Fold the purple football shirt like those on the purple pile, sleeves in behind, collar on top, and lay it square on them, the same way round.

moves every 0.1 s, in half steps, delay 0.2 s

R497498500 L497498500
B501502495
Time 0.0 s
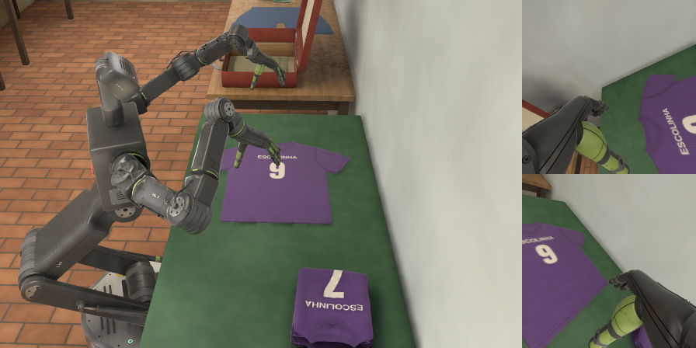C536 R491716568501600500595499531096t515488623i521606624m504606625r487607622l472604602e451707495 L501715689499600499405499469096t515512623i521394624m504394625r487393622l472396602e421706713

B502508482
B504516464
B507524449
B509528439
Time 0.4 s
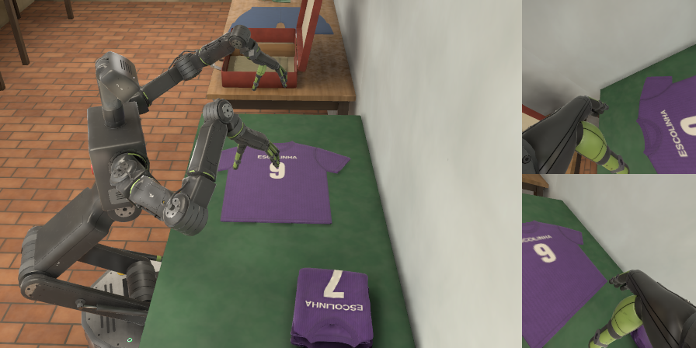C536 R490717565500600501596499528096t515488623i521606624m504606625r487607622l472604602e448707495 L504715686499600500404499473096t515512623i521394624m504394625r487393622l472396602e424706713

B509530434
R500498500 B509530435
B508527440
B506521452
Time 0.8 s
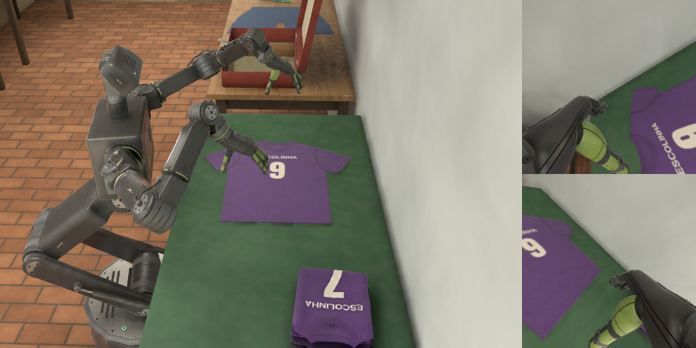C536 R481716558501600500600499510096t515488623i521606624m504606625r487607622l472604602e429707496 L517715674499600499400499491096t515512623i521394624m504394625r487393622l472396602e442706715

B504515466
B502507484
hold
hold
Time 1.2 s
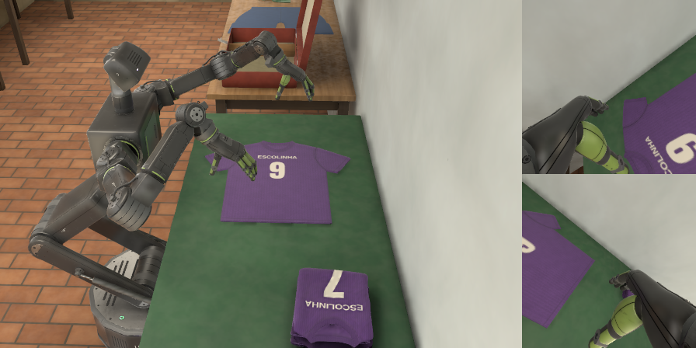C536 R475716554501600500600499497096t515488623i521606624m504606625r487607622l472604602e412707499 L525715664499600500400499504096t515512623i521394624m504394625r487393622l472396602e458706713

hold
hold
hold
hold
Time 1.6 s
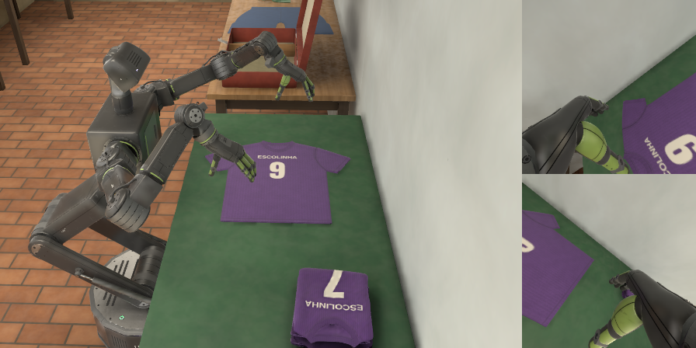C536 R474716553501600500600499497096t515488623i521606624m504606625r487607622l472604602e412707499 L525715663499600500400499504096t515512623i521394624m504394625r487393622l472396602e458706713

hold
hold
R507502504t500509501i500491501m500491500r500491500l500493504 L500504503t500491501i500509501m500509500r500510500l500507504
R517508508t500512501i500488501m500488500r500488500l500491505 L502512504t500489501i500512501m500512500r500512500l500509505
R533514512t500513501i500486501m500488500r500488500l501491504 L503524508t500487501i500514501m500512500r500512500l500509504
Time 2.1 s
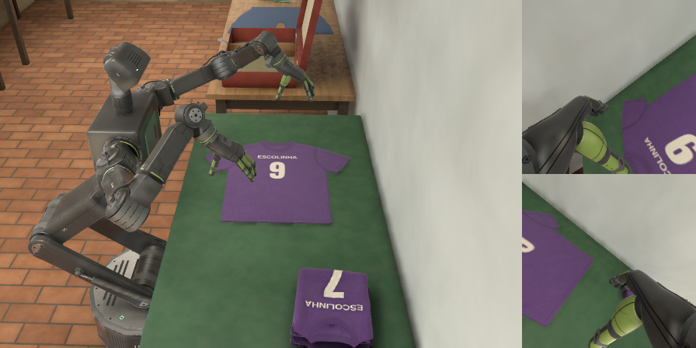C536 R475716553501600500600499497096t515488623i521605624m504606625r487606622l472604602e412707499 L525715663499600500400499504096t515512623i521395624m504394625r487393622l472396602e458706713

R543518516t500512500i500489500m500488500r500488500l501490504 L505532510t500488500i500511500m500512500r500512500l501510504
R554528518t500512500i500489500m500488500r500488500l500492503 L509538511t500488500i500511500m500512500r500512500l501508503
R561534520t500512500i500490500m500488500r500488500l500490502 L509544511t500488500i500510500m500512500r500512500l500510502
R563538521t500501500i500499500m500496500r500494500l500494500 L509548514t500499500i500501500m500504500r500505500l500506500
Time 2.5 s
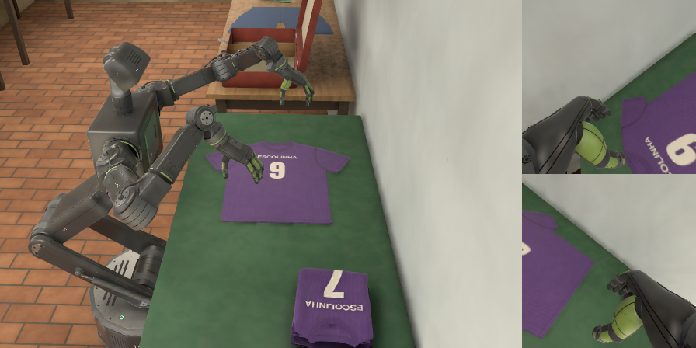C536 R483720556500600500600500497070t515504624i521588626m504590625r488590622l473592608e416707501 L526721665499600500400499504070t515496624i521412626m504410625r488410622l472408608e458709715

R563540521t500512499i500495499m500498499r500495500l500494500 L509550514t500488499i500505499m500502499r500505500l500506499
R563542521t500503500i500495500m500495500r500496500l500498500 L510550512t500497500i500505500m500505500r500505500l500502499
R560544518t500504500i500495500m500495500r500496500l500496500 L509548511t500496500i500505500m500505500r500504500l500504500
R558544517t500500501i500497500m500496500 L509548511t500499500i500503500m500504500
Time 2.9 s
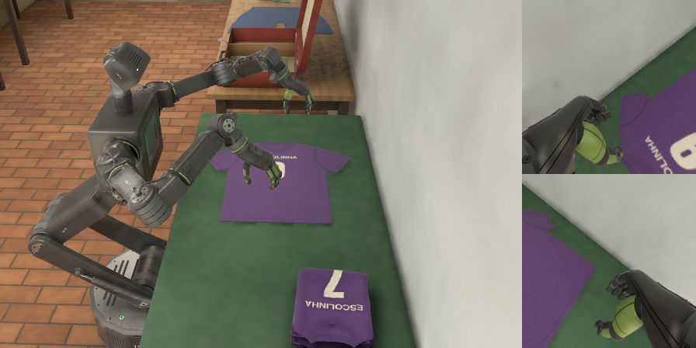C536 R497729560500600500600500497052t515515624i521581625m504582625r488580622l472583609e424708505 L528731667499600500400499504052t515485624i521419625m504418625r488419622l473418609e458715718

R557546515t501514498i500493499m500498499e535506525 L509550511t501486498i500507499m500502499
R556548517t500501500i500499500m500499500e533510523 L509550514t500499500i500501500m499500500
R553548517 L509548514500500497500m500500501
R551552516 L509550511m500500501
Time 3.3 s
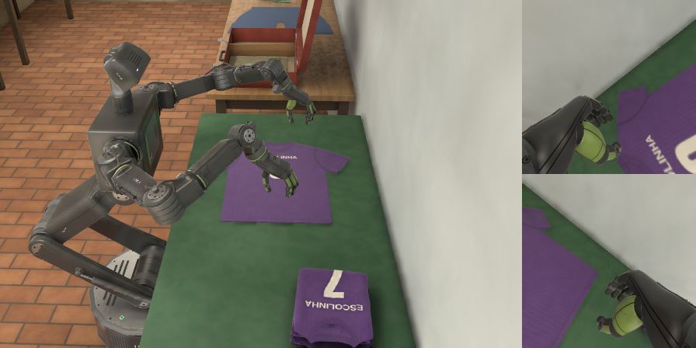C536 R510739563500600500600500497038t515522624i521574625m504577625r488578622l473579609e432711510 L531743669499600500400499504038t516478624i521426625m504423625r488422622l473421609e457722721

R551554513 L509550511
R548556513 L509548511e496516507
R546556513500502500500 L510546512
R538552509 L509540511
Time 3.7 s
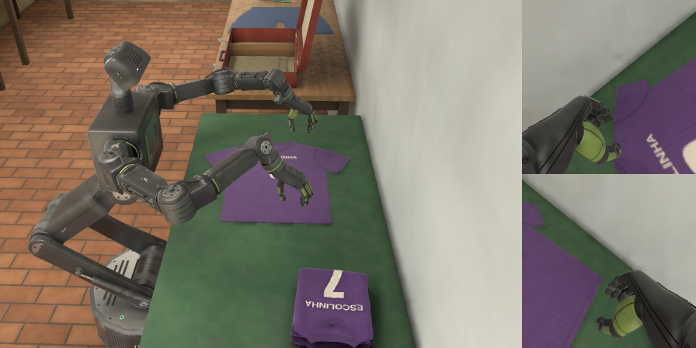C536 R522751567500600500600500497044t515517624i521576625m504577625r488577622l473579609e439715515 L533754672500600500400500504044t515483624i521424625m504423626r488422622l473421609e456727723

R531542508 L506532508
R521532506 L503524506
R513520504 L502514504
R506508500 L499506501
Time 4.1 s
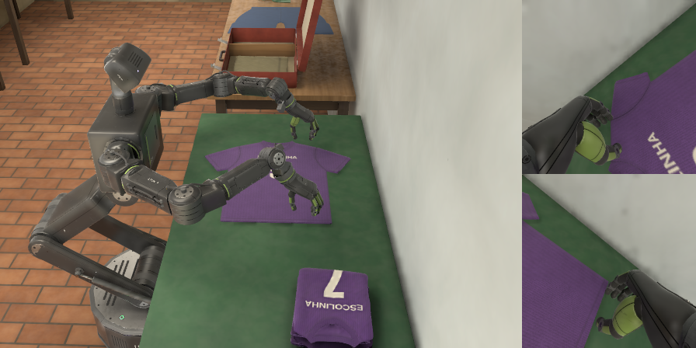C536 R530762569500600500600500496044t515517624i521576625m504577625r488577622l473579609e445720520 L535763674500600500400500504045t515483624i521424625m504423626r488422622l473421609e455731724

hold
hold
hold
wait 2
R497494500 L497496500
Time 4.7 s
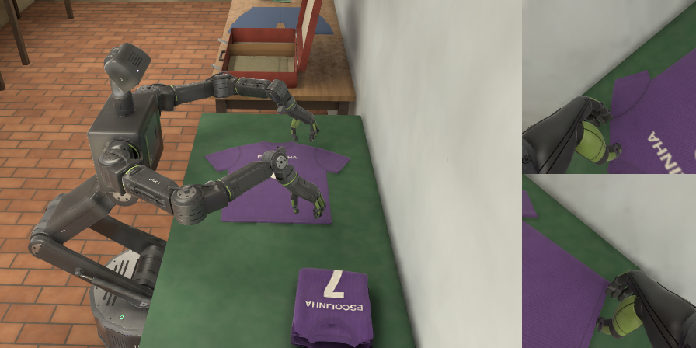C536 R532764569500600500600500496044t515517624i521576625m504577625r488577622l473579609e446722522 L535764674500600500400500504045t515483624i521424625m504423626r488422622l473421609e454732725

hold
L497496500
R497498500
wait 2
R499504501 L497504503
R500510503 L496510504
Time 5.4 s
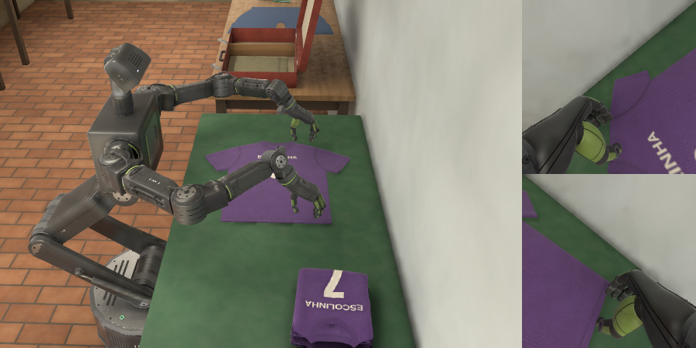C536 R531764569500600500600500496044t515517624i521576625m504577625r488577622l473579609e446721522 L535764674500600500400500504045t515483624i521424625m504423626r488422622l473421609e454732725

R502516504e507502507 L496516504
R503520506499498499500e507504507 L497518506
R503520506e506508505 L496520507
R503522506e506510508 L495522509e496516504
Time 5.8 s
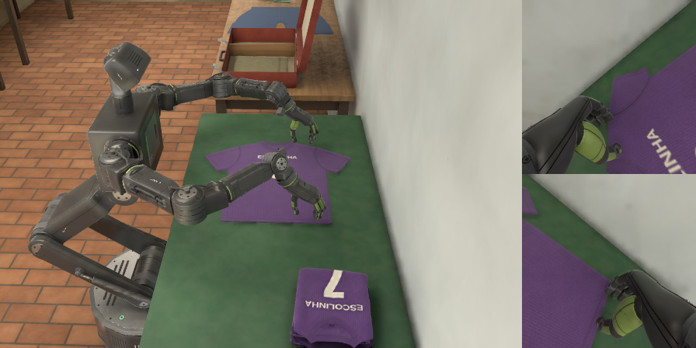C536 R532766570500600500600500496044t515517624i521576625m504577625r488577622l473579609e446722522 L535766675500600500400500504045t515483624i521424625m504423626r488422622l473421609e454733725

R502516504 L496514507
R500512503 L496512504
hold
R500502500
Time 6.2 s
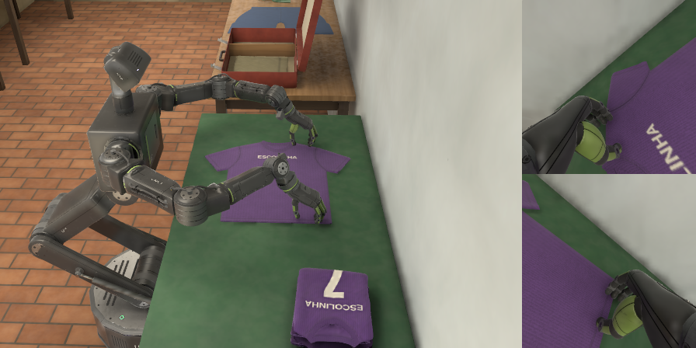C536 R533771571500600500600500497044t515517624i521576625m504577625r488577622l473579609e447724523 L534771677500600500400500504045t515483624i521424625m504423626r488422622l473421609e452735727

hold
R497498500
L497498500
R497500500 L497502500
R497502500 L499504501
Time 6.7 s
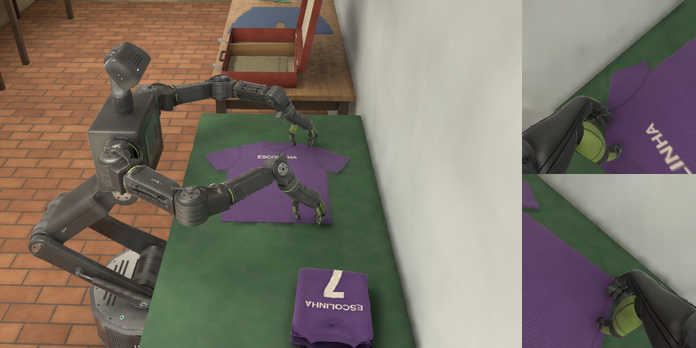C536 R533772571500600500600500497044t515517624i521576625m504577625r488577622l473579609e447724523 L534772677500600500400500504045t515483624i521424625m504423626r488422622l473421609e452735727

R499504499 L500504500
R499506499 L499504499
R497506500 L499504499
R497508500i500501500 L497504500
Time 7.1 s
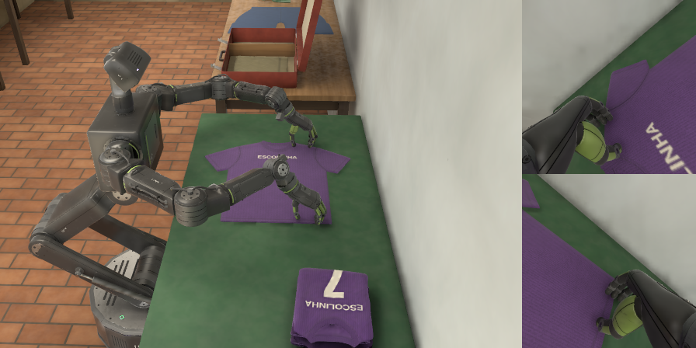C536 R533772571501600500600499497044t515517625i521576625m504577625r488577622l473579609e447724523 L534773677500600500400500504045t515483624i521424625m504423626r488422622l473421609e452736727

L500506500
L500506500
L499504499
L499504499
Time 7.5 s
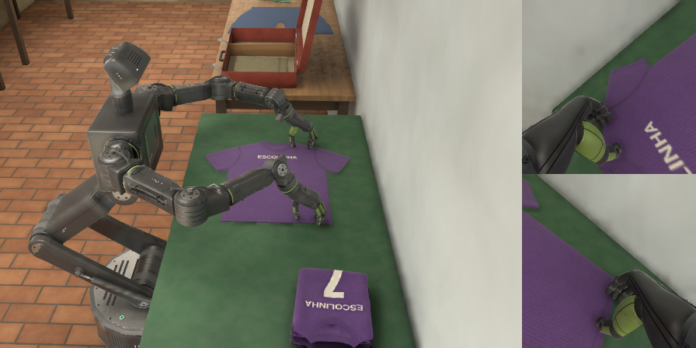C536 R533773571501600500600499497044t515517624i521576625m504577625r488577622l473579609e447724523 L534774677500600500400500504045t515483624i521424625m504423626r488422622l473421609e452736727

Rm500501501 L499506499i500499500
Rt500499500i500502500
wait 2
Rt500505500i500496500m500495500r500495500l500495500 Lt500495500i500505500m500505500r500505500l500505500
L497506500
R497506500i500495500m500495500r500495500 Li500505500m500505500r500505500l500505500
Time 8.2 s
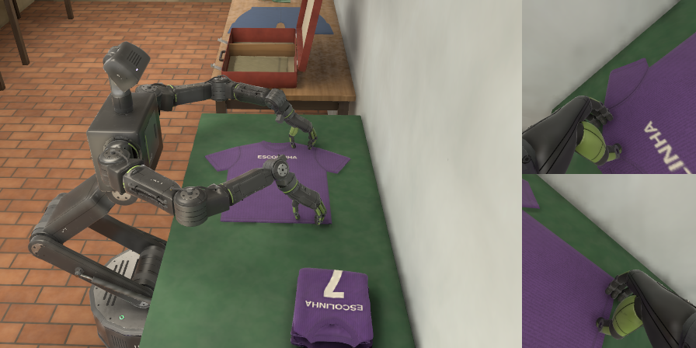C536 R533773571501600500600499497045t515517624i521577625m504577625r488577622l473579609e447724523 L534774677500600500400500504045t515483624i521424625m504423625r488422622l473421609e452737727

Rt500505500i500496500m500495500r500495500l500495500 L499508501t501495500i500505500m500505500r500505500l500505500
Ri500496500m500495500r500495500l500495500 Li500505500m500505500r500505500l500505500
Rt500505500i500496500r500495500l500495500 Lt500495500i500505500m500505500r500505500l500505500
R499508499t500505500i500496500m500496500r500495500l500495500 L497506500t500495500i500505500m500505500r500505500l500505500
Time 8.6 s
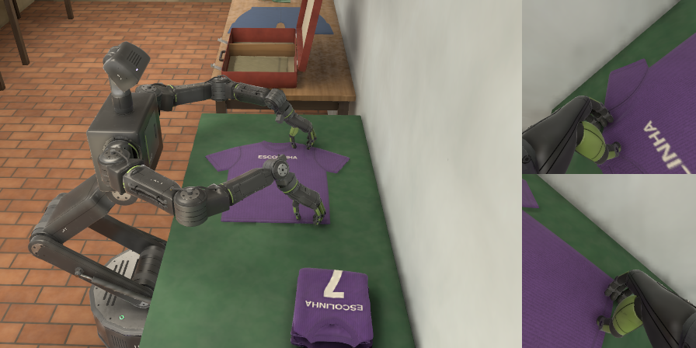C536 R533772571501600500600499497037t515520625i521572625m504571625r488571622l472574609e447724523 L534774677500600500400500504037t515480624i521429625m504429625r488428622l472427609e452737727

Rt500506500i500496500m500496500r500495500l500495500 Lt500495500i500505500m500505500r500505500l500505500
Rt500506499i500496500m500496500r500495500l500495500 Lt501494500i500505500m500505500r500505500l500505500
Rt500507499i500496500m500496500r500495500l500495500 Lt501494500i500505500m500505500r500505500l500505500
Ri500495500m500496500r500495500l500495500 Lt501494500i500505500m500505500r500505500l500505500
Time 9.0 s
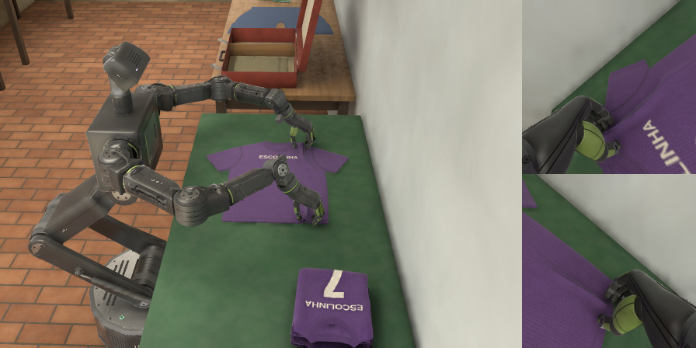C536 R533772571501600500600499497028t515523625i521568625m504566625r488565622l472567609e447724523 L534774677500600500400500504027t514477625i521435625m504435625r488435622l472433609e452737727

R497506500m500496500r500494500l500495500 Lt500493500i500506500m500505500r500505500l500505500
Rt500504500i500495500m500496500r500494500l500494500 Lt500493500i500506500m500505500r500505500l500505500
Ri500495500m500496500r500494500l500494500 Lt500493500i500506500m500505500r500505500l500505500
R497508500t500504500i500495500m500496500r500494500l500494500 Lt500493500i500506500m500505500r500506500l500505500
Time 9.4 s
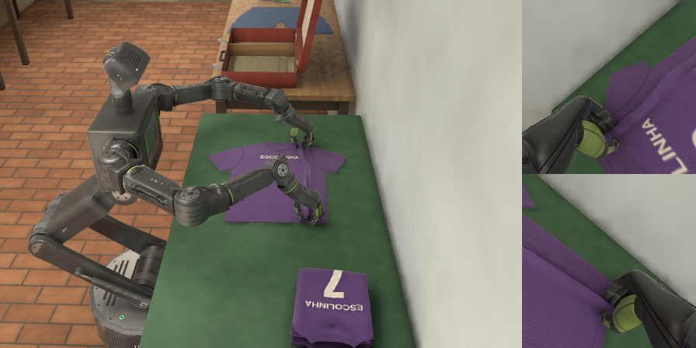C536 R533773571501600500600499497018t515529624i521563625m504561625r488559622l472561609e448724523 L534774676500600500400500504016t515472625i521441626m504441625r488441622l472440609e452737727

Rt500504500i500495500m500496500r500494500l501494500 Lt500493500i500506500m500505500r500506500l500505500
Rt500505500i500495500m500496500r500494500l501494500 Lt500492499i500507499m500506500r500506500l500505500
Rt500505500i500495500m500496500 Lt500491499i500506498m500506499r500505500l501505500
Rt500506500i500495500m500496500 Lt501493498i500504499m500502499
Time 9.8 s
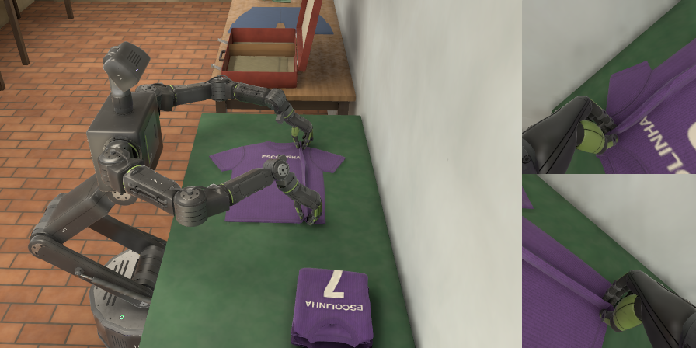C536 R533772571501600500600499497010t515532624i521557625m504556625r488551622l472553610e447724523 L534774676500600500400500504004t515466625i521447626m504447626r488448622l472446609e452737727

Rt500506500i500494500m500496501 Lt502476492i499511496m501506497
R497508500t500507500i500494499m500495500 Lt505460481i498520491m501510494l500501500
Rt500502499i500494498m500495500 Lt507451471i497526486m501514492
R497508500t501514496i499492497m500496498 L499506501
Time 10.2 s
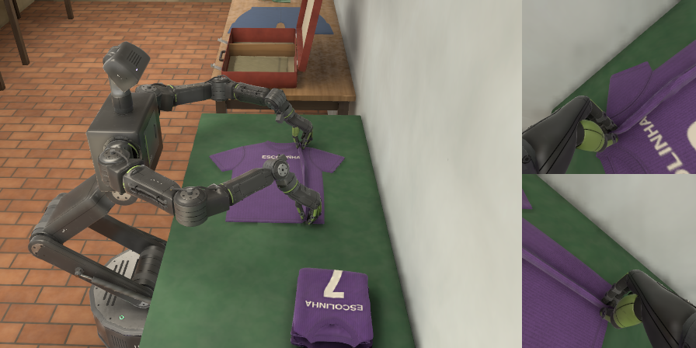C536 R533772571501600500600499497003t515535625i521553626m504552626r488547622l473549609e448724523 L534774676500600500400500504001t515465626i521450626m504449626r488452622l473451609e452737727

Rt503531487i498483493m501492495
R496506499t506545476i497476488m501488493 Lt507453472i497527486
Rt507548472i497473486m501487492
L499506501
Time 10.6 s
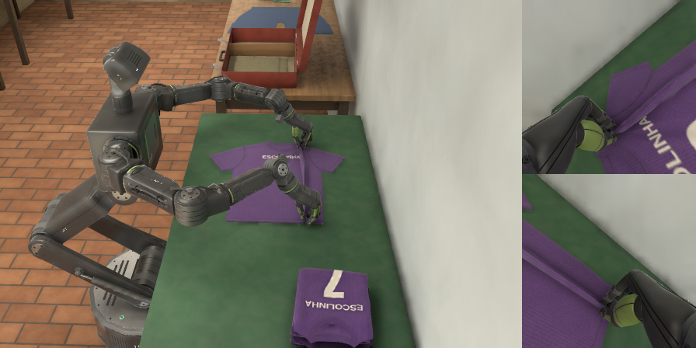C536 R533772571501600500600499497001t515535625i521551626m504551626r488547622l473549609e448724523 L534774676500600500400500504000t515463625i521448626m505449625r488452622l472451609e452737727

hold
R499508499
hold
L499508501
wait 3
L499506501
hold
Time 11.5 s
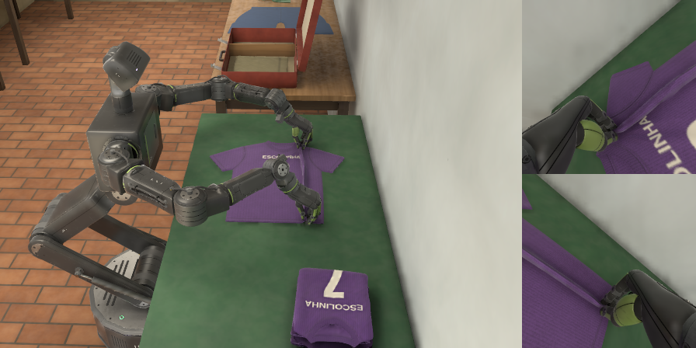C536 R533772571501600500600499497000t515536625i521551626m505551626r488547622l473549609e448724523 L534774677500600500400500504000t515463625i522449626m506449625r488452622l472451609e452737727

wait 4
R499506499 L499508501
hold
hold
R499508499 L499506501
hold
hold
R499500499 L499500501
R499492499499500499500 L499490501501498499500
R497478500498500496500 L497476500501498496500
R496462499500500494500 L494462500500500494500
R496452499501502493500 L494454500500500492500
R497452500501500493500 L497452500500500492500
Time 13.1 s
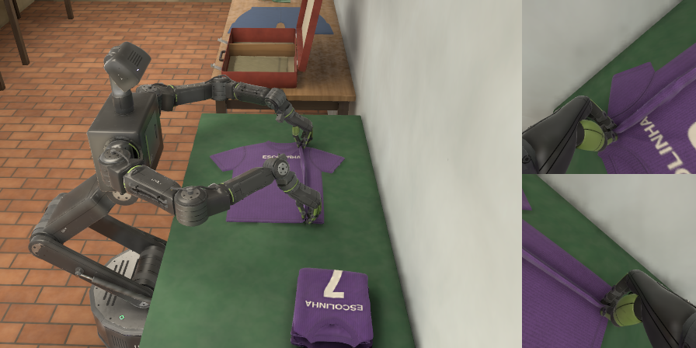C536 R533771571502600499600498497000t515536625i521551626m505552626r488547622l473549609e447724523 L534773677501600500400501503000t515463625i522448626m506449625r488452622l472451609e452736727

R499452501500500494500 L497452500500500494500
R499452501498500493500 L497452500500500494500
R496452502498500493500 L497452500500500492500
R497452500501500493500 L497452500500500492500
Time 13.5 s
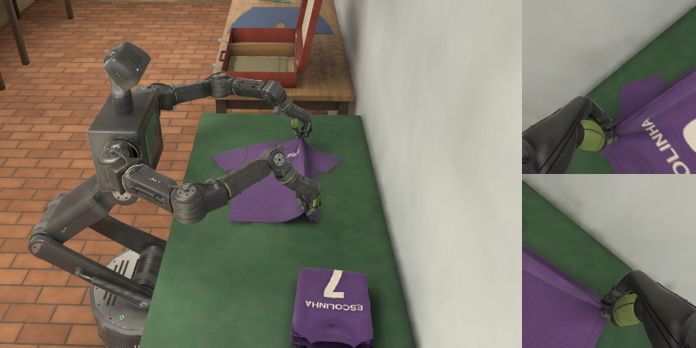C536 R533761571506600500600494497000t515536625i521551626m505552626r488547622l473549609e446720522 L534763677507600500400507503000t515463625i522448626m506449625r488452622l472451609e452733728

R497452500501500493500m500485492 L497452500501500493500
R499452499498500493500 L497452500500500494500
R499456499498500493500 L496456499500500494500e499478504
R497460500500500494500e497486500 L497458500500500494500e499480501
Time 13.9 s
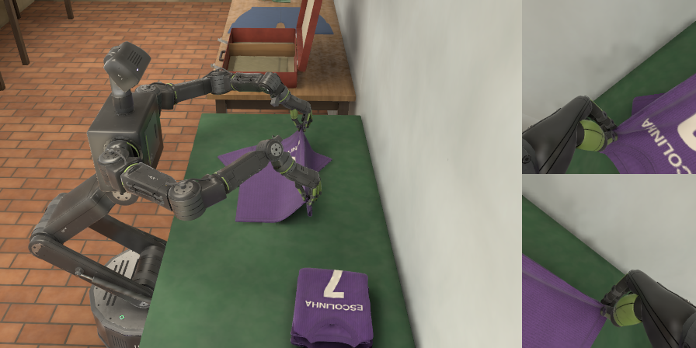C536 R533751571512599500599488497000t515536625i521551626m505552626r488547622l473549609e445716521 L534753677512599500401512503000t515463625i522448626m506449625r488452622l472451609e452730729

R496470502501500496500 L497468500500500494500
R497474500 L499476499
hold
R499494499
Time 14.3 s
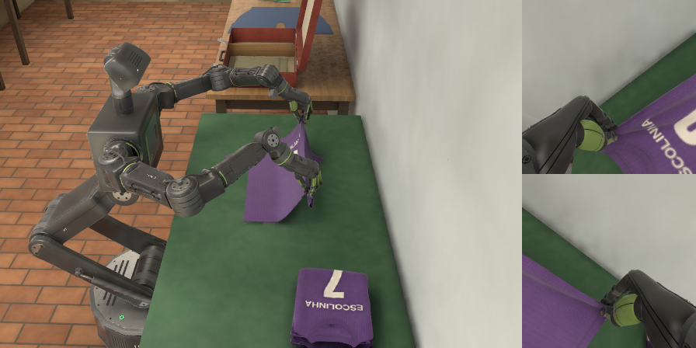C536 R533743571516599499599484497000t515536625i521551626m506552626r488547622l473549609e444713521 L534744677517599500401517503000t515463625i522448626m506449625r488452622l472451609e452726729

L497496500
L497496500
R499498501499500499500
hold
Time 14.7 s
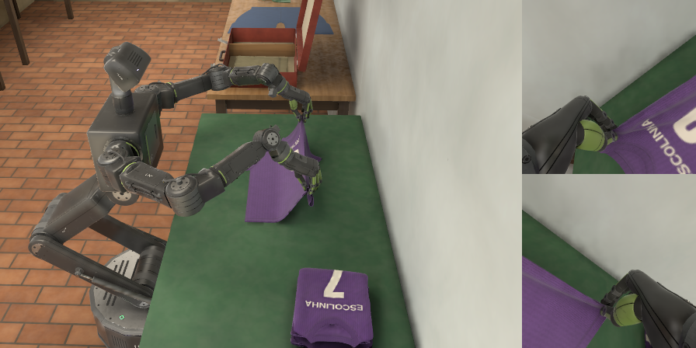C536 R533742571516599499599484497000t515536625i521551626m506552626r488547622l473549609e444713521 L534744677517599500401517503000t515463625i522448626m506449625r488452622l472451609e452726729

hold
hold
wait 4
R499492499 L500492500500500497500
R499486499500500497500 L500486500
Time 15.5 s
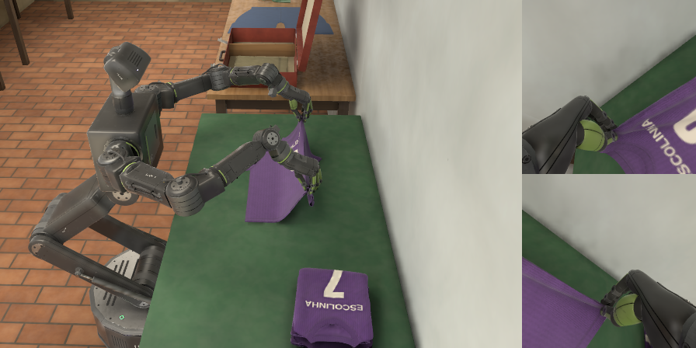C536 R533742571517599499599483497000t515536625i521551626m506552626r488547622l473549609e444713521 L534744677517599500401517503000t515463625i522448626m506449625r488452622l472451609e452726729

R501480499500500494500 L500480500500500497500
R504474498500500494500 L503474500500500494500
R506468500500500494500 L506468500500500492500
R506462500500500492500 L507464501500500492500
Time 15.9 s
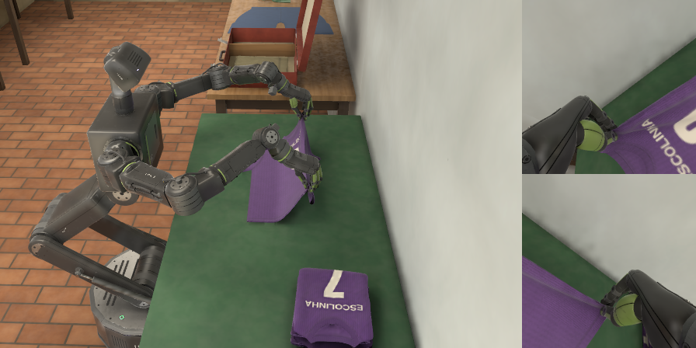C536 R534739571519598499598481497000t515536625i521551626m506552626r488547622l473549609e444712521 L535741677519598500402519503000t515463625i522448626m506449625r488452622l472451609e452725729

R510458498501500490500 L507458501500500492500
R511454497500500489500 L510452501498500490500
R513452498500500489500 L511450500500500489500
R513448498500500489500 L513450498500500489500
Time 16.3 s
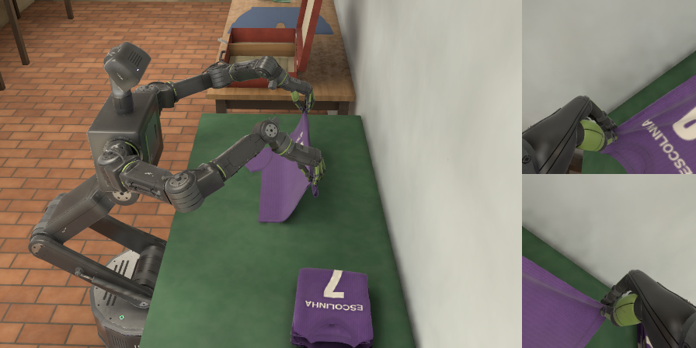C536 R536731571525597499597475496000t515536625i521551626m506552626r488547622l473549609e444710521 L537733677525597500403525503000t515462625i522448626m506449625r488452622l472451609e452723728

R514448500500500489500 L514448500500502489500
R514450500500500489500 L516448501500500489500
R516452498498500487500 L516452501500500489500e503476491
R516452498498500487500 L514450500500500489500e504476490
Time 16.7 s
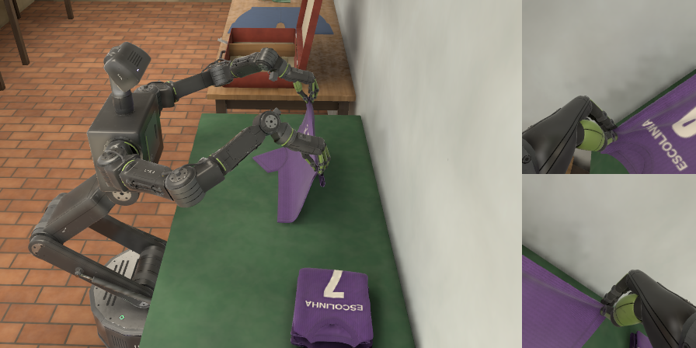C536 R540721571532595499595468497000t515537625i521551626m506553627r488547622l473549609e445707523 L541723677532595499405532504000t515462625i522448626m506449625r488452622l472451609e453720726

R516452498500500489500 L514452500500500489500
R517450500500500489500 L516450498500500486500
R518454498500500489500 L518452501500500486500
R518452498500500489500 L518452501500500489500
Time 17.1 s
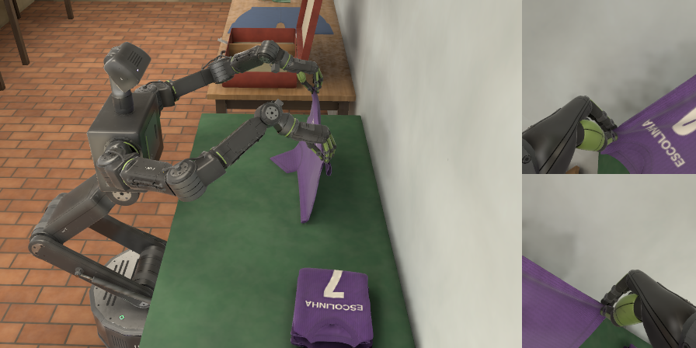C536 R544710570540592498591460497000t515537625i521551626m506553627r488547622l473549609e446704525 L545713677540592499408540503000t515462625i522448626m506449625r488452622l472451609e454715724

R518454498500502489500 L518454501500500489500
R518454498498502487500 L520454499500500489500
R521454498498500487500 L520456499500500489500
R523454497501500487500 L521454498500500489500
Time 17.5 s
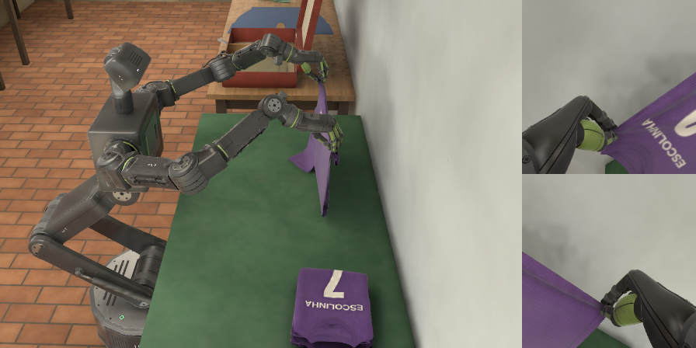C536 R549701570547588498588453496000t515537625i521551626m506553627r488547622l473549609e447701529 L550703677548588498412548503000t515462625i522448626m506449626r488452622l472451609e456712721

R523456499501500487500 L521454498500500489500
R524456498500500489500 L523454499498500487500
R525456499498500487500 L525454499500500486500
R525456499498500487500 L525456499501500487500
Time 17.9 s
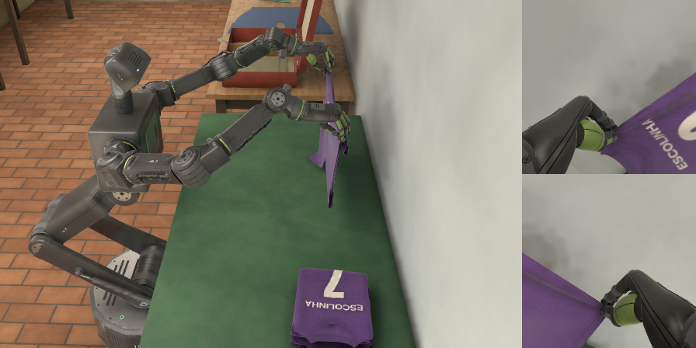C536 R554691570555584498583445497000t515537625i521551626m506553627r488547622l473549609e448698533 L555693676554584498416554503000t515462625i522448626m506449626r488452622l472451609e458709716

R525458499500500489500 L524458498500500489500
R524460498500500489500 L524460498500500489500
R523464499498500490500 L523464499500500489500
R521468498500500492500 L520468499500500492500
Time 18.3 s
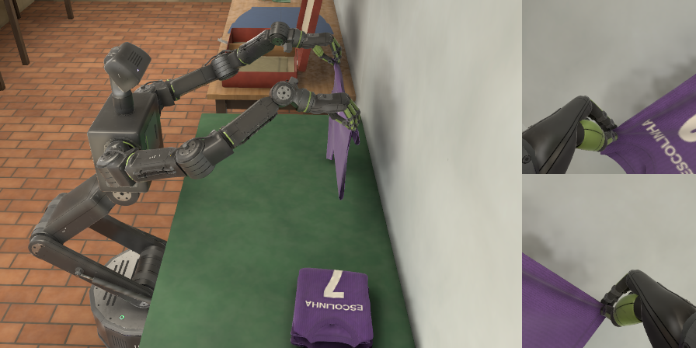C536 R561682570561579497579439497000t515537625i521551626m506553627r488547622l473549609e451696540 L562684676561579498421561503000t515462625i522448626m506449626r488452622l472451609e459705711

R517474500500500492500 L516472501498498493500
R511480500 L513478498500498494500
R507484498500500494500 L508484497500500494500
R506486500 L504486498
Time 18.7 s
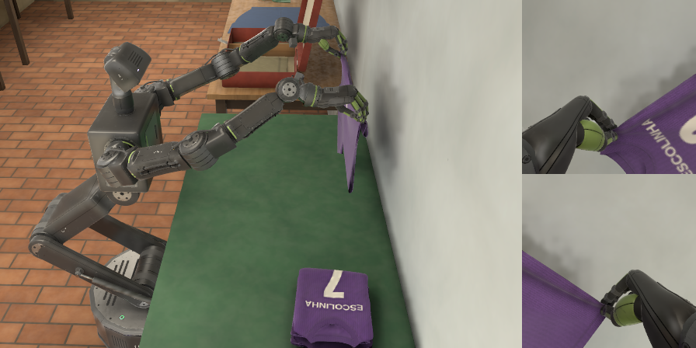C536 R566676569566575497575434497000t515537625i521552626m506553627r488547622l473549609e452693546 L567678676566575498425566502000t515462625i522448626m506449626r488452622l472451609e460701705

L500490500500500497500
hold
R497498497
hold
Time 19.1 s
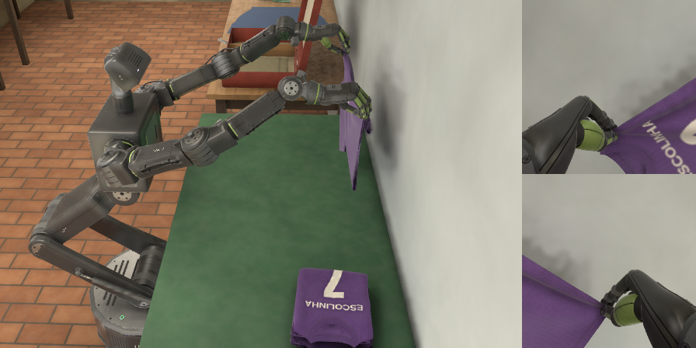C536 R567674570567574497574433497000t515537625i521552626m506553627r488547622l473549609e453692550 L568676676567574498426567503000t515462625i522448626m506449626r488452622l472451609e461700703

hold
hold
L497498500
R494498500
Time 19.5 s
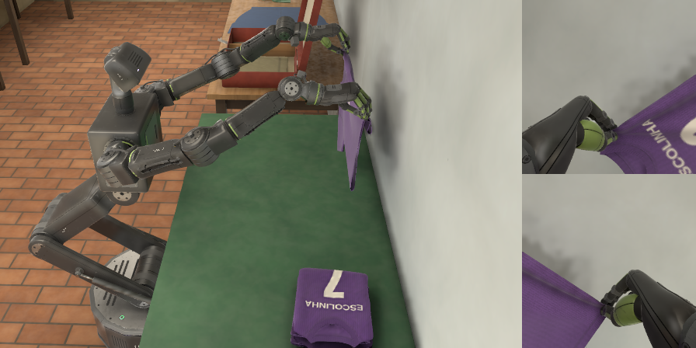C536 R567674569567574497574433497000t515537625i521552626m506553627r488547622l473549609e453692550 L568676676567574498426567503000t515462625i522448626m506449626r488452622l472451609e461700703

L497498500
hold
hold
hold
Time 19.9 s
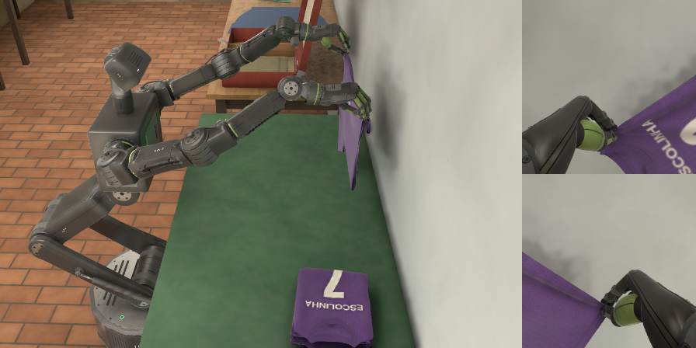C536 R567674569567574497574433497000t515537625i521552626m506553627r488547622l473549609e453692549 L568676676567574498426567503000t515462625i522448626m506449626r488452622l472451609e461700703

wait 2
R500504500 L500504500
R504512498 L504512501
R507520498 L507520501e502508504
R507526498 L507526501
R503530497 L503530500
R496534499 L497534500
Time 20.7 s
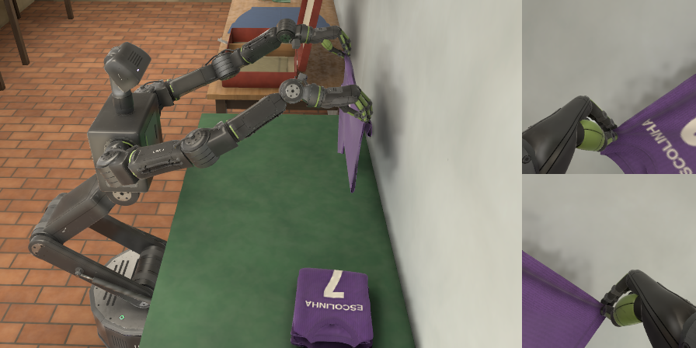C536 R569677569567574497574433497000t515537625i521552626m506553627r488547622l473549609e454694549 L570679676567574498426567503000t515462625i522448626m506449626r488452622l472451609e461701703

R479534499501500501500 L482534502500500503500
R463534501502500504500 L466534501
R455530501 L455530501500500503500
R453528503500500506500 L453526503500500506500
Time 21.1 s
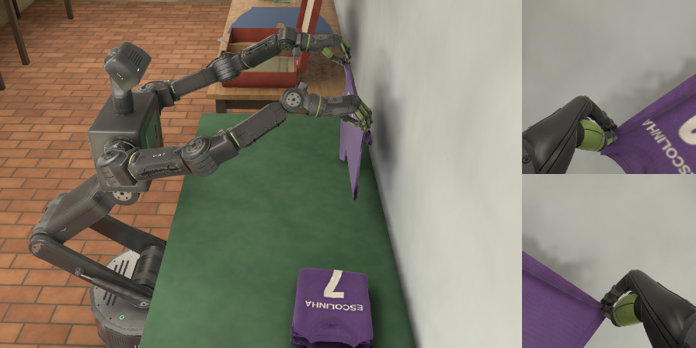C536 R568685569567574497574433497000t515537625i521552626m506553627r488547622l473549609e453698543 L569687676566575498425567503000t515462625i522448626m506449626r488452622l472451609e461706708

R455526501499500507500 L455526504500500508500
R456522500500500508500 L456524503500500508500
R458524501500500508500 L458526501500500508500
R458524501500500508500 L458524501500500508500e484508529
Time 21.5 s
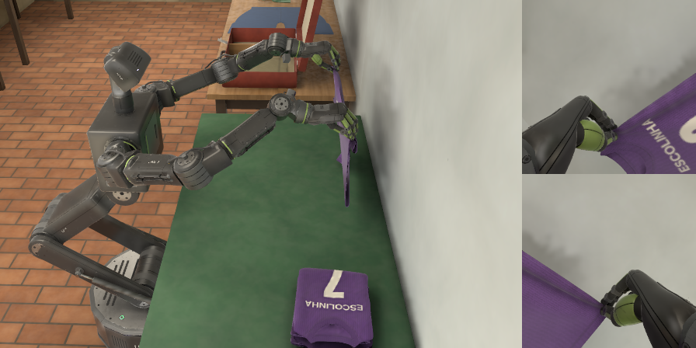C536 R559692570564577497577436497000t515537625i521552626m506553627r488547622l473549609e449700532 L560693676564577498423564503000t515462625i522448626m506449626r488452622l472451609e458712717

R459526503500500508500 L460526501500502508500
R459526503500498508500 L460528501500502508500
R460528501500498508500 L462530502500500508500
R462528500500500508500 L462528502500500508500
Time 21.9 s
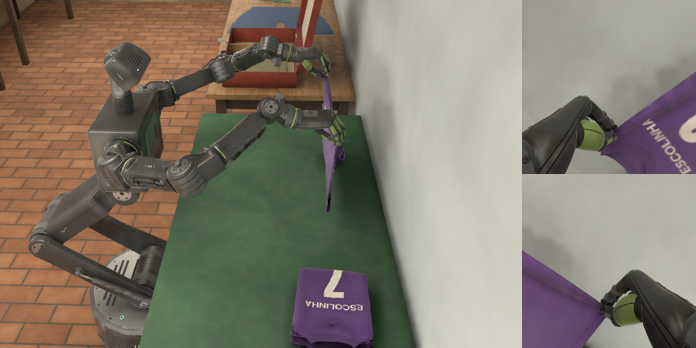C536 R550698570559580497580441497000t515537625i521552626m506553627r488547622l473549609e445702526 L551700677559581498419559503000t515462625i522448626m506449626r488452622l472451609e455714723

R462530502500500508500 L463528501500500508500
R462530502500500508500 L462530502500500508500
R463532501500500508500 L463532501500500508500
R465532502500500508500 L465532502500500508500
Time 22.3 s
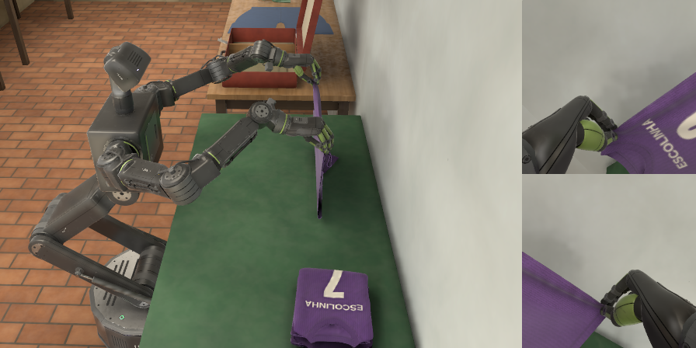C536 R542705570555584498584445497000t515537625i521552626m506553627r488547622l473549609e442704521 L543706677554584498416554503000t515462625i522448626m506449626r488452622l472451609e452717728

R466532501500500508500 L466534501500500508500
R466532501500500508500 L468532502500500508500
R469530501500500508500 L470530502500500508500
R473526502500500508500 L473528502502500507500
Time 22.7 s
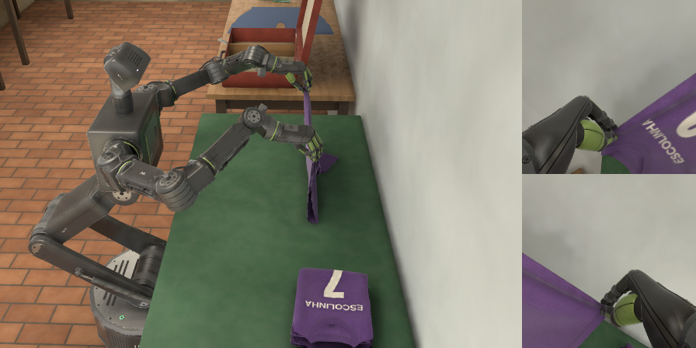C536 R534712571549587498587451497000t515537625i521551626m506553627r488547622l473549609e439706517 L535714677549587498413549503000t515462625i522448626m506449626r488452622l472451609e449720732

R479522499502500507500 L477522501500500506500e490500510
R482520499500500506500 L480520501500500506500
R486514500 L486512500
R490508502500500503500 L492508500500500503500
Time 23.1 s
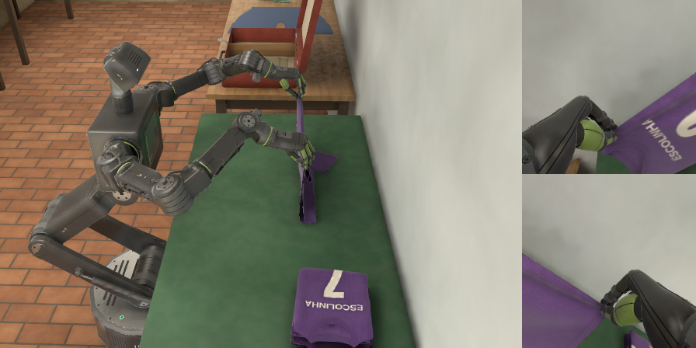C536 R528719571544590498590456496000t515537625i521551626m506553627r488547622l473549609e437708515 L529721678544590499410544503000t515462625i522448626m506449626r488452622l472451609e446722735

R494502500 L494504500
hold
hold
hold
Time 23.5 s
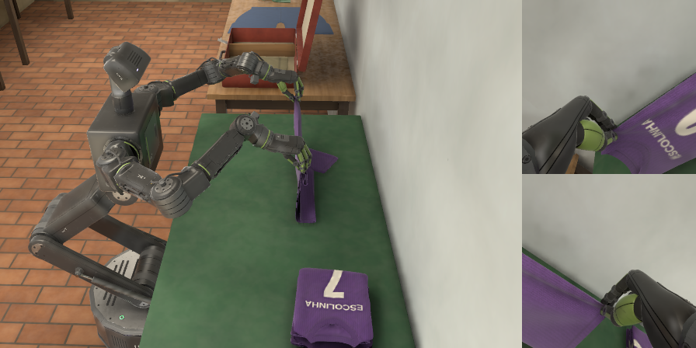C536 R526721571542591498591458497000t515537625i521551626m506553627r488547622l473549609e437709514 L527723678543590498410543503000t515462625i522448626m506449626r488452622l472451609e445722736

hold
hold
hold
R499498499
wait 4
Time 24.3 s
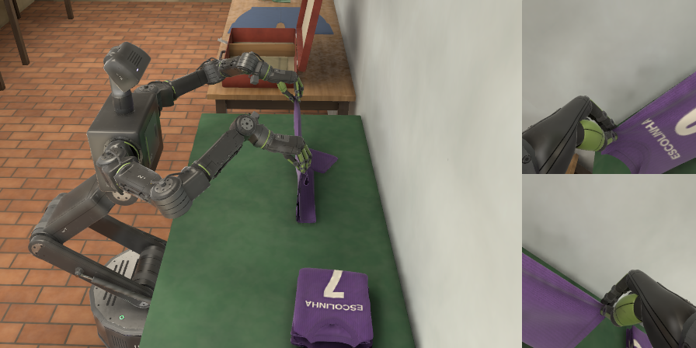C536 R527721571542591498591458497000t515537625i521551626m506553627r488547622l473549609e437709514 L527723678543590499410543503000t515462625i522448626m506449626r488452622l472451609e445722736

hold
R494500500 L494500500
R492504500500500503500 L492504500500500503500
R486508500 L486510500
R483512500500500503500 L482512502502500504500
R477518501500500506500 L479516502500500506500
R475520501500500506500 L475520501499500507500
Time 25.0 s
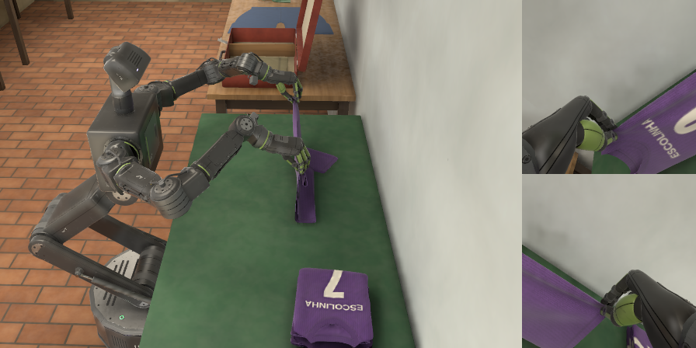C536 R525723571541591498591459497000t515537625i521551626m506553627r488547622l473549609e436709513 L526725678541591499409541503000t515462625i522448626m506449626r488452622l472451609e445723737

R470524499500500508500 L470524502500500508500
R466528501500500508500 L466526501500500508500
R465530502500500508500 L465530500500500508500
R465530502500500508500 L465530502500500508500
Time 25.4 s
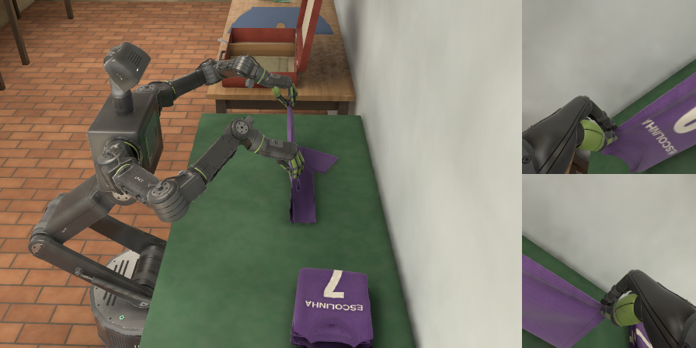C536 R520728571537593498593463496000t515537625i521551626m506553627r488547622l473549609e434710511 L521730678537593499407537503000t515462625i522448626m506449626r488452622l472451609e443724739

R463530501502500510500 L465530502500500508500
R463530501500500511500 L463530501502500510500
R463530501499500510500 L465530500500500511500
R465530502500500508500 L465530500499500510500
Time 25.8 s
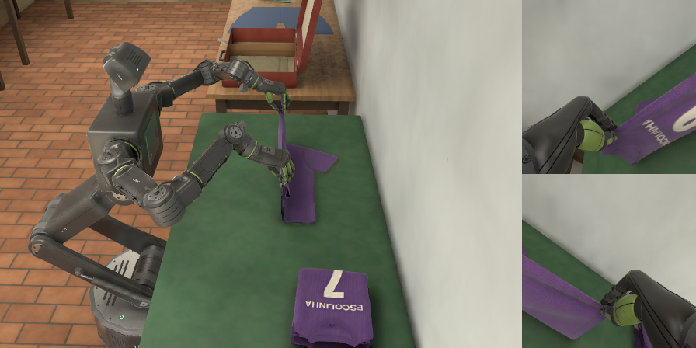C536 R512735571531595499595469496000t515537625i521551626m506553626r488547622l473549609e432712509 L513736678531595499405531503000t515462625i522448626m506449626r488452622l472451609e440726742

R465530502502500510500 L465532502500500511500
R463530501500500511500 L465530502502500510500
R463530501499498510500 L465530500502500510500
R465530502500498508500 L463530501499500510500e483502512
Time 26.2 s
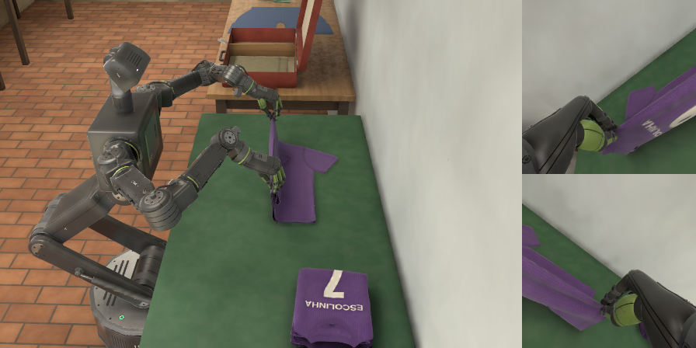C536 R505742572524597499597476496000t515537625i521551626m506552626r488547622l473549609e430714507 L505744678524597499403524503000t515462625i522448626m506449626r488452622l472451609e437728744

R465530500502500510500 L465530502499500510500e482498513
R465528500500500511500 L465528502502500510500
R465528502500500511500 L465528500502500510500
R465528502500500511500e493498496 L466530501500500511500
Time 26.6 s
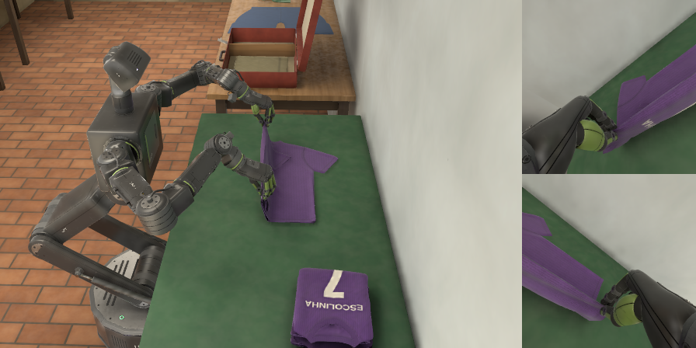C536 R497749572517598500598483497000t515537625i521551626m506552626r488547622l473549609e427716505 L498751679517599499401517503000t515462625i522448626m506449626r488452622l472451609e433728746

R463530501500500511500 L465530502500500511500
R463528501500500508500 L465528502500500511500
R463530501500500511500 L463530501500502511500
R466530501500500511500 L463530501500500508500
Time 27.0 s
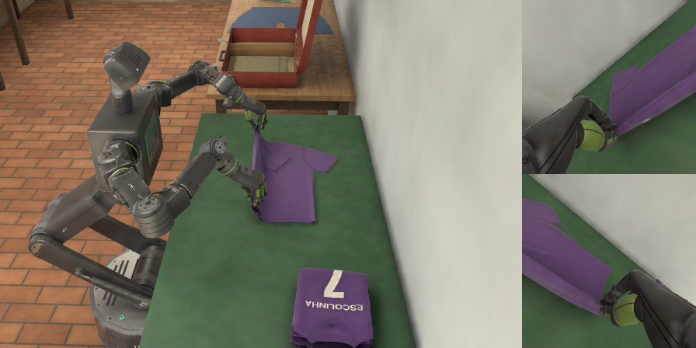C536 R489755572509600500600491496000t515537625i521551626m506552626r488547622l473549609e425717504 L490757679509600500400509503000t515462625i522448626m506449626r488452622l472451609e431729748

R466530501500500511500 L466530501500500508500
R466528501500500508500 L468528502502500510500
R469524501500500508500 L470526502500500508500
R473522502 L473522499499500507500
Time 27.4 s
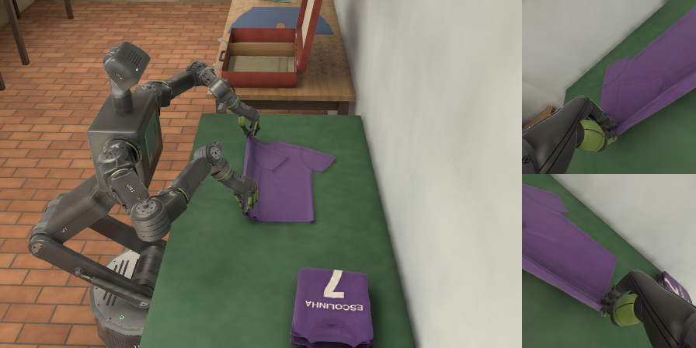C536 R482762572501600500600499496000t515537625i521551626m506552626r488547622l473549609e424719503 L482764679502600500400502504000t515462625i522448626m506449626r488452622l472451609e428731750

R477518501500500506500 L477518501500500506500
R482514499500500506500 L482514502500500506500
R486510500 L486510500
R490508502500500503500 L490506499500500503500
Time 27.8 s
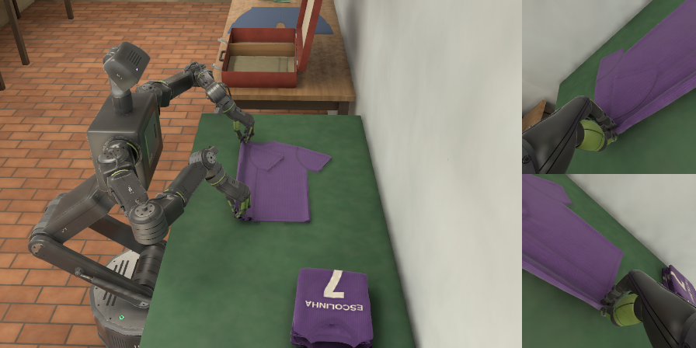C536 R476768572497600500600503496000t515537625i521551626m506552626r488547622l473549609e422721502 L476770679497600500400497504000t515462625i522448626m506449626r488452622l472451609e425732751

L494502500
hold
R499498499
hold
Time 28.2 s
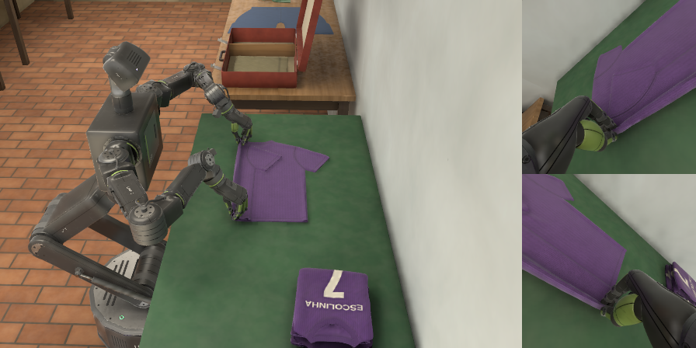C536 R474770573494600500600506496000t515537625i521551626m506552626r488547622l473549609e422721501 L474771679494600500400494503000t515462625i522448626m506449626r488452622l472451609e425732751

hold
Rt506546474 Lt506454473m499513493
R500496500t504533484i498484492m498493495r499507501l498506501 Lt504467484i498516493m499505496r499494501l498494501
R500494500t501505496i500506499m498510499r499516501l497518501 L500494500t501495496i499494500m498489499r499482502l498482501
R500494500t500484500i499521500m498521500r499524500l499525500 Lt499516499i500481500m498480500r499473501l500474500
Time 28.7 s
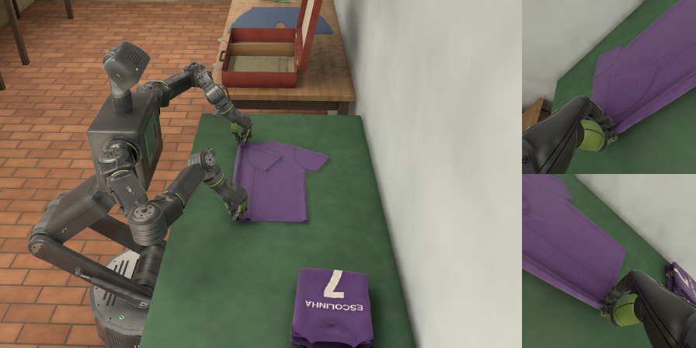C536 R474770572494600500600506496000t515537625i521551626m506552626r488547622l473549609e422721501 L474771680494600500400494503000t516462625i522448626m508449626r488452622l472451609e425732751

R497492500t500480500i499521500m500520500r500517499l501521499 L499492499t499522500i497478499m498480500r500481499l501481499
R497492500t499479501i498520499m500515500r501509499 L499490499t499523501i498481498m499485500r501490498
R500490500t500491500i499508500m500505500r501506499 L499488499t500510500i499492499m499494499r501496498l501495499
R500488500t500498500i500502500m500501500 L499488501t500502500i500499500l501497500
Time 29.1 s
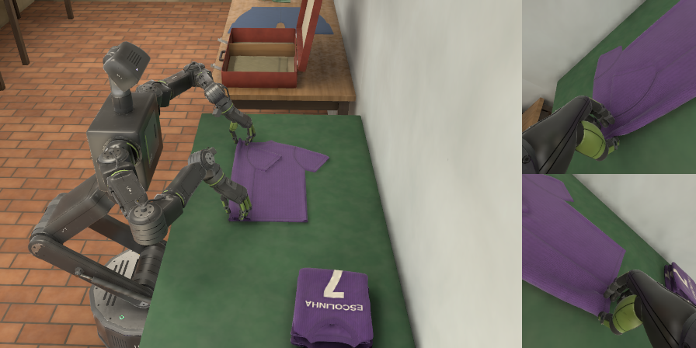C536 R473768573495600500600505496033t515523625i521571626m504572625r487570622l471574610e422721501 L474770679494600500400494504033t515476624i522429626m505428626r487428623l472427610e425732751

R499482501t500501500l501501500 L499484501t500499500m500501500
R499478501 L499478501
R500472500i500499500r500501500 L500472500t500499500
R501468499 L501468499
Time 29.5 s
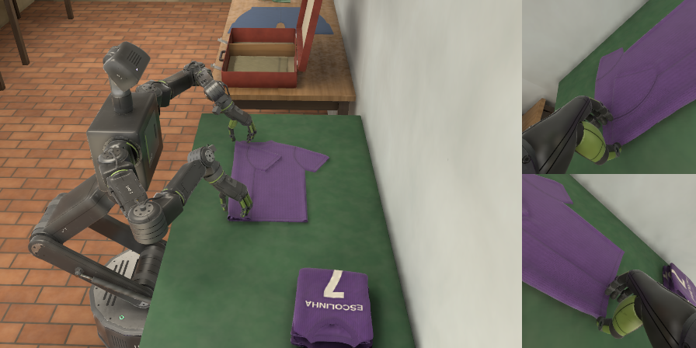C536 R474766573494600500600506496041t515518625i521575626m504575625r487574621l472577609e422720501 L474767680494600500400494503041t515482624i521425625m504425625r487425621l473423609e425731751

R504462498 L506462500
R508458500 L510458498
R516460501 L516458498
R521462498 L520462499
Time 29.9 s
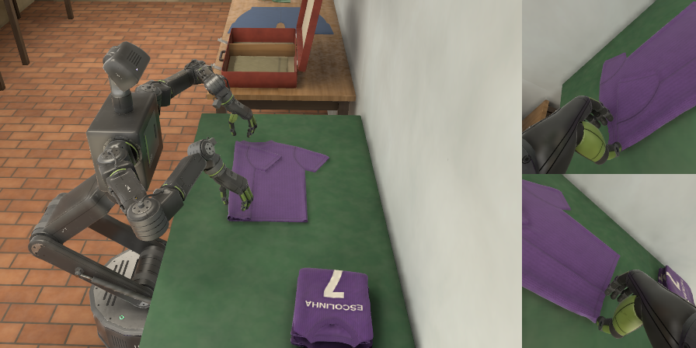C536 R474758572495600500600505496041t515519624i521574626m504575625r487575621l473577609e422718502 L475760680494600500400494503040t515481624i521426626m504426625r487425621l473423609e427729750

R524468498 L523468499
R524474498 L523474499
R514484500 L514484500
Re500494500
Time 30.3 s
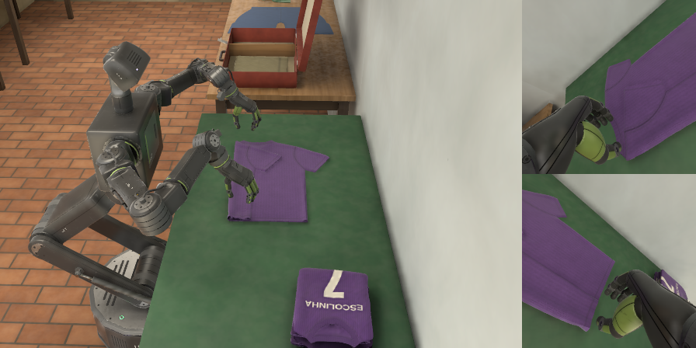C536 R479751572494600500600506496041t515519624i521574626m504575625r487575621l473577609e424715503 L480753679494600500400494503040t515481624i521426626m504426625r487425621l473423609e431727748

L499498499
hold
hold
R500498500
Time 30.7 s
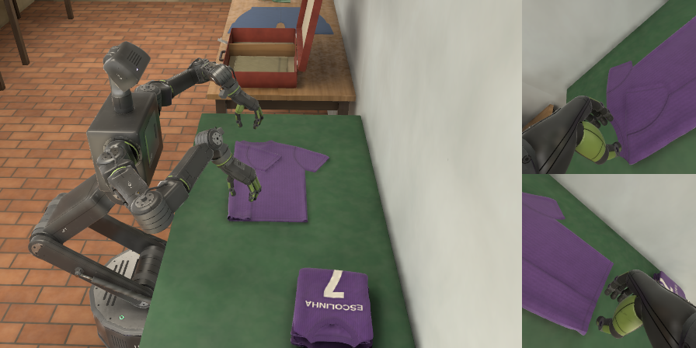C536 R480750572494600500600506496041t515519624i521574626m504575625r487575621l473577609e425713504 L481752679494600500400494503040t515481624i521426626m504426625r487425621l473423609e432727747

R503498500t500504499i500497499m500499499r500495500l500495500 L504498498t500495500i500505500m500505500r500505500l500504500
R508498500t501518496i500490498m500495499 L513498495
R520500499501500499500t500505500i500497500m500499500 L525498491t500499500i500501500m499500500l500504500
R530500498t501518496i500491498m500495499 L538498483500500497500t500489498i499506499m500502499
R540500499500500497500t499494502i500502501m500498501 L550498479t499500500i500501500m500501500
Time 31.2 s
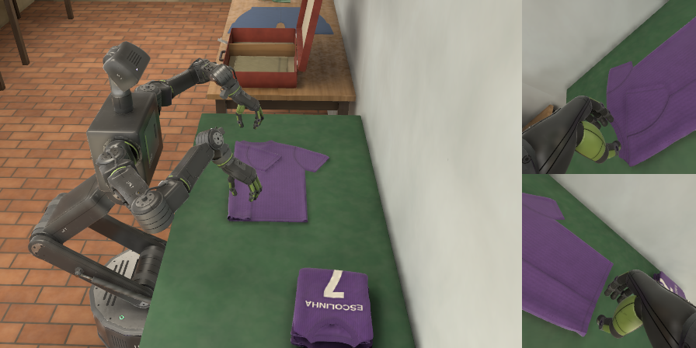C536 R481750572494600500600506496033t515524623i521571625m504573625r487571621l473573609e426713504 L483752679494600500400494503033t515478624i521429626m504429625r487428621l473426609e433727746

R545500499t501508498i500495499m500497499 L562498476t500491498i500506499m500504499e540494466
R550502500500500497500t499490502i500504501m500500501 L567496473500500497500t500503501i500498501m500500501
R551502499 L567496473i500498500
R550502500500500497500 L567500473500500497500
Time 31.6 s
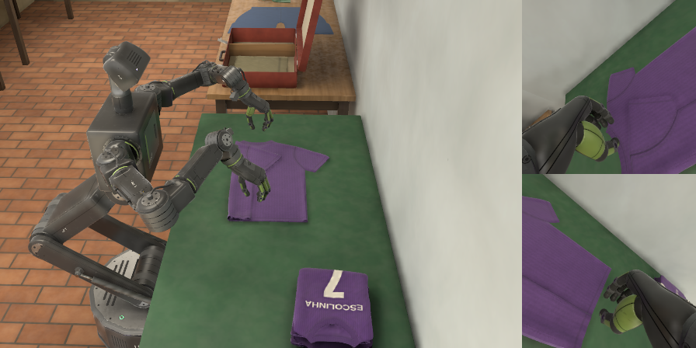C536 R490750572496600500600504496022t515531623i521567625m504569625r487570621l473572609e429714506 L494752675495600500400495503026t515473624i521432625m504431625r487430621l473428609e440727741

R550500500 L569496474
R550502500500500497500 L569496474501500496500t500501500
R550502500 L566498474
R548506499500500497500 L564500476498500496500
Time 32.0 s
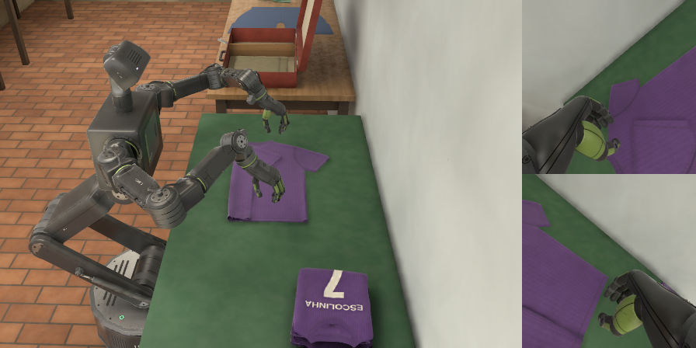C536 R501751572497600500600503496030t515525624i521569625m504570625r487570621l473572609e434714510 L509752669496600500400496504029t515475624i521431625m504430626r487430621l473428609e449727732

R547510500 L564504476
R545516502500500497500 L564514476500500497500
R545520502 L564522476
R545524502500500497500 L564528476500500497500e523502456
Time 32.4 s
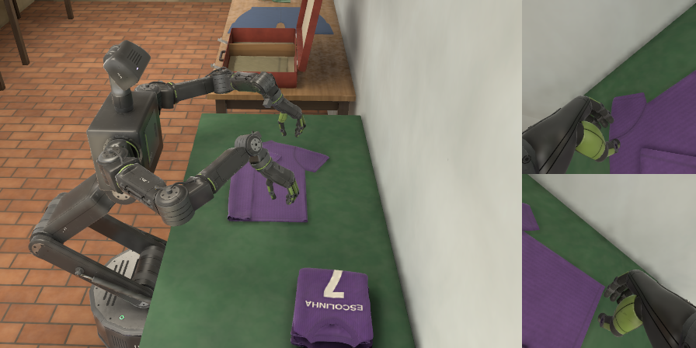C536 R512753572498600500600502496030t515524624i521569625m504570625r487570621l473572609e439715514 L524752663498600500400498504030t515475624i521430625m504430626r487430621l473428609e456727722

R545528502e520510522 L563534477
R538528500500500497500 L556532481
R534518502 L549528483
R524524501 L536530488500500497500
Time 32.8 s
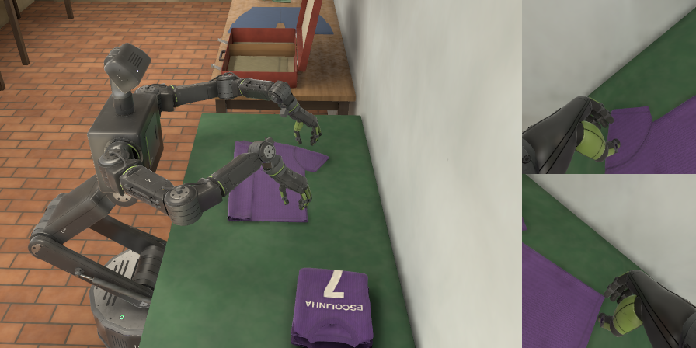C536 R523759572499600500600501496030t515524624i521569625m504570625r487570621l473572609e443718519 L538759658499600500400499504030t515475624i521430625m504430626r487430621l473428609e462728712

R517514502 L525518491
R508506500 L513508495
hold
R499498501
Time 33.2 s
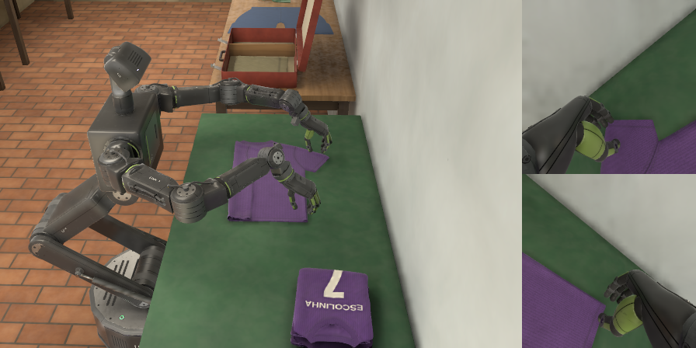C536 R529763573500600500600500497030t515524624i521569625m504570625r487570621l473572609e446720522 L547765655500600500400500504030t515475624i521430625m504430626r487430621l473428609e464729704

hold
L499498501
hold
hold
R496502502 L497504500
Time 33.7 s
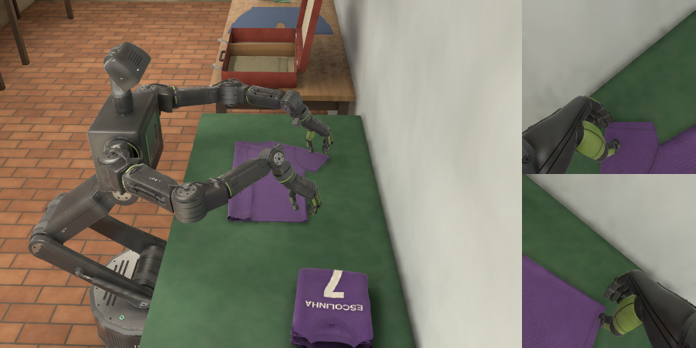C536 R530764573500600501600500497030t515524624i521569625m504570625r487570621l473572609e446720522 L548766655500600500400500504030t515475624i521430625m504430626r487430621l473428609e465729703

R493510502 L497510500
R492516500 L499516501
R492520500 L499520501
R490522502 L499522501
R490520502 L499520501
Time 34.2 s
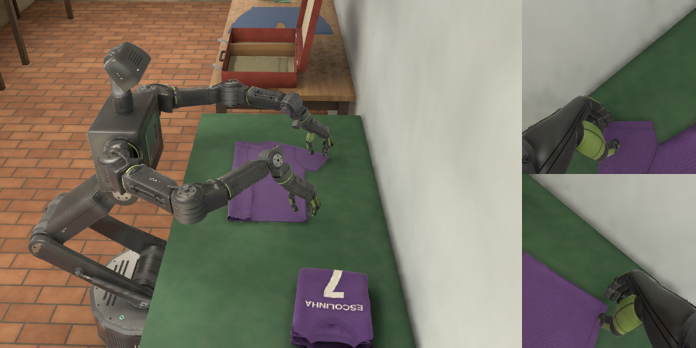C536 R529766573500600500600500497030t515524624i521569625m504570625r487570621l473572609e446721521 L548768655500600500400500504030t515475624i521430625m504430626r487430621l473428609e464730703

R492516500 L497516503
R494512500 L497514503
R496506502
hold
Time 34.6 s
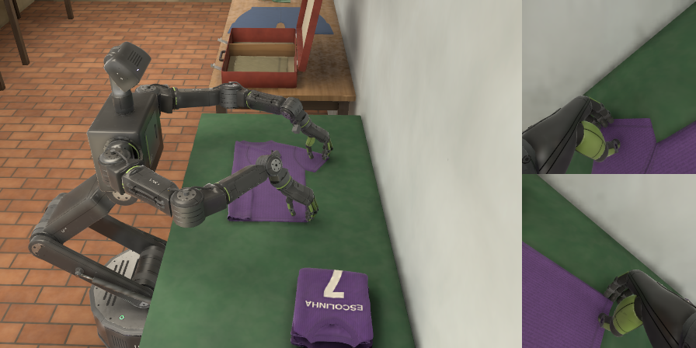C536 R527771573500600501600500497030t515524624i521569625m504570625r487570621l473572609e445723520 L548773655500600500400500504030t515475624i521430625m504430626r487430621l473428609e464733704

hold
hold
hold
hold
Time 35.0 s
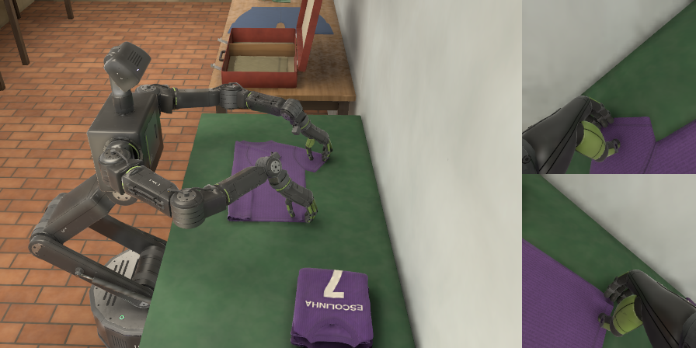C536 R527772573500600501600500497030t515524624i521569625m504570625r487570621l473572609e445723520 L548774655500600500400500504030t515475624i521430625m504430626r487430621l473428609e464734704

R499500501 L497500500
R499502501 L497502500
R497504500 L499504501
R497504500 L499504501
R497504500 L499506501
R499506501499500501500 L497506500
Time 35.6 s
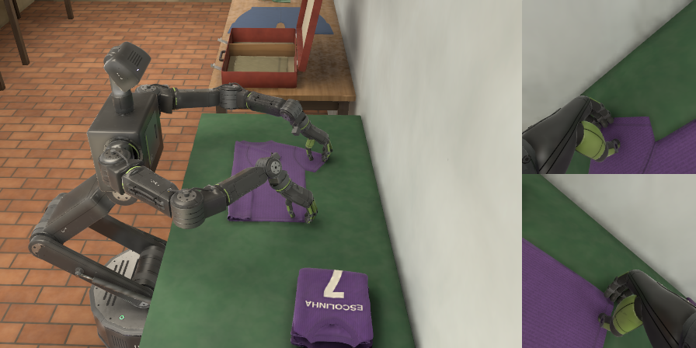C536 R527772573500600501600500497030t515524624i521569625m504570625r487570621l473572609e445724520 L548774655500600500400500504030t515475624i521430625m504430626r487430621l473428609e464734704

L497508500
hold
R497506500 Li500501500
Rt501500501
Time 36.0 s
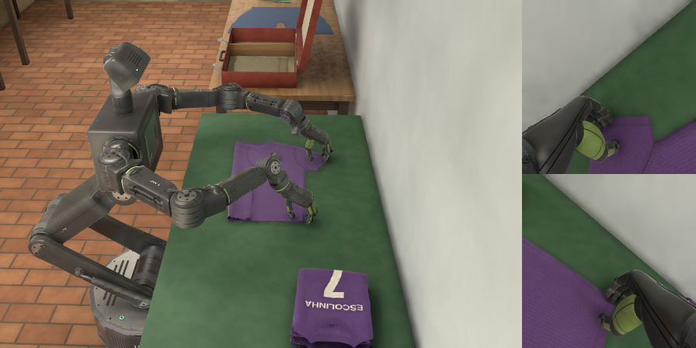C536 R527773573500600500600500497030t514524624i521569625m504569625r487570621l473572609e445724521 L548775655501600500400501504030t515475624i521430625m504430625r487430621l473428609e464734704

Ri500500501 Lm500500499
Rt501499501
Lt500501500i500500501
Rt501506500i500494500m500495500r500496500l500495500 Lt500495500i500504500m500504500r500504500l500505500
Ri500493500 Li500505500
Rt500507500i500493500m500495500r500495500l500495500 Li500506500r500504500l500505500
Rt500506499i500493499m500495500r500496500l500495500 Lt501495500i500505500m500504501r500504500l500506500
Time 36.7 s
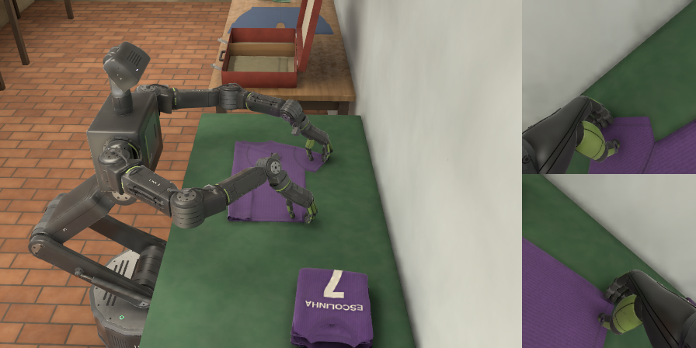C536 R527773573500600500600500497026t515526625i521566626m504567625r487568621l473570609e445724521 L548774655501600500400501504027t515474624i521432626m504432625r487432621l472430610e464734704

R499506499t500506499i500493499m500495500r500496500l500495500 Lt501495500i500505500m500504501r500504500
Rt500506500i500494500m500495500r500495500l500494500 L499508501i500506500m500504500r500504500l500506500
Rt500505500i500495500m500495500r500495500l500494500 Lt500495500i500506500m500505500r500504500l500506500
Rt500505500i500495500m500495500r500495500l500494500 Lt500495500i500506500m500505500r500504500l500506500
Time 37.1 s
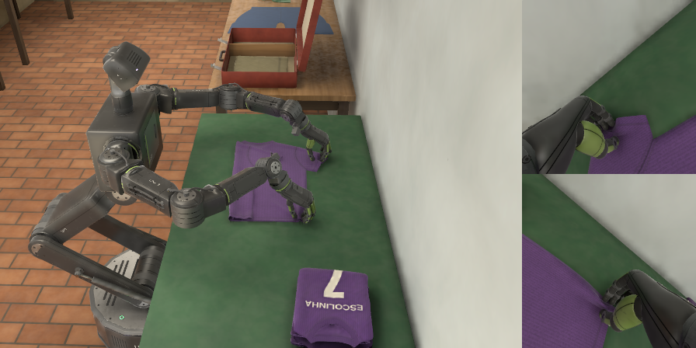C536 R527773573500600500600500497012t515532624i521558625m504561625r487563621l472564609e445724521 L548774655501600500400501504017t515470625i521439626m504437626r487437621l472437610e464734704

Rt500507499i500494499m500495500r500495500l500494500 Lt500494500i500506500m500505500r500504500l500506500
Ri500494499m500495500r500495500l500494500 Lt500494500i500506500m500505500r500504500l500506500
Rt500503499i500494499m500495500r500495500l500494500 L499506501t500493499i500507499m500505500r500504500l500506500
Rt500501499m500495500r500495500l500494500 Lt500493499i500507498m500505500r500504500l501506500
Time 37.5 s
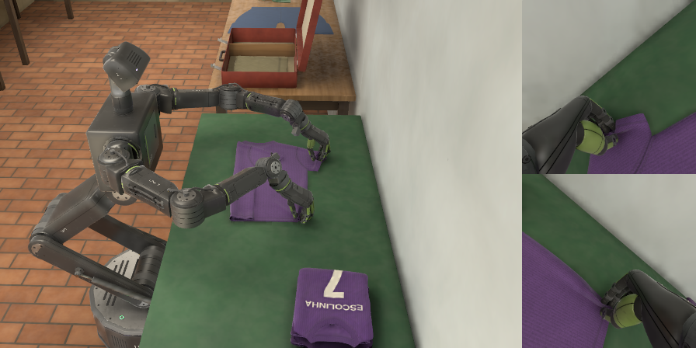C536 R527773573500600500600500497003t515535625i521552626m504555625r487557621l472556610e445724521 L548774655501600500400501504006t515465625i521445626m504443625r487442621l472444610e464734704

Rm500494500r500495500 Lt500493499m500506499r500505500
Rt500503499i499498499m500496499r500494500 L496508502t500498500m500506500r500505500
R497504500t502520493i498490496m501496497 Lt500498499i500501500m500505500r500505500
R497506500t504536484i498482492m501493495 Lt501487496i499506498m500502498r500505500
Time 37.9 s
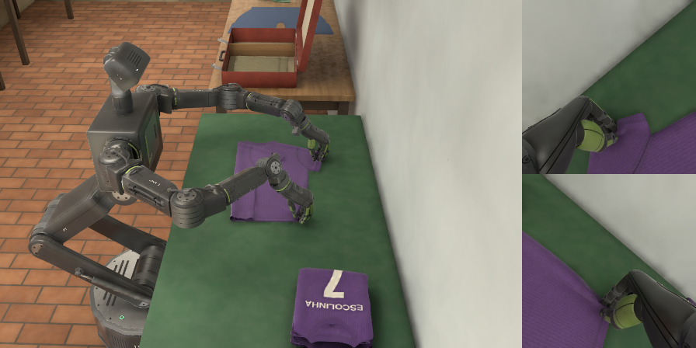C536 R527773573500600500600500497001t515534625i522549625m504550626r487550622l472550610e446724521 L548774655500600500400500504000t515463625i521449626m504448626r487447621l473451610e464734703

Rt507546474i498476487m501489493 Lt503470488i498515494m501506496
Ri498476487 L496506502t506457477i497523489m501510494
L499506501t507454472i497526486m501512493
Lt507454472
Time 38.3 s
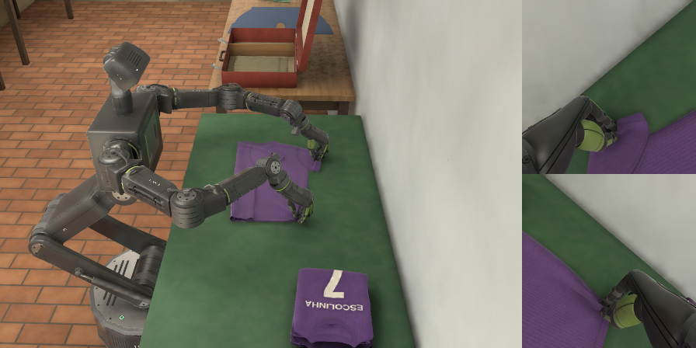C536 R527773573500600500600500497000t515536625i520549625m506550625r487547622l472549610e446724521 L548774655501600500400501504000t515462625i521449626m504450625r487452622l473451610e464734704

L499508501
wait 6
R499506501
L499506501
hold
hold
hold
R497504500499500499500 L497502500
R497502500500500497500 L496498502500498500500
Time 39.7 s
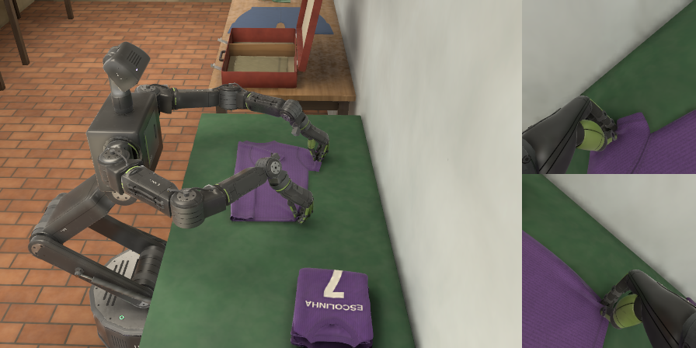C536 R527773573500600500600500497000t515536624i521550625m507551625r487547622l472549610e446724521 L548774655501600500400501504000t515461625i522448626m504451625r487453621l473451610e464734704

R497498500500500497500 L494490500
R496494499500500494500 L492480500500500497500
R494488500500500492500 L489470500
R492484500500500492500 L484464502500500494500
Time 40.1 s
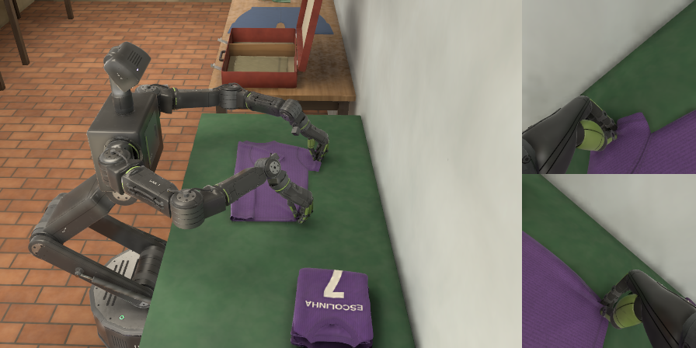C536 R527772573502600500600498497000t515536624i521550625m507551625r487547622l472549610e445724520 L547773655501600500400501503000t515460625i522448626m504451625r487453621l473451610e464734704

R492480500500500489500 L482460502500500494500
R492482500500502489500 L480462503500500494500
R490482502500500489500 L477464501500500494500
R492482500500500489500 L475464501498500493500
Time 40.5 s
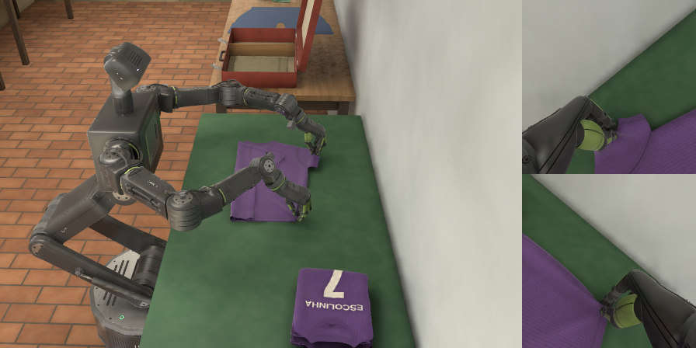C536 R526770573509600500600491497000t515536624i521550625m507551625r487547622l472549610e443724518 L545766655505600500400505503000t515460625i522448626m504451625r487453621l473451610e463732707

R490484499498500487500 L470462502500500492500
R489484500498500487500 L468462502500500492500
R486484500500500486500 L465462502500500492500
R486486500500500486500 L462466502500500492500e488484527
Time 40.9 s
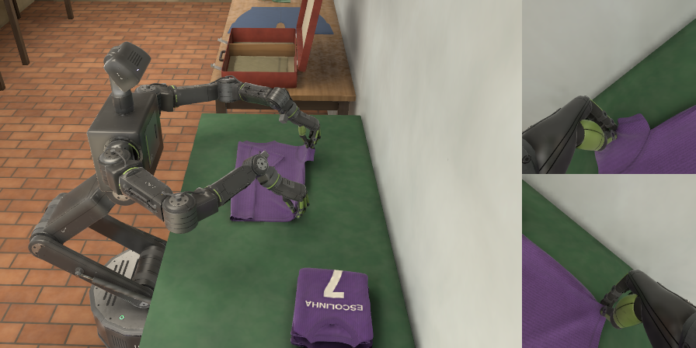C536 R524766573518598499598482496000t515536624i521550625m507551625r487547622l472549610e441723515 L539759655510599500401510503000t515460625i522448626m504451625r487453621l473451610e461730712

R486488500500500486500 L460472501500500492500e488490524
R486490500500500486500 L458478501500500492500e487496526
R486490500500500486500 L458484501500500492500
R484496499498500487500 L458492504500500492500
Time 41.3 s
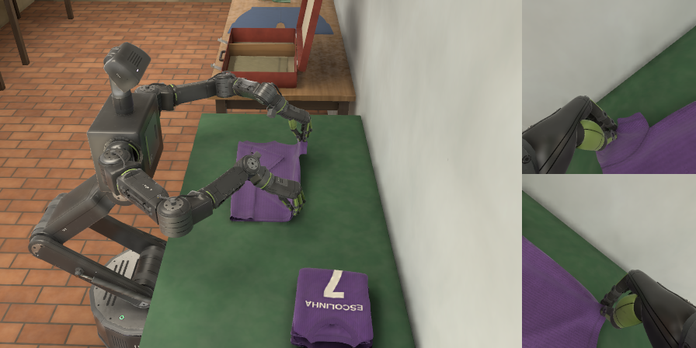C536 R522763573528596499596472496000t515536624i521550626m507551626r487547622l472549610e438724512 L532752655517599500402517503000t515460625i522448626m504450625r487453621l473451610e459728718

R484494502500500486500 L456490503500500492500
R482498502498500487500 L455496501500500492500
R483498500498500487500 L458496501498500493500
R483496500500500489500 L459496503498500493500
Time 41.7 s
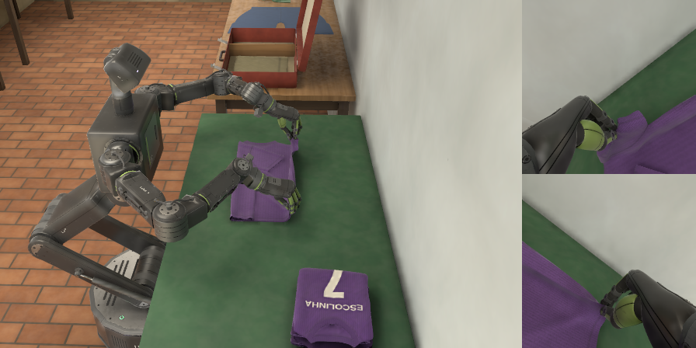C536 R519763573538593499592462497000t515537624i521550626m507551626r487547622l472549610e435726510 L523750656524597500403524503000t515460625i522448626m504450625r487453621l473451610e456728723

R486498500500500492500 L462496502500500494500
R487498499498500493500 L468498502500500494500
R490498502500500494500 L476498502
R493498502 L483498500500500497500
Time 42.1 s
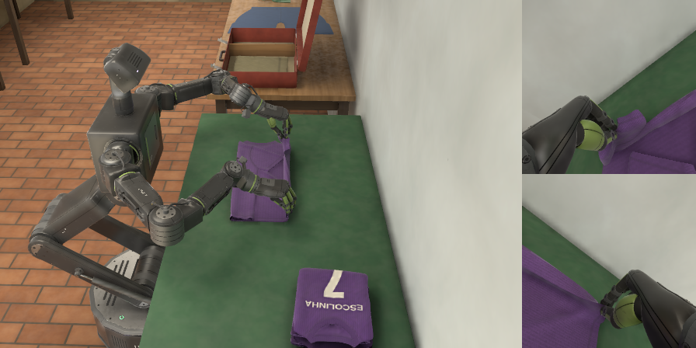C536 R517762573545589498589455497000t515537624i521550626m507551626r487547622l472549610e432728508 L515750656529596499404529503000t515460625i522448626m504450625r487453621l473451610e453730727

R497498500500500497500 L492498500
R497498500
R497498500
hold
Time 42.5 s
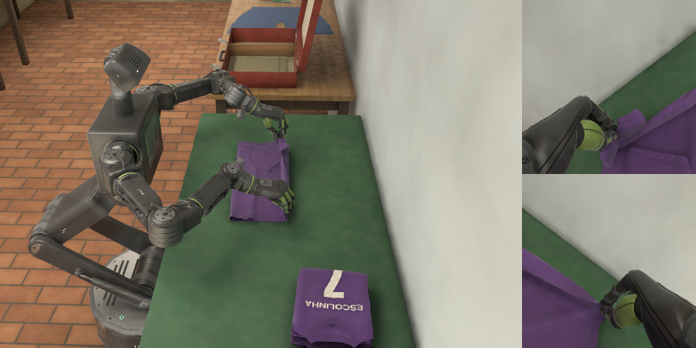C536 R516762573547588498588453497000t515537624i521550626m507552626r487547622l472549610e431729507 L512750656531595499405531503000t515460625i522448626m504450625r487453621l473451610e452730728

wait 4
L497498500
hold
R497498500 L494500500
R494498500500500497500 L490502502
R492500500 L483504503500500497500
R492500500500500494500 L476506502500500494500
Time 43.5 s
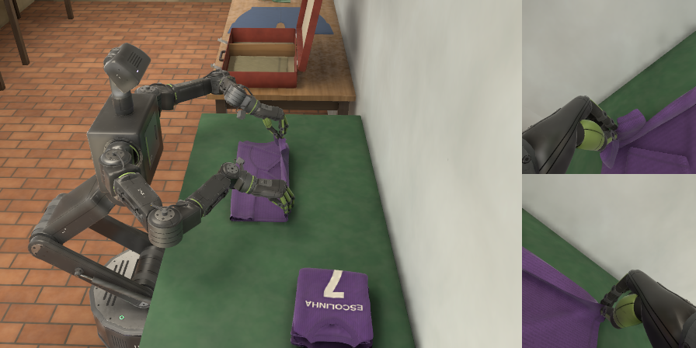C536 R516762573547588498588453497000t515537624i521550626m507552626r487547622l472549610e431729507 L512750656531595499405531503000t515460625i522448626m504450625r487453621l473451610e452730728

R490502502500500494500 L472510501
R489502503500500494500 L472514501501502496500
R490500505500500494500e501474499 L470516502500502494500
R493500502e503446503 L472516504
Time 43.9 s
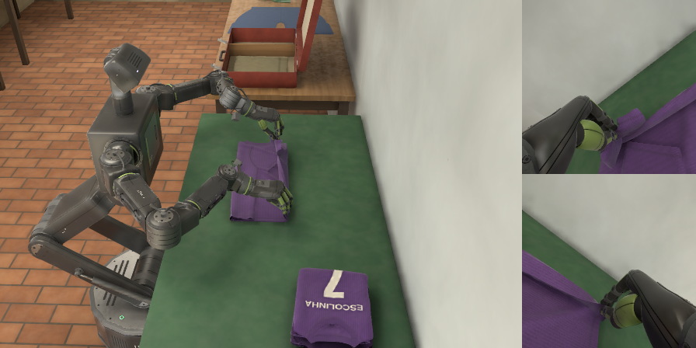C536 R514763573550587498586450497000t515537624i521550626m507552626r487547622l472549610e430730507 L508752656533594499406533503000t515460625i522448626m504450625r487453621l473451610e450732730

R496496499500500497500e501454501 L482510502
Re500478500
hold
hold
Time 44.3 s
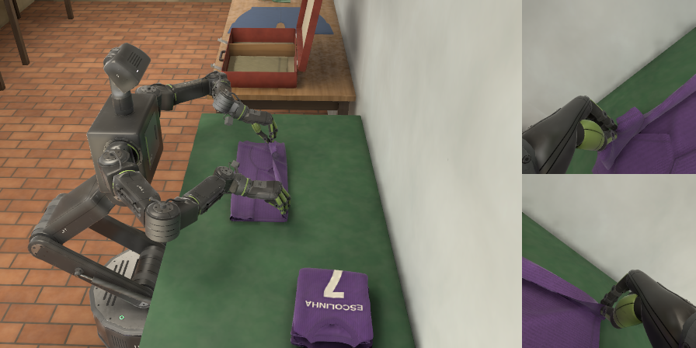C536 R513763573553585498585447497000t515537624i521550626m507552626r487547622l472549610e430723507 L503755657536593499407536504000t515460625i522448626m504450625r487453621l473451610e449734732

hold
R499498501
hold
hold
L497498500
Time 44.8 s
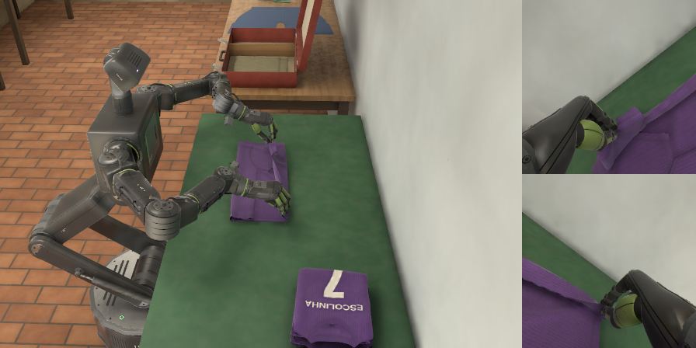C536 R513763573552585498585447497000t515537624i521550626m507552626r487547622l472549610e430722507 L503755657535594499407535504000t515460625i522448626m504450625r487453621l473451610e449734732

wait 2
R497498500 L496500502
R497500500499500501500 L493502502500500497500
R494500500500500503500 L490506502
R493502502500500506500 L486510503
R492502500500500506500 L483514503
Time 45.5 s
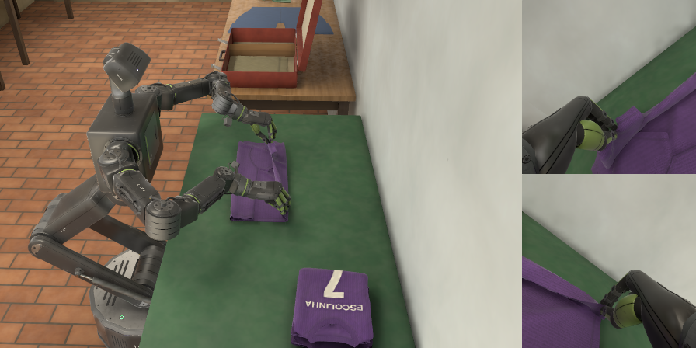C536 R513764573552585498585448497000t515537624i521550626m507552626r487547622l472549610e431722507 L502756657536593499407536504000t515460625i522448626m504450625r487453621l473451610e448734732

R492504500500500506500 L483516503500498497500
R492504500500500506500 L484516502
R492504500499498507500 L483516500
R492506500500498508500 L484518502
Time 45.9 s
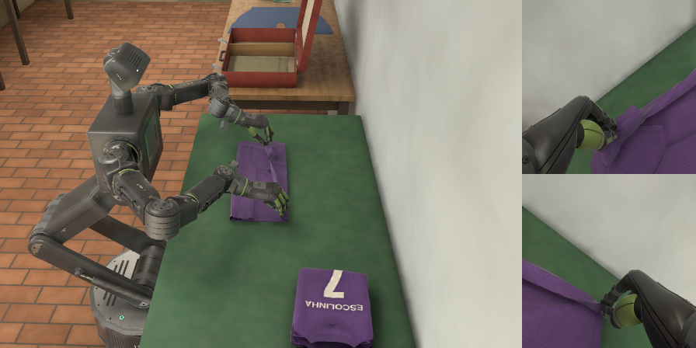C536 R511765573548588498588452497000t515537624i521550626m507552626r487547622l472549610e430722507 L499759657538593499407538503000t515460625i522448626m504450625r487453621l473451610e447736733

R493506502502500507500 L486518503500500497500
R493506502500500506500 L486518503
R493506502499500507500 L486520503
R494506500499500507500 L489520503
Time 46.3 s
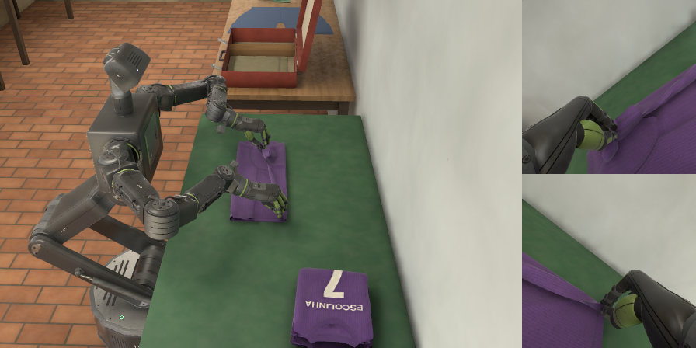C536 R510767573543590499590457497000t515537624i521550626m507552626r487547622l472549610e430721507 L496763657539592499408539503000t515460625i522448626m504450625r487453621l473451610e446738734

R494504500500500506500 L490518502499500499500
R494504500502500504500 L493514502
R494502500502500504500 L493510502
R497502500 L496506502501500499500
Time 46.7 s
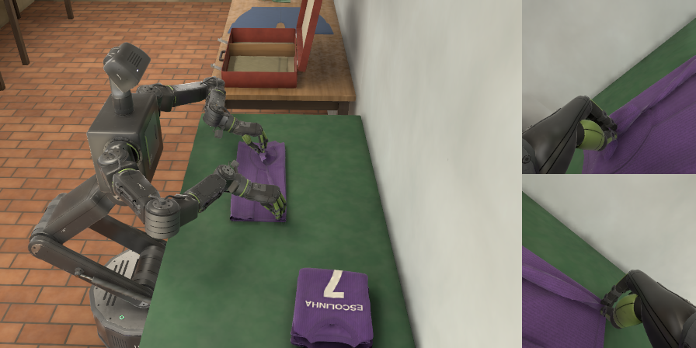C536 R509769573539592498592461497000t515537624i521550626m507552626r487547622l472549610e430721507 L494767658539592498408539503000t515460625i522448626m504450625r487453621l473451610e444741735

hold
hold
hold
hold
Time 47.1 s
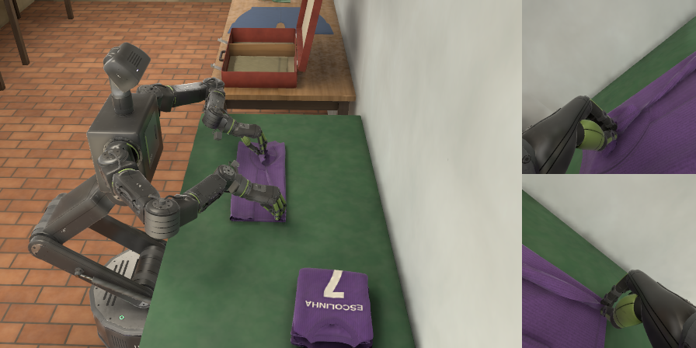C536 R508769573538593499593462497000t515537624i521550626m507552626r487547622l472549610e430721507 L493769658540592499408540503000t515460625i522448626m504450625r487453621l473451610e444742735

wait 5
Rt506541477i497477488m498488493r500501500l500501500 Lt506458475i497525487m501510494r500499500l499499500
Rt503524489i499494497m497498497r499509501l499505500 Lt503477488i498510495m500499498r499490501l498492501
R497496500t500497499i500514501m496514500r499520501l499521501 L497496500t501505498i499488500m500487500r499483501l498480501
Rt499483501i500522500m496522501r500522501l501523500 Lt500521500i500479499m499476501r499476500l499477500
Rt500477501i499522499m498520500r501515500l501519499 Lt500526501i500479499m500478501r501484500l501481499
Rt500482501r501510499l501508499 Lt499520501i500486499m500486500r501490499l502491499
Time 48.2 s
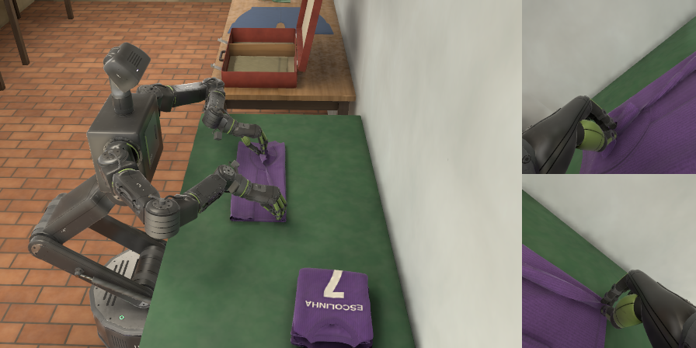C536 R508769573537593499593463497000t515540623i521554626m506556625r487555622l471556610e430721507 L493769658540592499408540503000t515458623i521445626m504446624r487444622l471443611e444742735

R499498501t500493500i500505499m499503499r500506499l500505499 Lt500507500i500496500m500496500r501495500l501495499
Rt500499500 Lt500500501
Rt500501500r500502500 Lt500499500m500501500r500498500
Lt500499500
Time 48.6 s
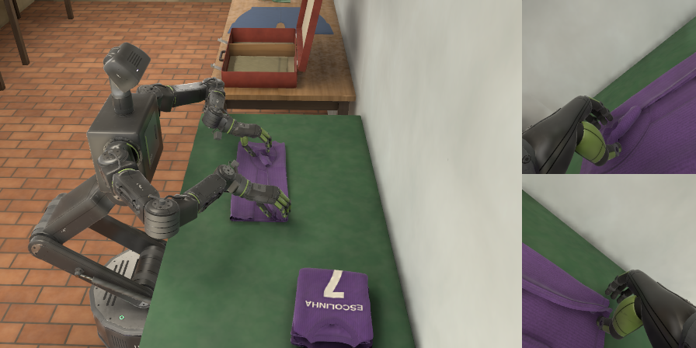C536 R508769573538593499593462497042t515518624i521575625m504575625r487573622l472574609e430721507 L493768658540592499408540503043t515482624i521425625m504425625r487427622l472425610e444742735

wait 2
R499496501
L499496501
R497494500
L497496500
L499496499
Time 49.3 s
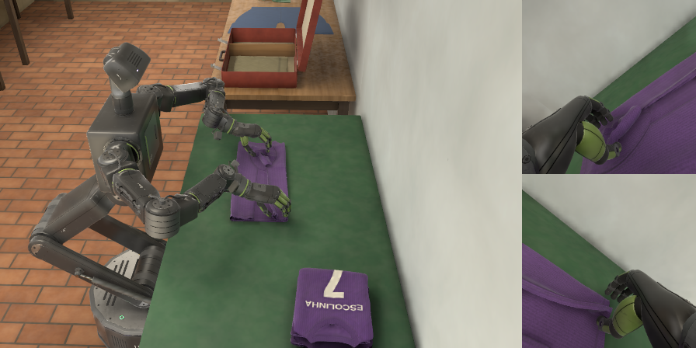C536 R508769573537593499593462497040t515519624i521575625m504574625r487575622l472577609e430721507 L493768658540592499408540503041t515481624i521425626m504425625r487425622l472423609e444742735

R500496500
L499496501
R499496501
hold
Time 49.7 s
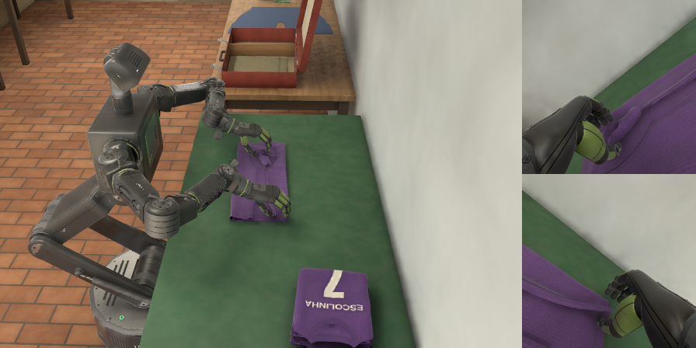C536 R508768573538593499593462497040t515519624i521575625m504574625r487575622l472577609e430720507 L494768658540592499408540503041t515481624i521425626m504425625r487425622l472423609e444742735

hold
R499496501500500503500 L501496499500500503500
R501494501500500508500 L504494496500502508500e508484497
R504492501500500511500 L507492496500502514500
R504490501499500516500 L510492495500500517500
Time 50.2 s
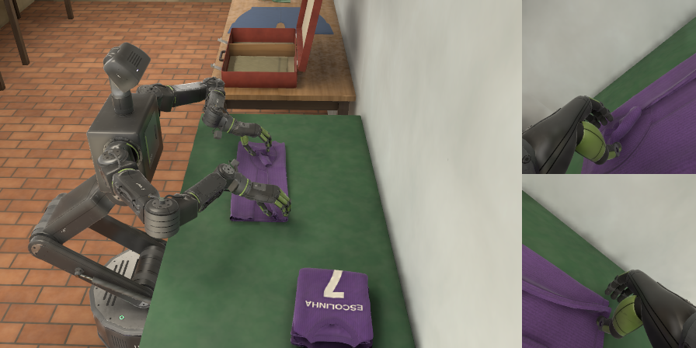C536 R508768573537593499593463497040t515519624i521575625m504574625r487575622l472577609e430720507 L494768658539592499408539503041t515481624i521425626m504425625r487425622l472423609e444742735

R503490503501500520500 L513490493501500520500
R504490504502502521500 L513492493501500523500
R503492506502500521500 L511494491501500523500
R503492506501500520500 L508494491499500521500
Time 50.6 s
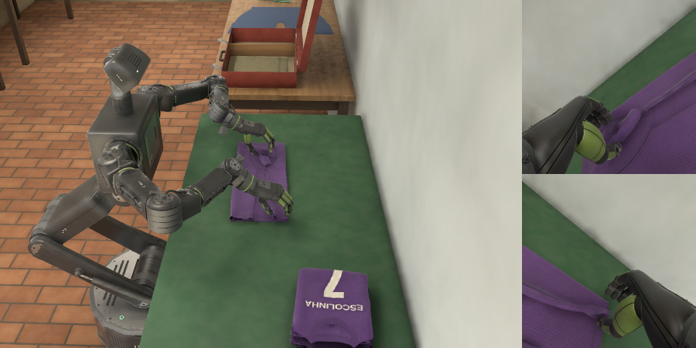C536 R509767573526597499597474497040t515519624i521575625m504574625r487575622l472577609e432717509 L496767657527596499404527504041t515481624i521425626m504425625r487425622l472423609e447738733

R502494504501500520500 L505496491501500520500
R500496503501500520500 L507496493501500520500
R500498503501500520500 L505500491502500521500
R500500506501500520500e515484517 L504502493502500521500
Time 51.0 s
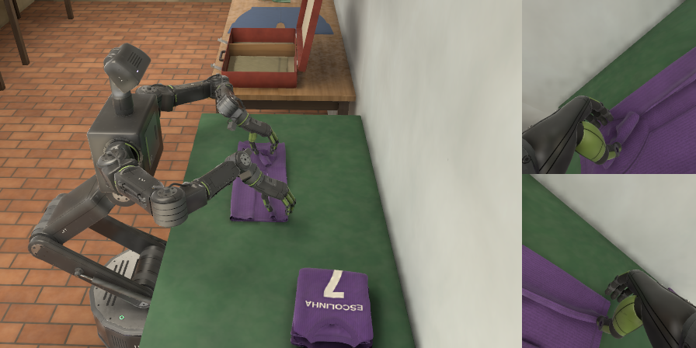C536 R509766574510599499599490496040t515519624i521575625m504574625r487575622l472577609e435714512 L497766655511599499401511504041t515481624i521425626m504425625r487425622l472423609e451736729

R500502506502500521500 L503506491501500520500
R499504504502500521500 L503510491501500520500
R497504506502500518500 L501512493499500518500
R496504504500500514500 L498508496500500514500
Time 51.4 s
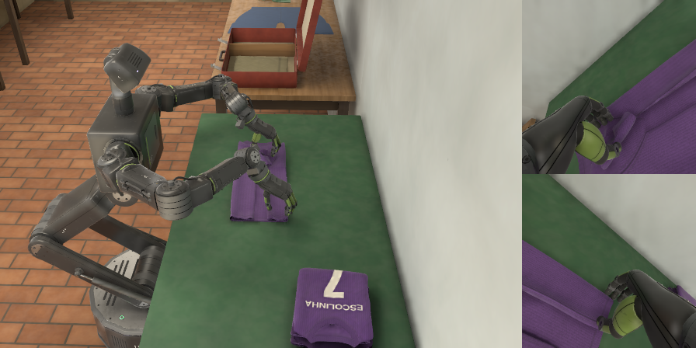C536 R509767575495600500600505496040t515519624i521575625m504574625r487575622l472577609e438711515 L498767653495600500400495504041t515481624i521425626m504425625r487425622l472423609e454735725

R493502504 L494504497500500508500
R490502502499500504500 L490500499
R484500502 L484500502
R482500502 L480500501501500501500
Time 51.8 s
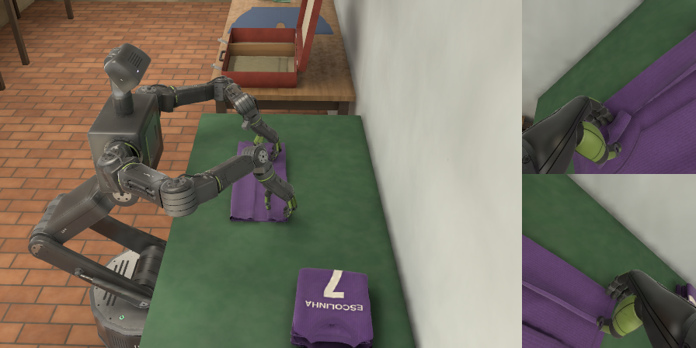C536 R508768576484599501599516496040t515519624i521575625m504574625r487575622l472577609e441711517 L498769652484599500401484504041t515481624i521425626m504425625r487425622l472423609e455735723

R480498501 L476498502
R477500501 L473498502
R477498501 L473498502499500501500e495498509
R477498501501500501500 L472500501e495496509
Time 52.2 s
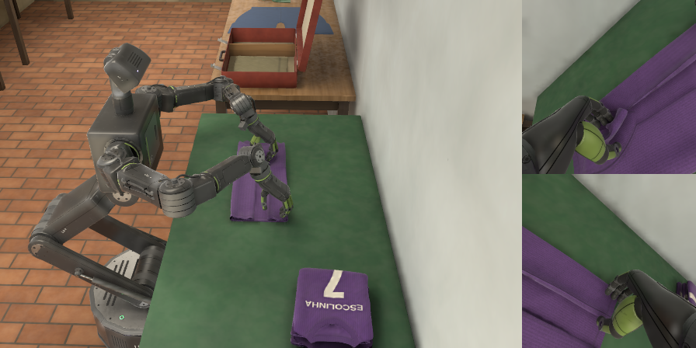C536 R505768576483599500599517496040t515519624i521575625m504574625r487575622l472577609e440711516 L494769652483599501402483504041t515481624i521425626m504425625r487425622l472423609e455735723

R477498501 L473498502
R477500501 L473498502
R476498502 L473498502
R476496502 L472498501
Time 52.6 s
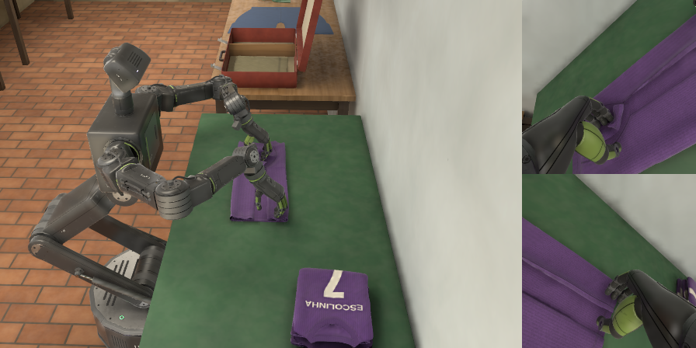C536 R500769576483598501598517496040t515519624i521575625m504574625r487575622l472577609e438711514 L488770652483598500402483504041t515481624i521425626m504425625r487425622l472423609e454735725

R477496503 L470498502
R477498503 L470496502
R479498502 L473496502
R480498501 L477496501
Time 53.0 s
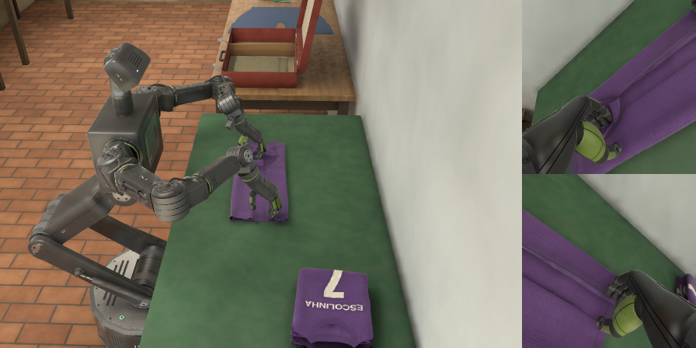C536 R496768576483599501598517496040t515519624i521575625m504574625r487575622l472577609e436711513 L482769652483599500402483504041t515481624i521425626m504425625r487425622l472423609e453735726

R483496500 L483496500
R484494499 L489494500
R489490497 L493488502
R489484497499500499500 L493482502
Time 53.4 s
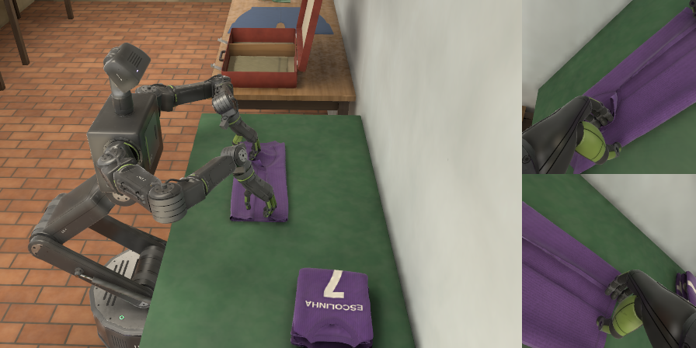C536 R492768576483598501598517496040t515519624i521575625m504574625r487575622l472577609e434711511 L478769652483598500402483504041t515481624i521425626m504425625r487425622l472423609e452735727

R489474497 L493476502500500497500
R490468496 L494470500e502468504
R490462496500500497500e489482497 L494466500e500454503
R491458495 L494462500500500497500e501462501
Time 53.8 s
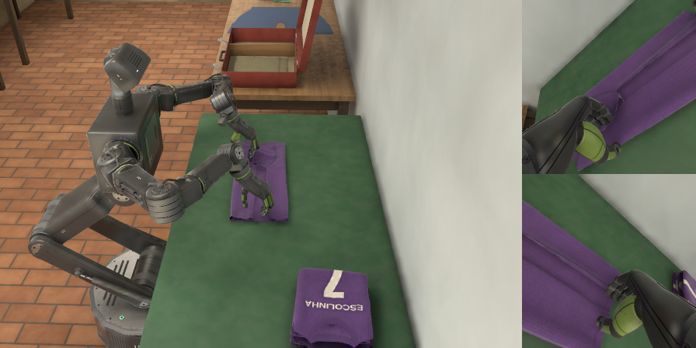C536 R489765576483599500599517496040t515519624i521575625m504574625r487575622l472577609e432710510 L477766653483599500401483504041t515481624i521425626m504425625r487425622l472423609e453733727

R494458495500500497500 L494460500e503474497
R496464496e494490500 L496464502500500497500e500470500
R499468499 L500472500e499468499
R497480497 L499482501e497476500
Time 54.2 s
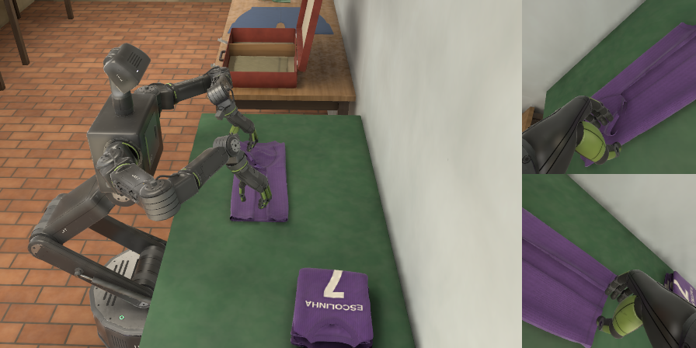C536 R488757574485599500599515496040t515519624i521575625m504574625r487575622l472577609e430707509 L476758653485599500401485504041t515481624i521425626m504425625r487425622l472423609e453726727

R499486499 L497488500e499484499
hold
R499498501500500497500 L499498501
hold
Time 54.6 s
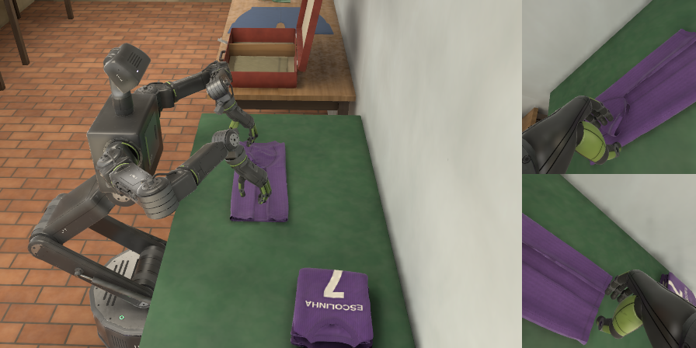C536 R488753574485599500599515496040t515519624i521575625m504574625r487575622l472577609e429705509 L476754653486599500401486504041t515481624i521425626m504425625r487425622l472423609e452720728

R499498501500500500500
hold
hold
hold
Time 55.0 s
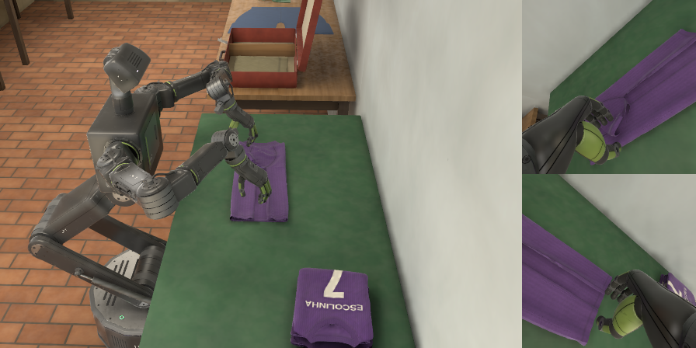C536 R488753574486599500599514496040t515519624i521575625m504574625r487575622l472577609e429705509 L476754653486599500401486504041t515481624i521425626m504425625r487425622l472423609e452720728

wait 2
R496500504501500501500
R490506510507500504500
R485510519512500508500
R481514526516500512500
R475518535522500515500e501508499
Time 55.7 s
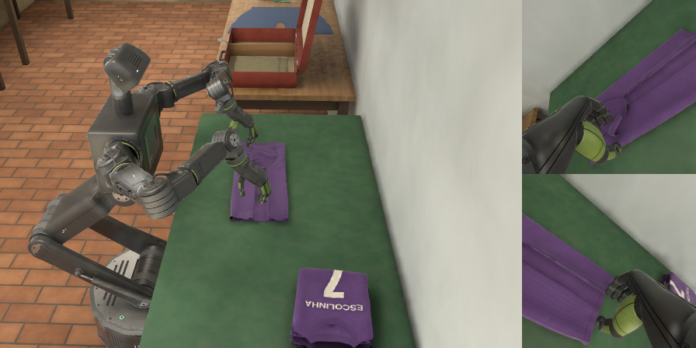C536 R487754575484599502599516497040t515519624i521575625m504574625r487575622l472577609e429706509 L476754653486599500401486504041t515481624i521425626m504425625r487425622l472423609e452720728

R471520542526502516500e500508497
R466518548530502520500e501512499
R460516553533504526500e503516497
R458512559538506530500e503516497
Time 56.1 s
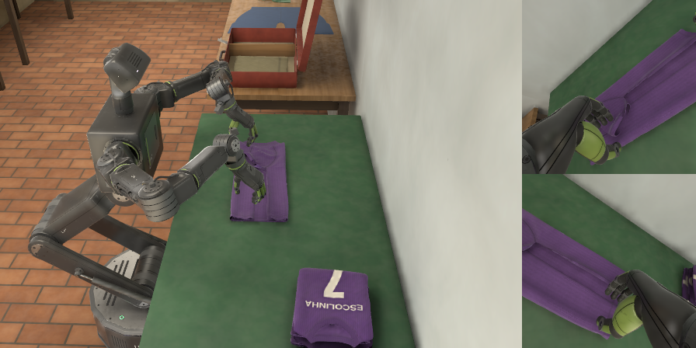C536 R482757582474595517596526499040t515519624i521575625m504574625r487575622l472577609e429708509 L476754653486599500401486504041t515481624i521425626m504425625r487425622l472423609e452720728

R455506565543510533500e501518496
R454502566546514538500e501522496
R455492568549518541500e500524494
R461482568551522545500e500526494
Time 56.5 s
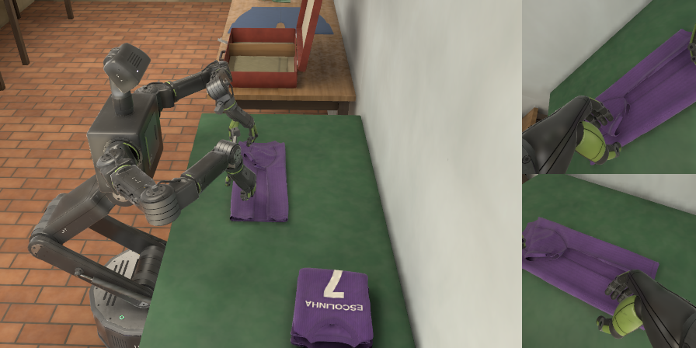C536 R473760596456579543588546505040t515519624i521575625m504574625r487575622l472577609e430711508 L476754653486599500401486504041t515481624i521425626m504425625r487425622l472423609e452720728

R468472563552526549500e498530493
R479464557552532555500e500528497
R493460551553538558500e496528493
R508460544551542562500e496528493
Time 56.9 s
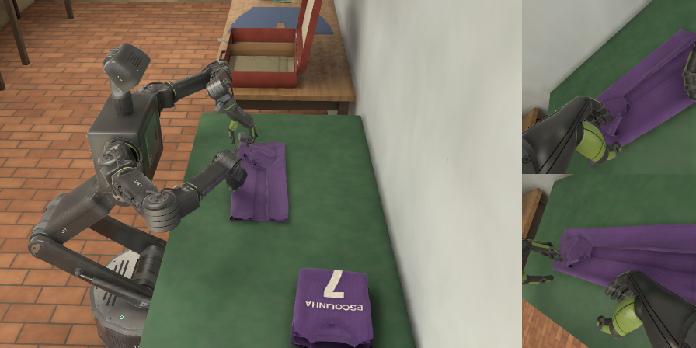C536 R464755612445539574570570515040t515519624i521575625m504574625r487575622l472577609e430717507 L476754653486599500401486504041t515481624i521425626m504425625r487425622l472423609e452720728

R524460533549546568500e496532493
R544458520547550569500e497530497 Le500500500
R567452508547554569500e499522499 Le500500500
R588450495544558567500e501514499
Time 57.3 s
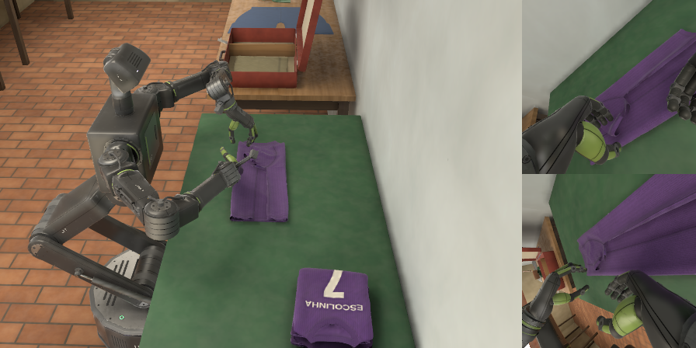C536 R466745622466485593538588528040t515519624i521575625m504574625r487575622l472577609e430723506 L476754653486599500401486504041t515481624i521425626m504425625r487425622l472423609e452720728

R603450482543560568500e504510501
R608464467542560570500e506508503
R603484455539560572500e503508503 Le500500500
R592508447536560575500e503508503 Le500498500
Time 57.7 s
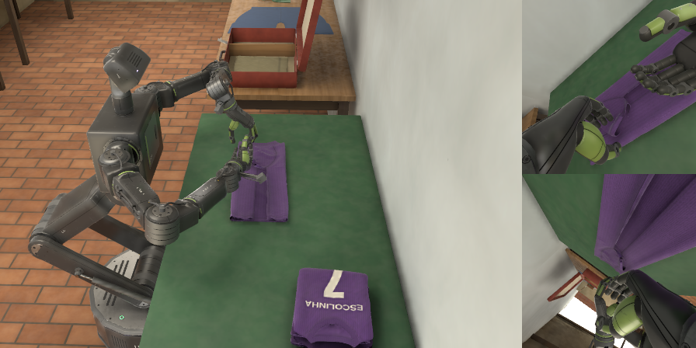C536 R486733621522451584508587548040t515519624i521575625m503574625r487575622l472577609e430726506 L476754653486599500401486504041t515481624i521425626m504425625r487425622l472423609e452720728

R580528441535558577500e504510504
R570552434535560585500e506510505
R552558436532556583500e506506505
R535544442530552576500e507496504
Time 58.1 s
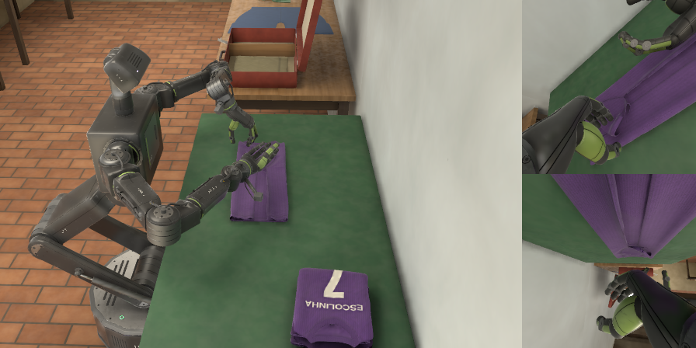C536 R509735609578461550490570570040t515519624i521575625m503574625r487575622l472577609e431727507 L476754653486599500401486504041t515481624i521425626m504425625r487425622l472423609e452720728

R527516448529550571500e513484507
R516494457529548566500e512478511
R499480469527542561500e514474511 Le500498500
R482482478524538562500e515474514
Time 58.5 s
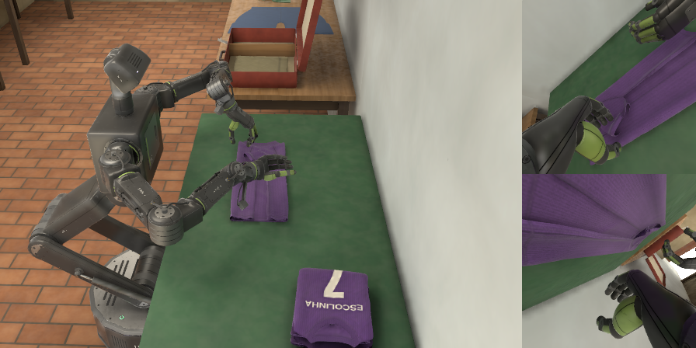C536 R520746594599509509488545589040t515519624i521575625m503574625r487575622l472577609e432727508 L476754653486599500401486504041t515481624i521425626m504425625r487425622l472423609e452720728

R467480485523532560500e512476511
R455478493520526557500e509478508
R447486492519522556500e504484504
R442504483516518556500
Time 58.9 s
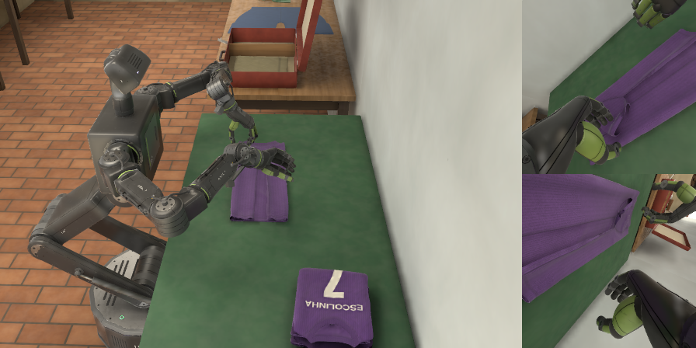C536 R516744588584552487499525597040t515519624i521575625m503574625r487575622l472577609e435721510 L476754653486599500401486504041t515481624i521425626m504425625r487425622l472423609e452720728

R441514475513514553500
R443520470511510549500
R444520469511506546500
R446514473511504544500
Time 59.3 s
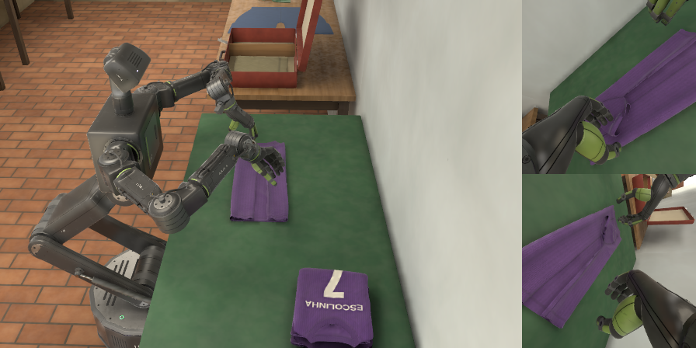C536 R503746584554583485505514599040t515519624i521575625m503574625r487575622l472577609e434719510 L476754653486599500401486504041t515481624i521425626m504425625r487425622l472423609e452720728

R450508477511502538500
R454502481511502535500
R460500484511502529500
R466496490508500524500
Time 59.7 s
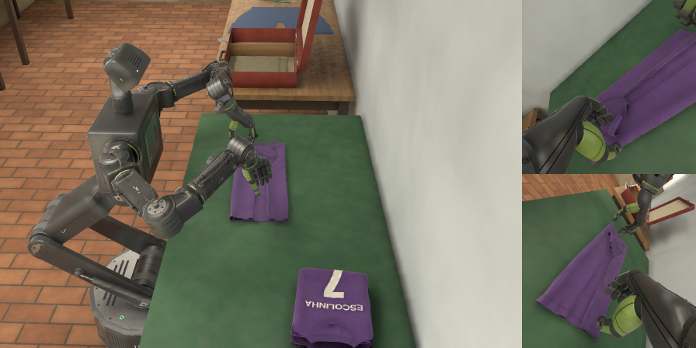C536 R491750578525597491505508600040t515519624i521575625m503574625r487575622l472577609e431721507 L476754653486599500401486504041t515481624i521425626m504425625r487425622l472423609e452720728

R470494491506498520500
R476494494506500514500
R483496495506500511500
R489496497503500508500
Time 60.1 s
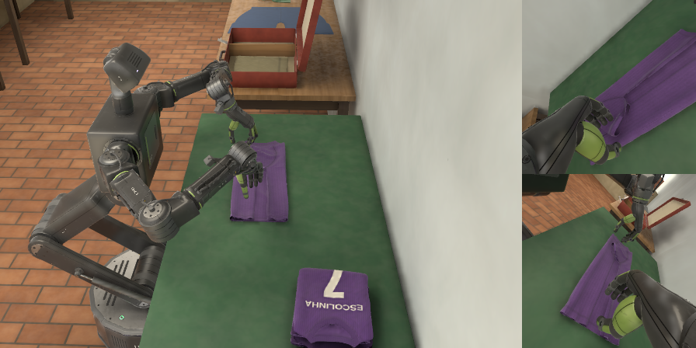C536 R482749576506600497504502600040t515519624i521575625m503574625r487575622l472577609e428722505 L476754653486599500401486504041t515481624i521425626m504425625r487425622l472423609e452720728

hold
hold
hold
hold
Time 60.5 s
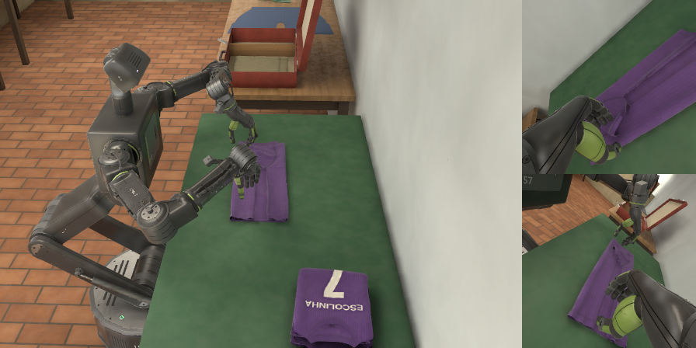C536 R480749575500600500504500600040t515519624i521575625m503574625r487575622l472577609e427723505 L476754653486599500401486504041t515481624i521425626m504425625r487425622l472423609e452720728

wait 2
R497500503
hold
R499498501
hold
L499498499
L501496496500504500500
R499500501 L505494491501508499500
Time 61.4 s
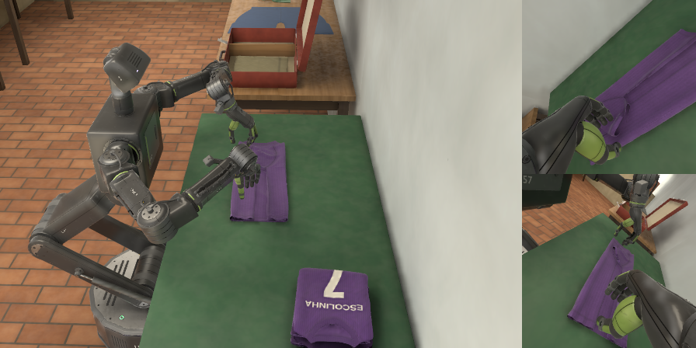C536 R480749575500600500504500600040t515519624i521575625m503574625r487575622l472577609e428723505 L476754653486599500401486504041t515481624i521425626m504425625r487425622l472423609e452720728

R499502501 L508492486500510497500
R497502500 L511492480500514497500
R497502500 L516490474500518497500
R499504501 L519490468499522499500
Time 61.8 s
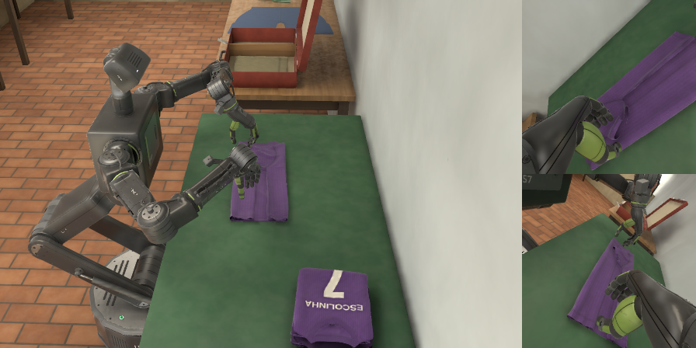C536 R480750575500600500504500600040t515519624i521575625m503574625r487575622l472577609e428723505 L477753651487599501401487509041t515481624i521425626m504425625r487425622l472423609e453720726

R499506501 L520490464499524499500
R499506501 L523490461500526497500
R497504500 L523490458500528497500
R497504500 L523490458500530497500
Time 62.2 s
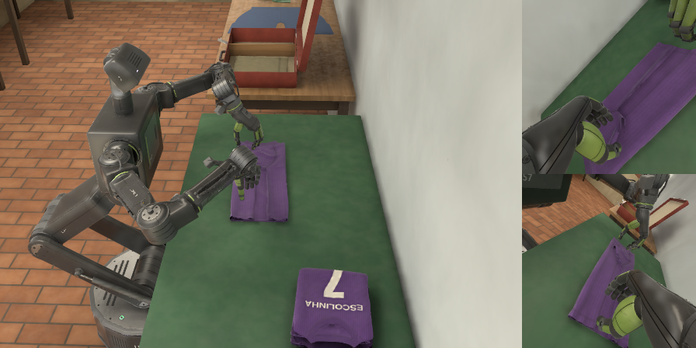C536 R480751575500600500504500600040t515519624i521575625m503574625r487575622l472577609e427723505 L482752644488599503404488524041t515481624i521425626m504425625r487425622l472423609e456720722

R499506501 L523492458498530496500
R499506501 L521494457498528496500
R499506501500498500500 L521494457497528497500
R497504500 L521494457497528497500
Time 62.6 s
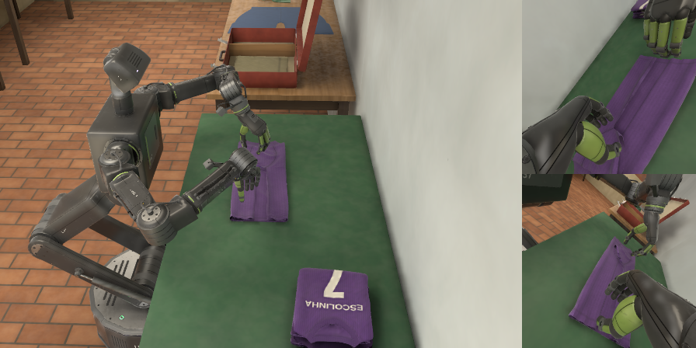C536 R480752575500600500504500600040t515519624i521575625m503574625r487575622l472577609e427724504 L487750635491599505411489544041t515481624i521425626m504425625r487425622l472423609e459720716

R499504501 L521496457497528497500
R499506501 L520496456497530497500
R499506501 L520496456497530497500
R499504501 L520498456497530497500
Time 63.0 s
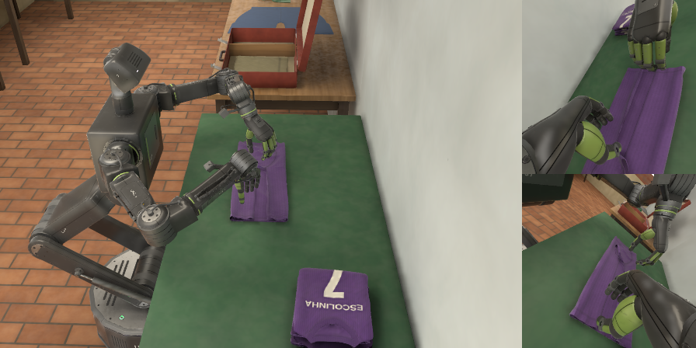C536 R480754575500600500503500600040t515519624i521575625m503574625r487575622l472577609e427725504 L492749625494600505422492562041t515481624i521425626m504425625r487425622l472423609e463721709

R499504501 L520500453497532497500
R497506503 L520502453497532497500
R497506503 L521502451497534497500
R499504501 L521504451496534499500
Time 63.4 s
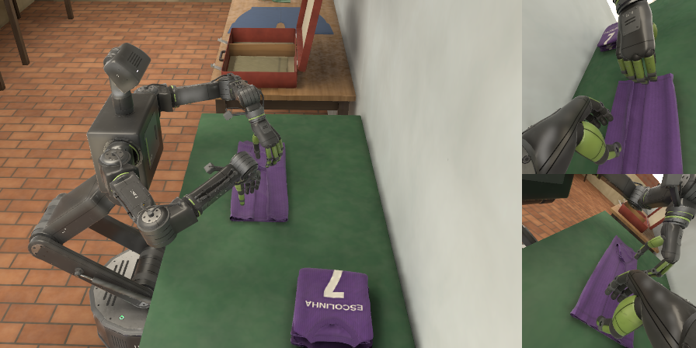C536 R480756575500600500503500600040t515519624i521575625m503574625r487575622l472577609e427725504 L497749615496600505439494579041t515481624i521425626m504425625r487425622l472423609e465723701

R499504501 L520508450496536499500
R497506503 L520508450497536497500
R497506503 L520508450497534497500
R499504501 L518510451497530497500
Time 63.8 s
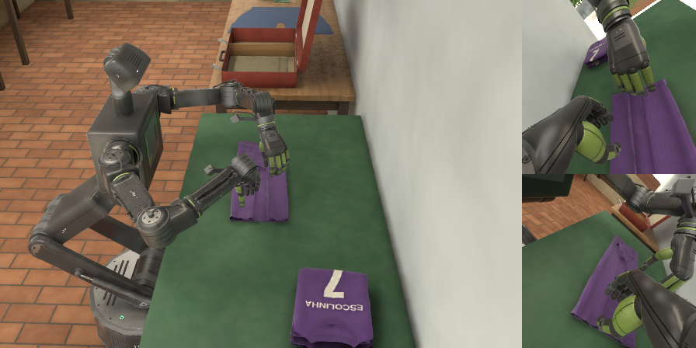C536 R480757575500600500503500600040t515519624i521575625m503574625r487575622l472577609e427726504 L502751603498600503461496592041t515481624i521425626m504425625r487425622l472423609e467725690

R499504501 L517512456496528499500
R499504501 L516512457496526499500e497496439
R499504501e501498499 L513514460499520499500e494486442
R497504503e499498499 L509514462500516497500e493482444
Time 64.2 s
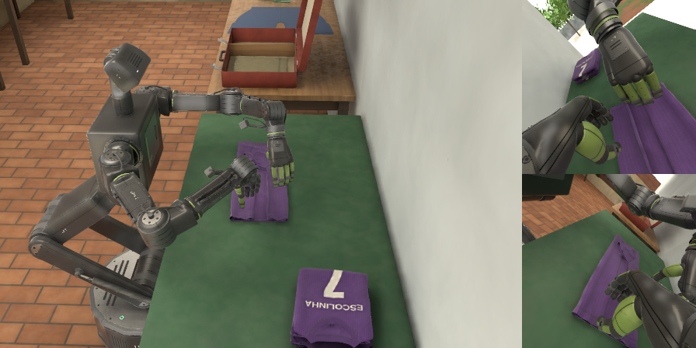C536 R480759575500600500503500600040t515519624i521575625m503574625r487575622l472577609e426727504 L507753592499600501484499599041t515481624i521425626m504425625r487425622l472423609e468727676

R497506503 L505516463499514499500e489486451
R499504501 L502516466499512499500e490484449
R499504501 L499520472499510499500e490492458
R499504501 L496520475499508499500e491496463
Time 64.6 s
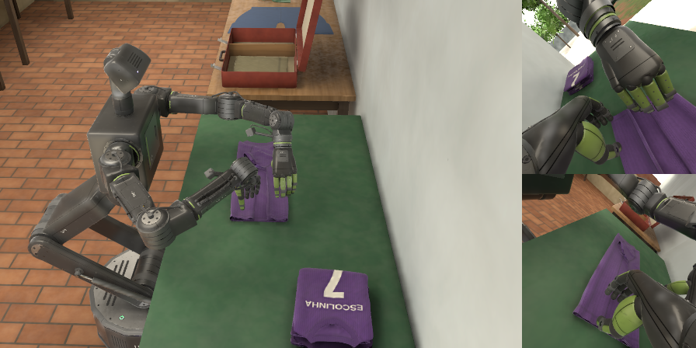C536 R480760575500600500503500600040t515519624i521575625m503574625r487575622l472577609e426726504 L510757583500600500497500600041t515481624i521425626m504425625r487425622l472423609e466723665

L495518479e492498468
R497502503 L495514485500502500500e492496473
L495508490
R499500501 L497504494
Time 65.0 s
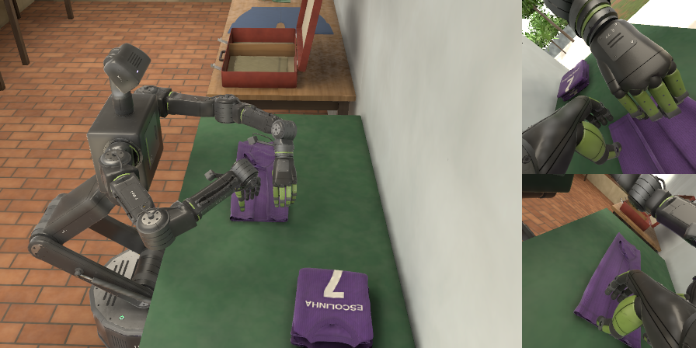C536 R480762575500600500503500600040t515519624i521575625m503574625r487575622l472577609e426727504 L510762577500600500503500600041t515481624i521425626m504425625r487425622l472423609e464722657

hold
hold
L497498503
hold
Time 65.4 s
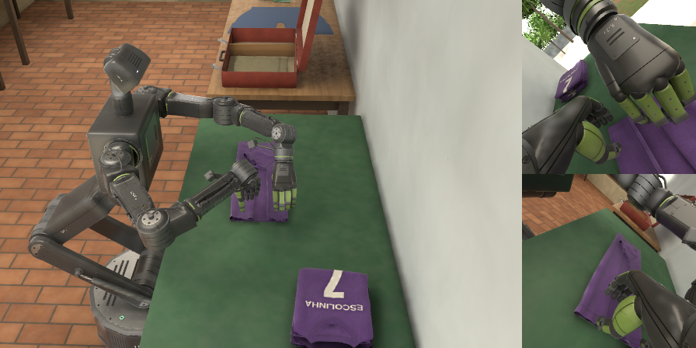C536 R480762575500600500503500600040t515519624i521575625m503574625r487575622l472577609e426727504 L509764575500600500503500600041t515481624i521425626m504425625r487425622l472423609e463722654

hold
L497498506
hold
hold
hold
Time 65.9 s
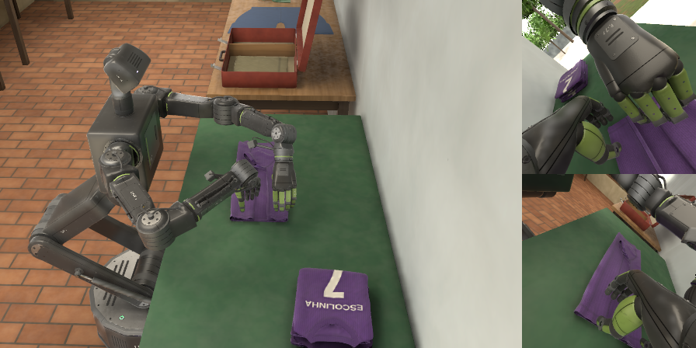C536 R480762575500600500503500600040t515519624i521575625m503574625r487575622l472577609e426727504 L509764576500600500503500600041t515481624i521425626m504425625r487425622l472423609e464722655

R496504504 L496504502
R496510507 L497512503501502499500
R495518509499500499500 L499518504
R493522510 L499520504
R493524510 L499522504
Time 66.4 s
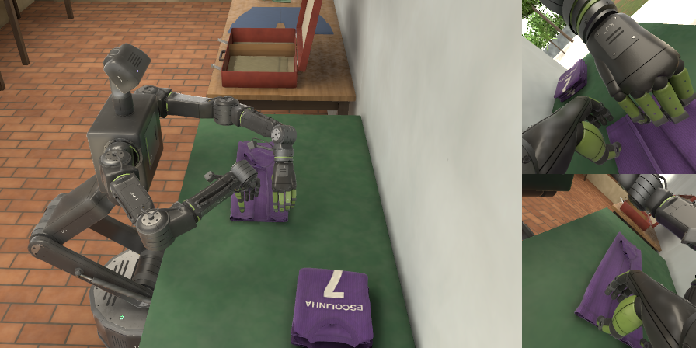C536 R480763575500600500503500600040t515519624i521575625m503574625r487575622l472577609e426727504 L509765576500600500504500600041t515481624i521425626m504425625r487425622l472423609e464723655

R493522510500502500500 L499522504
R493518507 L497518503
R495512506 L499512501
R496506504 L499506501
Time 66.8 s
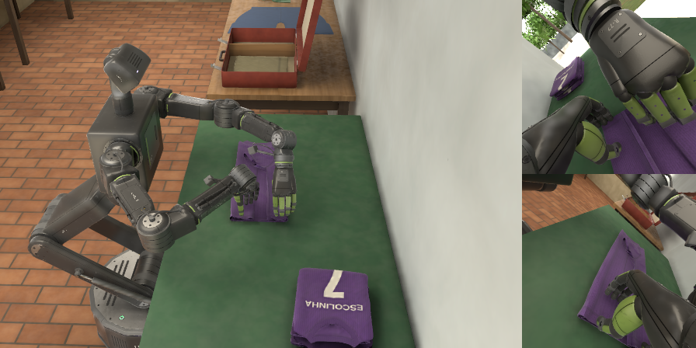C536 R479769577500600500504500600040t515519624i521575625m503574625r487575622l472577609e426729504 L510770576500600500504500600041t515481624i521425626m504425625r487425622l472423609e464726656

hold
L497498503
hold
hold
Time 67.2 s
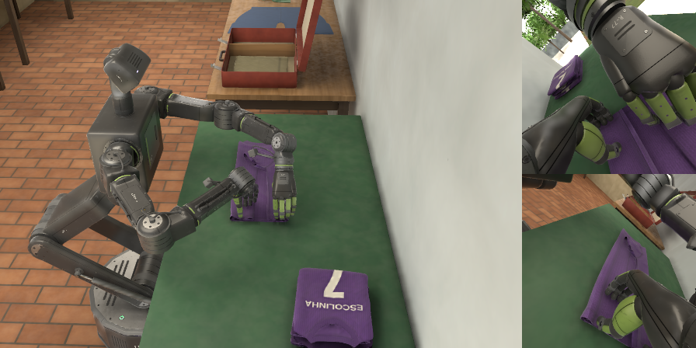C536 R478771578500600500504500600040t515519624i521575625m503574625r487575622l472577609e425730503 L510772576500600501504499600041t515481624i521425626m504425625r487425622l472423609e464727656

R499500501 L497500503
R499504501 L497502503
R499504501 L499504501
R499504501 L499504501
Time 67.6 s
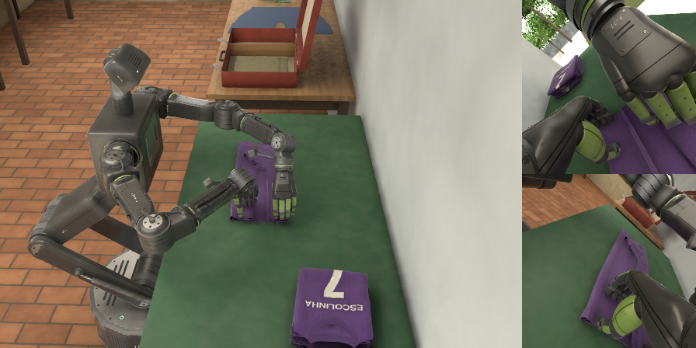C536 R478771578500600500504500600040t515519624i521575625m503574625r487575622l472577609e425730503 L510773576501600500504500600041t515481624i521425626m504425625r487425622l472423609e464727656

R499504501 L497504503
R499506501 L497504503
R500506503
Rm501500500 L499504501
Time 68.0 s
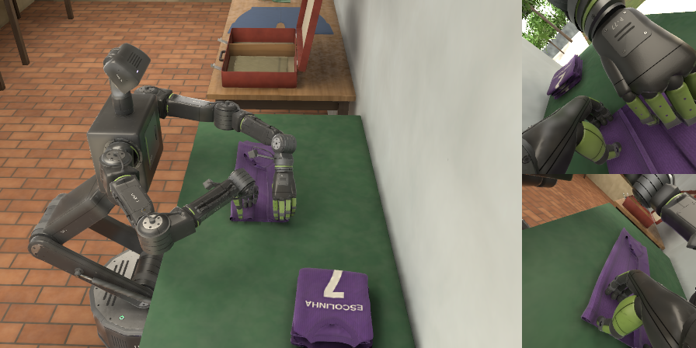C536 R478772578500600500504500600040t515519624i521575625m503574625r487575622l472577609e425731503 L510774576501600500504500600041t515481624i521425626m504426625r487425622l472423609e464728656

R499504501
L497506503t500499500
Ri500500501
Rt499501500 L499504504
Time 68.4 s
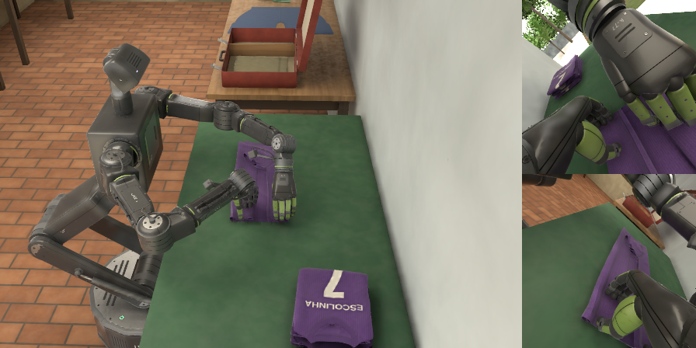C536 R478773578500600500504500600041t515519624i521574625m504574625r487575622l472577609e425731504 L510774576501600500504500600041t515481624i521426625m504426625r487425622l472423609e464728655

hold
Rm500501501
Ri499500500
Li500501500
hold
Rm499500500
Rt499501500
hold
Rt499503500i500496499m500498500r500497500l500496500 Lt500497500i500503500m500502501r500503500l501503500
Rt500505500i501494500m500495500r500495500l500494500 Lt500495500i500505500m500505500r500505500l501505500
Rr500495500 Li500505500r500505500l500505500
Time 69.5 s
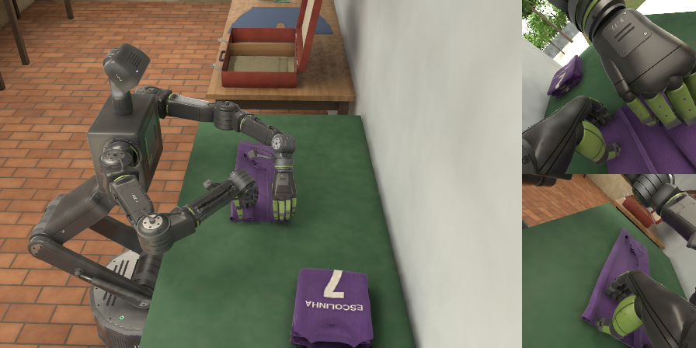C536 R478773578500600500504500600040t515519624i520574626m503574625r487575622l472576609e425731503 L510774576501600500504500600040t515481624i521426625m504426625r487425622l472423609e464728656

Rt500505500i500495500m500495500r500495500l501494500 Lt500495500i500505500m500505500r500505500l500505500
Ri500494500m500495500r500495500l501494500 Lt500495500i500505500m500505500r500505500l500505500
Rt500505500i500494500m500495500r500495500 Li500505500m500505500r500505500l500505500
Rt500499500i500494500m500495500r500495500l500496500 Lt500495500i500506500m500505500r500505500l500505500
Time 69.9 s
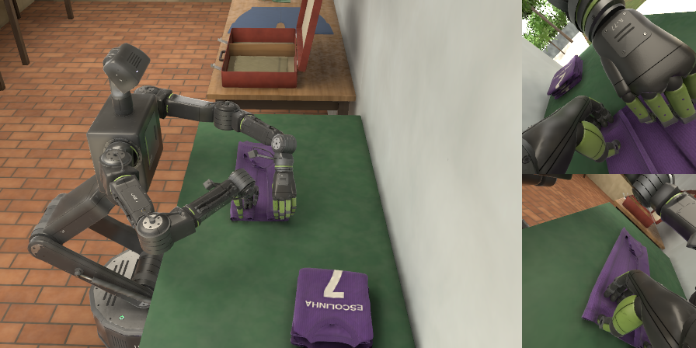C536 R478772578500600500504500600031t515522624i521568626m504569625r487568622l472569609e425731503 L510774576501600500504500600031t515476624i521430626m504431625r487431622l472429609e464728656

Rt500499500i500493500m500495500r500495500l500496500 Lt500495500i500506500m500505500r500505500l500505500
Ri500493500m500495500r500495500l500496500 Lt500495500i500506500m500505500r500505500l500505500
Ri500493499m500495500r500494500l500496500 L499506501t500495500i500506500m500505500r500505500l500505500
Ri500492499m500495500r500494500l500496500 Lt500494500i500506500m500505500r500505500l500505500
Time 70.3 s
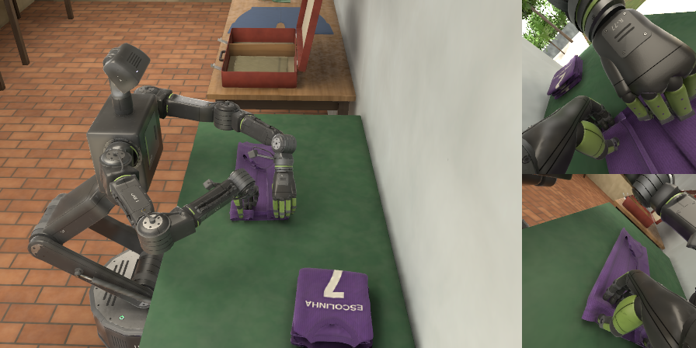C536 R478772578500600500504500600024t515523624i521562626m504562625r487562622l473563609e425731504 L510774576501600500504500600020t515472625i521437626m504437625r487438622l472436609e464728656

R497504500i500493499m500495500r500494500l500496500 Lt500494500i500506500m500505500r500505500l500505500
Ri500494500m500495500r500494500l500496500 L499504504t500493499i500507499m500505500r500505500l500505500
Ri500494499m500495500r500494500l500496500 Lt500492499i500508499m500505500r500506500l500505500
Ri500494499m500495500r500494500l500496500 Lt500492499i500507499m500506500r500506500l500505500
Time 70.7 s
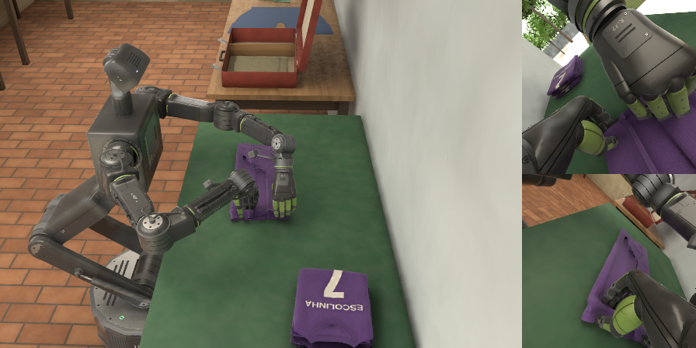C536 R478772578500600500504500600018t515523624i521554626m504556625r487555622l473558609e425731504 L510773576501600500504500600011t515468625i521442626m504443625r487444622l472442609e464728655

Ri500494498m500495500r500495500l500495500 Lt501497499i500505499m500506499r500506500l500506500
Rm500495500l500495500 L499506504i500501499m500507499r500505500l501505500
Rt501507499i499498499m501499499l500495500 Lm500507499
Rt502525494i498490496m501495497 Lt501492498i500504499m500502499
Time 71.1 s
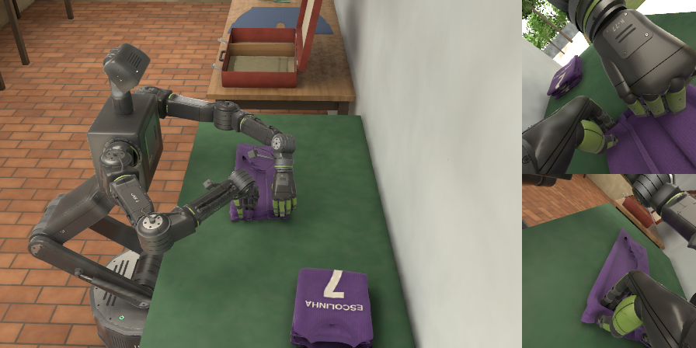C536 R478772578500600500504500600012t515522624i521549625m504551626r487548622l472553609e425731504 L510773576501600500504500600006t515467625i521446626m504447626r487450622l472449609e464728655

Rt504540485i497482491m501491494 Lt502475491i499513495m501505496
R499504501t506544479i497477488m501488494 L499504504t505460481i498521491m501509494
Ri497476487m501488494 Lt507454474i497524487m501512493
R497504503t506541479m502487494
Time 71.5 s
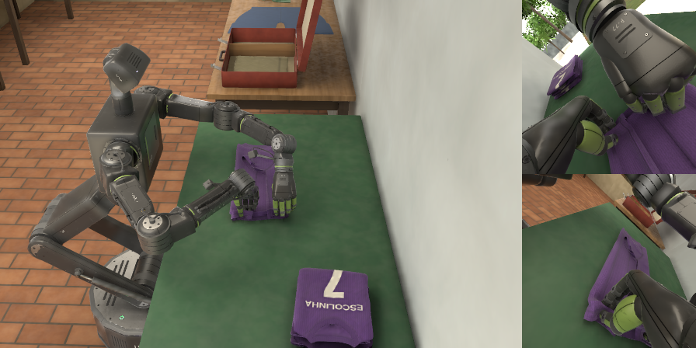C536 R478773578500600500504500600003t515530624i521548625m504549624r487548622l472549609e425731503 L510774576501600500504500600003t515465625i522447626m504448626r487453622l473451609e464728655

Rt506543478m502486493 Li498525487
Lm504513493
Rt506544478 L499506504t507456474i497526487
Rt506544477 Lt507456475
L500504503
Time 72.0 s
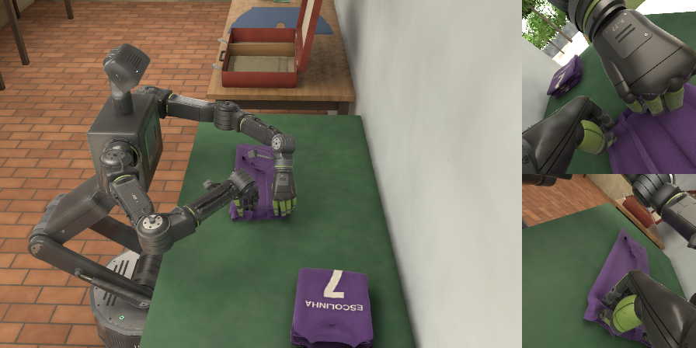C536 R478773578501600500504500600002t515531624i521548625m503548625r487548622l472549609e425731503 L510774576501600500504500600001t514463624i521447626m501448625r487453622l473451609e464728655

Rt506544477
hold
hold
hold
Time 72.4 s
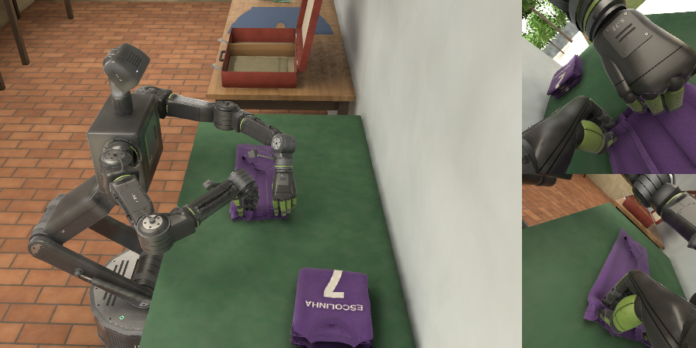C536 R478773578501600500504500600002t515531624i522548625m503548626r487548622l472549609e425731503 L510773576501600500504500600001t515463624i522447626m501448625r487453622l473451609e464728655

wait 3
R499504501
hold
hold
R499498501 L497500503
R497490503 L497492503
R499480504 L499480504
R497468506t506544477 L497470506m504514493
R497460509 L497462509499500501500
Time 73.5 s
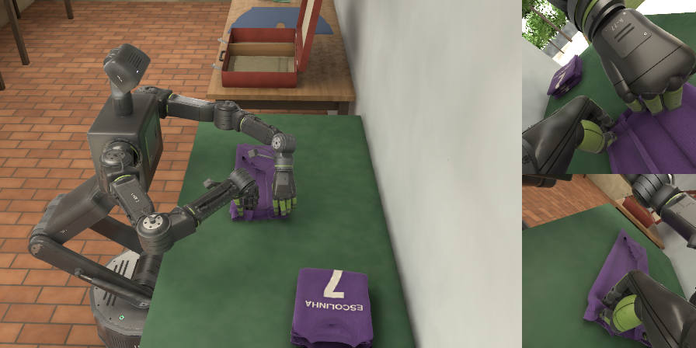C536 R478771578500600500504500600002t515532624i522548625m503548626r487548622l472549609e426731504 L510773576500600501504499600000t515462624i522446626m501448626r487453622l473451609e464728656

R497458511 L497458511
R497460511 L499458513e502466504
R497460511i496475486 L499460513
R499460513 L499460513
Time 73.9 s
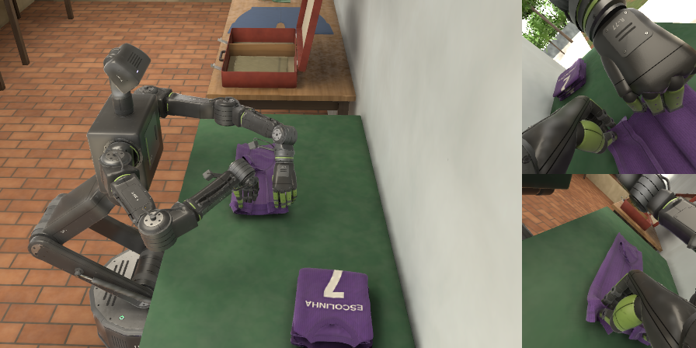C536 R478764579500600500504500600002t515532624i522548625m503549626r487548622l472549609e427728504 L510765578500600500504500600000t515462624i522446626m502448626r487453622l473451609e464724657

R499462516 L498462514
R501462520 L498462520
R499464521 L498462523
R498464526 L498464526500498500500
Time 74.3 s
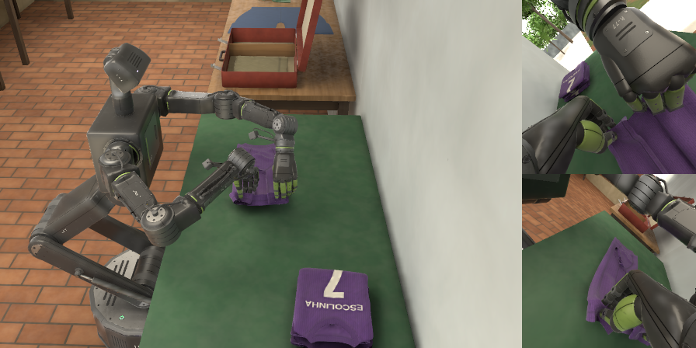C536 R478756582500600500504500600002t515532624i521549625m503549626r487548622l472549609e429725506 L510757580500600500504500600000t515462624i522446626m502448626r487453622l473451609e465718659

R499466527 L498466526
R499468527 L499468527
R499472524e517480516 L498474526
R498480520 L498480520
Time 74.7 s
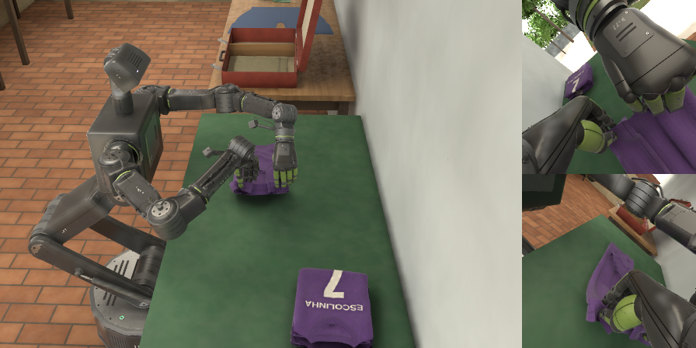C536 R479749587500600500504500600002t515532624i521549625m503549626r487548622l472549609e433723509 L510750585500600500503500600000t515462624i522446626m502448626r487453622l473451609e465715664

R499486516 L498484514
hold
hold
R499498501
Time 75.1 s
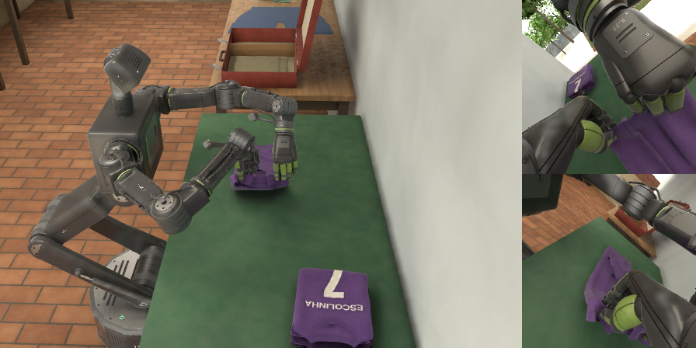C536 R479745591500600500504500600002t515532624i521549625m503549626r487548622l472549609e436720511 L510746589500600500503500600000t515462624i522446626m502448626r487453622l473451609e466713667

hold
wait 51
R497494506 L499492507e499490501
R497488511 L497488511e499486507
R499482516499498501500 L498482517e499488513
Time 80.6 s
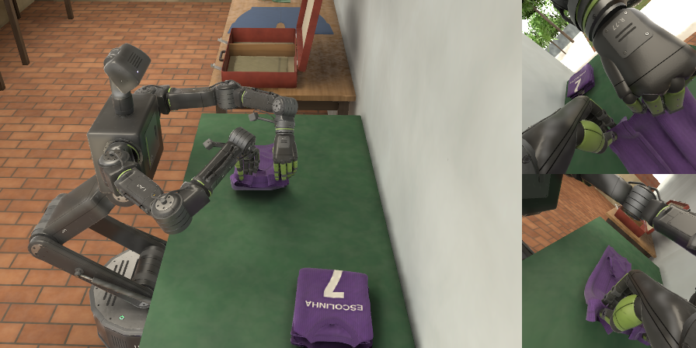C536 R479745591500600500504500600002t515532624i521549625m503549626r487548622l472549609e436720511 L510746589500600500503500600000t515462624i522446626m502448626r487453622l473451609e466713667

R498480520 L498480520497500500500e502492516
R499476524 L499474524
R499472530499500499500 L499472530497500500500
R500470535 L498470537496500499500
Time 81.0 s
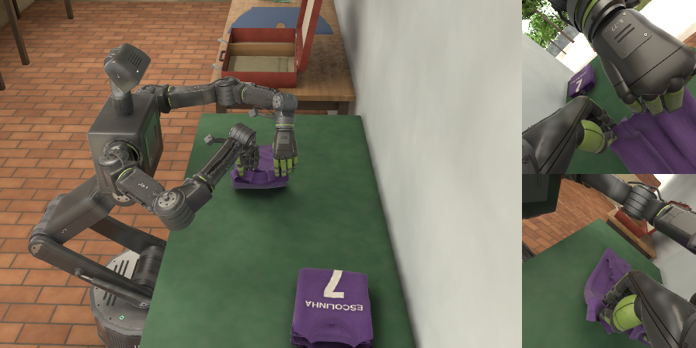C536 R479742593499600499503501600002t515532624i521549625m503549626r487548622l472549609e438718513 L510743592500600500503501600000t515462624i522446626m502448626r487453622l473451609e466710670

R500470541497500500500 L498470542496500499500
R500470547 L500470547494500500500
R500472550497500500500 L500474550
R500476552496500499500 L500478552494502500500
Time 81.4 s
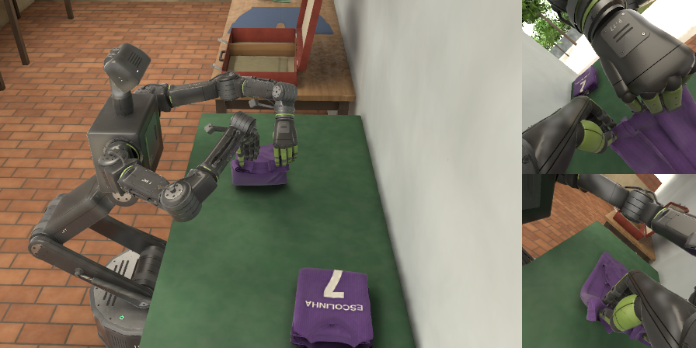C536 R479737600500600498503502600002t515532624i521549625m503549626r487548622l472549609e443714519 L511738599500600497503503600000t515462624i522446626m502448626r487453622l473451609e466709678

R499480557494500500500 L500478555493502502500e494498550
R499482559 L499482559493500502500i497528486
R500484561497500500500e523474549 L500484561494500500500
R502488559496500499500 L502488559492500500500
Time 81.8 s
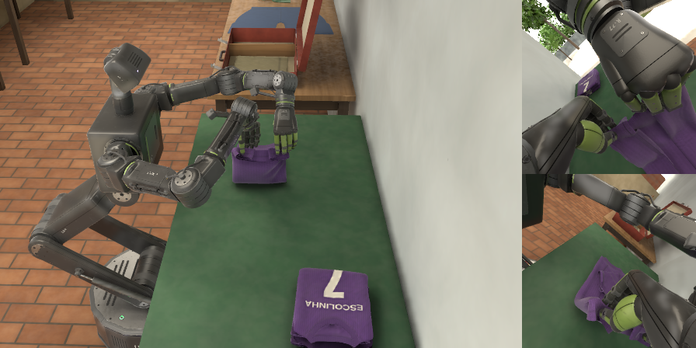C536 R479732611500600495503505600002t515532624i521549625m503549626r487548622l472549609e449709528 L511733609500600492504508600000t515462624i522446626m502448626r487453622l473451609e466708688

R500490558496500499500 L500492558492500500500t506457475
R500496558496500499500 L500496558493500502500
R500500558494500500500 L500500558494500500500
R500506558 L500504558494500500500
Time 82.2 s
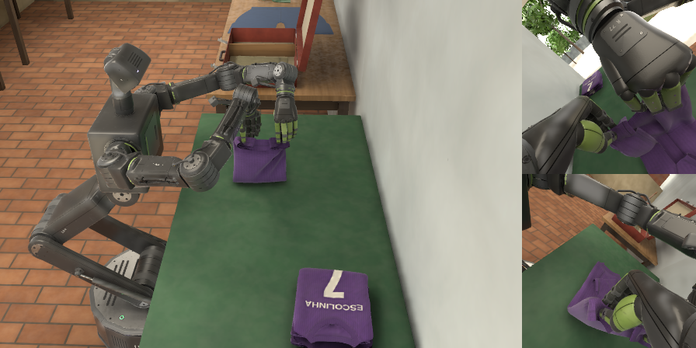C536 R480729624500600492503508600002t515532624i521549625m503548626r487548622l472549609e453704539 L511731622500599487504513599000t515461624i521445627m502448626r487453622l473451609e464710699

R500508558497500500500 L500510558493500502500e487516546
R499512557496500499500 L500512558493500502500e486516544
R499516557496500499500 L500514558494500500500e486520541
R499518554494500500500 L500518555494500500500e483524539
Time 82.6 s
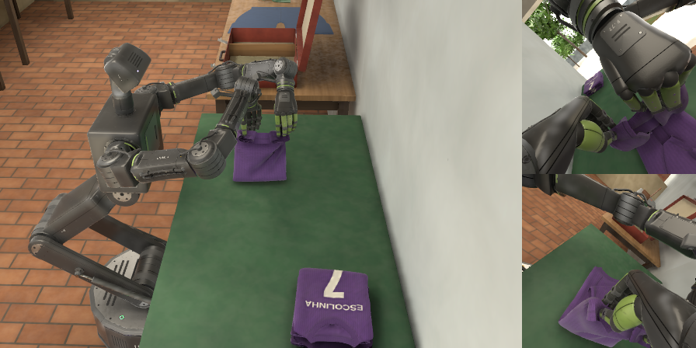C536 R480731636499599488503512599002t515532624i521549625m503548626r487548622l472549609e457702550 L512732634499598482504518598000t515461624i521445627m502447627r487453622l473451609e462714709

R501518551e507498554 L501518551492500500500e484522534
R498522548497500500500 L501524548493500502500
R498524545497500500500 L500524547494500500500
R500532544496500499500 L500530544494500500500
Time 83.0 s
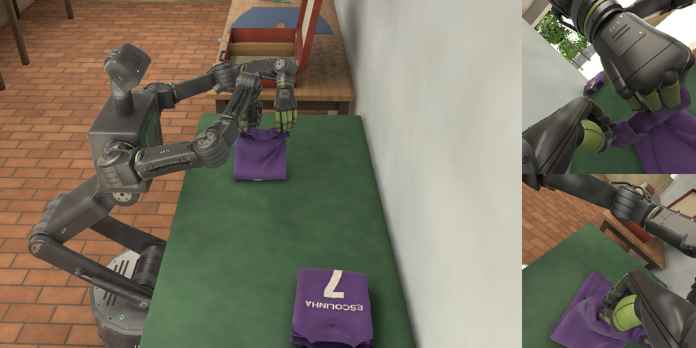C536 R481735648499599484503516599002t515532624i521549625m503548626r487548622l472549609e459702562 L512736646499597477504523597000t515461624i521445627m502447627r487453622l473451609e458719718

R501536542496500499500 L501534542494500500500
R500540541497500500500 L500540541494500500500
R500542538497500500500 L500544538494500500500
R497542535497500500500 L500544535494500500500
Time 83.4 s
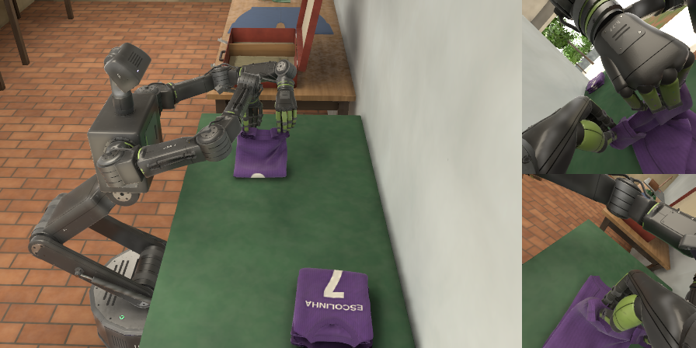C536 R481742658499598481503519598002t515532624i521549625m503548626r487548622l472549609e460704572 L513743656499596472503528596000t515461624i521445627m502447627r487453622l473451609e455724725

R497544533496500499500e500514541 L501542534494500500500
R498542528e498512534 L499540530494500500500
R498536526499500499500 L498538526494500500500e492516512
R499532518497500500500 L499534521
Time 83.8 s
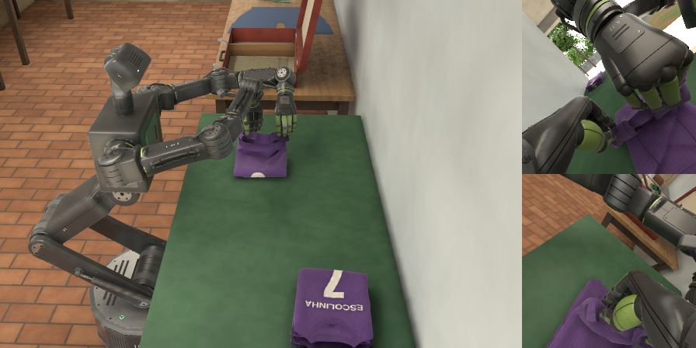C536 R481752666499598479503522598002t515532624i521549625m503548626r487548622l472549609e461708581 L513752665499595468503532595000t515461624i521445627m502447627r487453622l473451609e451731729

R499530516 L500530517497500500500
R499526513 L499526513497500500500
R499520510499500499500 L499520510497500500500
R497514506 L499514507
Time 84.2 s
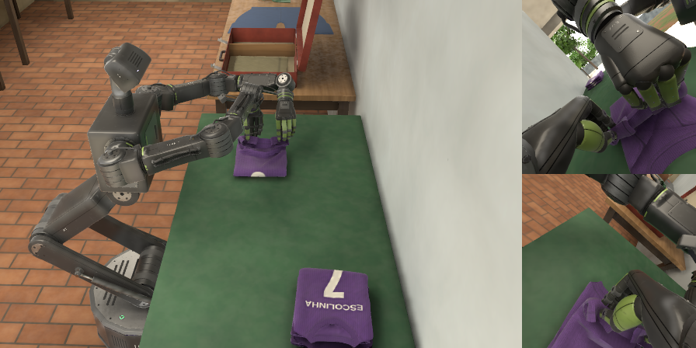C536 R481759671499597477503523597002t515532624i521549625m503548626r487548622l472549609e461711587 L513761670499593464503536593000t515461624i521445627m502447627r487453622l473451609e449735731

R496510504 L499510504499500499500
hold
R499500499 Lt506457474i497531485m503517491
hold
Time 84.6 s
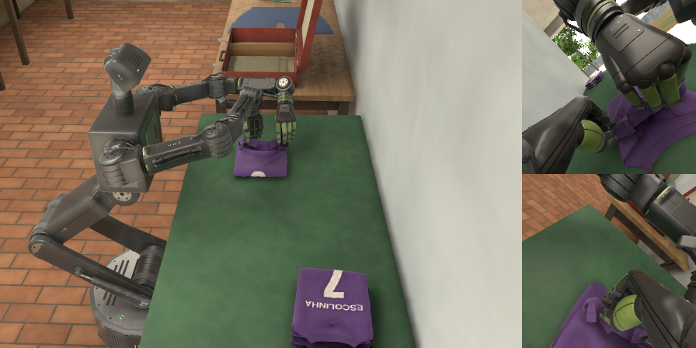C536 R481763673499597476503524597002t515532624i521549625m503548626r487548622l472549609e461713589 L513764672499593463504537593000t515461624i521445627m502447627r487453622l473451609e448737732

hold
Lt506456474
hold
R498498496499500501500 L497498494
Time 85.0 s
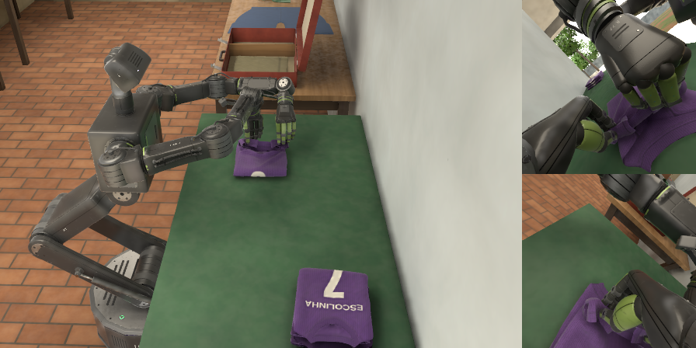C536 R481764673499597476503524597002t515532624i521549625m503548626r487548622l472549609e461713589 L513765672499593463504537593000t516461624i522446627m505447627r487453622l473451609e448737732

R497498494
L498496496
Lm500518490
hold
hold
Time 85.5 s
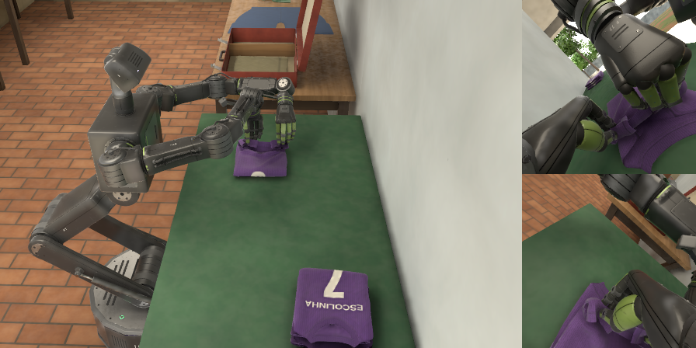C536 R481764673499597476503524597002t515532624i521549625m503548626r487548622l472549609e461713589 L513765671499593463504537593000t516461625i522446627m505447627r487453622l473451609e448737732

hold
R498492496 L498492496
R498484493501502499500 L497486492
R498476487 L497476486501500501500
R498470482503500500500 L497470483503500500500
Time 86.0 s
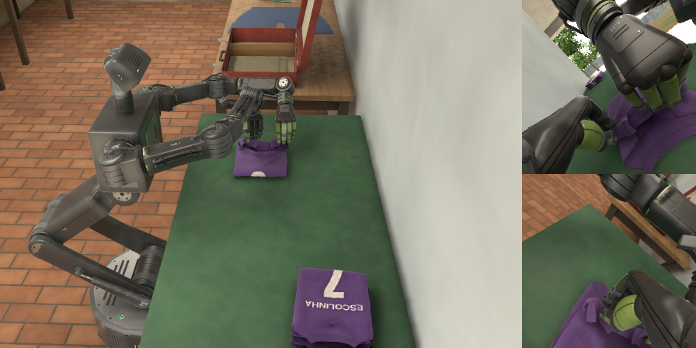C536 R481763672499597476503524597002t515532624i521549625m503548626r487548622l472549609e461713589 L513764671499593463504537593000t516461625i522446627m504447627r487453622l473451609e448737732

R498466479504500498500 L495466479503500500500
R498466476 L495466476503500500500
R496468475503500500500 L496468475503500500500
R498468473503500500500 L496470475503500500500
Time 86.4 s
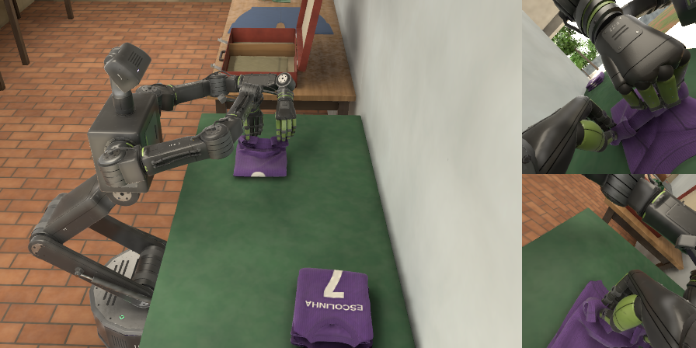C536 R481757669500598478504522597002t515532624i521549625m503548626r487548622l472549609e461711584 L513758667498593464503536593000t516461625i522446627m504447627r487453622l473451609e449735731

R499470472503500500500 L496472472503500500500
R498472470503500500500e499484472 L496472469503500500500e511480491
R496476469503500500500 L496474469503500500500
R496476466503500500500 L496474466503500500500
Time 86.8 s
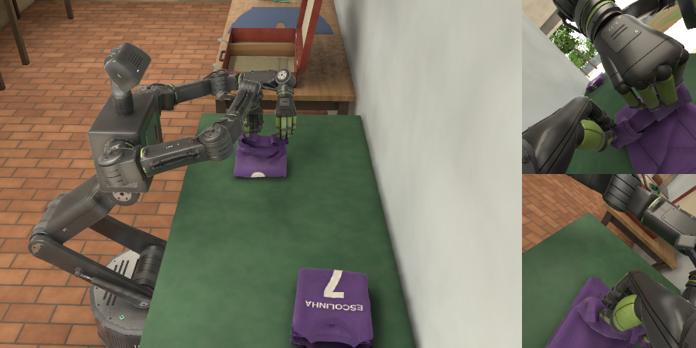C536 R481751664500598480504520598002t515532624i521549625m503548626r487548622l472549609e461708578 L513752662498594466504534594000t516461625i522446627m504447627r487453622l473451609e452732729

R496478466 L496478466503500500500
R496480469503500500500 L496480469
R496486475 L498486476501498499500
R497490483 L497490483
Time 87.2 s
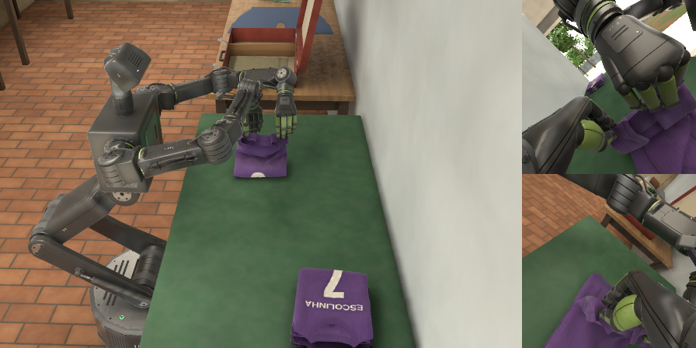C536 R481746657500598482504518598002t515532624i521549625m503548626r487548622l472549609e461706571 L512747655498595468504532595000t516461625i522446627m504447627r487453622l473451609e454728726

R497494492 L497494492
hold
R497498497
hold
hold
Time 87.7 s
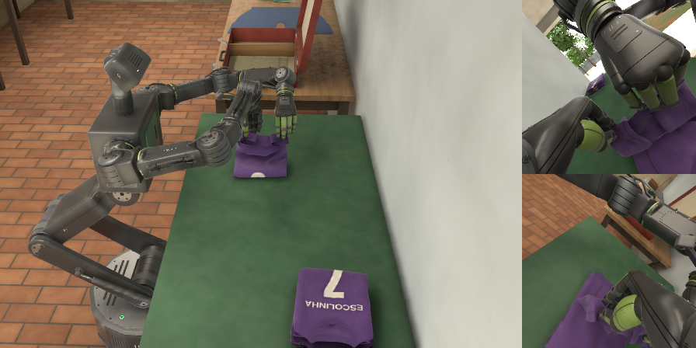C536 R481745654500598483504517598002t515532624i521549625m503548626r487548622l472549609e461705567 L512746653499595469503531595000t516461625i522446627m504447627r487453622l473451609e455727725

R498492493 L498492493503500500500
R498486487 L497486486
R498478479503500500500 L497476477503500500500
R498472470 L496470472506500500500
R496466463 L496468466507502498500
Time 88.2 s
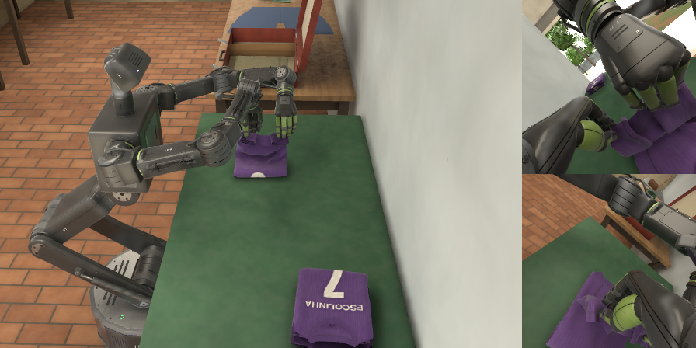C536 R481744653500598483504517598002t515532624i521549625m503548626r487548622l472549609e461705566 L512745651499595470503530595000t516461625i522446627m504447627r487453622l473451609e455726724

R496466460503500500500 L496466460506500500500
R496468460e491486466 L496466458506500500500
R497470459503500500500 L496468458507500498500
R496472458 L496472458507500498500e512470467
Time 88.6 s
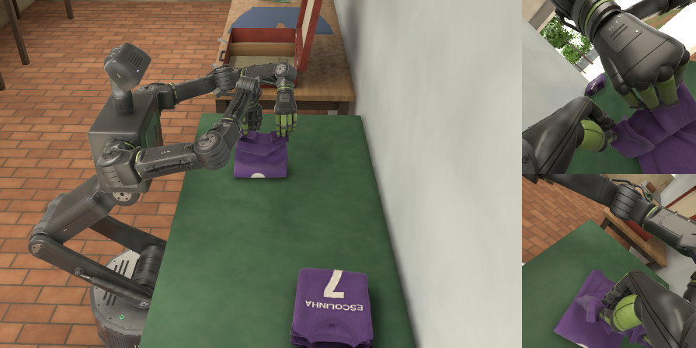C536 R481737646500599485504515599002t515532624i521549625m503548626r487548622l472549609e459703560 L512739645499596473504527596000t516461625i522446627m504447627r487453622l473451609e458722719

R497474456503500500500 L496474458506500500500e513470466
R496476455503500500500 L495476456506500500500
R496478455503500500500 L494478453507500498500
R496482455504500501500 L496482452507500498500
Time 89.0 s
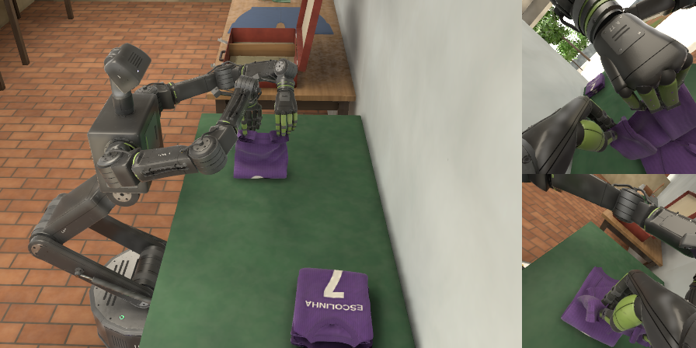C536 R480732637500599487504513599002t515532624i521549625m503548626r487548622l472549609e457701552 L512733636499598478504522597000t516461625i522446627m504447627r487453622l473451609e461716712

R496480455 L496480452507500498500
R496486455503500500500 L496482458506500500500
R496488460503500500500 L495486462506500500500
R496490472503500500500 L496490472
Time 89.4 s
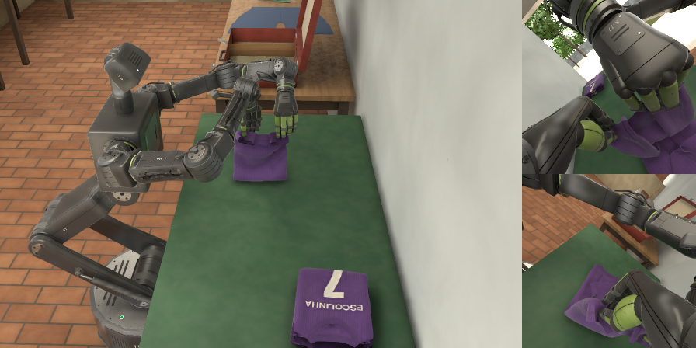C536 R480728628499599489504511599002t515532624i521549625m503548626r487548622l472549609e455702543 L512729626499599483504517598000t516461625i522446627m504447627r487453622l473451609e463711703

R497494483 L497494480503500500500
R497496492
L499498499
L499498501
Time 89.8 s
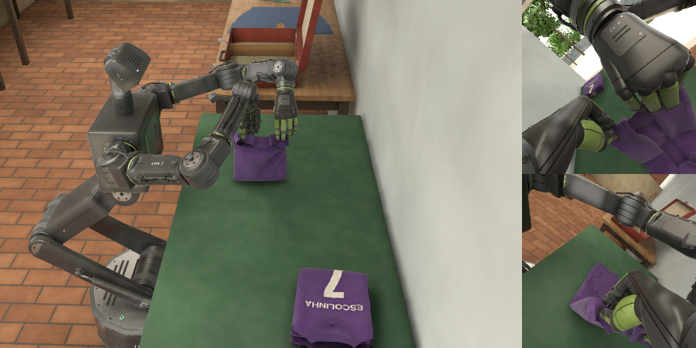C536 R480726621500600491504509600002t515532624i521549625m503549626r487548622l472549609e453703538 L511727620499599486504514599000t516461625i522446627m504447627r487453622l473451609e465709697

R499498501
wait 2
R499500501
R499500504 L497498503
hold
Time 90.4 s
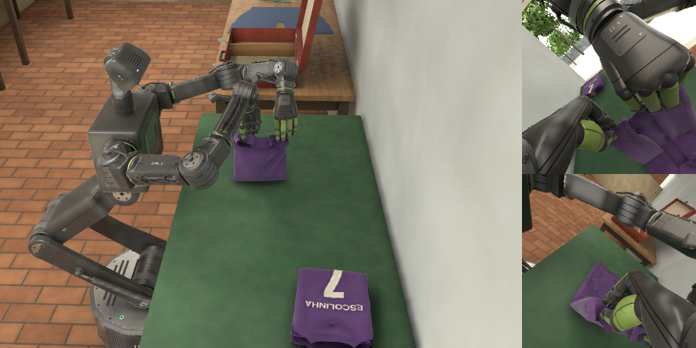C536 R480726621499600491504509600002t515532624i521549625m503549626r487548622l472549609e453703537 L511727619499599486504514599000t516461625i522446627m504447627r487453622l473451609e465709696

hold
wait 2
R497500503 L499502504
R499504507 L499506507
R498510514 L499510513499498499500
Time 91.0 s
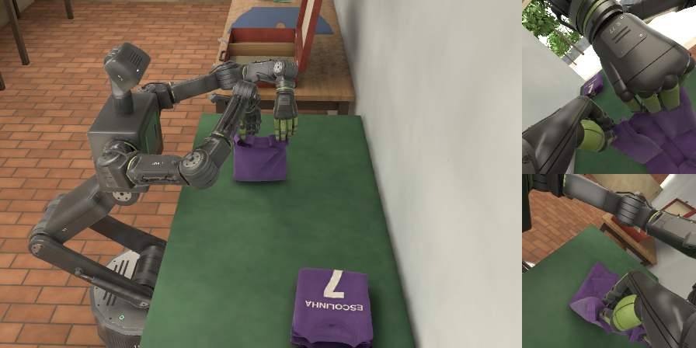C536 R480726621499600491504509600002t515532624i521549625m503549626r487548622l472549609e453703538 L511727620499599486504514599000t516461625i522446627m504447627r487453622l473451609e465709697

R499514518e503498511 L499514518
R499516524499500499500 L499516524497498500500e495510526
R498518528 L498518528497500500500
R498518534497500500500 L500518535496500499500
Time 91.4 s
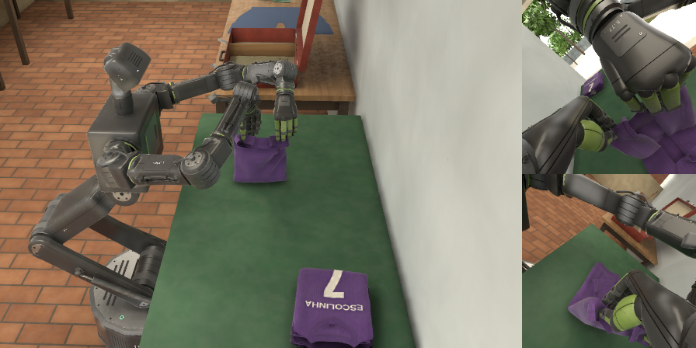C536 R480729624499600491504509600002t515532624i521549625m503549626r487548622l472549609e453704539 L511730622500599486503514599000t516461625i522446627m504447627r487453622l473451609e464711700

R500520538494500500500 L500520538494500500500
R500520541 L500518541493500502500
R498518542497500500500 L500518541493500502500
R500518541496500499500 L500518541494500500500
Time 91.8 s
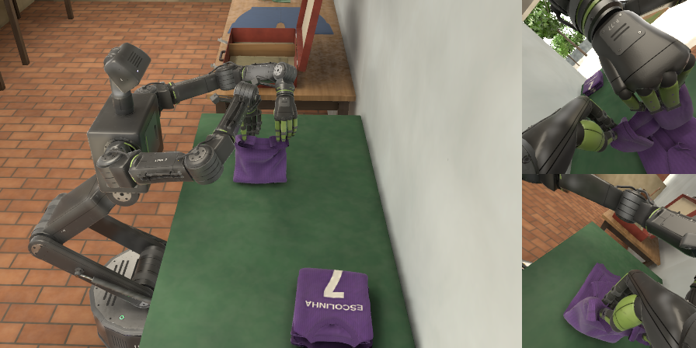C536 R480733631500599489504511599002t515532624i521549625m503548626r487548622l472549609e456703545 L512734629500598483503517598000t516461625i522446627m504447627r487453622l473451609e463714707

R498518540496500499500 L498518540493500499500
R500520538497500500500 L500520538493500499500
R500522535497500500500 L501524537494500500500e488516527
R501524534497500500500 L500524535494500500500
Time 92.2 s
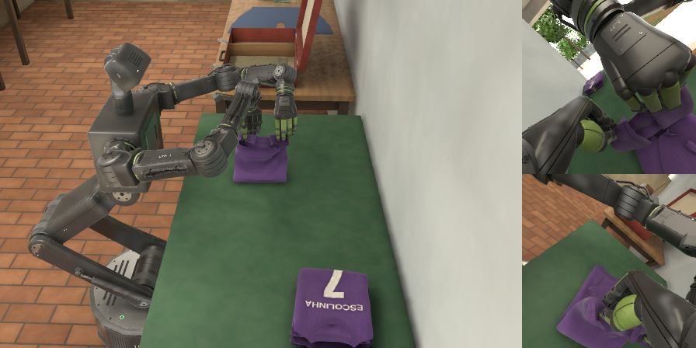C536 R480738640500599486504514599002t515532624i521549625m503548626r487548622l472549609e458704553 L512738638500597477503523597000t516461625i522446627m504447627r487453622l473451609e460720715

R498526534497500500500 L498526534494500500500
R498528534497500500500 L499528533494500500500
R499530533496500499500e504504534 L499530533494500500500
R501530531e504504534 L499530533494500500500
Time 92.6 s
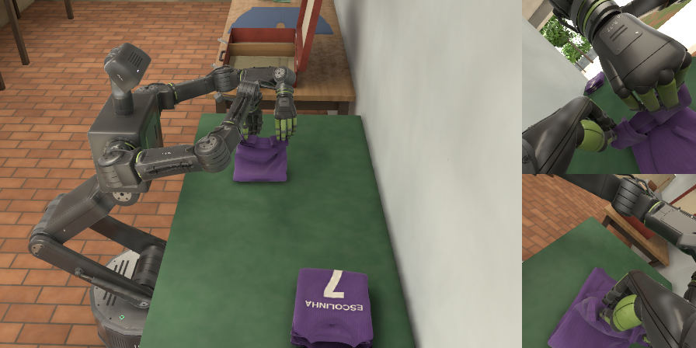C536 R481743648499599483504517599002t515532624i521549625m503548626r487548622l472549609e460706561 L512744646500596473503527596000t516461625i522446627m504447627r487453622l473451609e457724721

R499530530499500499500 L499530530496502502500
R498532528497500500500 L499530530496500502500
R498532528497500500500 L501534528494500500500
R498532528497500500500 L501534528494500500500
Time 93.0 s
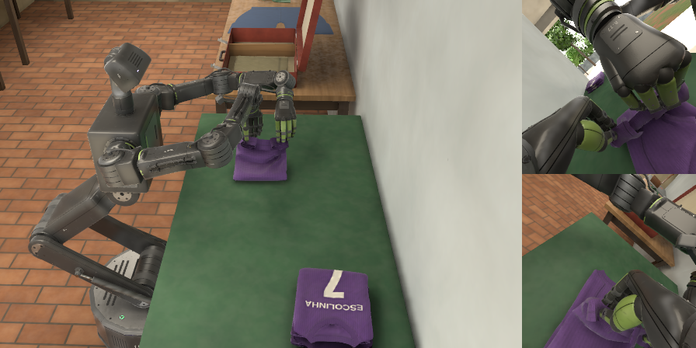C536 R481750655500598481504519598002t515532624i521549625m503548626r487548622l472549609e461707568 L512751653499595469503531595000t516461625i522446627m504447627r487453622l473451609e454729725

R499532527497500500500 L499534527
R501530523 L498530523497500500500
R499528518499500499500 L498528520496500499500
R498524514 L499524516
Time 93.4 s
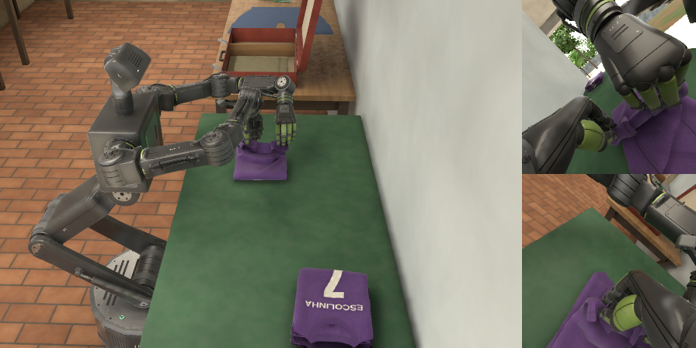C536 R481757661499598478503522598002t515532624i521549625m503548626r487548622l472549609e462711575 L513759659499594466503534594000t516461625i522446627m504447627r487453622l473451609e451734728

R497520511499500499500 L499520513497500500500
R497514509 L499514507e497502503
R500508506 L499508504
R499502501 L499502501
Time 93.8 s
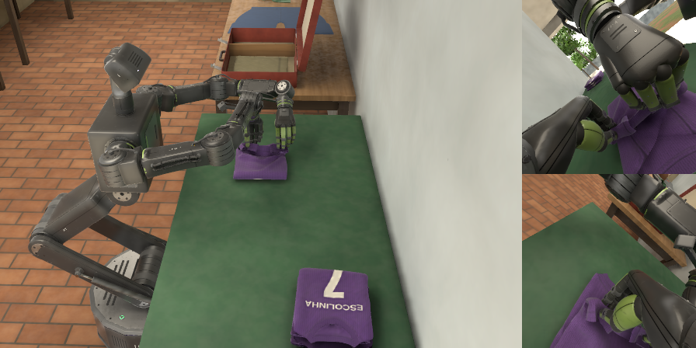C536 R481763665499597477504523597002t515532624i521549625m503548626r487548622l472549609e462714579 L513765663499593463503537593000t516461625i522446627m504447627r487453622l473451609e450738730

R499500499499500501500
hold
hold
hold
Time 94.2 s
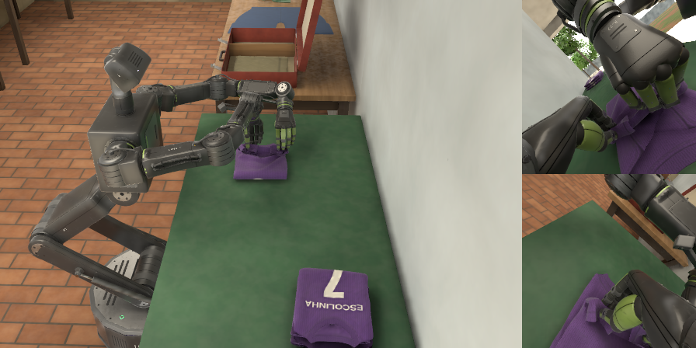C536 R482765666499597477504523597002t515532624i521549625m503548626r487548622l472549609e462714581 L513766664499593463503537593000t516461625i522446627m504447627r487453622l473451609e449738731

hold
R497496497
L498496496
hold
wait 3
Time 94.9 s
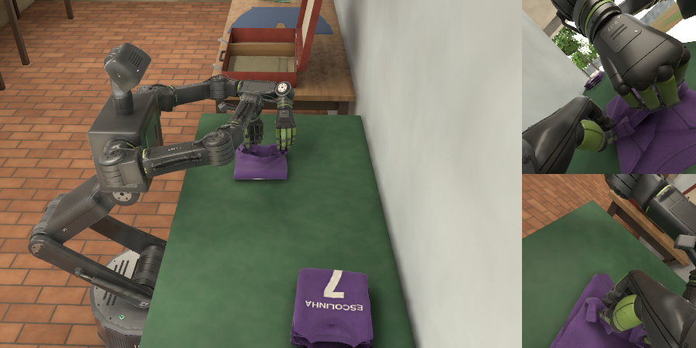C536 R481765666499597476503524597002t515532624i521549625m503548626r487548622l472549609e462714581 L513766664499593463503537593000t516461625i522446627m504447627r487453622l473451609e449738730

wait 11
R494498497 L493498499
R491500497 L490500499
R489500497 L490500499
R490500499e499492501 L490500499
R491500497 L491500497
R493500499 L493500499
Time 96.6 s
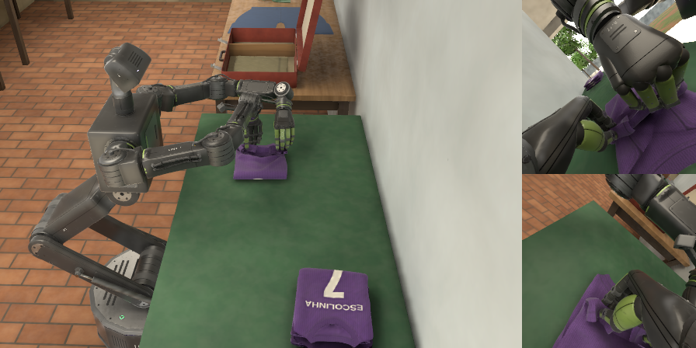C536 R480765666499597476503524597002t515532624i521549625m503548626r487548622l472549609e462714580 L512766664499593463503537593000t516461625i522446627m504447627r487453622l473451609e448738731

hold
hold
hold
hold
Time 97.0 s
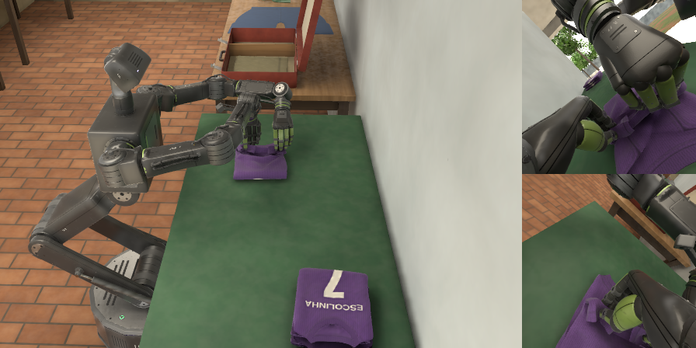C536 R479765666499597476503524597002t515532624i521549625m503548626r487548622l472549609e462713580 L511767664499593463503537593000t516461625i522446627m504447627r487453622l473451609e448738732

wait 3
Rt505540480i497479489m502490494r500502500l499502501 Lt505461478i497526488m501514492r500498500l499498500
Rt502520492i499498497m501505498r500508500l498510502 Lt501484492i498507496m500499496r499488501l497488502
Rt500494499i500520501m500519500r499525500l499522501 Lt499513500i499485500m498485499r499477502l498476501
Rt500484500i500523500m500529501r499526500l500523500 Lt498524500i500480499m498478499r500473500l500474500
Rt500478501i500525499m500524499r501519499l501516499 Lt499527501i500479499m498480499r501480499
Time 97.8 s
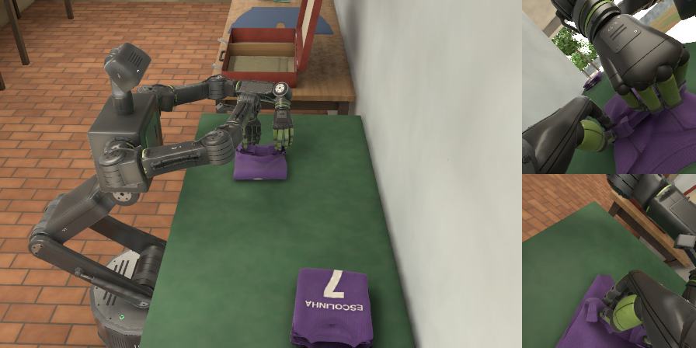C536 R479765666499597476503524597003t515534623i521552626m504553625r487553622l471555611e462713580 L510767664499593463503537593001t516460624i521444627m507444626r487446623l471444611e448738732

Rt500486501i500514499m500512499r501509499l501509499 Lt500516500m499488499r501491498
Rt500496501i500506500m500502499l502506499 Lt500504499i500495499m499496499r501497499l501497499
Lt500499500l501498499
Ri500499500 Li500501500m500501500
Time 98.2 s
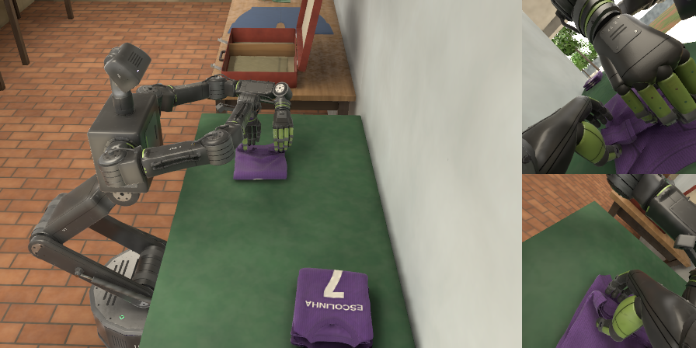C536 R479765666499597476503524597047t515516624i521578625m504578625r487576622l471576610e462713580 L510767664499593463503537593047t515485624i521423626m504422625r487423622l472422610e448738732

Ri500499500l500501500
R497496497
L499496499
hold
R499496499 L497494497
L497494497
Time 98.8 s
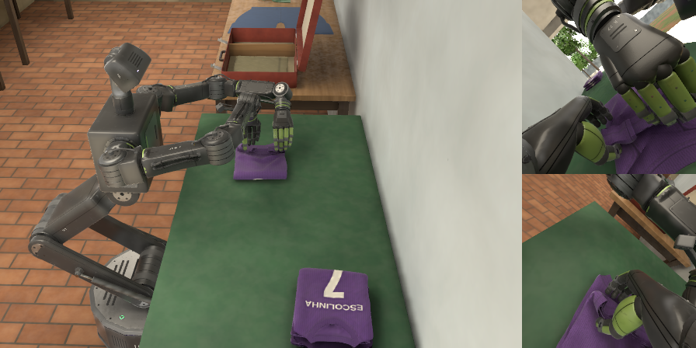C536 R479765666499597476503524597046t515517625i521577625m504577625r487577622l473579609e462713580 L511767664499593463503537593045t515484624i521423625m504423625r488423622l472420609e448738732

R499494499 L499494499
hold
hold
L497496497
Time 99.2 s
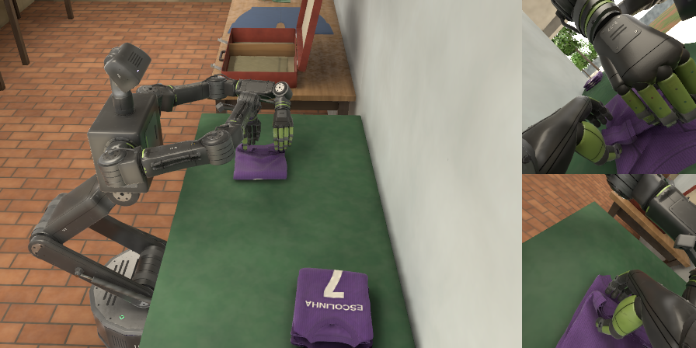C536 R479765666499597476503524597046t515517625i521577625m504577625r487577622l473579609e462713580 L511766664499593463503537593045t515484624i521423625m504423625r488423622l472420609e448738732

R497496497
L499496499
hold
R499498499
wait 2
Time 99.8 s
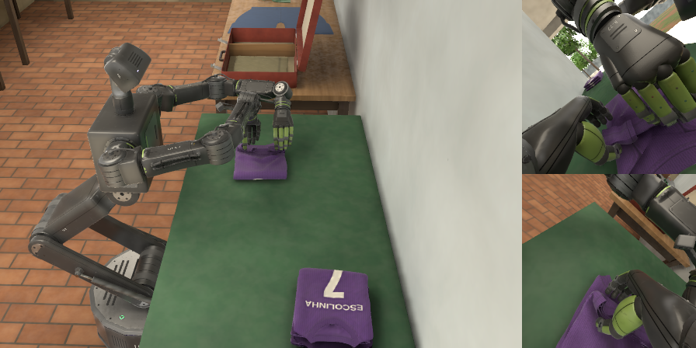C536 R479764666499597476503524597046t515517625i521577625m504577625r487577622l473579609e462713580 L511766664499593463503537593045t515484624i521423625m504423625r488423622l472420609e448738732

R498496496501500499500 L497496497503500500500
R497494494504500498500 L497494494507500498500
R497492492510500498500 L497490492513500498500
R497492489514500500500 L497488492517500500500
R498494487514500500500 L495490490520500499500
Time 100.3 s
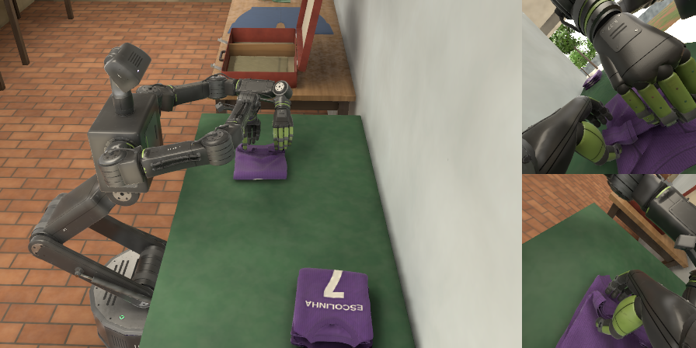C536 R479764665499598478504522598046t515517625i521577625m504577625r487577622l473579609e462713579 L510765664499594466503534594045t515484624i521423625m504423625r488423622l472420609e448737732

R498496487516500498500 L495492490521500501500
R498496487516500498500 L495492490523500499500
R498496487516500498500 L497494489521500498500
R498496487514500500500 L497494489520500499500
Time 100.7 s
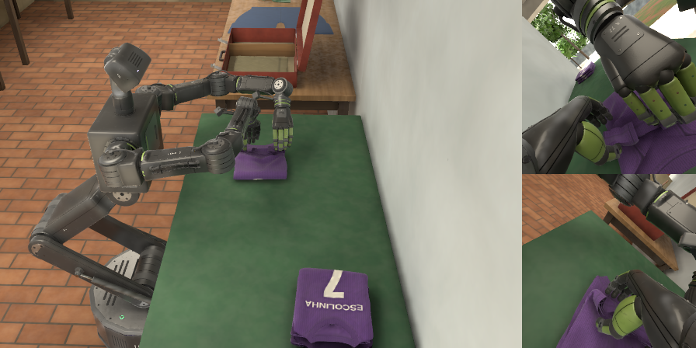C536 R479763663500599490504510599046t515517625i521577625m504577625r487577622l473579609e463715572 L510764662499598480503520598045t515484624i521423625m504423625r488423622l472420609e450733730

R498498487514500500500 L497496489520500499500
R498500487517500500500 L495500487523500499500
R497504486517500500500 L494504486524500498500e515476481
R497508486517500500500 L494508486524500498500e512474481
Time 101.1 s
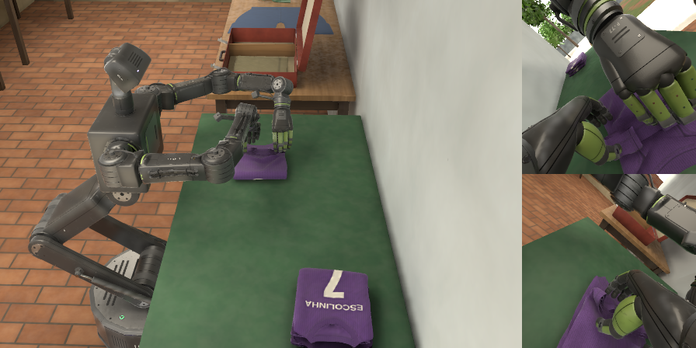C536 R479763662501600501504499600046t515517625i521577625m504577625r487577622l473579609e463719564 L510764661500600496503504600045t515484624i521423625m504423625r488423622l472420609e453729727

R497508489516500498500 L497508489521500498500e514484480
R498506493511500500500 L497506492514500500500e509494484
R499502499506500500500 L497502497507500498500
R497504506503500500500 L497502506503500500500
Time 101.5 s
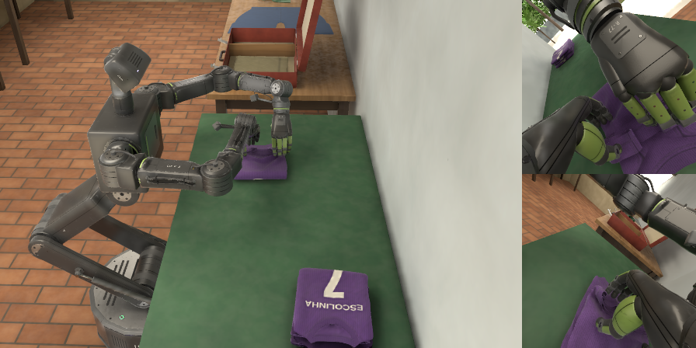C536 R479765660501599513503487599046t515517625i521577625m504577625r487577622l473579609e462724557 L509766659500599512504488599045t515484624i521423625m504423625r488423622l472420609e456724723

R499498513 L499496513
R499500518 L499498518503500500500
R499498524 L499500521
R499498524503500500500 L499498524
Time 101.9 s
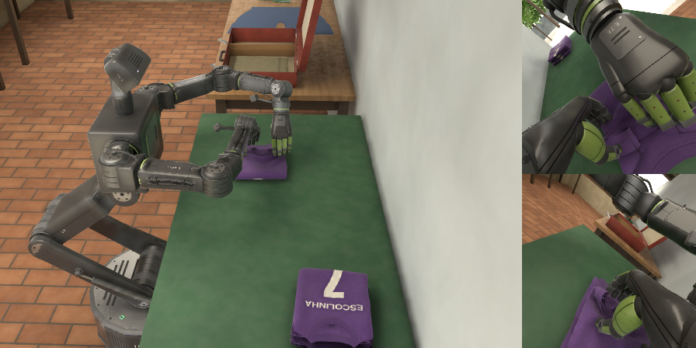C536 R479765662501599515503485599046t515517625i521577625m504577625r487577622l473579609e462726556 L509766661500599514504486599045t515484624i521423625m504423625r488423622l472420609e456724723

R499498527e505498527 L499498527
R499500527e502494530 L499498527
R498498526 L499498524
R498500523 L499500524
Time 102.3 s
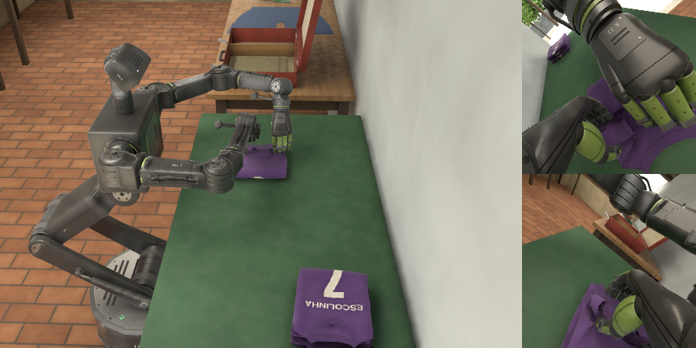C536 R479766668501599516503484599046t515516625i521577625m504577625r487577622l473579609e463726562 L509767667500599515504485599045t515484624i521423625m504423625r488423622l472420609e454724725

R499498524 L499498524
R501500525 L498498526
R501500525 L499498527
R499498527 L499500527
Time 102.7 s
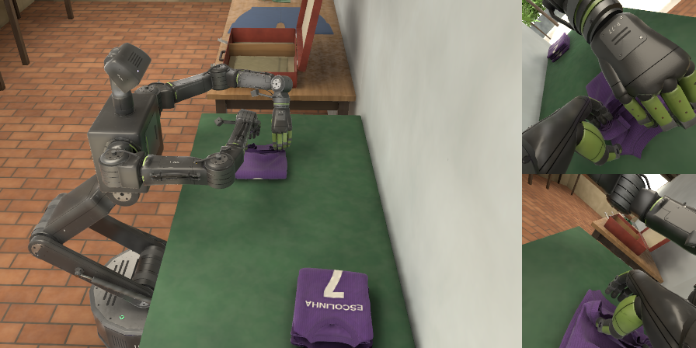C536 R479766674501599516503484599046t515516625i521577625m504577625r487577622l473579609e463726567 L510767672501599515504485599045t515484624i521423625m504423625r488423622l472420609e452725728

R499498527 L498500526
R498500523 L499498524
R498500520 L499498521
R499498516 L500498514
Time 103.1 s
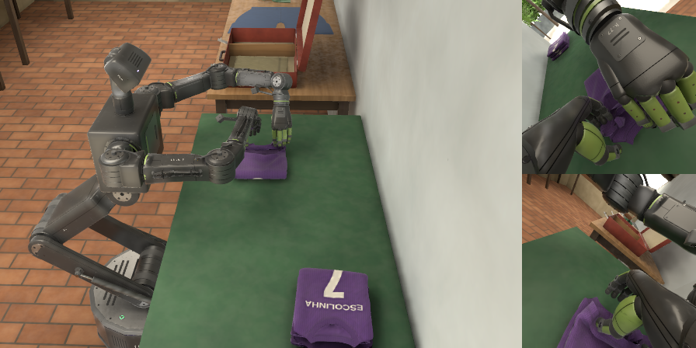C536 R480766680501599516503484599046t515516625i521577625m504577625r487577622l473579609e464726573 L510767679500599515504485599045t515484624i521423625m504423625r488423622l472420609e450725730

R499498510 L499498510
R499494504 L499494504
R499488501 L497488500
R497480500497500500500 L497480500499500499500e499488501
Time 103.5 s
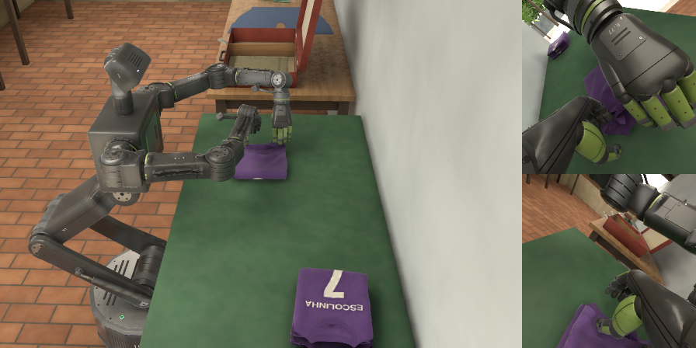C536 R480766683501599516503484599046t515516625i521577625m504577625r487577622l473579609e463726577 L510767682500599515504485599045t515484624i521423625m504423625r488423622l472420609e449725732

R497474500 L497474500497500500500
R497466500497500500500 L499466501496500502500
R497462500496500499500 L497462500496500502500
R499460499496500499500 L499460499496500499500
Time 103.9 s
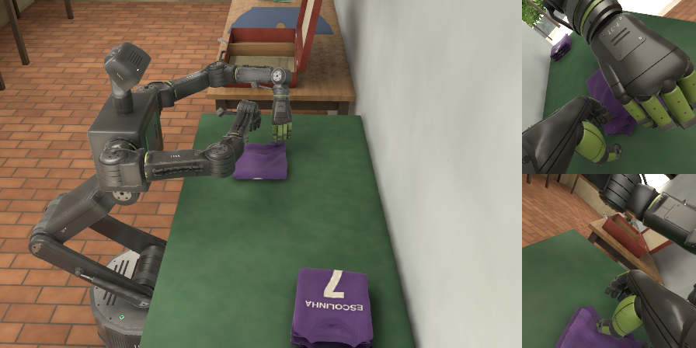C536 R480762683501599514503486599046t515516625i521577625m504577625r487577622l473579609e463724578 L510763682500599514504486599045t515484624i521423625m504423625r488423622l472420609e449723732

R497464500496500502500 L497466500
R499470499e496474510 L499472499497500500500
R499480499e497476509 L499480499
R499488499499500499500e497486506 L499488499
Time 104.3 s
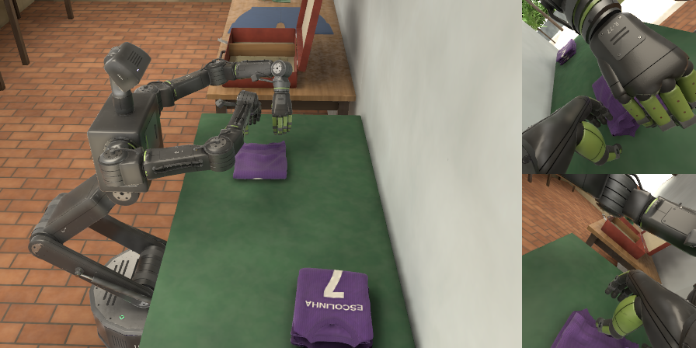C536 R480755684501599511503489599046t515516625i521577625m504577625r487577622l473579609e463719580 L510756683501599511504489599045t515484624i521423625m504423625r488423622l472420609e449721732

Re499496504
hold
hold
hold
R497498497
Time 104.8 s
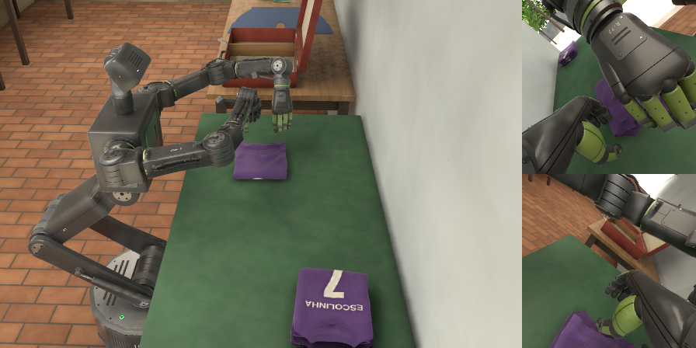C536 R480753684501599510503490599046t515516625i521577625m504577625r487577622l473579609e462716581 L510754683500599510504490599045t515484624i521423625m504423625r488423622l472420609e450721731

R497498492t500505499i500498500m500499500r500497500l500497500 L497498492t500495500i500502500m500501500r500504500l500504500
R498498482t501519496i500491499m500495499 L497498480t501481496i500509498m500504499
R498498465t500507499i500497500m500498500r500497500 L498498465497500500500t500493499i500504500m500502500
R499498449497500500500t501519495i499489498m500494499 L497498451t502481495i500511498m500507499e512496484
R498498438496500502500t499491502i500502501m500499501e501494449 L495498438497500500500t500508502i500497501m500501501e515494478
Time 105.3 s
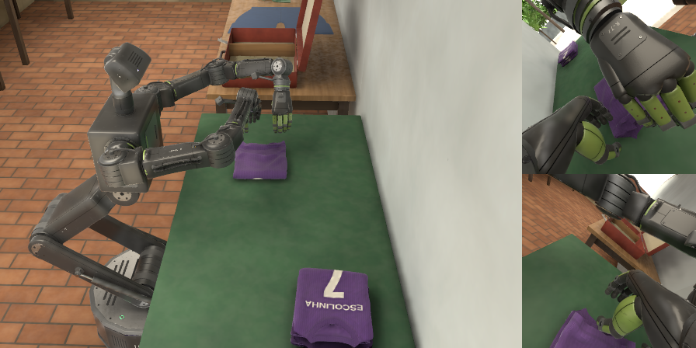C536 R480753682501599510503490599037t516523624i521574625m504576625r487575622l473577609e463716579 L510754681500599510504490599037t515478624i521426625m504424625r488425622l472423609e450721731

R497496431496500502500t499491502e498492441 L494496428496500499500e516498477
R497496425e497496436 L495496424496500499500
R497500428496500502500i500502500 L497498428496500499500
R498498429494500500500 L497498431496500499500
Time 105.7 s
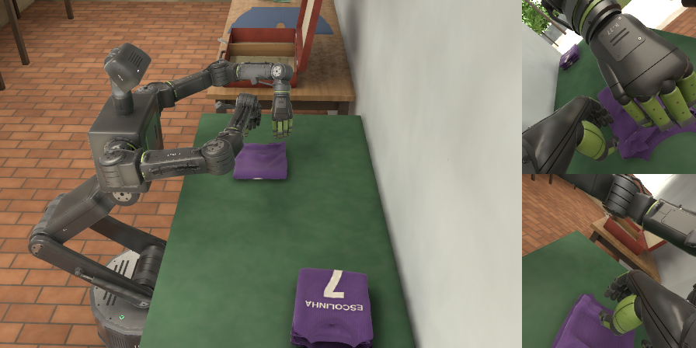C536 R480753669501600508504492600032t515525624i521571625m504573625r487574622l473576609e463715568 L510754668500600507504493600031t516474624i521429625m504428625r488426622l472424609e453720727

R497498434 L497498434
R497500436497500500500 L495500435497500500500
R497502439496500502500 L497500439494500500500
R498504443e488500458 L497504445e515500473
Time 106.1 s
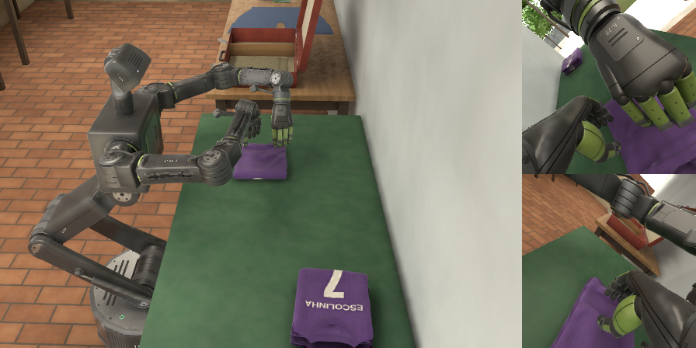C536 R480753654501600505504495600037t515521624i521573625m504573626r487574622l473576609e461715555 L509754654500600505504495600037t515479624i521427625m504427625r488426622l472424609e457720720

R497508448497498500500 L497508448497500500500e513498471
R497514451496498499500 L496514449497500500500
R496522452 L496520452
R497522456497500500500 L497522456497500500500
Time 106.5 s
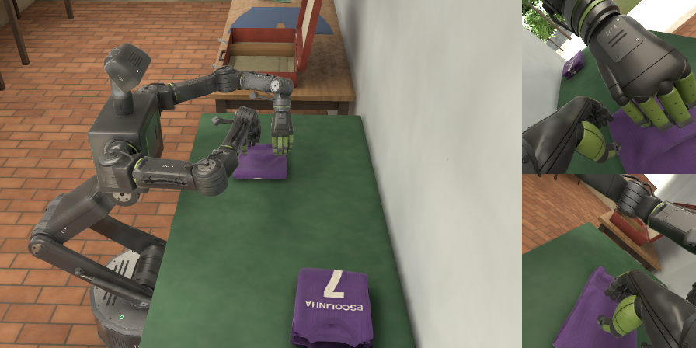C536 R480755642500600503503497600037t515521624i521573625m504573626r487574622l473576609e458716545 L509756641500600502504498600037t515479624i521427625m504427625r488426622l472424609e461720714

R499520463 L498520465
R499518475497500500500 L498516473499500499500
R498512484 L497512483
R497506492 L497506492499500499500
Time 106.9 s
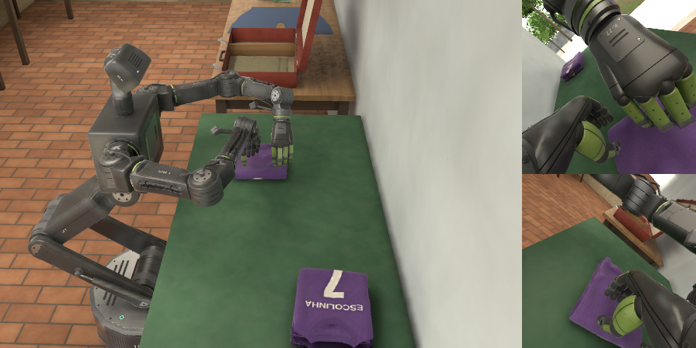C536 R479759633500600501503499600037t515521624i521573625m504573626r487574622l473576609e456719537 L509760632500600501504499600037t515479624i521427625m504427625r488426622l472424609e463723709

hold
R499498499 L499498499
hold
hold
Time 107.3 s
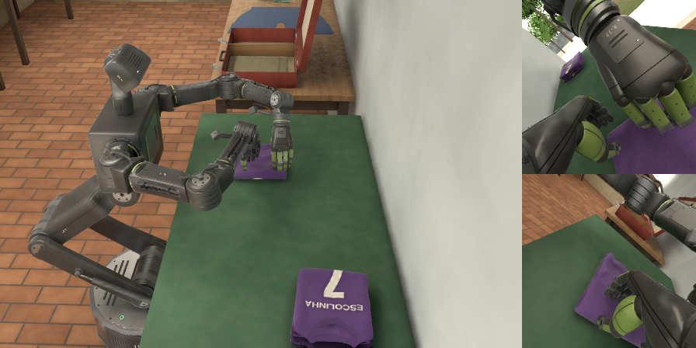C536 R479761630500600500503500600037t515521624i521573625m504573626r487574622l473576609e455720535 L509762629500600500504500600037t515479624i521427625m504427625r488426622l472424609e463724707

hold
hold
R499498501 L497498503
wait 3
R497504500 L499504501
R497510503 L500510503
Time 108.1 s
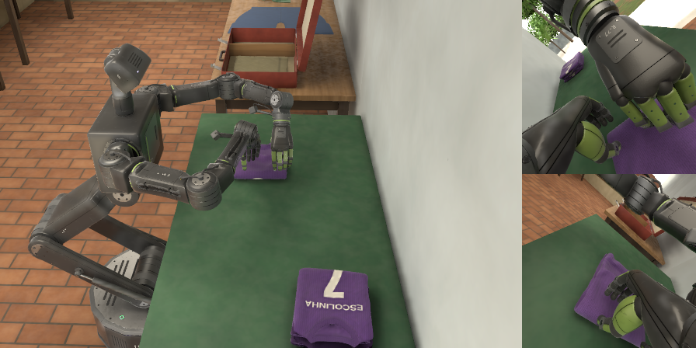C536 R480761631500600500503500600037t515521624i521573625m504573626r487574622l473576609e455720536 L509762630500600500504500600037t515479624i521427625m504427625r488426622l472424609e463724708

R497518503 L499516504
R499520504 L499520507
R499522504499502501500 L499522507
R496520504 L500520506
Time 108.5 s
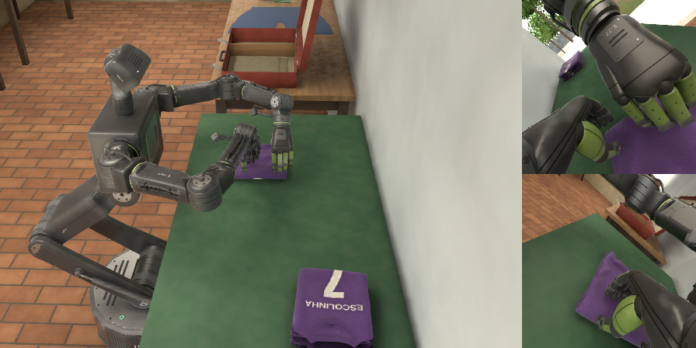C536 R479764631500600500503500600037t515521624i521573625m504573626r487574622l473576609e455722536 L509765630500600500504500600037t515479624i521427625m504427625r488426622l472424609e463726708

R497518503e500500500 L499516504
R497514503e501500501 L499512504e500500503
L497506503e501500499
Le501498499
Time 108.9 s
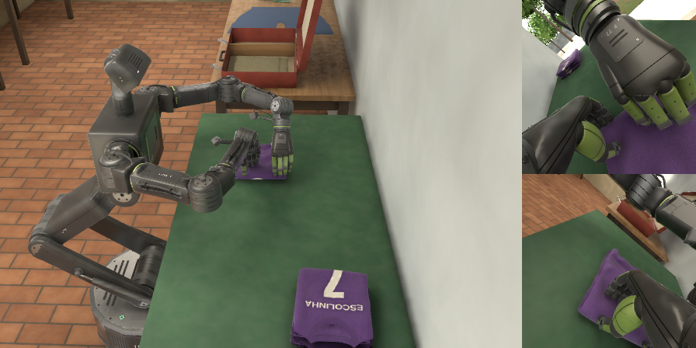C536 R479769632499600500504500600037t515521624i521573625m504573626r487574622l473576609e456723536 L509770631500600500504500600037t515479624i521427625m504427625r488426622l472424609e463728709

hold
hold
hold
hold
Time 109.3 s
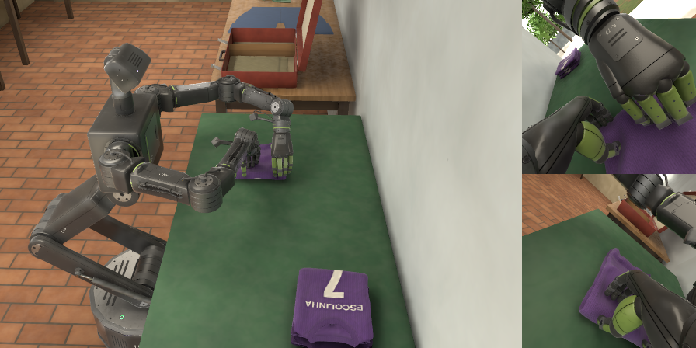C536 R479770632499600500504500600037t515521624i521573625m504573626r487574622l473576609e456723537 L509771632500600500504500600037t515479624i521427625m504427625r488426622l472424609e462728710

hold
L499498499
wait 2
R499500499 L497500500
R499504499 L497502500
R499506499 L500504500
R499506501 L500506500
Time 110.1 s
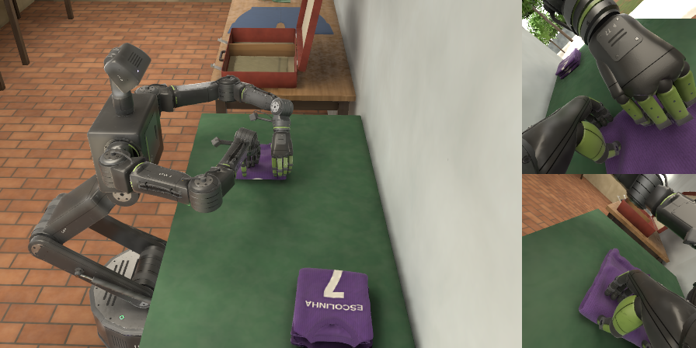C536 R479770632500600500504500600037t515521624i521573625m504573626r487574622l473576609e456723537 L509771632500600500504500600037t515479624i521427625m504427625r488426622l472424609e463728710

R499506501 L497506500
R497506500 L497506500
R499506499 L499506501t500501500
R499504499 L500506500
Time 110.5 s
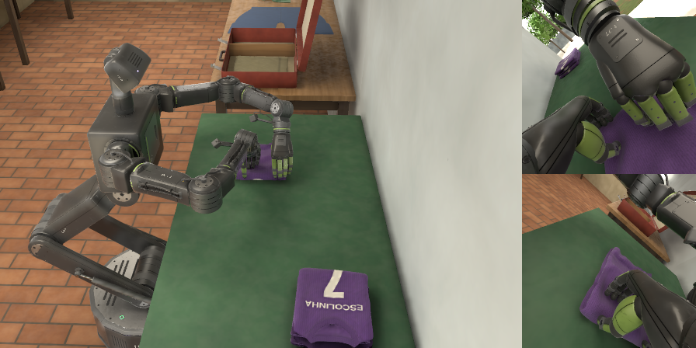C536 R479771632500600500504500600037t515521624i521573625m504573626r487574622l473576609e456724537 L509772632500600500504500600037t515479624i521427625m504427625r488426622l472424609e462729710

Rt501499500m500501500 Lt499501500
R497504500i500501500 L497504500
L497506500t499501500m500499500
R499506499
Lt500502500
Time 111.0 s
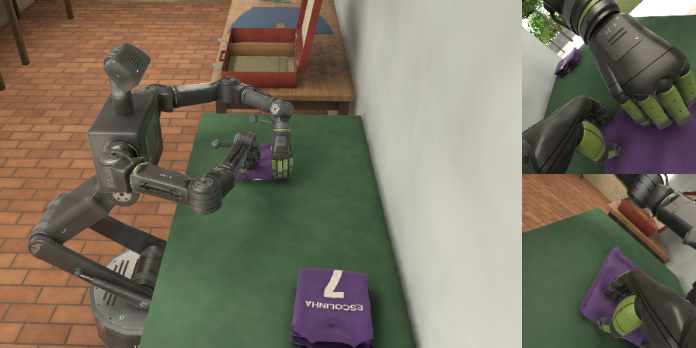C536 R479772632500600500504500600038t515520624i521573625m504573625r487574622l473576609e456725537 L509773632500600500504500600037t515479624i521427625m504427625r488426622l472424609e462729710

L499506501
Lm501498500
Li501500500
hold
Rm501501500
Lm499499501
hold
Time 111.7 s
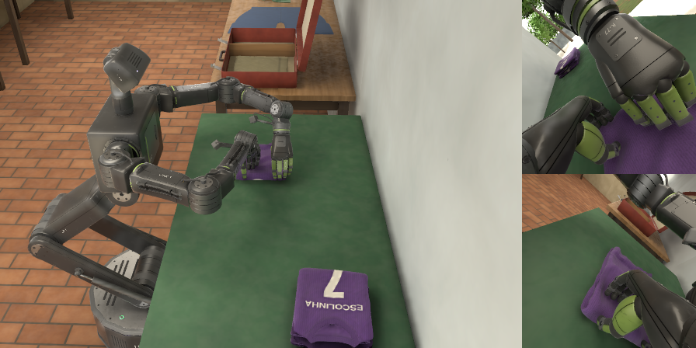C536 R479772632500600501504499600038t515520624i521573625m504573625r487574621l473576609e456725537 L509773632501600500504500600038t515480624i522427625m505427625r488426622l472424609e462729710

Rm500501501r501500500 Lt500502501
Li499500500
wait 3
Rr499500500
hold
hold
Rm499501501 Lm500498501
hold
Rr500501501 Lt501502500
Rt500504500i500498500m500497500r500497500l500497500 Lt500497500i500503500m500503500r500504500l500504500
Rt500505500i500496500m500495500r500495500l500496500 Lt500495500i500505500m500505500r500505500l500506500
Ri500496500r500494500l500496500 L499508501m500506500r500505500
R499506499t500504500i500495500m500495500r500495500l500495500 Lt500495500i500505500m500505500r500505500l500505500
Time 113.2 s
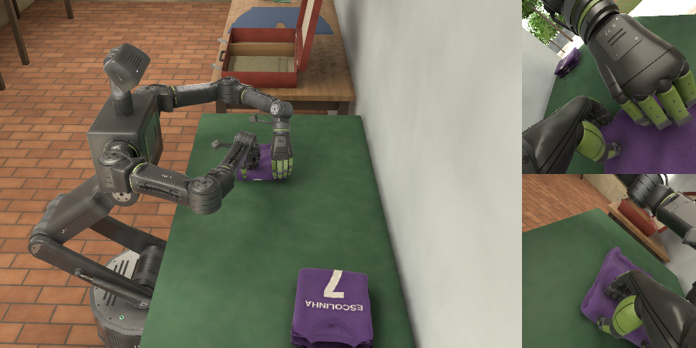C536 R479772632500600501504499600037t515521624i521573625m504573625r487573622l473576609e456725537 L509773632501600500504500600037t515479624i521427625m504427626r488427622l472425609e462729710

Rt500504500i500495500m500495500r500495500l500495500 Lt500494500i500505500m500506500r500505500l500505500
Rt500505500i500495500m500495500r500494500l500495500 L499506499t500494500i500505500m500506500r500505500l500505500
Rt501505500i500495500m500495500r500495500l500495500 Lt500498500i500506500m500506500r500505500l500505500
Rt501506500i500494500m500495500r500494500l500495500 Li500506499m500506499r500505500l500505500
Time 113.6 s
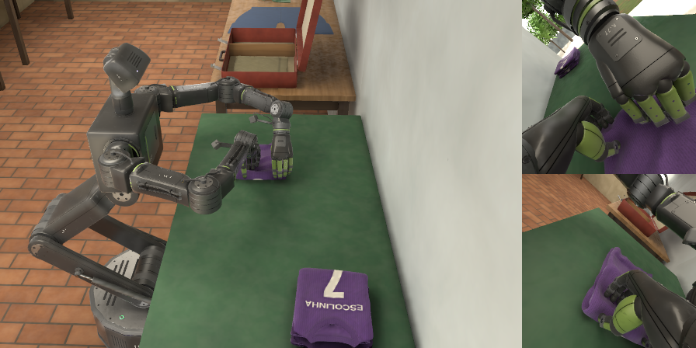C536 R479772632500600501504499600028t514525624i521569625m504567625r487567622l472570609e456725537 L509773632501600500504500600029t515477625i521432626m504433626r488434622l472432609e462729710

R497508497t501506500i500494500m500495500r500494500l500494500 Li500507499m500507499r500505500l500505500
Rt501506500i500493500m500495500r500494500l500494500 Lt500498499i500506499m500506499r500506500l500505500
R497506497t500507499i500492499m500495500r500494500l500494500 Li500505500m500506500r500505500l500505500
Rt500508499i500497499m500494500r500494500l500494500 Li500505500m500506500r500506500l500505500
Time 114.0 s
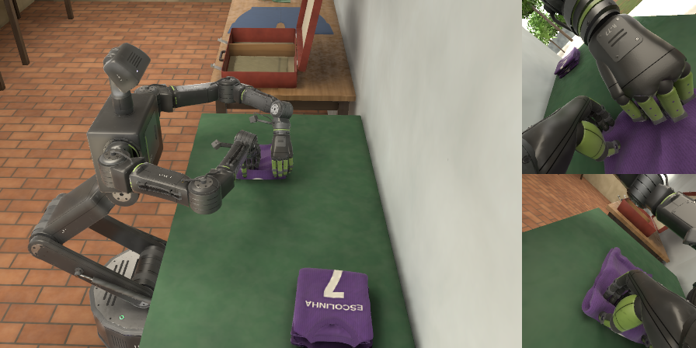C536 R479772632500600501504499600021t515528625i521565626m504563625r487560622l472563609e456725537 L509773632501600500504500600024t515478625i521438625m504440626r488440622l472439609e463729709

Rt501508499m500494500r500494500l500494500 Li500505500m500506500r500506500l500505500
Rt501508499m500494499r500494499l500494500 L499508501i500506500m500507499r500506500l501505500
Rt501508498i500494499m501497499r500500499l501499500 Li500507500m500507499r500506499l501505500
Rt503525491i499485496m501493497r500500499 Li500508499m500507499l500505500
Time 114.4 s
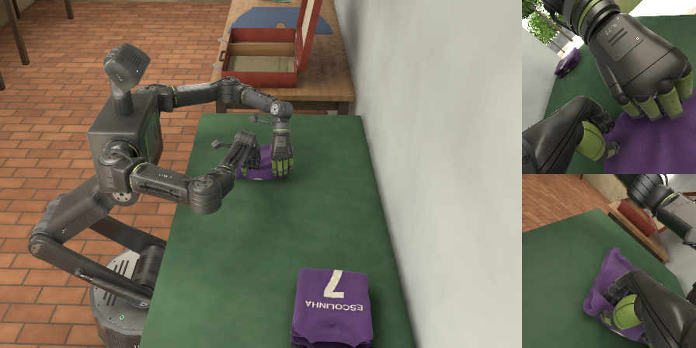C536 R479772632500600501504499600014t514532625i521562626m504559626r487553622l472556610e456725537 L509773631501600500504500600020t515478625i521442626m504445626r488447622l472445609e463729709

Rt506539480i499477491m501489494l500501500 Li500509498
Rt507542476i499476489m501487494 Lt502481496i499510496m501505497l500502500
Ri499477489 Lt504464489i498518492m501509495r500501500
Lt506452478i497524487m502513492
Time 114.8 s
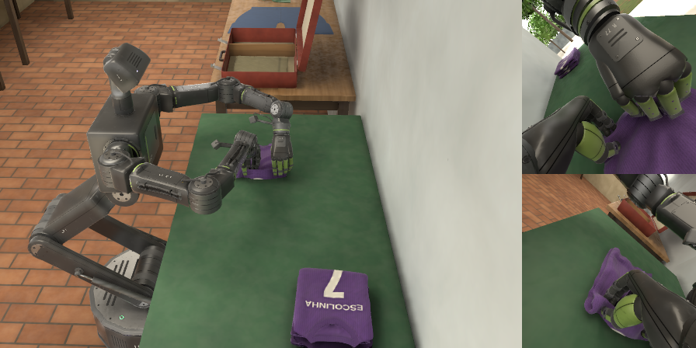C536 R479772632500600501504499600004t514538624i521558625m504557625r487553622l473554610e456725537 L509773631501600500504500600015t515479625i521448626m503450626r488452621l472451609e463729709

Rm500486494r501497500l500499500 Lt506455478i497523487m502513493
Rt507540476i499477489 Lt506456478i497524487m502513493
hold
Ri499476489l501499500 L500506503t506457478i496526486
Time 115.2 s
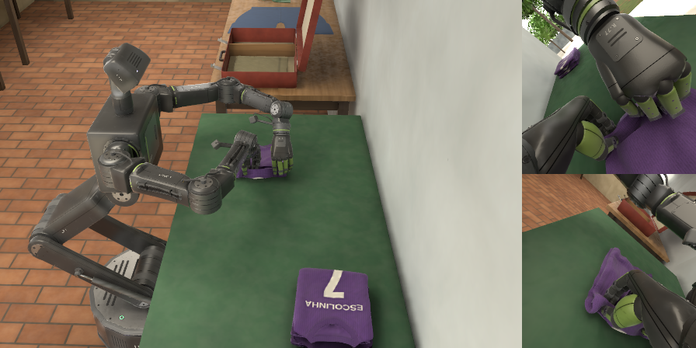C536 R479772632500600501504499600003t514539623i521557625m505557625r487554622l472554610e456725537 L509773631501600500504500600003t515469623i521451625m503452625r488453621l472451609e463730709

R499506499r500497499 Lm501515492
hold
Rm500486493 Lt505457478
Rt507541476 Lt505457477
hold
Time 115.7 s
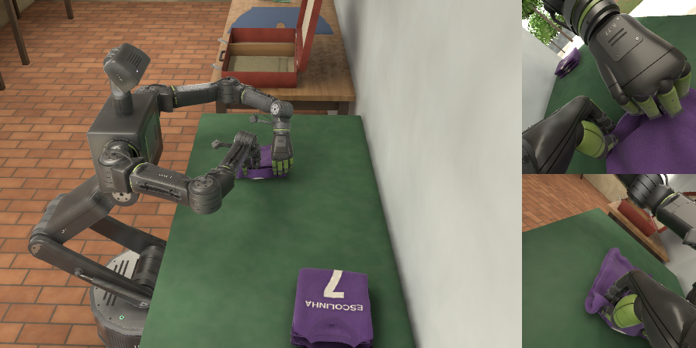C536 R479772632500600500504499600003t514538624i520557625m505556626r487553623l473552610e456725537 L509773631501600500504500600003t516468624i522450626m504451626r488453621l472451609e463729709

Rr501497499l500499500
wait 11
R497502500 L497502503
R497494500 L497496503
R497484500 L499486504500500503500
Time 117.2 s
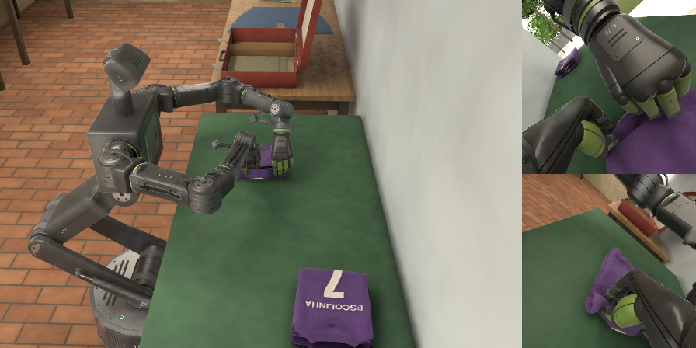C536 R479772632500600500504500600003t514538624i520557625m503556625r487553623l473551610e456725537 L509773631501600500504500600003t516468624i522450626m504451626r488453621l472451609e463730709

R497474503 L499474504
R497464506 L499464504
R497460506499500499500 L497460506
R497460506m502486493 L499460507
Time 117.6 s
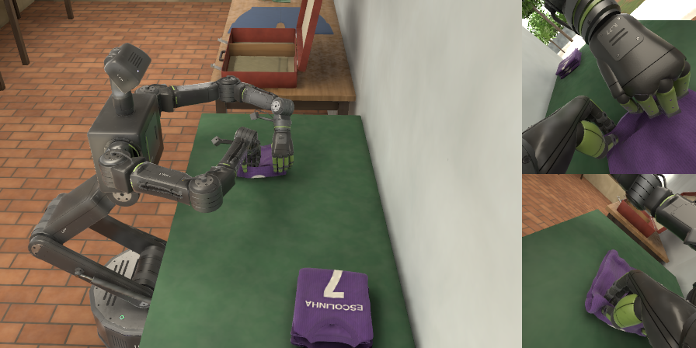C536 R480768632499600500504500600003t514539624i520557625m503556625r487553623l473551610e456723537 L509769632499600500504500600003t515468624i522450626m504450627r488453621l472451609e463728709

R499460507 L500460508
R500460508 L500460508
R499460510 L499460510
R497460511501500501500e503478514 L499460513500498500500
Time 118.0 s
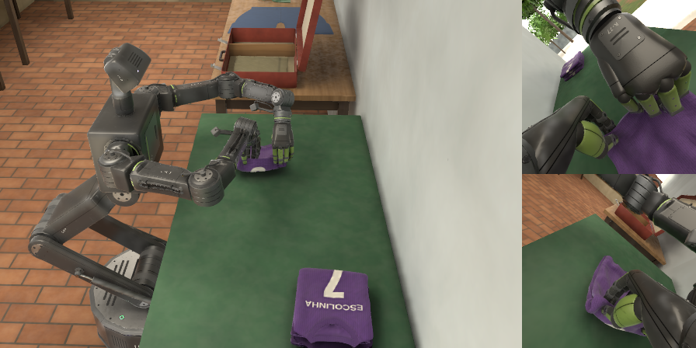C536 R480760634500600499504501600003t514539624i520557625m505556625r487553623l473551610e456719539 L509761634499600500504500600003t515468624i522450626m504450627r488453621l472451609e462725710

R498462514e503480514 L499460516497498500500
R499460518503500500500e505482518 L499460518496500502500
R501462520e505486518 L501462520494500500500
R499464518504500498500e503484517 L501464520494500500500
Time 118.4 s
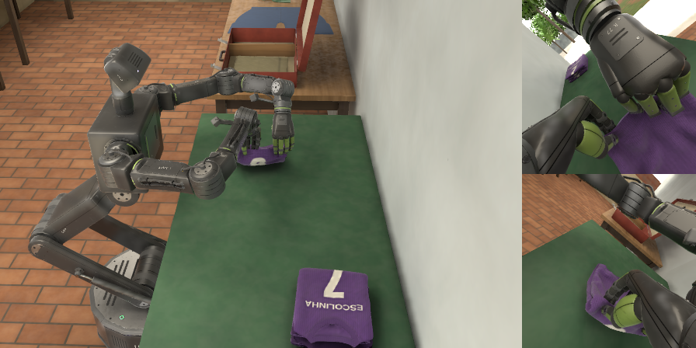C536 R480752637499600500504500600003t514539624i520557625m505556626r487553623l473551610e457715541 L510753637499600498503502600003t515468624i522450626m504450627r488453621l472451609e462721711

R498470517 L499470518494500500500e495488511
R498476514 L498478514
R499482510503500500500 L499484510497500500500
L499492504
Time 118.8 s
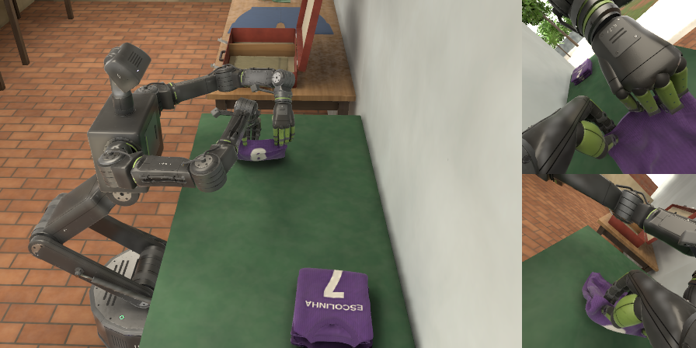C536 R480745641500600502504498600003t514539624i520557625m505556626r487553623l473551610e458711545 L510746641499600494503506600003t515468624i522450626m504450627r488453621l472451609e461719713

hold
hold
hold
hold
hold
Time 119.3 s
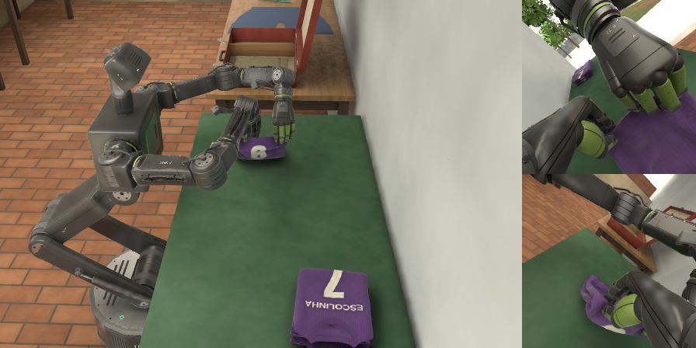C536 R480744642500600503504497600003t514539624i520557625m505556626r487553623l473551610e458710546 L510745642499600493503507600003t515468624i522450626m504450627r488453621l472451609e460718714

hold
R497498497
hold
hold
hold
R499498499
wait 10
R497494500 L497492500
R497488503 L499486501499500499500
R497480506 L499480504
R499474507 L497476509
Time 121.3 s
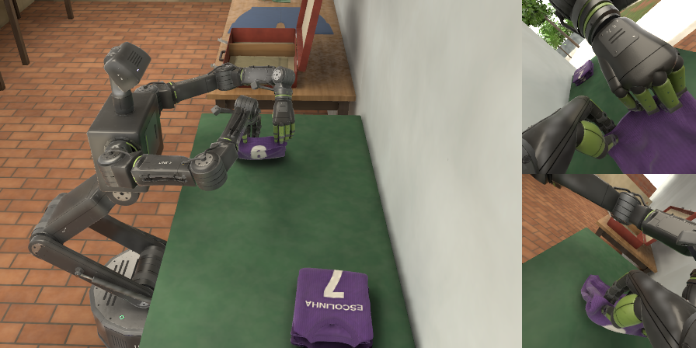C536 R480743642500600503504497600003t514539624i520557625m505556626r487553623l473551610e458710546 L510744642499600493503507600003t515468624i522450626m504450627r488453621l472451609e460718714

R497468509 L496468510497500500500
R499464510 L497462509496502499500
R499460510 L497460509496502499500
R499458510 L496458510497500500500
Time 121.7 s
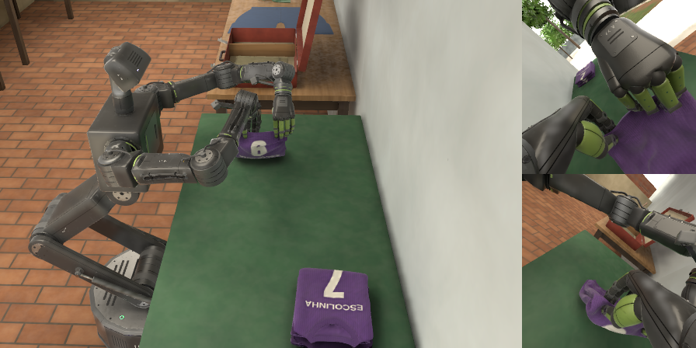C536 R480739644500600503504497600003t514539624i520557625m505556626r487553623l473551610e458708548 L510740643499600492503508600003t515468624i522450626m504450627r488453621l472451609e460717715

R497458509 L497456511497500500500
R497456509 L497458509497500500500
R499458504 L499458504496500499500e497478494
R499458504e493474516 L497458503
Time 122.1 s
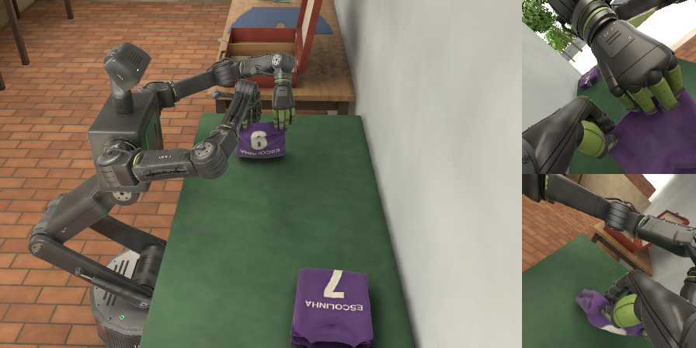C536 R480730646500600503504497600003t514539624i520557625m505556626r487553623l473551610e458704552 L510731646499599489504511599003t515468624i522450626m504450627r488453621l472451609e459714715

R497458503e493476513 L496458502497500500500
R497454500 L497456500497500500500
R498458496 L499458499497500500500
R499458499 L499458499497500500500
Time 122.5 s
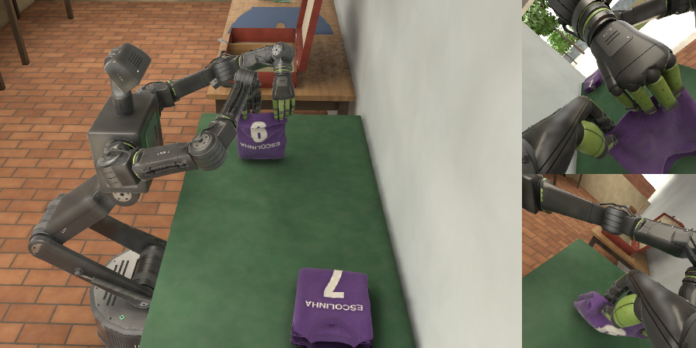C536 R480721648500600503504497600003t514539624i520557625m505556626r487553623l473551610e457699555 L510722647500599486504514599003t515468624i522450626m504450627r488453621l472451609e459709714

R499460499 L496458499496500499500
R496458499 L496458499494500500500
R497458497 L497458500
R499458499 L497458497497500500500
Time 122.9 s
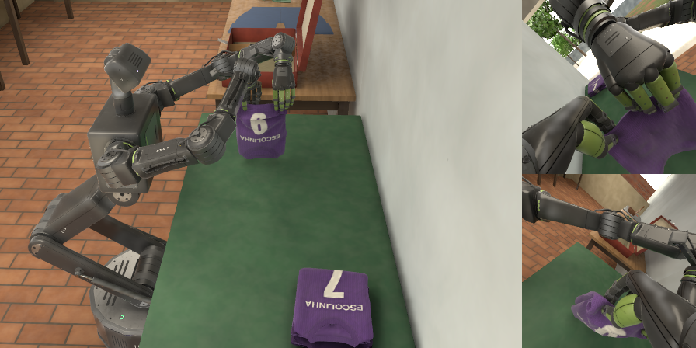C536 R480713648500600503504497600003t514539624i520557625m505556626r487552623l473551610e456695558 L510714647500599484504516599003t515467624i522450626m504450627r488453621l472451609e459705711

R499460499 L497460497
R497464497e492478512 L497464500497500500500
R497468497 L499470499
R497474497 L497474497
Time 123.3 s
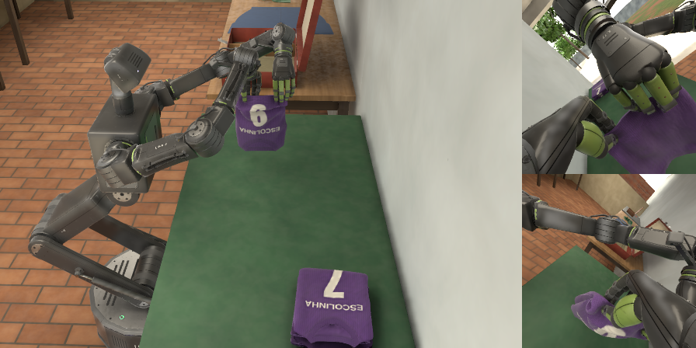C536 R480704647500600503504497600003t514539624i520557625m505556626r487552623l473551610e455691561 L510705647500598481504519598003t515467624i522450626m504450627r488453621l472451609e459701708

R497480497 L497480497499500499500
R499486499 L496486499
R497492500 L496492499
hold
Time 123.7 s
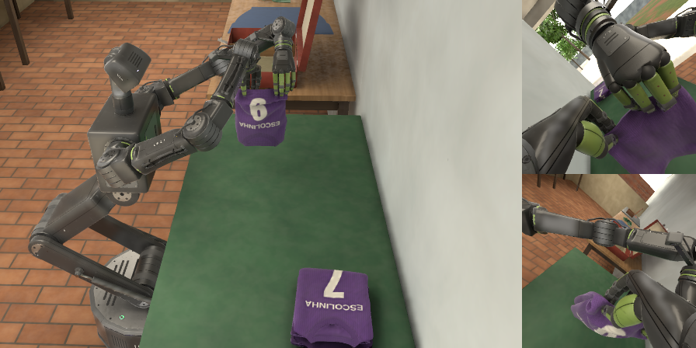C536 R480699647500600503504497600003t514539624i520557625m505556626r487552623l473551610e453688562 L510700647500598480504520598003t515467624i522450626m504450627r488453621l472451609e459698706

hold
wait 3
L498498496
hold
hold
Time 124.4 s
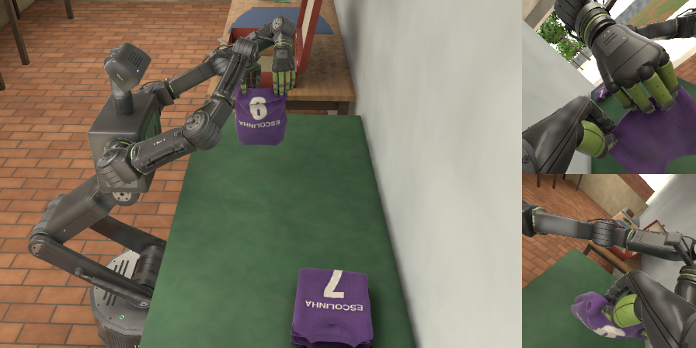C536 R480698648500600503504497600003t514539624i520557625m505556626r487552623l473551610e453688563 L510699647500598479504521598003t515467624i522450626m504450627r488453621l472451609e459698706

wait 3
R497494497 L496492499
R497480497e500482500 L496480499e499478499
R497462497e500464500 L497462497e499462499
R499450499e499454501 L497448497e500450497
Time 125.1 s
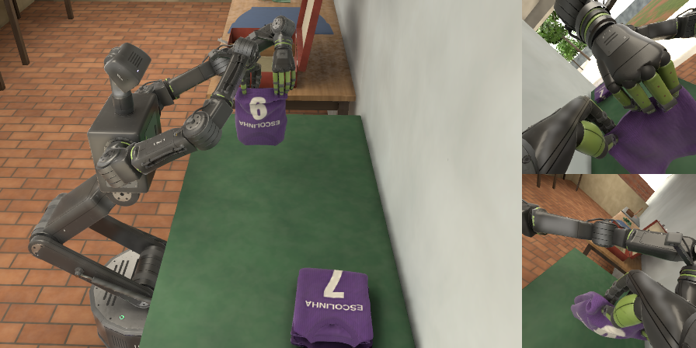C536 R480698647500600503504497600003t514539624i520557625m505556626r487552623l473551610e453688563 L510699647500598479504521598003t515467624i522450626m504450627r488453621l472451609e459698705

R499448499e499454504 L499448499e501452493
R497450497e500456503 L499452499e501454493
R496460499e501460499 L499460499e500460500
R499476499e504472496 L496476499e500474506
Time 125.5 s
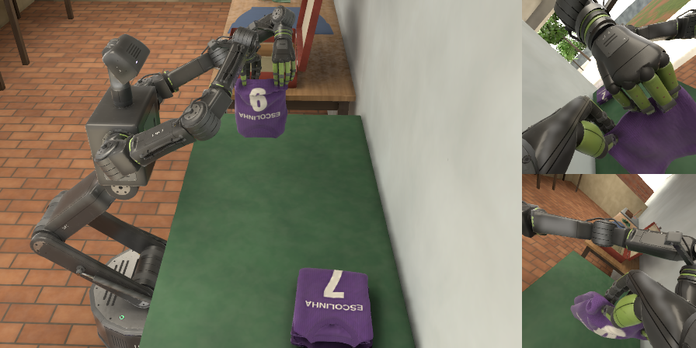C536 R480689647500600503504497600003t514539624i520557625m505556626r487552623l473551610e453679563 L510689647500598479504521598003t515467624i522450626m504450627r488453621l472451609e458688705

hold
hold
R497498497
L497494497
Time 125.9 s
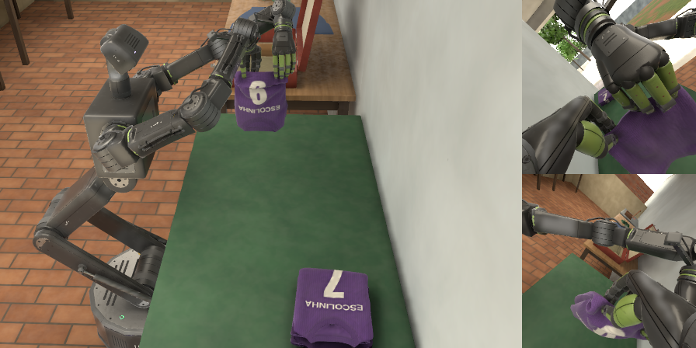C536 R480683648500600503504497600003t515539624i520557625m505556626r487552623l473551610e453672563 L510684647500598479504521598003t515467624i522450626m504450627r488453621l472451609e458682706

hold
hold
hold
hold
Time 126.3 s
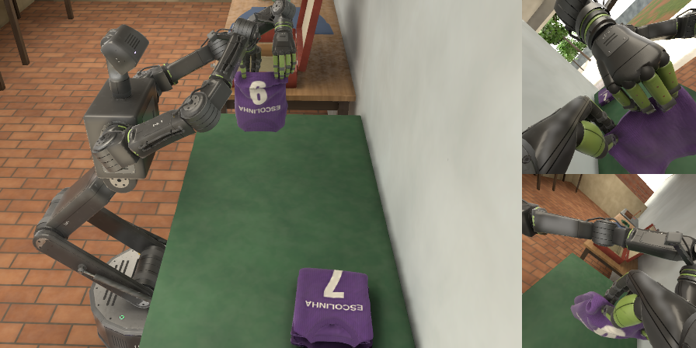C536 R480683647500600503504497600003t514539624i520557625m505556626r487552623l473551610e453673563 L510684647500598479504521598003t515467624i522450626m504450627r488453621l472451609e458682706

B501498499
B502492497
B504484494
B507475490
B509466487
B511458484
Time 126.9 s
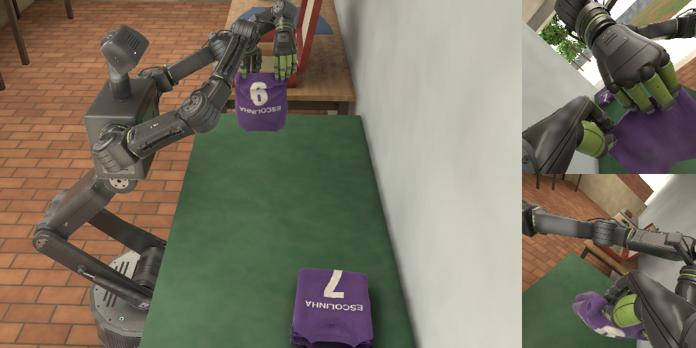C536 R481683644500600502505498600003t514539624i520557625m505556626r487552623l473551610e453673559 L511684644500598479504521598003t515467624i522450626m504450627r488453621l472451609e460682701

B512452481
B514446479
B515441477
B516437475
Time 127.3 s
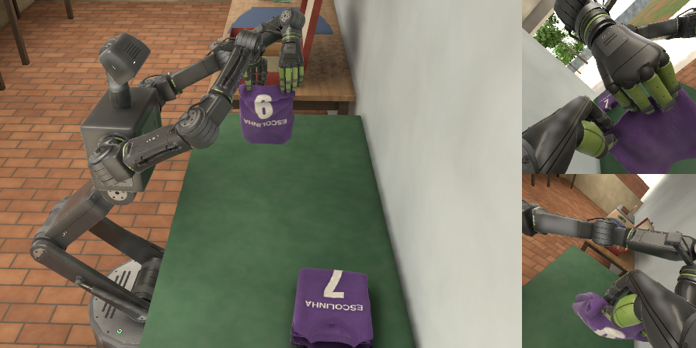C536 R486683621500600503509497600003t514539623i520557625m505556626r487552623l473551610e454673537 L515684618499598479509521597003t516467624i522450626m504450627r488453621l472451609e467682680

R497498497 B516434474
B517433473
B517431473
B517431473
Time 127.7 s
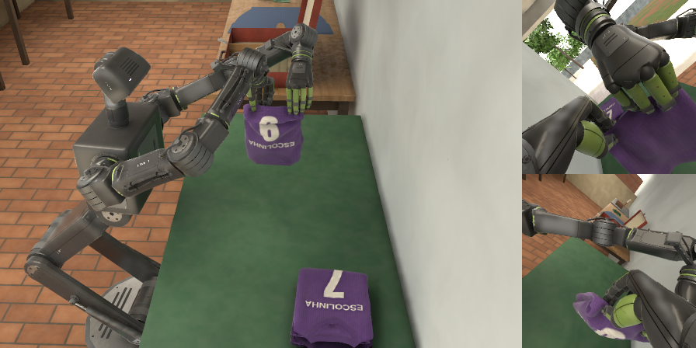C536 R490683586500600503517497599003t514539623i520557625m505557626r487552623l473551610e452673505 L520684582497598479516521597003t516467624i522450626m504450627r488453621l472451609e476682646

B517433474
B516437475
B515441477
B514445479
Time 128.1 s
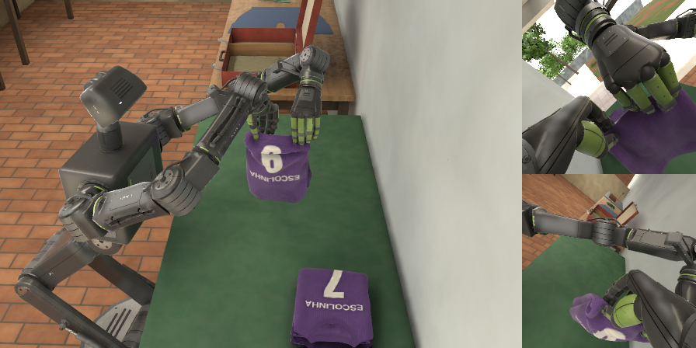C536 R492683547501600503524497597003t514539623i520557625m505557626r487552623l473551610e448673470 L521684540496598480524521595002t516467624i522449626m504450627r488453621l472451609e483682609

B513450480
B511458483
B509465486
B507472489
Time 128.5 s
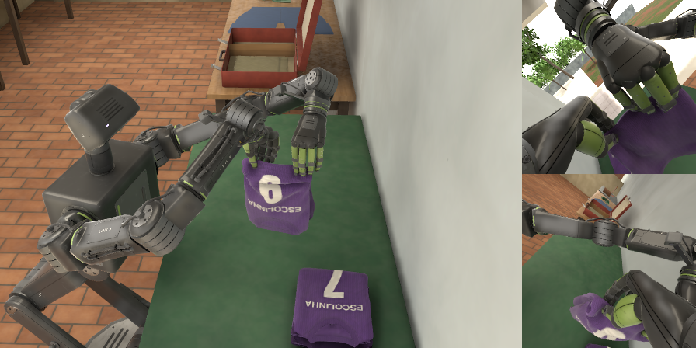C536 R491683515501600503531497595003t514539623i520557625m505557626r487553623l473551610e442672441 L520684506494598480530520593002t516467624i522449626m504450627r488453621l472451609e486682577

B505480492
B503489496
hold
L499500507499500501500
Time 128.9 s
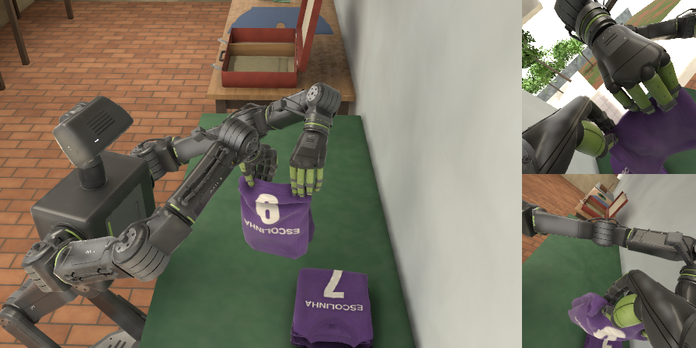C536 R490683498501600503534497594003t514539623i520557625m505557626r487553623l473551610e439672426 L518684488494598481533520592002t516467624i522449626m504450627r488453621l472451609e487682561

hold
hold
hold
hold
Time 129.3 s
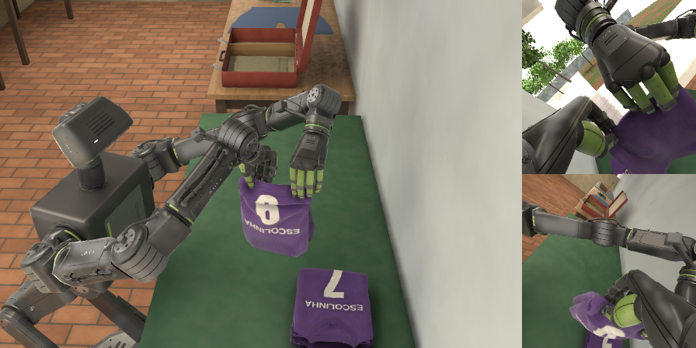C536 R490683498501600503534497594003t514539623i520557625m505557626r487553623l473551610e438672425 L518684488493598480533521592002t516467624i522449626m504450627r488453621l472451609e487682560

hold
L497496500
hold
hold
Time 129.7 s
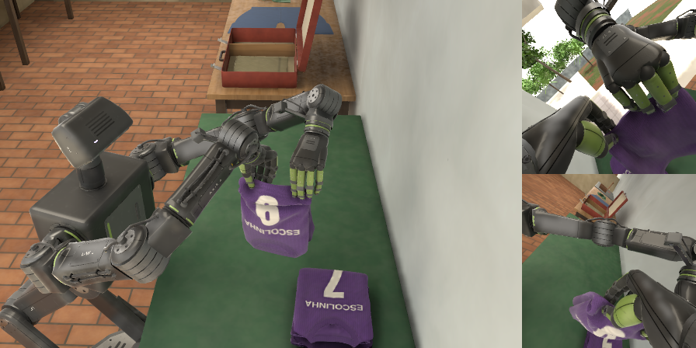C536 R490683497501600503534497594003t514539623i520557625m505557626r487553623l473551610e438673425 L518684487493598480533521592002t516467624i522449626m504450627r488453621l472451609e487682559

hold
hold
hold
hold
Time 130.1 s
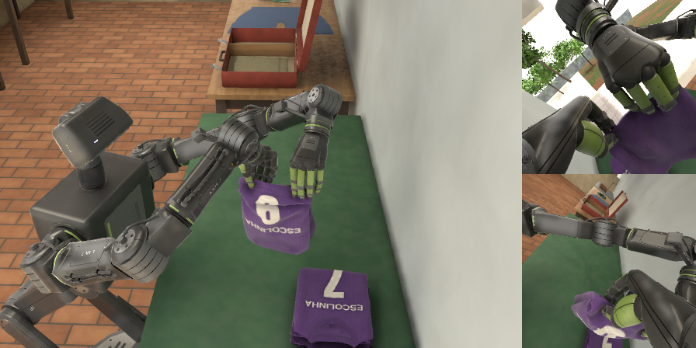C536 R490683497501600503534497594003t514539623i520557625m505557626r487553623l473551610e438673425 L518684488493598480533521592002t516467624i522449626m504450627r488453621l472451609e487682559

hold
hold
hold
hold
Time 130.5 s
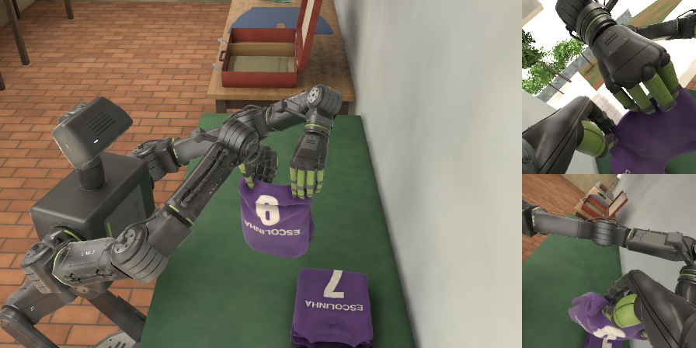C536 R490683497501600503534497594003t514539623i520557625m505557626r487553623l473551610e438673425 L518684487493598480533521592002t516467624i522449626m504450627r488453621l472451609e487682559

hold
hold
hold
hold
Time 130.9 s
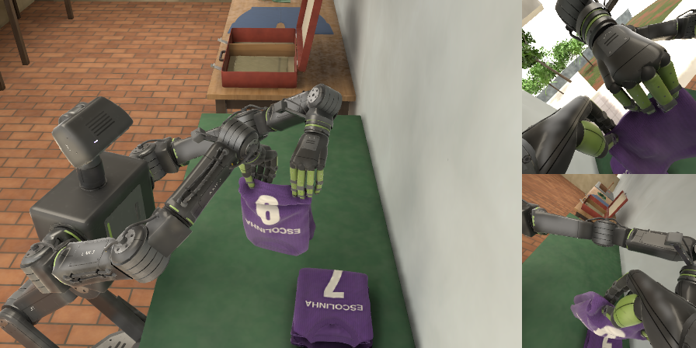C536 R490683497501600503534497594003t514539623i520557625m505557626r487553623l473551610e438673425 L518684487493598480533521592002t516467624i522449626m504450627r488453621l472451609e487682559

hold
hold
hold
hold
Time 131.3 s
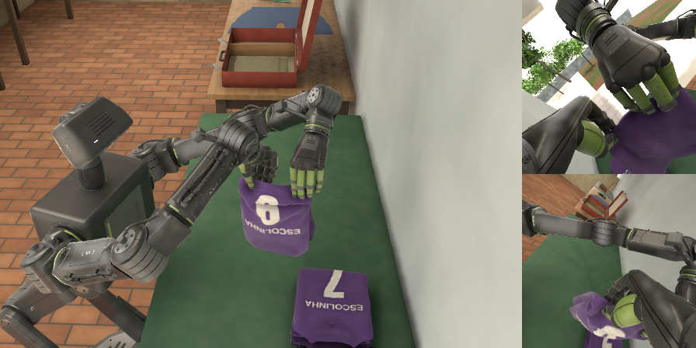C536 R490683497501600503534497594003t514539623i520557625m505557626r487553623l473551610e438673425 L518684487493598480533521592002t516467624i522449626m504450627r488453621l472451609e487682559

hold
hold
hold
hold
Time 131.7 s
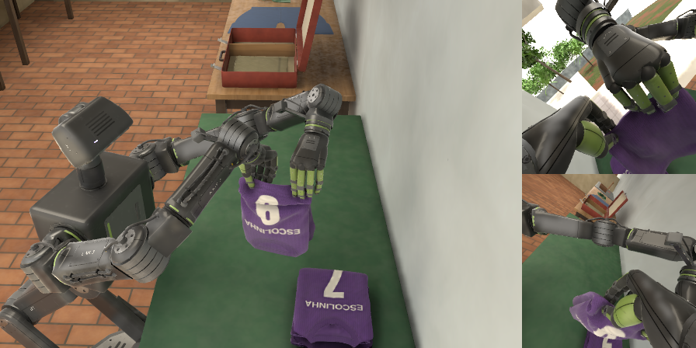C536 R490683497501600503534497594003t514539623i520557625m505557626r487553623l473551610e438673425 L518684487493598480533521592002t516467624i522449626m504450627r488453621l472451609e487682559

hold
hold
hold
hold
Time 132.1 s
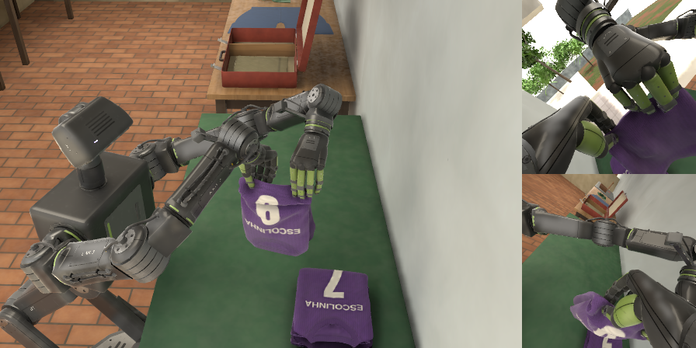C536 R490683497501600503534497594003t514539623i520557625m505557626r487553623l473551610e438673425 L518684487493598480533521592002t516467624i522449626m504450627r488453621l472451609e487682559

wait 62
R497498497
R500498494 L500498497
R504498493 L504500493499498499500
R507500490499500499500 L507500490496496499500
R510500487497498497500 L510500490496496499500
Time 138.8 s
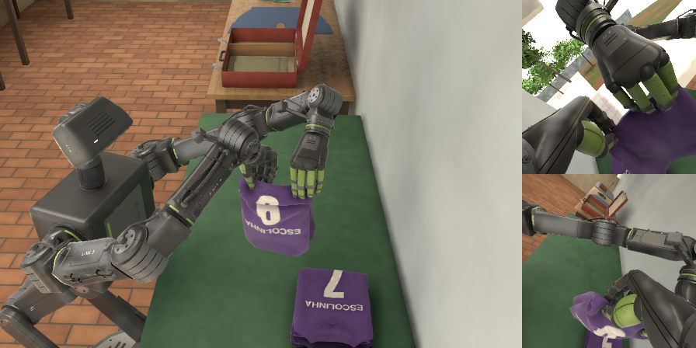C536 R491683497501600503534497594003t514539623i520557625m505557626r487553623l473551610e438673425 L519684487493598480533521592002t516467624i522449626m504450627r488453621l472451609e487682559

R511500483 L514500488496496499500
R512500481497500497500 L515500484494496497500
R515502478497500497500 L518500481491494497500
R518502475496498496500 L519500480491492497500
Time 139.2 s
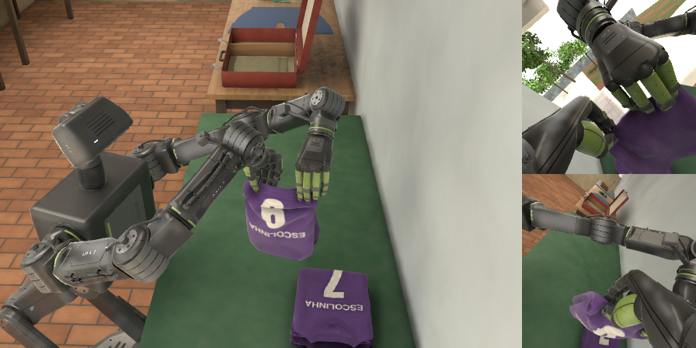C536 R493684494502600501533498594003t514539623i520557625m505557626r487553623l473551610e439673425 L522685485495597477530524592002t516467624i522449626m504450627r488453621l472451609e487683557

R520502473496498496500 L522502477491492497500
R523502470497498494500 L525504474491492497500
R523504467497498494500 L527504471490492496500
R524504463496498496500 L527504468489490495500
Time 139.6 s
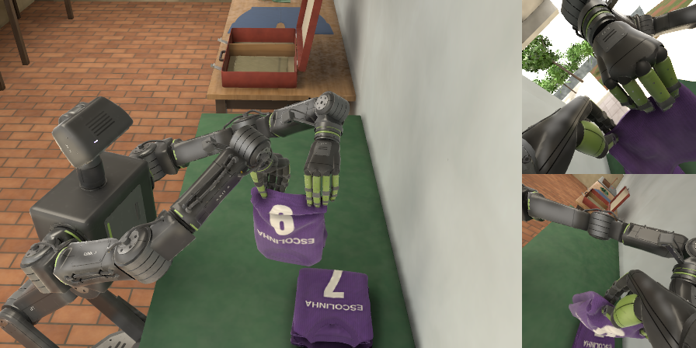C536 R498685489505600499532500595003t514539623i520557625m505557626r487553623l473551610e440674426 L527686480498595470526529592002t516467624i522449626m504450627r488453621l472451609e488684555

R524504460494498495500 L529504467489488495500
R526506458494498495500 L527506465489488495500
R524506457494498495500 L524506463489490495500
R521506457494498495500 L524506463489490495500
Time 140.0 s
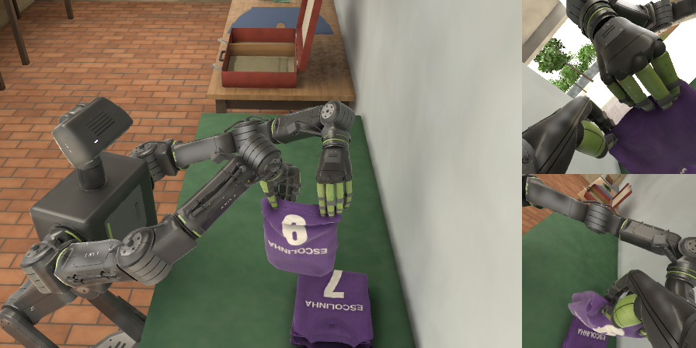C536 R505686481508600496531502595003t514539623i520557625m505557626r487553623l473551610e440675426 L535687473503593463520536591002t516466623i522449626m504449628r488453621l472451609e488685551

R520506456496498493500e500500497 L520506461489488495500
R517506456496498493500e497500494 L517508461489488495500
R513506454494498495500 L514508459489490495500
R511508453494496495500 L512508456489490495500
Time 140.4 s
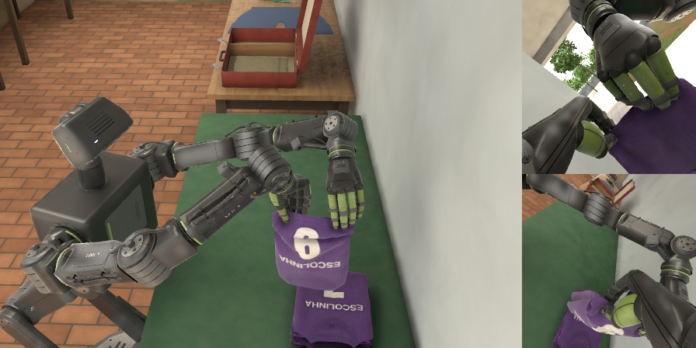C536 R510688471513599493529504596003t514539623i520557625m505557626r487553623l473551610e441676426 L540689464509589456514543589002t516466623i522449626m504449628r488453621l472451609e488688546

R511508453496496493500 L510508457489488495500e504510487
R511508453496498493500 L510508457489488495500
R510508452494498495500 L509508459490490493500
R510510452494498495500 L506510456490490493500
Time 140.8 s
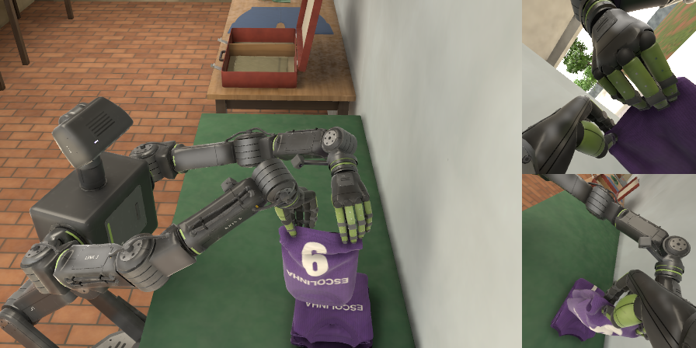C536 R514690461517598489527506596003t514539623i520557625m505557626r487553623l473551610e440677424 L544691455516585450508549586001t515465623i522448626m504449628r488453621l472451609e489691544

R509510453494498495500 L509510456489488495500
R509510453496496493500 L509510456489488495500
R509512453496496493500 L509512456490490493500t506460478
R507512452494498495500 L509512456490490493500
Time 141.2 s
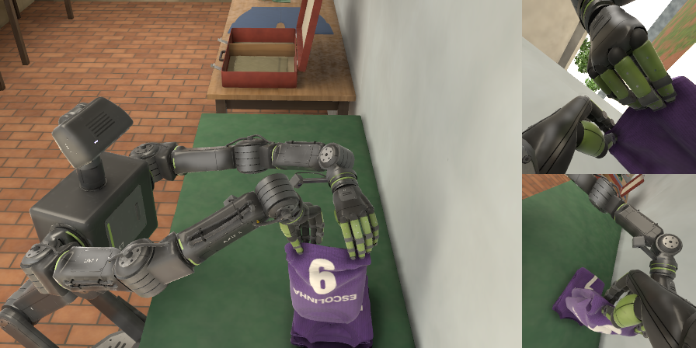C536 R517692450521597486525508596003t514539624i520557625m505557626r487553623l473551610e440678422 L547693445524580445503556583001t515465623i522448626m504449628r488453621l472451609e489694541

R506510453494498495500 L507510457491490495500
R504510455494498495500 L505512460491490495500
R503510459496498493500 L505512463491490495500
R503510462496498493500 L505510466493490496500
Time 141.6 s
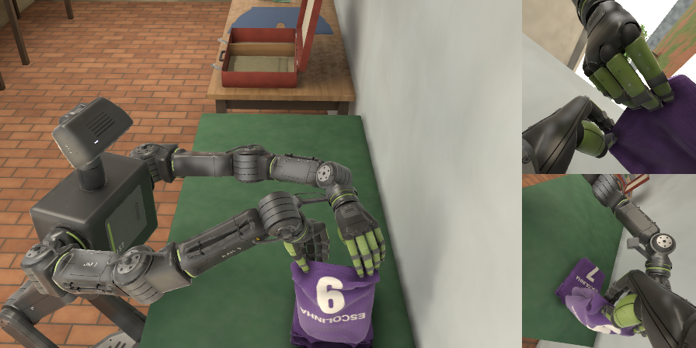C536 R520695440526595483523511597003t514539624i520557625m505557626r487553623l473551610e440680419 L549696435531575442500561579001t515464623i522448626m504448628r488453621l472451609e488697535

R502510466496498496500 L503508470493492496500
R501508470497498497500 L501508473493494496500
R499506475497498497500 L502508477496494496500
R499504477497498497500 L499506480496494496500
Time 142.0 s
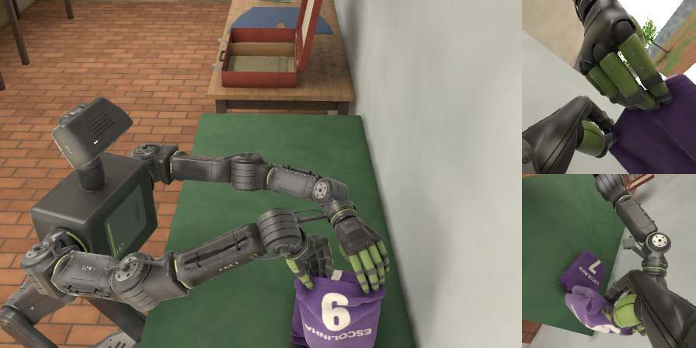C536 R521697431529594481522512597003t514539624i520556625m505556626r487553623l473551610e439682417 L551698427537571440497565576001t515464623i522448626m504448628r488453621l472451609e487699529

R497504480497498497500 L500504483497494497500
R498504484497500497500 L498504487497496497500e492496479
R498502487e496496499 L498502490e491494483
R497500494499500499500 L498500496497498497500e497498486
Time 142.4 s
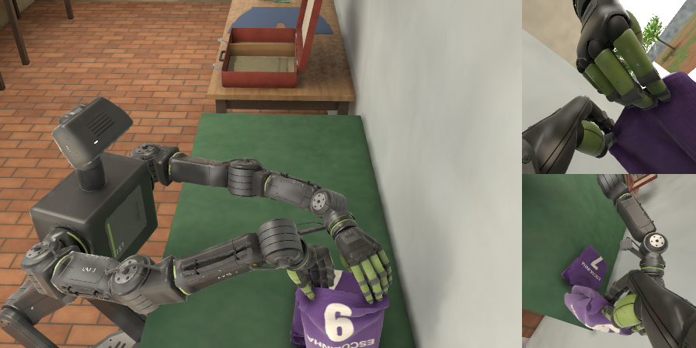C536 R522699426531593480521514597003t514539624i520556625m505556626r487553623l473551610e439683416 L552700423540569440495567574001t515464623i522448626m504448628r488453621l472451609e485701524

R496496499
L499500504
L499496504
hold
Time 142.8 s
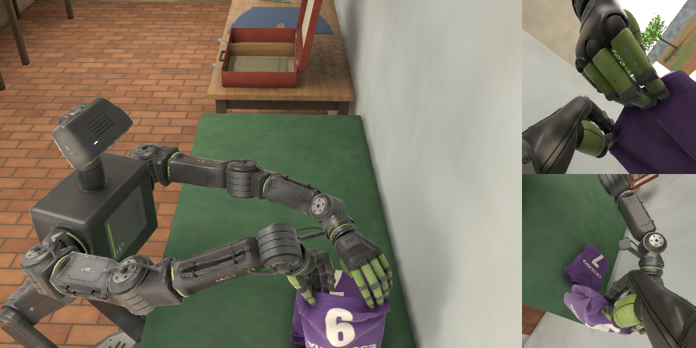C536 R522700424532593480521514597003t514539624i520556625m505556626r487553623l473551610e438682415 L552701421542568439496568573001t515464623i522448626m504448628r488453621l472451609e484700523

hold
hold
hold
R497498503
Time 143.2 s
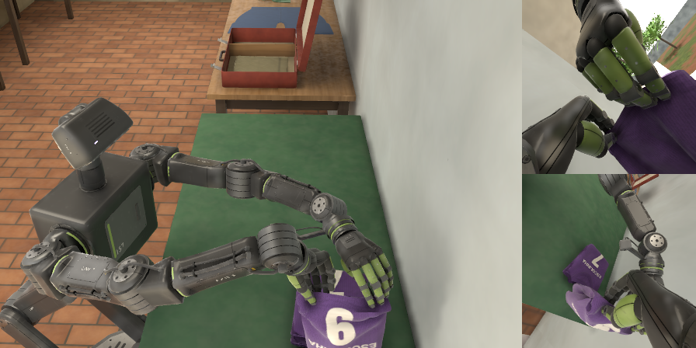C536 R522699424532593480521514597002t514539624i520556625m505556626r487553623l473551610e438682415 L552701421542568439496568573001t515464623i522448626m504448628r488453621l472451609e484700522

hold
hold
hold
hold
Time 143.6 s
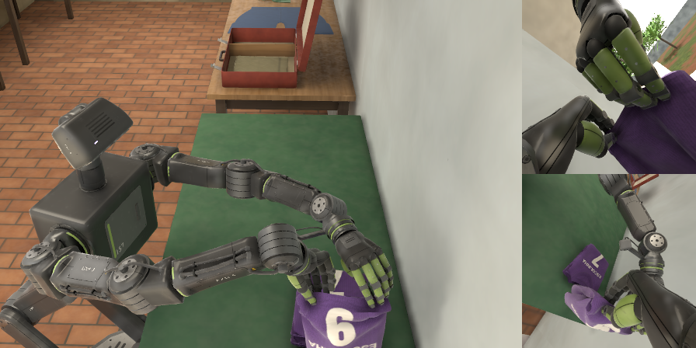C536 R522699424532593480521514597003t514539624i520556625m505556626r487553623l473551610e438682415 L552701421542568439496568573001t515464623i522448626m504448628r488453621l472451609e484700522

hold
hold
hold
hold
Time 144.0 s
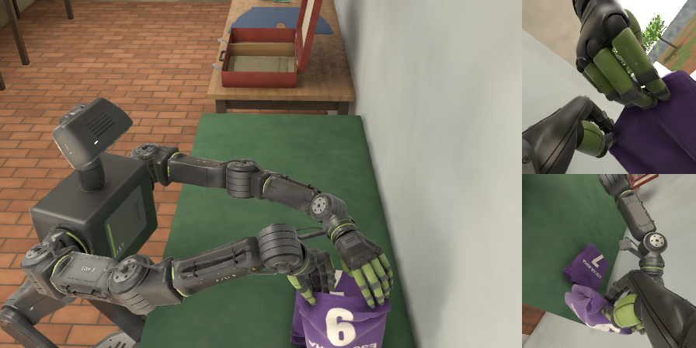C536 R522700424532593480521514597003t514539624i520556625m505556626r487553623l473551610e438682415 L552701421542568439496568573001t515464623i522448626m504448628r488453621l472451609e484700522

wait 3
R496502504 L496502504
R496508504500498500500 L494508503
R497516503 L494516503
R497520503500498503500 L496520504
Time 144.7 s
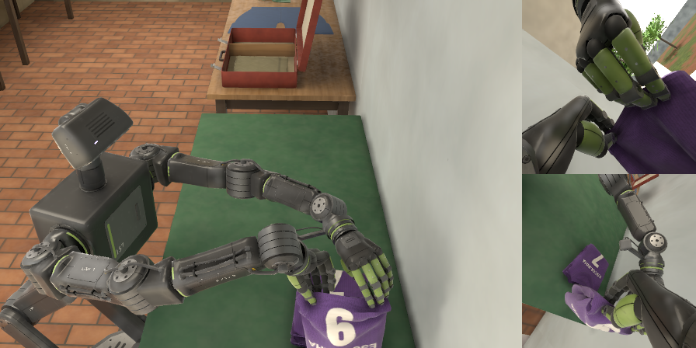C536 R522700424532593480521514597003t514539624i520556625m505556626r487553623l473551610e438682415 L552701421542568439496568573001t515464623i522448626m504448628r488453621l472451609e484700522

R497526503502498504500 L496526504501500501500
R497530503502498504500 L493530504
R497530503502498504500 L495532506501502501500
R497530506500498506500 L495530506501502501500
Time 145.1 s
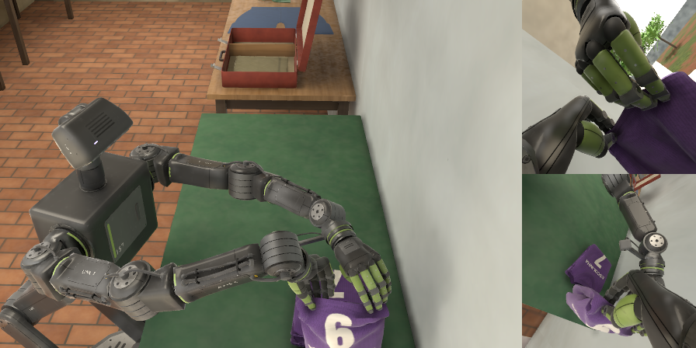C536 R522705424530593481519514597002t514539624i520556625m505556626r487553623l473551610e438685414 L552706421542568440495568573001t515464623i522448626m504448628r488453621l472451609e485703524

R496528507500496506500 L495528506501502501500
R496526507500496506500 L495522509503502503500e502508504
R497520509500498506500 L496520513503504503500e502502507
R498516514500498506500 L496516516506504503500e502504504
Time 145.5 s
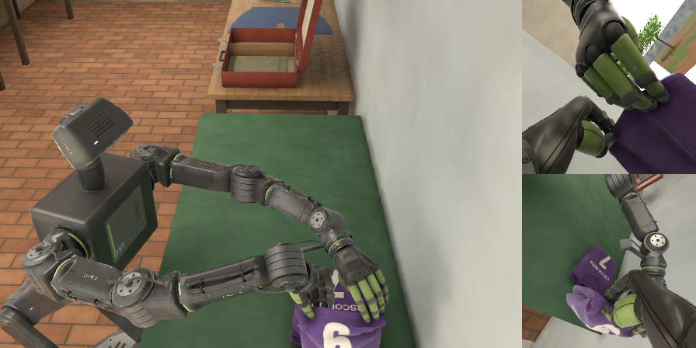C536 R522712425527595482516514598003t514539624i520556625m505556626r487553623l473551610e439689413 L551713421540569440496567574001t515464623i522448626m504448628r488453621l472451609e486707526

R499516524500498506500 L499514524507506504500e502506504
R501514531500498506500 L499512530509508505500
R502510538500498506500 L502510538510508504500
R503510541502500507500 L503510541510510504500
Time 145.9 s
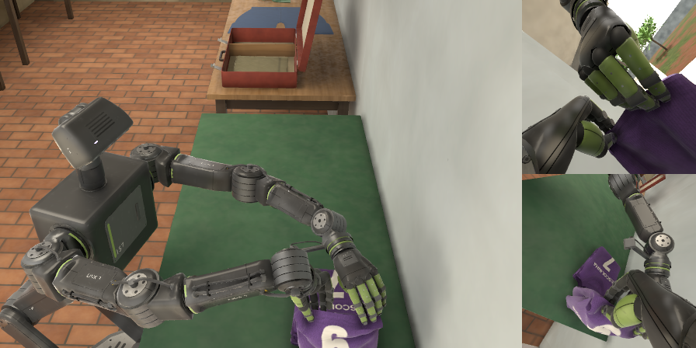C536 R522716427523596483514514598002t514539624i520556625m505556626r487552623l473551610e441691414 L551717424536573442496563577001t515464623i522448626m504448628r488453621l472451609e487708528

R503510544500500506500 L504508542510510504500
R501512540502498504500 L501510540507508504500
R501512537502498504500 L502510538506506503500
R501512534 L500512535506506503500
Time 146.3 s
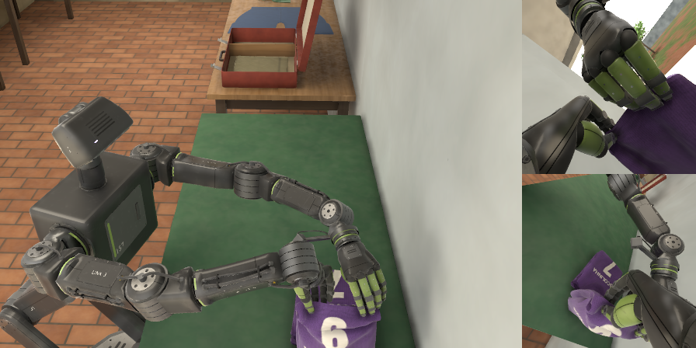C536 R523719435519597484513514598002t514539624i520556625m505556626r487552623l473551610e444692419 L552720432530578445500558582001t515464623i522448626m504448628r488453621l472451609e488707531

R501512534500498503500 L501510534506506503500
R499512533500498503500r500497499 L501510534504506504500
R501512534500498503500 L501512534504504504500
R501512534 L501514534506504503500
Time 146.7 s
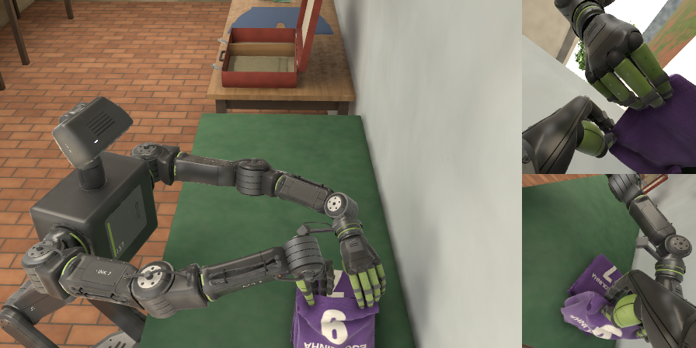C536 R524722443516597485511514598002t514539624i520556625m505556626r487552623l473551610e446693422 L553723440526581447503554584001t515464623i522448626m504449628r488453621l472451609e490708536

R500512535500500503500 L499512533506504503500
R499512533 L499510533503504503500
R499512533500498503500 L499510533503504503500
R499512530 L501510531503504503500
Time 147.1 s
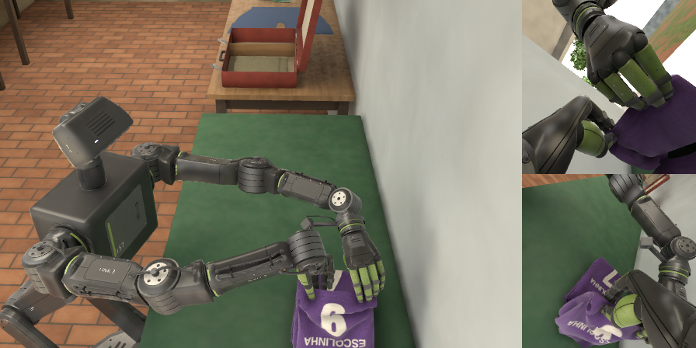C536 R525725450514598485510514599002t515539624i520556625m505556626r487552623l473551610e448695425 L554727447522583449504551586001t515464623i522448626m504449628r488453621l472451609e491710540

R498508526 L499508524
R498506520e505498510 L498508520
R498504514 L498504514
R497502509 L497502511501502501500
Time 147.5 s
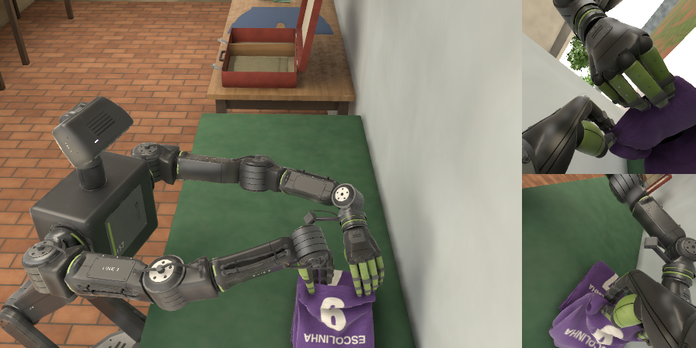C536 R525728456513598485509514599002t515539624i520556625m505556626r487552623l473551610e449696428 L555729453519584450505550586001t515464623i522448626m504449628r488453621l472451609e492711544

R496500504 Le500494497
L496498502500500500500
hold
hold
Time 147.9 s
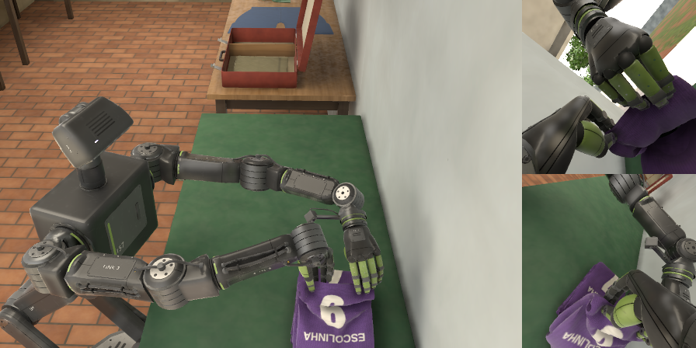C536 R525729458513598485509514599002t515539624i520556625m505556626r487552623l473551610e449696429 L555730455518585450506550586001t515464623i522448626m504449628r488453621l472451609e492712545

hold
hold
hold
L496496502
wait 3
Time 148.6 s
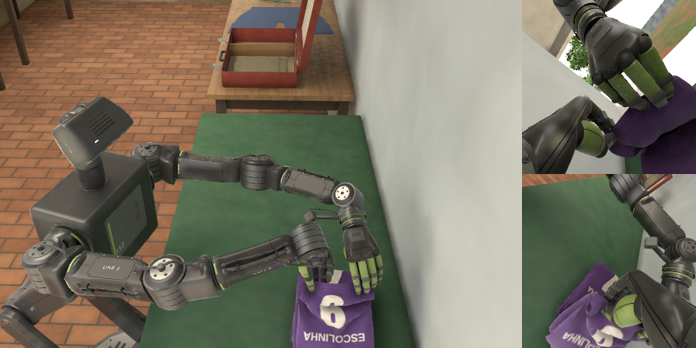C536 R525729458513598485509514599002t515539624i520556625m505556626r487552623l473551610e449696429 L555730456519585450506550586001t515464623i522448626m504449628r488453621l472451609e492712546

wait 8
R496498504 L499498504
R496498510500498500500 L497498509
R498500514500498503500 L498500514501502501500
R498502517 L499502518
R498504523 L501502520501504501500
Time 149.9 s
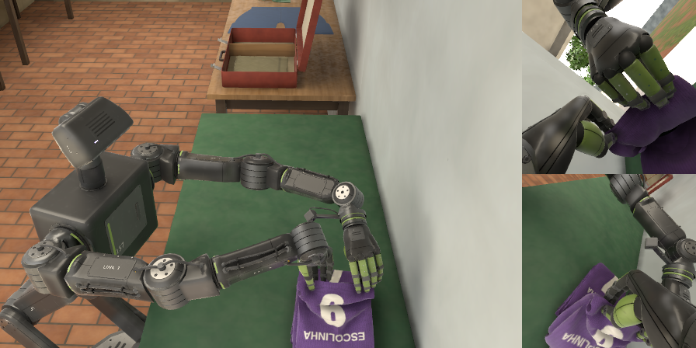C536 R525729459513598485508514599002t515539624i520556625m505556626r487552623l473551610e449696429 L555730457518585450506550587001t515464623i522448626m504449628r488453621l472451609e492712547

R498506526500500503500 L501504525501504501500
R499506530 L499506527503504503500
R501508531500498503500 L501508531
R499508530 L502508532501504501500
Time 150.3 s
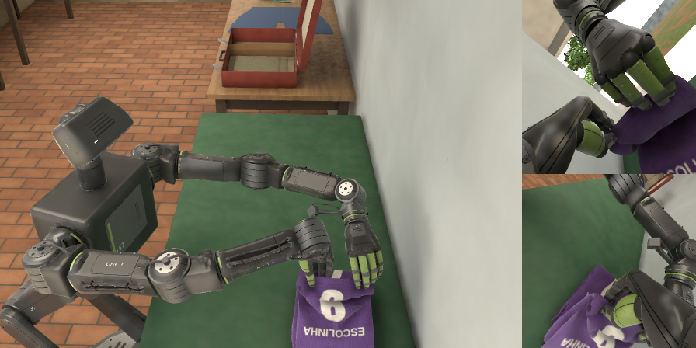C536 R526731464511598485508514599002t515539624i520556625m505556626r487552623l473551610e451696434 L556732461516585450507549587001t516464623i522448626m504449628r488453621l472451609e492712548

R498510531 L502508530503504503500
R498510528 L501510528503504503500
R498512528501500501500 L499510527504504501500
R498512528 L501512528
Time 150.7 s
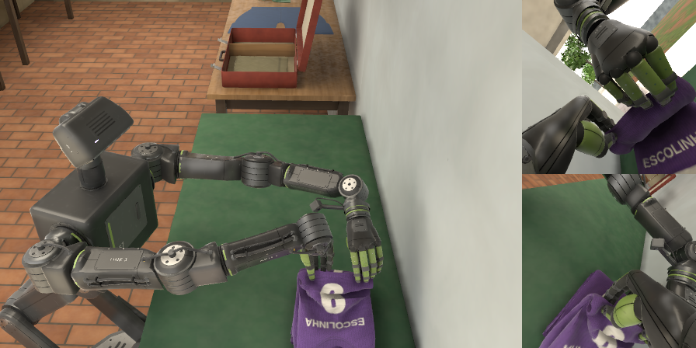C536 R527733471510598485506514599002t515539624i520556625m505556626r487552623l473551610e452697440 L557734468513586451509548587001t516464623i522448626m504449628r488453621l472451609e492713550

R499514530501500499500 L501510528503504503500
R498514528 L498514528503504503500
R496516527501502499500 L496512524504504501500
R498516526501502499500 L499516527504504501500
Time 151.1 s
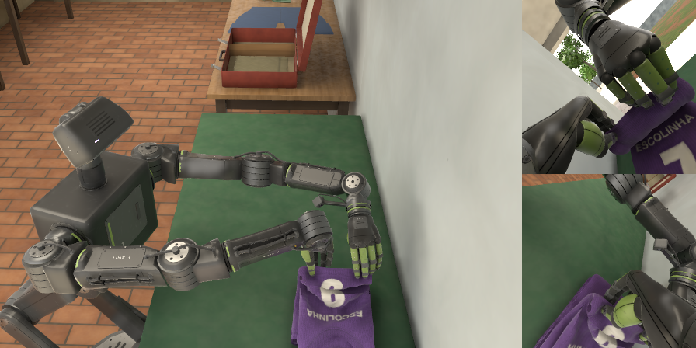C536 R527736478510599486507514599002t515539624i520556625m505556626r487552623l473551610e453699444 L558737475510588453510546588001t516464623i522448626m504449628r488453621l472451609e492714552

R498516526 L499514527
R498516526501500499500 L498516526501502501500
R498518526503502497500 L498516526503502500500e502500504
R498518526 L498518526503502500500e502500504
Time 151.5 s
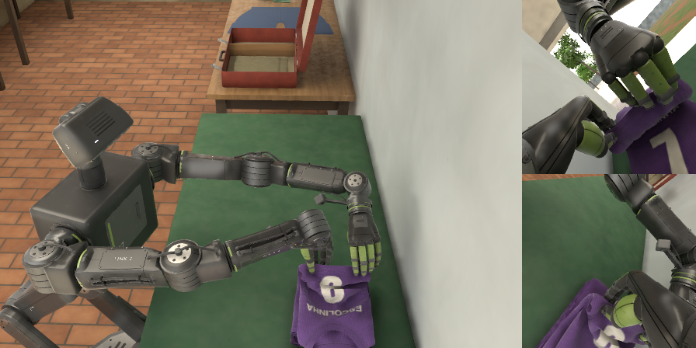C536 R528740484510599487507513599002t515539624i520556625m505556626r487552623l473551610e454701445 L558741480509588454512545589001t516464623i522448626m504449628r488453621l472451609e492715553

R498518523 L499518527e500504508
R498516523501502499500 L498518526503500500500
R498512523 L498514523
R498510517501502496500 L498512517
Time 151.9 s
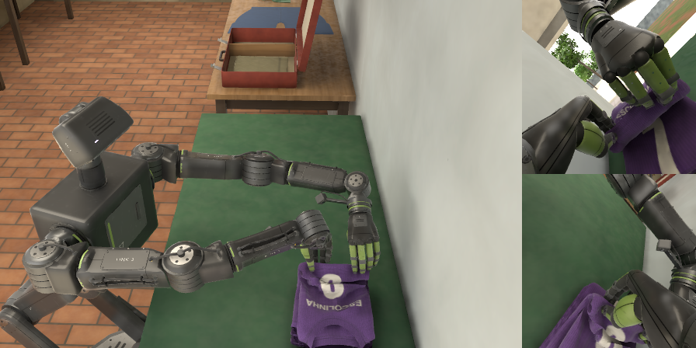C536 R528745489511599488509512599003t515539624i520556625m505556626r487552623l473551610e454704447 L559746486508589455513544589001t516464623i522448626m504449628r488453621l472451609e493716556

R496510513 L496510513
R496508507 L497506511
R496504504 L497504509503500500500
R496500502
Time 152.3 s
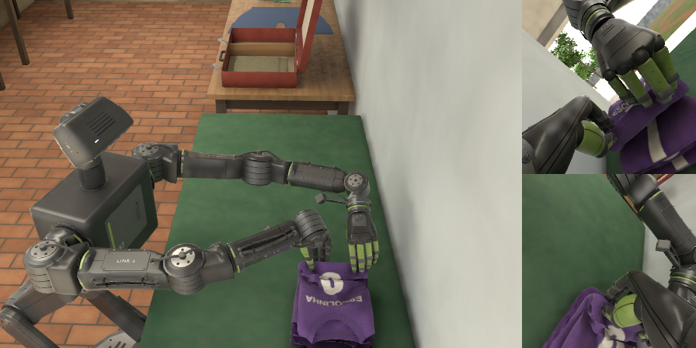C536 R529748493513598488510511599003t515539624i520556625m505556626r487552623l473551610e454706447 L559749490508589456513543589001t516464623i522448626m504449628r488453621l472451609e492717558

hold
hold
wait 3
L494496497
hold
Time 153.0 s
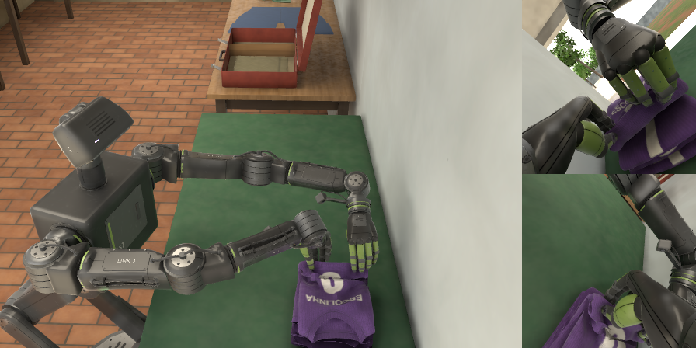C536 R529748494513598488510511599003t515539624i520556625m505556626r487552623l473551610e454706448 L559749491508590457513542590001t516464623i522448626m504449628r488453621l472451609e492718558

hold
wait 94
R496500502 L494500500
R497502503 L496502502
R496504504501502499500e502496504 L496504502
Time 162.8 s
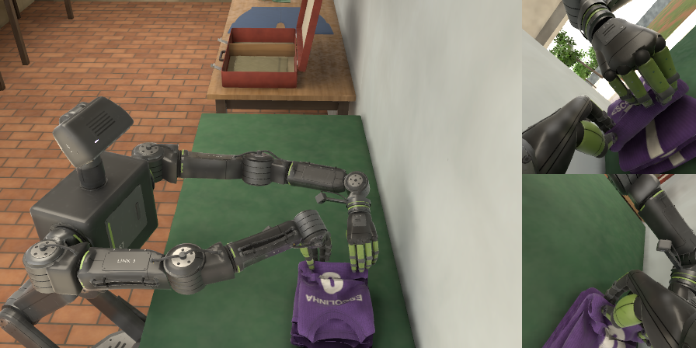C536 R529748494513598488510511599003t515539624i520556625m505556626r487552623l473551610e454706448 L559749490508590457513542590001t516464623i522448626m504449628r488453621l472451609e492718559

R497504506e500498500 L494504500e500504497
R496504504500504500500 L494506503e499498499
R497504506 L496502502499500499500
R497512506501502499500 L496512502
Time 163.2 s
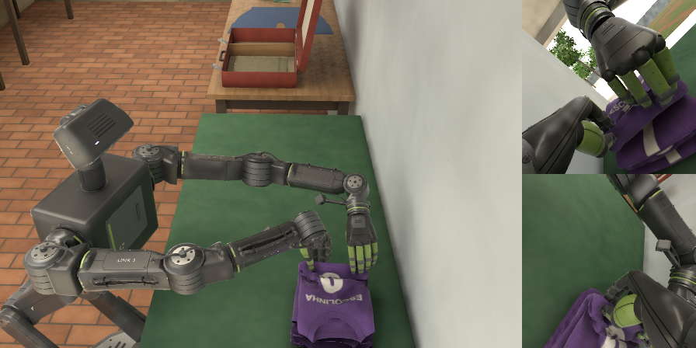C536 R529749495513598488511510599003t515539624i520556625m505556626r487552623l473551610e454706448 L559750491508590457513542590001t516464623i522448626m504449628r488453621l472451609e492719559

R499506507500502497500 L496506502
R497506506 L494506500
R497506506500502500500 L494506500
R496504504501502499500 L494504500
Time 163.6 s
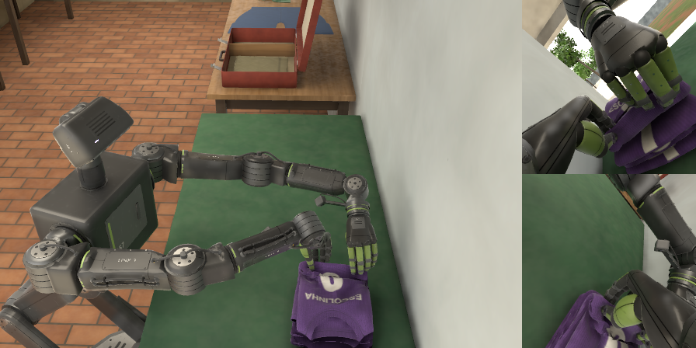C536 R529751497514598488513510599003t514539624i520556625m505556626r487552623l473551610e454707448 L559753492508590456513543590001t516464623i522448626m504449628r488453621l472451609e492719560

R496502504 L497504500
R497502500
hold
R496498499
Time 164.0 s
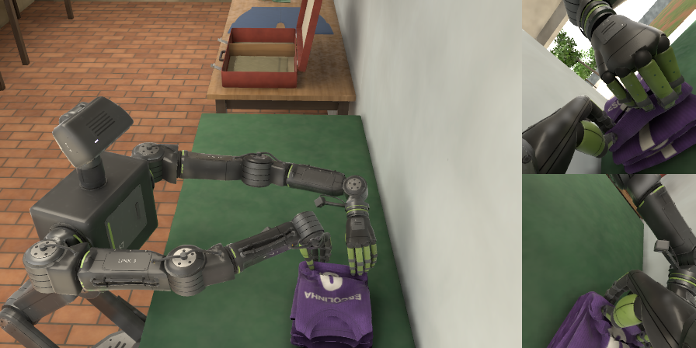C536 R529753498514598488514510599003t514539624i520557625m505557626r487552623l473551610e455708448 L559754492508590456513543590001t516464623i522448626m504449628r488453621l472451609e492720560

L496500499
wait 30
L496498499
R497496500t505533482i500483492m499491495r500502500l499504501 Lt504468485i497521490m501511493r499495501l499495501
R497494500t502507496i500502499m499507499r500512500l497514502 L496496499t501492497i499499499m500491498r499481502l497482502
R496492499t501480501i500521500m499517499r500523500l499529500 L496494499t500518501i499476500m500473499r498471502l499469501
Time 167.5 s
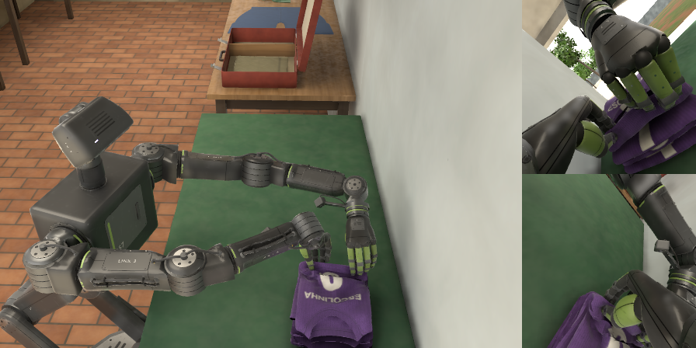C536 R529753498514598488514510599003t514539624i520557625m505557626r487552623l473551610e455708448 L559754492508590456513543590001t516464623i522448626m504449628r488453621l472451609e492720560

R496492499t500472501i499523500m500521500r500526499 L496492499t500526502i500473499m500474499r500474500
R496492499t500467501i499523500m500519500r501518499 L496492499t500530501i499473497m500482498r501485498
R496492499t500484500i500510500m500511500r501510499l502508498 L496492499t499516500i500487498m500491498r502491498l502492498
R496492499t500495500i500503500m500504500 L496492499t499504500i500497500r501495499
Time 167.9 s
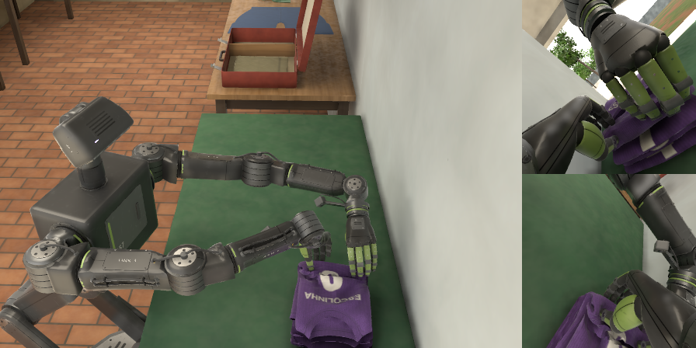C536 R529752498514598488514510599031t515526624i521573625m504572625r487573623l471576611e455708448 L559753492508590456513542590033t516476624i521430627m504427627r486427623l470424611e492720560

Rt500501500i500499500 L496492499t500498500
R496494499t500502500l500501500 L496492499t500497500
Ri500499500 L496492499
R497494497
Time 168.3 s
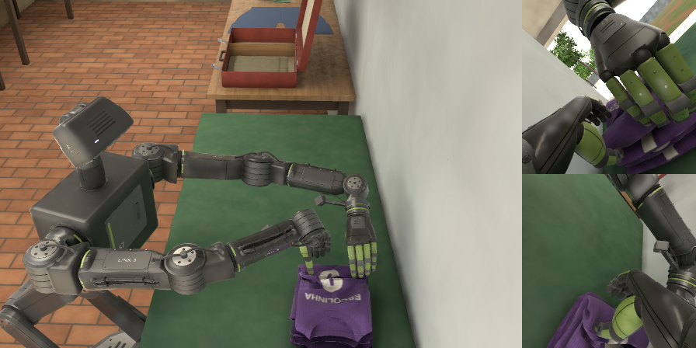C536 R529751498514598488514510599057t515511624i521583625m504582625r488583622l473584609e455707448 L559752492508590456513542590057t515490624i521418625m504418625r488418622l472416609e492719560

hold
R496494499 L494494500
hold
hold
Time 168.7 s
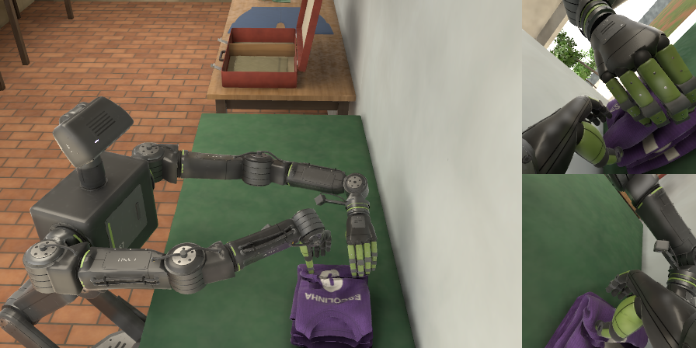C536 R530750498514598488514510599055t515512624i521582625m504582625r488583622l472584609e455707448 L559751492508590456513542590056t515489624i521418626m504418625r488418622l472416609e492719560

L496498499
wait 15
R496498499
hold
hold
hold
hold
hold
hold
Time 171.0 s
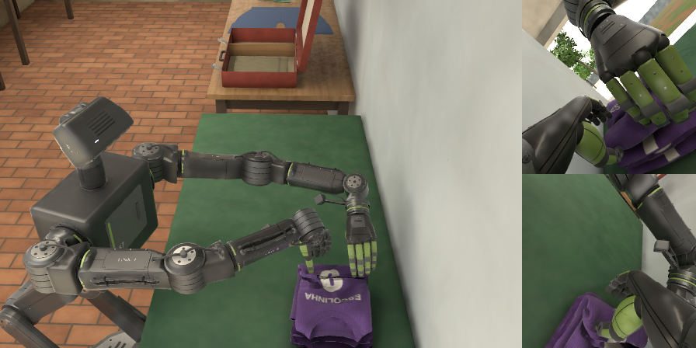C536 R529750498514598488514510599055t515512624i521582625m504582625r488583622l472584609e454707448 L559751492508590456513542590056t515489624i521418626m504418625r488418622l472416609e492719560

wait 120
R496496499t500491500i500508500m500508500r500508500l501504500 Lt500508500i500492500m500492500r500491500l501495500
R496494499t500480500i500519500m500520500r500517499l500513497 L494494500503500500500t500520500i500480500m500480500r500479500l500486496
R497490497503502500500t500477499i500522499m500523500r500519500l500516495 L494492500504500498500t500522499i500478499m500478500r500477500l500484494
R497488497504502498500l500512495 L494492500507500498500i500485498m500484500l500487494
R498486496506500497500r500508500l499508496 L493494502508498500500
R498486496506500497500r500505500 L492492500510498498500
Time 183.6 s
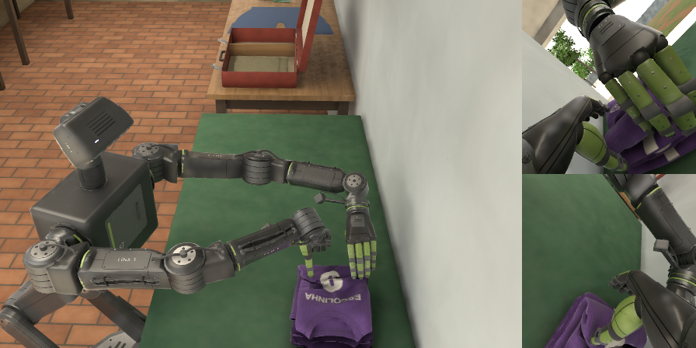C536 R530749498514598489515509599096t515492624i521603625m504603626r488601622l472598605e454707448 L559751492508591458513540591096t515509624i521397625m504398625r488396622l472401605e492718561

R498488496507502498500 L493492502510500498500t500501500l499498499
R497488497507502498500 L493492499511500500500
R497490494506500497500 L493494499511500500500
R497492494506500497500 L493494499513500498500
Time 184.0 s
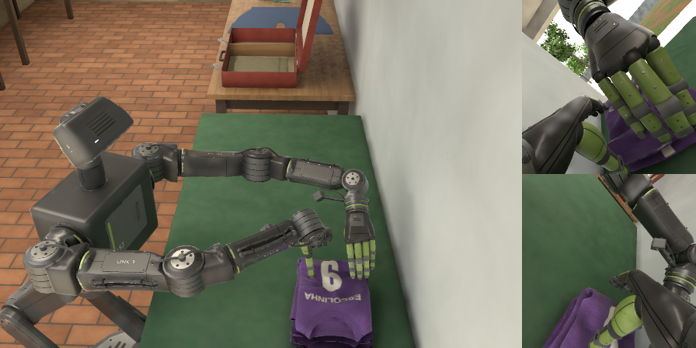C536 R530747497515599494515504599096t515488623i521605624m504606625r488607622l472604603e454706446 L558750493509593465513534593096t515512623i521394624m504394625r488393622l472396602e492716562

R497494494507502498500 L494494500513498498500
R497494494507502498500 L494494500511498500500
R497496494506500497500 L494496500511500500500
R497498494506500497500e495500487 L494496500513500498500
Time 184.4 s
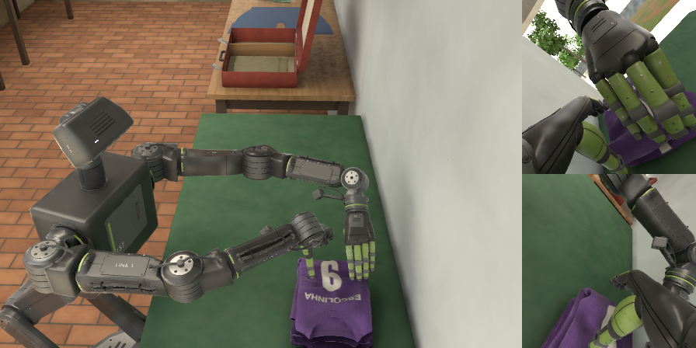C536 R530745497517599498516499599096t515488623i521605624m504606625r488607622l472604602e454707443 L557749493510596474512525596096t515512623i521394624m504394625r488393622l472396602e493714561

R497500494507502496500e501500484 L496498499513498498500
R497502492506502497500 L494500497513498501500
R496504493506500497500 L496498496511500500500
R496510493506500497500 L496504499513500498500
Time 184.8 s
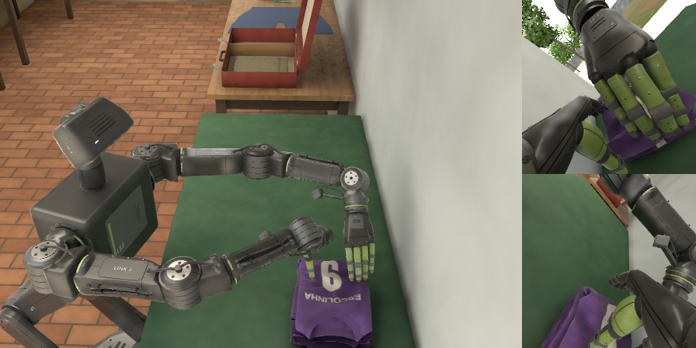C536 R531745496519598502517494598096t515488623i521605624m504606625r488607622l472604602e453708439 L557749493510598483511516598096t515512623i521394624m504394625r488393622l472396602e493712559

R496508493507502496500 L496502499513498498500
R496508493507502496500 L496504499514498500500
R496508493 L496504499511500500500
R497508494504500498500 L496502499508500500500
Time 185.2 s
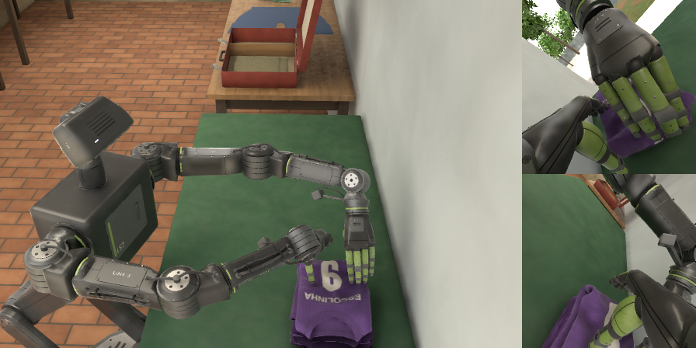C536 R531748495521597507517490598096t515488623i521605624m504606625r488607622l472604602e452710434 L557750493510599492511507599096t515512623i521394624m504394625r488393622l472396602e493709556

R497506494 L496502499506500500500
R496504496501500499500 L496500499504500498500
hold
hold
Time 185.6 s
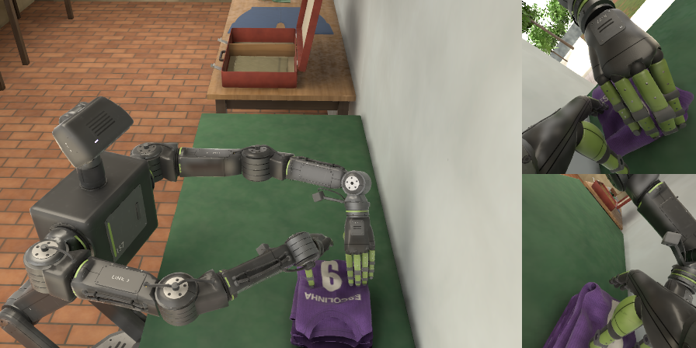C536 R531749494522597509517487598096t515488623i521605624m504606625r488607622l472604602e452713432 L557752493510599498511501599096t515512623i521394624m504394625r488393622l472396602e492708553

hold
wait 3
R497494500 L494494500
R496488502 L494490500
R496484502 L497484500
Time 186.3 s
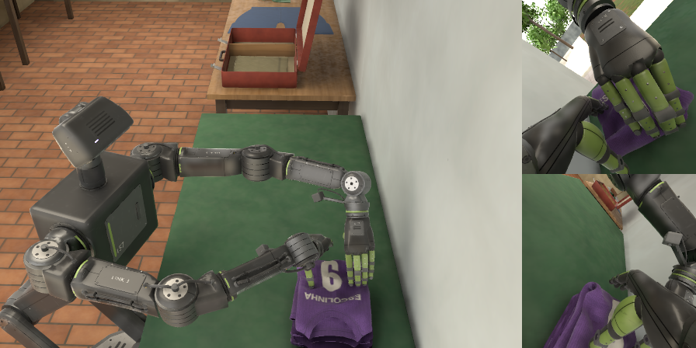C536 R530750494523597509517487598096t515488623i521605624m504606625r488607622l472604602e451713431 L557752493511599498511500599096t515512623i521394624m504394625r488393622l472396602e492708553

R494480500 L497480500499500501500
R494476500 L494476500
R494472500497500500500 L493472502
R494468500 L493468504497498500500
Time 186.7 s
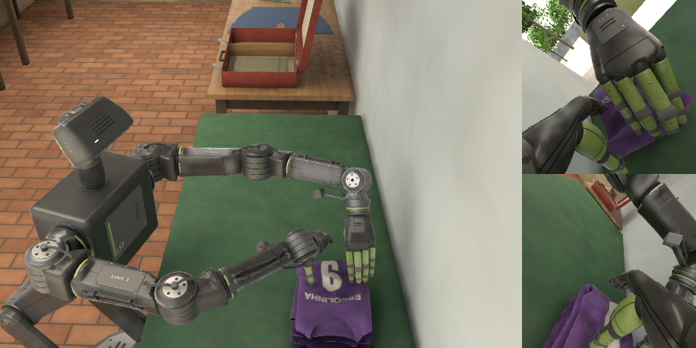C536 R530747494523597509517487598096t515488623i521605624m504606625r488607622l472604602e451712431 L557749493510599498511501599096t515512623i521394624m504394625r488393622l472396602e492707552

R493466499497502500500 L495466506
R491470497 L495470509497498500500
R493470496497502500500 L493472510496500502500
R491472492 L492472514496500502500
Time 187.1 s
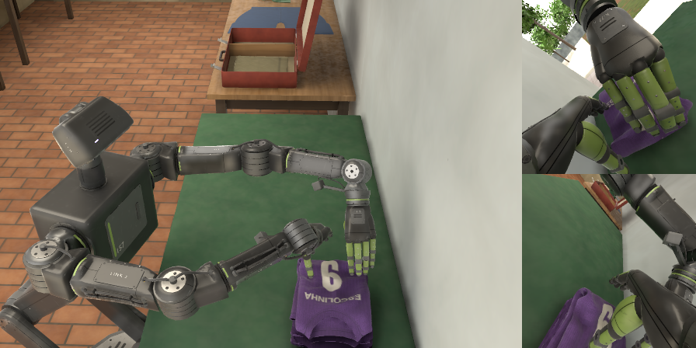C536 R529740494523597507518489598096t515488623i521605624m504606625r488607622l472604602e452708432 L557742494510599496510503599096t515512623i521394624m504394625r488393622l472396602e492704554

R490472488499504501500e494478492 L489472520497498500500
R488474481497506503500 L488472527497496500500e500488538
R488474475497508503500 L487474531497496503500
R486472471499510501500 L487474537496496502500
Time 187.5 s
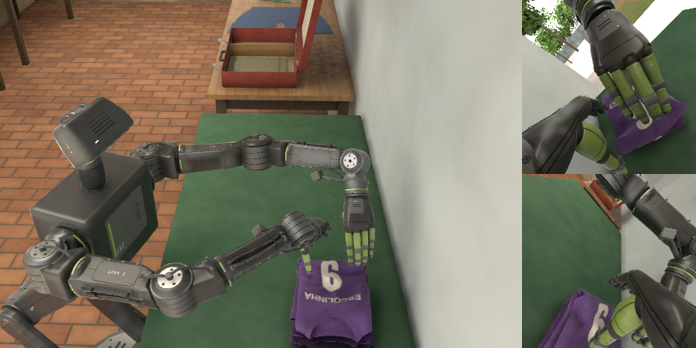C536 R528735492522597505520491597096t515488623i521605624m504606625r488607622l472604602e451704430 L556737498509599494509506599096t515512623i521394624m504394625r488393622l472396602e492703558

R486476465500512503500 L484478543496496502500
R485476461499512504500 L483476547494494503500
R483476457499514504500 L480476553496494504500
R482476452499516504500 L480478559496494504500
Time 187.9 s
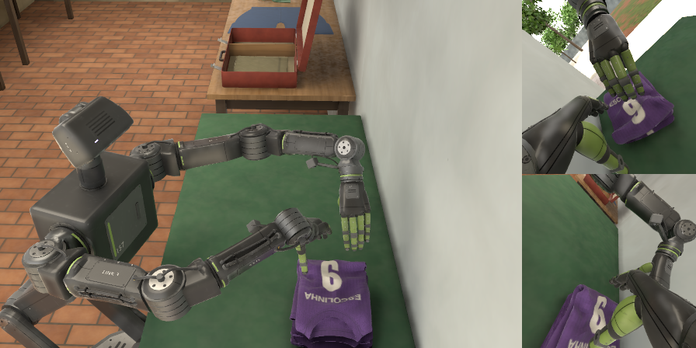C536 R526730485520598502528492596096t515488623i521605624m504606625r488607622l472604602e448700425 L553732507508599491506509599096t515512623i521394624m504394625r488393622l472396602e491701569

R482478450499518504500 L479478563494492503500
R481480444499518504500 L478480567496492502500
R480480440502520504500 L477480574497492503500e473498563
R478480436500522506500 L475480578496492504500e472496562
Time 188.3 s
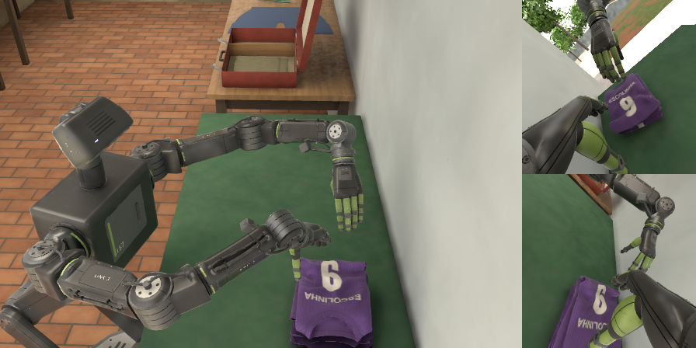C536 R522726475517599498540495591096t515488623i521605624m504606625r488607622l472604602e444697417 L549728520507599487500513599096t515512623i521394624m504394625r488393622l472396602e488702583

R477482431500524506500 L475482581493490504500
R478484430500524506500 L473484584494490503500
R478486427500524506500e465486464 L473488587496490504500
R480486431500522506500e468484470 L474488580496492504500
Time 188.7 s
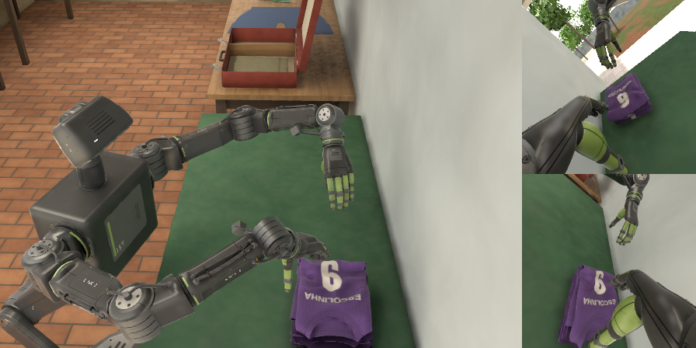C536 R518722461513599496555496583096t515488623i521605624m504606625r488607622l472604602e438694408 L544724537505599484493516598096t515512623i521394624m504394625r488393622l472396602e481702597

R480488437500520506500 L477488571494492503500
R483492445499518504500 L479490563497494503500
R486496454500514503500 L483494553497494503500
R489496465500510503500 L487496540
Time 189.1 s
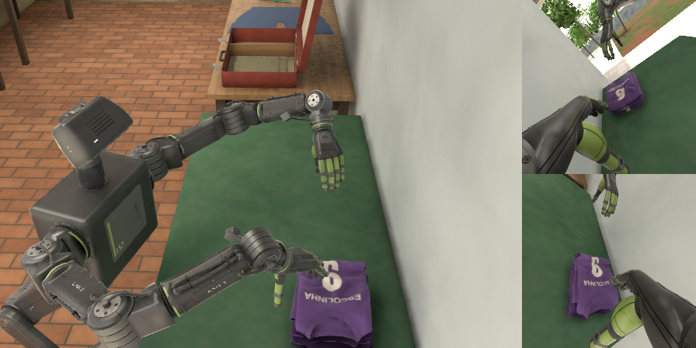C536 R514720447508600495568498573096t515488623i521605624m504606625r488607622l472604602e430692400 L539722554504598481486520597096t515512623i521394624m504394625r488393622l472396602e473704609

R491496475500508503500 L489496529499496501500
R494496486
R496496496500502500500
hold
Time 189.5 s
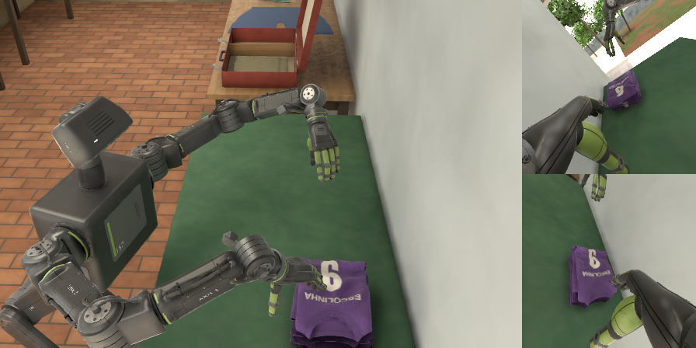C536 R513719440506600494573500568096t515488623i521605624m504606625r488607622l472604602e427692397 L537721562503598479482521596096t515512623i521394624m504394625r488393622l472396602e468705614

R499498499 L497498500
Ri500501500
Rt518511503i501507497m500503500r500500499
R497498500t546537498i502518491m500512497r499507497l499502499
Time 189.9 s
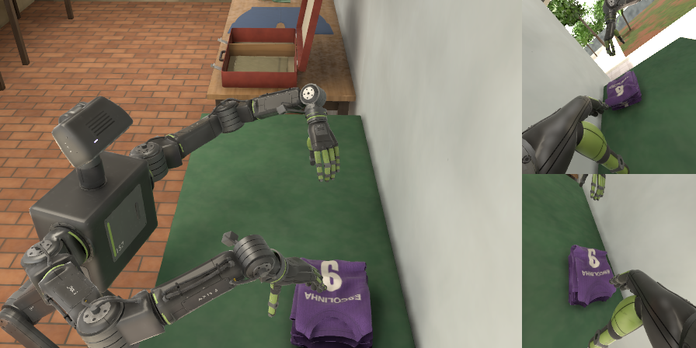C536 R513719440506600494574500568096t515488623i521606624m504606625r488607622l472604602e426691397 L537721562503598480482521596096t515512623i521394624m504394625r488393622l472396602e468705614

Rt559567480i505534478m500532489r498520491l496506496
Rt539586460i505531477m500534485r496526487l492513490
Rt499581454i503518484m500531481r496527481l491514487
Rt481552468i501505495m500515488r497517486l492513487
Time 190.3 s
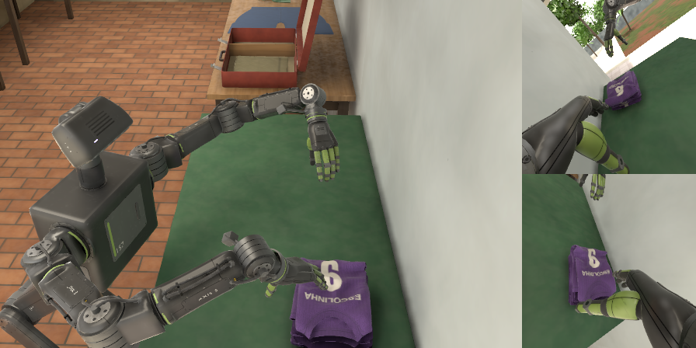C536 R513719440506600494574500568080t570534615i524630611m504629620r486620616l469607601e427691397 L537722562503598480482521596096t515512623i521394624m504394625r488393622l472396602e468705614

Rt481526484i501503496m500509491r498511489
Rt493509494
Rt495504498l499503496
R500502503501502499500r500501499
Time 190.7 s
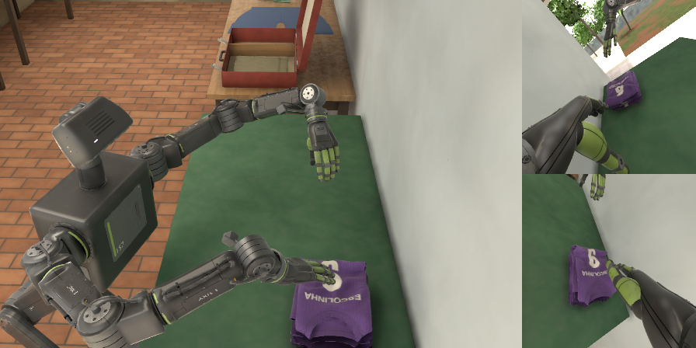C536 R513719440506600494574500568030t560602575i527642599m504652603r482643599l461621588e427691397 L537722562503598480482521596096t515512623i521394624m504394625r488393622l472396602e468705614

R503504508501504496500t499500500
R506510514501506496500
R508514521503508494500t499500501
R512518528504510493500
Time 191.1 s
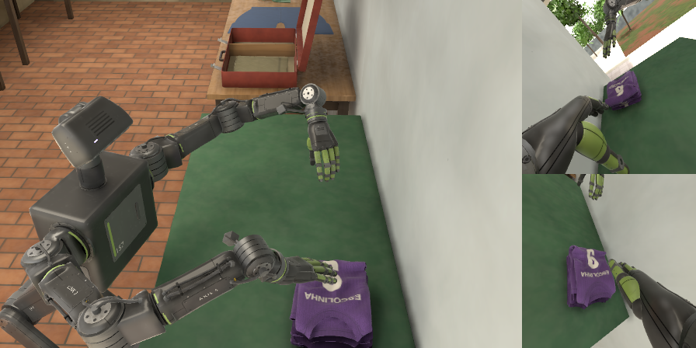C536 R514720441507600494575498566029t557604574i527643597m504653602r482645597l460621588e427692397 L537722562503598480482521596096t515512623i521394624m504394625r488393622l472396602e468705614

R516520532505512491500e506502505
R521524536507514490500
R521526539507516490500t501500500
R520528540507516490500
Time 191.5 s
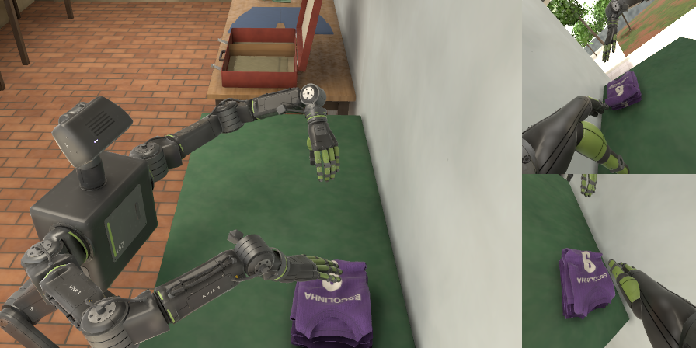C536 R517725448512599497580492560029t556604575i527643597m504653602r482645597l460621588e428693397 L537722562503598480482521596096t515512623i521394624m504394625r488393622l472396602e468706614

R520528540507516490500
R521528542507516490500
R520526540505516489500t498501500
R520526540505516489500e520502522
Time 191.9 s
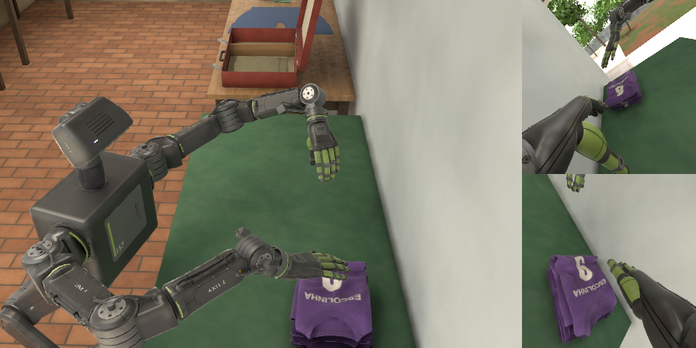C536 R523731457519598500586483549030t557603575i527643597m504653602r482645597l460621587e431694400 L537722562503598480482521596096t515512623i521394624m504394625r488393622l472396602e468706614

R520528540507516490500e523504525
R521528542507514490500t501500500e526510528
R521528542507514490500
R521530539507516490500
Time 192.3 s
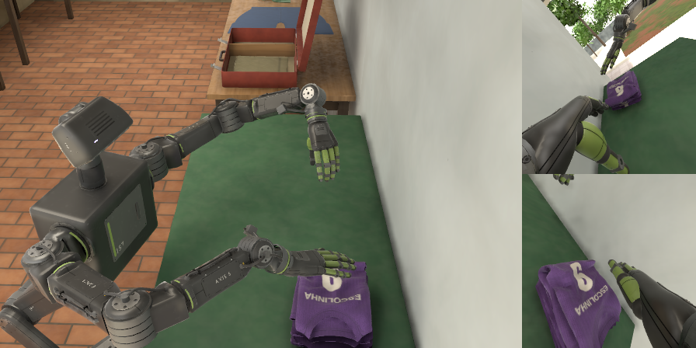C536 R528737466527596501589475538029t556604575i527643597m504653602r482645597l460621587e435695404 L537721562503598480482521596096t515512623i521394624m504394625r488393622l472396602e468706614

R521528539505518489500t499500500
R521528542505516489500t498501500
R521526542507516490500
R521528539507516490500t500501500
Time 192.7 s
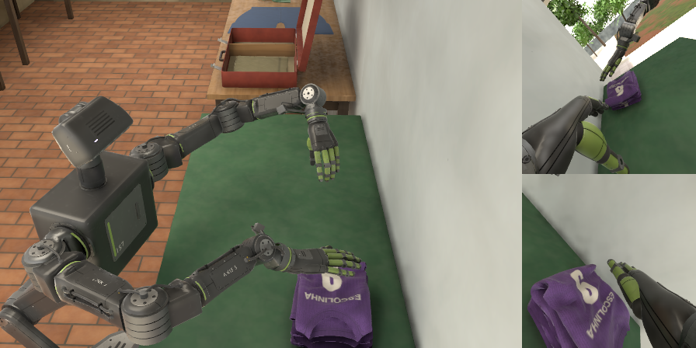C536 R533744475534594502591467526030t558603574i527643597m504653602r482645597l460622587e441700410 L537722562503598480482521596096t515512623i521394624m504394625r488393622l472396602e468705614

R520528540505516489500t500500499l500500499e525536543
R518526539505514489500t501500500e524532545
R517522535505514491500e522528543
R515520528504512493500l500500499
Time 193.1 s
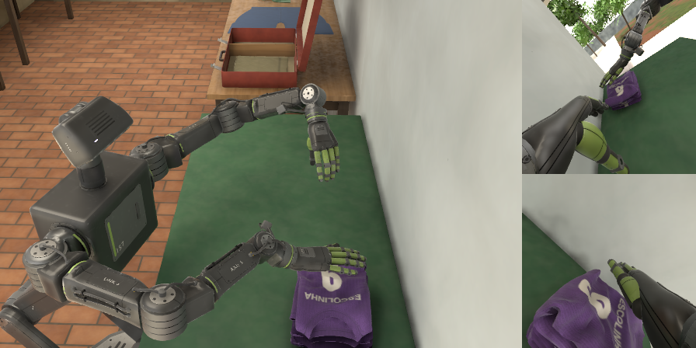C536 R539750484541591502590459513030t557603574i527643597m504653602r482645597l460621588e446708419 L537722562503598480482521596096t515512623i521394624m504394625r488393622l472396602e468705614

R512516522504508493500l499503496
R506510517503506494500t499500500 L497496497
R505506510501506496500t499500500l499504495
R500502506
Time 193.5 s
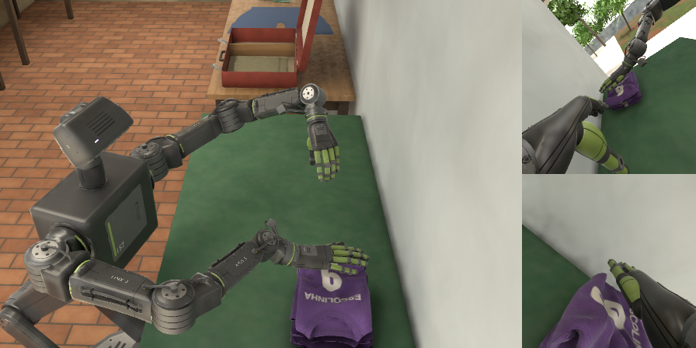C536 R542754490546589502588454505029t557604574i527643597m504653602r482645597l461619590e450714427 L537722562503598480482521596096t515512623i521394624m504394625r488393622l472396602e468706614

hold
hold
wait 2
R500496497
hold
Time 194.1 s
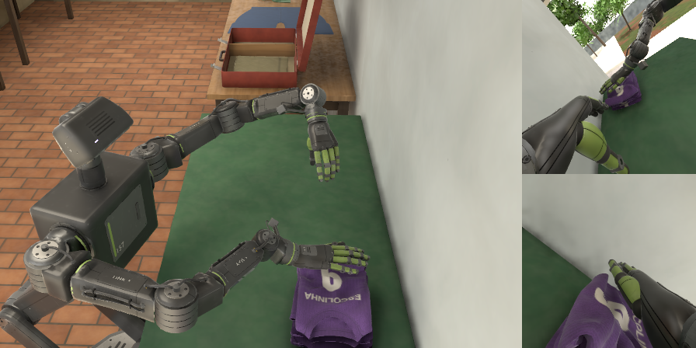C536 R543755492547588501588453503029t556604574i527643597m504653602r482645597l460620588e451715429 L537721562503598480482521596096t515512623i521394624m504394625r488393622l472396602e468706614

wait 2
R497498500
R497500500
R497502500
R497504497
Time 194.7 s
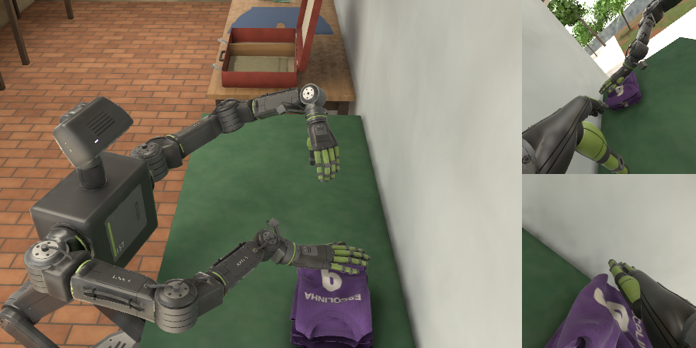C536 R543755492547588501588453503029t556604574i527643597m504653602r482645597l460621588e451715429 L537721562503598480482521596096t515512623i521394624m504394625r488393622l472396602e468706614

R497506497
R499508499
R499510501
R499510501
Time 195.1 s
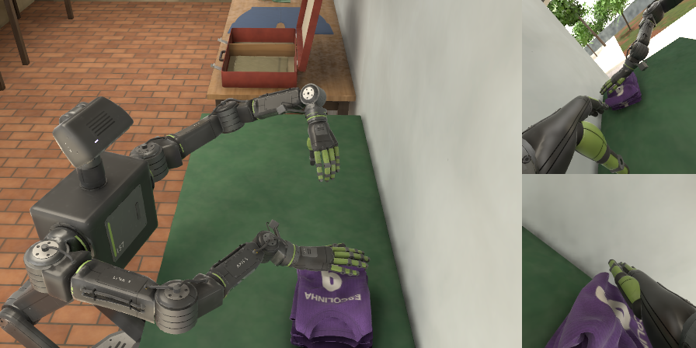C536 R543757491547588501588453503029t556604574i527643597m504653602r482645597l460621588e450716429 L537721562503598480482521596096t515512623i521394624m504394625r488393622l472396602e468706614

R497510500501500501500
R497508500
R497508500
R499508501
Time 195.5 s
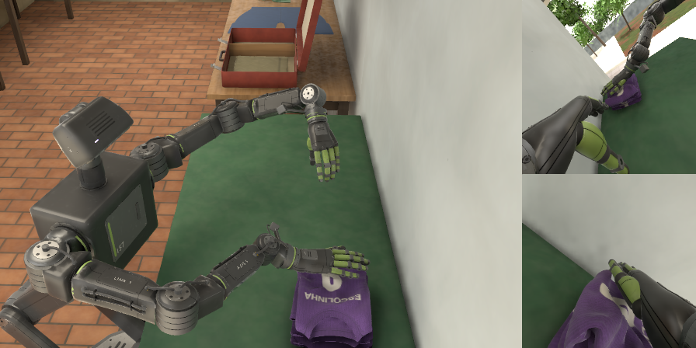C536 R543759492547588502588453503029t556604574i527643597m504653602r482645597l460621588e451718429 L537722562503598480482521596096t515512623i521394624m504394625r488393622l472396602e468706614

R499508501
R499508501
R500508503
R499508504
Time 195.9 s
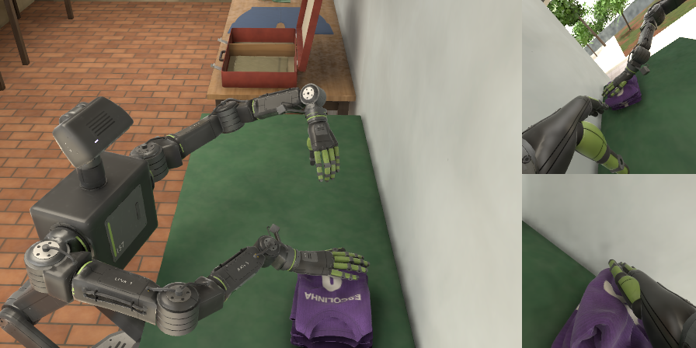C536 R544761492547588502588453503029t556604574i527643597m504653602r482645597l460621588e451719430 L537721562503598480482521596096t515512623i521394624m504394625r488393622l472396602e468706614

R499506507
R499504507
R500504508
R500504508
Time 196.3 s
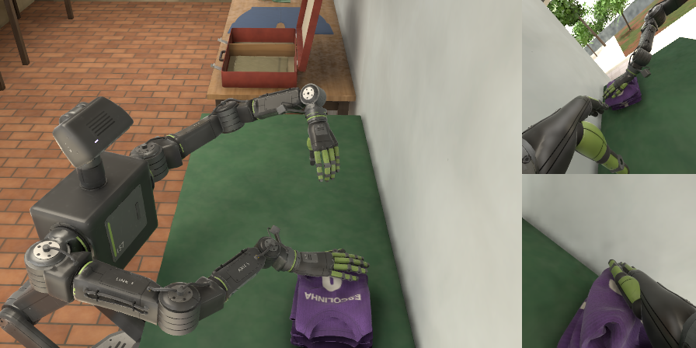C536 R544763494547588502588453503029t556604574i527643597m504653602r482645597l460621588e451721432 L537721562503598480482521596096t515512623i521394624m504394625r488393622l472396602e468706614

R497502509
R497502509e500512511
R500502508e500516514
R500504508e502516516
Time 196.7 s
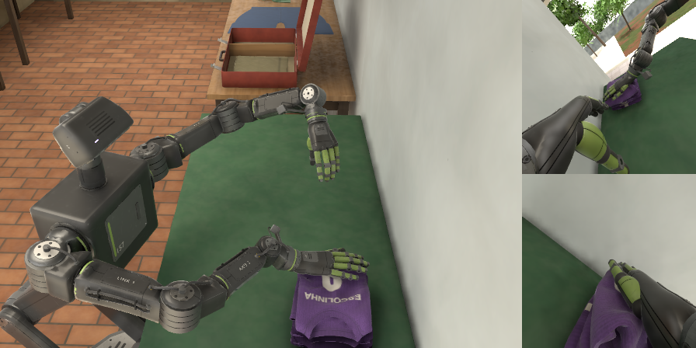C536 R544765496547588502588453503029t556604574i527643597m504653602r482645597l460621588e451722434 L537722562503598480482521596096t515512623i521394624m504394625r488393622l472396602e468706614

R499504510e500512511
R499502510e499512510
R499500507e499514510
R499504507e499516513
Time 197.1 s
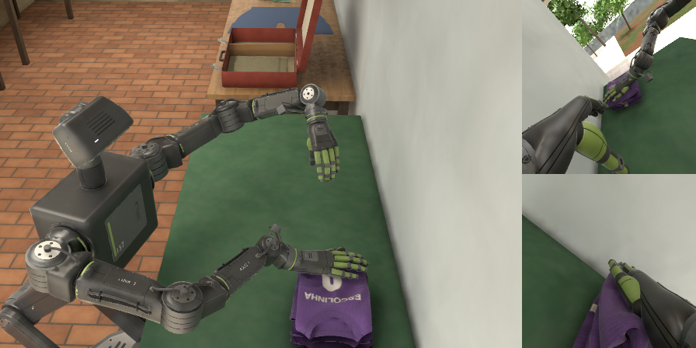C536 R545766498547588502588453503029t556604574i527643597m504653602r482645597l460621587e451725436 L537722562503598480482521596096t515512623i521394624m504394625r488393622l472396602e468706614

R497506509e499514513
R499504510e500510514
R499504510e500510514
R499504507l500500499
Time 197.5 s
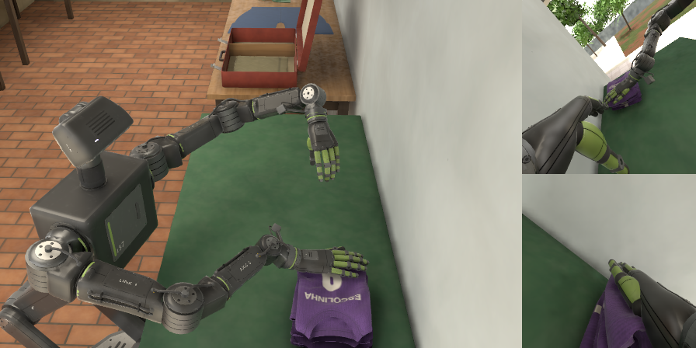C536 R545767500547588502588453503029t556604574i527643597m504653602r482645597l460621587e451728438 L537721562503598480482521596096t515512623i521394624m504394625r488393622l472396602e468705614

R499504507
R497504509
R497506509l500500499
R499508504l500503496
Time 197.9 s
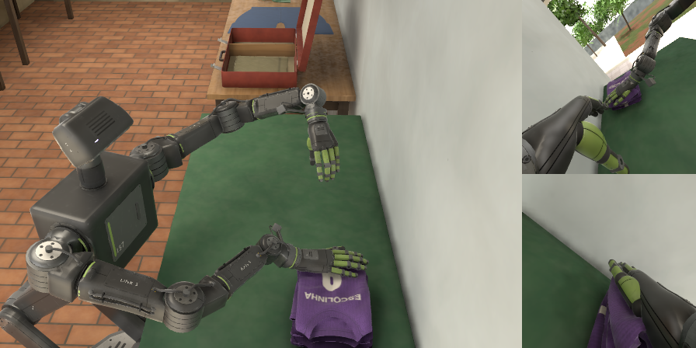C536 R545769502547588502588453503029t556604574i527643597m504653602r482645597l460620589e451730440 L537722562503598480482521596096t515512623i521394624m504394625r488393622l472396602e468706614

R497508503
R497508503
R497508503l499503496
R497506500
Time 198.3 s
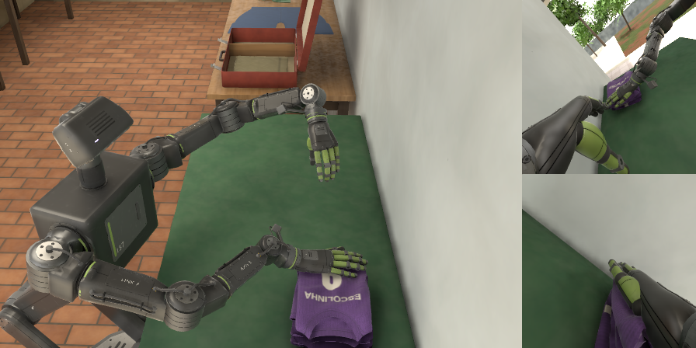C536 R545771503547588502588453503029t556604574i527643597m504653602r482645597l461620589e451731442 L537721562503598480482521596096t515512623i521394624m504394625r488393622l472396602e468706614

R497504500l499503496
R499504499
Rl500503495
R497500500l500503495
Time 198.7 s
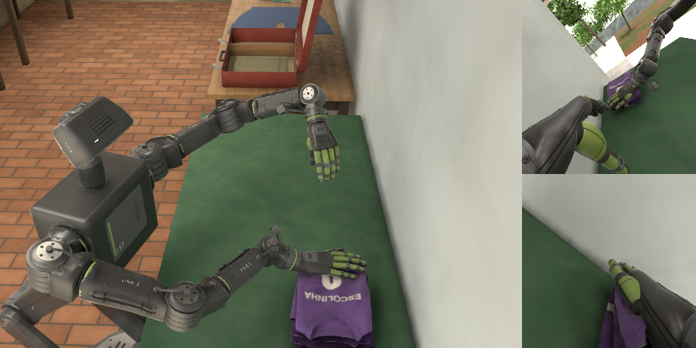C536 R545772504547588502588453503029t556604574i527643597m504653602r482645597l460621588e451732442 L537721562503598480482521596096t515512623i521394624m504394625r488393622l472396602e468706614

Rl500501497
Rl500501497
Rl500501496
Rl499502495
Rl499503493
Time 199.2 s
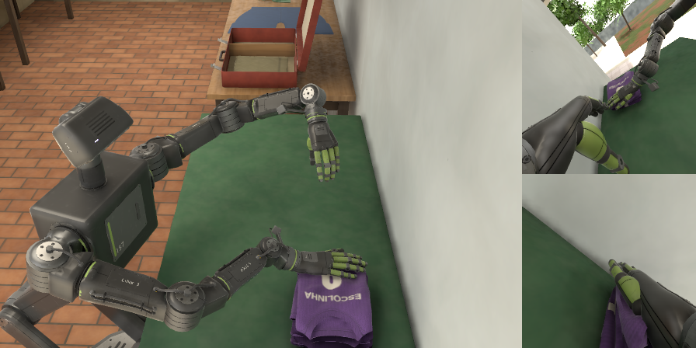C536 R545773504547588502588453503029t556604574i527643597m504653601r482645597l460622587e451732443 L537721562503598480482521596096t515512623i521394624m504394625r488393622l472396602e468706614

Rl499501498
Rl500501500
Rr501499501
Rl500500502
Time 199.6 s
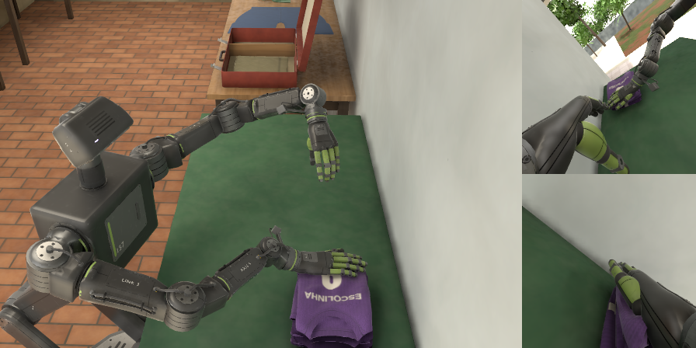C536 R545773504547588502588453503029t556604574i527643597m504653601r482645597l459625581e451732443 L537722562503598480482521596096t515512623i521394624m504394625r488393622l472396602e468706614

Rl500498504
hold
Rl500499502
Rl500500499
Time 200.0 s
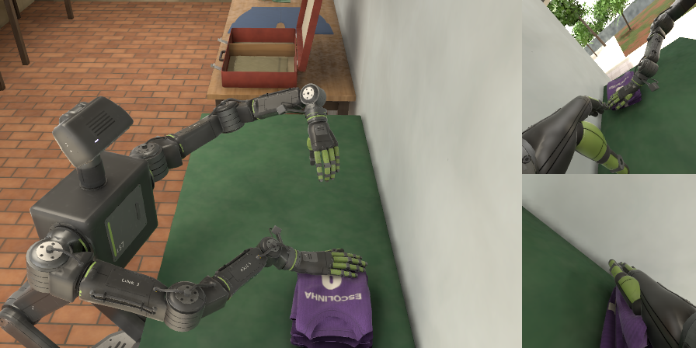C536 R545773504547588502588453503029t556604574i527643597m504653601r483645597l460624584e451732443 L537721562503598480482521596096t515512623i521394624m504394625r488393622l472396602e468706614

Rr500500501
hold
Rl500501498
Rr499500500
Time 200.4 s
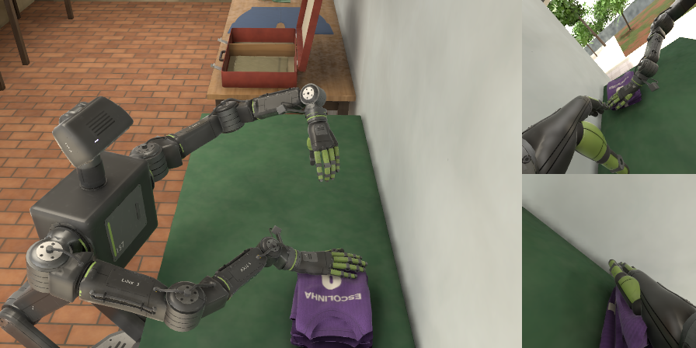C536 R545773504547588502588453503029t556604574i527643597m504653601r483645597l460623586e451732443 L537721562503598480482521596096t515512623i521394624m504394625r488393622l472396602e468706614

Rr499501498l500502497
Rl500502496
Rr500500499l500502496
Rr500499501l500503495
Rl500503494
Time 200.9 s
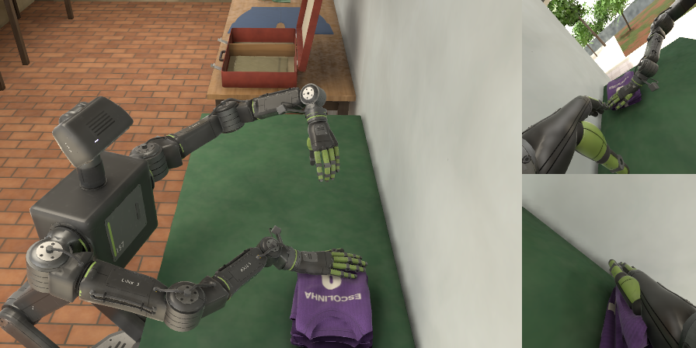C536 R545773504547588502588453503029t556604574i527643597m504653601r482646596l460622586e451732443 L537721562503598480482521596096t515512623i521394624m504394625r488393622l472396602e468706614

Rl500504493
Rl499504492
Rl499504492
Rl499500499
Rl500498502
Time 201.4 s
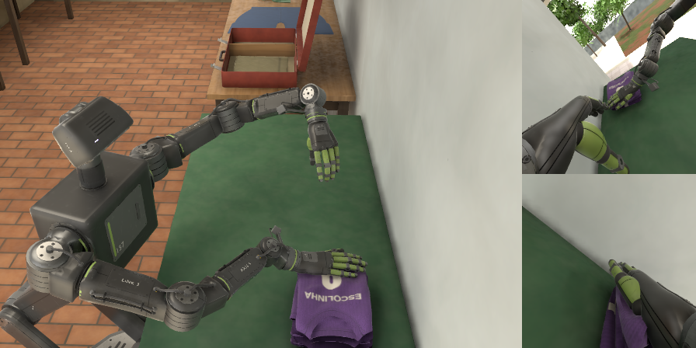C536 R545773504547588502588453503029t556604574i527643597m504653601r482645597l460625582e451732443 L537721562503598480482521596096t515512623i521394624m504394625r488393622l472396602e468706614

hold
hold
Rl500501499
hold
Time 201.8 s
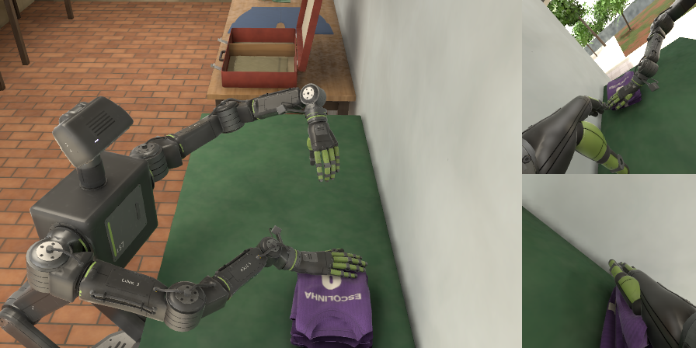C536 R545773504547588502588453503029t556604574i527643597m504653601r482645597l460623585e451732443 L537721562503598480482521596096t515512623i521394624m504394625r488393622l472396602e468706614

Rl500501498
Rl499501497
Rl500501498
Rl500501498
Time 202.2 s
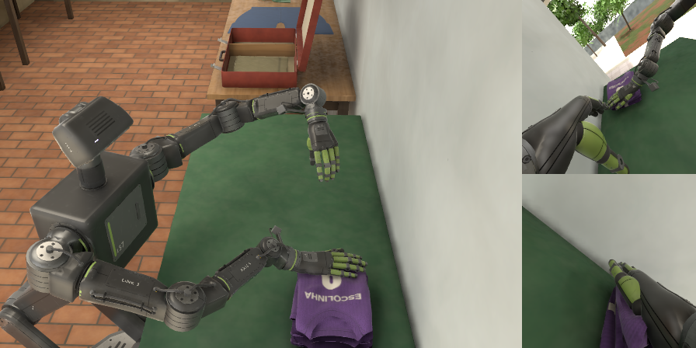C536 R545773504547588502588453503029t556604574i527643597m504653601r482645597l460624585e451732443 L537721562503598480482521596096t515512623i521394624m504394625r488393622l472396602e468706614

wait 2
Rl499501497
Rl499501497
Rl499502495
Rl499503493
hold
Rl499503494
Rl500499502
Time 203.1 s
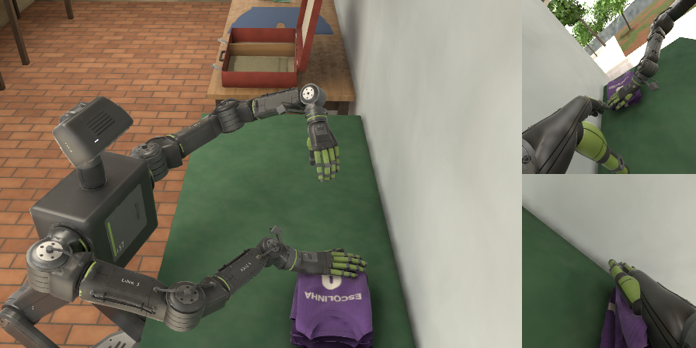C536 R545773504547588502588453503029t556604574i527643597m504653601r482645597l460625583e451732443 L537721562503598480482521596096t515512623i521394624m504394625r488393622l472396602e468706614

Rl501498505
Rl501496506
Rl501498503
hold
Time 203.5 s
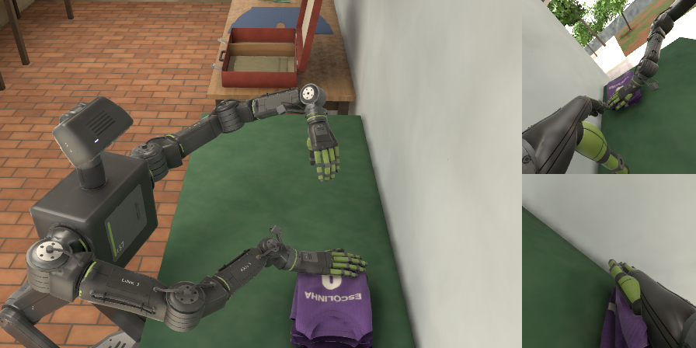C536 R545773504547588502588453503029t556604574i527643597m504653601r482645597l460624583e451732443 L537721562503598480482521596096t515512623i521394624m504394625r488393622l472396602e468706614

hold
hold
hold
Rl500499501
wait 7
R497494500
R499490501
R499486504
R499482504
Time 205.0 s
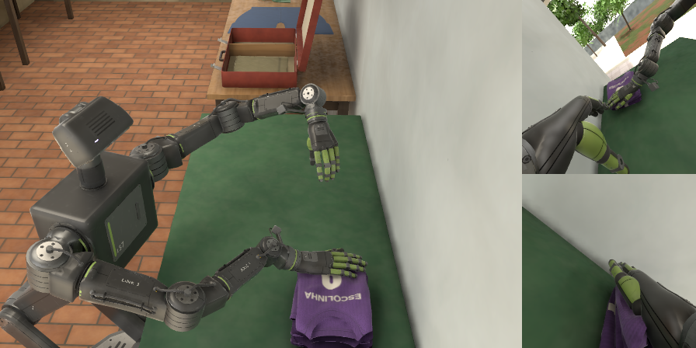C536 R545772504547588502588453503029t556604574i527643597m504653602r482645597l460622585e451732443 L537721562503598480482521596096t515512623i521394624m504394625r488393622l472396602e468706614

R497476506
R497472506
R499466507
R497462506e507474507
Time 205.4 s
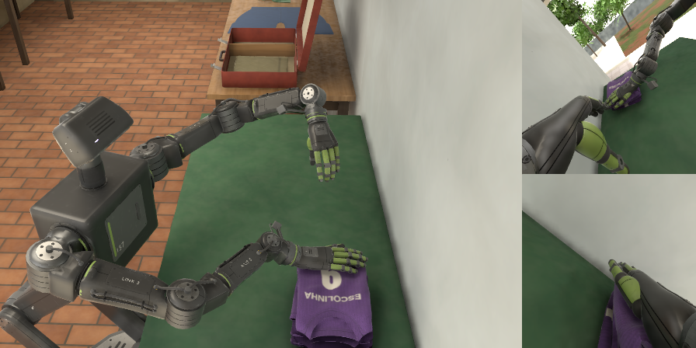C536 R545769505547588502588453503029t556604574i527643597m504653602r482645597l460622585e452731443 L537722562503598480482521596096t515512623i521394624m504394625r488393622l472396602e468706614

R497458503l500501500
R494458500500498500500
R481454493
R467452485l500500499
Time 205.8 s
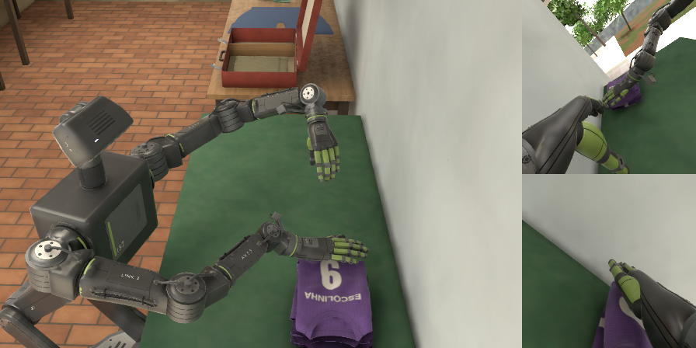C536 R545761507547588502588453503029t556604574i527643597m504653602r482645597l460623585e453726443 L537721562503598480482521596096t515512623i521394624m504394625r488393622l472396602e468705614

R451448482l500501498
R439448478l500500499e492474451
R431448474l500500501e489472448
R428452471e486474448
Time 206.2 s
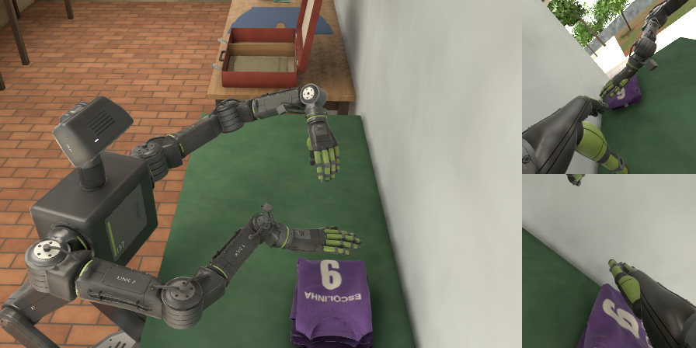C536 R538751504547588502588453503029t556604574i527643597m504653602r482645597l460624584e452722436 L537722562503598480482521596096t515512623i521394624m504394625r488393622l472396602e468705614

R431458474
R436464475l500500499
R440468471500500500500l500501498
R443472468500498497500l500500499
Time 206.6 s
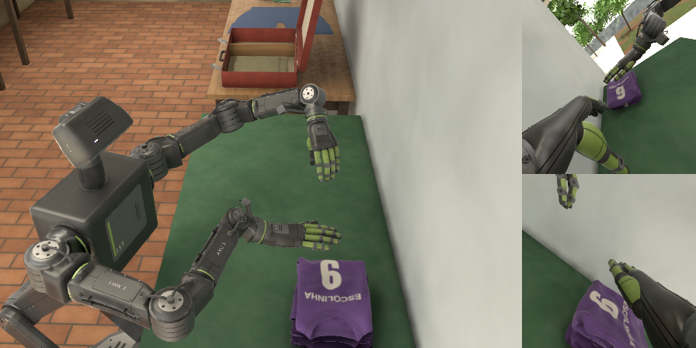C536 R523742498547588502588453503029t556604574i527643597m504653602r482645597l460623585e449717425 L537722562503598480482521596096t515512623i521394624m504394625r488393622l472396602e468706614

R444474463500498494500l500500501
R444474461500498494500e472486448
R445476459501496493500 Le500494500
R446478455500494492500l500500499
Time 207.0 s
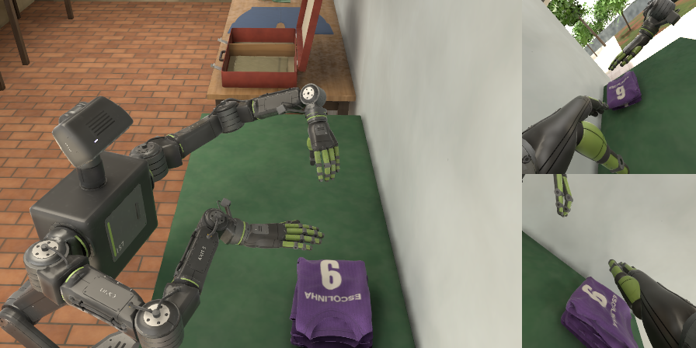C536 R511736491550586503586450504029t556604574i527643597m504653602r482645597l460624584e444715415 L537721562503598480482521596096t515512623i521394624m504394625r488393622l472396602e468706614

R446478452501494490500l500501498
R448484451501494490500l500500499
R453486453500494489500l500500501
R458490457500496489500
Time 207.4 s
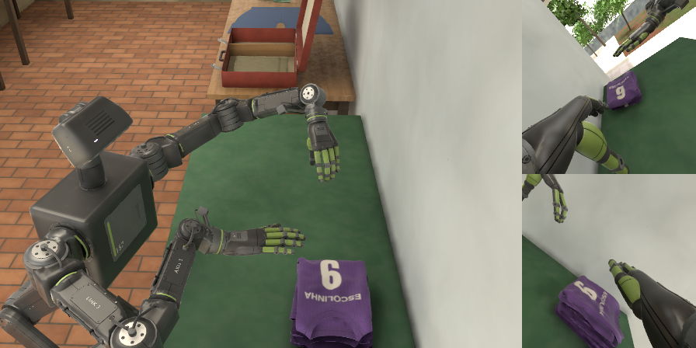C536 R500731481556583506582444507029t556604574i527643597m504653602r482645597l460624584e435713402 L537722562503598480482521596096t515512623i521394624m504394625r488393622l472396602e468705614

R465494464501496490500
R471496470501496493500l500500499e458502469
R478496477501496496500l500501498
R485496483500498497500l500500499
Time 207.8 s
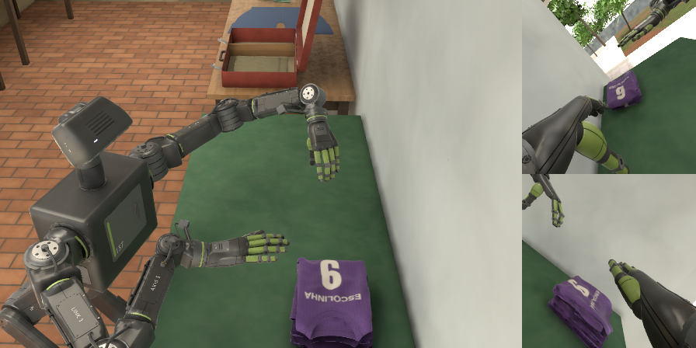C536 R492730473562578508577437510029t556604574i527643597m504653602r482645597l460623585e424716392 L537721562503598480482521596096t515512623i521394624m504394625r488393622l472396602e468705614

R491498492l500500501
hold
hold
Rl500500499
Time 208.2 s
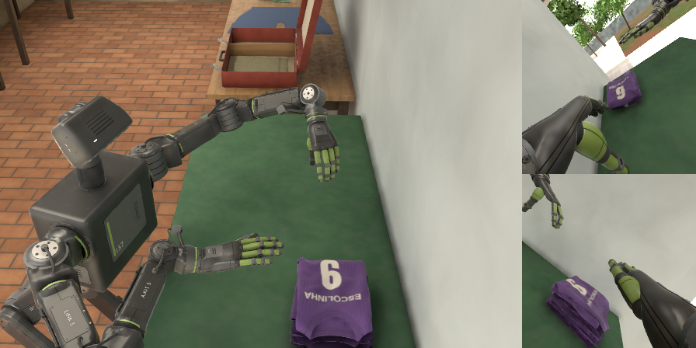C536 R490729470563577509576436511029t556604574i527643597m504653602r482645597l460624584e419716388 L537722562503598480482521596096t515512623i521394624m504394625r488393622l472396602e468705614

hold
Rt510492505i499496505m500498503l500500499
Rt522467521i497484516m500487512r501494506l501499502
Rt514438538i495475521m500474519r503485513l503494508
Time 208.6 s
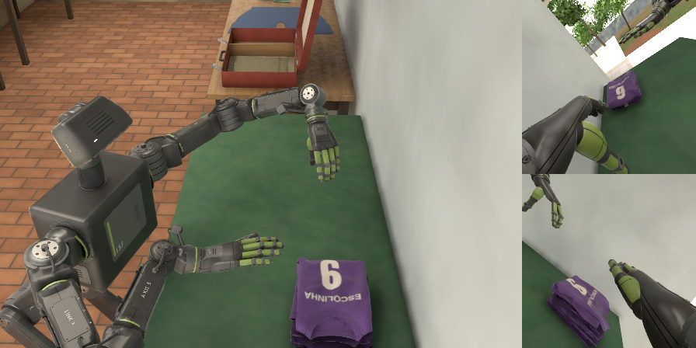C536 R490729470563577509576436511030t556604574i527643597m504653602r482645597l460623584e419716388 L537722562503598480482521596096t515512623i521394624m504394625r488393622l472396602e468705614

Rt480415545i495468521m500465518r504470521l507488513
Rt442414530m500469512r504475516l509486513
Rt445443513i499487506r502483509l507490508
Rt466469499m500489502r501488504l504494504
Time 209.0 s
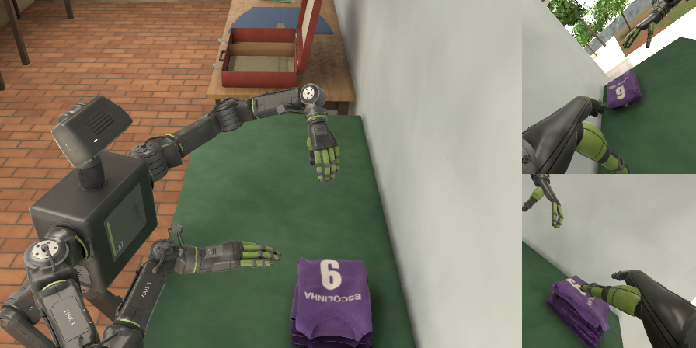C536 R490729470563577509576436511071t563532619i522614621m504622622r485623615l465615594e419716388 L537722562503598480482521596096t515512623i521394624m504394625r488393622l472396602e468705614

Rl502495503
Rt495495498l502497502
Rl502497502
Rt498500500l501498502
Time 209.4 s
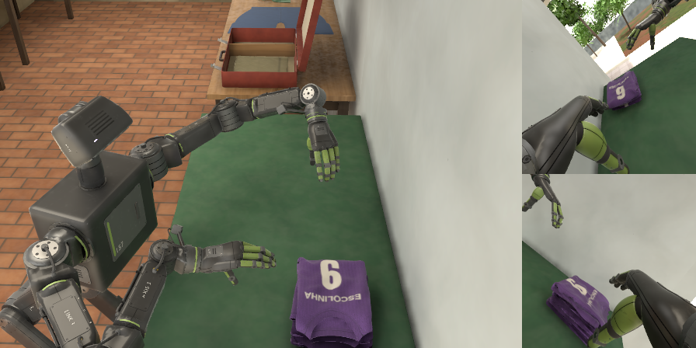C536 R490729470563577509576436511096t517488623i521606624m504606625r487607621l471606601e419716388 L537722562503598480482521596096t515512623i521394624m504394625r488393622l472396602e468705614

hold
Rl500501500
hold
hold
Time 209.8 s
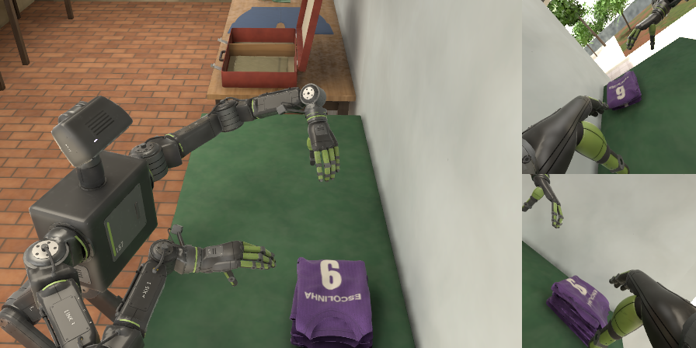C536 R490729470563577509576436511096t515488623i521606624m504606625r487607621l472603603e419716388 L537722562503598480482521596096t515512623i521394624m504394625r488393622l472396602e468705614

hold
hold
hold
hold
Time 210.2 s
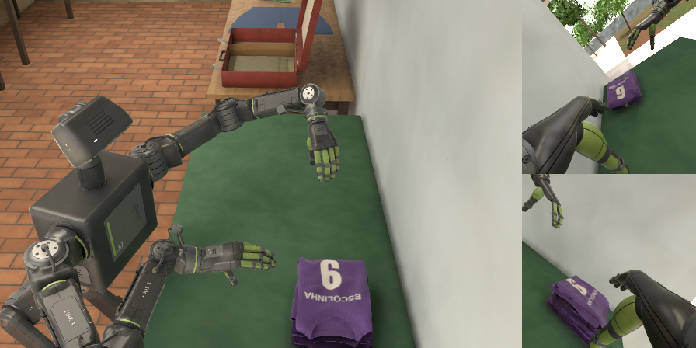C536 R490729470563577509576436511096t515488623i521606624m504606625r487607621l472604603e419716388 L537722562503598480482521596096t515512623i521394624m504394625r488393622l472396602e468705614

hold
hold
hold
hold
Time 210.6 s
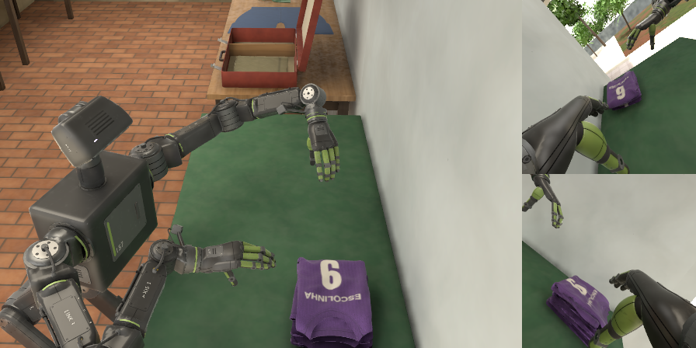C536 R490729470563577509576436511096t515488623i521606624m504606625r487607621l472604603e419716388 L537722562503598480482521596096t515512623i521394624m504394625r488393622l472396602e468705614

done
